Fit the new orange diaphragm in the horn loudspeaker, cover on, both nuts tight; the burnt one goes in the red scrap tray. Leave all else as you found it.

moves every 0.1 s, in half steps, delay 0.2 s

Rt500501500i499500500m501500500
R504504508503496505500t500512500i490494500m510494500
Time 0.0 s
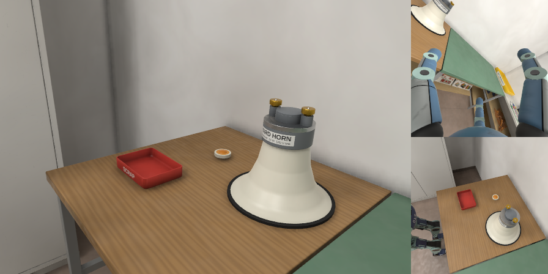C521 R453531287595506531531464412142t500418647i571541647m429541647e401442280

R511510522508488516500
R518516532511482524500t500511499i491495499m509495499
R522520540515478530500t500507499i491495499m509495499
R522522543516476531500t500506500i490495500m510495500
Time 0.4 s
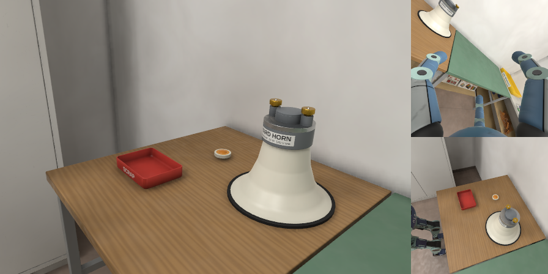C521 R454533291591514539542473413124t500430647i561535647m439535647e404439283

R522522543515476532500t500505500i490494500m510494500
R522522543517476534500t500506500i489494500m511494500
R522522543515476535500t500507500i490494500m510494500
R520522542511476537500t500508500i490494500m510494500
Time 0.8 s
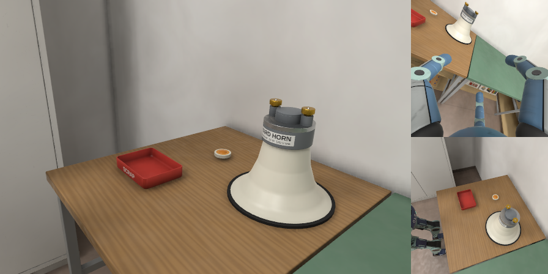C521 R459539301577529557561496421101t500438647i549529647m451529647e414437289

R518524542509478540500t500508500i490494500m510494500
R514524540506480541500t500508500i490494500m510494500
R516524538502482542500t500509500i490494500m510494500
R518522535496484543500t500510500i490494500m510494500
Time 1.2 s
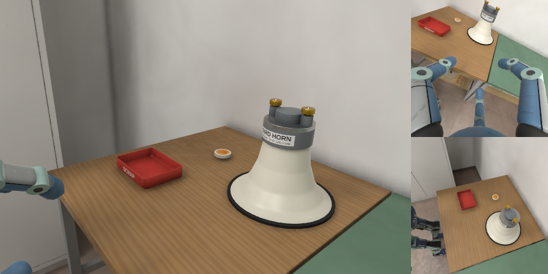C521 R462545312551546573571524434074t500448647i536521647m464521647e423435296

R519522533493486543500t500512500i496497500m504497500
R522522530488488544500t500512500i496497500m505497500
R525520530483490543500t500512500i497499500
R532516531478492541500t500504499i491495498m508495498
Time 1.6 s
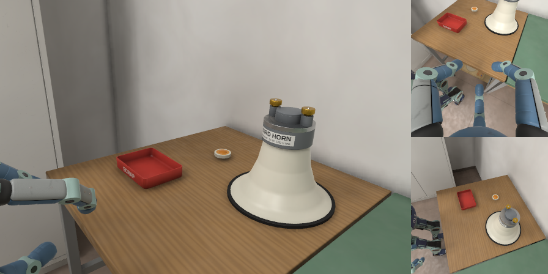C521 R466551320525564573567543439053t500462647i529516647m471516647e432433307

R537514530473496540500t500516494i476486489m524486489
R547510530467500535500t500507498i492495497m508495497
R558504533462504528500t500518495i484491492m517491492
R572494542458510520500t500494504i514508506m486509506
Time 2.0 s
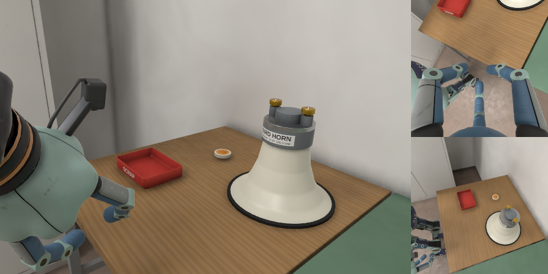C521 R474554326502582557555546431021t500475643i513507641m487507641e437430322

R584482549456514511500
R592472561459516500500t500489504
R593464569465518490500m493504502
R588456576474518482500
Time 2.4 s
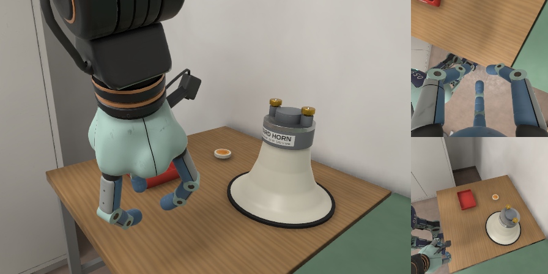C521 R490552336499595531547528416041t500470647i524514646m476514646e437427339

R582452581482518478500i501501500
R572448586489516476500
R565446588494516475500
R556444591500514474500
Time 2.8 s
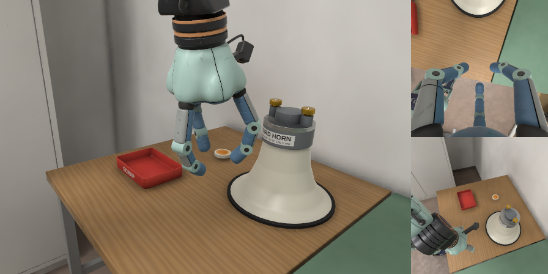C521 R510540355519597513537506407046t500469647i527515647m474516647e432423351

R550440594503512474500
R543438596507510475500
R538438597510510475500
R533438593512510476500
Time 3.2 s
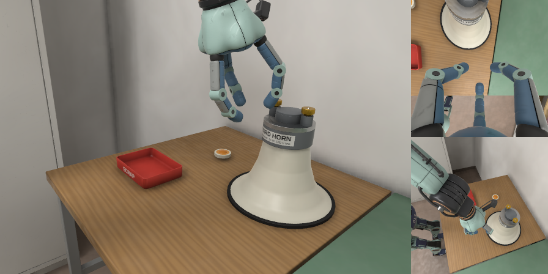C521 R521527376537592513529502404046t500469647i527515647m474516647e426421357

R528442587512508479500
R522454572512506482500
R514468550510502488500
R506482528505500494500
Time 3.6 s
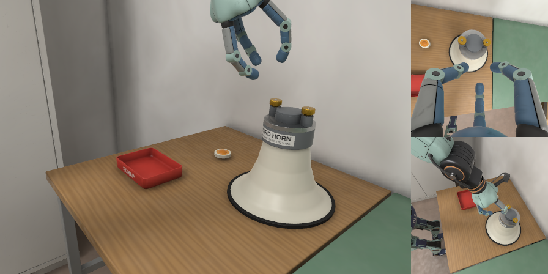C521 R527516393551584517523506403046t500469647i527515647m474516647e422420361

R503494510
R502500501501500498500
hold
hold
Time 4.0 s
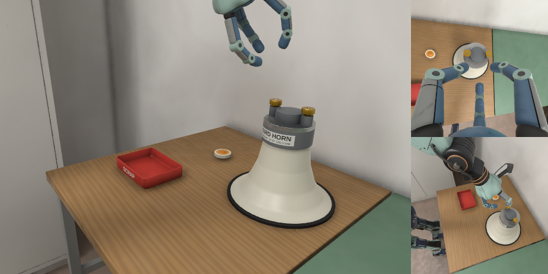C521 R527514396553583519524507403046t500469647i527515647m474516647e421420361

R508510509506516512500
R517520521511532524500
R523528529515542532500
R526530531515548535500
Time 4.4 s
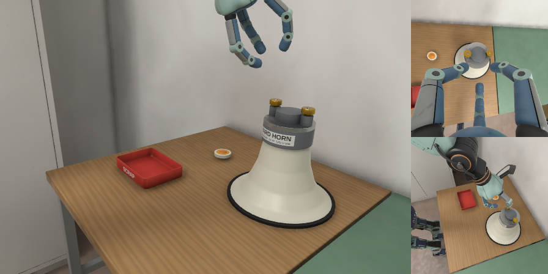C521 R529516398547587516511512401046t500469647i527516647m474516647e425422363

R528530532514552534500
R528532532511554534500
R526534531507556533500
R525534530505558532500
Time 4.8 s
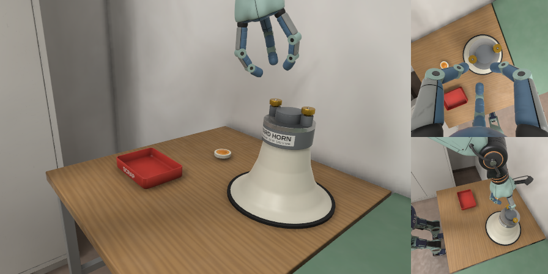C521 R534523405528596510469519407046t500469647i527516647m474516647e440432369

R520536523502562530500
R515538517499560527500
R510536510497554523500
R505530504498542516500
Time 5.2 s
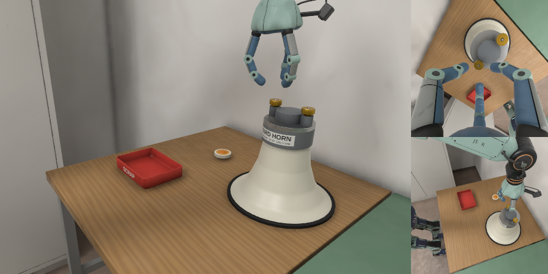C521 R537531410507600502428507431046t500469647i527516647m474516647e455447376

R502518501499522507500
R500504500500506503500
hold
hold
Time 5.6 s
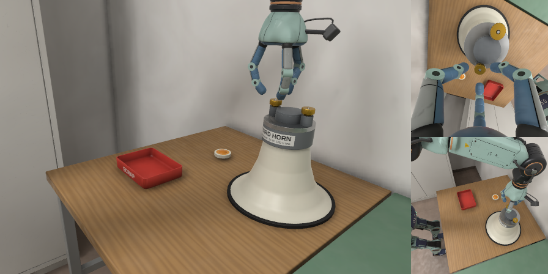C521 R538535410499600500416499447046t500469647i527516647m474516647e459454377

hold
R500510500t500506500i496498500m504497500
R498520499
R500524500i496498500m505497500
R501520498t500506500i496497500m505497500
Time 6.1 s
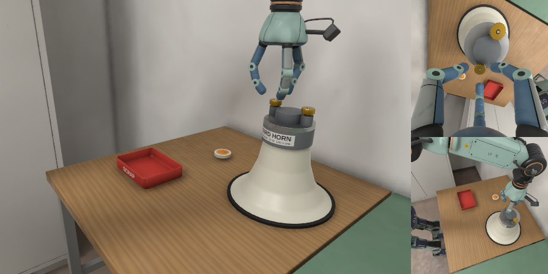C521 R537537410499600500416499446039t500473647i525514647m476514647e460454377

R500512500501498498500t500505500i496497500m505497500
R500504500501496498500t500506500i496497500m505497500
R500500500500496500500t500506500i496498500m505497500
R500500500500496500500t500505500i496498500m505497500
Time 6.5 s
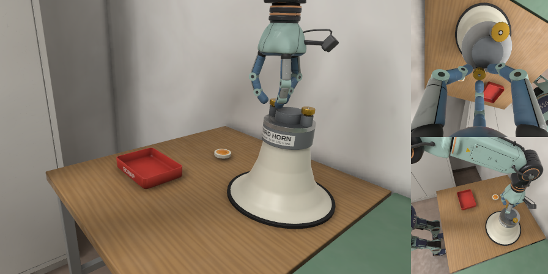C521 R538540410500600500416500445029t500479647i521512647m481511647e460454377

R500500500500496500500t500501500i496498500m505497500
R498500499500496500500i496498500m501500499
R498500499500494500500t500506498i496498498m506497497
R500500500500492500500t500515493i486492492m516491491
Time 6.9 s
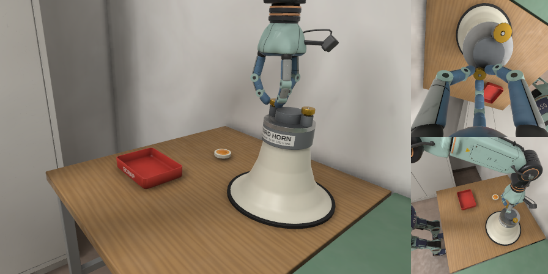C521 R538540410500600500418500443022t500481648i517510647m484509648e460454377

R500500500500488500500t500522488i478487485m525486484
R500500500500478500500t500521489i478487486
R500500500498460499500t500516492i483490490m520489488
R498498499498440499500
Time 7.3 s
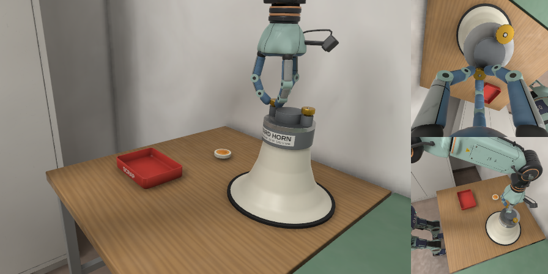C521 R538540410500600501423500436018t500483646i515509646m485508646e460455377

R498498499497420500500
R501500498499404502500t500517492i482489489m520488488
R501500498499398502500t500519490i479488487m523486485
R500500500498396499500t500521489i477486485m525485483
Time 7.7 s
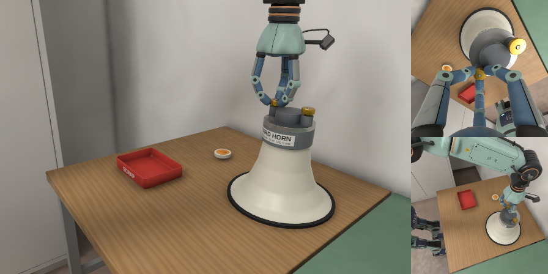C521 R538540410500600500472500404018t500483646i515509646m485509646e460455378

R500500500498396499500t500522488i476486484m526485482
R500498500498394499500i476485484
R501498498499396502500
R501500498499396502500
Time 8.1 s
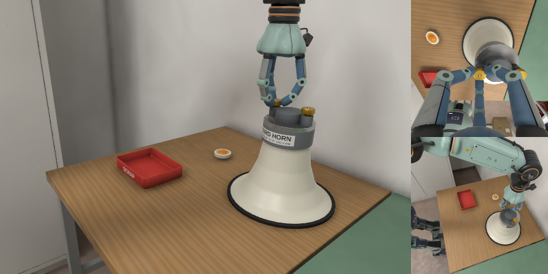C521 R538540410500600500549500413018t500484646i515509646m485508646e460454378

R500500500498396499500
R500498500498396499500
R500498500497396500500
R502500501499396502500
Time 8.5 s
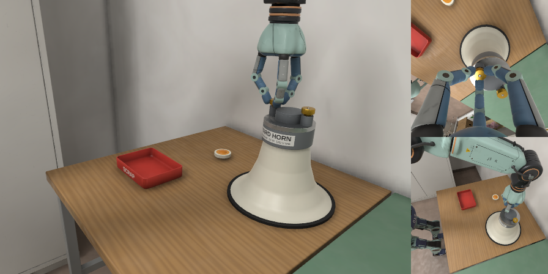C521 R537540410500600500593500464018t500484646i515509646m485509646e460454378

R502500501500394500500
R500500500498396499500
R500500500498398499500
R502500501499396502500
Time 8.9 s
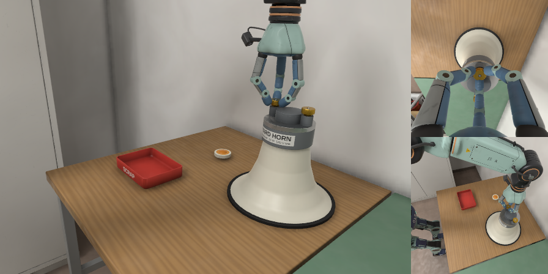C521 R538540410500600500591500541018t500484646i515509646m485508646e460455378

R500500500499396502500
R499500502498394499500
R499500502498396499500
R499500502497398500500
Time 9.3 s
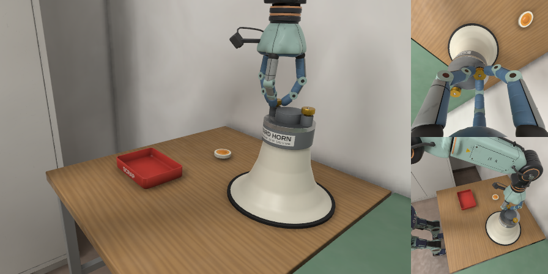C521 R538540410500600500526500597018t500484646i515509646m485509646e460454378

R500500500497396500500
R499500502499396502500
R499500502500396500500
R500500500498396499500
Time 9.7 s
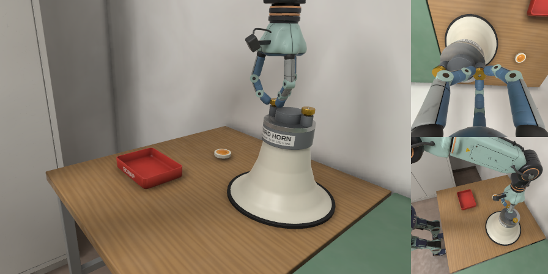C521 R538540410500600500459500591018t500484646i515509646m485508646e460455378

R499500502498396499500m526484482
R499500502497396500500
R498500499497396500500
R498500499499402502500
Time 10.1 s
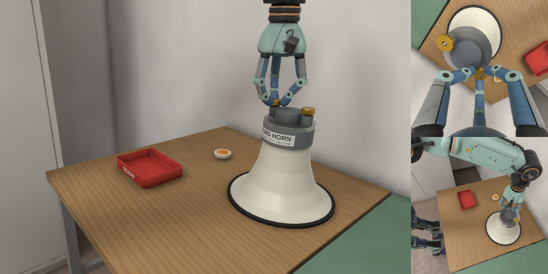C521 R538540410500600500407500536018t500483646i515509646m485508646e460455378

R498500499500440500500
R500500500500480500500
hold
R498500499500500500500
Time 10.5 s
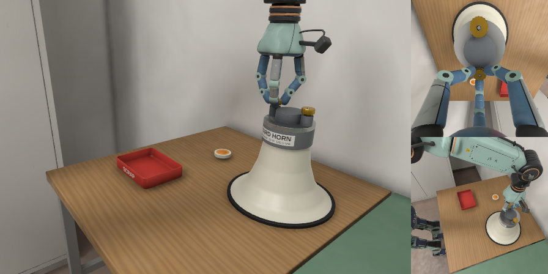C521 R538540410500600500402500480018t500483647i515509646m485508646e460455378

Rt500516492i483489489m519487488
Rt500517492i482489489
Rt500514494i485491492m516489491
R500500500500504500500t500505498i495497498m506496498
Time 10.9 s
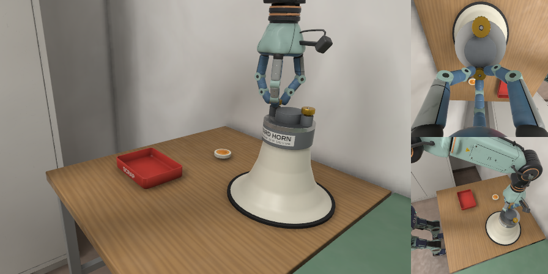C521 R538540410500600500402500479018t500483647i515508646m485508646e460454377

R500500500500514500500t500499500i501501500m499501500
R500500500500540500500t500497500i502502500m498502500
R500500500500568500500t500496499i504503499m496502499
R500502500502590501500t500497499
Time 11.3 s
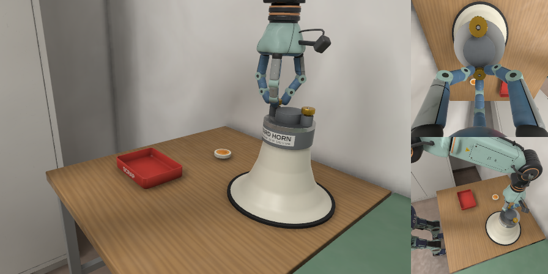C521 R538540410500600500400500501023t500480647i517509646m483510647e460454378

R500500500503604500500i502501500
R501500498501608498500t500498500m498501500
R500500500500610500500i500500501
R500500500502612501500
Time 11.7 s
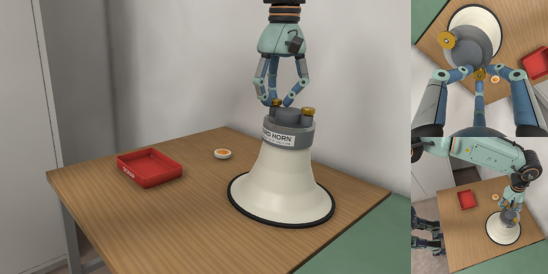C521 R538540410500600500422500563029t500478646i520511646m481511646e460454377

R502500501503610500500
R500500500503610500500
R500500500502610501500
R500500500502610501500
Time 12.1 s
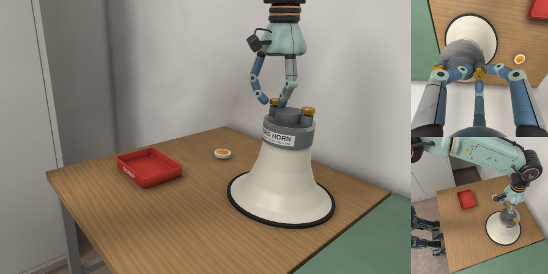C521 R538540410500600500505500600030t500477647i520511646m480511646e460454378

R500502500501610498500i500501500
R500500500501610498500
R500500500502610501500
R500500500502612501500
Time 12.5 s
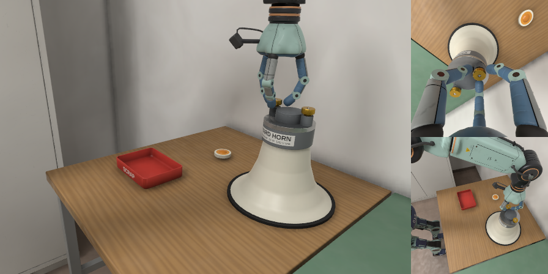C521 R538540410500600500570500571030t500477647i520512646m480511646e460454378

R500500500503612500500
R500500500503610500500
R500500500503610500500
R500500500500610500500
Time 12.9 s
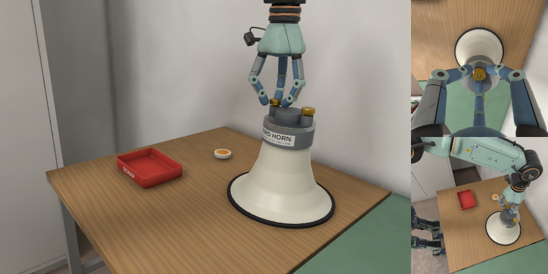C521 R538540410500600500599500485030t500477647i520512646m480511646e460455378

R500500500500610500500
R500500500503610500500
R500500500503612500500
R500500500501612498500
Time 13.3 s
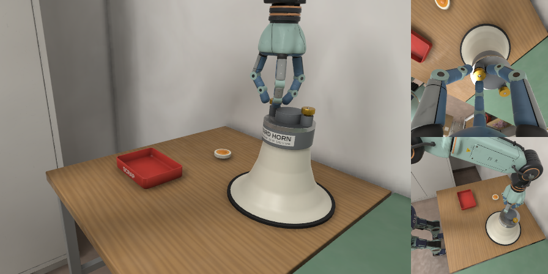C521 R538540410500600500556500417030t500477647i520512646m480511646e460455378

R500500500500612500500
R500500500503610500500
R500500500503602500500
R500500500500564500500
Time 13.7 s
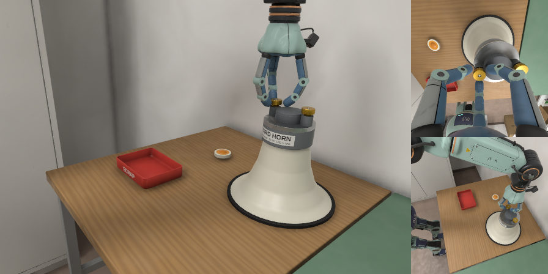C521 R538540410500600500476500403030t500477647i520512646m480511646e460455377

R500500500500522500500
R500500500500504500500
hold
hold
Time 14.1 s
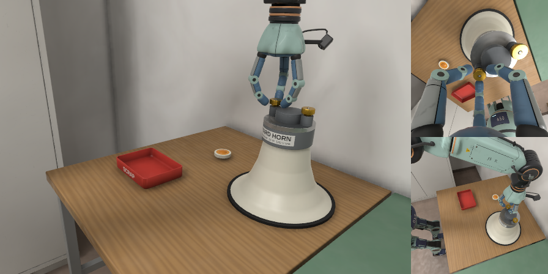C521 R538540410500600500458500409030t500477647i520512646m480511646e460455377

R500500500500496500500t500505500i496497500m504498500
R500500500500492500500
R500500500500488500500t500505500
R500500500500482500500t500505500i496497500m504498500
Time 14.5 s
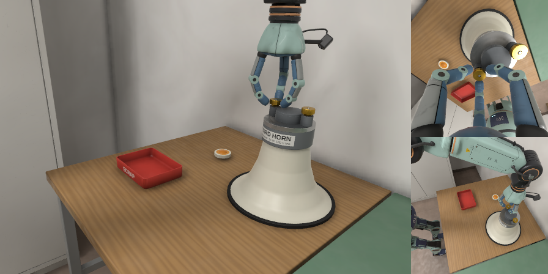C521 R538540410500600500460500408025t500480647i518510647m482510646e460455377

R500500500500464500500t500500499i496497500m500501500
R500500500500442500500t500503498i496498498m504498498
R500500500497418500500t500509496i490494494m511494494
R500500500497398500500t500515494i484490490m518490490
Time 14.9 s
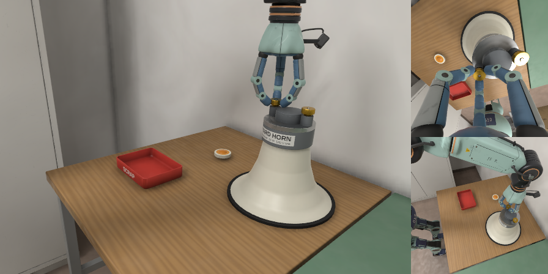C521 R538540410500600500487500401022t500481646i515509647m483509647e460455377

R499500502500390500500t500516493i483489489m519490489
R498500499500390500500t500514493
R498500499497390500500
R500500500497388500500
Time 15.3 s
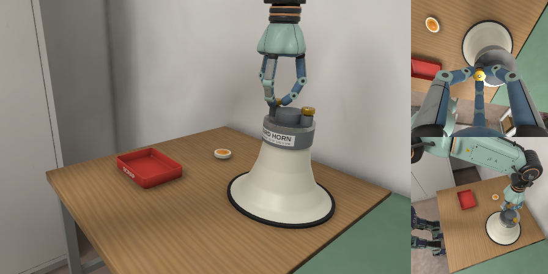C521 R538540410500600500561500421018t500483646i515509646m485509646e460455377

R500498500497390500500m517490490
R501498498500388500500
R500500500500390500500
R500500500497390500500
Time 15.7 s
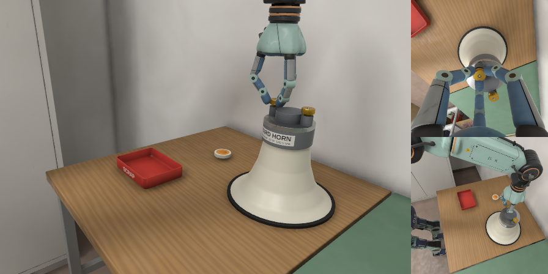C521 R538540410500600500600500493018t500483646i515509646m485509646e460455378

R500498500497390500500
R500500500498388499500
R501500498498388499500
R501498498497390500500
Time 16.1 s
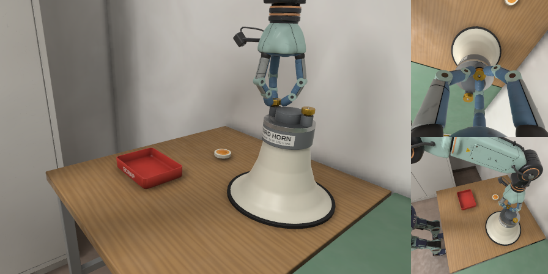C521 R538540410500600500564500577018t500483646i515509646m485509646e460454378

R500500500497390500500
R500500500497390500500
R500498500499390502500
R500500500500390500500
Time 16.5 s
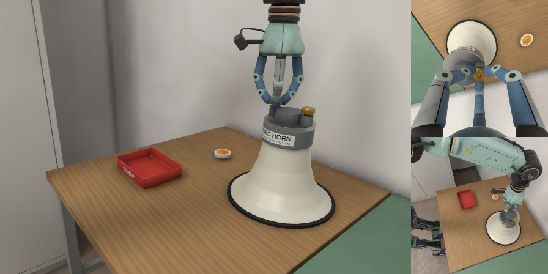C521 R538540410500600499487500599018t500483646i515509646m485509646e460455378

R500500500498388499500
R500498500498388499500
R502500501497390500500
R502500501497390500500
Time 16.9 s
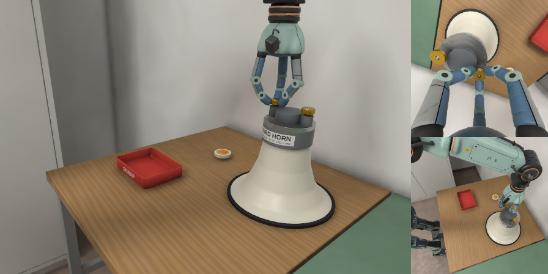C521 R538540410500600500424500565018t500483646i515509646m484509646e460454377

R500498500500390500500
R500500500500398500500
R500500500498436499500
R500498500500476500500
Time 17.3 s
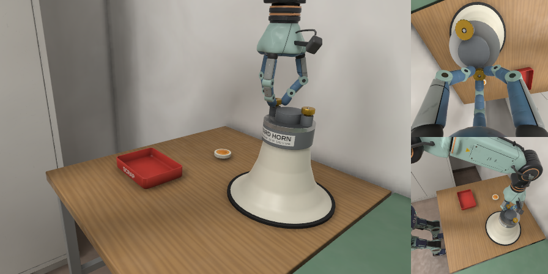C521 R538540410500600500401500490018t500483646i515509646m485509646e460455377

hold
R500500500
R500500500500502500500t500511495i487492493m513492493
R500500500500506500500t500504499i495497498m505497498
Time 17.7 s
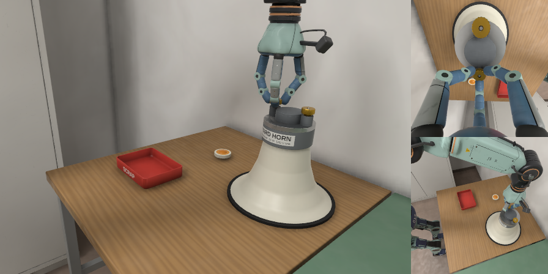C521 R538540410500600500402500479018t500483646i515509646m485509646e460455377

R500500500500514500500t500499500i501501500m499501500
R500500500500538500500t500497500i503502500m497501500
R500500500500566500500t500496500m497501500
R499500502500590500500
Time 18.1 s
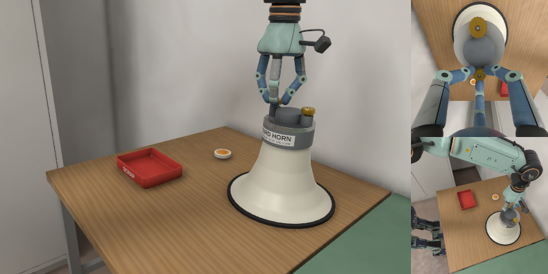C521 R538540410500600500400500494023t500481646i517509646m483510646e460455377

R499500502503604500500i501501500
R500500500503608500500i502501500
R501500498502610501500t500499500m499501500
R500500500500610500500
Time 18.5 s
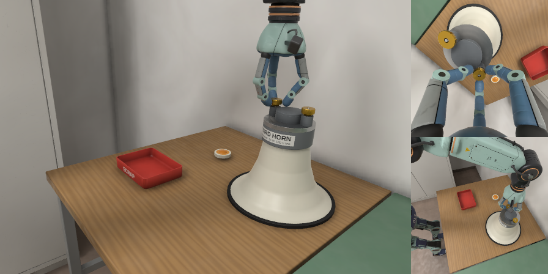C521 R538540410500600500423500564027t500478647i518511646m481511646e460454377

R500500500500610500500t500499500
R500500500503610500500
R500500500503610500500
R500500500502610501500
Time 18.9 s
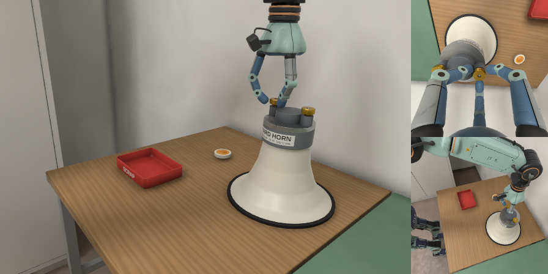C521 R538540410500600500505500600029t500477647i520511646m480511646e460454378

R500500500502610501500
R500500500501610498500
R500500500501610498500
R500500500503610500500
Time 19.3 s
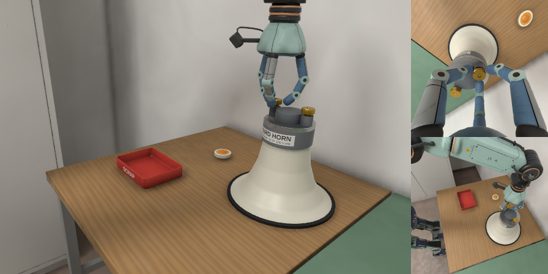C521 R538540410500600500571500571030t500477647i520511646m480512646e460455378

R500500500503610500500
R500500500502610501500
R500500500502610501500
R500500500503610500500
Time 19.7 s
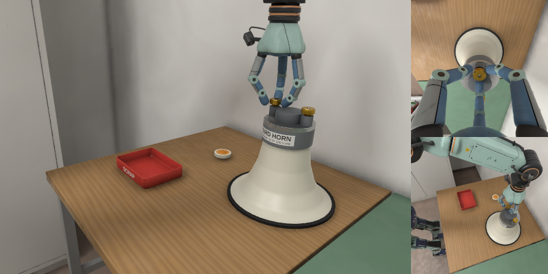C521 R538540410500600500600500495030t500477647i520511646m480512646e460455378

R500500500501610498500
R500500500500610500500
R500500500503610500500
R500500500503610500500
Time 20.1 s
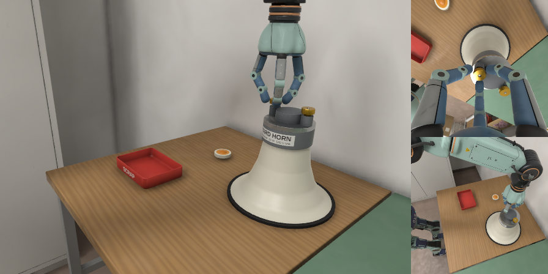C521 R538540410500600500563500422030t500477647i520511646m480512646e460455378

R500500500502608501500
R500500500500610500500
R500500500501602498500
R499500502501564498500
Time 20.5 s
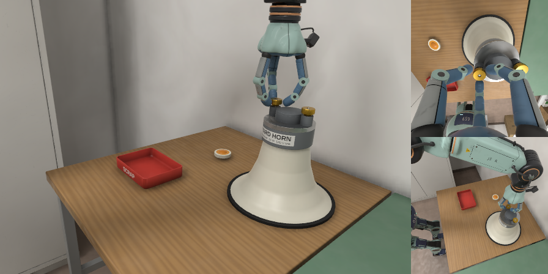C521 R538540410500600500486500401030t500477647i520511646m480512646e460455378

R500500500500524500500
hold
hold
R500500500500496500500t500505500i497498500m503498500
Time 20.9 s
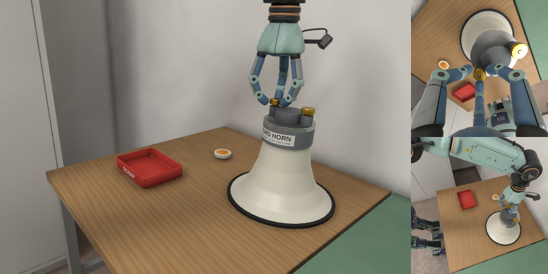C521 R538540410500600500458500409030t500477647i520511646m480512646e460455378

R500500500500492500500
R500500500500488500500t500505500m503498501
R500500500500482500500t500505500i497498500m504498500
R498500499500464500500t500500499i497498500m504498500
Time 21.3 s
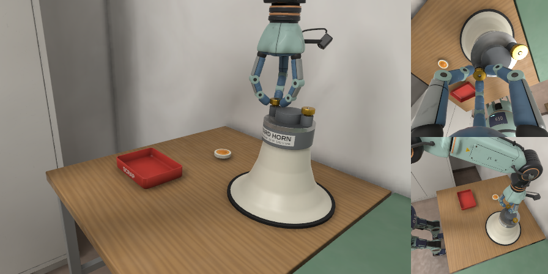C521 R538540410500600500463500407023t500481647i517510646m483510646e460455378

R498500499500440500500t500501499i500499500m502499499
R500500500497416500500t500507497i493496497m508496496
R500500500497400500500t500514494i486492492m514493492
R500500500499392502500t500517492i482489489m519490489
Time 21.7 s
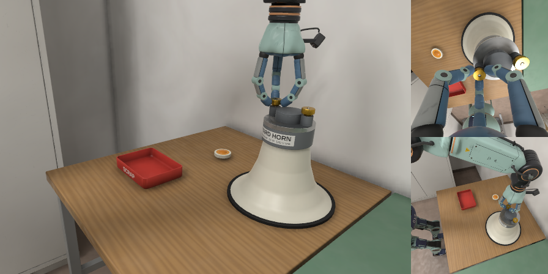C521 R538540410500600500505500400021t500481647i516509646m484509647e460455378

R500500500500390500500
R500500500500390500500
R500498500498390499500
R500498500497390500500
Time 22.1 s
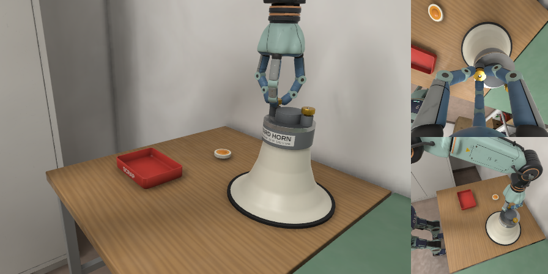C521 R537540410500600500577500436018t500483646i515509646m485509646e460455378

R500498500497390500500
R500500500497388500500
R500500500500390500500
R500498500500390500500
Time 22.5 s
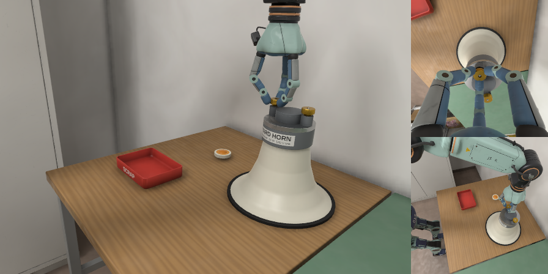C521 R537540410500600500597500524018t500483646i515509646m485509646e460455378

R500498500497390500500
R502500501497390500500
R500500500497390500500
R500498500498390499500
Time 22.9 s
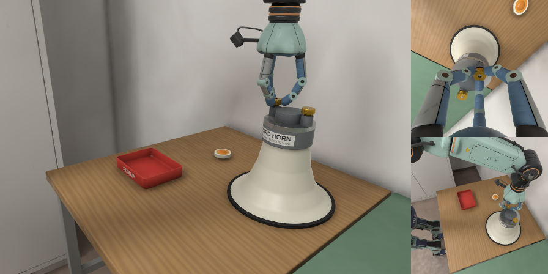C521 R538540410500600500556500583018t500483646i515509646m485508646e460455378

R499500502500390500500
R499500502499388502500
R499498502497390500500
R499500502498390499500
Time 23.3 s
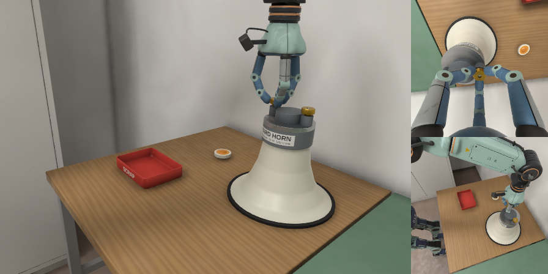C521 R538540410500600500476500597018t500483646i515509645m485508646e460455377

R499500502498388499500
R500498500497390500500i484488490m518491490
R500500500497390500500
R499500502500388500500
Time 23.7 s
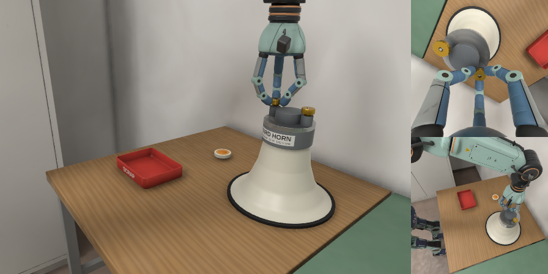C521 R538540410500600500412500548018t500483646i515509645m485508646e460455378

R497498500500398500500
R498500499498436499500
hold
hold
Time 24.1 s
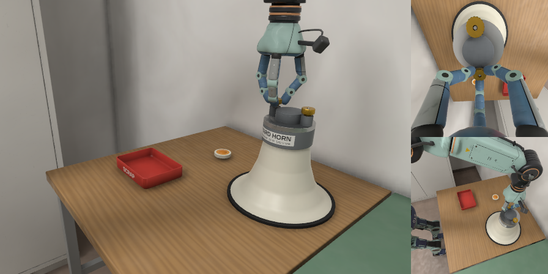C521 R538540410500600500402500481018t500483646i516508645m485509646e460454378

hold
R500498500500504500500t500508497i491495496m509495496
R500498500500514500500t500499500i499500500m501500500
R498500499502540501500t500498500i502501500m498501500
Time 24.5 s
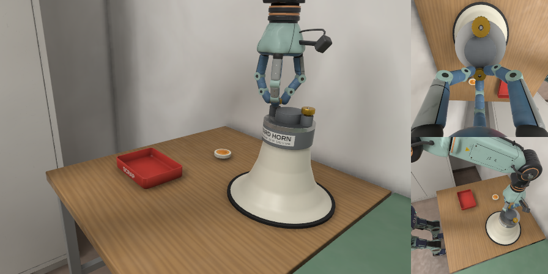C521 R538540410501600500402501482019t500483646i516508646m485509646e460454378

R498500499502568501500t500496500i503502500m496502500
R500500500500590500500
R500500500500602500500
R500500500503608500500t500498500
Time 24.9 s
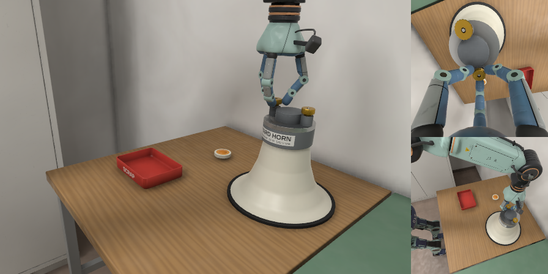C521 R538540410500600500404500527026t500479647i519510646m482511646e460454378

R500500500503612500500i501501500m499500500
R500500500502610501500m499500500
R500500500502610501500m499500500
R500500500501610498500
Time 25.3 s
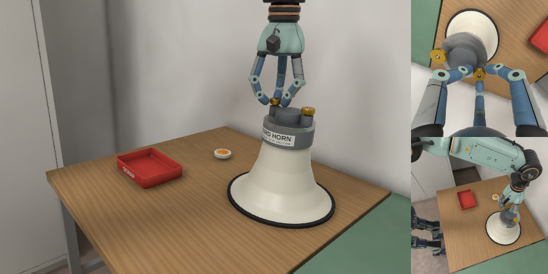C521 R537540410500600500465500594029t500477647i520511646m481511646e460454378

R500500500501610498500m499500500
R500500500502612501500i500501501
R500500500502610501500
R500500500503610500500
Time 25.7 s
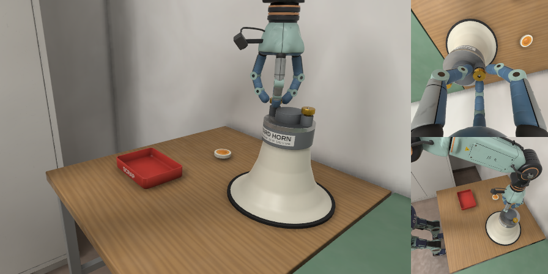C521 R537540410500600500546500589030t500477647i520511647m480511646e460454378

R500500500503608500500
R500500500503610500500
R500500500502610501500
R500500500502610501500
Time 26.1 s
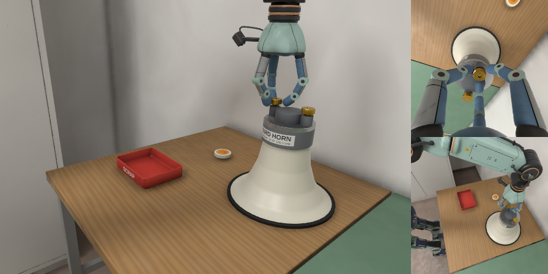C521 R537540410500600500596500526030t500477647i520512647m480511646e460454377

R500500500501612498500
R500500500501612498500
R500500500503610500500
R500500500502610501500
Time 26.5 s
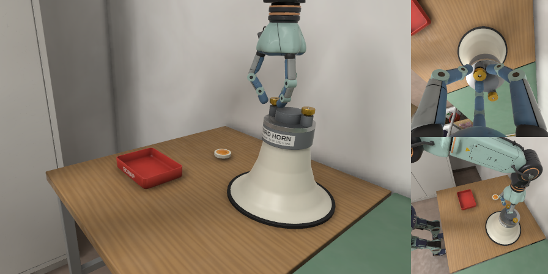C521 R537540410500600500584500446030t500477647i520512647m480511646e460454378

R500500500502610501500
R500500500501610498500
R500500500501610498500
R500500500503610500500
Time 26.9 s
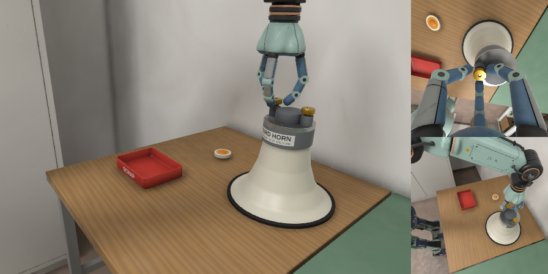C521 R538540410500600500527500404030t500477647i520512647m480511646e460454377

R500500500502604501500
R500500500500564500500
R500500500500522500500
hold
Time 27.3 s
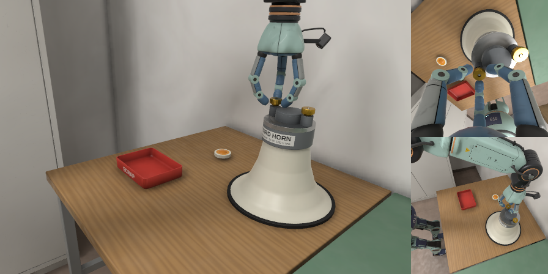C521 R538540410500600500459500409030t500477647i520512647m480511646e460454377

R500500500
Rt500505500i495497500m504498500
R500500500500496500500
R500500500500492500500t500505500i495497500m504498500
R500500500500488500500t500501500i495497499m504498500
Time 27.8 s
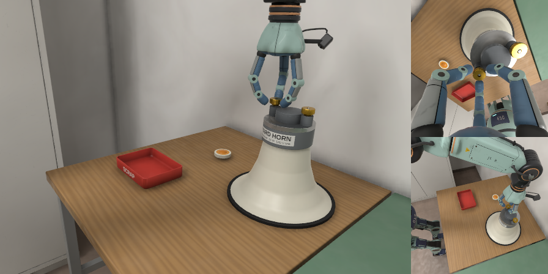C521 R537540410500600500458500409026t500479647i518511647m481511647e460454377

R500500500500482500500i499499499m504498500
R500500500500464500500t500502499i498498499m501500500
R500500500498442499500t500508497i491494495m507496496
R500500500498418499500t500513495i485490492m513493493
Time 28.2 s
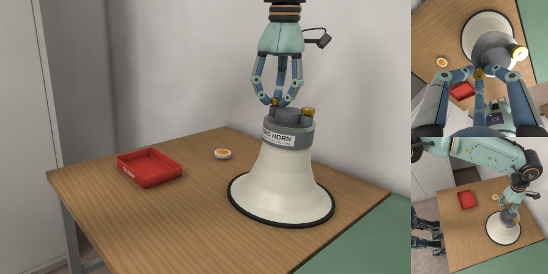C521 R538540410500600500470500405022t500480647i516510647m484509647e460454377

R500500500497398500500t500512495m513493493
R500500500499392502500t500513494i484489491m515492492
R500500500499390502500t500514493i483488489m517492490
R500500500498388499500t500515492i481487488m518490489
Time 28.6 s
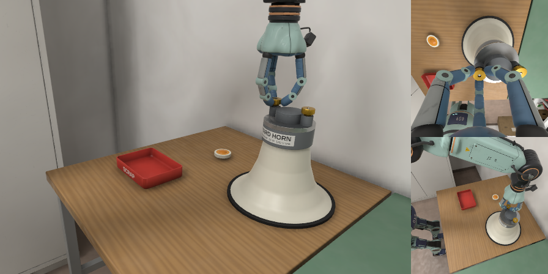C521 R538540410500600500534500406019t500482647i515510647m485508646e460455378

R500500500498390499500
R500498500499390502500
R500498500499390502500m518491489
R500500500498388499500
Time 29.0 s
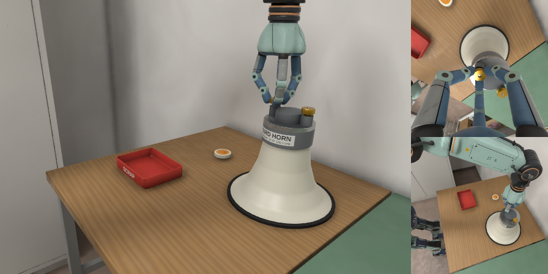C521 R538540410500600500596500472018t500483646i514510647m485508646e460455378

R499498502498390499500
R499498502497388500500
R500500500497390500500
R500498500497390500500
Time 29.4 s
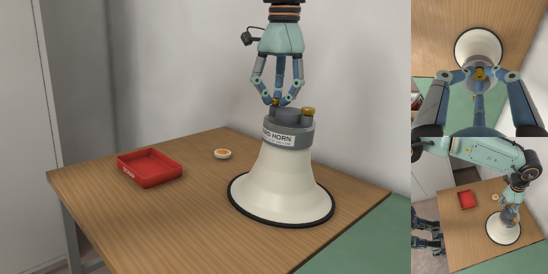C521 R538540410500600500585500553018t500483646i514510647m485508646e460454378

R500498500497390500500
R500500500499388502500
R498498499500388500500
R498498499498392499500
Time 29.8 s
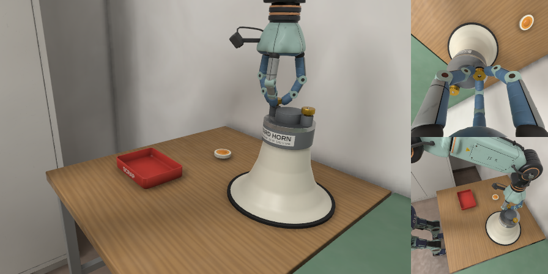C521 R538540410500600500517500598018t500483646i514510646m485508646e460455378

R499498502497390500500i482486489m519491489
R499498502497388500500
R500500500498390499500
R498498499498390499500
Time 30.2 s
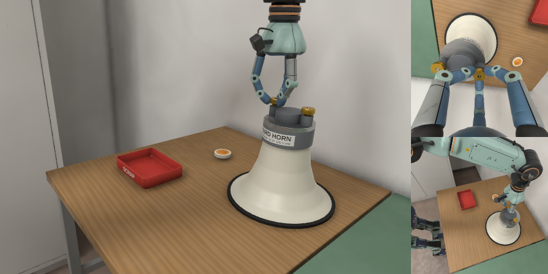C521 R538540410500600500448500585018t500483646i514509646m485508646e460455378

R498498499497388500500
R500500500497390500500
R500498500500398500500
R500498500500434500500
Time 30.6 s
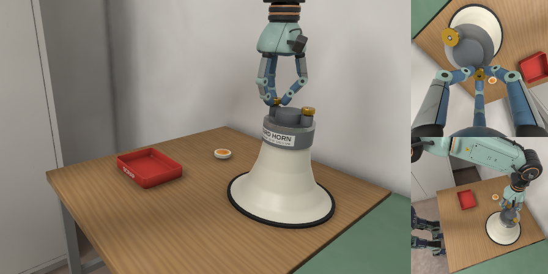C521 R538540410500600500402500519018t500483646i515509647m485508646e460454378

hold
Rt500513494i484488490m516492491
Rt500510496i487490493m513494494
Rt500508497i490492495m510495495
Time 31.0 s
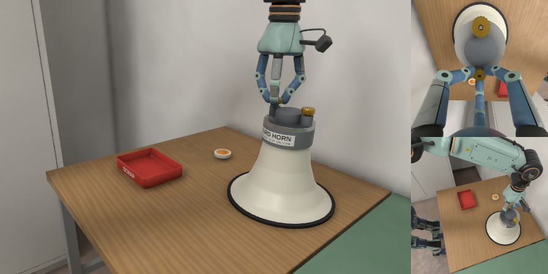C521 R538540410500600500402500480019t500482646i515509647m485509646e460454378

R500500500500504500500t500503499i496497499m504498499
R500500500500514500500t500499500i501501500m499500500
R500500500500540500500t500497500i502502500m497502500
R500500500503566500500t500496499i503502499m496502499
R500500500503588500500
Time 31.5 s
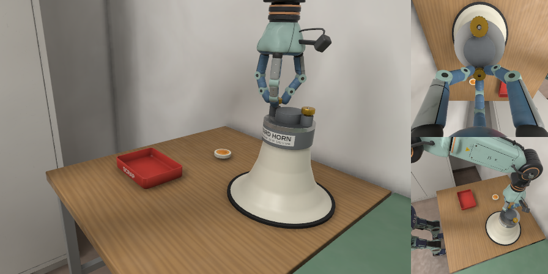C521 R538539410500600500401500489022t500481647i517509647m484509647e460454378

R500500500502604501500t500499500m499501500
R500500500500610500500t500499500i502501500m499501501
R500500500500612500500
R500500500503612500500t500499500m499500500
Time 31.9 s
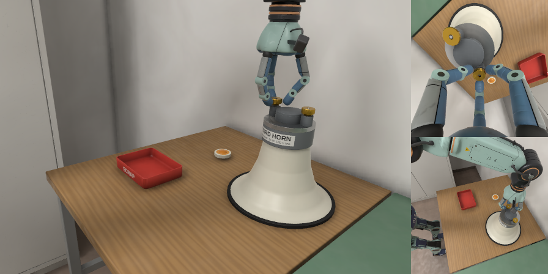C521 R538539410500600500422500563028t500478646i519511647m481511646e460454378

R500500500503610500500m499500500
R500500500502610501500
R499500502502610501500
R500500500501610498500
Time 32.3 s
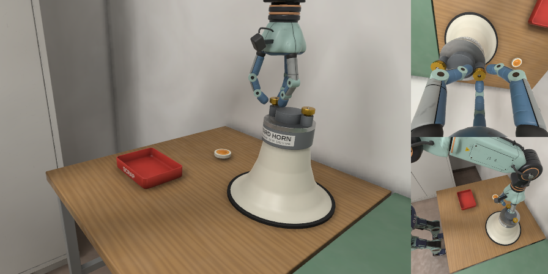C521 R538539410500600500495500600030t500477646i520512647m480511646e460454378

R500500500501610498500
R500500500502608501500
R500500500502610501500
R500500500503610500500
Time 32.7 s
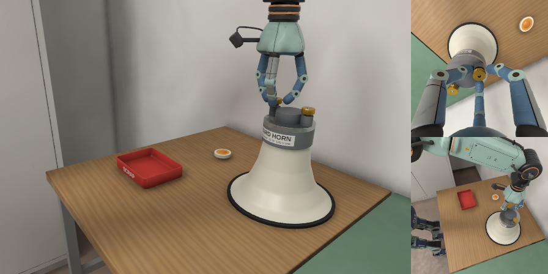C521 R537539410500600500570500571030t500477646i520512647m480511646e460454378

R500500500503610500500
R500500500503610500500
R500500500500612500500
R500500500500610500500
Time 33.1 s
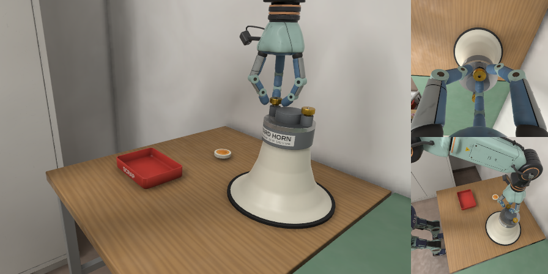C521 R537539410500600500600500506030t500477646i520512647m480511646e460454377

R500500500503610500500
R500500500503610500500
R500500500503610500500
R500500500500612500500
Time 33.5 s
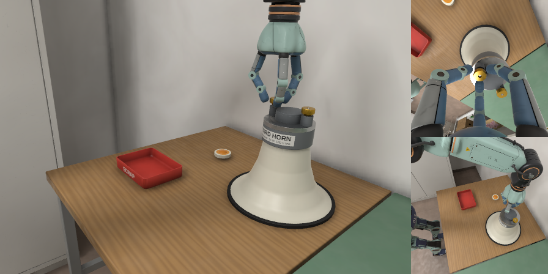C521 R537539410500600500564500423030t500477646i520512647m480511646e460454378

R500500500500612500500
R500500500503610500500
R500500500503602500500
R500500500500564500500
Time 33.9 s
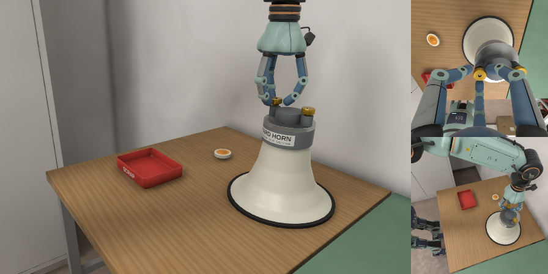C521 R537540410500600500496500400030t500477646i520512647m480511646e460454377

R500500500500522500500
hold
hold
R500500500500496500500t500504500i495497500m504498500
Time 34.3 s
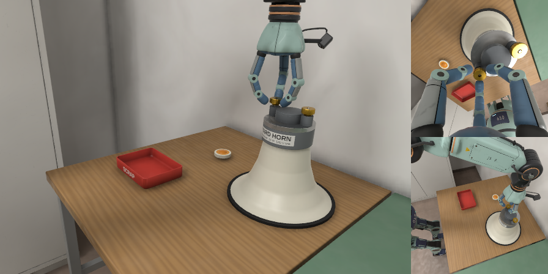C521 R538539410500600500457500409030t500477646i520512647m480511646e460454377

R500500500500492500500
R500500500500488500500t500504500
R500500500500482500500t500504500m504498500
R500500500498464499500t500502500i500500499m504498500
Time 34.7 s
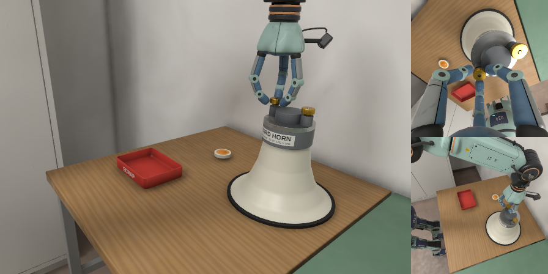C521 R538539410500600500461500408023t500480646i517510647m483510646e460454377

R499500502498440499500t500501500i498499499m500499500
R499500502499416502500t500505497i491494495m507496496
R500500500499400502500t500510495i484490492m513493493
R502500501498392499500t500515493i479486488m519491489
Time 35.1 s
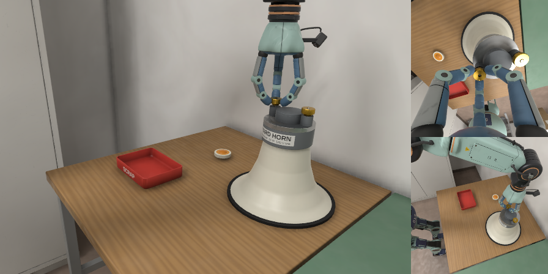C521 R537539410500600500505500400021t500481647i516511647m484508647e460454378

R500498500498390499500i481486488
R500498500497390500500i482486489
R500500500499388502500m519493490
R500500500499390502500i482485489
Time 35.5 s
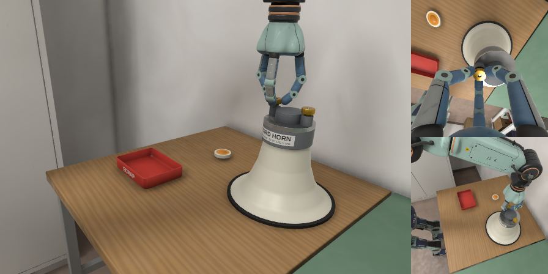C521 R538539410500600500569500428019t500483646i514511646m485507646e460454378

R500498500498390499500
R499500502498390499500
R499500502497390500500
R499500502497388500500
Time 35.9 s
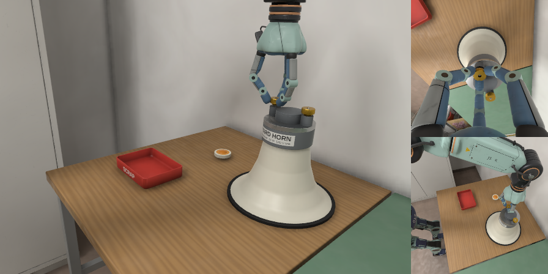C521 R538539410500600500600500503019t500483646i515509647m485508646e460454377

R499500502499390502500
R499498502499390502500
R499500502497390500500
R499500502497390500500
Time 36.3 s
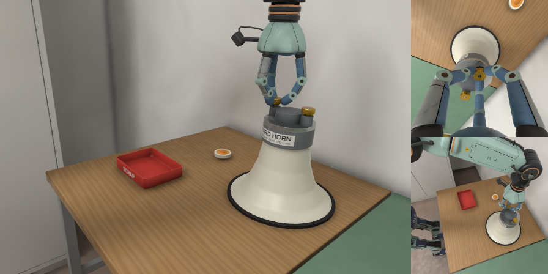C521 R538539410500600500556500583019t500483646i515509647m485508646e460454377

R499500502497388500500
R499500502498390499500
R497500500498390499500
R498500499497390500500
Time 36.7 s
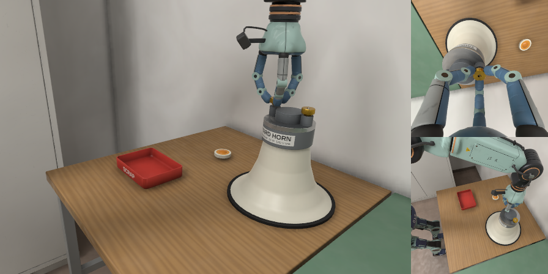C521 R538539410500600500486500599018t500482646i515509647m486508646e460454378

R498500499497390500500
R498498499499390502500
R498496499499390502500t500514493i480489488
R500496500497390500500
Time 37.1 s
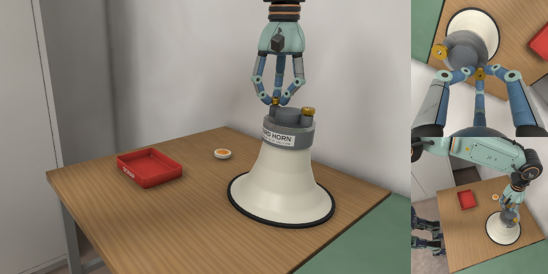C521 R538539410500600500418500557018t500482646i516508647m486509646e460454378

R500496500498396499500
R500496500500436500500
R500498500500478500500
hold
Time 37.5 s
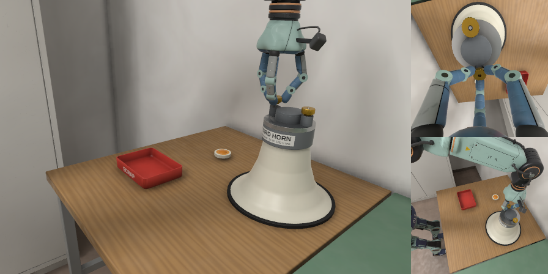C521 R538539410500600500401500483018t500483646i516508647m486509646e460454377

Rm516491490
R500498500
R500484500500502500500
R497470500501510498500
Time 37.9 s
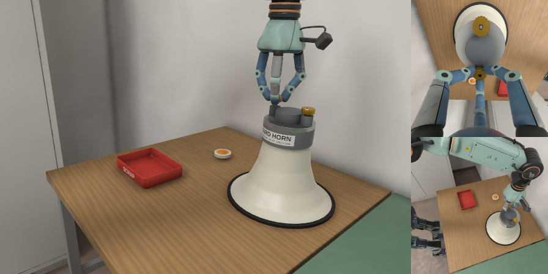C521 R538538410500600500402500480018t500483646i516508647m486509646e460454377

R482466506506536489500
R464470513512564482500
R447486519520580478500
R438510523529582477500
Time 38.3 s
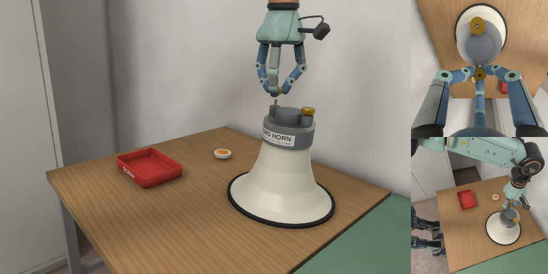C521 R535533411506600503400506499018t500483646i516508647m487509645e452445376

R440528524533582481500
R445542520538584484500i479489488m515491491
R451554520542586492500
R455560518543588501500
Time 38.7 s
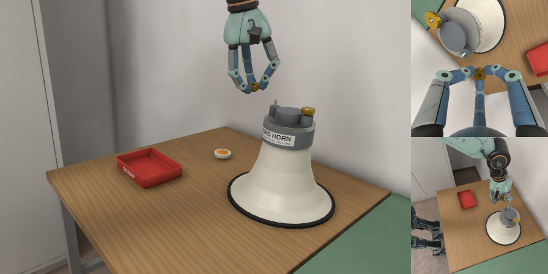C521 R522537417529595515426512566018t500483646i516508647m487509645e438432374

R462568516542590511500
R468574515539592521500
R473574514532590528500
R477572513524588534500
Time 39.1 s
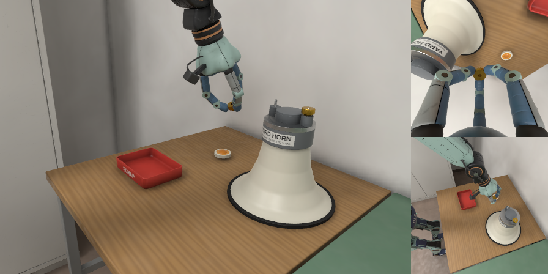C521 R513552420535592520486484598018t500483646i516509647m486508645e438433376

R481570511516586538500
R485568509507586539500
R487566510500584538500
R488566508497584536500
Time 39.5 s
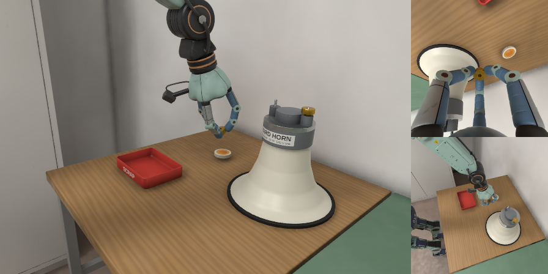C521 R509566422523596513546477586018t500483646i516509647m486508645e446442383

R489568507495578529500
R493568505494568521500
R496560502497542510500
R497548500
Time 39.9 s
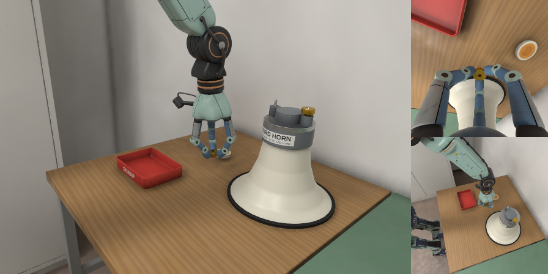C521 R506581423503600501590497544018t500483646i516509647m486508645e455456390

R500532500
R500522500
R500512500
hold
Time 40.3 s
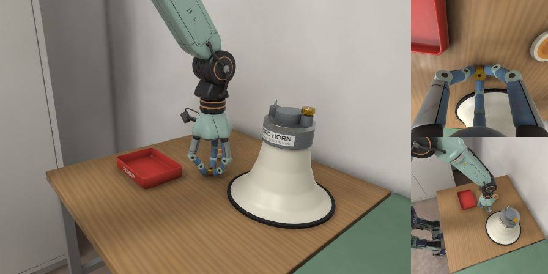C521 R505590423500600500595500532018t500483646i516509647m486508645e457462391

hold
R500504500499500502500t500507497i489494495m508496496
Rt500499500i499500500m501500500
Rt500498500i502501500m498501500
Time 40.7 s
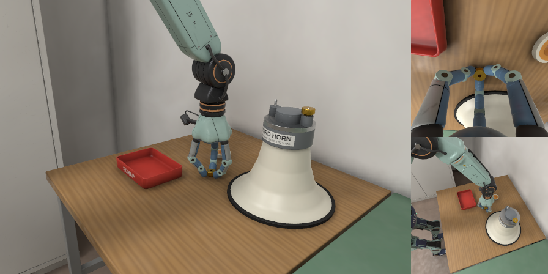C521 R505590423500600500595500532019t500482646i515509647m486508646e458462391

Rt500496500i504502500m497502500
Rt500490500i511506500m491505500
R500502500t500486500i513508500m488507500
Rt500485501i514508501m491506501
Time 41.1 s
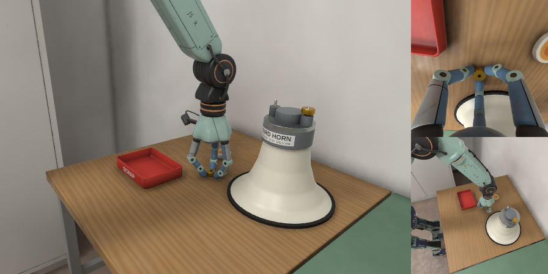C521 R505591423500600500595500532030t500477646i520511646m480511646e458462392

Rt500488501i511507501m493504501
Rt500492501i507504500m497502501
Rt500501500i497498499m503498499
Rt500511498i486492496m512493496
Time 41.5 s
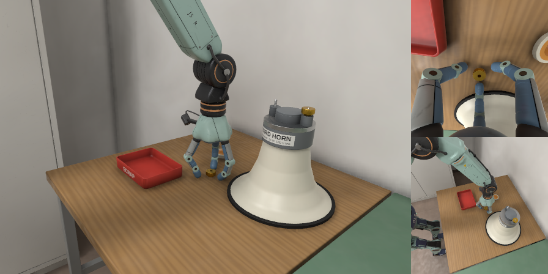C521 R505590423500600500595500532052t500464646i531518646m473515646e458462392

Rt500517495i478488492m519489492
Rt500516495i481489493m517491493
Rt500495502i507504503m490506503
R500488500501504498500t500490504i514508506m484509506
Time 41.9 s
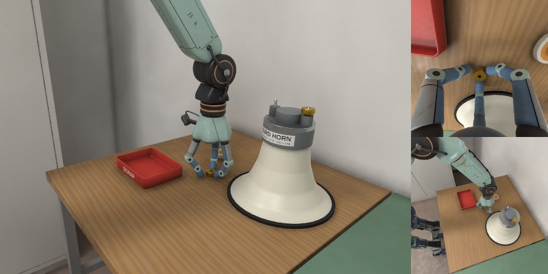C521 R505591423500600500595500532020t500478643i515509641m487507641e458462392

R498470499501510498500t500489504i515509506m482510506
R498444499505530494500t500496501i507504502m493504502
R498422499513560487500t500500501i501500500m500501500
R497404498521580483500t500502500i498499499m503499499
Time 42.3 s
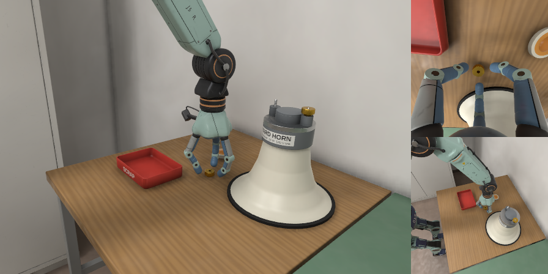C521 R505584423502600502598497522050t500467647i529517647m471517647e455457390

R497398498527588483500
R500398497530588485500m501499500
R505394494534590489500
R516392487535594495500
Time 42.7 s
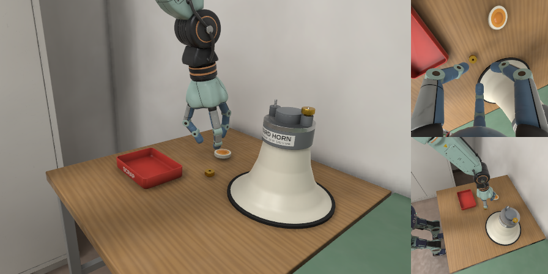C521 R506560423522596515586488450046t500469647i527516646m473516647e443439382

R530396478534596502500
R549404467532598511500
R565420457527596517500
R581438450520598523500
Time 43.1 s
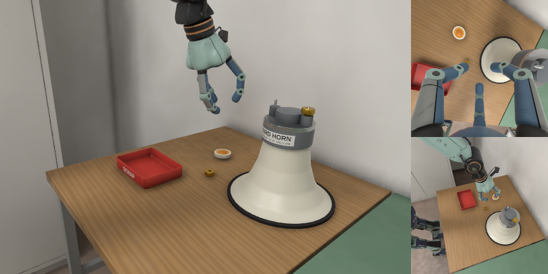C521 R512540419531593518539505408046t500469647i527516646m473515647e433428373

R588460445513594528500
R592478443511594532500
R591492444505592532500
R589500446501590531500
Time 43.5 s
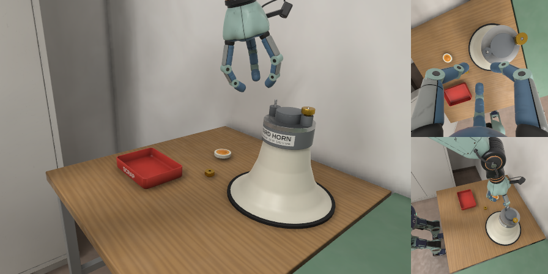C521 R533530406518598508457515411046t500469647i527516646m473515647e443435371

R585504448499586527500
R568514457498572522500
R541526474497548513500
R517526491498526506500
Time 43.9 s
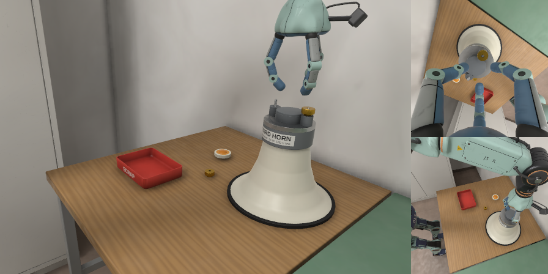C521 R549532396501600501414501449046t500469647i527516646m473515647e464456371

R504512498
hold
hold
hold
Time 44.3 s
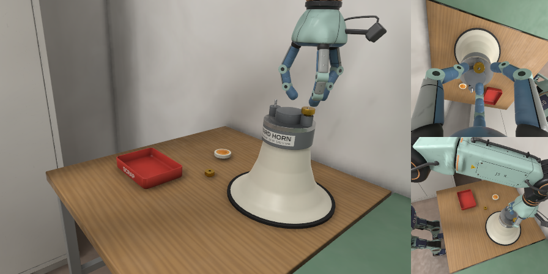C521 R550534395500600500410500456046t500469647i527516646m473515647e467462371

hold
R502512501t500506500i496498500m505497500
R502524501
R502530501501502498500t500506500i496498500
R500526500t500506500i496498500m505497500
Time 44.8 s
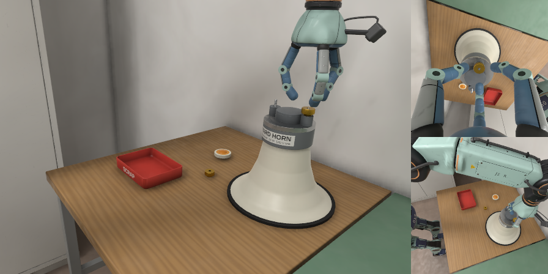C521 R550536395500600500410500456042t500472647i526515646m475514647e467463371

R500516500500498500500t500506500i496498500m505497500
R500504500500496500500t500506500i496497500m505497500
R500500500500496500500t500506500i496497500m505497500
R500500500500496500500t500506500i496497500m505497500
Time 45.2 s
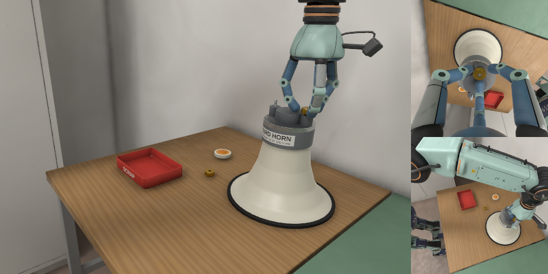C521 R550540395500600500411500455027t500480647i521512646m481511647e468463371

R500500500500496500500t500501500i496498500m505497500
R500500500500496500500t500500499i496498500m501500499
R498500499500494500500t500506497i496498498m506497497
R501500498500492500500t500515493i486492492m516491491
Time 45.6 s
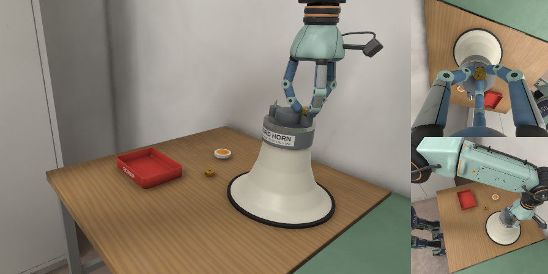C521 R550540395500600500412501453022t500482648i518510647m484509648e468463371

R500500500500488500500t500522489i478487486m524486485
R500500500500478500500t500518492i483489490m521488488
R498500499498460499500
R498500499497442500500
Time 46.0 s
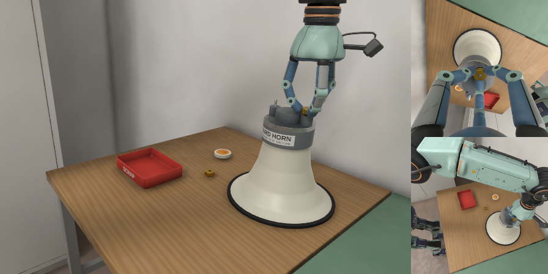C521 R550540395500600501416501446018t500484647i516510646m485508647e468463371

R498500499499420502500t500518491i482488489m521488487
R501500498499404502500t500520489i479487487m523487485
R501500498498398499500t500522488i477486485m526485483
R501500498498396499500t500523487i476485484m527484481
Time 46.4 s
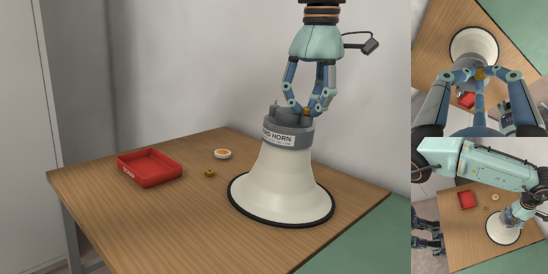C521 R550540395500600500462500408018t500484647i516509646m485508647e468464371

R501500498497394500500
R501500498497396500500
R501500498500398500500
R501500498500396500500
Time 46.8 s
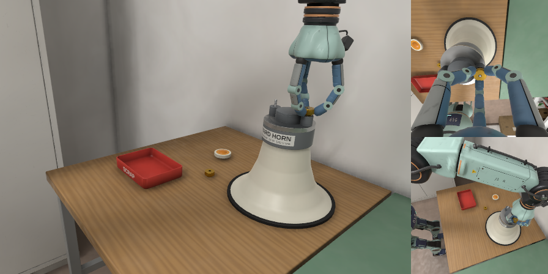C521 R550540395500600500539500408018t500484647i515509646m485508647e468464371

R503500500498394499500
R503500500497394500500
R503500500497396500500
R503500500498396499500
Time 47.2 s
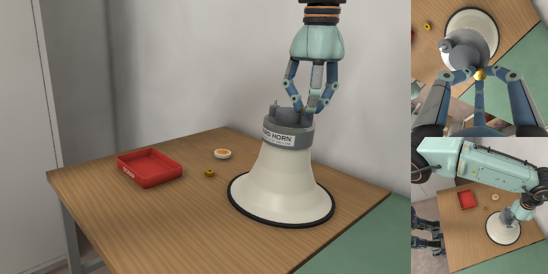C521 R550540395499600500593501462018t500484647i515509646m485508647e468464371

R503500500500396500500
R503500500500396500500
R502500501498396499500
R502500501498396499500
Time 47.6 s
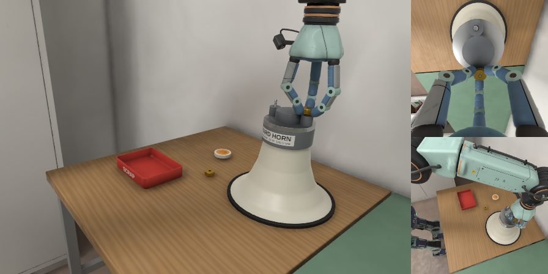C521 R550540395499600500596501529018t500484647i515509646m485508647e468464371

R503500502497394500500
R502500501497396500500
R500500503500396500500
R500500503500396500500
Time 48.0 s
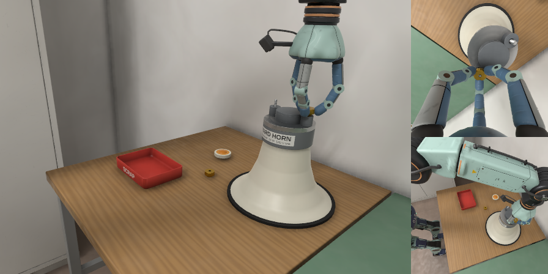C521 R550540395500600499537501593018t500484647i515509646m485508647e468464371

R500500503498394499500
R500500503497396500500
R499500502499398502500
R499500502500396500500
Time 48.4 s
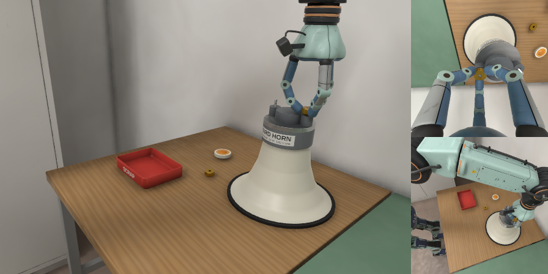C521 R550540395500600499461501592018t500484647i515509646m485508647e468464371

R499500502498394499500
R499500502497394500500
R499500502499398502500
R500500500499404502500
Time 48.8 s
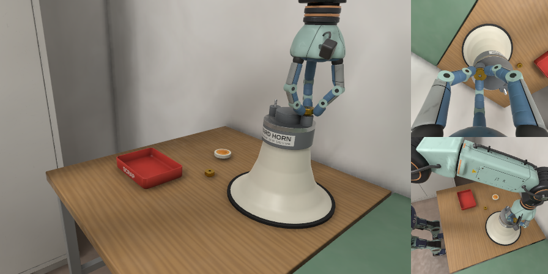C521 R551540395501600500411501546018t500484647i515509646m485508647e468463371

R498500499500438500500
Ri477484484
hold
hold
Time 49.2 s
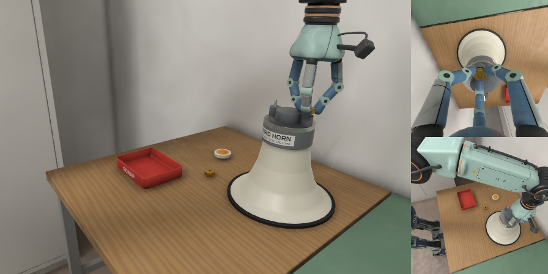C521 R551540395500600500400500491018t500484647i515509646m485508647e468463371

R498500499500504500500t500512494i488492493m514492492
R498500499500514500500t500501500i499500500m500499500
R498500499500540500500t500498500i502501500m498501500
R500500500500568500500t500496500i503503500m496502500
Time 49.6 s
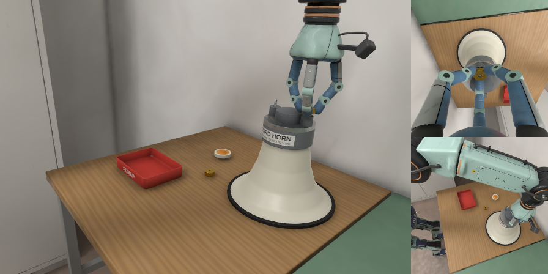C521 R550540395501600501400501496019t500483647i516509646m485509647e468463371

R500502500500590500500t500494499i505504500m495502499
R500502500502604501500t500494499i505504500m495502499
R500500500503608500500t500496500i502501501m498501500
R500500500501610498500t500499500i499500500
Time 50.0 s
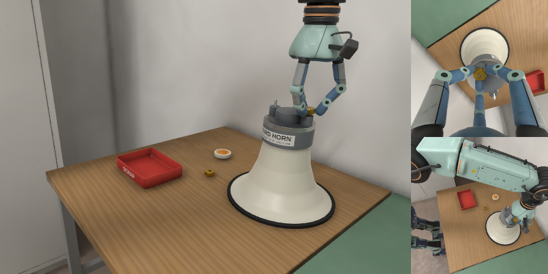C521 R550540395500600500412501547028t500478647i520512646m481511646e468463371

R500498500501610498500
R500500500502610501500t500501500i499499500
R500500500502612501500
R502502501503610500500
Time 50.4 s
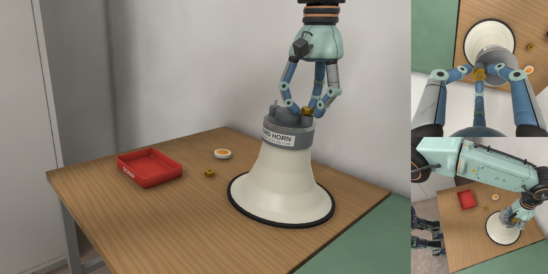C521 R550540395501600499475501597032t500476647i520512646m479512647e468463371

R500500500503610500500
R500500500503610500500
R500500500501612498500
R500500500500610500500
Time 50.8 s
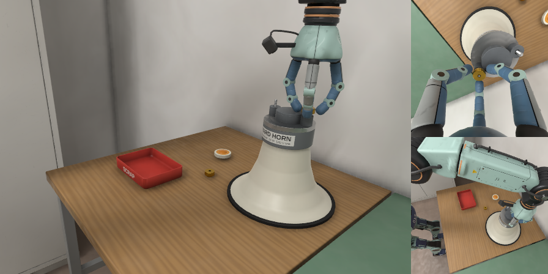C521 R550540395500600500564500577031t500477647i520512647m480511647e468464371

R500498500502610501500
R500500500503610500500
R500500500503612500500
R500500500501610498500
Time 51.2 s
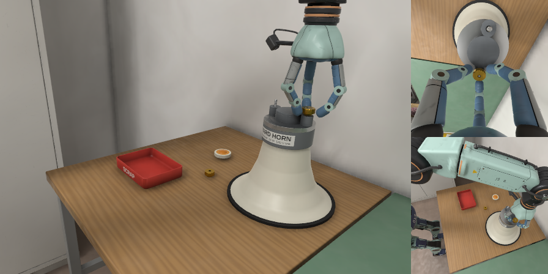C521 R550540395499600500599501515031t500477647i520512647m480511647e468464371

R500500500500610500500
R500500500503610500500
R500500500503612500500
R500500500501612498500
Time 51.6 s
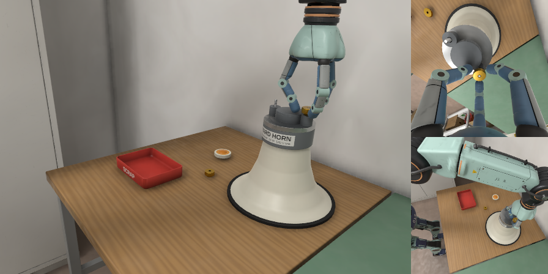C521 R550540395499600500578500437031t500477647i520512647m480511647e468464371

R500500500501608498500
R500500500503608500500
R500500500502612501500
R500500500502604501500
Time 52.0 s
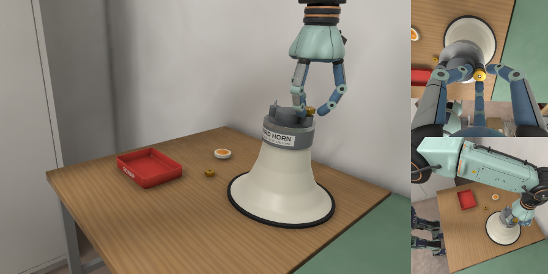C521 R550540395500600501495501400031t500477647i520512647m480511647e468463371

R500500500500564500500
hold
hold
hold
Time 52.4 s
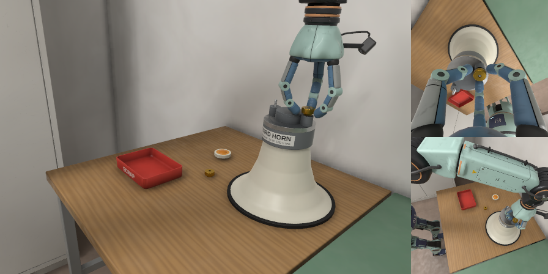C521 R550540395500600500448500415031t500477647i520512647m480511647e468464371

R500500500500496500500t500505500i496498500m504498500
R500500500500494500500
R500500500500490500500t500505500i496498500m505498500
R500500500500482500500t500505500i495498500m505498500
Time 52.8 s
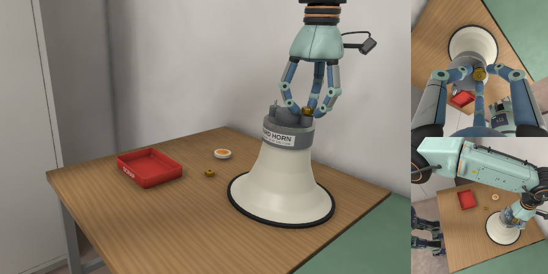C521 R550540395500600500450500413025t500480647i518510647m482510647e468464371

R500500500500462500500t500501500i495497500m505497500
R500500500500442500500t500504498i496497498m504497498
R500500500498418499500t500509495i489493493m512494493
R500500500498398499500t500515492i483489488m518490488
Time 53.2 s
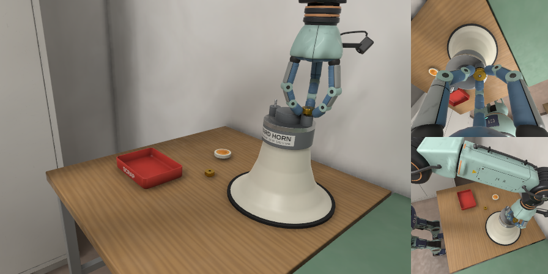C521 R550540395500600500469500405021t500481647i516510648m484509648e468463371

R500500500499392502500t500516492i482489489m520490488
R500498500499390502500t500515493m519490489
R500498500498390499500i483489490
R500498500498390499500
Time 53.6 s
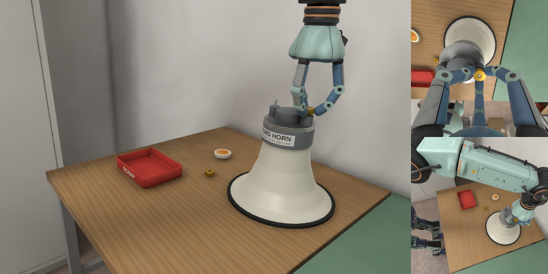C521 R550540395499600500543501410018t500483646i515509646m485508646e468464371

R500498500497390500500
R502498501499388502500
R502498501499390502500
R500498500498390499500
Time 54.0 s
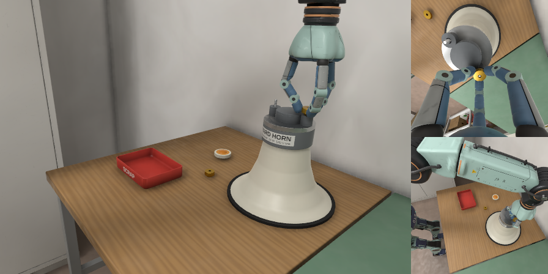C521 R550540395499600500598501482018t500483646i515509646m485508646e468464371

R500498500498388499500
R500498500497390500500
R500498500497390500500
R502498501499390502500
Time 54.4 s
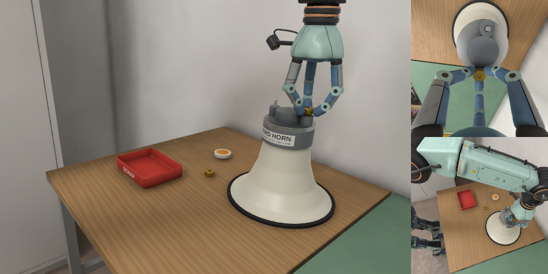C521 R550540395500600500585500552018t500483646i515509646m485508646e468463371

R500498500499390502500
R500498500498390499500
R500498500498390499500
R500498500497390500500
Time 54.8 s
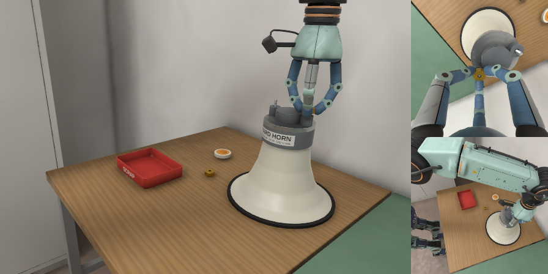C521 R550540395500600500509500600018t500483646i515509646m485508646e468463371

R500500500497390500500
R500498500500388500500
R500498500500390500500
R500500500497390500500
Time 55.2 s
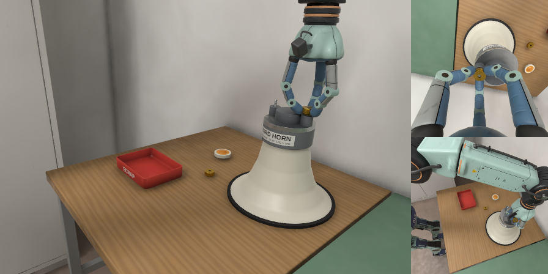C521 R550540395500600500432500573018t500483646i515509646m485508646e468463371

R500498500497388500500
R500498500498398499500
R500498500500438500500
R500498500500476500500
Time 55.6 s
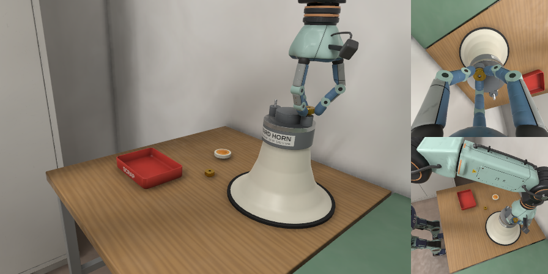C521 R550540395500600500401500510018t500483646i515509646m485508646e468463371

hold
Ri483488490
R500500500500502500500t500511495i487491493m514493493
R500500500500506500500t500504499i495497498m505497498
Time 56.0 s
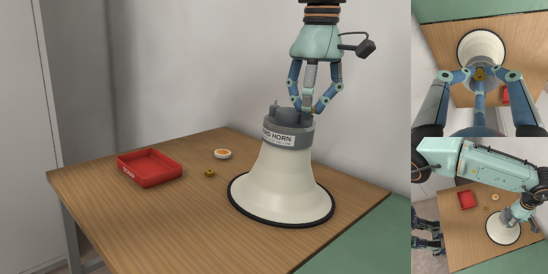C521 R550540395500600500400500491018t500483646i515509646m485509646e468463371

R500498500500514500500t500499500i501501500m499500500
R500500500500538500500t500497500i502502500m497501500
R500500500500566500500t500496500i503503500m496502500
R500500500503590500500
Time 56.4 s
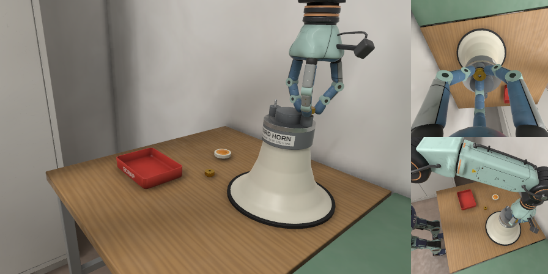C521 R550540395500600500400500500022t500481647i517509647m484510647e468463371

R500500500503606500500t500498500i502501500
R500500500502610501500t500498500
R500502500500610500500m499500500
R500500500501612498500i501500500
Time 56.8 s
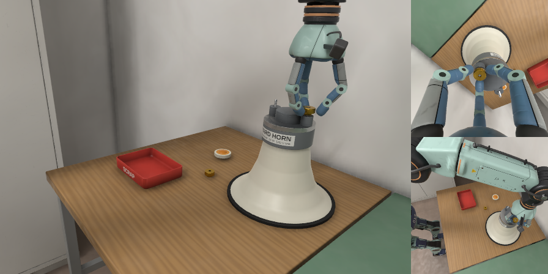C521 R550540395500600500430500571029t500478647i519511647m481511647e468463371

R500498500503610500500
R500500500503608500500
R500502500502610501500
R500500500502610501500
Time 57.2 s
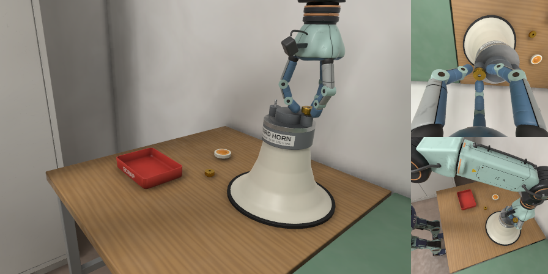C521 R550540395500600500496500600030t500477647i520511647m480511647e468463371

R500500500501610498500
R500500500501612498500
R500500500503610500500
R501500498503610500500
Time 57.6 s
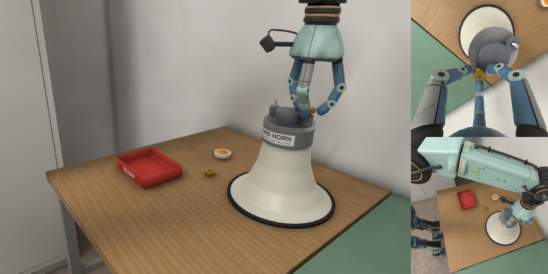C521 R550540395500600499578500562030t500477647i520511647m480511647e468463371

R501500498502612501500
R500500500502610501500
R500500500501610498500
R500498500501610498500
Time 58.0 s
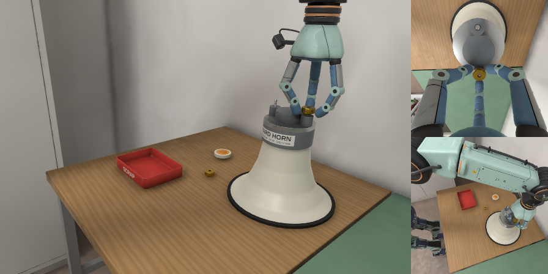C521 R550540395499600500600501494030t500477647i520511647m480511647e468464371

R499500502503610500500
R500500500503612500500
R500500500501610498500
R500500500500610500500
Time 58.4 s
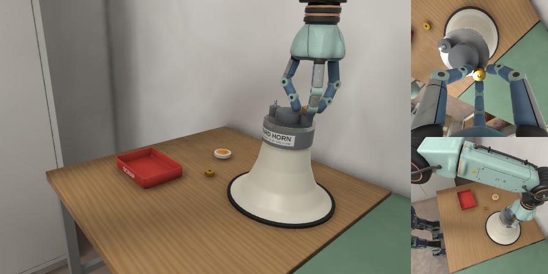C521 R550540395500600501554501416030t500477647i520511647m480511647e468464371

R500500500502610501500
R500500500503610500500
R500500500501602498500
R500500500500564500500
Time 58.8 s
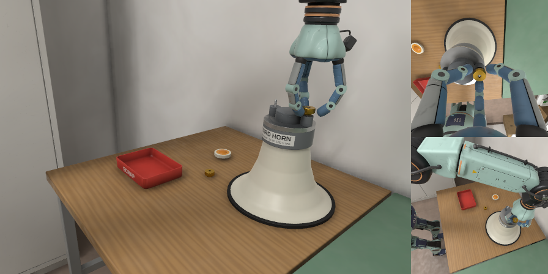C521 R550540395500600500484500401030t500477647i520511647m480511647e468463371

R500500500500522500500
hold
hold
R500500500500496500500t500506500i495498500m505498500
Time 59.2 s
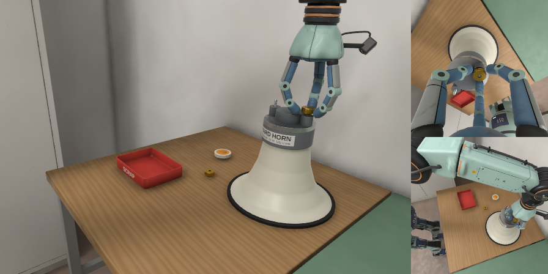C521 R550540395500600500448500415030t500477647i520511647m480511647e468463371

R500500500500492500500
R500500500500488500500t500506500i495498500m505497500
R500500500500482500500i495497500m505497500
R500500500500464500500t500502499i499499499m502499499
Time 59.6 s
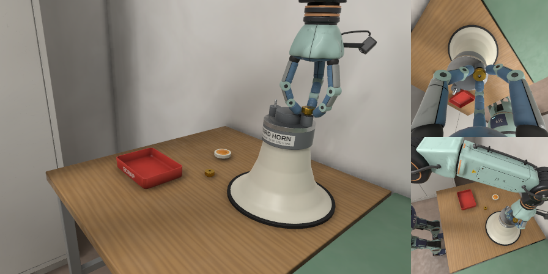C521 R550540395500600500452500412022t500481647i516510647m483510647e468463371

R500500500500442500500t500507496i492495495m509495495
R500502500497416500500t500513493i486491491m516492490
R500500500497400500500t500516492i481488489m520489488
R500498500499392502500i482489490
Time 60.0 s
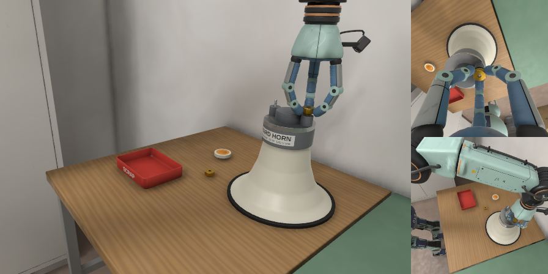C521 R550540395500600501484501401020t500482647i515510646m484509647e468463371

R500498500500390500500
R500498500498390499500
R500498500497390500500
R500498500499388502500
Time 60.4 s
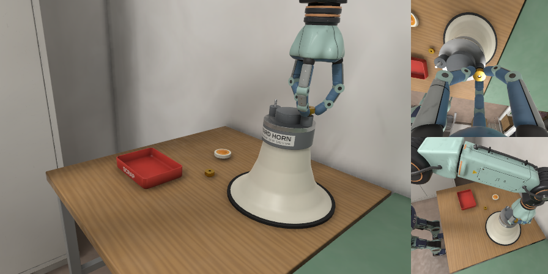C521 R550540395500600500560501420018t500483646i514509646m484508646e468463371

R501500498499388502500
R501500498498390499500
R500498500498390499500
R500498500497390500500
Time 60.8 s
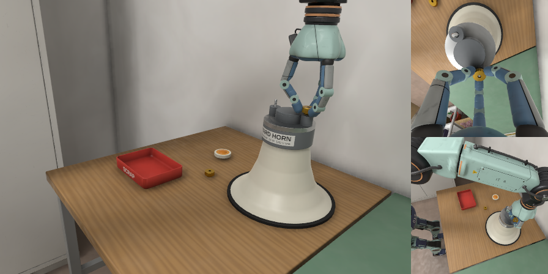C521 R550540395499600500600501492018t500483646i514509646m484508646e468464371

R500500500497388500500i483488490m520491489
R500500500499390502500
R503498500499390502500
R502498501497388500500
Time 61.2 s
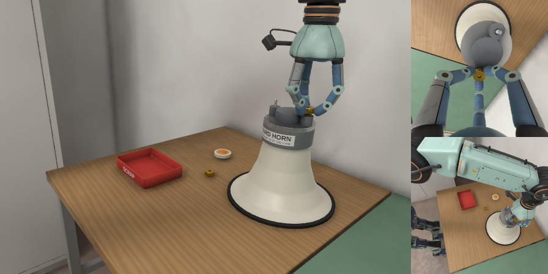C521 R550540395500600500573500568018t500483646i515509646m485509646e468464371

R500500500498390499500
R500500500498388499500
R500500500497390500500
R500500500497392500500i481490489m518489490
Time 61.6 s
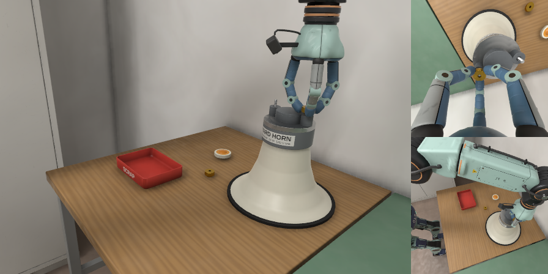C521 R550540395500600500498500600018t500483646i516508646m486509646e468463371

R500500500499390502500
R500498500500390500500
R500500500498388499500
R500500500498390499500
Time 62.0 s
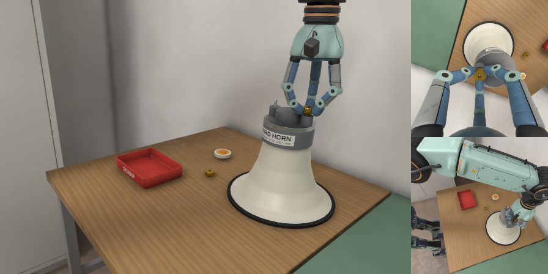C521 R550540395500600500418500558018t500483646i515509646m485509647e468463371

R500500500497398500500
R500500500499436502500
R500500500500476500500
Rt500513494i485490491m516491490
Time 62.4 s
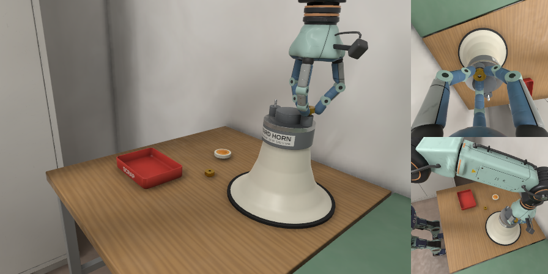C521 R550540395500600500400500495018t500483646i515509646m485509647e468463371

Rt500510495i488491493m514493492
Rt500508497i491493495m511495495
R500500500500506500500t500503499i497498499m504498499
R500500500500514500500t500499500i500501500m499500500
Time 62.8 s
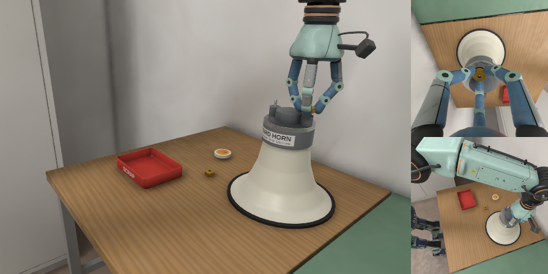C521 R550540395500600500400500491019t500483646i515509646m485509646e468463371

R502500501500538500500t500497500i502502500m497501500
R500500500500566500500t500496500i503503500m496502500
R500500500501590498500
R500500500503604500500
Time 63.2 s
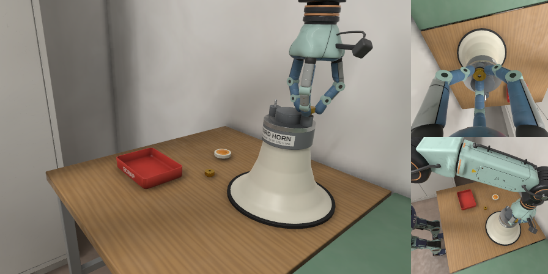C521 R550540395500600500401500512024t500480647i517510647m483510647e468463371

R500500500503608500500t500499500i502500500m498501500
R500500500502610501500t500499500
R500500500502612501500i501500500
R500500500501612498500
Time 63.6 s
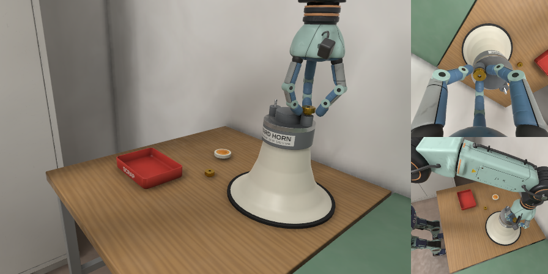C521 R550540395501600500438500578029t500478647i519512647m480512647e468463371

R500500500501610498500
R500500500502608501500
R500500500502610501500
R500500500503610500500
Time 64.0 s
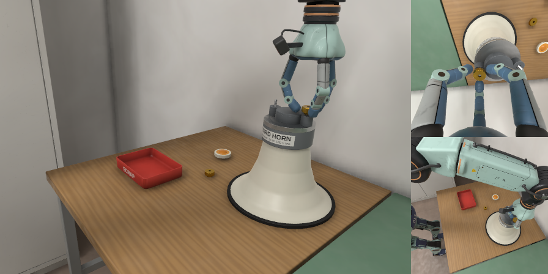C521 R550540395500600499527501596031t500477647i520512647m479512647e468464371

R500500500503610500500
R500500500501610498500
R500500500500610500500
R500500500503610500500
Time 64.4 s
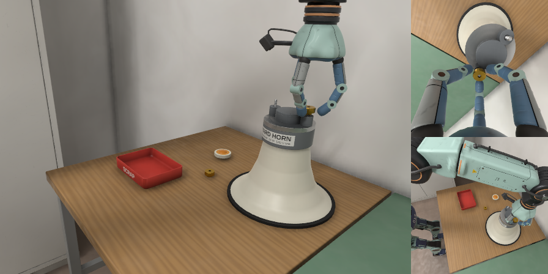C521 R550540395500600500584500554031t500477647i520512647m479512647e468464371

R500500500503612500500
R500500500503610500500
R500500500501610498500
R501500498500610500500
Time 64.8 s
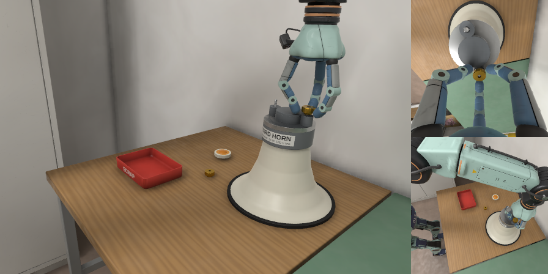C521 R550540395500600500593500464031t500477647i520512647m479512647e468464371

R500500500502610501500
R500500500503610500500
R500498500501610498500
R500500500501610498500
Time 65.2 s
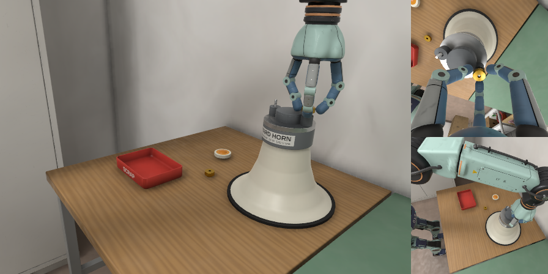C521 R550540395499600500536501407031t500477647i520512647m479512647e468464371

R500500500503610500500
R500500500503604500500
R500500500500566500500
hold
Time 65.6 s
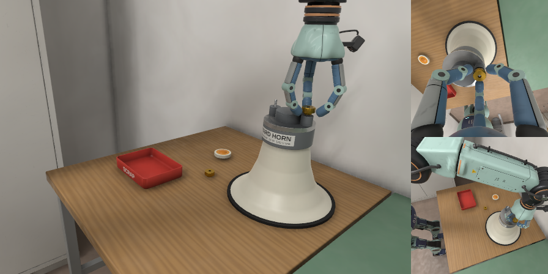C521 R550540395500600501465501406031t500477647i520512647m479512647e468463371

R500500500500504500500
R500500500
hold
R500500500500498500500t500506500i496497500m505497500
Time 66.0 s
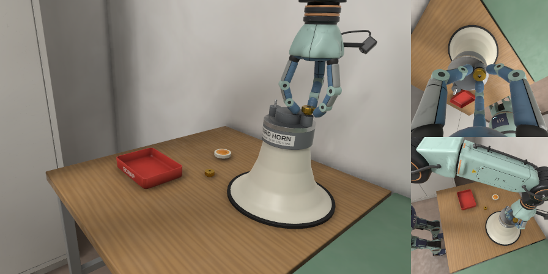C521 R550540395500600501447501415031t500477647i520512647m479512647e468463371

R500500500500496500500
R500500500500492500500t500506500i495497500m505497500
R500500500500488500500t500501500i495497500m506497500
R500500500500482500500t500504498i496498498m504498498
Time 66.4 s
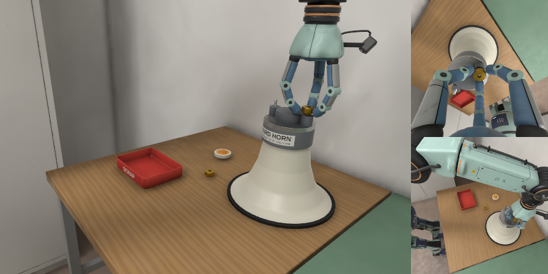C521 R550540395500600501449501414023t500481647i517510647m483510647e468463371

R500500500500464500500t500509496i490494495m511494494
R500502500497442500500t500515493i483490490m518490489
R500500500497418500500t500516492i481488488m520489488
R500500500500398500500
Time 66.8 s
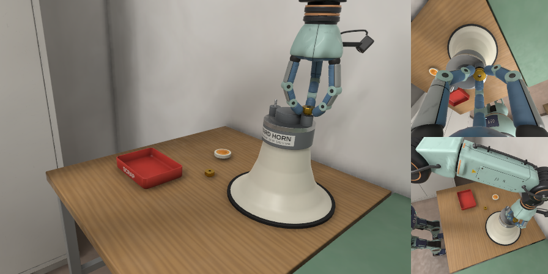C521 R550540395500600501469501405019t500482647i515509647m484509647e468463371

R500500500500392500500i482488489
R500498500497390500500i483488489
R500498500497388500500
R501500498499388502500
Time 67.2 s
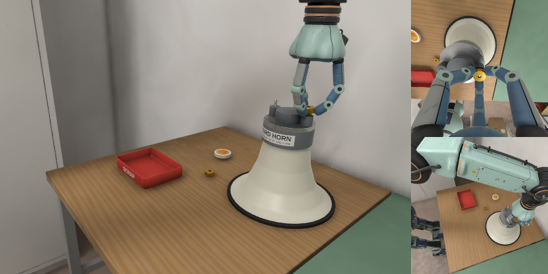C521 R550540395500600500542501409018t500483646i515509646m484508647e468464371

R501498498500390500500
R500498500498390499500
R500500500497390500500
R500500500497392500500
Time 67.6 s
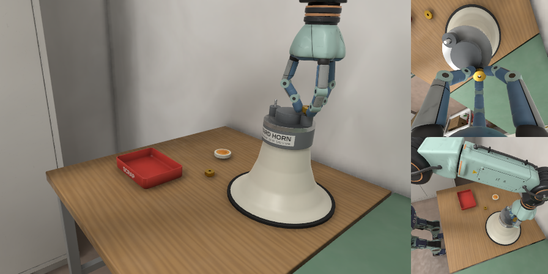C521 R550540395500600500598500482018t500483646i515509646m484508647e468463371

R501498498499388502500
R501498498499390502500
R500500500498390499500
R500500500498390499500
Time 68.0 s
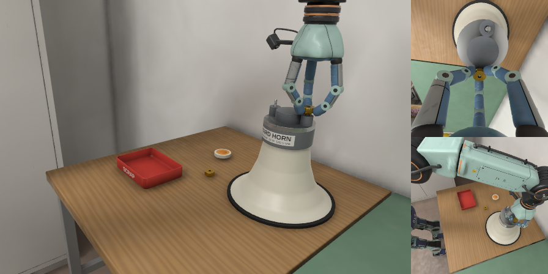C521 R550540395499600500586501552018t500483646i515508646m485508647e468464371

R500498500497390500500
R502498501497388500500
R502500501499390502500
R500500500500390500500
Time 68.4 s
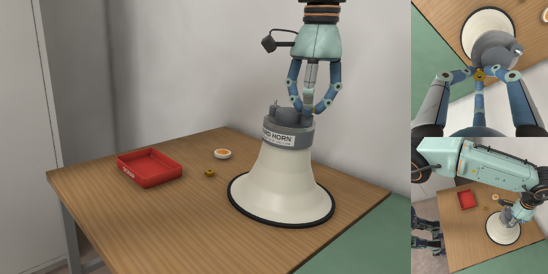C521 R550540395500600499508501600018t500483646i515508646m485508647e468463371

R500498500498390499500
R500498500497390500500
R500500500497390500500
R500500500500390500500
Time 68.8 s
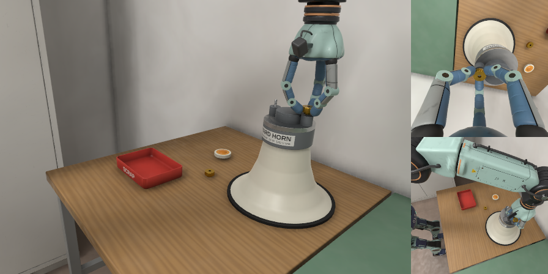C521 R550540395500600500440501580018t500483646i515508646m485508647e468463371

R500498500500388500500
R500500500497396500500
R500500500498436499500
R500498500500478500500
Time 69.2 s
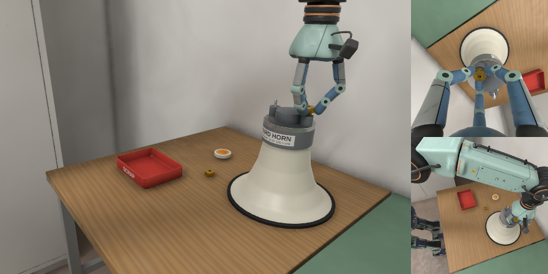C521 R550540395500600500400500501018t500483646i515508646m485508647e468463371

hold
Rm519491489
hold
hold
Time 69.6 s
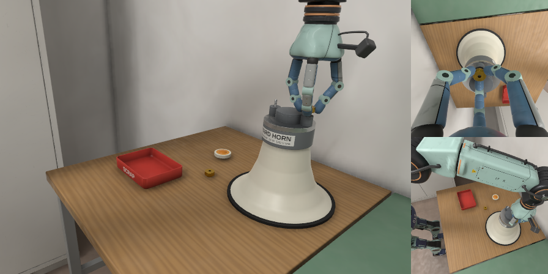C521 R550540395500600500400500491018t500483646i515508646m485508647e468463371

R500500500500504500500t500508497i491494495m510495495
R500500500500514500500t500499500i499500500m500499500
R500500500500540500500t500498500i502501500m498501500
R500500500501566498500t500496500i503502500m496501500
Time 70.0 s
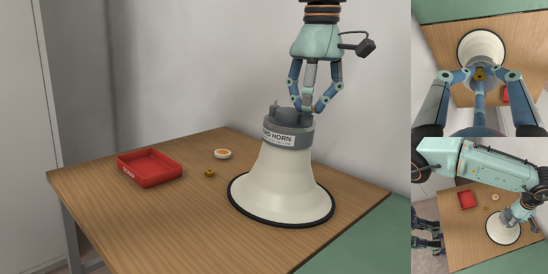C521 R550540395500600500400500494019t500483647i516508646m485509647e468463371

R500500500501588498500t500496500i503502500m496502500
R500500500502604501500i502502500
R500500500502610501500m498501500
R500500500503610500500i501501500
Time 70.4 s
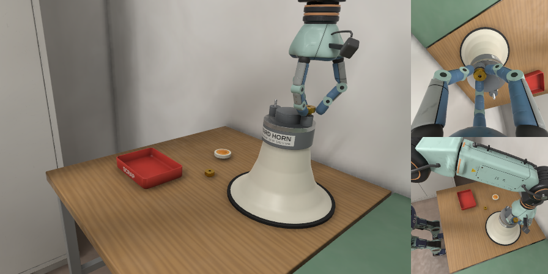C521 R550540395501600500412501547027t500478647i519510647m481511647e468463371

R500500500501612498500t500499500
R500500500500610500500
R500500500502608501500
R500500500503610500500
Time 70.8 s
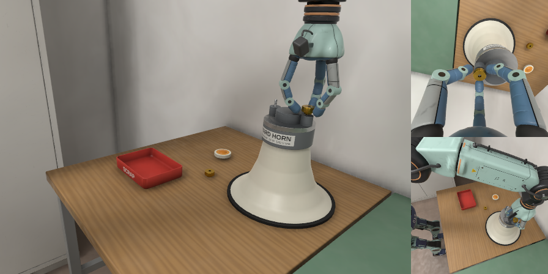C521 R550540395500600499476501597030t500477647i520511647m480511647e468463371

R500500500503612500500
R500500500503610500500
R500500500501610498500
R500500500500610500500
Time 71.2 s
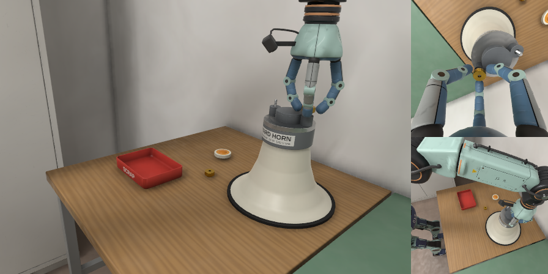C521 R550540395500600500556500583030t500477647i520511647m480511647e468464371

R500500500502610501500
R500500500503610500500
R500500500503610500500
R500500500503612500500
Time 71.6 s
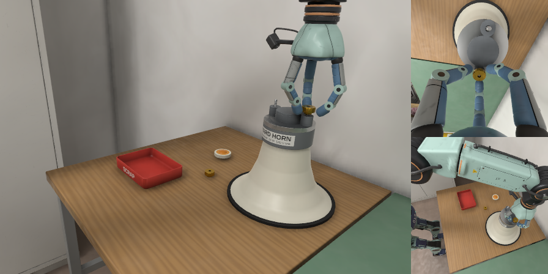C521 R550540395499600500599501515030t500477647i520511647m480511647e468464371

R500500500501610498500
R500500500500610500500
R500500500502610501500
R500500500503610500500
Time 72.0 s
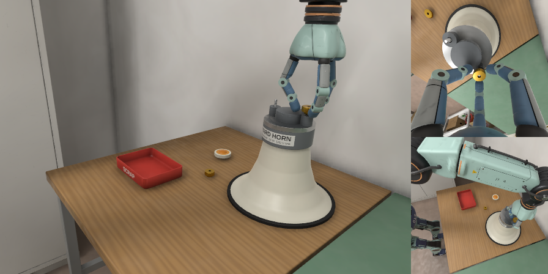C521 R550540395500600500571500429030t500477647i520511647m480511647e468464371

R498500499501608498500
R498500499501612498500
R500500500501610498500
R502500501502602501500
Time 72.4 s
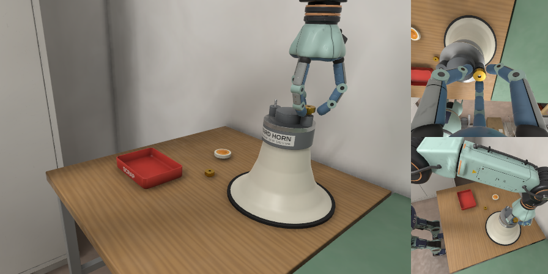C521 R550540395500600500505500400030t500477647i520511647m480511647e468463371

R500500500502564501500
R500500500500524500500
hold
hold
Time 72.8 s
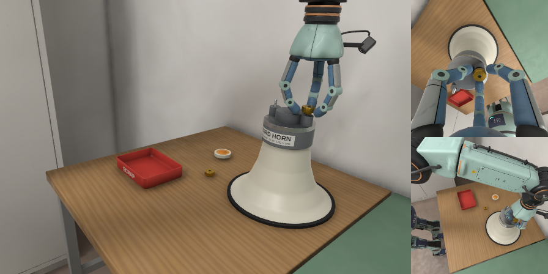C521 R550540395500600501448500415030t500477647i520511647m480511647e468463371

R500500500500496500500t500506500i495498500m505497500
R501500498500492500500
R501500498500488500500t500506500i495497500m505497500
R500500500500482500500t500501500i495497500m505497500
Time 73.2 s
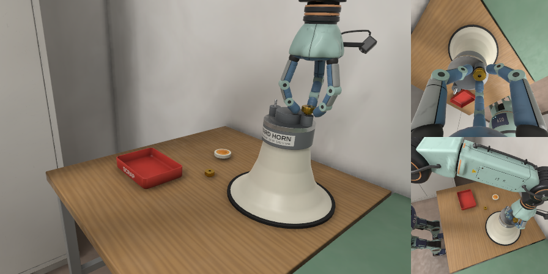C521 R550540395500600500449500414026t500479647i518511647m481510647e468463371

R500500500500464500500t500502499i498499499m503499499
R500500500498442499500t500508496i492495495m510495495
R500502500498418499500t500514493i485490490m517492490
R500500500499398502500t500517492i482488489m520490488
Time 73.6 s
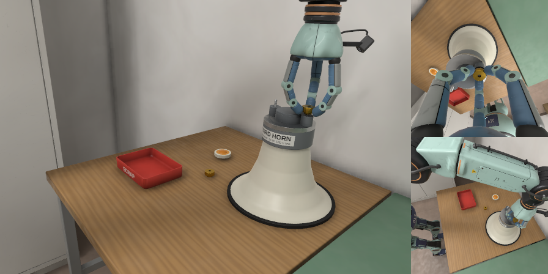C521 R550540395500600501469501405021t500481647i515510647m483508648e468463371

R500498500499390502500
R500498500498390499500
R500498500498390499500
R500500500497390500500
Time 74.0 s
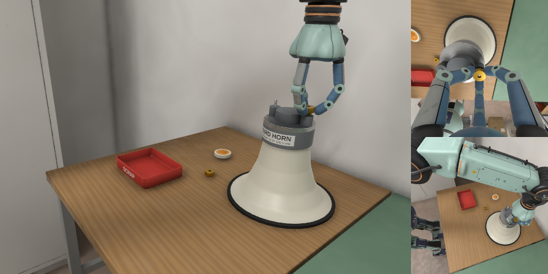C521 R550540395500600500552500415018t500483646i515509646m485508646e468463371

R500500500499390502500
R500498500499390502500
R500498500497390500500
R500500500497388500500
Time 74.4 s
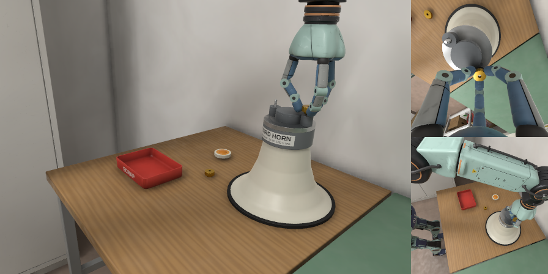C521 R550540395499600500596501471018t500483646i515509646m485508646e468464371

R500500500499388502500
R500498500500388500500
R500498500500390500500
R500500500497390500500
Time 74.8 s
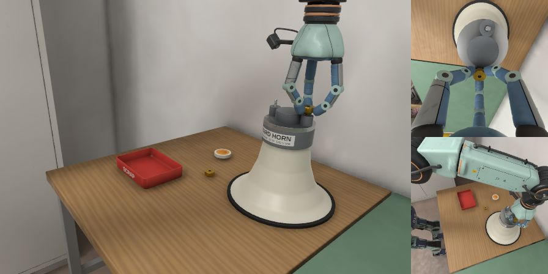C521 R550540395499600500585501552018t500483646i515509646m485508646e468463371

R500500500497390500500
R500498500497390500500
R500498500498390499500
R500500500500388500500
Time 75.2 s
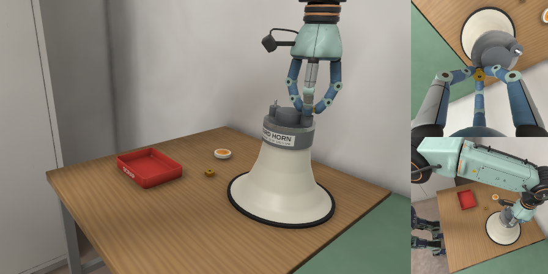C521 R550540395500600500520500598018t500483646i515509646m485508647e468464371

R500500500499390502500
R500500500497390500500
R500498500498390499500
R500496500498390499500
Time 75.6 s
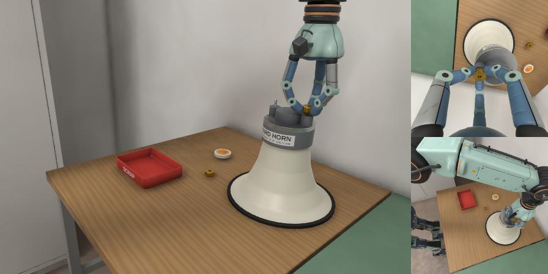C521 R550540395500600500440500580018t500483646i515509646m485509646e468463371

R500496500497392500500
R500496500497396500500
R500498500500436500500
R500498500500478500500
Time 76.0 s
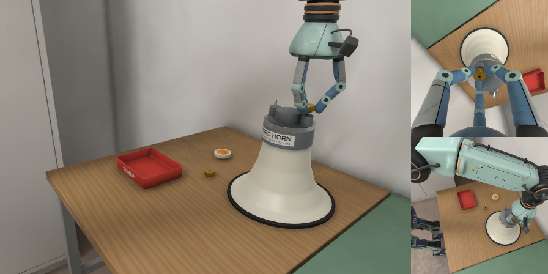C521 R550539395500600500400500501018t500483646i515509646m485509646e467463371

R500500500500496500500
Rt500515493i481489489m518488489
hold
R500496500
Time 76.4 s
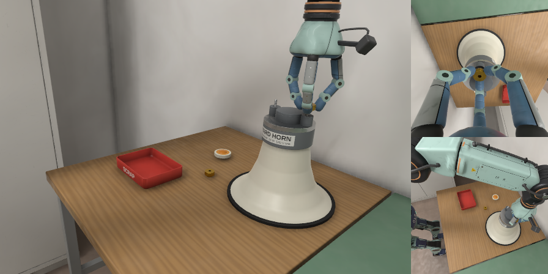C521 R550539395500600500400500491018t500483646i515509646m485509646e467463371

R500484500
R497472500501504498500
R476466504503514490500
R453466511507524482500
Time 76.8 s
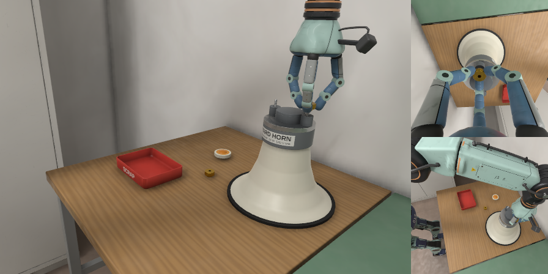C521 R550536395501600500400501492018t500483646i515509646m485508646e467461371

R427476518513530474500
R411490521518534468500
R398500521522536469500
R390512522528540471500
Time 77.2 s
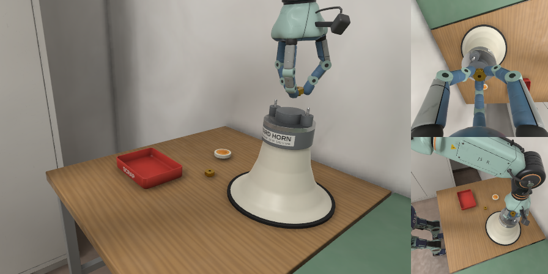C521 R537531399520598507403519515018t500483646i515509646m485508646e447437369

R389528524530542478500
R394546523529540490500
R410568523526540503500
R428586519520540516500
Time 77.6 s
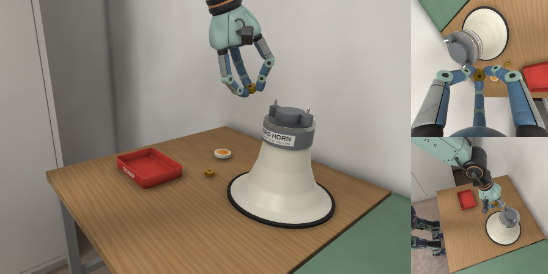C521 R514536404540590517417528548018t500483646i515509646m485508646e428424366

R450598514512542527500
R468608511504542537500
R485612509498544542500
R496614505489544545500
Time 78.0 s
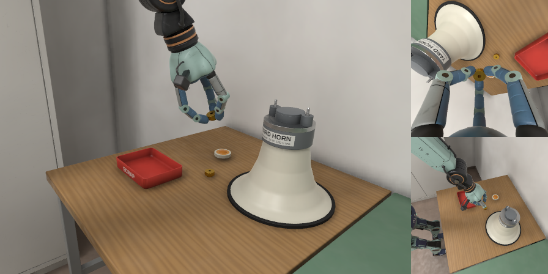C521 R502554406532594515431512572018t500483646i515509646m485508646e435429373

R502608501489540540500
R502596501490534528500i483488489m519490488
R500576500492522517500
R500556500
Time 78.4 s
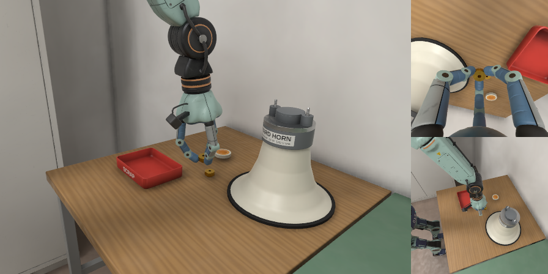C521 R500578407505600502455500590018t500483646i515509646m485508646e452448382

R500538500500502500500
R500526500
R501516498i481490489m517489490
hold
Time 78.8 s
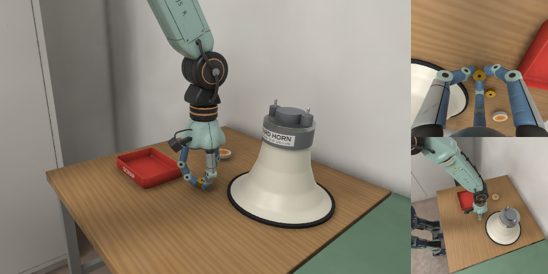C521 R500590407500600499462501592018t500483647i516508646m486509646e457455384

R500504500
hold
hold
Rt500508496i490495495m509494495
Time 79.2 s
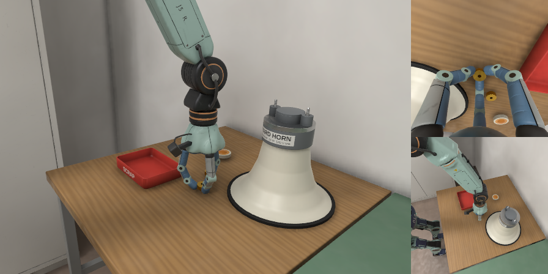C521 R500590407500600499462501592018t500483646i516508646m486509646e457455384

Rt500499500i499500500m501500500
Rt500498500i502501500m498501500
Rt500496500i504502500m497502500
Rt500490500i509506500m491505500
Rt500475500i522513500m478513500
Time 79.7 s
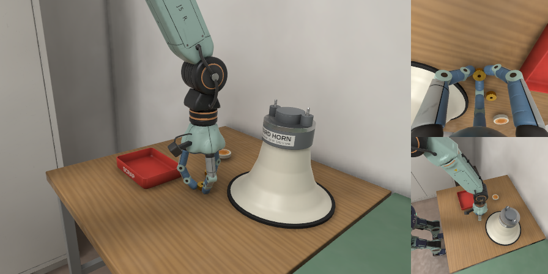C521 R500590407500600499462501592022t500481646i517509646m484510646e457455384

Rt500465499i531518500m469518499
Rt500467498i530518499m470517498
Rt500486499i525515498m477513497
Rt500503501i518511498m497501500
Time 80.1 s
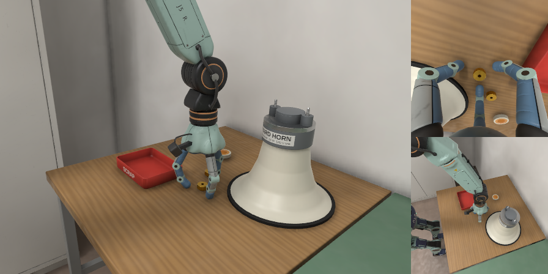C521 R500590407500600500462501592081t500448646i539522645m458525646e457455384

Rt500509502i510507499m507496502
R500500500i503502500m510494502
Rt500505500i498499501m505497501
Rt500500499i491495503m501499501
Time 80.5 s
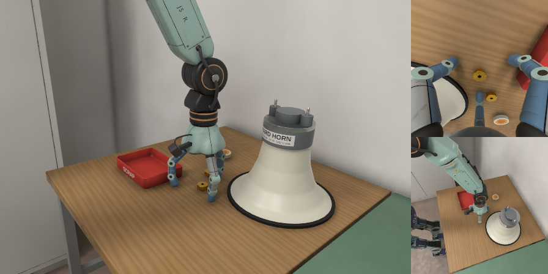C521 R500590407501600500462501592093t500451647i556533644m456526646e457455384

Rt500506499i486492502m509495499
Rt500512498i479487501m517490498
Rt500517498i474485499m522488496
Rt500513498i477486497m518490496
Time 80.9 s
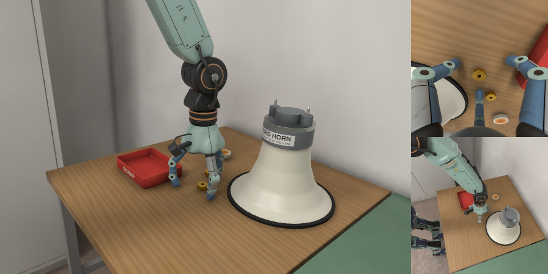C521 R500590407500600500462500592077t500457646i547527646m463521646e457455384

Rt500490502i502501501m489506502
Ri511506502
R500488500501502498500
R498472499501504498500i512507502
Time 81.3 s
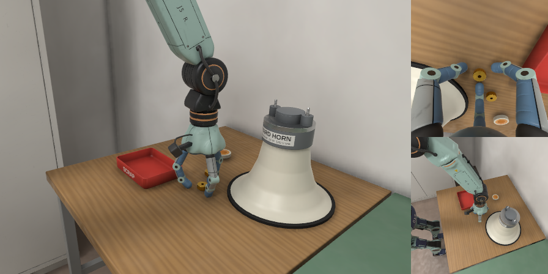C521 R501590407500600500462501592063t500458646i532519645m466519646e457455384

R496444499505514491500i505503500
R493414499513528480500i501500500
R490392500520538472500i498499500
R488380498526544467500i498499500
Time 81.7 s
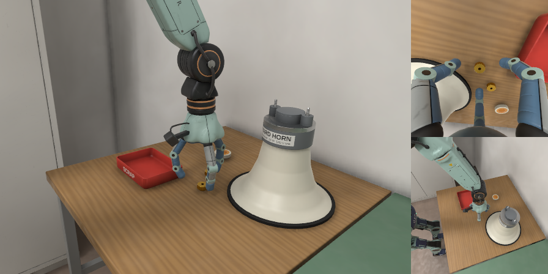C521 R500576407511599506476497597079t500453647i543524647m459523647e450445381

R488378498529544470500
R497376498530544478500
R515380497524544489500
R537388496518542499500
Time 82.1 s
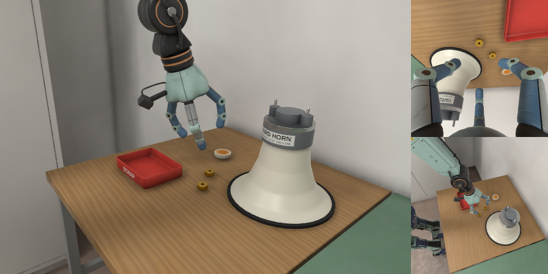C521 R499552407533593518504480598078t500453647i541524647m459523647e430426370

R563404494512542510500
R592426491507544521500
R613456490499544530500
R621484489494544536500
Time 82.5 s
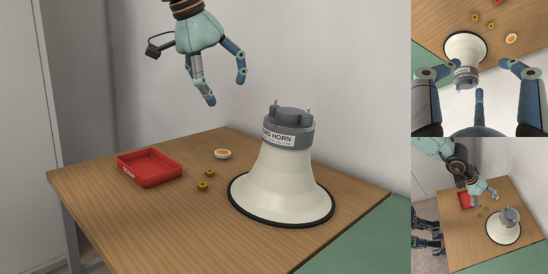C521 R515530405530594514541474587078t500453647i541524647m459523647e426423366

R616502490491542537500
R603510490492538532500
R587518490493532528500
R559528493495524519500
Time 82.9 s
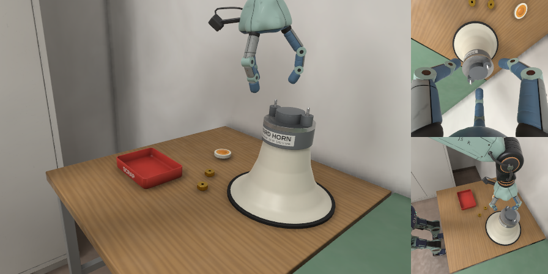C521 R536529404509600503568492573078t500453647i541524647m459523647e452442372

R531534497498514509500
R510522500499506502500
hold
hold
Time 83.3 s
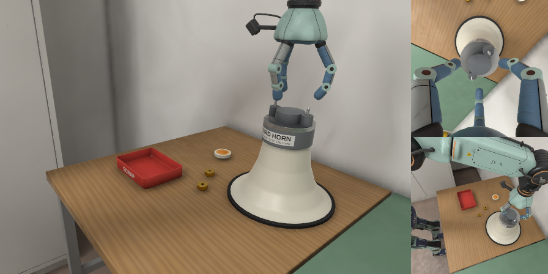C521 R544534403500600500577501564078t500453647i541524647m459523647e463457374

hold
hold
R500514500t500505500i496497500m504498500
R500526500
R500536500t500505500i496497500m504498500
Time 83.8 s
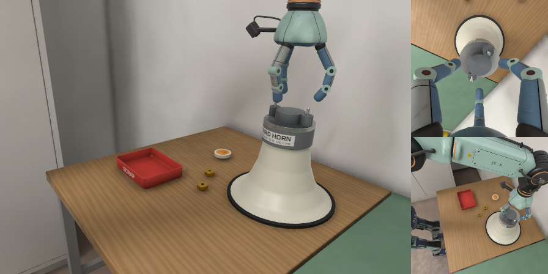C521 R544535403500600500577500564078t500453647i541524647m459523647e463458374

R500538500t500505500i495498500m504498500
R500534500t500505500i495498500m504498500
R500524500501500498500t500505500i495498500m504498500
Rt500506500i495497500m504497500
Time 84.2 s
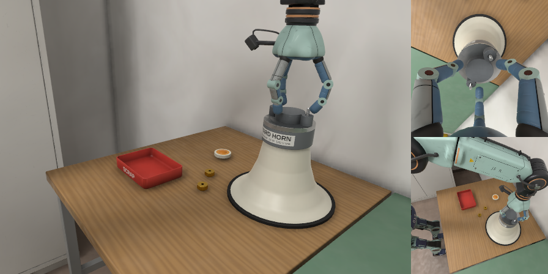C521 R544543403500600499577501564066t500460647i536521647m464521647e464460375

R500504500t500506500i495497500m505497500
Rt500503500i495497500
Rt500500499i499499500m505498500
R500500500t500504499i496497499m504498499
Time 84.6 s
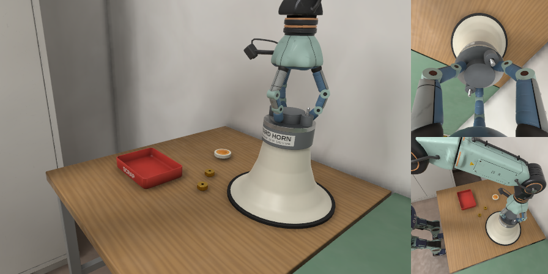C521 R544545403500600500577500564055t500465647i531518647m469518647e464460375

Rt500510497i490494496m510495497
Rt500515496i483490494m515491495
Rt500516495i482489493m517490494
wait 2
R498498499
R498494499t500514496
R498480499
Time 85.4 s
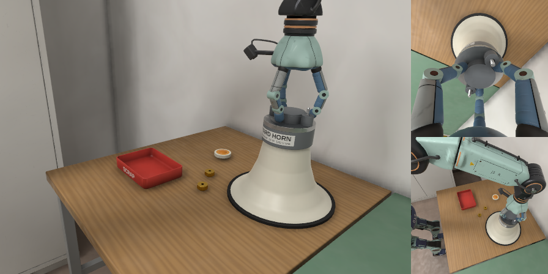C521 R544545403500600500577500564052t500467646i529517647m470517647e464459375

R498466499
R500458500
R498456499
R492456491502500494500
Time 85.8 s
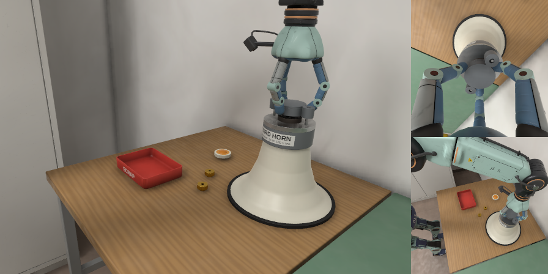C521 R544539402501600500577500564052t500467646i529517647m470518647e463457374

R481458479506500487500
R461476459509500476500
R448498443508500468500
R438516433509500463500
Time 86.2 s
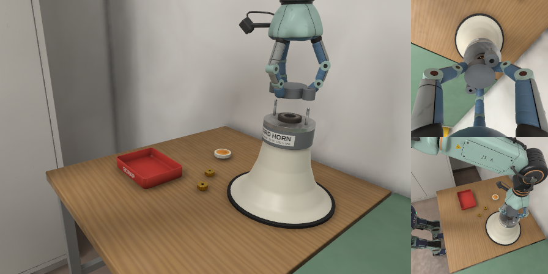C521 R540531398511599504576489564052t500467646i529517647m470518647e454443370

R431540429507498462500
R431562427505500468500
R438580433501502480500m516489494
R449592442497502495500
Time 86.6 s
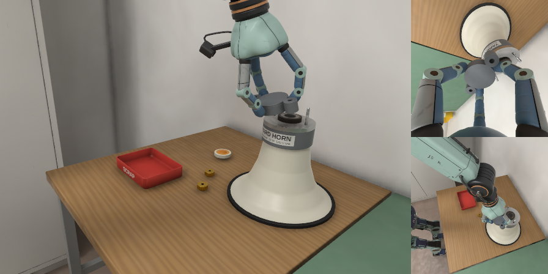C521 R525541380539592510569464562052t500467647i529517646m470518647e436427362

R459602452494500513500
R467608458491500531500
R475612464489500542500
R479610468491500547500
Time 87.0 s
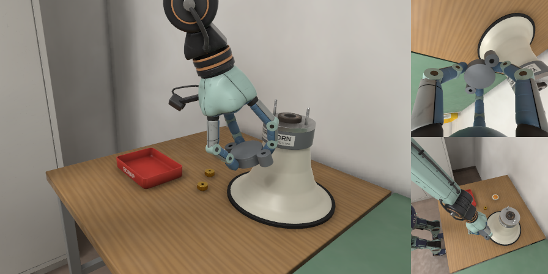C521 R516564370526596505573477564052t500467647i529517646m470517647e445433361

R483600476493500541500
R490584484495502529500
R495564493
R498546499
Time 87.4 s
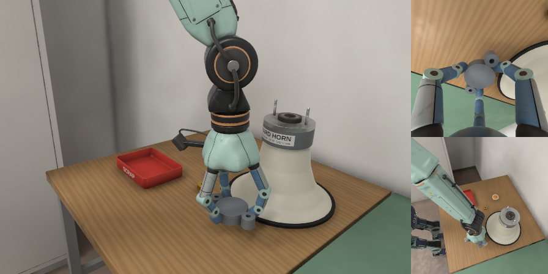C521 R513585365500600500577500564052t500467647i529517646m470517647e461449361

R500530500
R500520500
hold
hold
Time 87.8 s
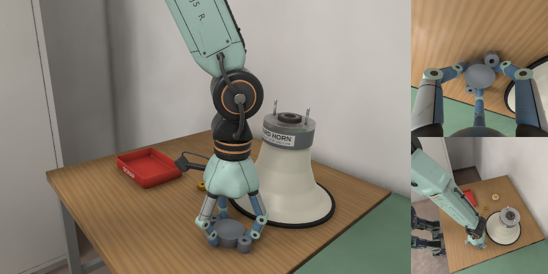C521 R512590365500600500577500564052t500467647i529517646m470517646e465454361

Rt500509498i490493497m510493497
Rt500501500i498499500m502499500
Rt500498500i501501500m499501500
Rt500496500i503502500m497502500
Rt500492500i507504500m494504500
Rt500488500i511506500m490505500
Rt500487500i511506500m494504500
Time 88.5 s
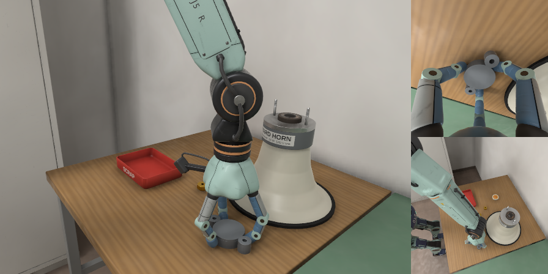C521 R513590365500600500577500564058t500464646i531519646m467519647e465455361

Rt500489500i510505500m497502500
Rt500493500i508504500
Ri504502501
Rt500507500i492496500m507496499
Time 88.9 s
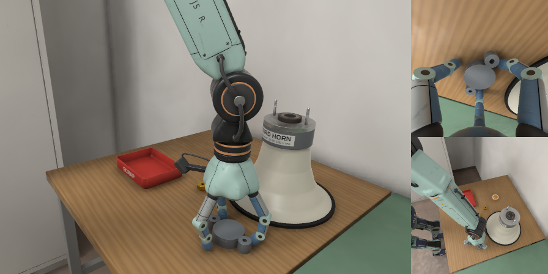C521 R513590365500600500577500564079t500451646i542524646m461523647e465455361

Rt500514499i484491498m514492497
Rt500517498i479488496m518490496
Rt500513498i486492497m511493497
Rt500493501i510506502m489507502
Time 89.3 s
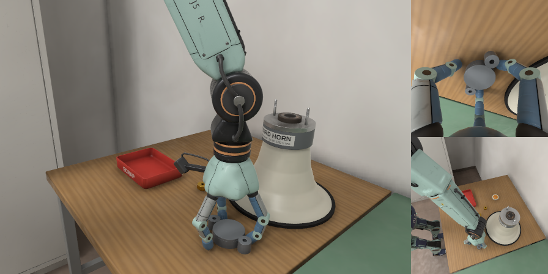C521 R512591365500600500577500564055t500461646i530517645m471517645e465455361

Rt500491501i513508502m486509502
R500494500t500490501i514508502m485510502
R500478500t500492501i512507501m495503500
R498454499501500496500t500499500i504502500m500499500
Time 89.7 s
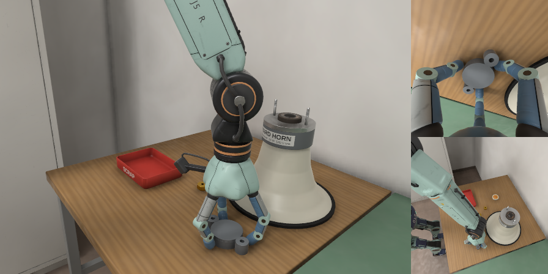C521 R512590365500600500577500564075t500454646i539522646m460523647e465454361

R496428499501500486500t500502500i498499500m503498500
R493408497504500475500t500503500i496497500
R491394495505498465500i496498500
R489388494504500463500
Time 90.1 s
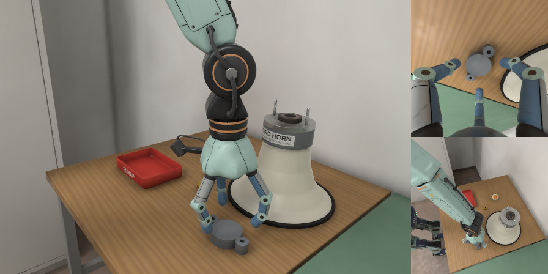C521 R512576365511599502576490564077t500454647i541524647m461523647e455442360

R491384495504500463500
R497386500504500470500
R510388513503500477500
R526398528504500488500
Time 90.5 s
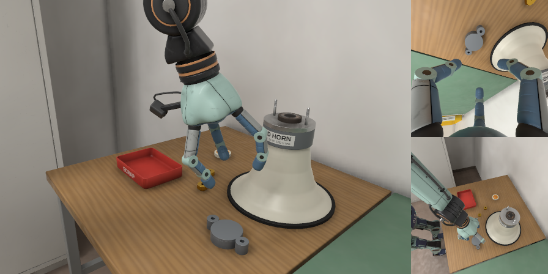C521 R512547365539592506570466563075t500455647i539523647m461523647e433425357

R544410548503498500500
R560432566503498510500
R573458579501500521500
R578482585499500530500
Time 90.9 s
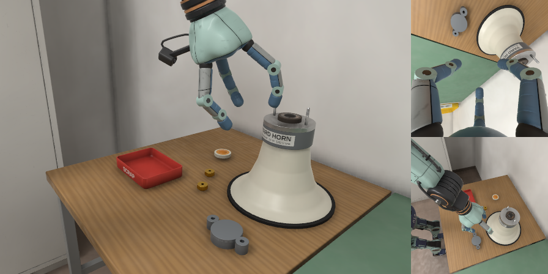C521 R520531374539592508569465563075t500455647i539523647m461523647e426421358

R583498589497500536500
R581510585493500538500
R574516577491500534500
R558520562494500526500
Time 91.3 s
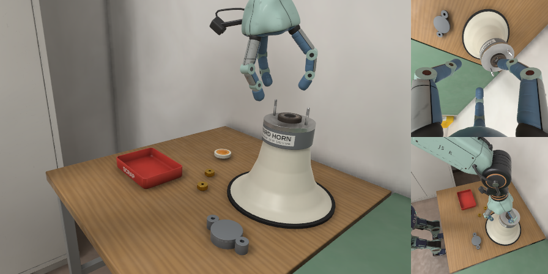C521 R538530395511599503576490564075t500455647i539523647m461523647e449438368

R533526539498500516500
R516528518
R505514507500498500500
R502504501
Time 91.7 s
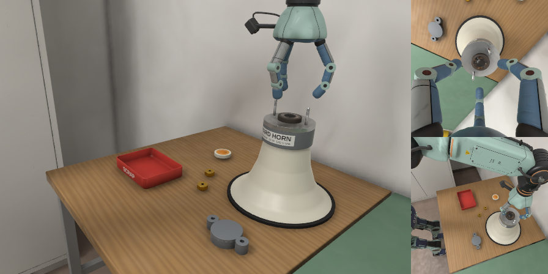C521 R544535403500600500577500564075t500455647i539523647m461523647e463457374

R500500500500500500500
hold
hold
R500514500t500502500i498499500m502499500
R498530499t500505500i496497500m504497500
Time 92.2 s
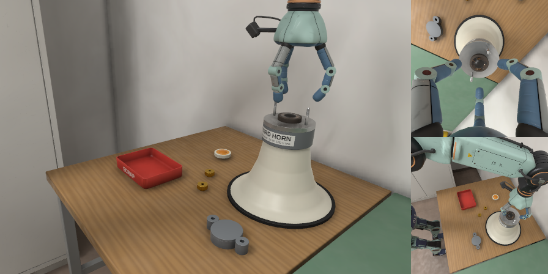C521 R544535403500600500577500564075t500455647i539523647m461523647e463457374

R498540499i496497500m504497500
R500542500t500505500i496497500m504497500
R500536500t500505500i496497500m505498500
R500526500t500505500i495498500m505498500
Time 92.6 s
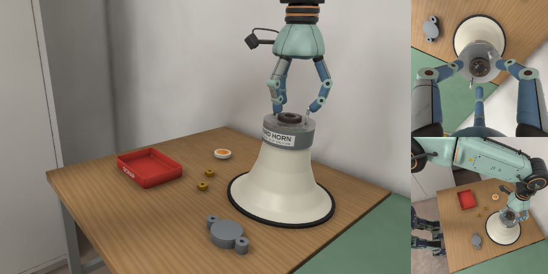C521 R544542403500600500577500564065t500459647i536520647m465520647e464459375

Rt500505500i495498500m505498500
R500504500t500505500i495498500m505497500
Rt500505500i496497500m504497500
R501504498t500505500i496497500m504497500
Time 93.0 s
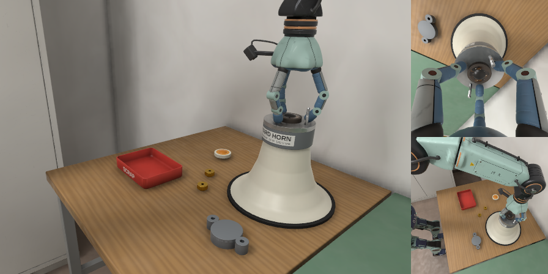C521 R544545403500600500577500564053t500466647i530518647m471517647e465460375

Rt500505500i496497500m505497500
Rt500505500i496497500
Rt500505500i496497500m505497500
Rt500500499i496497500m500500499
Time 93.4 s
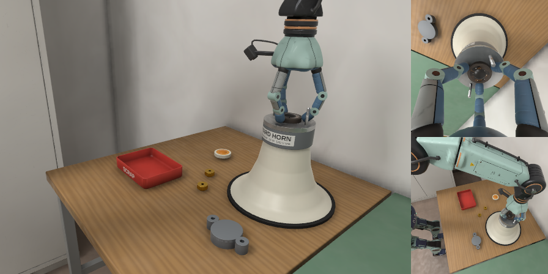C521 R544545403500600500577500564044t500470647i527516647m475515647e465460375

Rt500503499i496497499m504497499
Rt500508497i491494496m510494496
R498504499500500500500t500513496i487492495m515492494
Ri486492495m515492494
Ri487492495
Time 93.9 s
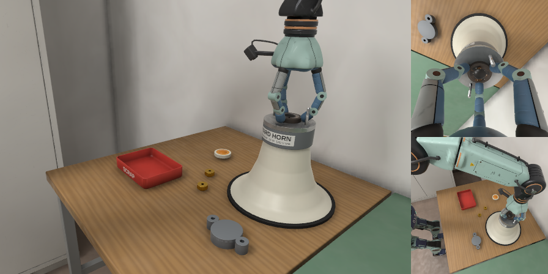C521 R544546403500600500577500564042t500471646i526515646m476514647e465460375

hold
R503500500
R504494498
R502480497
R500464500
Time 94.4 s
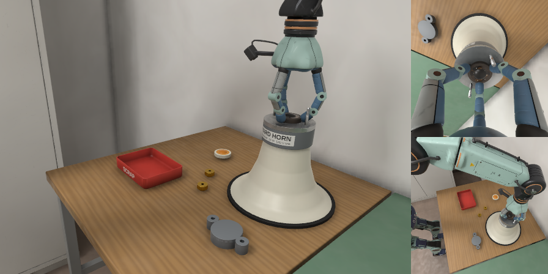C521 R544545402500600500577500564041t500472646i526515646m476514647e465460374

R500452500
R496446502501500498500
R475452508505500491500
R447462519507500482500
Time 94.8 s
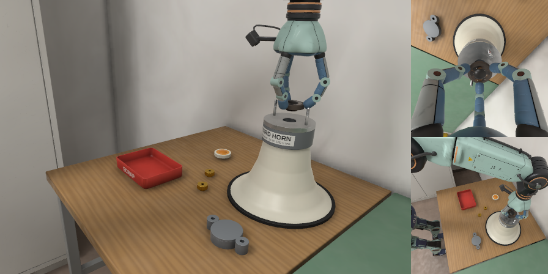C521 R544534403502600501577498564041t500472646i526515646m476514647e463457374

R418474526511500473500
R399488530516500467500
R389496534519498464500
R382502536521498468500
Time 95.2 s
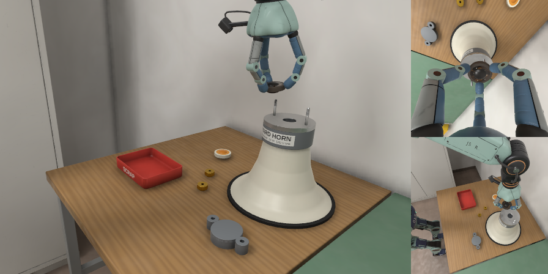C521 R529530408520598509575479563041t500472646i526515646m476514647e442434371

R379512536520498475500
R382524536518498484500
R389540537514498496500
R397554536507498508500
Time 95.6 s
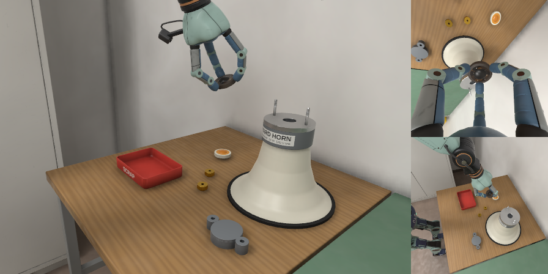C521 R503532415539589523567455559041t500472646i526515646m476514647e421421367

R407570533499498517500
R418584532490498525500
R433596529482498532500
R444606525477498535500
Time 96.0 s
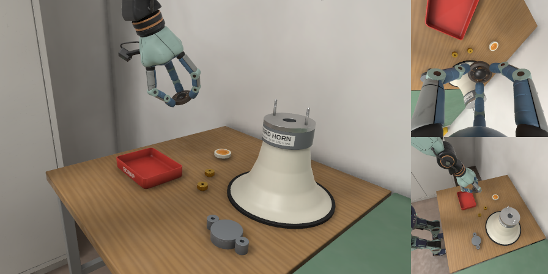C521 R480549423527594521572466561041t500472646i526515646m476514647e421422372

R457606519475500534500
R468602515475500531500
R477582510481500523500
R489558504490500512500
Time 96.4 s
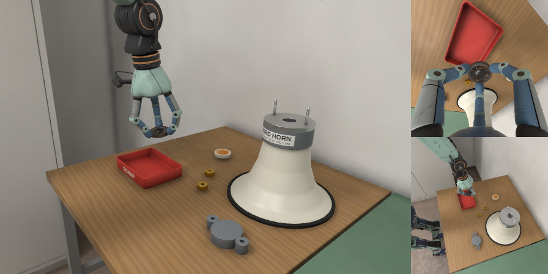C521 R472569426506600505576492564041t500472646i526515646m476514647e433435387

R497530500
R500512500
hold
hold
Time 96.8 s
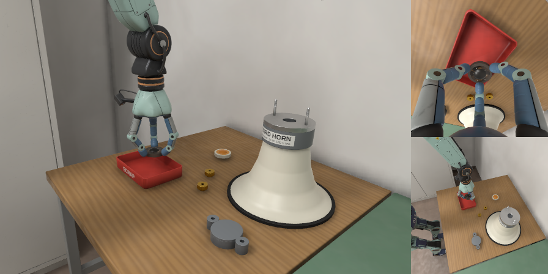C521 R470578426501600500576499564041t500472646i526515646m476514647e438441392

hold
R500514497500498503500
R501530493500496503500
R502540494
R501542498
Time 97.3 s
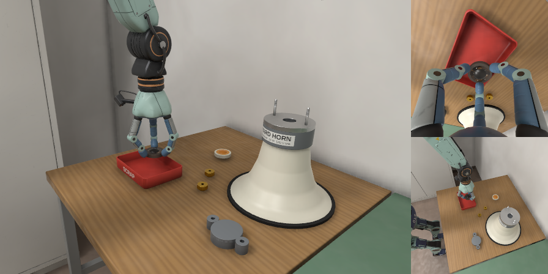C521 R470580426499600500576500565041t500472646i526515646m476514647e440443393

R500534500
R500522500
R500510500
hold
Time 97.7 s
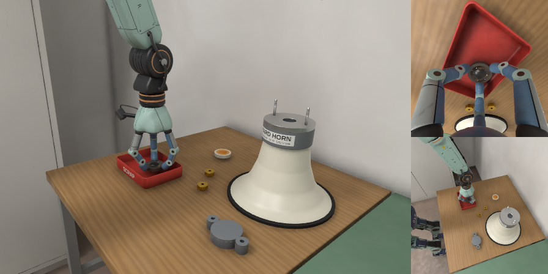C521 R470588425499600500575500566041t500472646i526515646m476514647e443448396

hold
Rt500505499i493496498m507495498
Rt500501500i499500500m501500500
Rt500498500i502501500m498501500
Rt500496500i504502500m497502500
Rt500489500i509505500m490506500
R500500500t500487500i511506500m487507500
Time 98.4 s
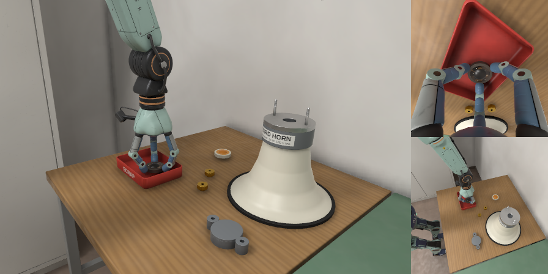C521 R470588425499600500575500566046t500469647i528516646m474515647e443448396

Rt500491500i507504500m491505500
Ri503501500
hold
hold
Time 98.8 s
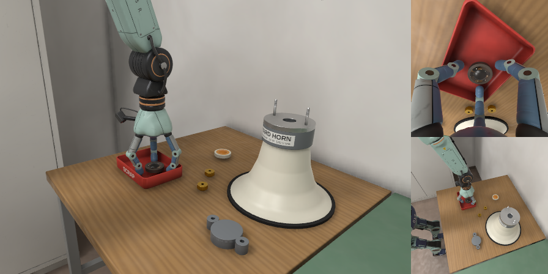C521 R470588425499600500575500566068t500458647i537521646m464521647e443448396

hold
R500498500
R500488500
R500472500
R506456502502500497500
R517444508506500492500
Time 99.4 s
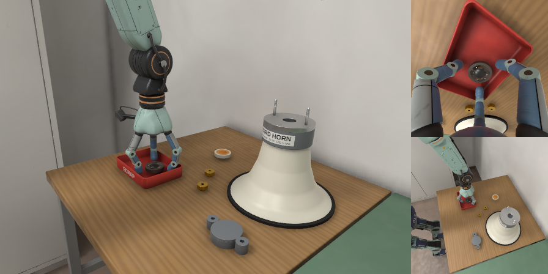C521 R470585425499600501575500566068t500458647i537521647m464521647e441446395

R538442523512500484500
R567452541519500479500
R590468554519500479500
R598482560511500486500
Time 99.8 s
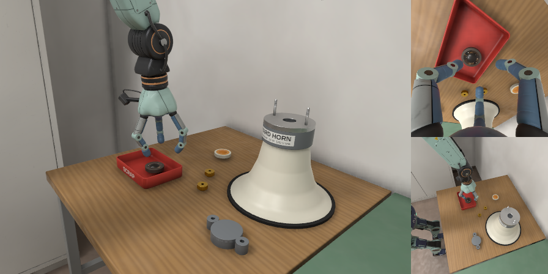C521 R481573432512599512574483565068t500458647i537521647m464521647e438440390

R601494563501500496500
R601508563492502507500
R596522559486502514500
R586530553482500519500
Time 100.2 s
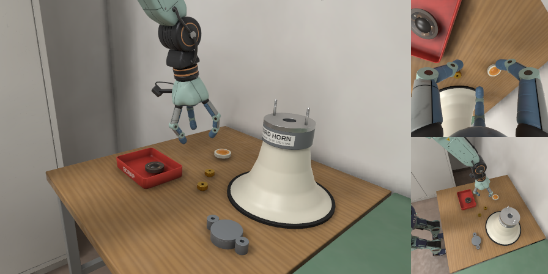C521 R503573446511599510575485565068t500458647i537521647m464521647e446450395

R566534540485500519500
R537536522491500511500
R512528507498500503500
R502514501
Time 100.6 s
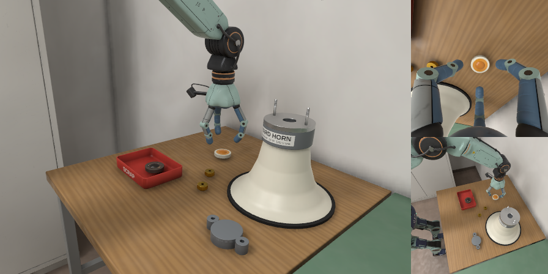C521 R514580453499600500576500566068t500458647i537521647m464521647e456474403

hold
hold
hold
hold
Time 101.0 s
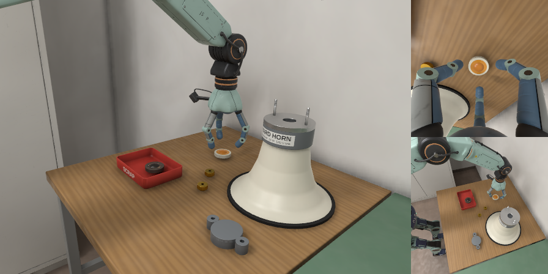C521 R514581453500600501576500565068t500458647i537521647m464521647e457476403

R500516500t500505500i496498500m504497500
R501532498498500499500
R501536498t500505500i496498500m504497500
R500528500t500505500i496498500m505497500
R500516500t500505500i496498500m505497500
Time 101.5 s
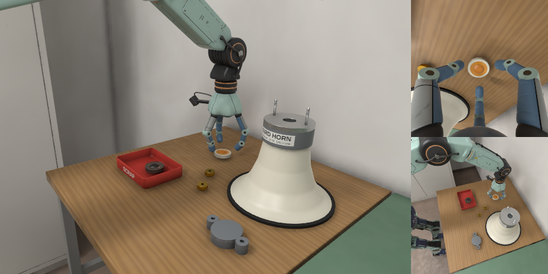C521 R514586453500600500576500565061t500462647i534519647m466519647e458479404

Rt500505500i496498500m505498500
Rt500505500i496498500m505498500
R500500500t500505500i496498500m505497500
Rt500505500i496498500m505497500
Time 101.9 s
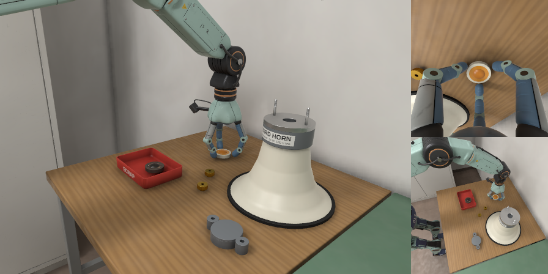C521 R514589453500600500576500565049t500468647i529517647m472516647e458481404

Rt500505500i496498500m505497500
Rt500501500i499500500m501499500
Rt500505498i494497498m506496497
Rt500509497i489494496m512493495
Rt500512495i486491494m515491493
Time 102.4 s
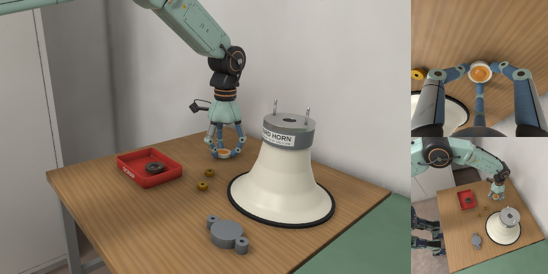C521 R514589453500600500576500565042t500472647i526515646m476515647e458481404

hold
hold
R500482500
R501460498
R505434491505500494500
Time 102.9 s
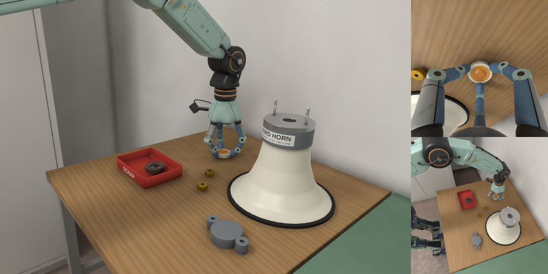C521 R514586453500600500576500566041t500472646i526515646m476515646e458480404

R508418481510502488500
R513402467515502481500
R518394458516500477500
R522392453513500477500
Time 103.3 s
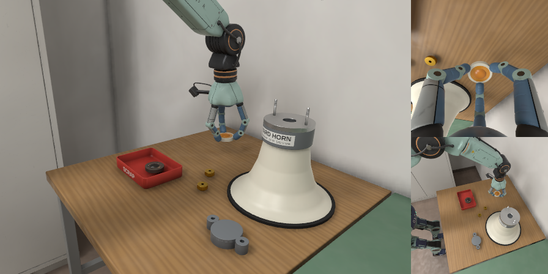C521 R517570449509599507576488564041t500472646i526515646m476515646e453462397

R526396449509500482500
R531402443504500488500
R537408435499502494500
R544420425495502503500
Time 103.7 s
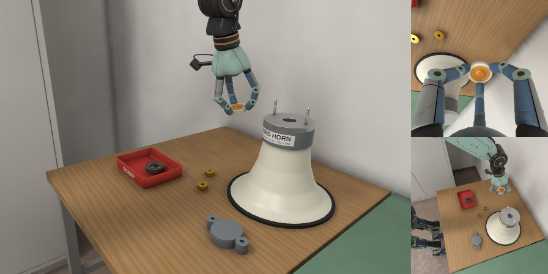C521 R523547438523596515573472563041t500472646i526515646m476515646e446444386

R551430418488502511500
R557448410485502519500i486493495m513490495
R558464405484502523500
R556484407486500524500
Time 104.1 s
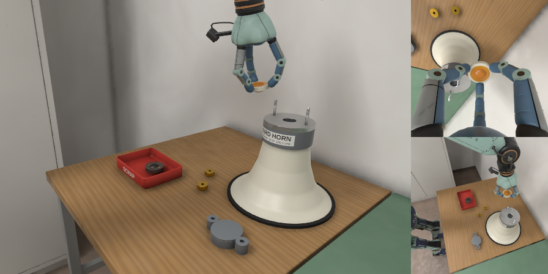C521 R533532421516598509575482564041t500472646i526515646m476515646e449442378

R551498418488500521500
R532516447492502514500
R516528474497500507500
R505520491498500503500
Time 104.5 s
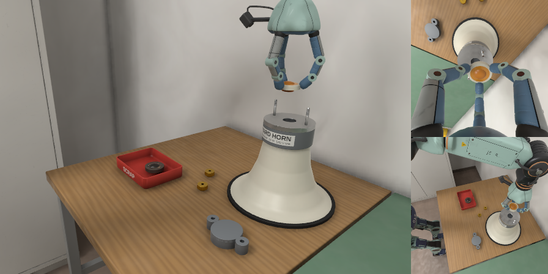C521 R544532403501600500577499564041t500472646i525515646m475514647e461455374

hold
hold
Ri487491495m515492494
hold
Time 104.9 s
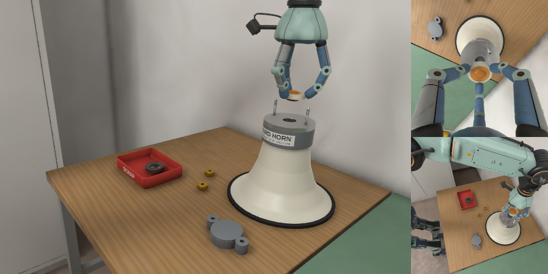C521 R544533402500600500577500564041t500472646i525515646m475514647e463457374

hold
R500514500
R500530500
R500538503
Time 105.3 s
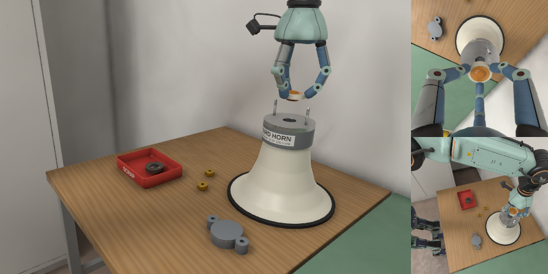C521 R544534402500600500577500564041t500472646i526515646m476515647e463457374

R500540503501500498500
R500532500
R498522499
R498518499
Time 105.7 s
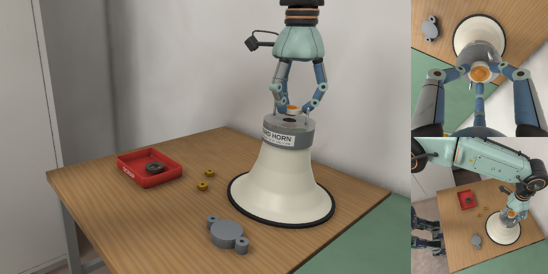C521 R544542403500600500577500564041t500472646i526515646m476515647e464459374

R500516500m513490494
R502510501
hold
R500502500
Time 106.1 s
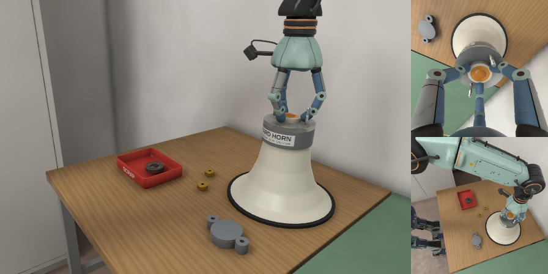C521 R544545403501600500577499564041t500472646i526515646m476514647e464459375

hold
Rt500508498i490494497m510494496
Rt500503499i497498499m504498499
R500500500t500499500i501500500m499500500
Rt500497500i503502500m497501500
Rt500495500i504502500m496502500
Rt500482500i515509500m484509500
Rt500479500
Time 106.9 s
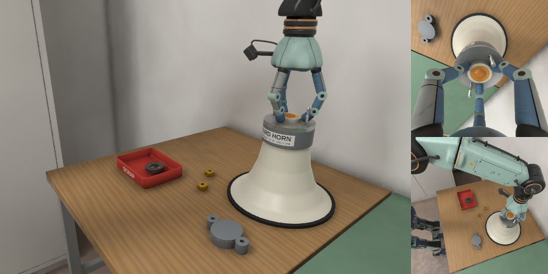C521 R544545403501600500577499564047t500469646i528516646m473515647e464459375

Rt500480499i514508500m489507500
Rt500493499i510506499
Rt500502500
Rt500506501i503502500
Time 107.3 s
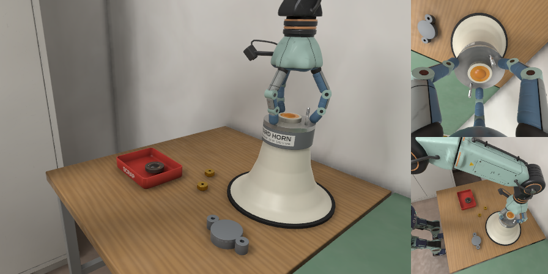C521 R544545403501600500577499564084t500448646i544525646m459524647e464459375

Ri497498501
Ri495497501
hold
Ri497498500
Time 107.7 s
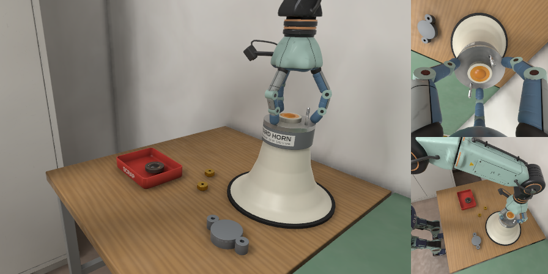C521 R544545403501600500577499564080t500453647i543525647m459524647e464459375

Rt500504499i496498499m505497499
Rt500506499i492496499m508495499
R500498500t500506499i492495499
R500494500t500497500i501500500m496502500
R500480500i503502501
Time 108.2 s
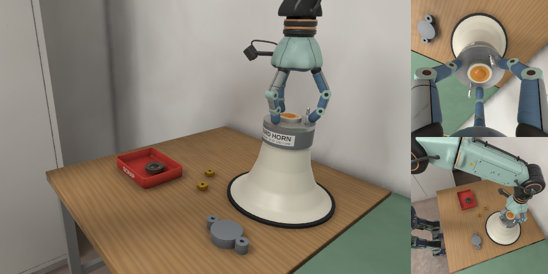C521 R544545403501600500577499564067t500458646i537522646m465520646e464459375

R500464500
R497448498501500498500
R490442490503500493500
R471460469507500482500
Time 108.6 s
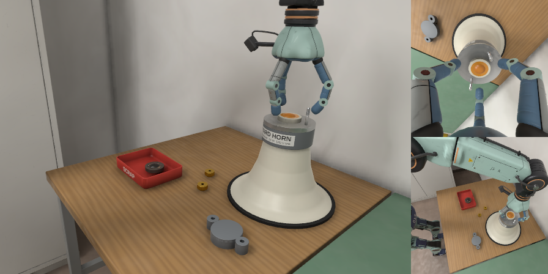C521 R544538402501600501577499564077t500453646i540523647m460523646e463456374

R452482448508500471500
R440498434509500466500
R429514423508500461500
R423536420507502462500
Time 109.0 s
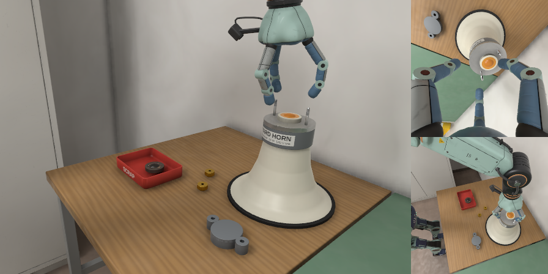C521 R536533393521598507575480563078t500453646i540523647m459524646e446436367

R426556423502502471500
R438574430498502486500
R451588443496504505500
R461600453494504521500
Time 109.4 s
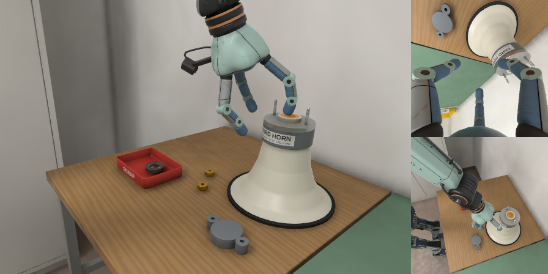C521 R520546374541591509570463561078t500453646i540523647m459524646e434426360

R472608465491502537500
R483610473491500544500
R491604480492502545500
R493588487494502536500
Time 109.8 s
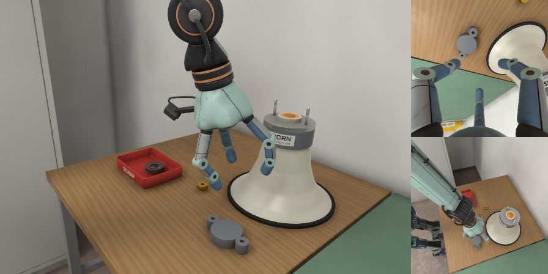C521 R514567368520598504576482562078t500453646i540523647m459524646e449436360

R495564493497502523500
R497538498500500510500
hold
R500502500500500500500
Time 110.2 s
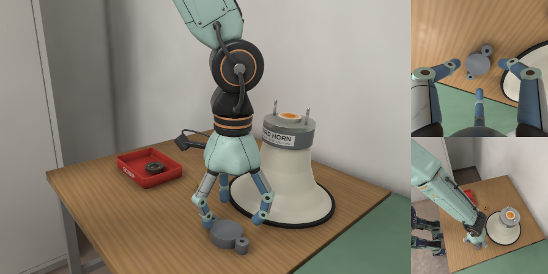C521 R512582366500600501579499562078t500453646i540523647m459524646e460448361

hold
R502500501
hold
hold
R498518499497500500500t500503500i497498499m503498500
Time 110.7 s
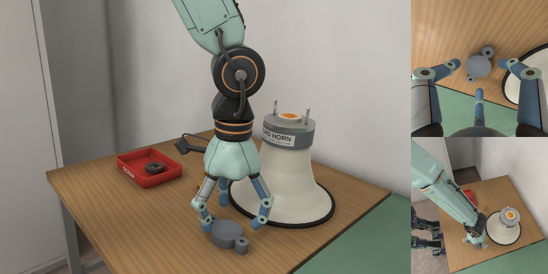C521 R513582366500600501579499562078t500453646i540523647m459524646e461449361

R497536498t500505500i496497499m504498500
R498538499i496497500m504498500
R500532500t500505500i496498500m504498500
R500518500t500504500i496498500m504498500
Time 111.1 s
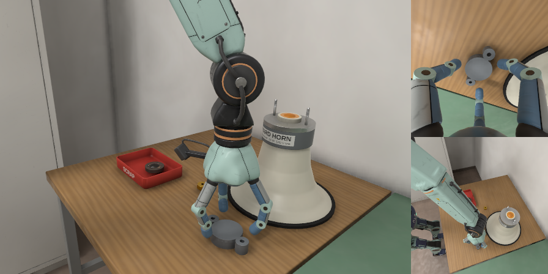C521 R512587365500600500579500562070t500457646i537521646m462522646e463452361

Rt500504500i496498500m504498500
Rt500504500i496498500m504498500
R498500499t500504500i496498500m504498500
Rt500504500i496498500m504498500
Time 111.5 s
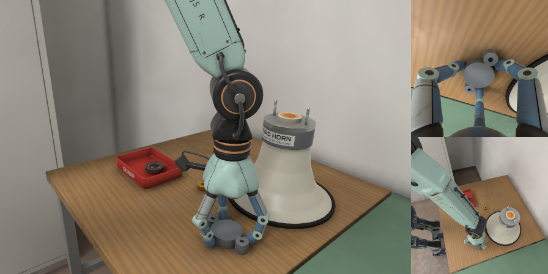C521 R512590365500600500579500562062t500461646i533519646m466520646e464454361

Rt500504500i496498500m504497500
Rt500499500i501500500m504497500
Rt500500501i500499500m500499500
Rt500505499i493496498m506497498
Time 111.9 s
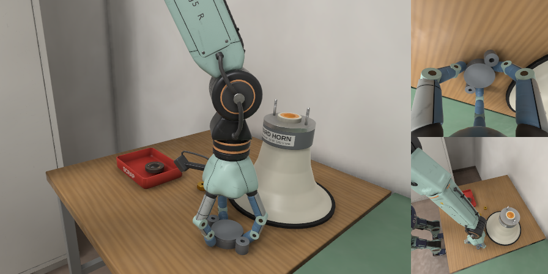C521 R512590365500600500579500562054t500464647i530517646m470517646e464454361

Rt500512497i486492496m512493496
Rt500515496i482490494m517490494
hold
R500496500t500513496i484490494
R500480500
R500460500501500498500
R498434499502500488500
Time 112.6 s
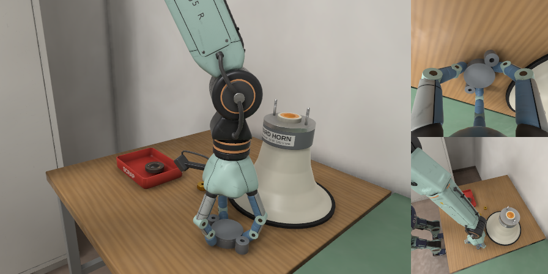C521 R512588365500600500579500562052t500465646i529517646m471517646e464453361

R497410500503498474500
R494392501504498463500
R496380502505500458500
R502380507506500461500
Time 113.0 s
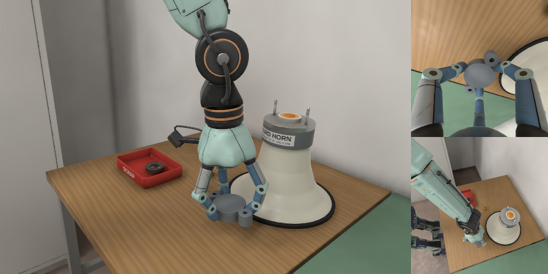C521 R512567365522598503576481562052t500465646i529517646m471517646e450437360

R512382517506498467500
R527390534506498479500
R543402549503498493500
R560420566501498508500
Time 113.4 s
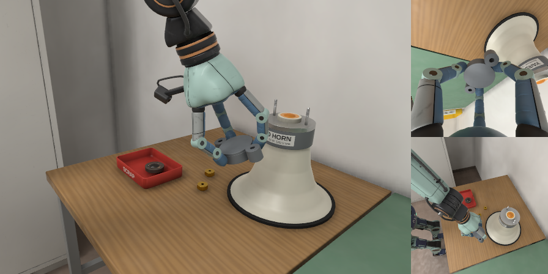C521 R517541371541591508570463561052t500465646i529517646m471517646e431424358

R571442577500498523500
R579464584497498533500
R582482586494498539500
R574494580493498538500
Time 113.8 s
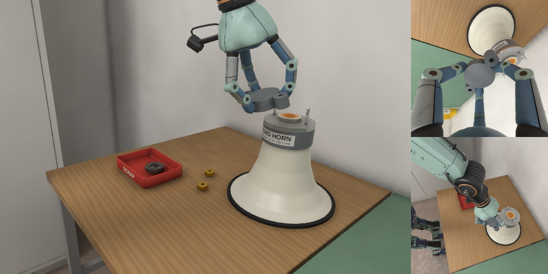C521 R532530388523597506575478563052t500465646i529517646m471517646e438429363

R565502570492498532500
R549512554494500523500
R529524534497500513500
R513522516499498504500
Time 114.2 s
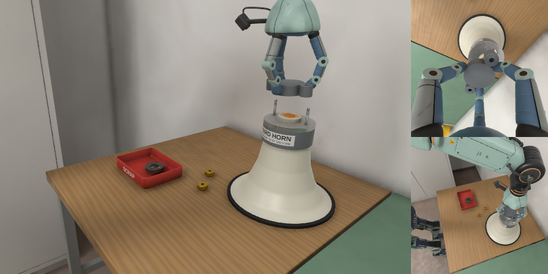C521 R542531401502600500577498564052t500465646i529517646m471517646e460452373

R503510505
hold
R501500498
hold
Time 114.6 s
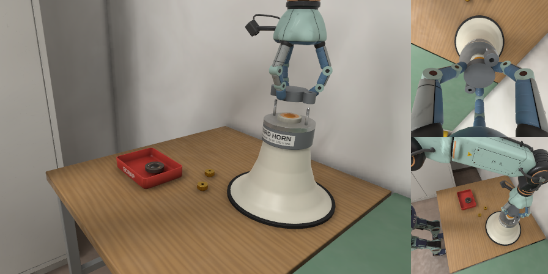C521 R544534403500600500576500565052t500465646i529517646m471517646e463457374

hold
hold
R499504502
R500508500
R500510500
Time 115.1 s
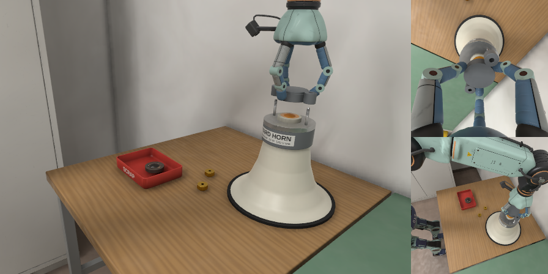C521 R544535403500600500576500565052t500465646i529517646m471517646e463457374

R500512500500502500500
R500514500
R500514500
hold
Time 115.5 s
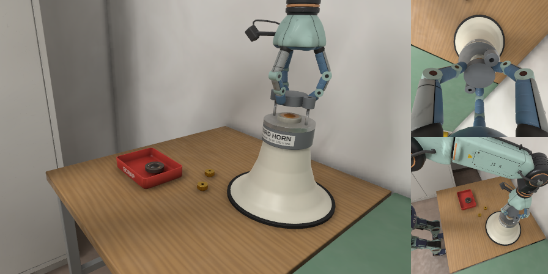C521 R544537403500600500577500564052t500465646i529517646m471517646e463458374

hold
hold
R498510499
R500518500
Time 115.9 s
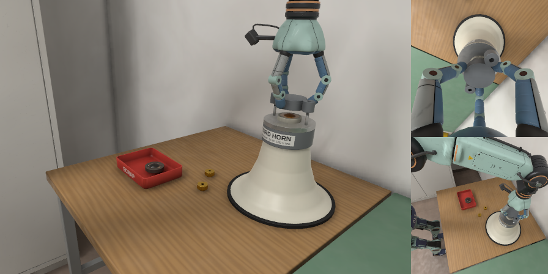C521 R544538403500600500577500564052t500465646i529517646m471517646e463458374

R500522500
R500522500
R500522500
R500518500
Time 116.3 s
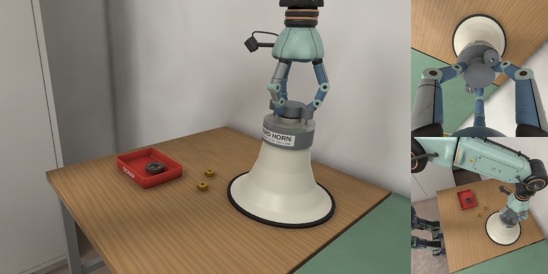C521 R544543403500600500577500564052t500465646i529517646m471517646e464459375

R500510500
hold
R500502500
hold
Rt500510497i488492496m512493496
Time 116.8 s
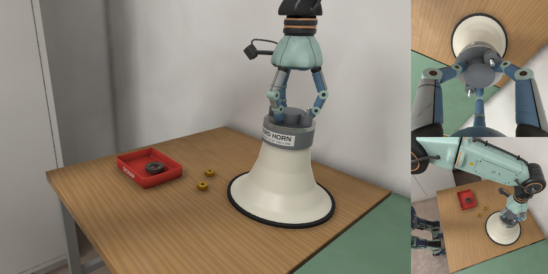C521 R544545403500600500577500564054t500464646i530518646m470517646e464460375

Rt500503499i496497499m504498499
Rt500499500i501501500m499501500
R500500500t500497500i503502500m497502500
Rt500495500i504502500m496502500
Rt500494500i505503500m495503500
Rt500496500i504502500m496502500
R500500500t500499500i502501500
hold
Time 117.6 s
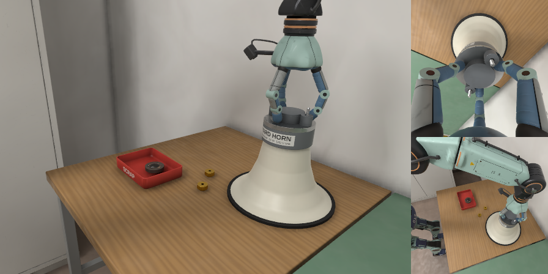C521 R544545403500600500577500564063t500459646i534520646m466520646e464460375

hold
R500496500
R500482500
R500466500500498500500
R495450503502494497500
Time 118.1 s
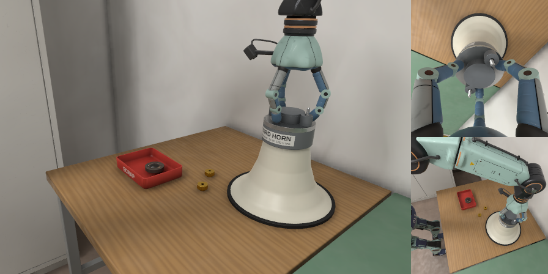C521 R544544403500600500577500564066t500459646i535521646m465521646e464459375

R484442508503486493500
R457454522506474479500
R432472538509466466500
R410484546510460459500
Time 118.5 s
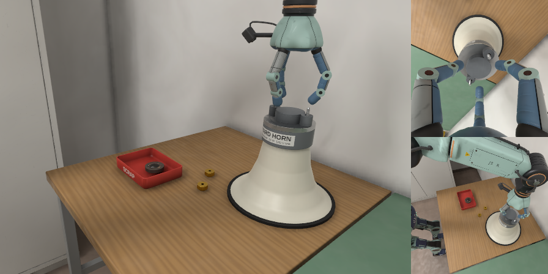C521 R542534404505600502571495570066t500459646i535521646m465521646e456447374

R402494549509456456500
R399512550508454461500
R402530549503454467500
R417554543496456479500
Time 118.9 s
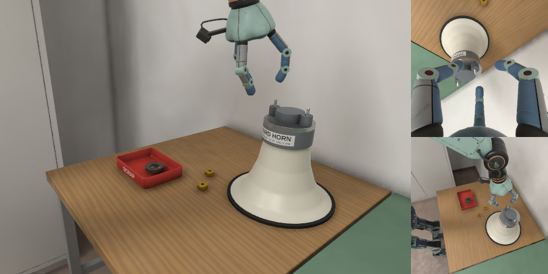C521 R523531414533593516541471586066t500459646i535521646m465521646e433427371

R436578536489456488500
R459598526480456502500
R479606517472456513500
R494612508467456522500
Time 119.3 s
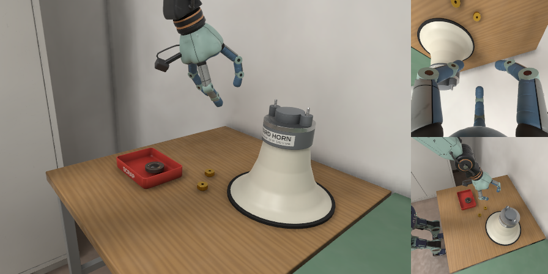C521 R506547423537590524502474596066t500459646i535521646m465521646e432428375

R505612504465456531500
R510604500467458532500
R510594497473460530500
R507572498483470522500
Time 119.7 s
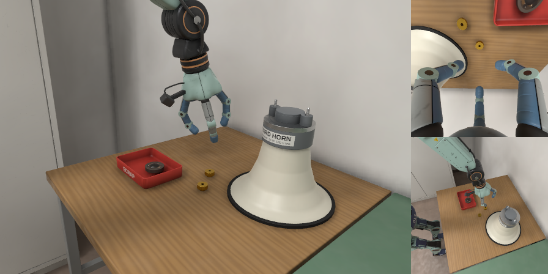C521 R505569424515598510475494597066t500459646i535521646m465521646e448446386

R503550500490482512500
R500526500496492505500
hold
hold
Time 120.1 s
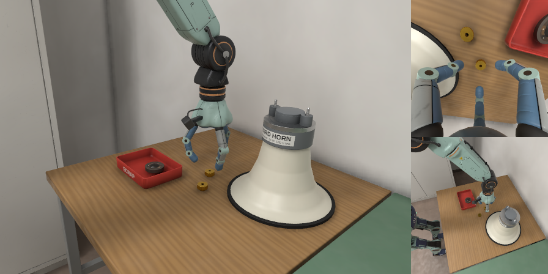C521 R505584424500600500457500590066t500459646i535521646m465521646e455458390

hold
hold
R500514500t500505500i496498500m504498500
R497528500
R497532500t500505500i496497500
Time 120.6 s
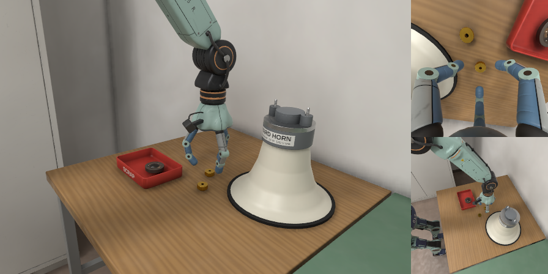C521 R505584424500600500457500590065t500459646i535521646m465521646e456458390

R500526500t500505500i496497500m504498500
R500516500t500505500i496498500m504498500
Rt500505500i496498500m504498500
Rt500505500i496498500m503498500
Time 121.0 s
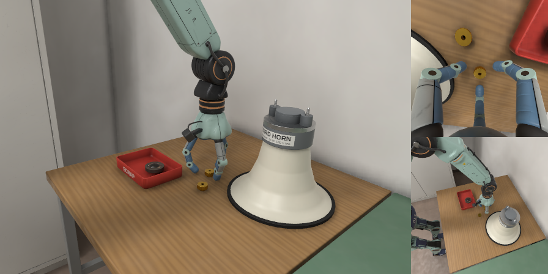C521 R505590423500600500457500590054t500466646i530517646m469518646e457462392

Rt500505500i496498500m503498500
Rt500505500i496498500m503498500
Rt500505500i496498500m503498500
Rt500505500i496498500m503498500
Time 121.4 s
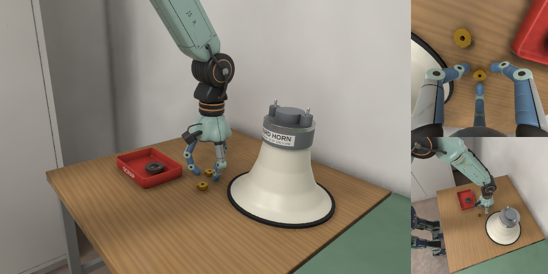C521 R505590424500600500457500590043t500472646i526515646m473516646e457462392

Rt500505500i496498500m503498500
Rt500505500i496498500m503498500
Rt500504500i496498500m499501500
Rt500504500i497497500
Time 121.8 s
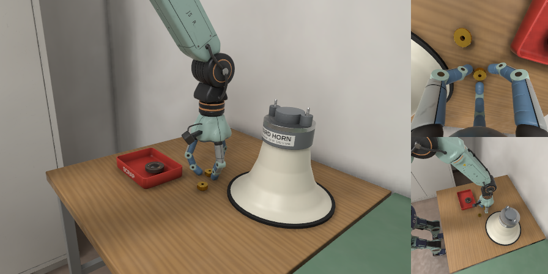C521 R505590424500600500457500590033t500478646i521513646m476514646e457462392

Rt500505500i496497500
Rt500505500
Rt500501500i499500500
Rt500503498i495497497m505496498
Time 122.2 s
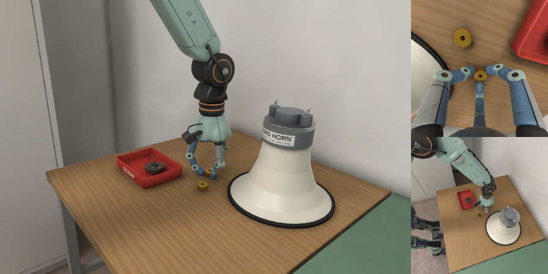C521 R505590423500600500457500590028t500483647i518510647m475515646e457462392

Rt500504497i493496496m508495497
Rm507496498
Rt500504498i495496498m505497499
Rt500505498i494496498m506497498
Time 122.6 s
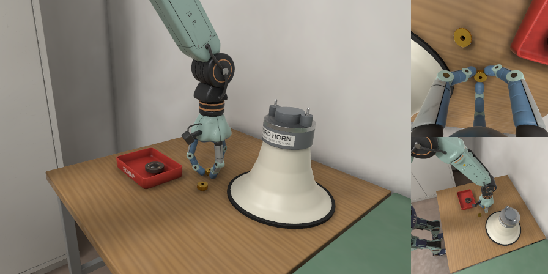C521 R505590424500600500457500590021t500486645i515509645m479512645e457462392

Rt500506498i493495497m508496497
R500496500
R500482500500498500500m508495497
R501464498502494497500i492496496
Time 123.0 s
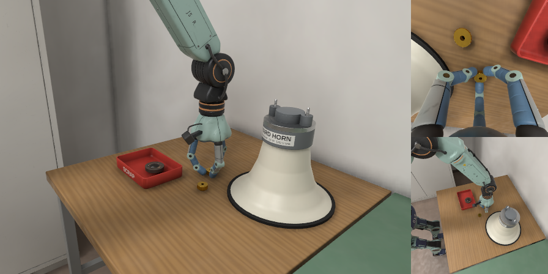C521 R505590424500600500457500590019t500486645i514508645m480511645e457461392

R505438497506478487500
R512412492509460476500t500506497
R517398488509448469500
R521392486507444465500t500507497i492495496m510495496
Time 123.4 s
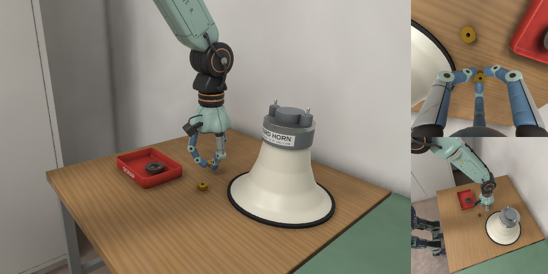C521 R506580423507600504446501584019t500486645i514508645m480511645e451450387

R528390484502444468500t500508496i490493495m512494495
R534392483494444475500t500509496i489492494m514493494
R543394481486444486500
R553400478478444498500i488494494
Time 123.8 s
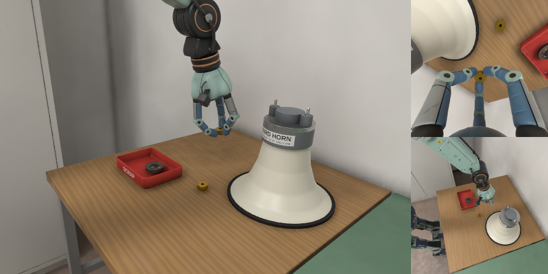C521 R513553420527595516415516551018t500487645i514507645m480511645e440435378

R567414474473444512500t500509495
R580428467470444522500
R587456465473448527500
R582484468480454525500
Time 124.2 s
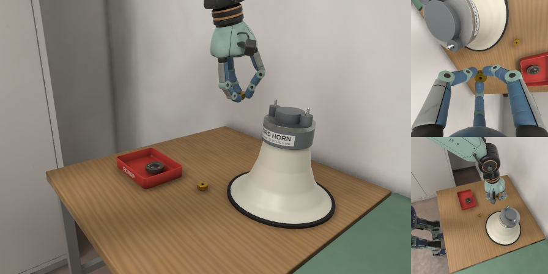C521 R525535415518598510402517513018t500487645i514507645m480511645e445437375

R554510477488466518500
R524526489494480511500
R507520498498492503500t500507497i491495496m511494495
R500508500t500505498i493497497m508496496
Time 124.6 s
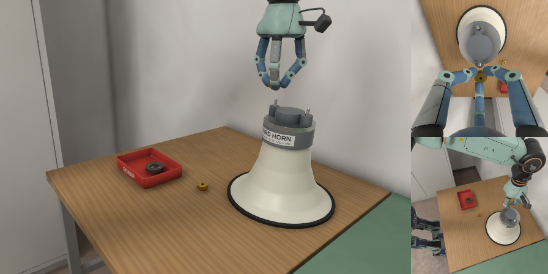C521 R538533409500600501402500482018t500487645i514507645m480511645e460454377

R500502500
hold
hold
hold
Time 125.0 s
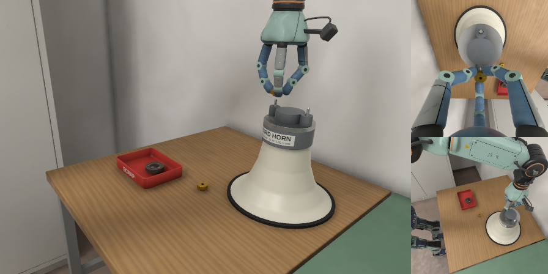C521 R539535409500600500402500480019t500486645i514508645m480511645e460454377

R499504502
R499510502
R499516502501498498500
R502516501
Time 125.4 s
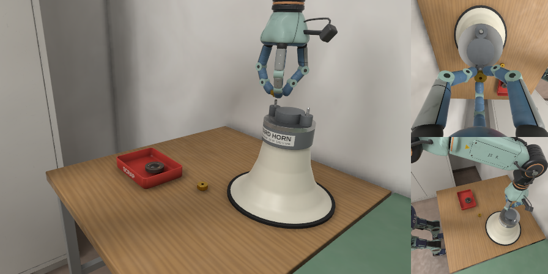C521 R539536409500600500402500480019t500486645i514508645m480511645e460454377

R500508500500500500500
hold
R500500500
hold
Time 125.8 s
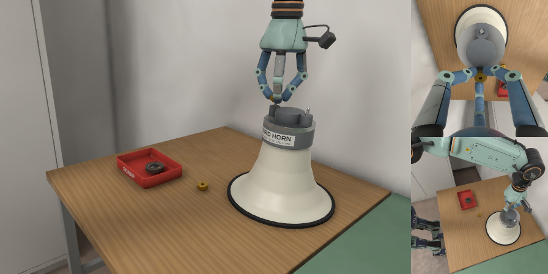C521 R539538409500600500402500479019t500486645i514508645m480511645e460455377

R500502500
R500506500t500505498m509495496
R500510500500502500500
R500508500500512500500
R500504500500526500500
R498502499500560500500
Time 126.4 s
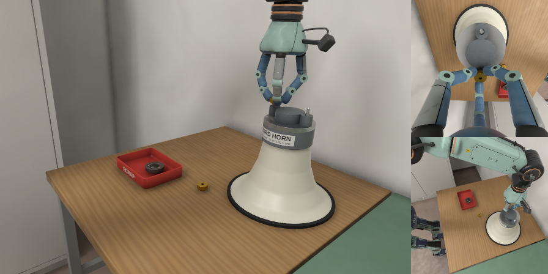C521 R539539409500600500401500486019t500486646i515507645m481511644e460455377

R497502498503592500500
R496502499503606500500t500506497m509494496
R496500499502610501500t500508496i490497495m510493495
R494500501502610501500t500509495i488496494m512492494
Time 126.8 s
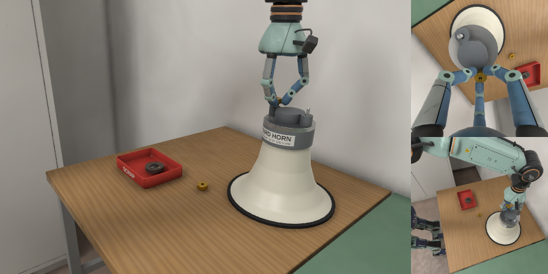C521 R538540409501600500414500552019t500486646i515507645m481511644e460454377

R494502501500610500500t500510495
R495500503500612500500
R496500505503610500500
R496500505503608500500
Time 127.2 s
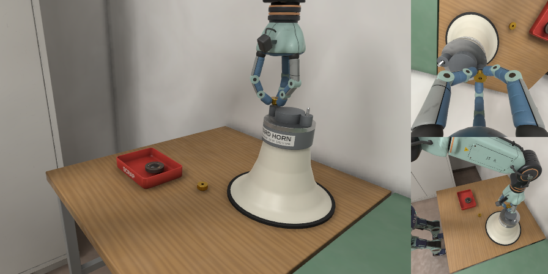C521 R537540409500600499481501598018t500486646i514507645m480510644e459453377

R498500506502610501500
R498502506502610501500
R499500504503610500500
R501500506503610500500i489495495m514493493
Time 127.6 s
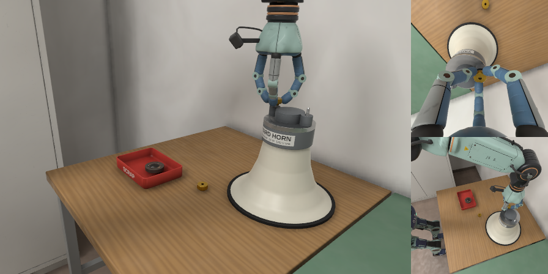C521 R536540410500600499551501586018t500486645i514507645m480510644e459454378

R501500506502610501500
R503500505500610500500
R503500505501608498500
R505500504501610498500
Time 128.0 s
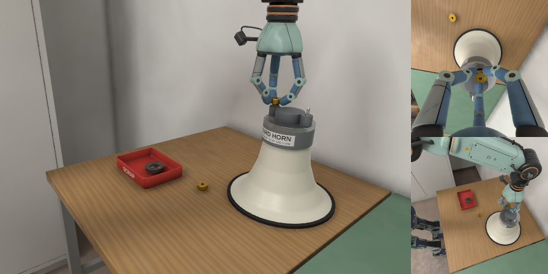C521 R537540411499600499599501511018t500486645i514507645m480510644e460454378

R505500504503610500500
R506500502503610500500
R504500501503610500500
R504500501501610498500
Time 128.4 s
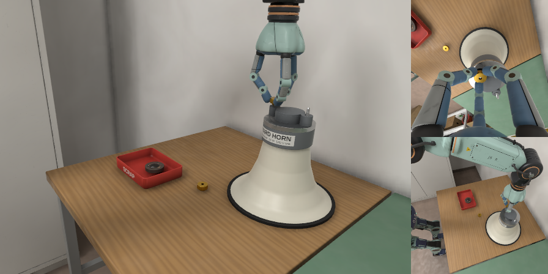C521 R537540411499600500581501442018t500486645i514507645m480510644e460455378

R506500499501610498500
R504500498503610500500
R502500497503610500500
R502500497502610501500
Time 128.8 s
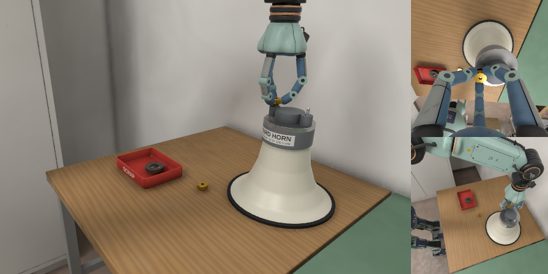C521 R538540411500600501501501400018t500487645i514507645m481511644e461456378

R502500497502610501500
R501500496501608498500
R499500494501602498500
R500500497500564500500
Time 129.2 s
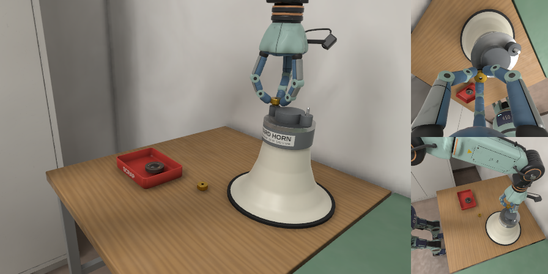C521 R539540410501600501428501431018t500487645i515507646m481511644e461456378

hold
Rt500507497i490497496m510493495
R500500500500500500500t500505498i493499497m508494496
hold
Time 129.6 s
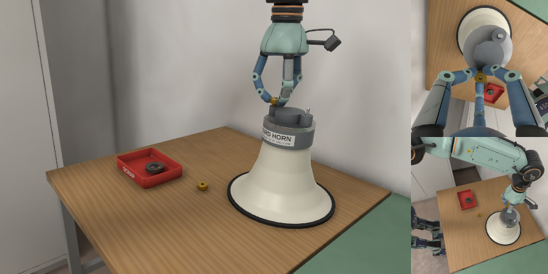C521 R539540410500600500416500446018t500486646i515507646m481511644e461456378

Rt500504498i494499497m506496497
R500502500500496500500t500502499i498499499m502499499
R500502500500486500500t500499500i501500500m499501500
R499500502500460500500t500497500i503501500m498502500
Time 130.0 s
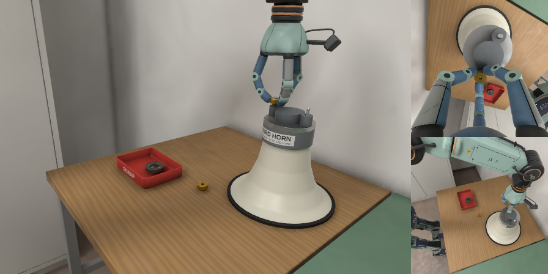C521 R539540410500600500417500445020t500486646i515508646m480511644e461456377

R497500500500432500500t500497500i503501500m498502500
R497500500499410502500
R497500500497398500500m501500500
R497500500498392499500m503498500
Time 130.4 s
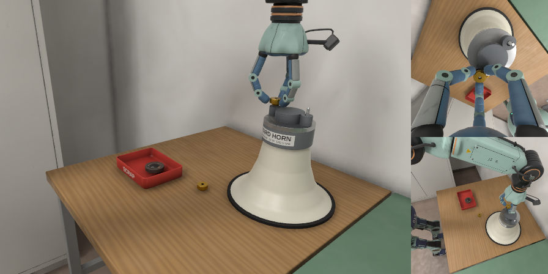C521 R538540410500600500459500409026t500482646i518509646m478513644e461455377

R497498500500388500500t500500499m506496500
R497498500499388502500
R497500500497390500500
R498500499498392499500
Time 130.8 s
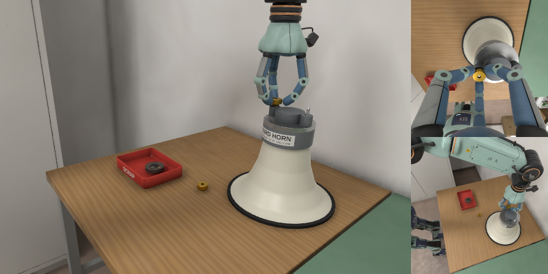C521 R538540410499600500531500405024t500481646i518509646m482510645e460455378

R500500500500390500500t500501500m502499499
R500500500499388502500m503499499
R500500500497388500500t500502500
R500500500498390499500m503500499
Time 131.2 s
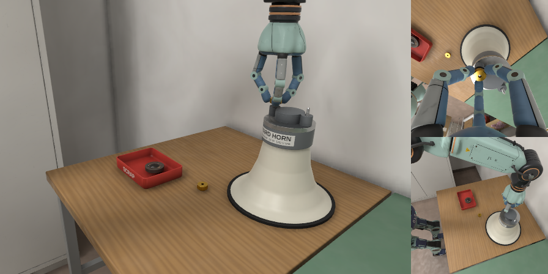C521 R538540410499600500595501468023t500481646i518509646m483508644e460455378

R500500500498390499500
R502500501497390500500m504500499
R502500501497390500500t500502499
R502500501499390502500
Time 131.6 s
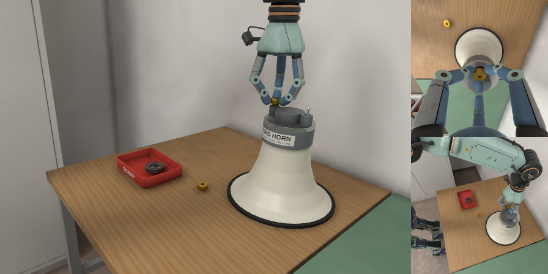C521 R538540410500600500592500540023t500481646i518509646m483509644e460455378

R500500500499390502500
R500500500497390500500m504500498
R500500500498390499500
R499500502498390499500
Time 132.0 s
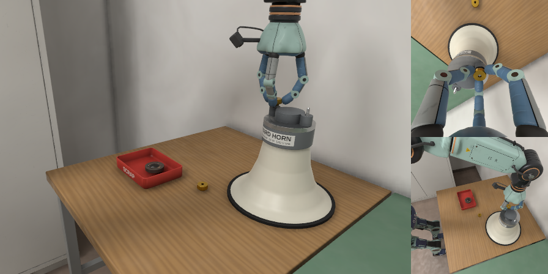C521 R538540410500600499532500595022t500481646i518509646m483509644e460455378

R499500502497390500500t500503499
R499500502497390500500
R499500502499390502500
R499500502499388502500m504500499
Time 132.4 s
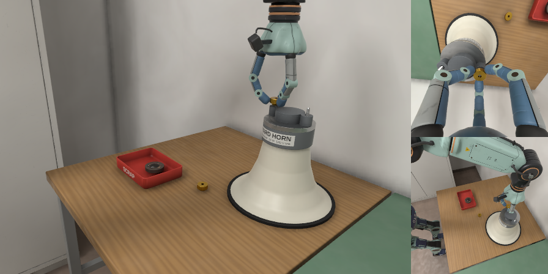C521 R538540410501600500452501588022t500482646i518509646m484509644e460454378

R499500502498398499500
R497500500498436499500
R498500499500478500500i499500500m504500499
hold
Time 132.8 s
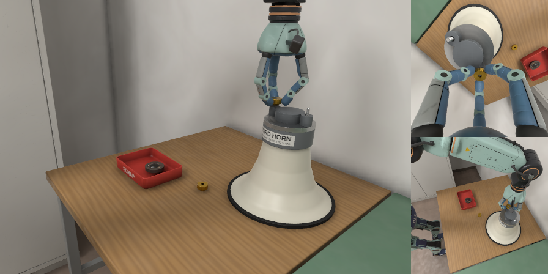C521 R538540410501600500407501537022t500482646i519509646m484509644e460454378

hold
R497500500500502500500t500502499i498501500m499502501
R497500500500504500500t500505498i493497497m504498499
R500500500500508500500t500510496i487493494m510495496
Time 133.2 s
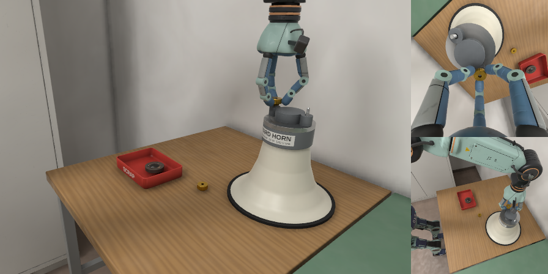C521 R538540410501600500407501536022t500482646i518509646m484509644e460454377

R500500500500510500500t500515493i483490491m515491492
R500500500500514500500t500512495i487492493m512493494
R499500502500522500500t500509496i491494495m509495496
R499500502500540500500
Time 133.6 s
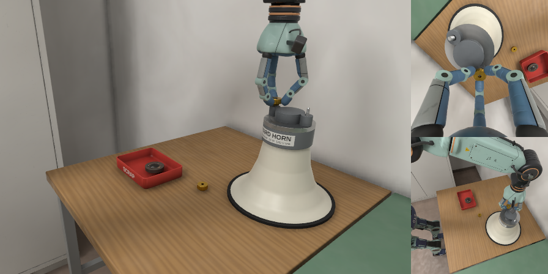C521 R538540410501600500411501545019t500483646i516508645m485509644e460454377

R500500500502560501500m508494496
R500500500502582501500t500510495i488495494m509492495
R498500499502600501500t500512494i485494493m511491493
R497500500503608500500t500513493i484493491m513490492
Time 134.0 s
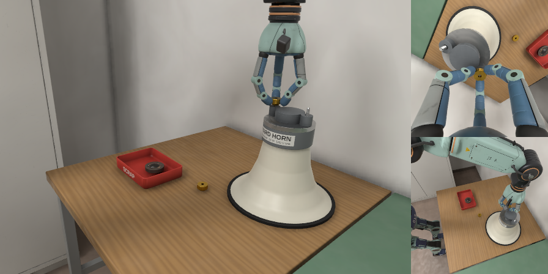C521 R538540410500600500436500577019t500483646i517508645m485509644e460455378

R499500502501608498500i484492492
R499498502502610501500i485492492
R499498502502610501500t500513494
R500500500502610501500
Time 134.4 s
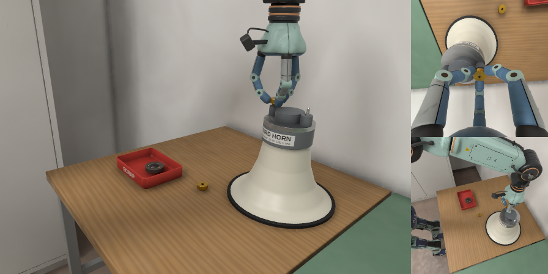C521 R538540410500600500513500599019t500483646i516508645m485509644e460455378

R500500500501608498500
R500500500501610498500
R499500502503610500500
R502500501503610500500
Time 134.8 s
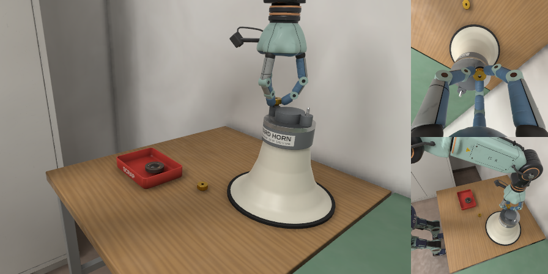C521 R538540410500600499587500549019t500483646i516508645m485509644e460455378

R502498501503610500500
R500500500503610500500m513489492
R500500500503610500500
R502500501500610500500
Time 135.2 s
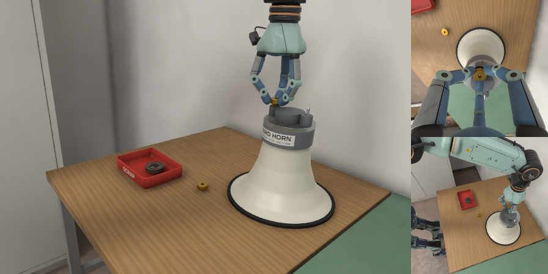C521 R538540410500600500598500479019t500483646i516508645m485509644e460455378

R502500501500608500500
R500500500501608498500
R500500500503610500500
R500500500503610500500
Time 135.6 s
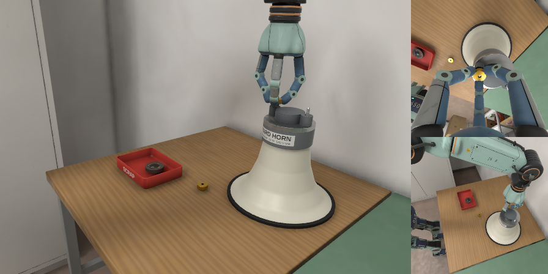C521 R538540410500600500541500409019t500483646i516508645m485508644e460455378

R500500500501610498500
R500498500500610500500
R500498500502608501500
R500500500503608500500
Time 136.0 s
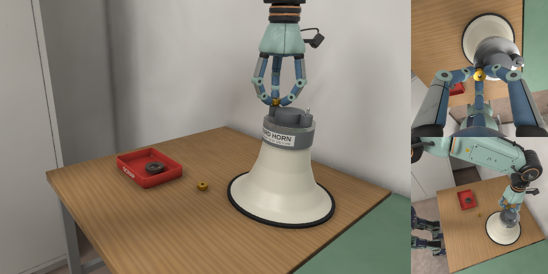C521 R538540410499600500460500408019t500483646i516508645m485508644e460455378

R500500500501602498500i486492493m514490491
R500498500500564500500
R500500500500522500500
Rt499511495i489494494m511491493
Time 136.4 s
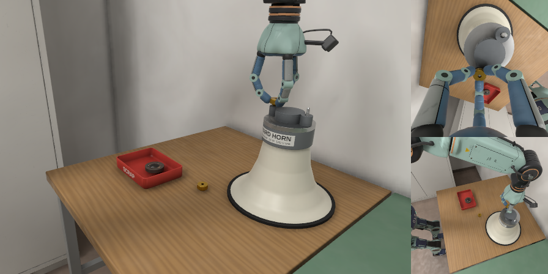C521 R538540410500600501416500446019t500483646i516508645m485508644e460454377

Rt499509496i492495496m508492495
Rt500507497i494497497m506494496
R500500500500496500500t500502499i498499499m502498499
R500500500500486500500t500499500i501500500m499500500
R500500500499460502500t500497500i502501500m498501500
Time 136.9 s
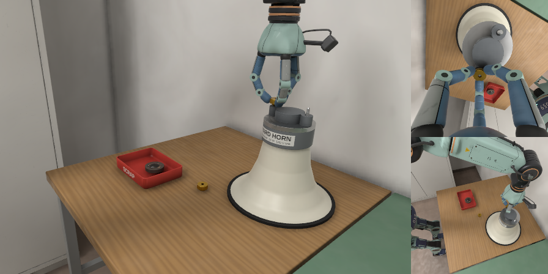C521 R538540410500600501416501446020t500483646i517508646m485508644e460454377

R500500500497434500500
R500500500498410499500
R500500500500396500500
R500500500499390502500
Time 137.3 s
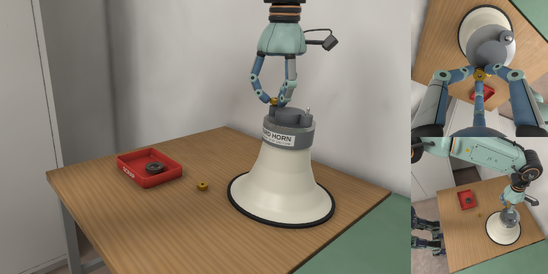C521 R538540410500600500441500419025t500480646i519509646m482509644e460454378

R500500500497390500500
R500500500498390499500
R500500500500388500500
R501500498499390502500
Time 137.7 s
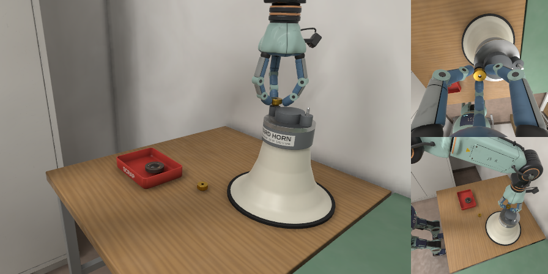C521 R538540410500600500520500402025t500479646i519509646m482509644e460455378

R501500498497390500500
R500500500498390499500
R499500502500390500500t500499500i500501500
R500500500497388500500t500498500i501501500m499501501
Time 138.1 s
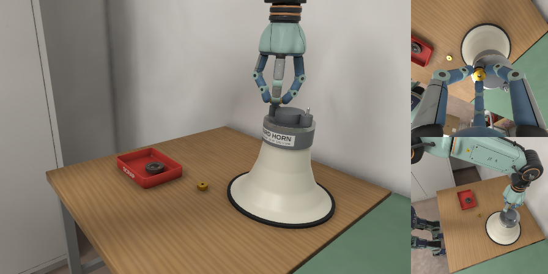C521 R538540410500600500586500449025t500479646i519509646m482510644e460455378

R500500500497388500500
R500500500497390500500
R500500500499392502500i501501500m499501501
R500500500499390502500i500501500m499501501
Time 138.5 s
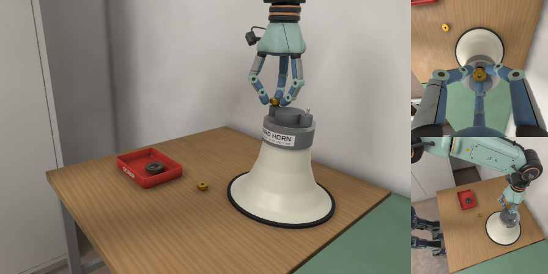C521 R538540410500600500592500540028t500478646i520510646m481510645e460455378

R500500500498388499500t500499501i500501501m499501501
R500500500498390499500i500501501m499501501
R500500500497390500500
R500500500497390500500
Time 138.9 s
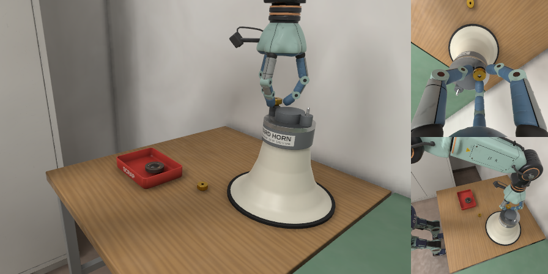C521 R538540410500600500532500595030t500477647i520511646m480511646e460454378

R500500500497390500500
R500500500499390502500
R500500500499390502500
R500500500498390499500
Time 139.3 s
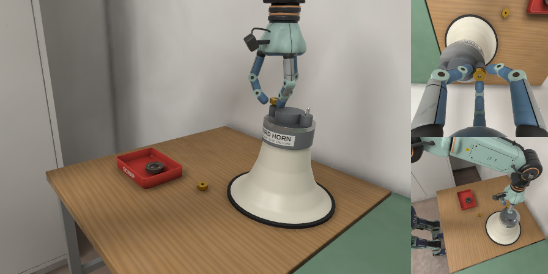C521 R538540410500600500452500588031t500476647i520512647m480512647e460455378

R500500500498396499500
R498500499500436500500
R500500500
hold
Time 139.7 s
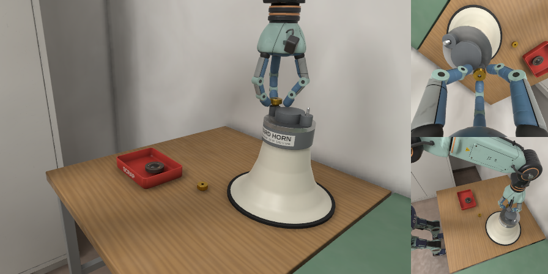C521 R538540410500600500407500537031t500476647i520512647m480512647e460454377

hold
R500500500500502500500t500506500i495497500m504497500
R500500500500504500500
R500500500500506500500t500506500m505497500
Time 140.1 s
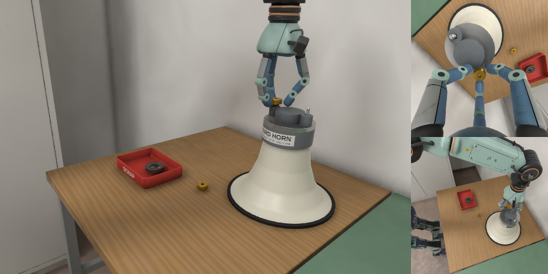C521 R538540410500600500407500536029t500477647i520511647m480512647e460454377

R500500500500508500500t500501500i495497500m505497500
R500500500500514500500t500503499i498499499m502499499
R500500500500522500500t500508496i491495495m508495495
R500500500500540500500t500514493i484491490m515491491
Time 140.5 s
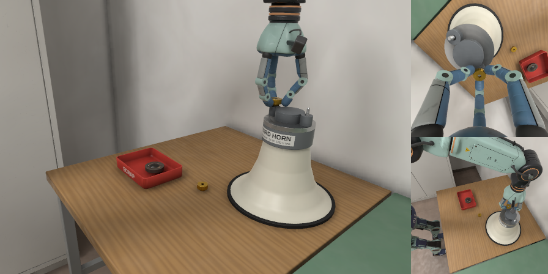C521 R538540410500600500410500543022t500481648i516509648m484509648e460454377

R500500500500560500500t500517492i480489488m519488489
R500500500500584500500
R500498500503600500500i481490489m517488489
R499498502503608500500
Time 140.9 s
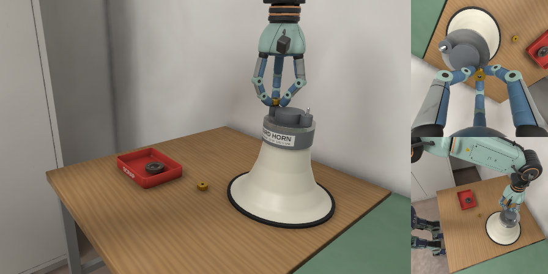C521 R538540410500600500436501577018t500483646i516508646m485509646e460455378

R500500500502608501500
R500500500502608501500
R500498500501610498500
R499498502501610498500
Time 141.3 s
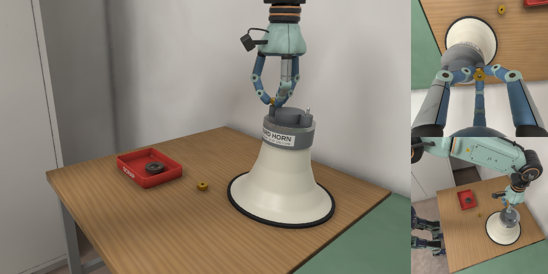C521 R538540410500600500513500599018t500483647i516508646m485509646e460455378

R499500502503608500500
R500500500503610500500
R500498500502610501500i481491489
R500498500502610501500
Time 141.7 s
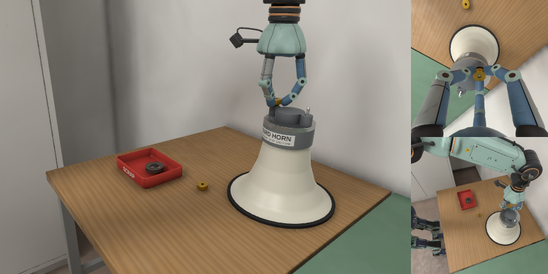C521 R538540410500600500582500557018t500483647i515508646m485509646e460455378

R500500500503610500500
R500500500501610498500
R500498500501610498500
R500500500503608500500
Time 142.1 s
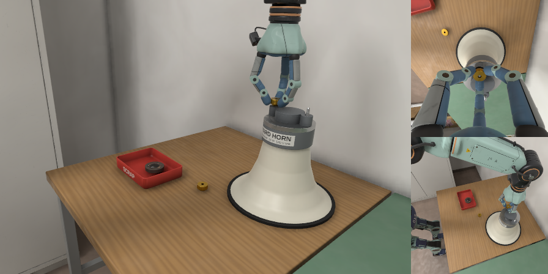C521 R538540410500600500595500468018t500483646i515509646m485509646e460455378

R500500500503608500500
R500498500500610500500
R500498500500608500500
R500500500501608498500
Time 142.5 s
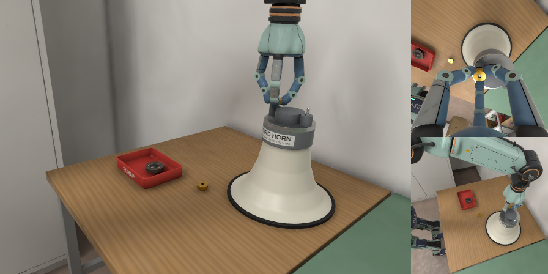C521 R538540410499600500541500409018t500483646i515509646m485509646e460455378

R500500500503610500500
R500498500503610500500i480491489m516487489
R500498500501610498500
R498498499500610500500
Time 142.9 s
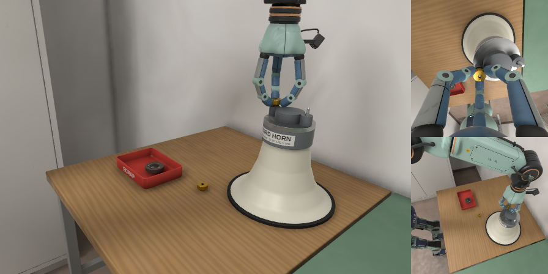C521 R538540410500600501461501408018t500483646i515509646m485509646e460455377

R498498499502602501500
R500500500500564500500
R499498502500524500500
hold
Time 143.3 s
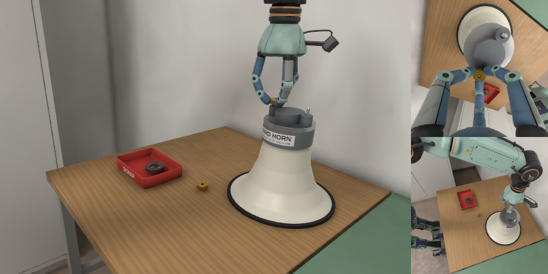C521 R538540410500600500417500445018t500483647i514509646m484508646e460455377

hold
R499498502500494500500t500512494i486492492m513491492
R500498500500486500500t500504498i495497498m505497498
R500500500500460500500t500499500i501500500m499501500
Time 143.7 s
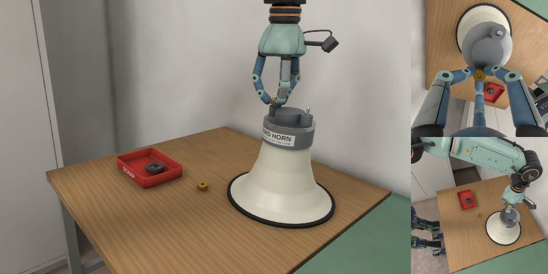C521 R538540410500600500416500445018t500483647i515509646m484508646e460455377

R499500502498432499500t500497500i503501500m498502500
R497500500498410499500t500495500i504502500m496502500
R500500500497396500500
R500500500497392500500m498501500
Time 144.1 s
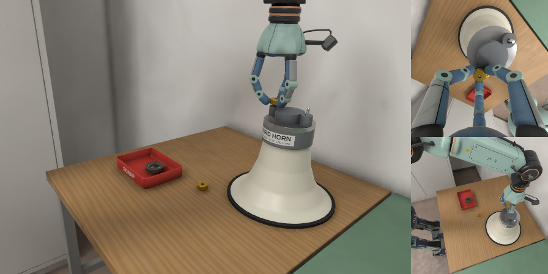C521 R537540410500600500459500409026t500479647i518511647m481510646e460454377

R500500500499390502500
R500500500499390502500i501500500m500501500
R501500498500390500500
R500500500500390500500i501500500
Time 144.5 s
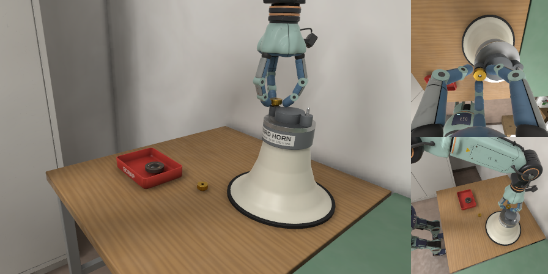C521 R538540410499600500540500408029t500477647i519512647m480511646e460455378

R500500500498390499500
R500500500497390500500
R500500500497390500500
R500500500499390502500
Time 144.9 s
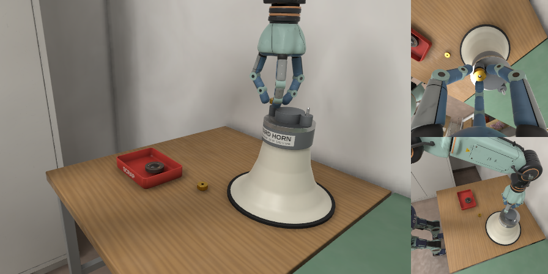C521 R538540410500600500591500458030t500477647i520512647m480511646e460455378

R500500500499390502500
R500500500498390499500
R500500500498392499500
R500500500497390500500
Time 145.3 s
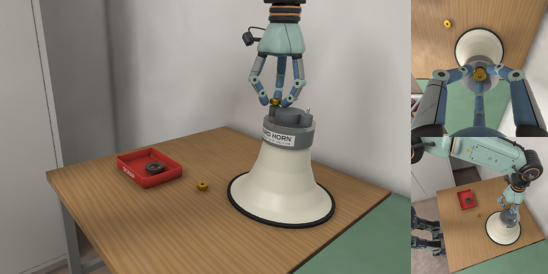C521 R538540410500600500592500540030t500477647i520512647m480511646e460455378

R500500500497390500500
R500500500499390502500
R500500500499390502500
R500500500498388499500
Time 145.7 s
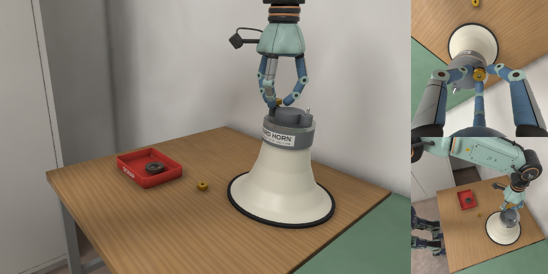C521 R538540410500600500523500597030t500477647i520512647m480511646e460455378

R500500500498390499500
R500500500497390500500
R500500500497392500500
R500500500497390500500
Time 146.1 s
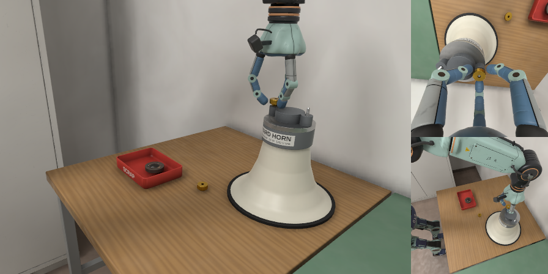C521 R538540410500600500443500582030t500477647i520512647m480511646e460454378

R500500500500396500500
R500500500500436500500
R500500500500478500500
hold
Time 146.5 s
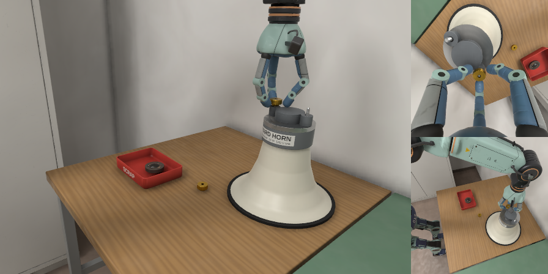C521 R538540410500600500407500537030t500477647i520512647m480511646e460454377

hold
R500500500500502500500t500506500i496497500m504498500
R500500500500506500500
R500500500500508500500t500506500i495497500m504498500
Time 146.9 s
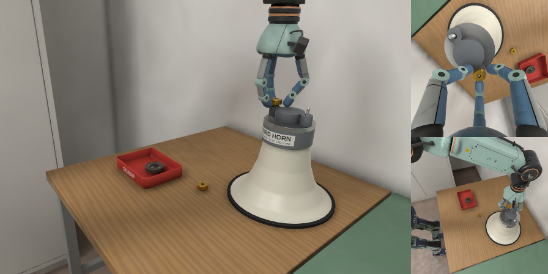C521 R538540410500600500407500536026t500480647i519511647m481511646e460454378

R500500500500508500500t500501500i495497500m504498500
R500500500500512500500i499500499m504498500
R500500500500522500500t500507497i493496496m506496497
R500500500500540500500t500513494i486492492m513492493
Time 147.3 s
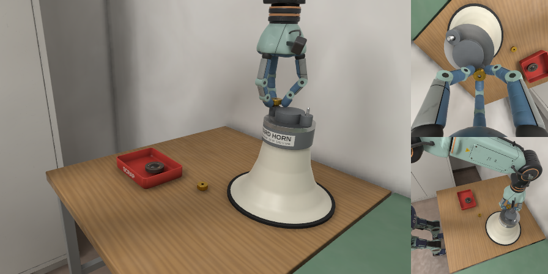C521 R538540410500600500410500543022t500481647i516509648m484510647e460454378

R500500500500560500500t500516492i483491490m515490490
R500500500501582498500t500512495i486493493m512492493
R499498502503600500500t500512494i485492492m512491492
R499498502503608500500t500514493i484491491m514490491
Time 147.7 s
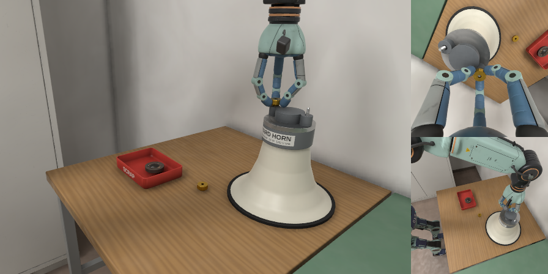C521 R538540410501600500444501583019t500483647i515508646m485509646e460454378

R500500500502610501500t500516492i482491490m516490490
R500498500502608501500i481490489m517489489
R500498500503610500500
R500498500501610498500
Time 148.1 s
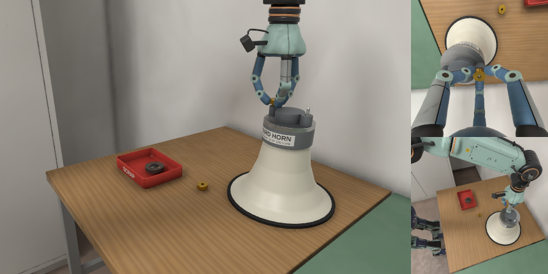C521 R538540410500600500513500599018t500483646i515509646m485509646e460455378

R500498500502610501500
R500498500502610501500
R500498500501610498500
R499498502501610498500
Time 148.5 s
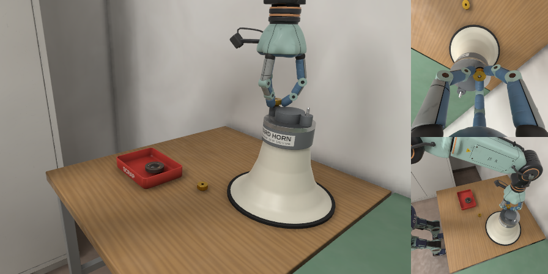C521 R538540410499600499582501557018t500483646i515509646m485509646e460455378

R500498500503610500500
R500498500503608500500
R500498500501610498500
R500498500501610498500
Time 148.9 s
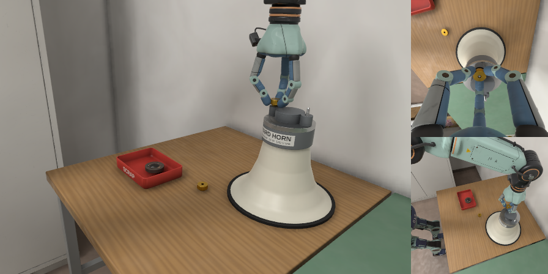C521 R538540410499600500598501479018t500483646i515509646m485509646e460455378

R500498500503610500500
R500498500503610500500
R500498500502610501500
R500498500502610501500
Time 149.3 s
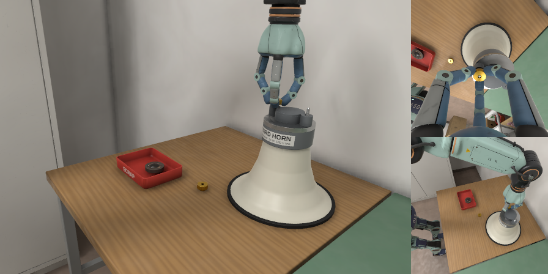C521 R538540410500600500550500413018t500483646i515509646m485509646e460455378

R500498500501610498500
R498498499501610498500
R498498499500610500500
R500498500502610501500
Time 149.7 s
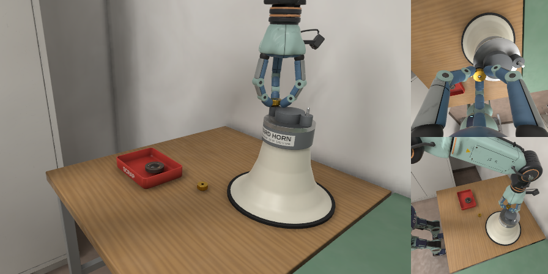C521 R538540410500600501470501404018t500483646i515509646m485509646e460455377

R500498500503602500500
R500498500501564498500
hold
hold
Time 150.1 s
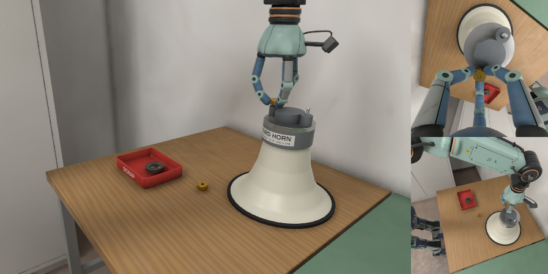C521 R538540410500600501416501445018t500483646i515509646m485509646e460454377

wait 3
R499496502
hold
hold
R500496500500496500500t500512495i486492493m513491493
R500496500500488500500t500504499i495497498m504497498
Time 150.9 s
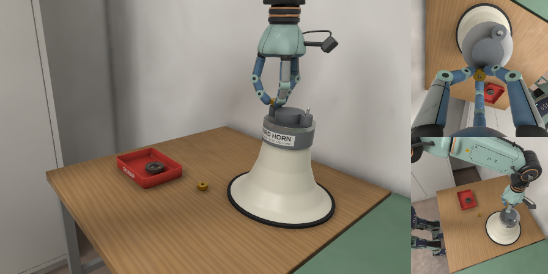C521 R538540410500600501416501446018t500483646i515509646m485509646e460454377

R500496500500462500500t500499500i501500500m499501500
R500496500499432502500t500497500i503501500m498502500
R499498502497408500500t500496499i504502499m497502499
R497500500497396500500
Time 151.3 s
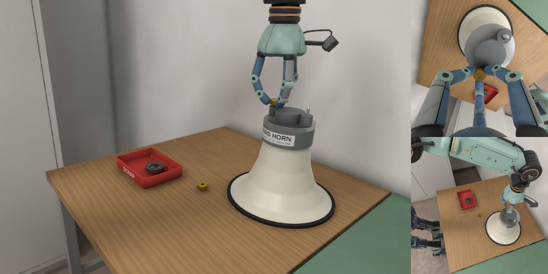C521 R538540410500600501435500424023t500481647i517510647m483510646e460455377

R498502499499392502500
R501500498500390500500t500498500i501500500m499501500
R500500500500392500500m499501501
R500500500497392500500i501500501
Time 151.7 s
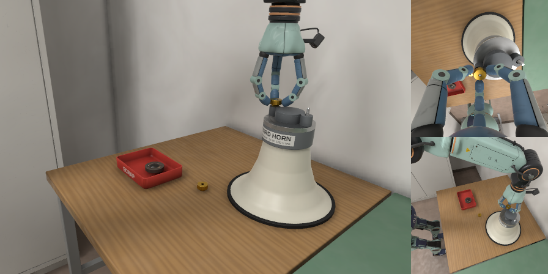C521 R538540410500600500510500400028t500478646i519512646m481511645e460455377

R500500500497390500500
R500500500500390500500
R500500500500390500500
R500500500497390500500
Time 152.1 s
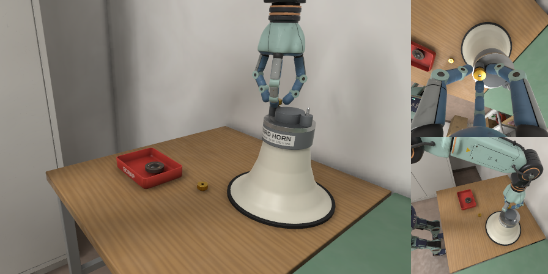C521 R538540410500600500580500440031t500477646i520512647m480512646e460455378

R500500500497388500500
R500502500499390502500
R500500500500390500500
R500500500498390499500
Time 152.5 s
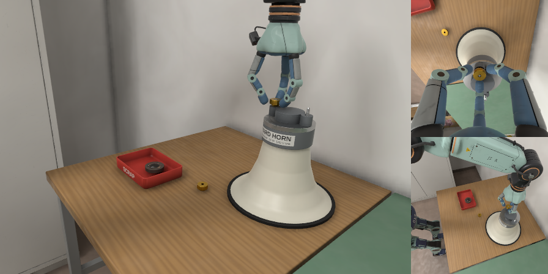C521 R538540410499600500598501519031t500477646i520512647m480512646e460455378

R500500500497390500500
R500500500497392500500
R500500500498390499500
R500500500499390502500
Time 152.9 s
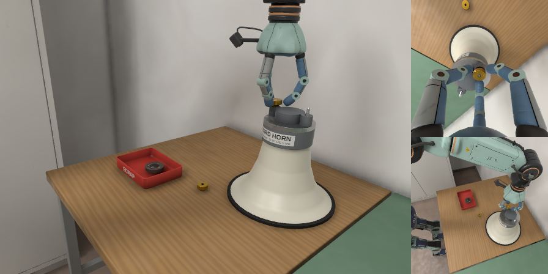C521 R538540410500600500543500590031t500477646i520512647m480512646e460455378

R500498500497390500500
R500500500498390499500
R500500500498388499500
R500500500497390500500
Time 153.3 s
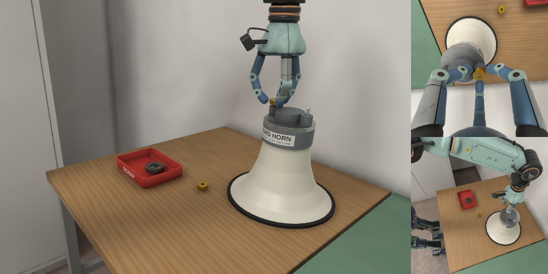C521 R538540410501600500462500593031t500477646i520512647m480512646e460454378

R500500500497390500500
R500500500499390502500
R500498500499390502500
R500500500498396499500
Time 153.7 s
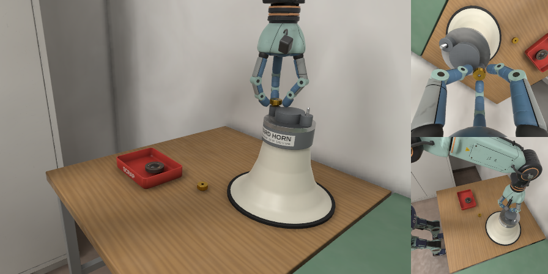C521 R538540410500600500410500544031t500477646i520512647m480512646e460454378

R500500500498436499500
R500500500500478500500
hold
hold
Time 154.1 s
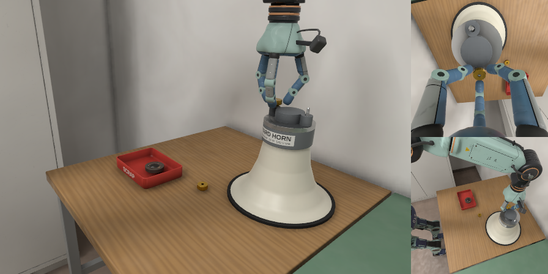C521 R538540410500600500400500495031t500477646i520512647m480512646e460454378

hold
hold
hold
R500502500
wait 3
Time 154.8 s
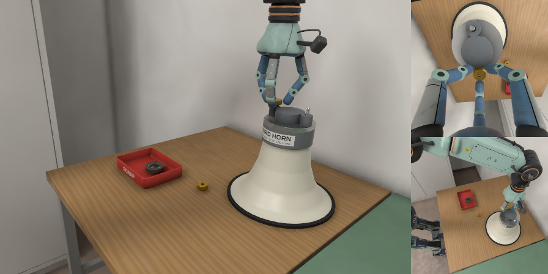C521 R538540410500600500400500495031t500477646i520512647m480512646e460454377

R500500500500502500500t500504500i495497500m504498500
R500500500500504500500
R500500500500506500500t500504500i495497500m504497500
R500500500500510500500t500504500i495497500m504497500
R500500500500514500500t500499500i499500499m504497500
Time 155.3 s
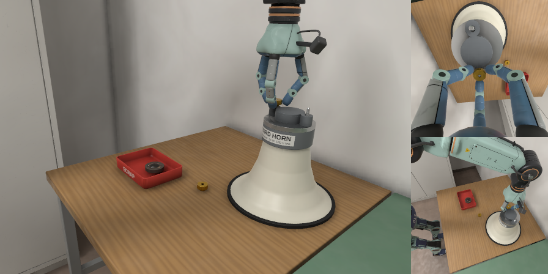C521 R538540410500600500400500497024t500480646i517510647m483510647e460454378

R499500502500520500500t500504498i493496496m506497497
R500500500500540500500t500512494i483491490m515491491
R500500500500560500500t500519490i475487484m521487485
R500498500503582500500t500515493i480490489m517489490
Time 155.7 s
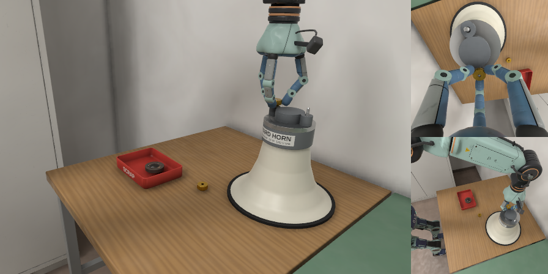C521 R537540410500600500401500512021t500480646i517508647m485509647e460454378

R500498500503600500500t500515493i480489488m518489489
R500498500500606500500t500517491i477488486m520488487
R500498500500608500500t500519490i475486484m523487484
R500498500503608500500t500520489i474486483m524486483
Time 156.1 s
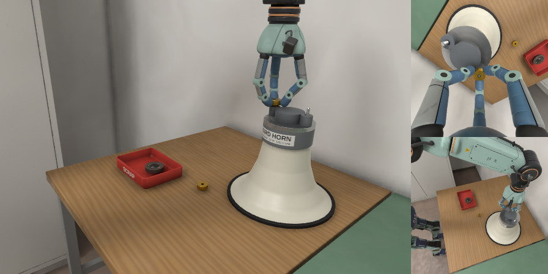C521 R538540410500600500428500570019t500482646i515508646m485509646e460455378

R500498500503610500500
R500498500502608501500i475486483
R500498500502608501500
R500498500501608498500
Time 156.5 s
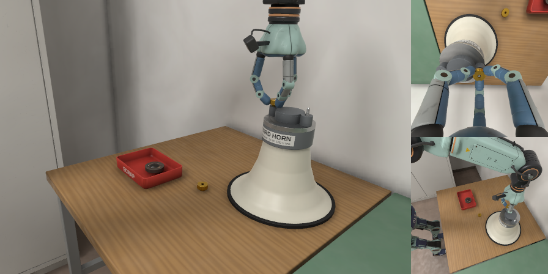C521 R538540410500600500502500600018t500482645i515508646m485508646e460455378

R500498500501608498500
R498498499503608500500
R500498500503608500500
R500498500502608501500
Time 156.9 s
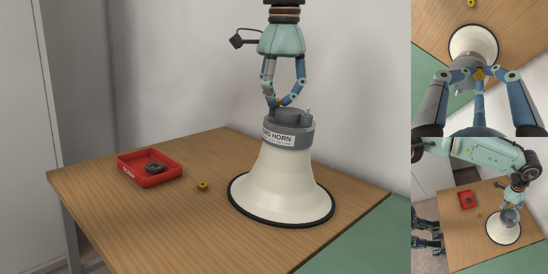C521 R538540410500600500580500559018t500483645i515508646m485508646e460455378

R499498502502608501500
R499498502501608498500
R497498500501608498500
R499498502503608500500
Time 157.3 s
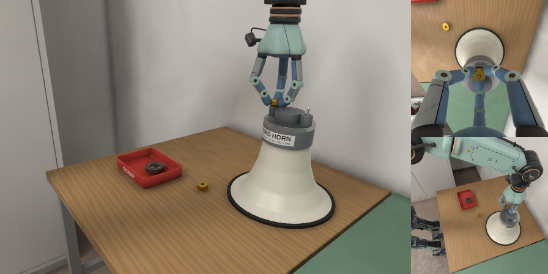C521 R538540410499600500600501492018t500483645i514508646m485508646e460455378

R500498500503608500500
R500498500502610501500
R499498502502602501500
R499498502500564500500
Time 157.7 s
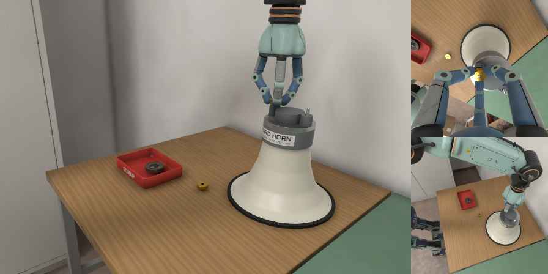C521 R538540410500600500563500422018t500483645i515509646m485509646e460455378

hold
hold
hold
R499498502501518498500
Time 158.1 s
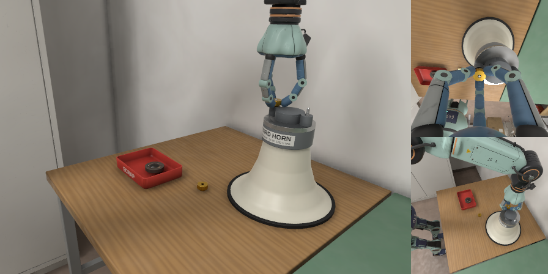C521 R538540410499600500528500404018t500483645i515509646m485509646e460455378

R499498502501532498500
R499498502500524500500
hold
hold
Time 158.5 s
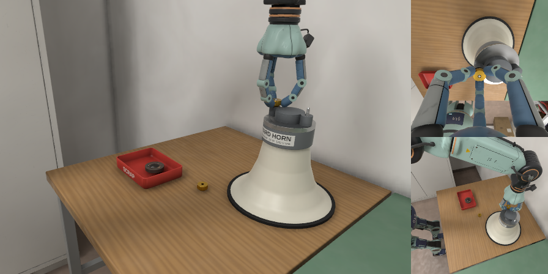C521 R538540410500600500513500401018t500483645i515509646m485509646e460455378

R499498502500516500500
R499498502500532500500t500518490i476484483
R499498502501524498500
hold
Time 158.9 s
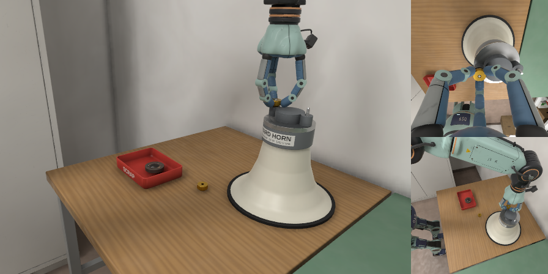C521 R538540410500600500504500400018t500483645i515509646m485509646e460455378

hold
hold
R500496500502518501500
R500496500502532501500
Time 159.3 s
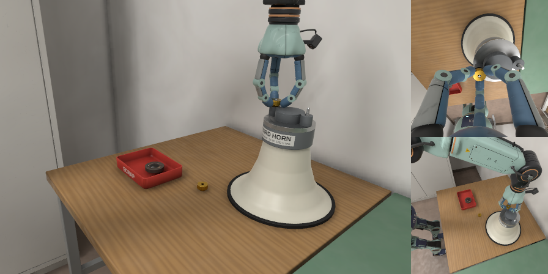C521 R538541410500600500497500400018t500483645i515508646m486509646e460454378

R499498502500524500500t500516492i477487486m521487486
Rt500513494i482490489m517489489
Rt500514494i480489489m518488489
Rt500516492i477487486m520487486
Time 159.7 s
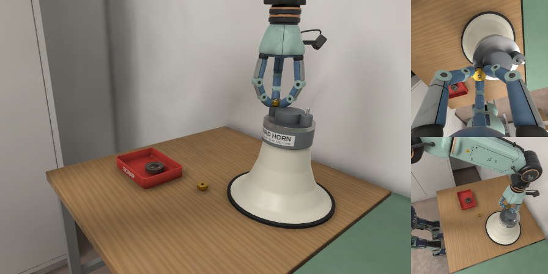C521 R538540410500600500481500402018t500483645i515508646m486509646e460455378

R500498500500504500500t500519490i474485482m524485483
R500498500500518500500
R499498502500530500500t500517492i477487485m521486486
R499498502500522500500t500513494i481490489m516489489
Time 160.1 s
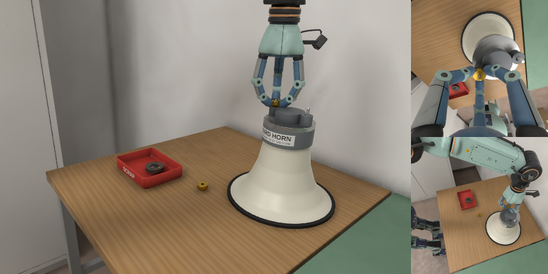C521 R538540410500600500472500404018t500483646i515508646m486509646e460455378

Rt500514493i480489488m518488488
R500498500500502500500t500516492i478487486m520487486
Rt500518490i475486483m523486484
R499498502500502500500t500516492i478487486m520487486
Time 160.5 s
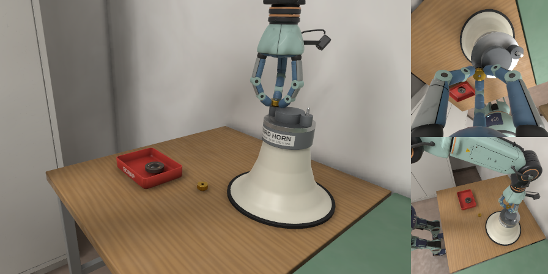C521 R538540410500600500465500406018t500482646i515508646m486509646e460455378

R499498502500518500500t500513493i482490489m517489489
R500498500500532500500t500514493i480489488m518488488
R500498500500522500500t500516492i478487486m520487487
R500498500500508500500t500515493i479488488m519488488
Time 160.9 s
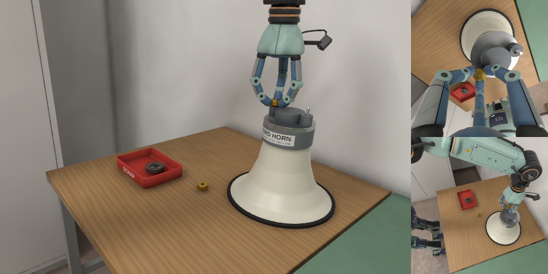C521 R538540410500600500454500411018t500482646i515508646m486509646e460455378

Rt500513494i482489489m517489490
hold
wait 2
R499498502501518498500
R499498502503532500500
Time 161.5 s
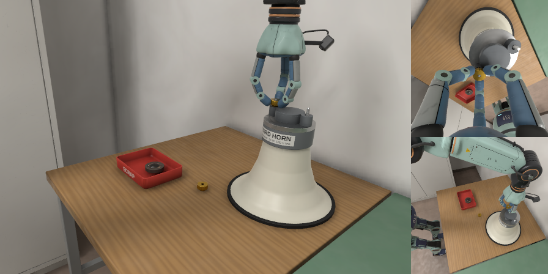C521 R538540410500600500451500413019t500482646i515508646m485508646e460455378

R502498501502524501500
R502498501t500516492i479488487m519488487
Rt500515493i480489488m518489488
Rt500516492i478487486m521487486
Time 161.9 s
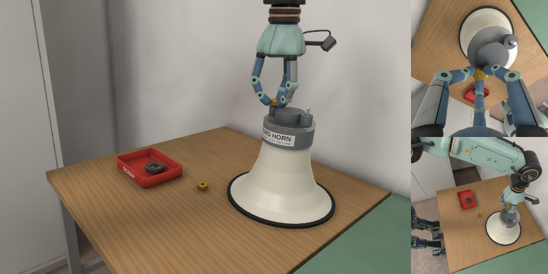C521 R538540410500600501438500422019t500482646i515508646m485509646e460455377

R499498502500502500500t500519490i474485483m524485483
R499498502500518500500
R500498500500532500500
R500498500500522500500
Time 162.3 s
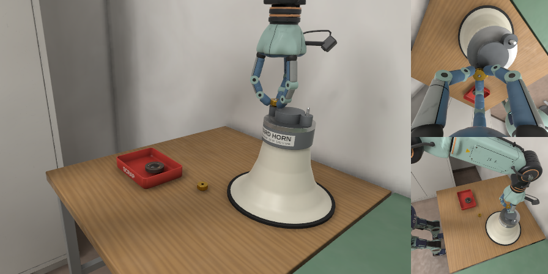C521 R538540410500600500433500426018t500483646i515508646m486508646e460455377

R499498502500508500500t500517491i478487485m521487485
Rt500513493i482489489m517490489
Rt500514493i481489488m518489488
R500498500500502500500t500517491i477487485m522487486
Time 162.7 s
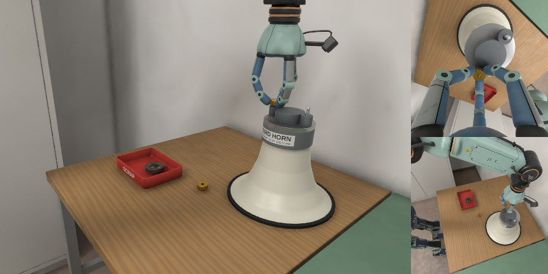C521 R538540410500600500426500433018t500482646i515508646m486508646e460455378

R500498500500518500500t500520489i474485482m524486483
R500498500500530500500t500517491i477487485m521487486
R500498500501524498500t500513494i482490490m517490490
hold
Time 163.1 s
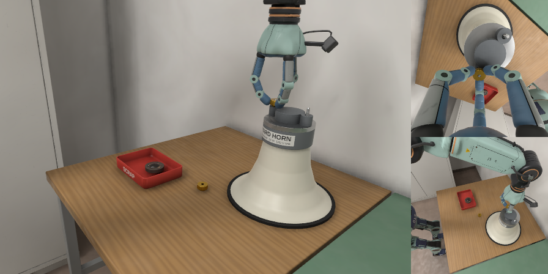C521 R538540410500600500418500442018t500482646i515508646m486509646e460455378

Ri482489489
hold
Rt500510495i486492492m513492492
R502498501500496500500t500504499i495497498m505497498
R502498501500486500500t500499500i501501500m499501500
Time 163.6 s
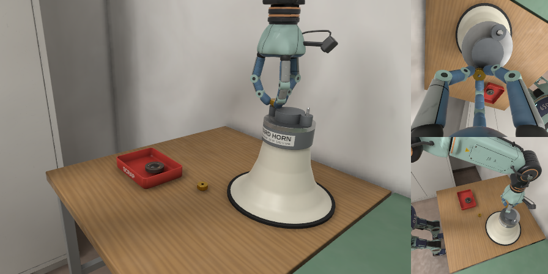C521 R538540410500600500416501446019t500482646i515508647m485509646e460454377

R500498500499460502500t500497500i503501500m498501500
R500498500499434502500t500496500i503501500m497502500
R500500500500414500500
R500502500498404499500t500499500
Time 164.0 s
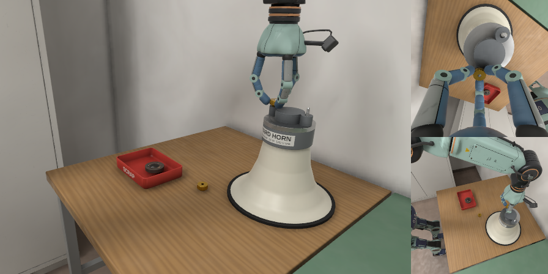C521 R538540410500600500435500424025t500479646i518510647m483510646e460455378

R500500500497400500500i502501500
R500500500499406502500t500499500m499501500
R500500500500442500500
R500500500500480500500
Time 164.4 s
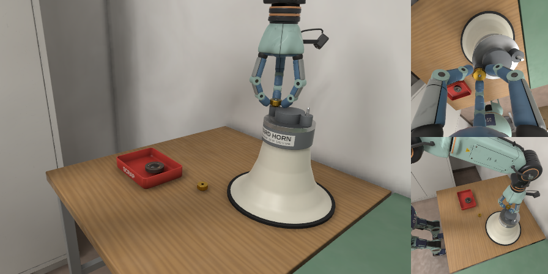C521 R538540410500600500494500400028t500478646i519511647m481511646e460455378

Rm499500500
hold
Rt500504500i495497499m504497500
R500500500500502500500m504498500
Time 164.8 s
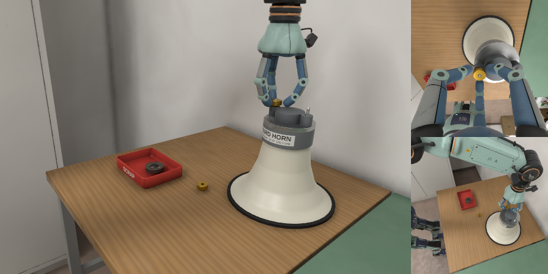C521 R538540410500600500511500401030t500477646i520511647m480512646e460455378

R500500500500504500500t500504500m504498500
R500500500500506500500t500504500i496498500m504498500
R500500500500506500500t500504500i500501500m500499500
R500502500500506500500t500503499i495498498m505497498
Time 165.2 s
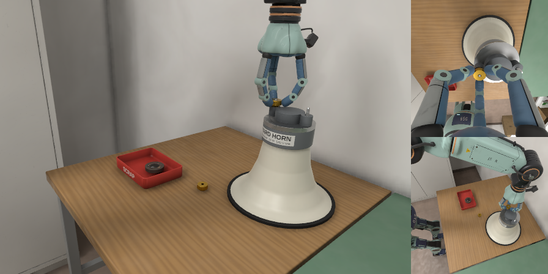C521 R538540410499600500508500400022t500481646i517509647m483510647e460455378

R500502500500508500500t500511494i485492491m515491491
R500500500500510500500t500518490i476486484m524486484
R500500500500510500500t500520489i474485482m526485482
R500500500500512500500i475486483m525485483
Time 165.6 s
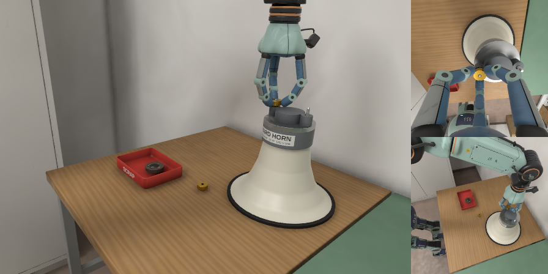C521 R538540410499600500501500400018t500483646i515508646m485509646e460455378

R500498500500512500500
hold
hold
hold
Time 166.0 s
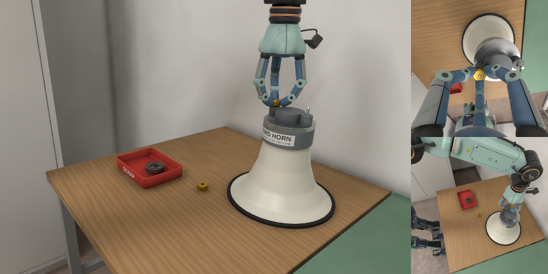C521 R538540410499600500495500400018t500483646i515508646m485509646e460455378

hold
R500498500501518498500
R500498500501534498500
R500498500500524500500
R500498500500508500500
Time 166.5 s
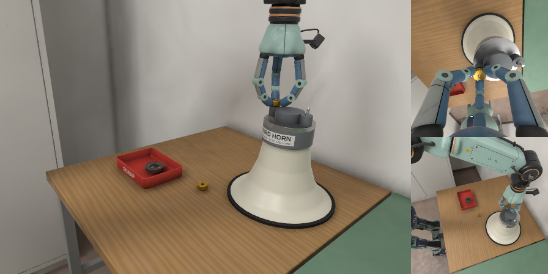C521 R538540410500600500480500402018t500483646i515508646m485509646e460455377

Ri474487484m524485484
hold
hold
hold
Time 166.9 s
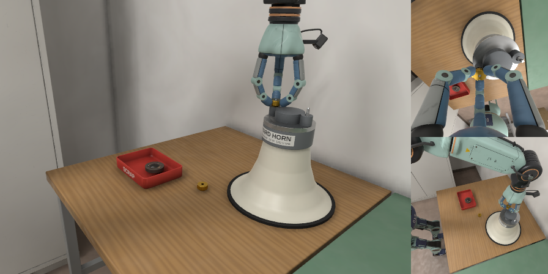C521 R538540410500600501479501402018t500483646i515508646m485509646e460455377

hold
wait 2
R500498500500518500500
R500498500500534500500
R500498500500524500500
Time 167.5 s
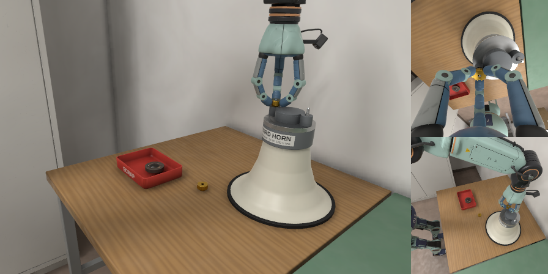C521 R538540410500600500474500403018t500483646i515508646m485509646e460455377

R498498499500508500500
hold
hold
R500498500500518500500
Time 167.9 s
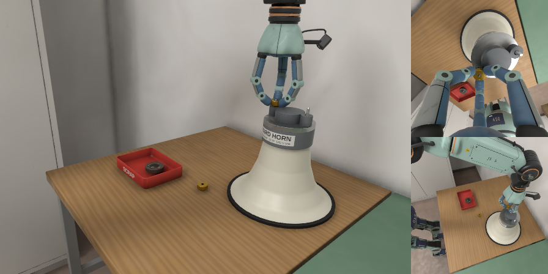C521 R538540410500600500464500407018t500483646i515508646m485509646e460454377

R500498500500532500500
R500498500500524500500
hold
hold
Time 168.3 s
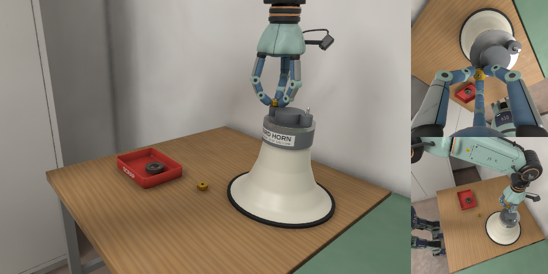C521 R538540410500600500450500414018t500483646i515508646m485509646e460455378

R498498499500518500500
R498498499503532500500
R500498500502524501500
hold
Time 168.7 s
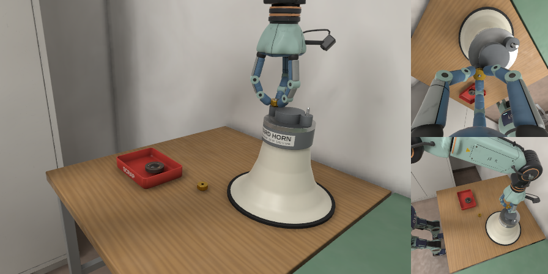C521 R538540410500600501437501422018t500483646i515508646m485509646e460454377

hold
R498498499501518498500
R498498499501532498500
R500498500500524500500
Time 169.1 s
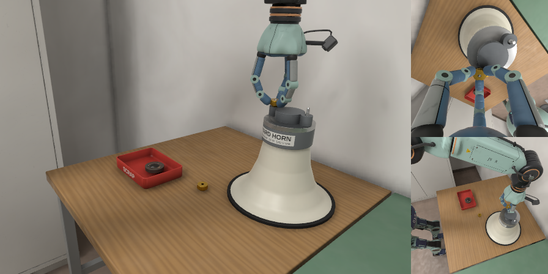C521 R538540410500600501432500427018t500483646i515508646m485509646e460455377

hold
hold
R500498500500518500500
R500498500500534500500
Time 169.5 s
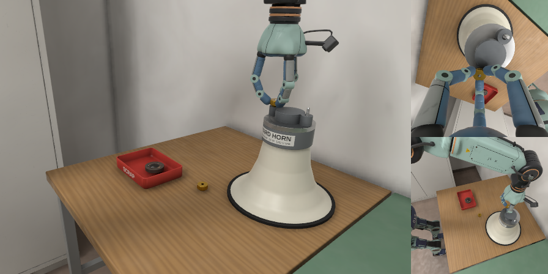C521 R538540410500600500425500434018t500483646i515508646m485509646e460455377

R499498502500524500500
R499498502500508500500
hold
hold
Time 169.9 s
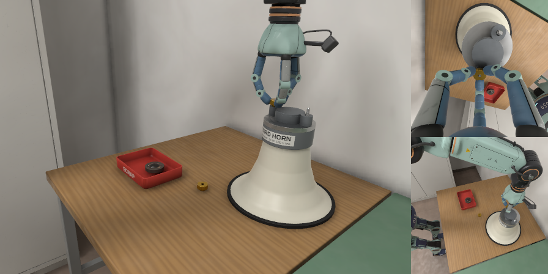C521 R538540410500600500415500447018t500483646i515508646m485509646e460455378

R498498499500496500500t500510495i486493493m513492493
R498498499500486500500t500499500i499500500m501500500
R500498500500460500500t500498500i502501500m498501500
R500498500500434500500t500496500i504502500m497503500
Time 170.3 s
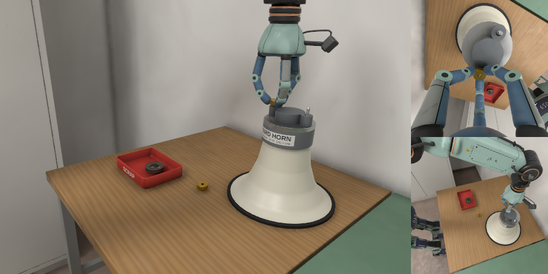C521 R538540410500600500418500443019t500482646i515508646m484509646e460455378

R500500500500416500500
R500500500498404499500
R500502500498400499500m499501500
R500500500499408502500t500499500i501501500m498500500
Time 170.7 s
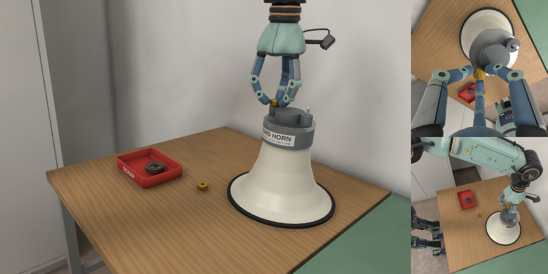C521 R538540410500600500465500406027t500478646i519510646m482511646e460454377

R500500500499442502500
R500500500500480500500i501501500
Rt500499500
hold
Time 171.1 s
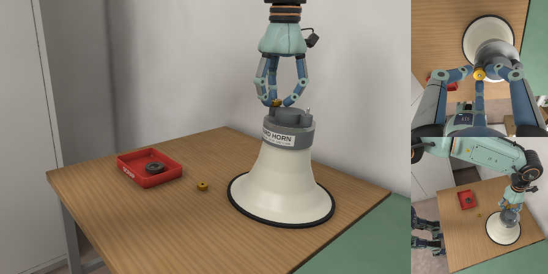C521 R538540410500600500509500400029t500478646i520511646m480511646e460455378

hold
hold
R500502500
hold
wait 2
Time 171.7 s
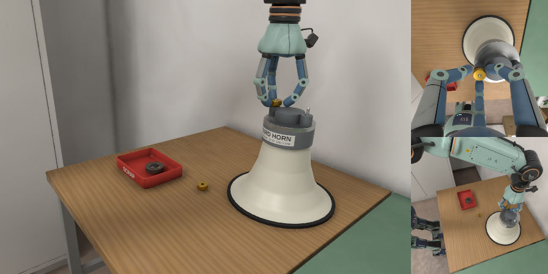C521 R538540410500600500509500400030t500477646i520511646m480511646e460455377

R500500500500502500500t500504500i496498500m504498500
R500500500500504500500
R500500500500506500500i496498500
R500500500500506500500t500504500i496498500m504498500
R500500500500506500500i496498500m504498500
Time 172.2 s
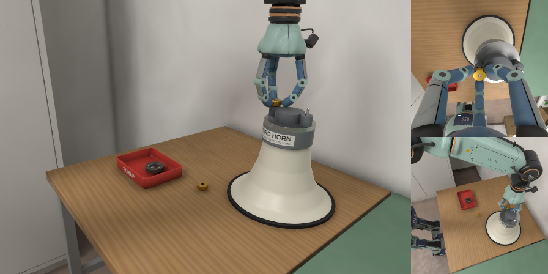C521 R538540410500600500506500400023t500480646i517510647m483510646e460455377

R500500500500506500500t500502499i495498498m504498498
R500500500500508500500t500510495i485492492m514492492
R500502500500510500500t500517491i476487485m522486485
R500500500500512500500t500520489i474486482m525485483
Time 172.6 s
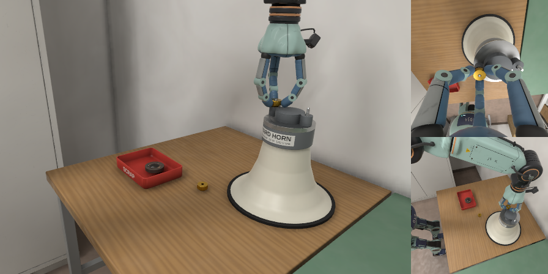C521 R538540410500600500501500400020t500482646i516509647m485509646e460455377

R500500500500512500500t500519490m524485484
R500500500500508500500
Rm523485484
hold
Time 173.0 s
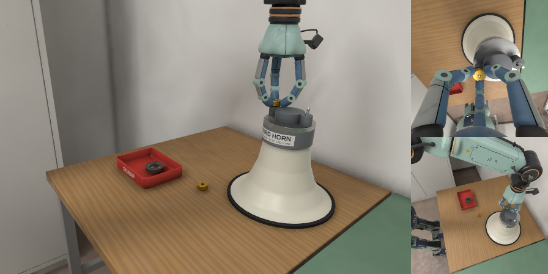C521 R538540410500600500493500400018t500483645i515508646m486509646e460455377

hold
R500498500500518500500
R500498500500534500500
R500498500500524500500
hold
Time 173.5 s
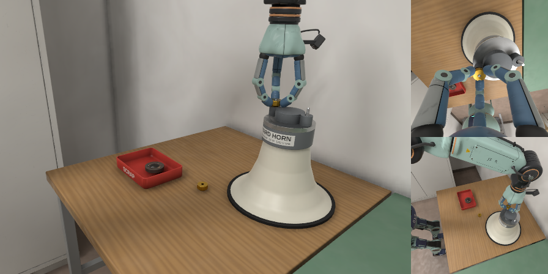C521 R538540410500600500478500402018t500483645i515507646m486509646e460455378

R500500500500502500500
hold
Ri474488483m522484484
R500498500500504500500
R500498500501518498500
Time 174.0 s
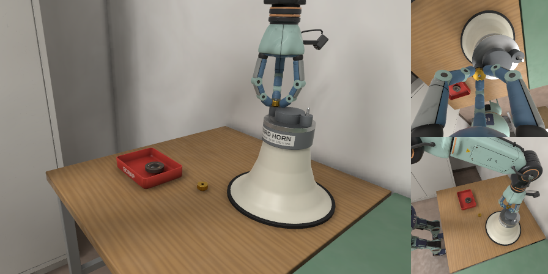C521 R538540410500600500477500403018t500483645i515507646m486509646e460455378

R500498500501530498500
R500498500500524500500
hold
hold
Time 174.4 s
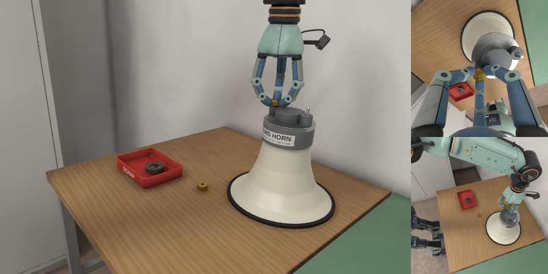C521 R538540410500600500463500407018t500483646i515508646m486509646e460455377

hold
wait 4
R500498500500516500500
R500498500500530500500
R500498500500522500500
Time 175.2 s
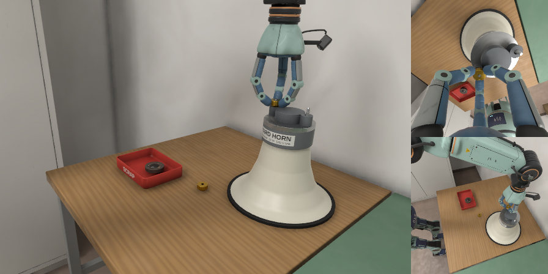C521 R538540410500600500458500409018t500483646i515508646m486509646e460455377

hold
Ri474489483m522483484
hold
R500498500500504500500
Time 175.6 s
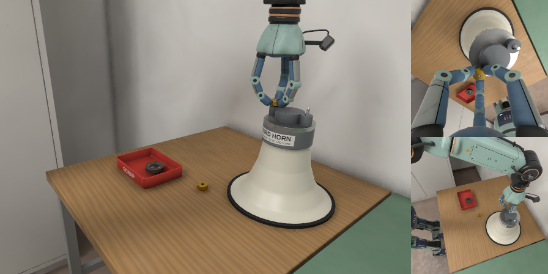C521 R538540410500600500450500414018t500483646i515507646m486509646e460455378

R500498500500520500500
R500498500501532498500
R500498500501524498500
hold
Ri473491483m521482484
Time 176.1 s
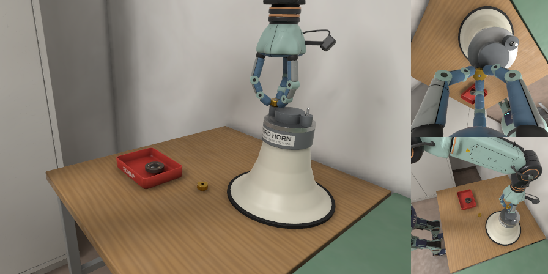C521 R538540410500600500437501423018t500482646i516507646m486509646e460454377

hold
R500498500500504500500
R500498500500518500500
R500498500502532501500
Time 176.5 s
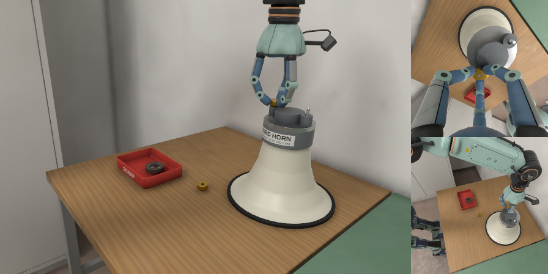C521 R538540410500600500434500425018t500482646i516507646m486509646e460454377

R500498500502524501500
R500498500500510500500m520480484
hold
Ri472493484m519479484
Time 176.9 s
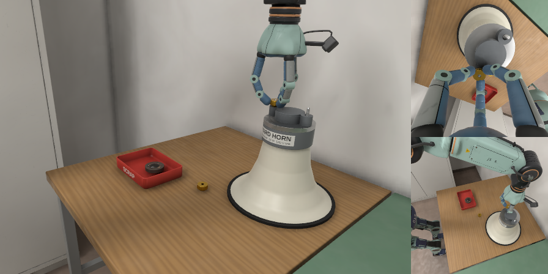C521 R538540410500600501425500434018t500483646i516506646m486510646e460455377

R500498500500504500500
R500498500500518500500
R500498500500532500500
R500498503500524500500i472494484m519477484
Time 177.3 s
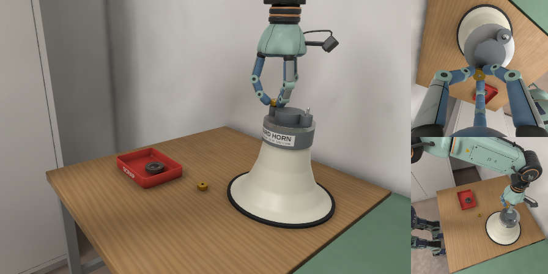C521 R538540410500600500419500441018t500483645i515506646m486511646e460455377

hold
R500498500500502500500m521481484
hold
Rt500514493i480492489m518487489
Rt500505498i493497497m506495497
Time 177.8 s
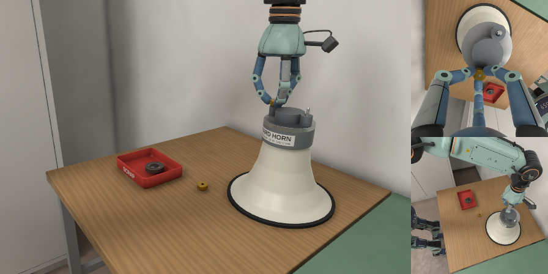C521 R538540410500600500415500447018t500483645i514509646m484507646e460455377

Rt500499500i501500500m499500500
R500498500t500497500i503501500m497501500
R500498500t500495500i504503500m496502500
Rt500487500i511507500m490507500
Rt500489500
Rt500493500i507504500m494506500
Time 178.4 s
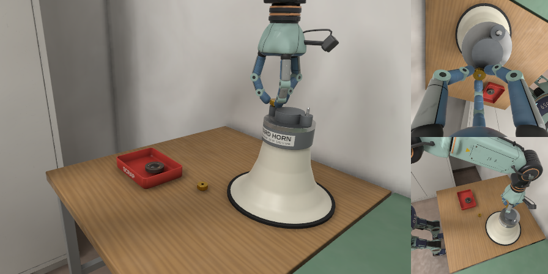C521 R538540410500600500415500447030t500476646i520511646m479510646e460455377

hold
Rt500500501
hold
hold
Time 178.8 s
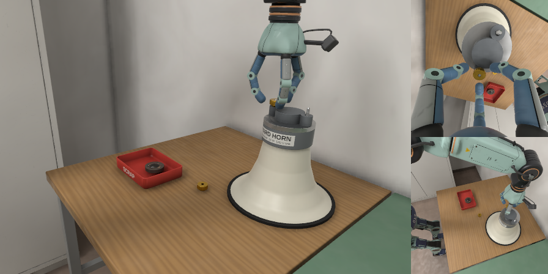C521 R538540410500600500415500447045t500469647i526515646m473515646e460455377

R500496500
R500480500501496498500
R494466501501486496500
R473466499503456487500
R451474497503428477500
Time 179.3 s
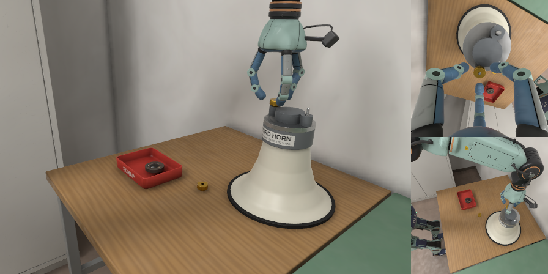C521 R537535410503600501420503440045t500469647i526515646m473515646e458452377

R435492494501416470500
R429514492498414468500
R434532493493416467500
R437546496489414468500
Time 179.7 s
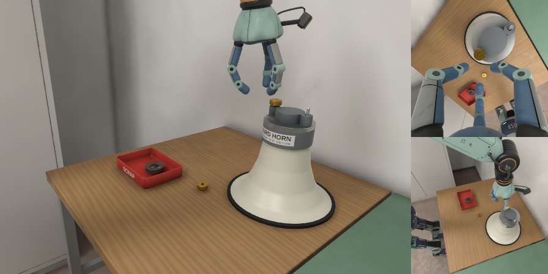C521 R524535409522597510473516405045t500469647i526515646m473516646e442434372

R441558497482412471500
R450566496476410476500
R457572496470408483500
R464576497466406491500
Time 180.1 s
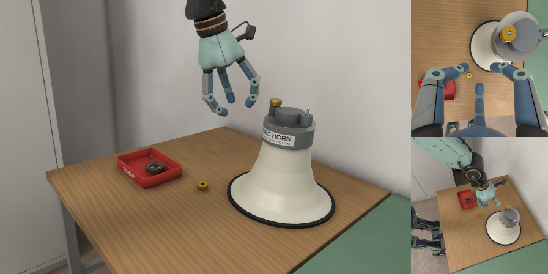C521 R512548408533593516541501409045t500469647i526515646m473516646e435428371

R470576499464408500500
R473574499465412508500
R477572500466414514500
R483570499471416518500
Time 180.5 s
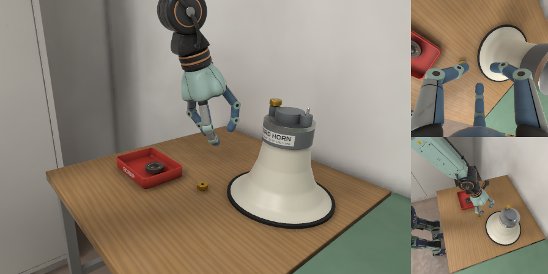C521 R506563407524596513586485451045t500469647i526515646m473516646e441435375

R484570500475416521500
R484568500477418523500
R490556500485438516500
R494540501494460508500
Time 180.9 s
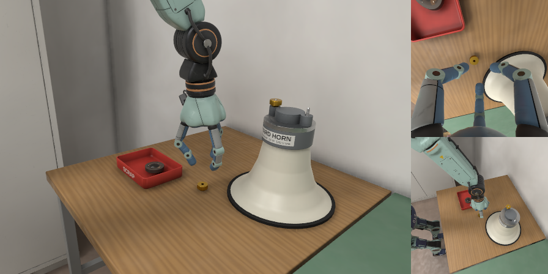C521 R501578407504600502599496514046t500469647i526515646m473516646e451446381

R497520500498480503500
hold
R500500500
hold
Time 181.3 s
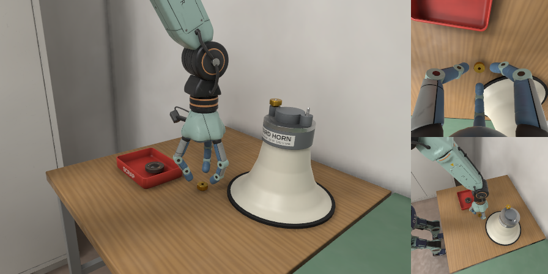C521 R500583407500600500595500532045t500469647i526515646m473516646e454451383

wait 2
R501516498502500501500t500506500i496498500m504498500
R501530498
R501532498t500506500i496498500
R500524500t500506500i496497500m504498500
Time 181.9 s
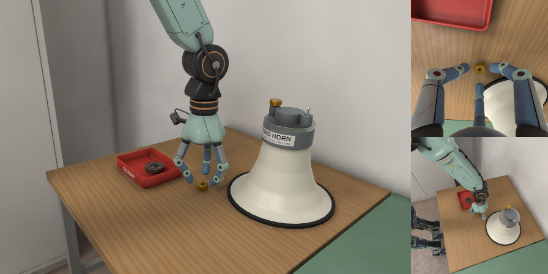C521 R500587407499600500595501532039t500473647i524514646m475514646e456453383

R499516502t500506500i496497500m504498500
Rt500506500i496497500m504498500
R500500500t500506500i496498500m504498500
Rt500506500i496498500m504498500
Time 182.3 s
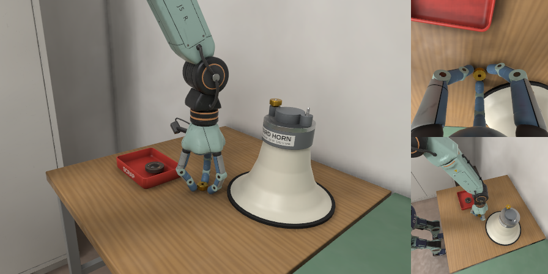C521 R500590407499600500595501532027t500481647i519511646m480512646e457455384

Rt500506499i496498500m504497500
Rt500501499i498499500m504497500
Rt500503499i497498499m503498499
Rt500508496i490494495m508495495
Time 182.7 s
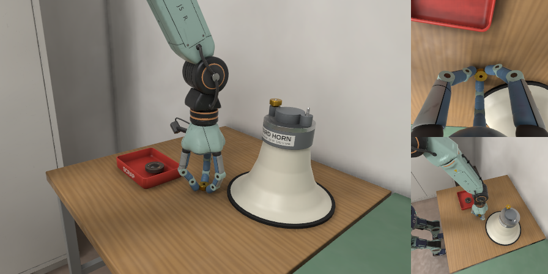C521 R500590407500600500595500532021t500484647i517510647m483510647e457455384

Rt500514494i485491492m514492492
Rt500514493i483490490m515491491
Ri484490491
Rm515491492
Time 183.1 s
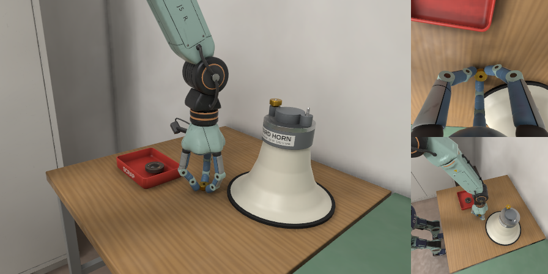C521 R500590407500600500595500532019t500486646i516510646m484510646e457455384

R500498500
R500482500500498500500
R500462500501490498500
R497438500503466490500
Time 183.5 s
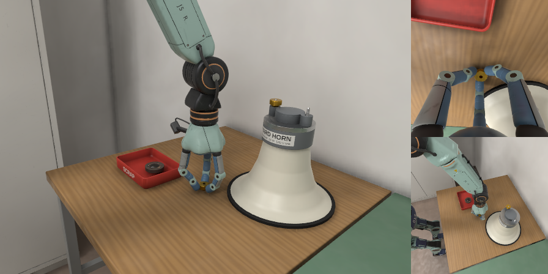C521 R500589407500600500595500532019t500486646i516510646m484510646e457454384

R493418499505440478500
R489406501507428469500
R487404500505424465500
R488400498497422462500
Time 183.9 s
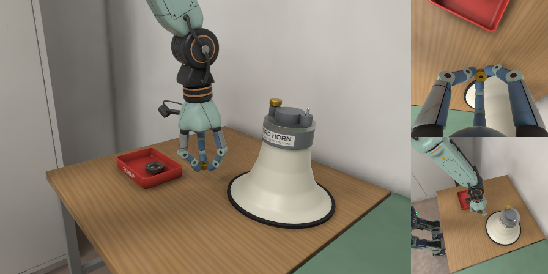C521 R499569407516598509569482570018t500486646i516510646m484510646e446440379

R491400498493422461500
R501396498486420463500
R515394494477418464500
R539400490470418471500
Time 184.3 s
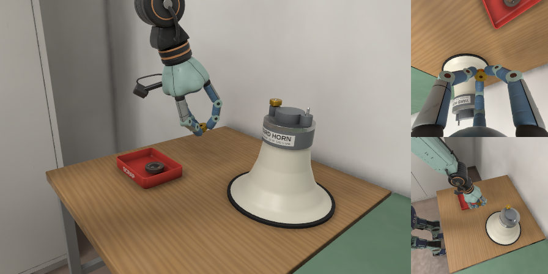C521 R499550407534592518518475595018t500486646i516510646m484510646e428425370

R560412486462420477500
R585434481456420488500
R598456476454420497500
R606480477455420508500
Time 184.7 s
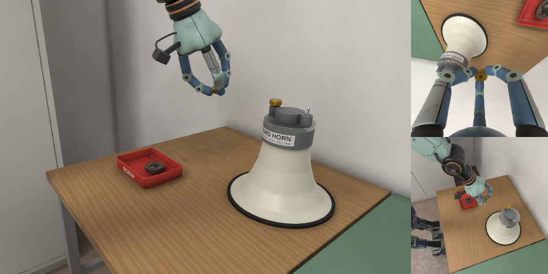C521 R511531404538591517456501590018t500486646i516510646m484510646e424421365

R604496476459422516500
R603506477465422521500
R599510479470422525500
R590512480477428523500
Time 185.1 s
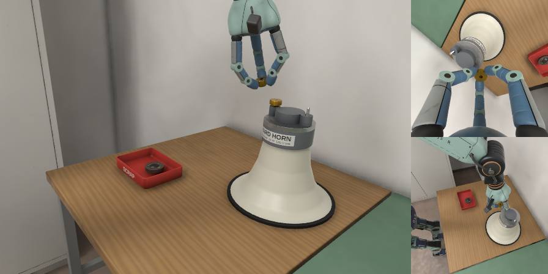C521 R533529399520598508412514546018t500486646i516510646m484510646e444434368

R581514482484436520500
R558520488490450515500
R531528494495468509500
R512520497498484503500
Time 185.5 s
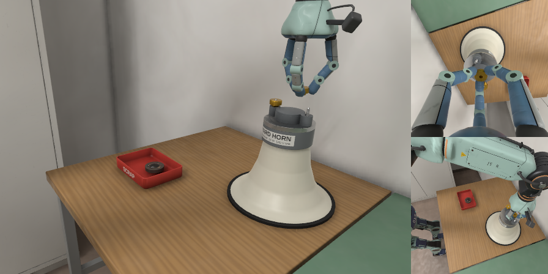C521 R550532395502600500400502499018t500486646i516510646m484510646e465459371

R503506500500494500500i485489491m515492492
hold
hold
hold
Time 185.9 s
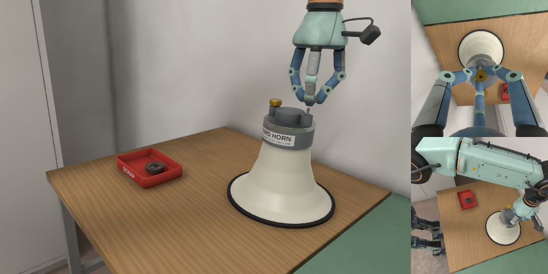C521 R551535395500600500400500491018t500486646i516509646m484510646e468463371

hold
R502506501
R502512501501498498500
R500516500
R500514500500500500500
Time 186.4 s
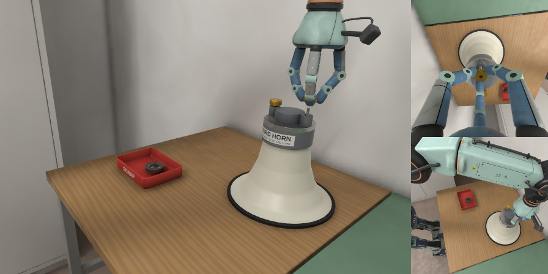C521 R551536395500600500400500491018t500486646i516509646m484510646e468463371

R500510500
hold
hold
R500506500
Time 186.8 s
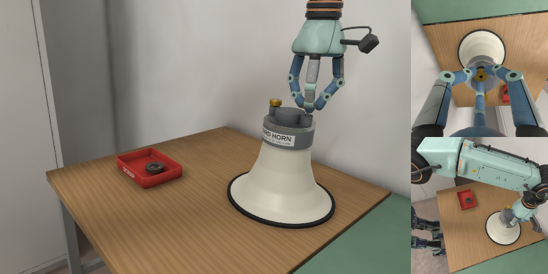C521 R551538395500600500400500491018t500486646i516509646m484510646e468464371

R500512500500502500500
R500508500500512500500
R501502498500526500500
R501502498500560500500
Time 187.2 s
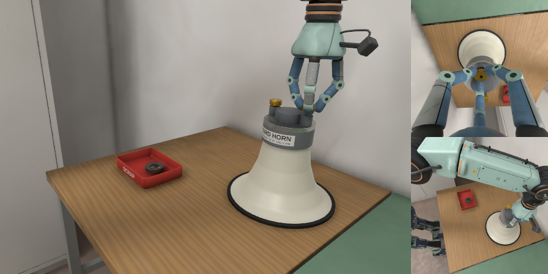C521 R551540395501600500400501492018t500486646i517509646m484510646e468464371

R500502497503594500500i483491491m514490492
R500502497503608500500
R500502497503608500500
R498502499500610500500
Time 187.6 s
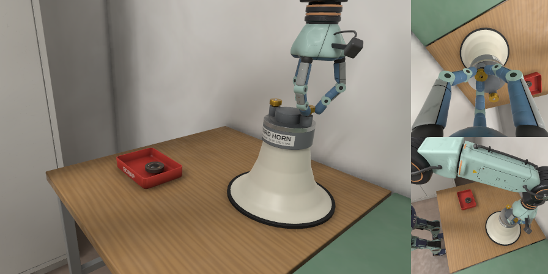C521 R551540395500600500415500553018t500486646i517509646m484510646e468464371

R498502499500610500500
R498502499503610500500
R497502500503610500500
R497502500503610500500
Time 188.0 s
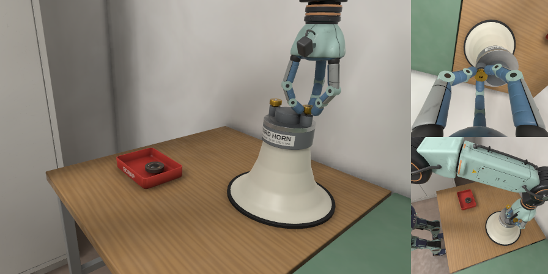C521 R551540395500600499471501596018t500486646i517509646m484510646e468463371

R497502500503610500500i483492491
R499502502502610501500
R499502502502610501500
R499502504501610498500
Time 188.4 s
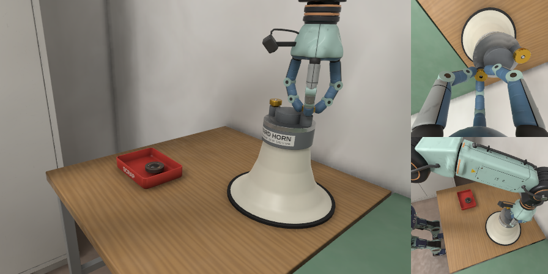C521 R550540394500600500552500586018t500486646i517509646m484510646e468463371

R499502504501608498500
R500502503503610500500
R500502503502610501500
R502500504502612501500
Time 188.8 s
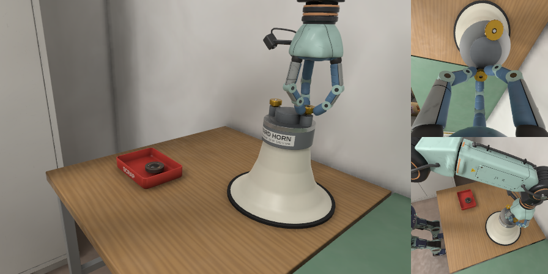C521 R550540395500600500598500520018t500486646i516509646m484510646e467463371

R503502502501610498500
R503502502501610498500
R503500502501610498500
R504500501503610500500
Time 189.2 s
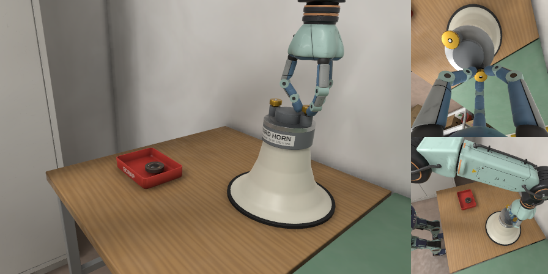C521 R550540396500600500574500433018t500486646i516510646m484510646e468463371

R504502501503610500500
R503502500501610498500
R503500500500610500500
R503500500502608501500
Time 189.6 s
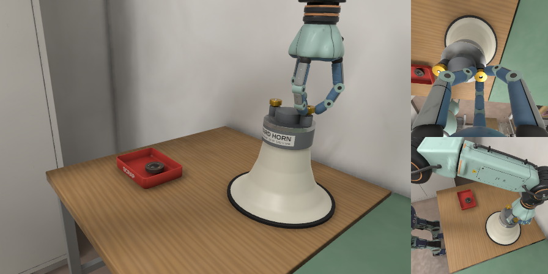C521 R550540396500600501510501401018t500486646i516510646m484510646e468464371

R504502498503610500500
R504502498501610498500
R501500498500602500500
R501500498500564500500
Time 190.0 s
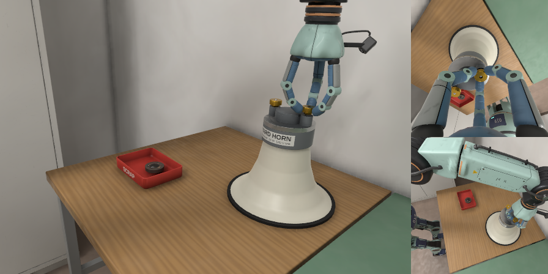C521 R551540396500600501426501433018t500486646i516510646m484510646e468464371

hold
hold
R500502500500500500500
hold
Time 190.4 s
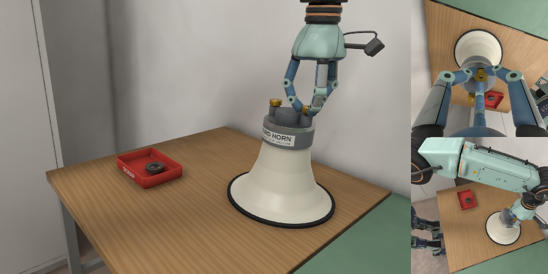C521 R551540396500600500410500456018t500486646i516510646m484510646e468464371

Rt500509496i488493494m511493495
R500500500500496500500t500503498i496497498m504497498
R500500500500486500500t500499500i501501500m499501500
R500502500500460500500t500497500i503502500m497502500
R500502500500432500500t500496500i504502500m496503500
R498500499498410499500
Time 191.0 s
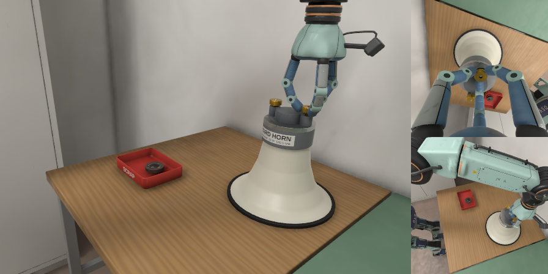C521 R551540396500600500418500443023t500484647i517511646m482510646e468464371

R498498499497396500500t500496500i501500500m499501500
R498498499497392500500t500496500m501499500
R498500499499392502500t500496500
R498500499499390502500
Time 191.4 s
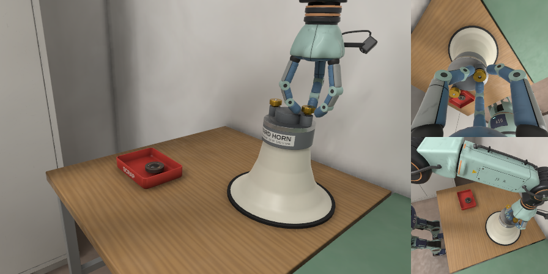C521 R551540395500600500478500402029t500479647i520512646m479512646e468464371

R498500499500388500500i501500500
R500500500500390500500
R500500500497390500500m499500501
R500500500497390500500
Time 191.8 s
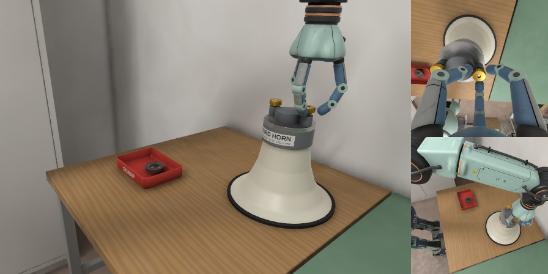C521 R550540395500600501548501413030t500477647i520512646m480511646e468464371

R500500500499388502500
R500500500499390502500
R500500500498392499500
R499500502498388499500
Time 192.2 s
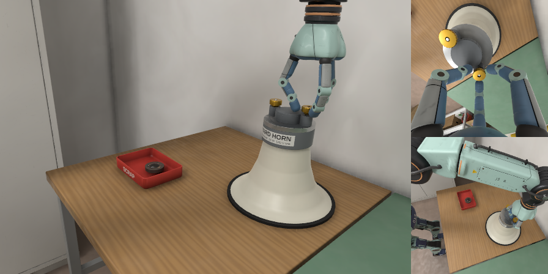C521 R550540395499600500599501487031t500477647i520512646m479511647e468464371

R499500502499390502500
R500500500499390502500
R501500498497390500500
R500500500497390500500
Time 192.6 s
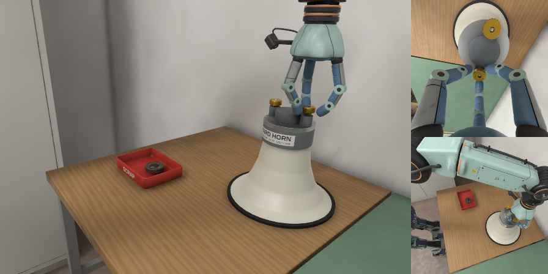C521 R550540395500600500582500557031t500477647i521512646m479511647e468464371

R500500500497390500500
R500500500499390502500
R500500500500390500500
R500500500500390500500
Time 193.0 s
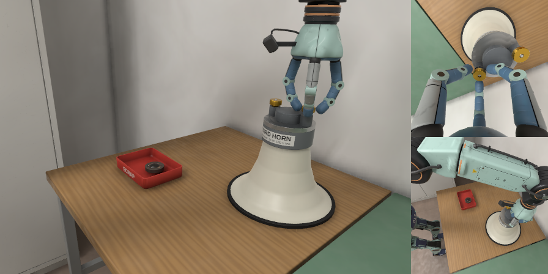C521 R550540395500600499513501599031t500477647i521512646m479511647e468464371

R500500500497390500500
R500500500497390500500
R500500500498396499500
R500500500500436500500
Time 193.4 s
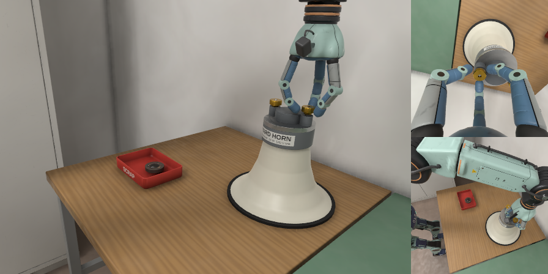C521 R550540395500600500435500576031t500477647i521512646m479511647e468464371

R500500500500478500500
hold
R500500500500500500500
hold
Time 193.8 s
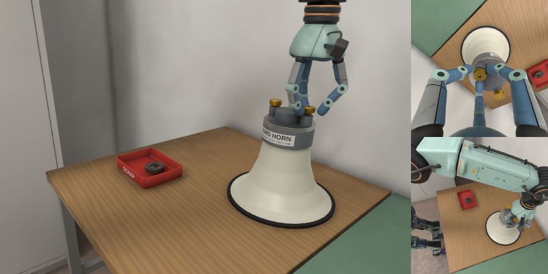C521 R550540395500600500411500546031t500477647i521512646m479511647e468463371

R500500500t500505500i497498500m505498500
R500500500500502500500
R500500500500504500500t500505500i497498500m505497499
R500500500500506500500t500505500i496498500m505497499
R500500500500510500500t500501500m501499500
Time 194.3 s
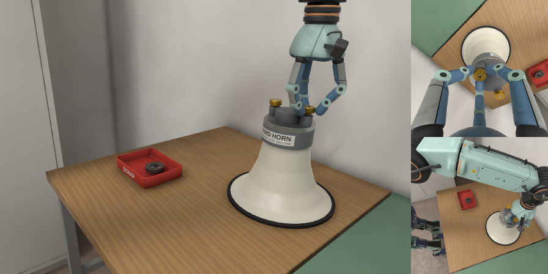C521 R550540395500600500412500547023t500481647i518510646m483510647e468463371

R500500500500514500500i496498501
R500500500500522500500t500505498i496498498m505497497
R500500500500540500500t500511495i489494494m513492493
R500500500500560500500t500512494i487493492m515491492
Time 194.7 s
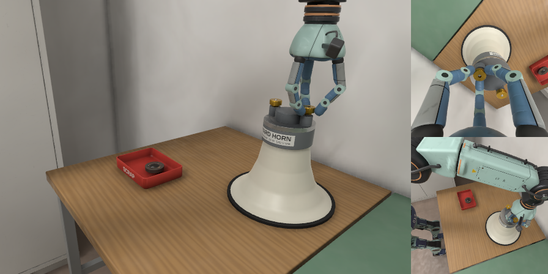C521 R550540395500600500420500560021t500482647i516509647m484510647e468463371

R500500500501582498500m514491493
R500500500501600498500t500511495i487493493m514490492
R500498500503606500500t500513494i485493491m515489491
R500498500503608500500t500514493i483492490m517487489
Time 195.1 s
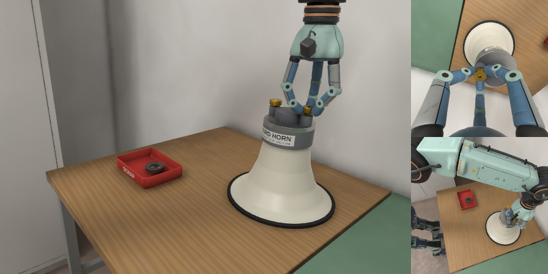C521 R550540395501600499463501593019t500483646i516508646m485510646e468463371

R500498500503610500500t500515493i482491490
R500498500502610501500
R500500500502610501500i482492490
R502500501501610498500
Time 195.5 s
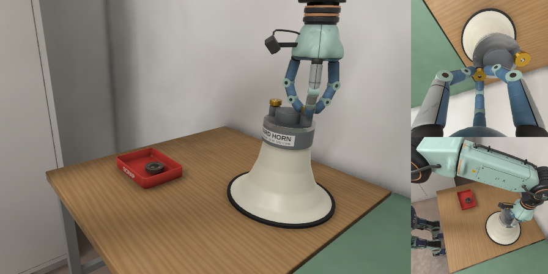C521 R550540395500600500543500590018t500483646i516508646m485509646e468464371

R500498500501610498500
R500498500503610500500
R502500501503608500500
R502498501503610500500
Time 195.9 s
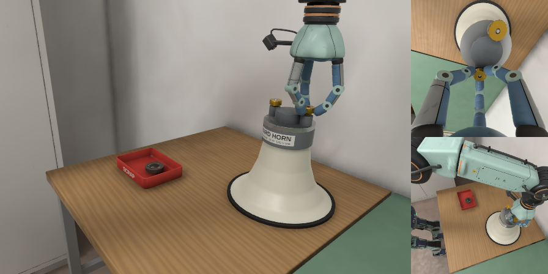C521 R550540395500600500596501529018t500483646i515509646m485509646e468464371

R500498500501610498500
R501500498501610498500
R501500498503610500500
R501498498503610500500
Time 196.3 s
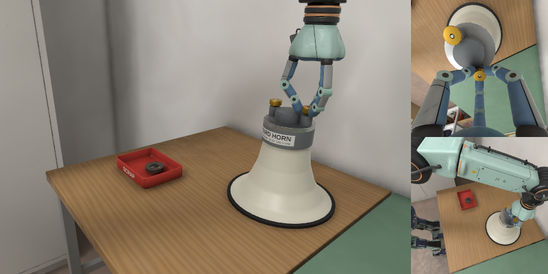C521 R550540395500600500586500449018t500483646i515509646m485509646e468464371

R500498500500610500500
R500498500500608500500
R501500498501608498500
R501500498501610498500
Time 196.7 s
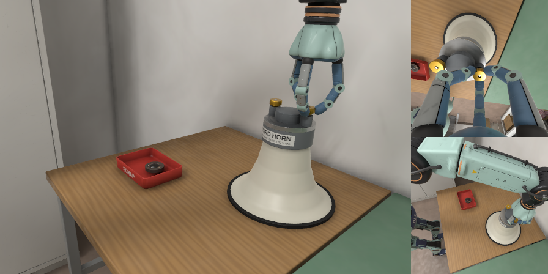C521 R550540395499600500510500401018t500483646i515509646m485509646e468464371

R500498500501610498500
R500498500501610498500
R500498500503610500500
R500498500503602500500
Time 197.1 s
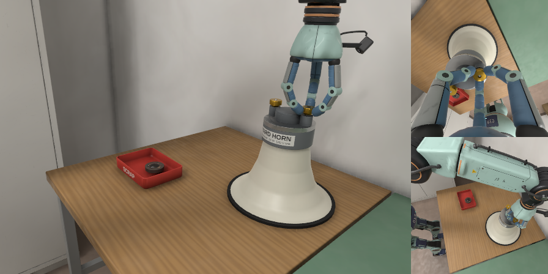C521 R550540395500600500441500419018t500483646i515509646m485509646e468463371

R500500500500564500500
hold
R500498500
hold
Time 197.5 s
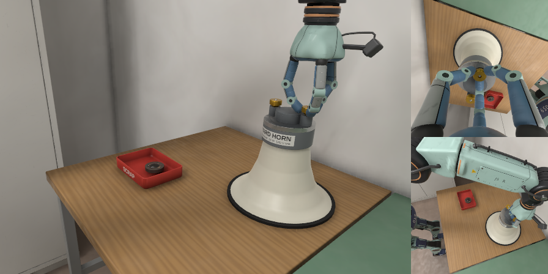C521 R550540395500600500410500456018t500483646i515509646m485509646e468463371

Rt500511495i487493493m514490492
R500498500500496500500t500504499i495497498m505497498
R500498500500486500500t500499500i501501500m499501500
R500500500500460500500t500497500i503502500m497502500
R500500500500434500500t500496500i504502500m497502500
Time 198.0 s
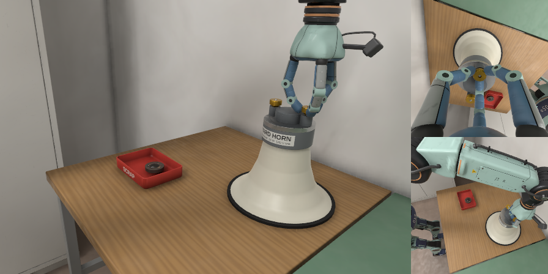C521 R550540395500600500414500448022t500482647i516510646m483509647e468463371

R500500500497410500500
R500500500497396500500t500497500i501500500m498501500
R500500500500390500500
R500500500500390500500i501500500
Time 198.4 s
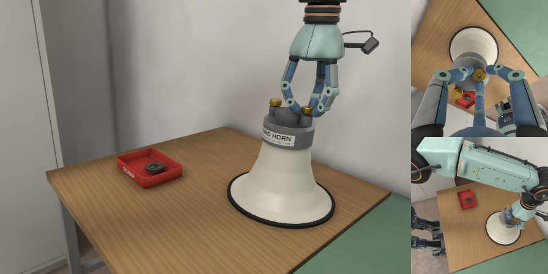C521 R550540395500600500468500405028t500478647i519511646m481511647e468464371

R498500499497392500500t500499500
R500500500497390500500
R500500500499388502500
R500500500500390500500
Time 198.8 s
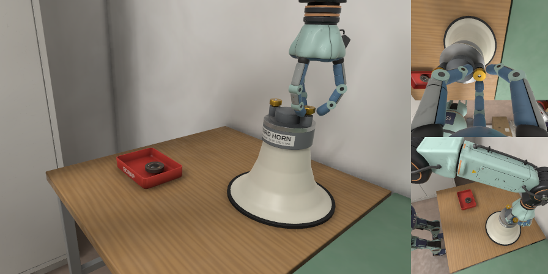C521 R550540395500600500539500408030t500477647i520511646m480511647e468464371

R500500500500390500500
R500500500497390500500
R500500500497390500500
R500500500499390502500
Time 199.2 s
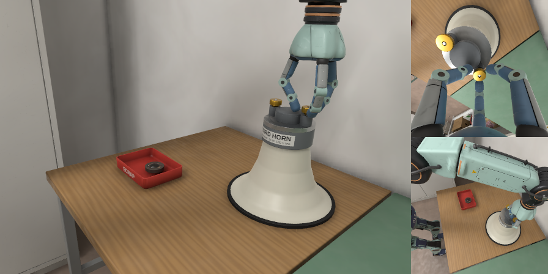C521 R550540395500600500594500467030t500477647i520511646m480511647e468464371

R500500500499390502500
R500500500498388499500
R500500500498390499500
R500500500497392500500
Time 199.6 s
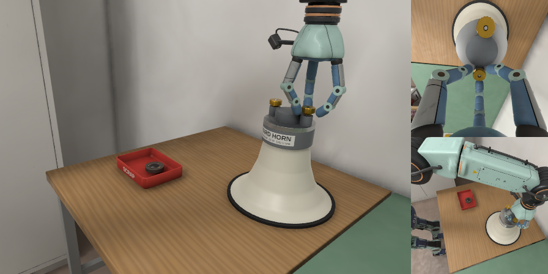C521 R550540395500600500587500549030t500477647i520511646m480511647e468464371

R500500500499390502500
R500500500499388502500
R500500500497392500500
R500500500498390499500
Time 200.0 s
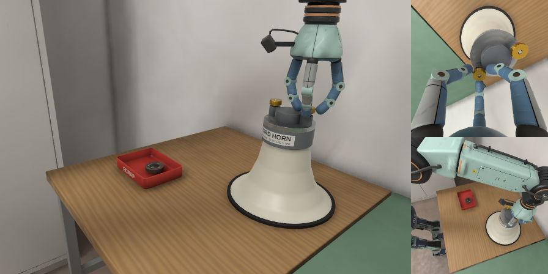C521 R550540395500600500523500597030t500477647i520511646m480511647e468464371

R500500500500390500500
R500500500497390500500
R500500500497390500500
R500500500497396500500
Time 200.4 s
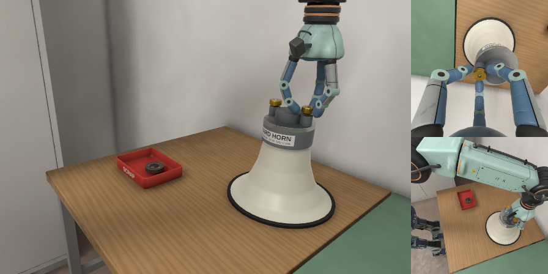C521 R550540395500600500444500583030t500477647i520511646m480511647e468463371

R500500500500436500500
R500500500500478500500
hold
hold
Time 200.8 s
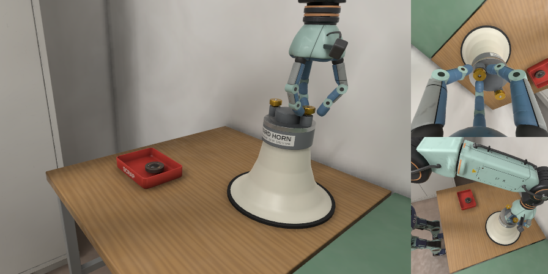C521 R550540395500600500411500546030t500477647i520511646m480511647e468463371

hold
hold
hold
R500502500
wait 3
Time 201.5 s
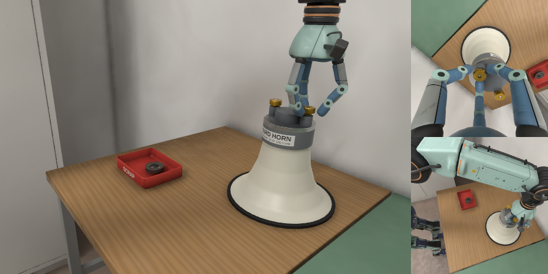C521 R550540395500600500411500546030t500477647i520511646m480511647e468463371

R500500500500502500500t500505500i496498500m505498500
R500500500500504500500
R500500500500506500500t500505500m505497500
R500500500500508500500t500505500i496498500m505497500
R500500500500514500500t500501499i496498500m500500499
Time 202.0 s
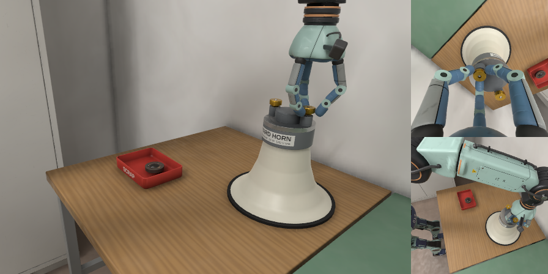C521 R550540395500600500413501548023t500481647i517510646m483510647e468463371

R500500500500522500500t500504498i496498498m505497497
R500500500501540498500t500509495i490494494m512492493
R500500500503560500500t500512495i487493493m515490492
R500500500502582501500i487494493
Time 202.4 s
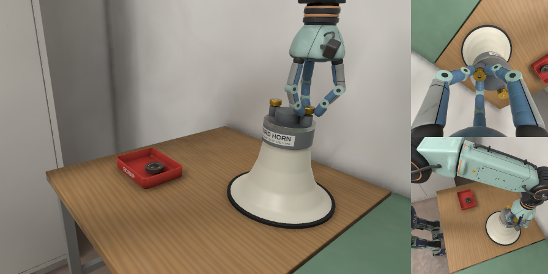C521 R550540395501600500423501564020t500482646i516509646m485510646e468463371

R500498500502600501500i486494493
R500498500501608498500t500512494i484493492m515489491
R500498500501610498500t500514493i482492490m517488490
R500498500503608500500t500515493i481491490m518487489
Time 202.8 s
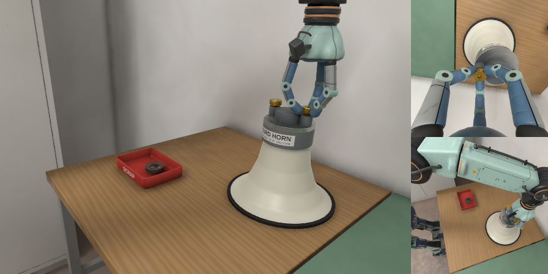C521 R550540395500600500484500599019t500483646i516508646m486510646e468463371

R500500500503610500500
R500498500502610501500
R500498500502608501500
R500500500501608498500
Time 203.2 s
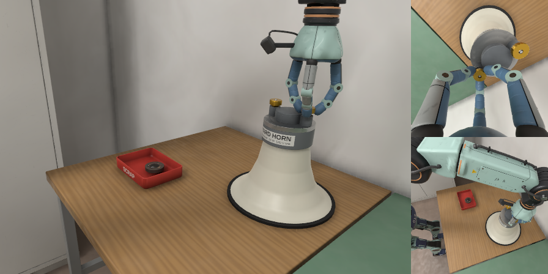C521 R550540395499600500569501572018t500483646i516508646m486509646e468464371

R500498500501610498500
R500498500503610500500
R500500500503610500500
R500498500501610498500
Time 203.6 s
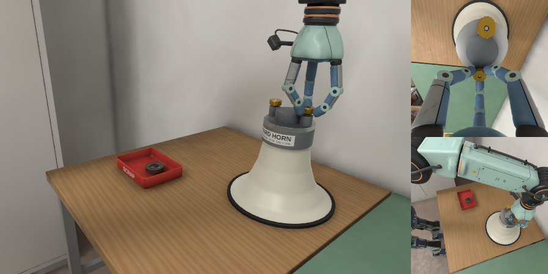C521 R550540395499600500600501508018t500483646i516508646m485509646e468464371

R500498500501610498500
R500500500503610500500
R500498500503610500500
R500498500500608500500i481492489
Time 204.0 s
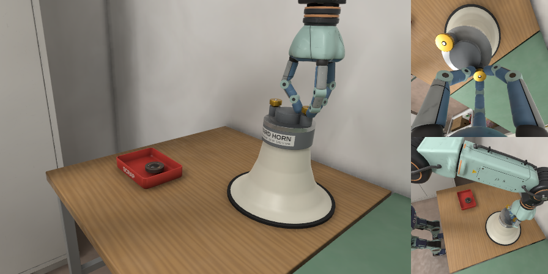C521 R550540395500600500573501432018t500483646i516508646m485509646e468463371

R500500500500610500500
R500498500501610498500
R501498498503610500500
R500498500503610500500
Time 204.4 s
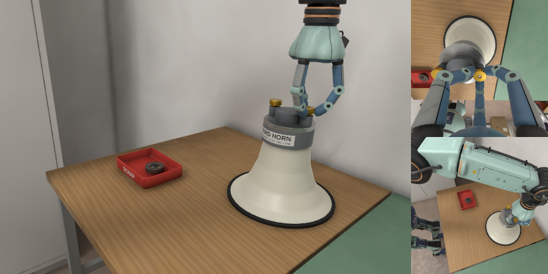C521 R550540395500600500500500400018t500483646i515509646m485509646e468463371

R500498500501610498500
R500498500501610498500
R500498500500600500500
R500498500500564500500
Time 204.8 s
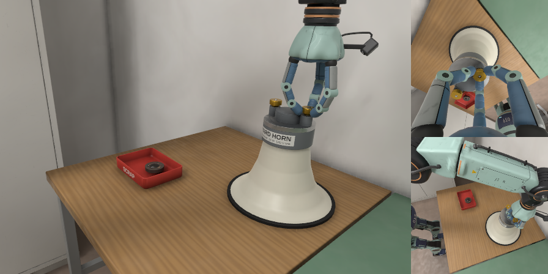C521 R550540395500600501420501440018t500483646i515509646m485509647e468463371

hold
R498498499500504500500t500512494i484493491m515489491
Rt500510495i487494493m512490493
Rt500507497i490496495m509493495
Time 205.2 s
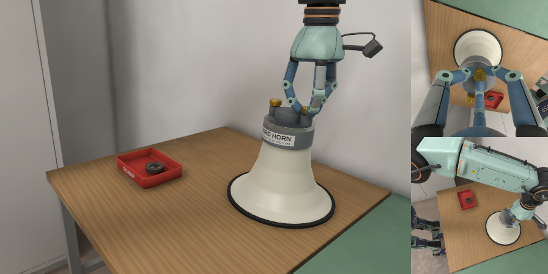C521 R550540395500600500410500456018t500483646i515509646m485509647e468463371

R500498500500494500500t500503499i497499499m504498499
R500500500500486500500t500499500i501501500m500501500
R500500500500462500500t500497500i503501500m498502500
R500500500498432499500t500496500i504502500m496503500
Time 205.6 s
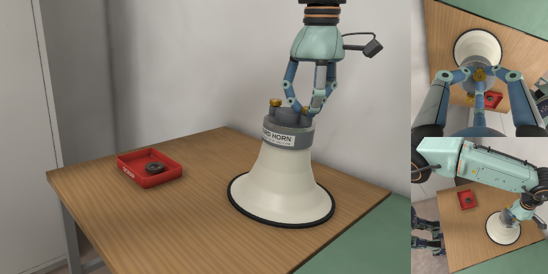C521 R550540395500600501414500449022t500481647i516510647m483509647e468463371

R500500500497410500500
R500500500499396502500i501501500
R500500500499390502500t500498500i501500500
R500500500498390499500
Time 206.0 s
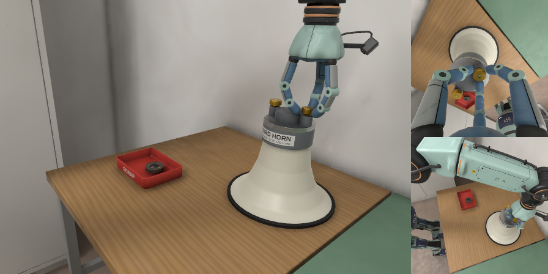C521 R550540395500600500458500409029t500478647i519512646m480512647e468464371

R499500502498390499500
R500498500499392502500
R500500500499390502500
R500500500500388500500
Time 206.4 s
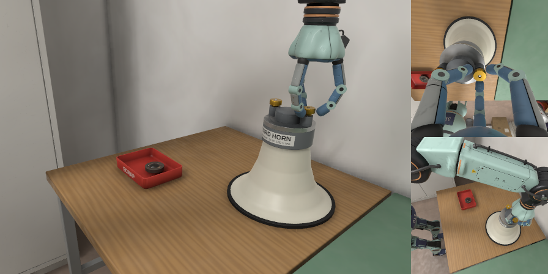C521 R550540395499600500548500412030t500477647i520511646m480512647e468464371

R500500500498388499500
R500500500497390500500
R500500500497390500500
R502500501499390502500
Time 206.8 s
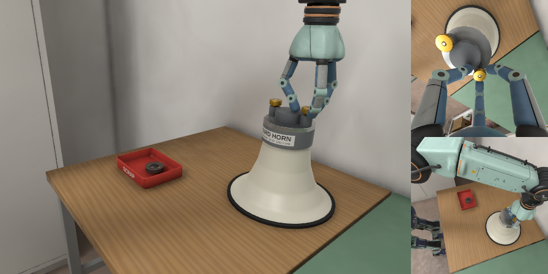C521 R550540395500600500594500467030t500477647i520511646m480512647e468464371

R500500500499390502500
R500500500497388500500
R500500500498390499500
R500500500500392500500
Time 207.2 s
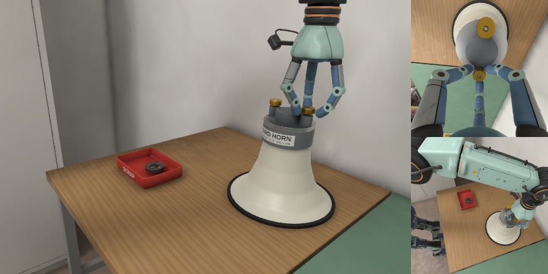C521 R550540395500600499582500557030t500477647i520511646m480512647e468464371

R500500500499390502500
R500500500497390500500
R500500500497390500500
R500498500497390500500
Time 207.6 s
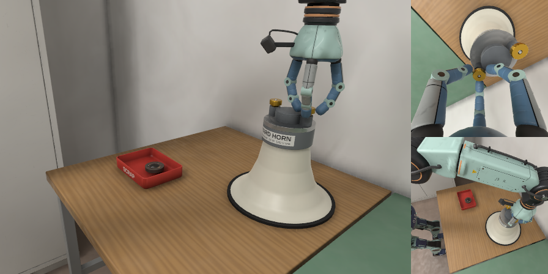C521 R550540395500600500523500597030t500477647i520511646m480512647e468464371

R500500500498390499500
R500500500500390500500
R500500500499390502500
R500502500497398500500
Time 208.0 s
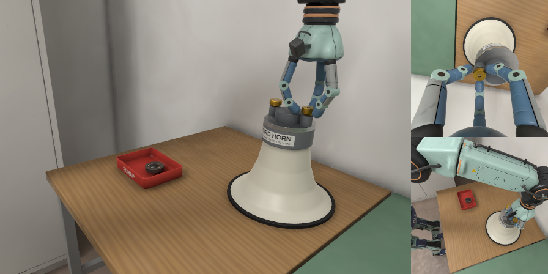C521 R550540395501600500444500583030t500477647i520511646m480512647e468463371

R500500500498438499500
R500498500500478500500
hold
R500502500
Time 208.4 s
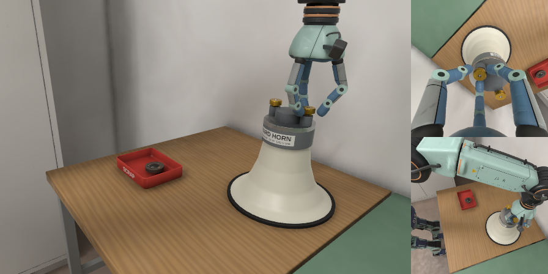C521 R550540395500600500411500546030t500477647i520511646m480512647e468463371

Rt500506499i496498500m505497499
R500500500500502500500t500506499
R500500500500504500500t500505500i496498500m505497500
R500500500500506500500t500499500i496498500m504497500
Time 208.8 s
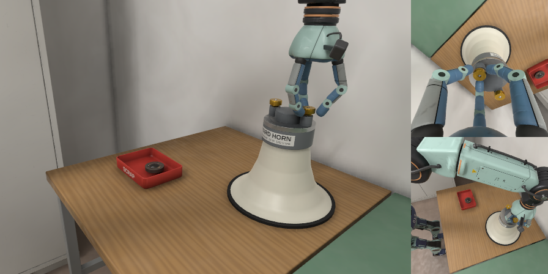C521 R550540395500600500411500546024t500481646i518510647m483510647e468463371

R500500500500508500500t500502499i497498498m503498498
R500500500500514500500t500508496i490494494m510494494
R500500500500522500500t500514493i483491490m516491490
R500500500500540500500t500515493i482490490m517490490
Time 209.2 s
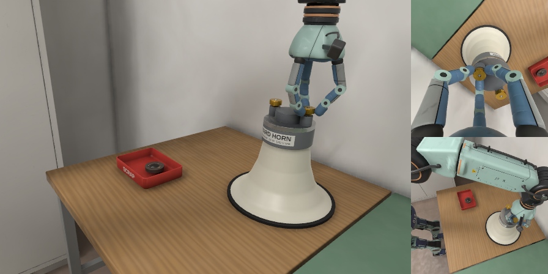C521 R550540395500600500415500553020t500481646i516509646m485509646e468463371

R500498500500560500500m516489490
R500498500501582498500
R500498500501600498500t500513494i482491490
R500498500503610500500
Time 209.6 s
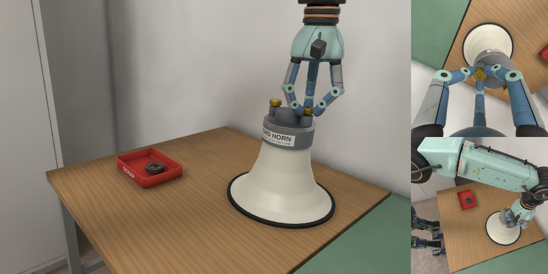C521 R550540395500600499445501583018t500483645i516508646m486509646e468463371

R500498500503610500500
R500498500503608500500
R499498502502610501500
R499498502502610501500
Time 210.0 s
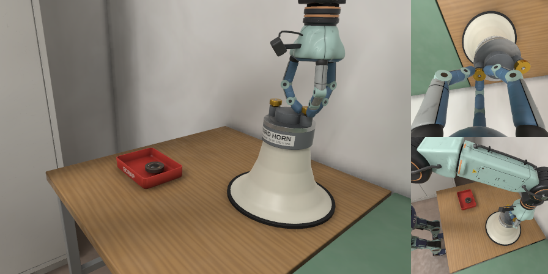C521 R550540395500600500524500597018t500482646i515508646m486509646e468463371

R500498500501610498500
R500498500501610498500
R499498502503610500500
R499498502503608500500
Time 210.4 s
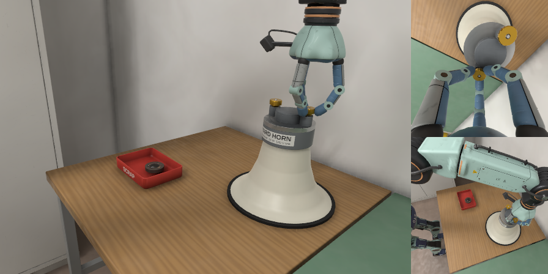C521 R550540395500600499592501538018t500482646i515508646m485508646e468464371

R499498502503608500500
R499498502501610498500
R499498502501610498500
R499498502503610500500
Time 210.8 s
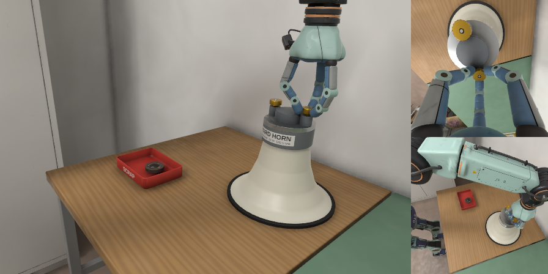C521 R550540395500600500591500458018t500483646i515509646m485509646e468464371

R500498500503610500500
R500498500500610500500
R499498502500608500500
R499498502501608498500
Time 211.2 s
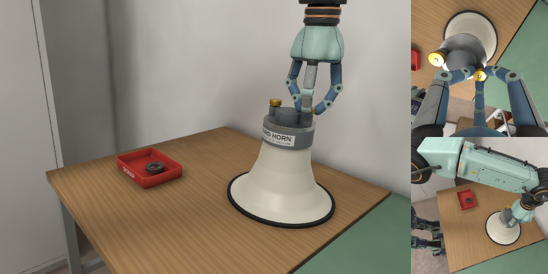C521 R550540395499600500540500408018t500483646i515509646m485509646e468464371

R500498500501610498500
R500498500503610500500
R500498500503610500500
R500498500501610498500
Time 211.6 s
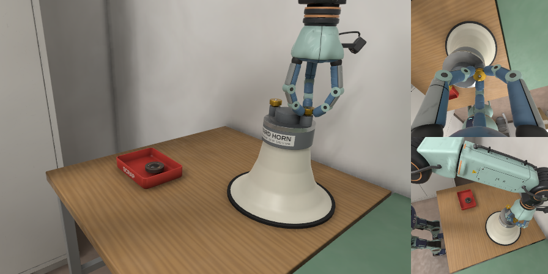C521 R550540395500600501460500409018t500483646i515509646m485509646e468463371

R500498500500602500500m516488490
R500498500500564500500
hold
hold
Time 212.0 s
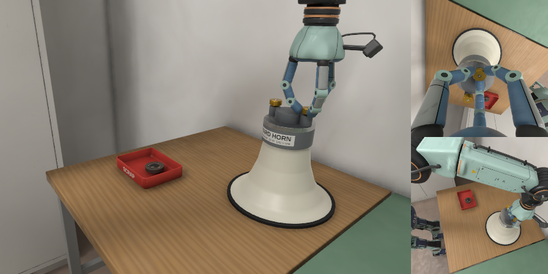C521 R550541395500600500411500455018t500483646i515509646m485509646e468463371

R500498500500500500500
hold
Rt500510495i487493493m513491492
R500498500500496500500t500503499i495498498m504497498
R500498500500486500500t500499500i501500500m499500500
R500498500500460500500t500497500i503501500m497502500
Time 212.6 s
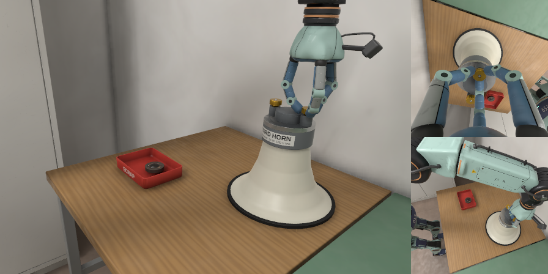C521 R550540395500600500411500455019t500482646i515509646m485509646e468463371

R500500500500432500500t500497500i503501500
R500500500497410500500
R500500500497396500500
R500500500499392502500t500499500i501501500m498501500
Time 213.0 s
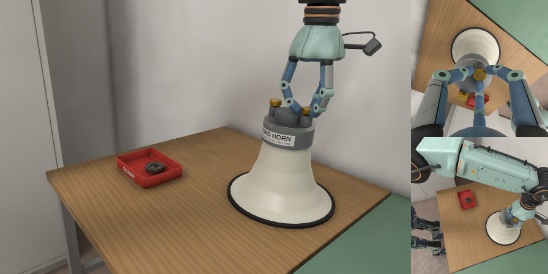C521 R550540395500600500441500420026t500479646i518510646m482510646e468463371

R500500500500390500500t500498500i501501500
R500500500500390500500i501501500
R500500500498388499500
R500500500497390500500m499500501
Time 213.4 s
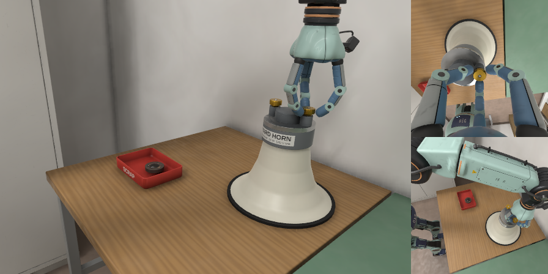C521 R550540395500600501530501404029t500477646i520511646m480511646e468463371

R500500500497392500500
R500500500499390502500
R500498500499390502500
R500500500500390500500
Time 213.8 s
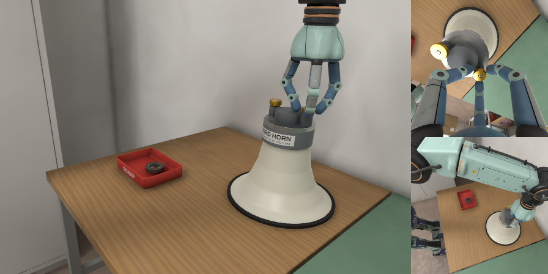C521 R550540395500600500585500448030t500477646i520512646m480511647e468464371

R500500500500390500500
R501500498497390500500
R500500500497390500500
R499500502497390500500
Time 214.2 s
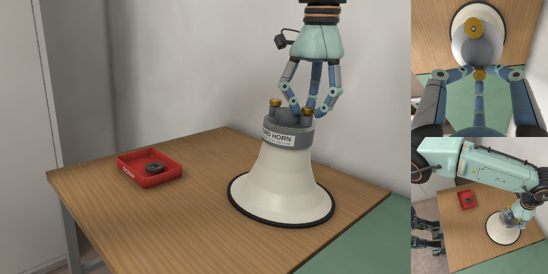C521 R550540395500600500593500538030t500477646i520512646m480511647e468464371

R500500500497388500500
R500500500499390502500
R500500500499392502500
R500500500500390500500
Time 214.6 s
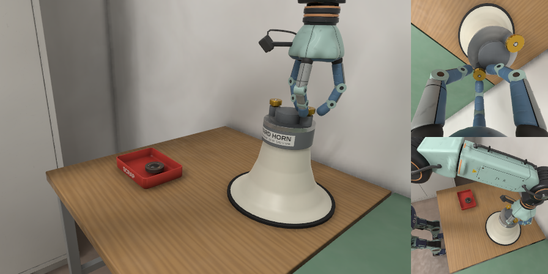C521 R550540395500600499543501590030t500477646i520512646m480511647e468464371

R500500500498390499500
R500500500498390499500
R500500500497390500500
R500500500497388500500
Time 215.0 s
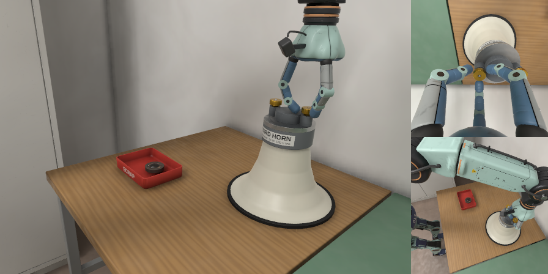C521 R550540395501600500463500593030t500477646i520512646m480511647e467463371

R500500500499390502500
R500500500499390502500
R500502500498398499500
R500500500498436499500
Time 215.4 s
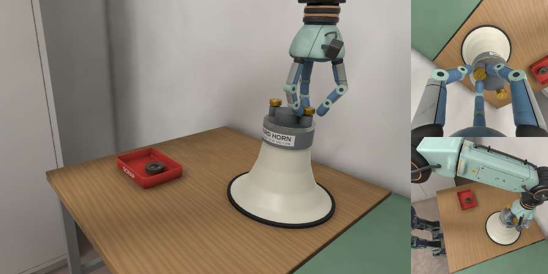C521 R550540395500600500403500525030t500477646i520512646m480511647e468463371

hold
hold
hold
R500500500500502500500t500504501i496498501m505498500
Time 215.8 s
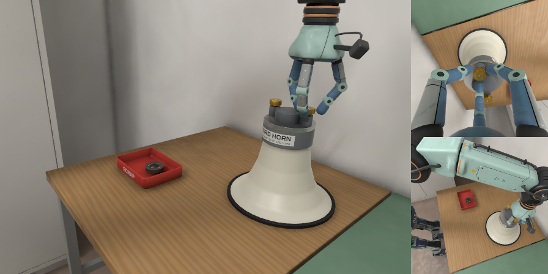C521 R550540395501600500400501507030t500477646i520512646m480511647e468463371

R500500500500504500500
R500500500500506500500t500504500i496497500m505497500
R500500500500510500500t500506500i495497500m505497500
R500500500500514500500t500506500i498499500m501499500
R500500500500522500500t500504498i494496497m506496497
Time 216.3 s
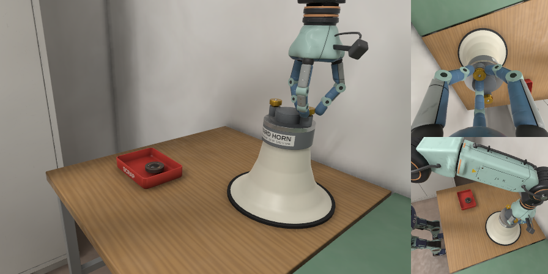C521 R550540395501600500401501512022t500481647i517509647m484509647e468463371

R500502500502540501500t500511493i483491490m516490490
R500502500503560500500t500519489i474486483m525485483
R500500500501582498500t500521488i473486481m526484481
R500498500500598500500
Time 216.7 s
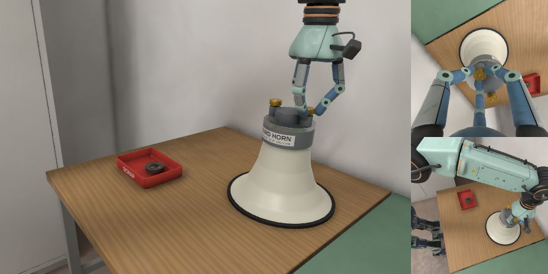C521 R550540395500600500406500534019t500482646i515508647m485509646e468463371

R500498500502606501500i474486482
R500498500503608500500m525485482
R500498500501610498500
R500498500501608498500
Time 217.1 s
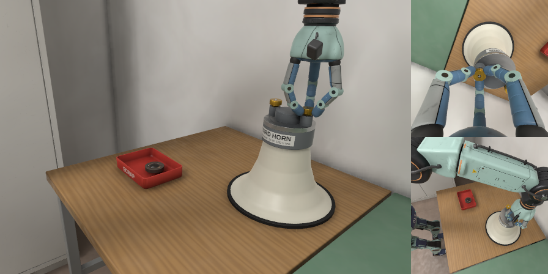C521 R550541395500600500463500593018t500483646i515508646m486509646e468463371

R500498500503608500500
R500498500503608500500
R500498500502608501500
R500498500502610501500
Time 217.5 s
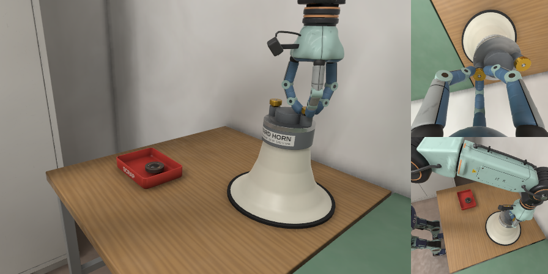C521 R550541395500600500542500591018t500483646i515508646m486509646e468463371

R500498500501610498500
R500498500501608498500
R500498500503608500500
R500498500503606500500
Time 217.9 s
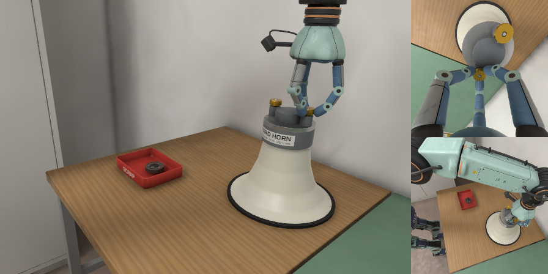C521 R550541395500600499592500540018t500483646i515508646m486509646e468464371

R500498500501608498500
R500498500500610500500
R500498500503608500500
R500498500503610500500
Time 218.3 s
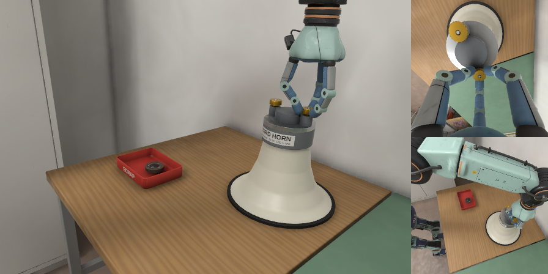C521 R550541395499600500588500452018t500483646i515508646m486509646e468464371

R500498500501608498500
R500498500500600500500
R500498500500564500500i473487482m525483482
hold
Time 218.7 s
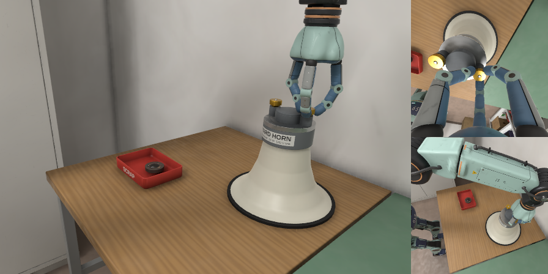C521 R550541395500600500535500406018t500483646i515508646m486509646e468464371

hold
hold
Ri472489482m524482483
hold
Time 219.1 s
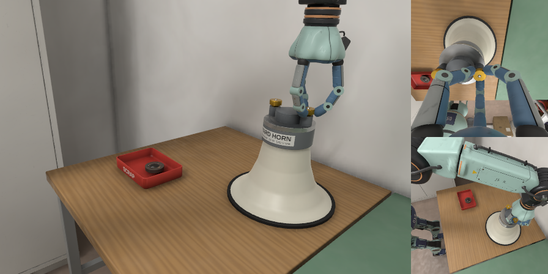C521 R550541395500600500518500402018t500483646i515507646m486509646e468464371

R500496500
hold
R500496500
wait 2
R500496500501520498500
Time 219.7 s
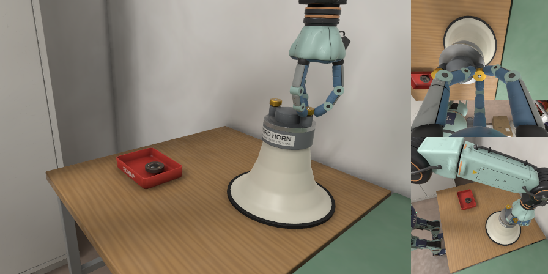C521 R550541395499600500518500402018t500483646i515508646m486509646e468464371

R500496500501534498500
R500496500500524500500
hold
hold
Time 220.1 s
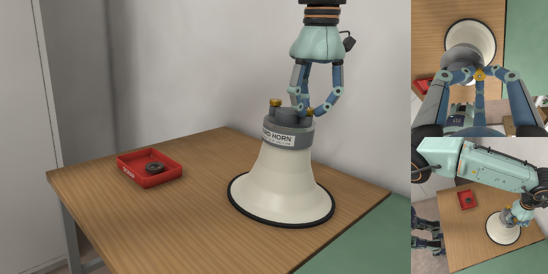C521 R550541395500600500503500400018t500483646i515508646m486509646e468464371

R500496500501520498500
R500496500501534498500i472489482m524481482
R500496500500524500500
R500496500500510500500
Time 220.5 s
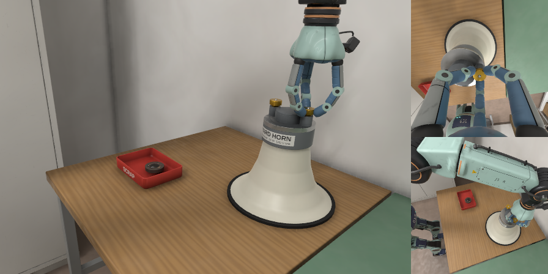C521 R550541395500600501488501401018t500483646i515508646m486510646e468463371

hold
hold
R500496500500518500500
R500496500500534500500
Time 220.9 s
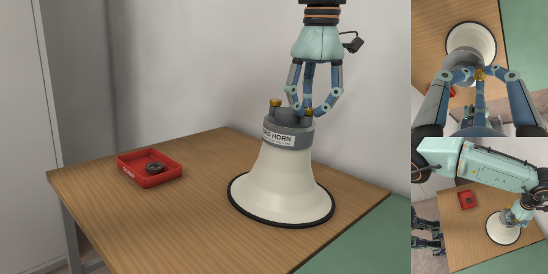C521 R550541395500600500484500401018t500483646i515508646m486510646e468463371

R500496500500526500500
Ri471491482m523479482
hold
hold
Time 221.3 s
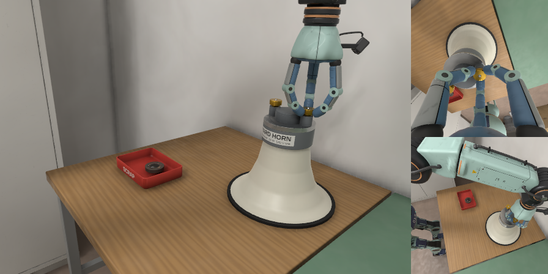C521 R550541395500600500470500405018t500483646i516507646m487510646e468463371

R500496500500516500500
R500496500501530498500
R501496498501524498500i470492482m522478482
hold
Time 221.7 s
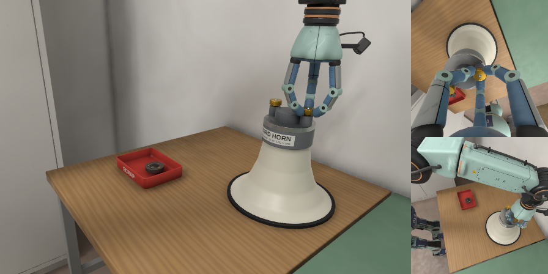C521 R550541395500600500461500408018t500483646i516507646m486510646e468463371

hold
Ri470494482m522476481
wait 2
R497496500
hold
Ri470495482m521475481
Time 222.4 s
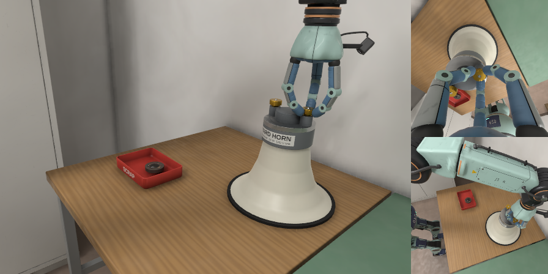C521 R550540395500600501457501410018t500483646i515507646m486511647e468463371

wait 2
Rt500510495i485495492m513489492
R497494500t500501500i500499500m501500500
Rt500498500i502501500m498501500
Rt500496500i502503500m496501500
Rt500490499i508507499m489504499
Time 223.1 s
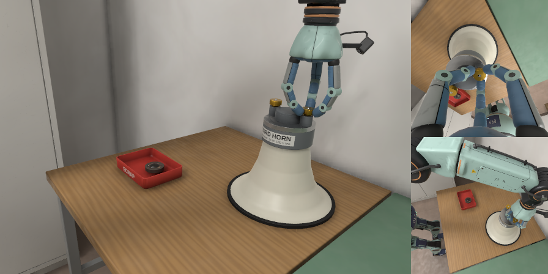C521 R550540395500600501457501410022t500481647i518507647m485512647e467463371

Rt500486500i511509499m488505500
Rt500491501i509507500m491503500
Ri504503500
hold
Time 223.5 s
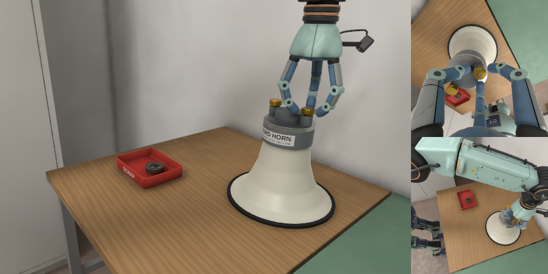C521 R550540395500600501457501410045t500469646i527515646m475516647e467462371

Rt500501500
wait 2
R500490500
R500472500
R496454499502496494500
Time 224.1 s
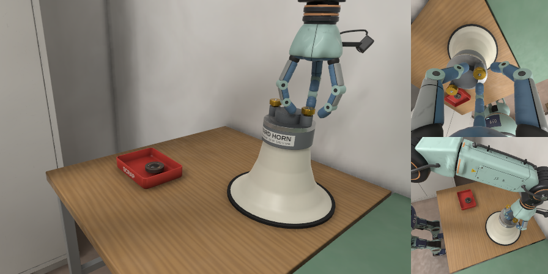C521 R550539395500600501457501410046t500469647i528516646m473516647e467462371

R488442496507488482500
R478438493508482471500
R472444490509480463500
R469454491508478458500
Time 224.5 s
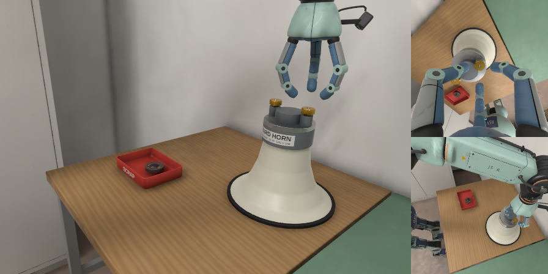C521 R547526394516599506467511406046t500469647i528515646m473516647e458448368

R469456491507478457500
R471460492506480461500
R475466493503484467500
R485478493500490477500
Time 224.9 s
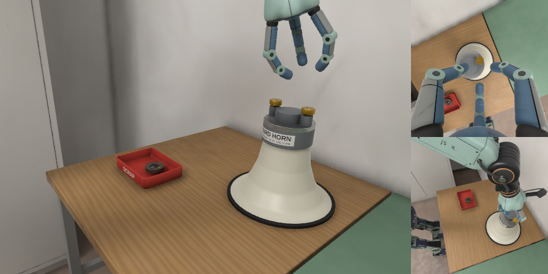C521 R543518393541590515485523404046t500469647i528515646m473516647e438429363

hold
hold
hold
R500500500
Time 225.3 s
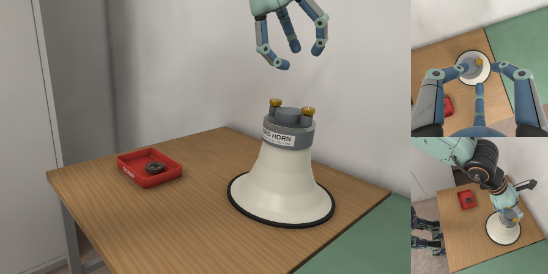C521 R541515392549585518492525403046t500469647i527515646m473516647e433425362

hold
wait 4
R500502500
R500504500
hold
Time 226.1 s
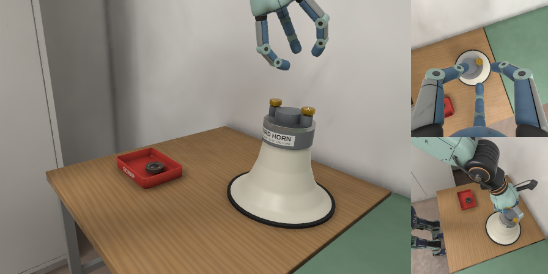C521 R541515392549585518492525403046t500469647i527515646m473516647e433425362

hold
hold
hold
hold
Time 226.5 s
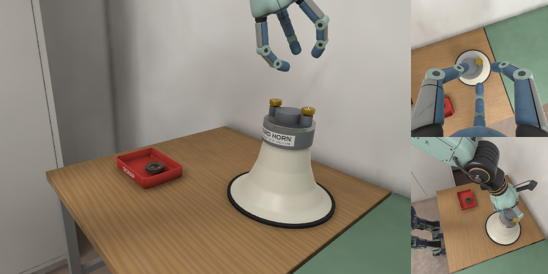C521 R541515392549585518492525403046t500469647i527515646m473516647e433425362

hold
hold
hold
hold
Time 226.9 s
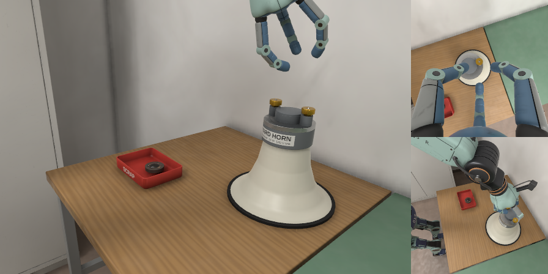C521 R541515392549585518492525403046t500469647i527515646m473516647e433425362

hold
hold
hold
hold
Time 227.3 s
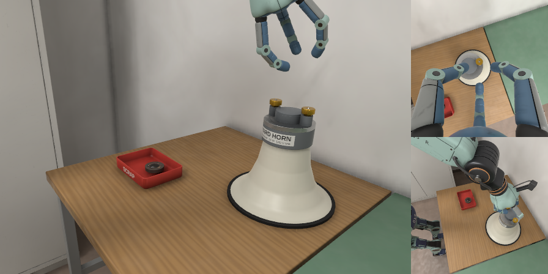C521 R541515392549585518492525403046t500469647i527515646m473516647e433425362

done
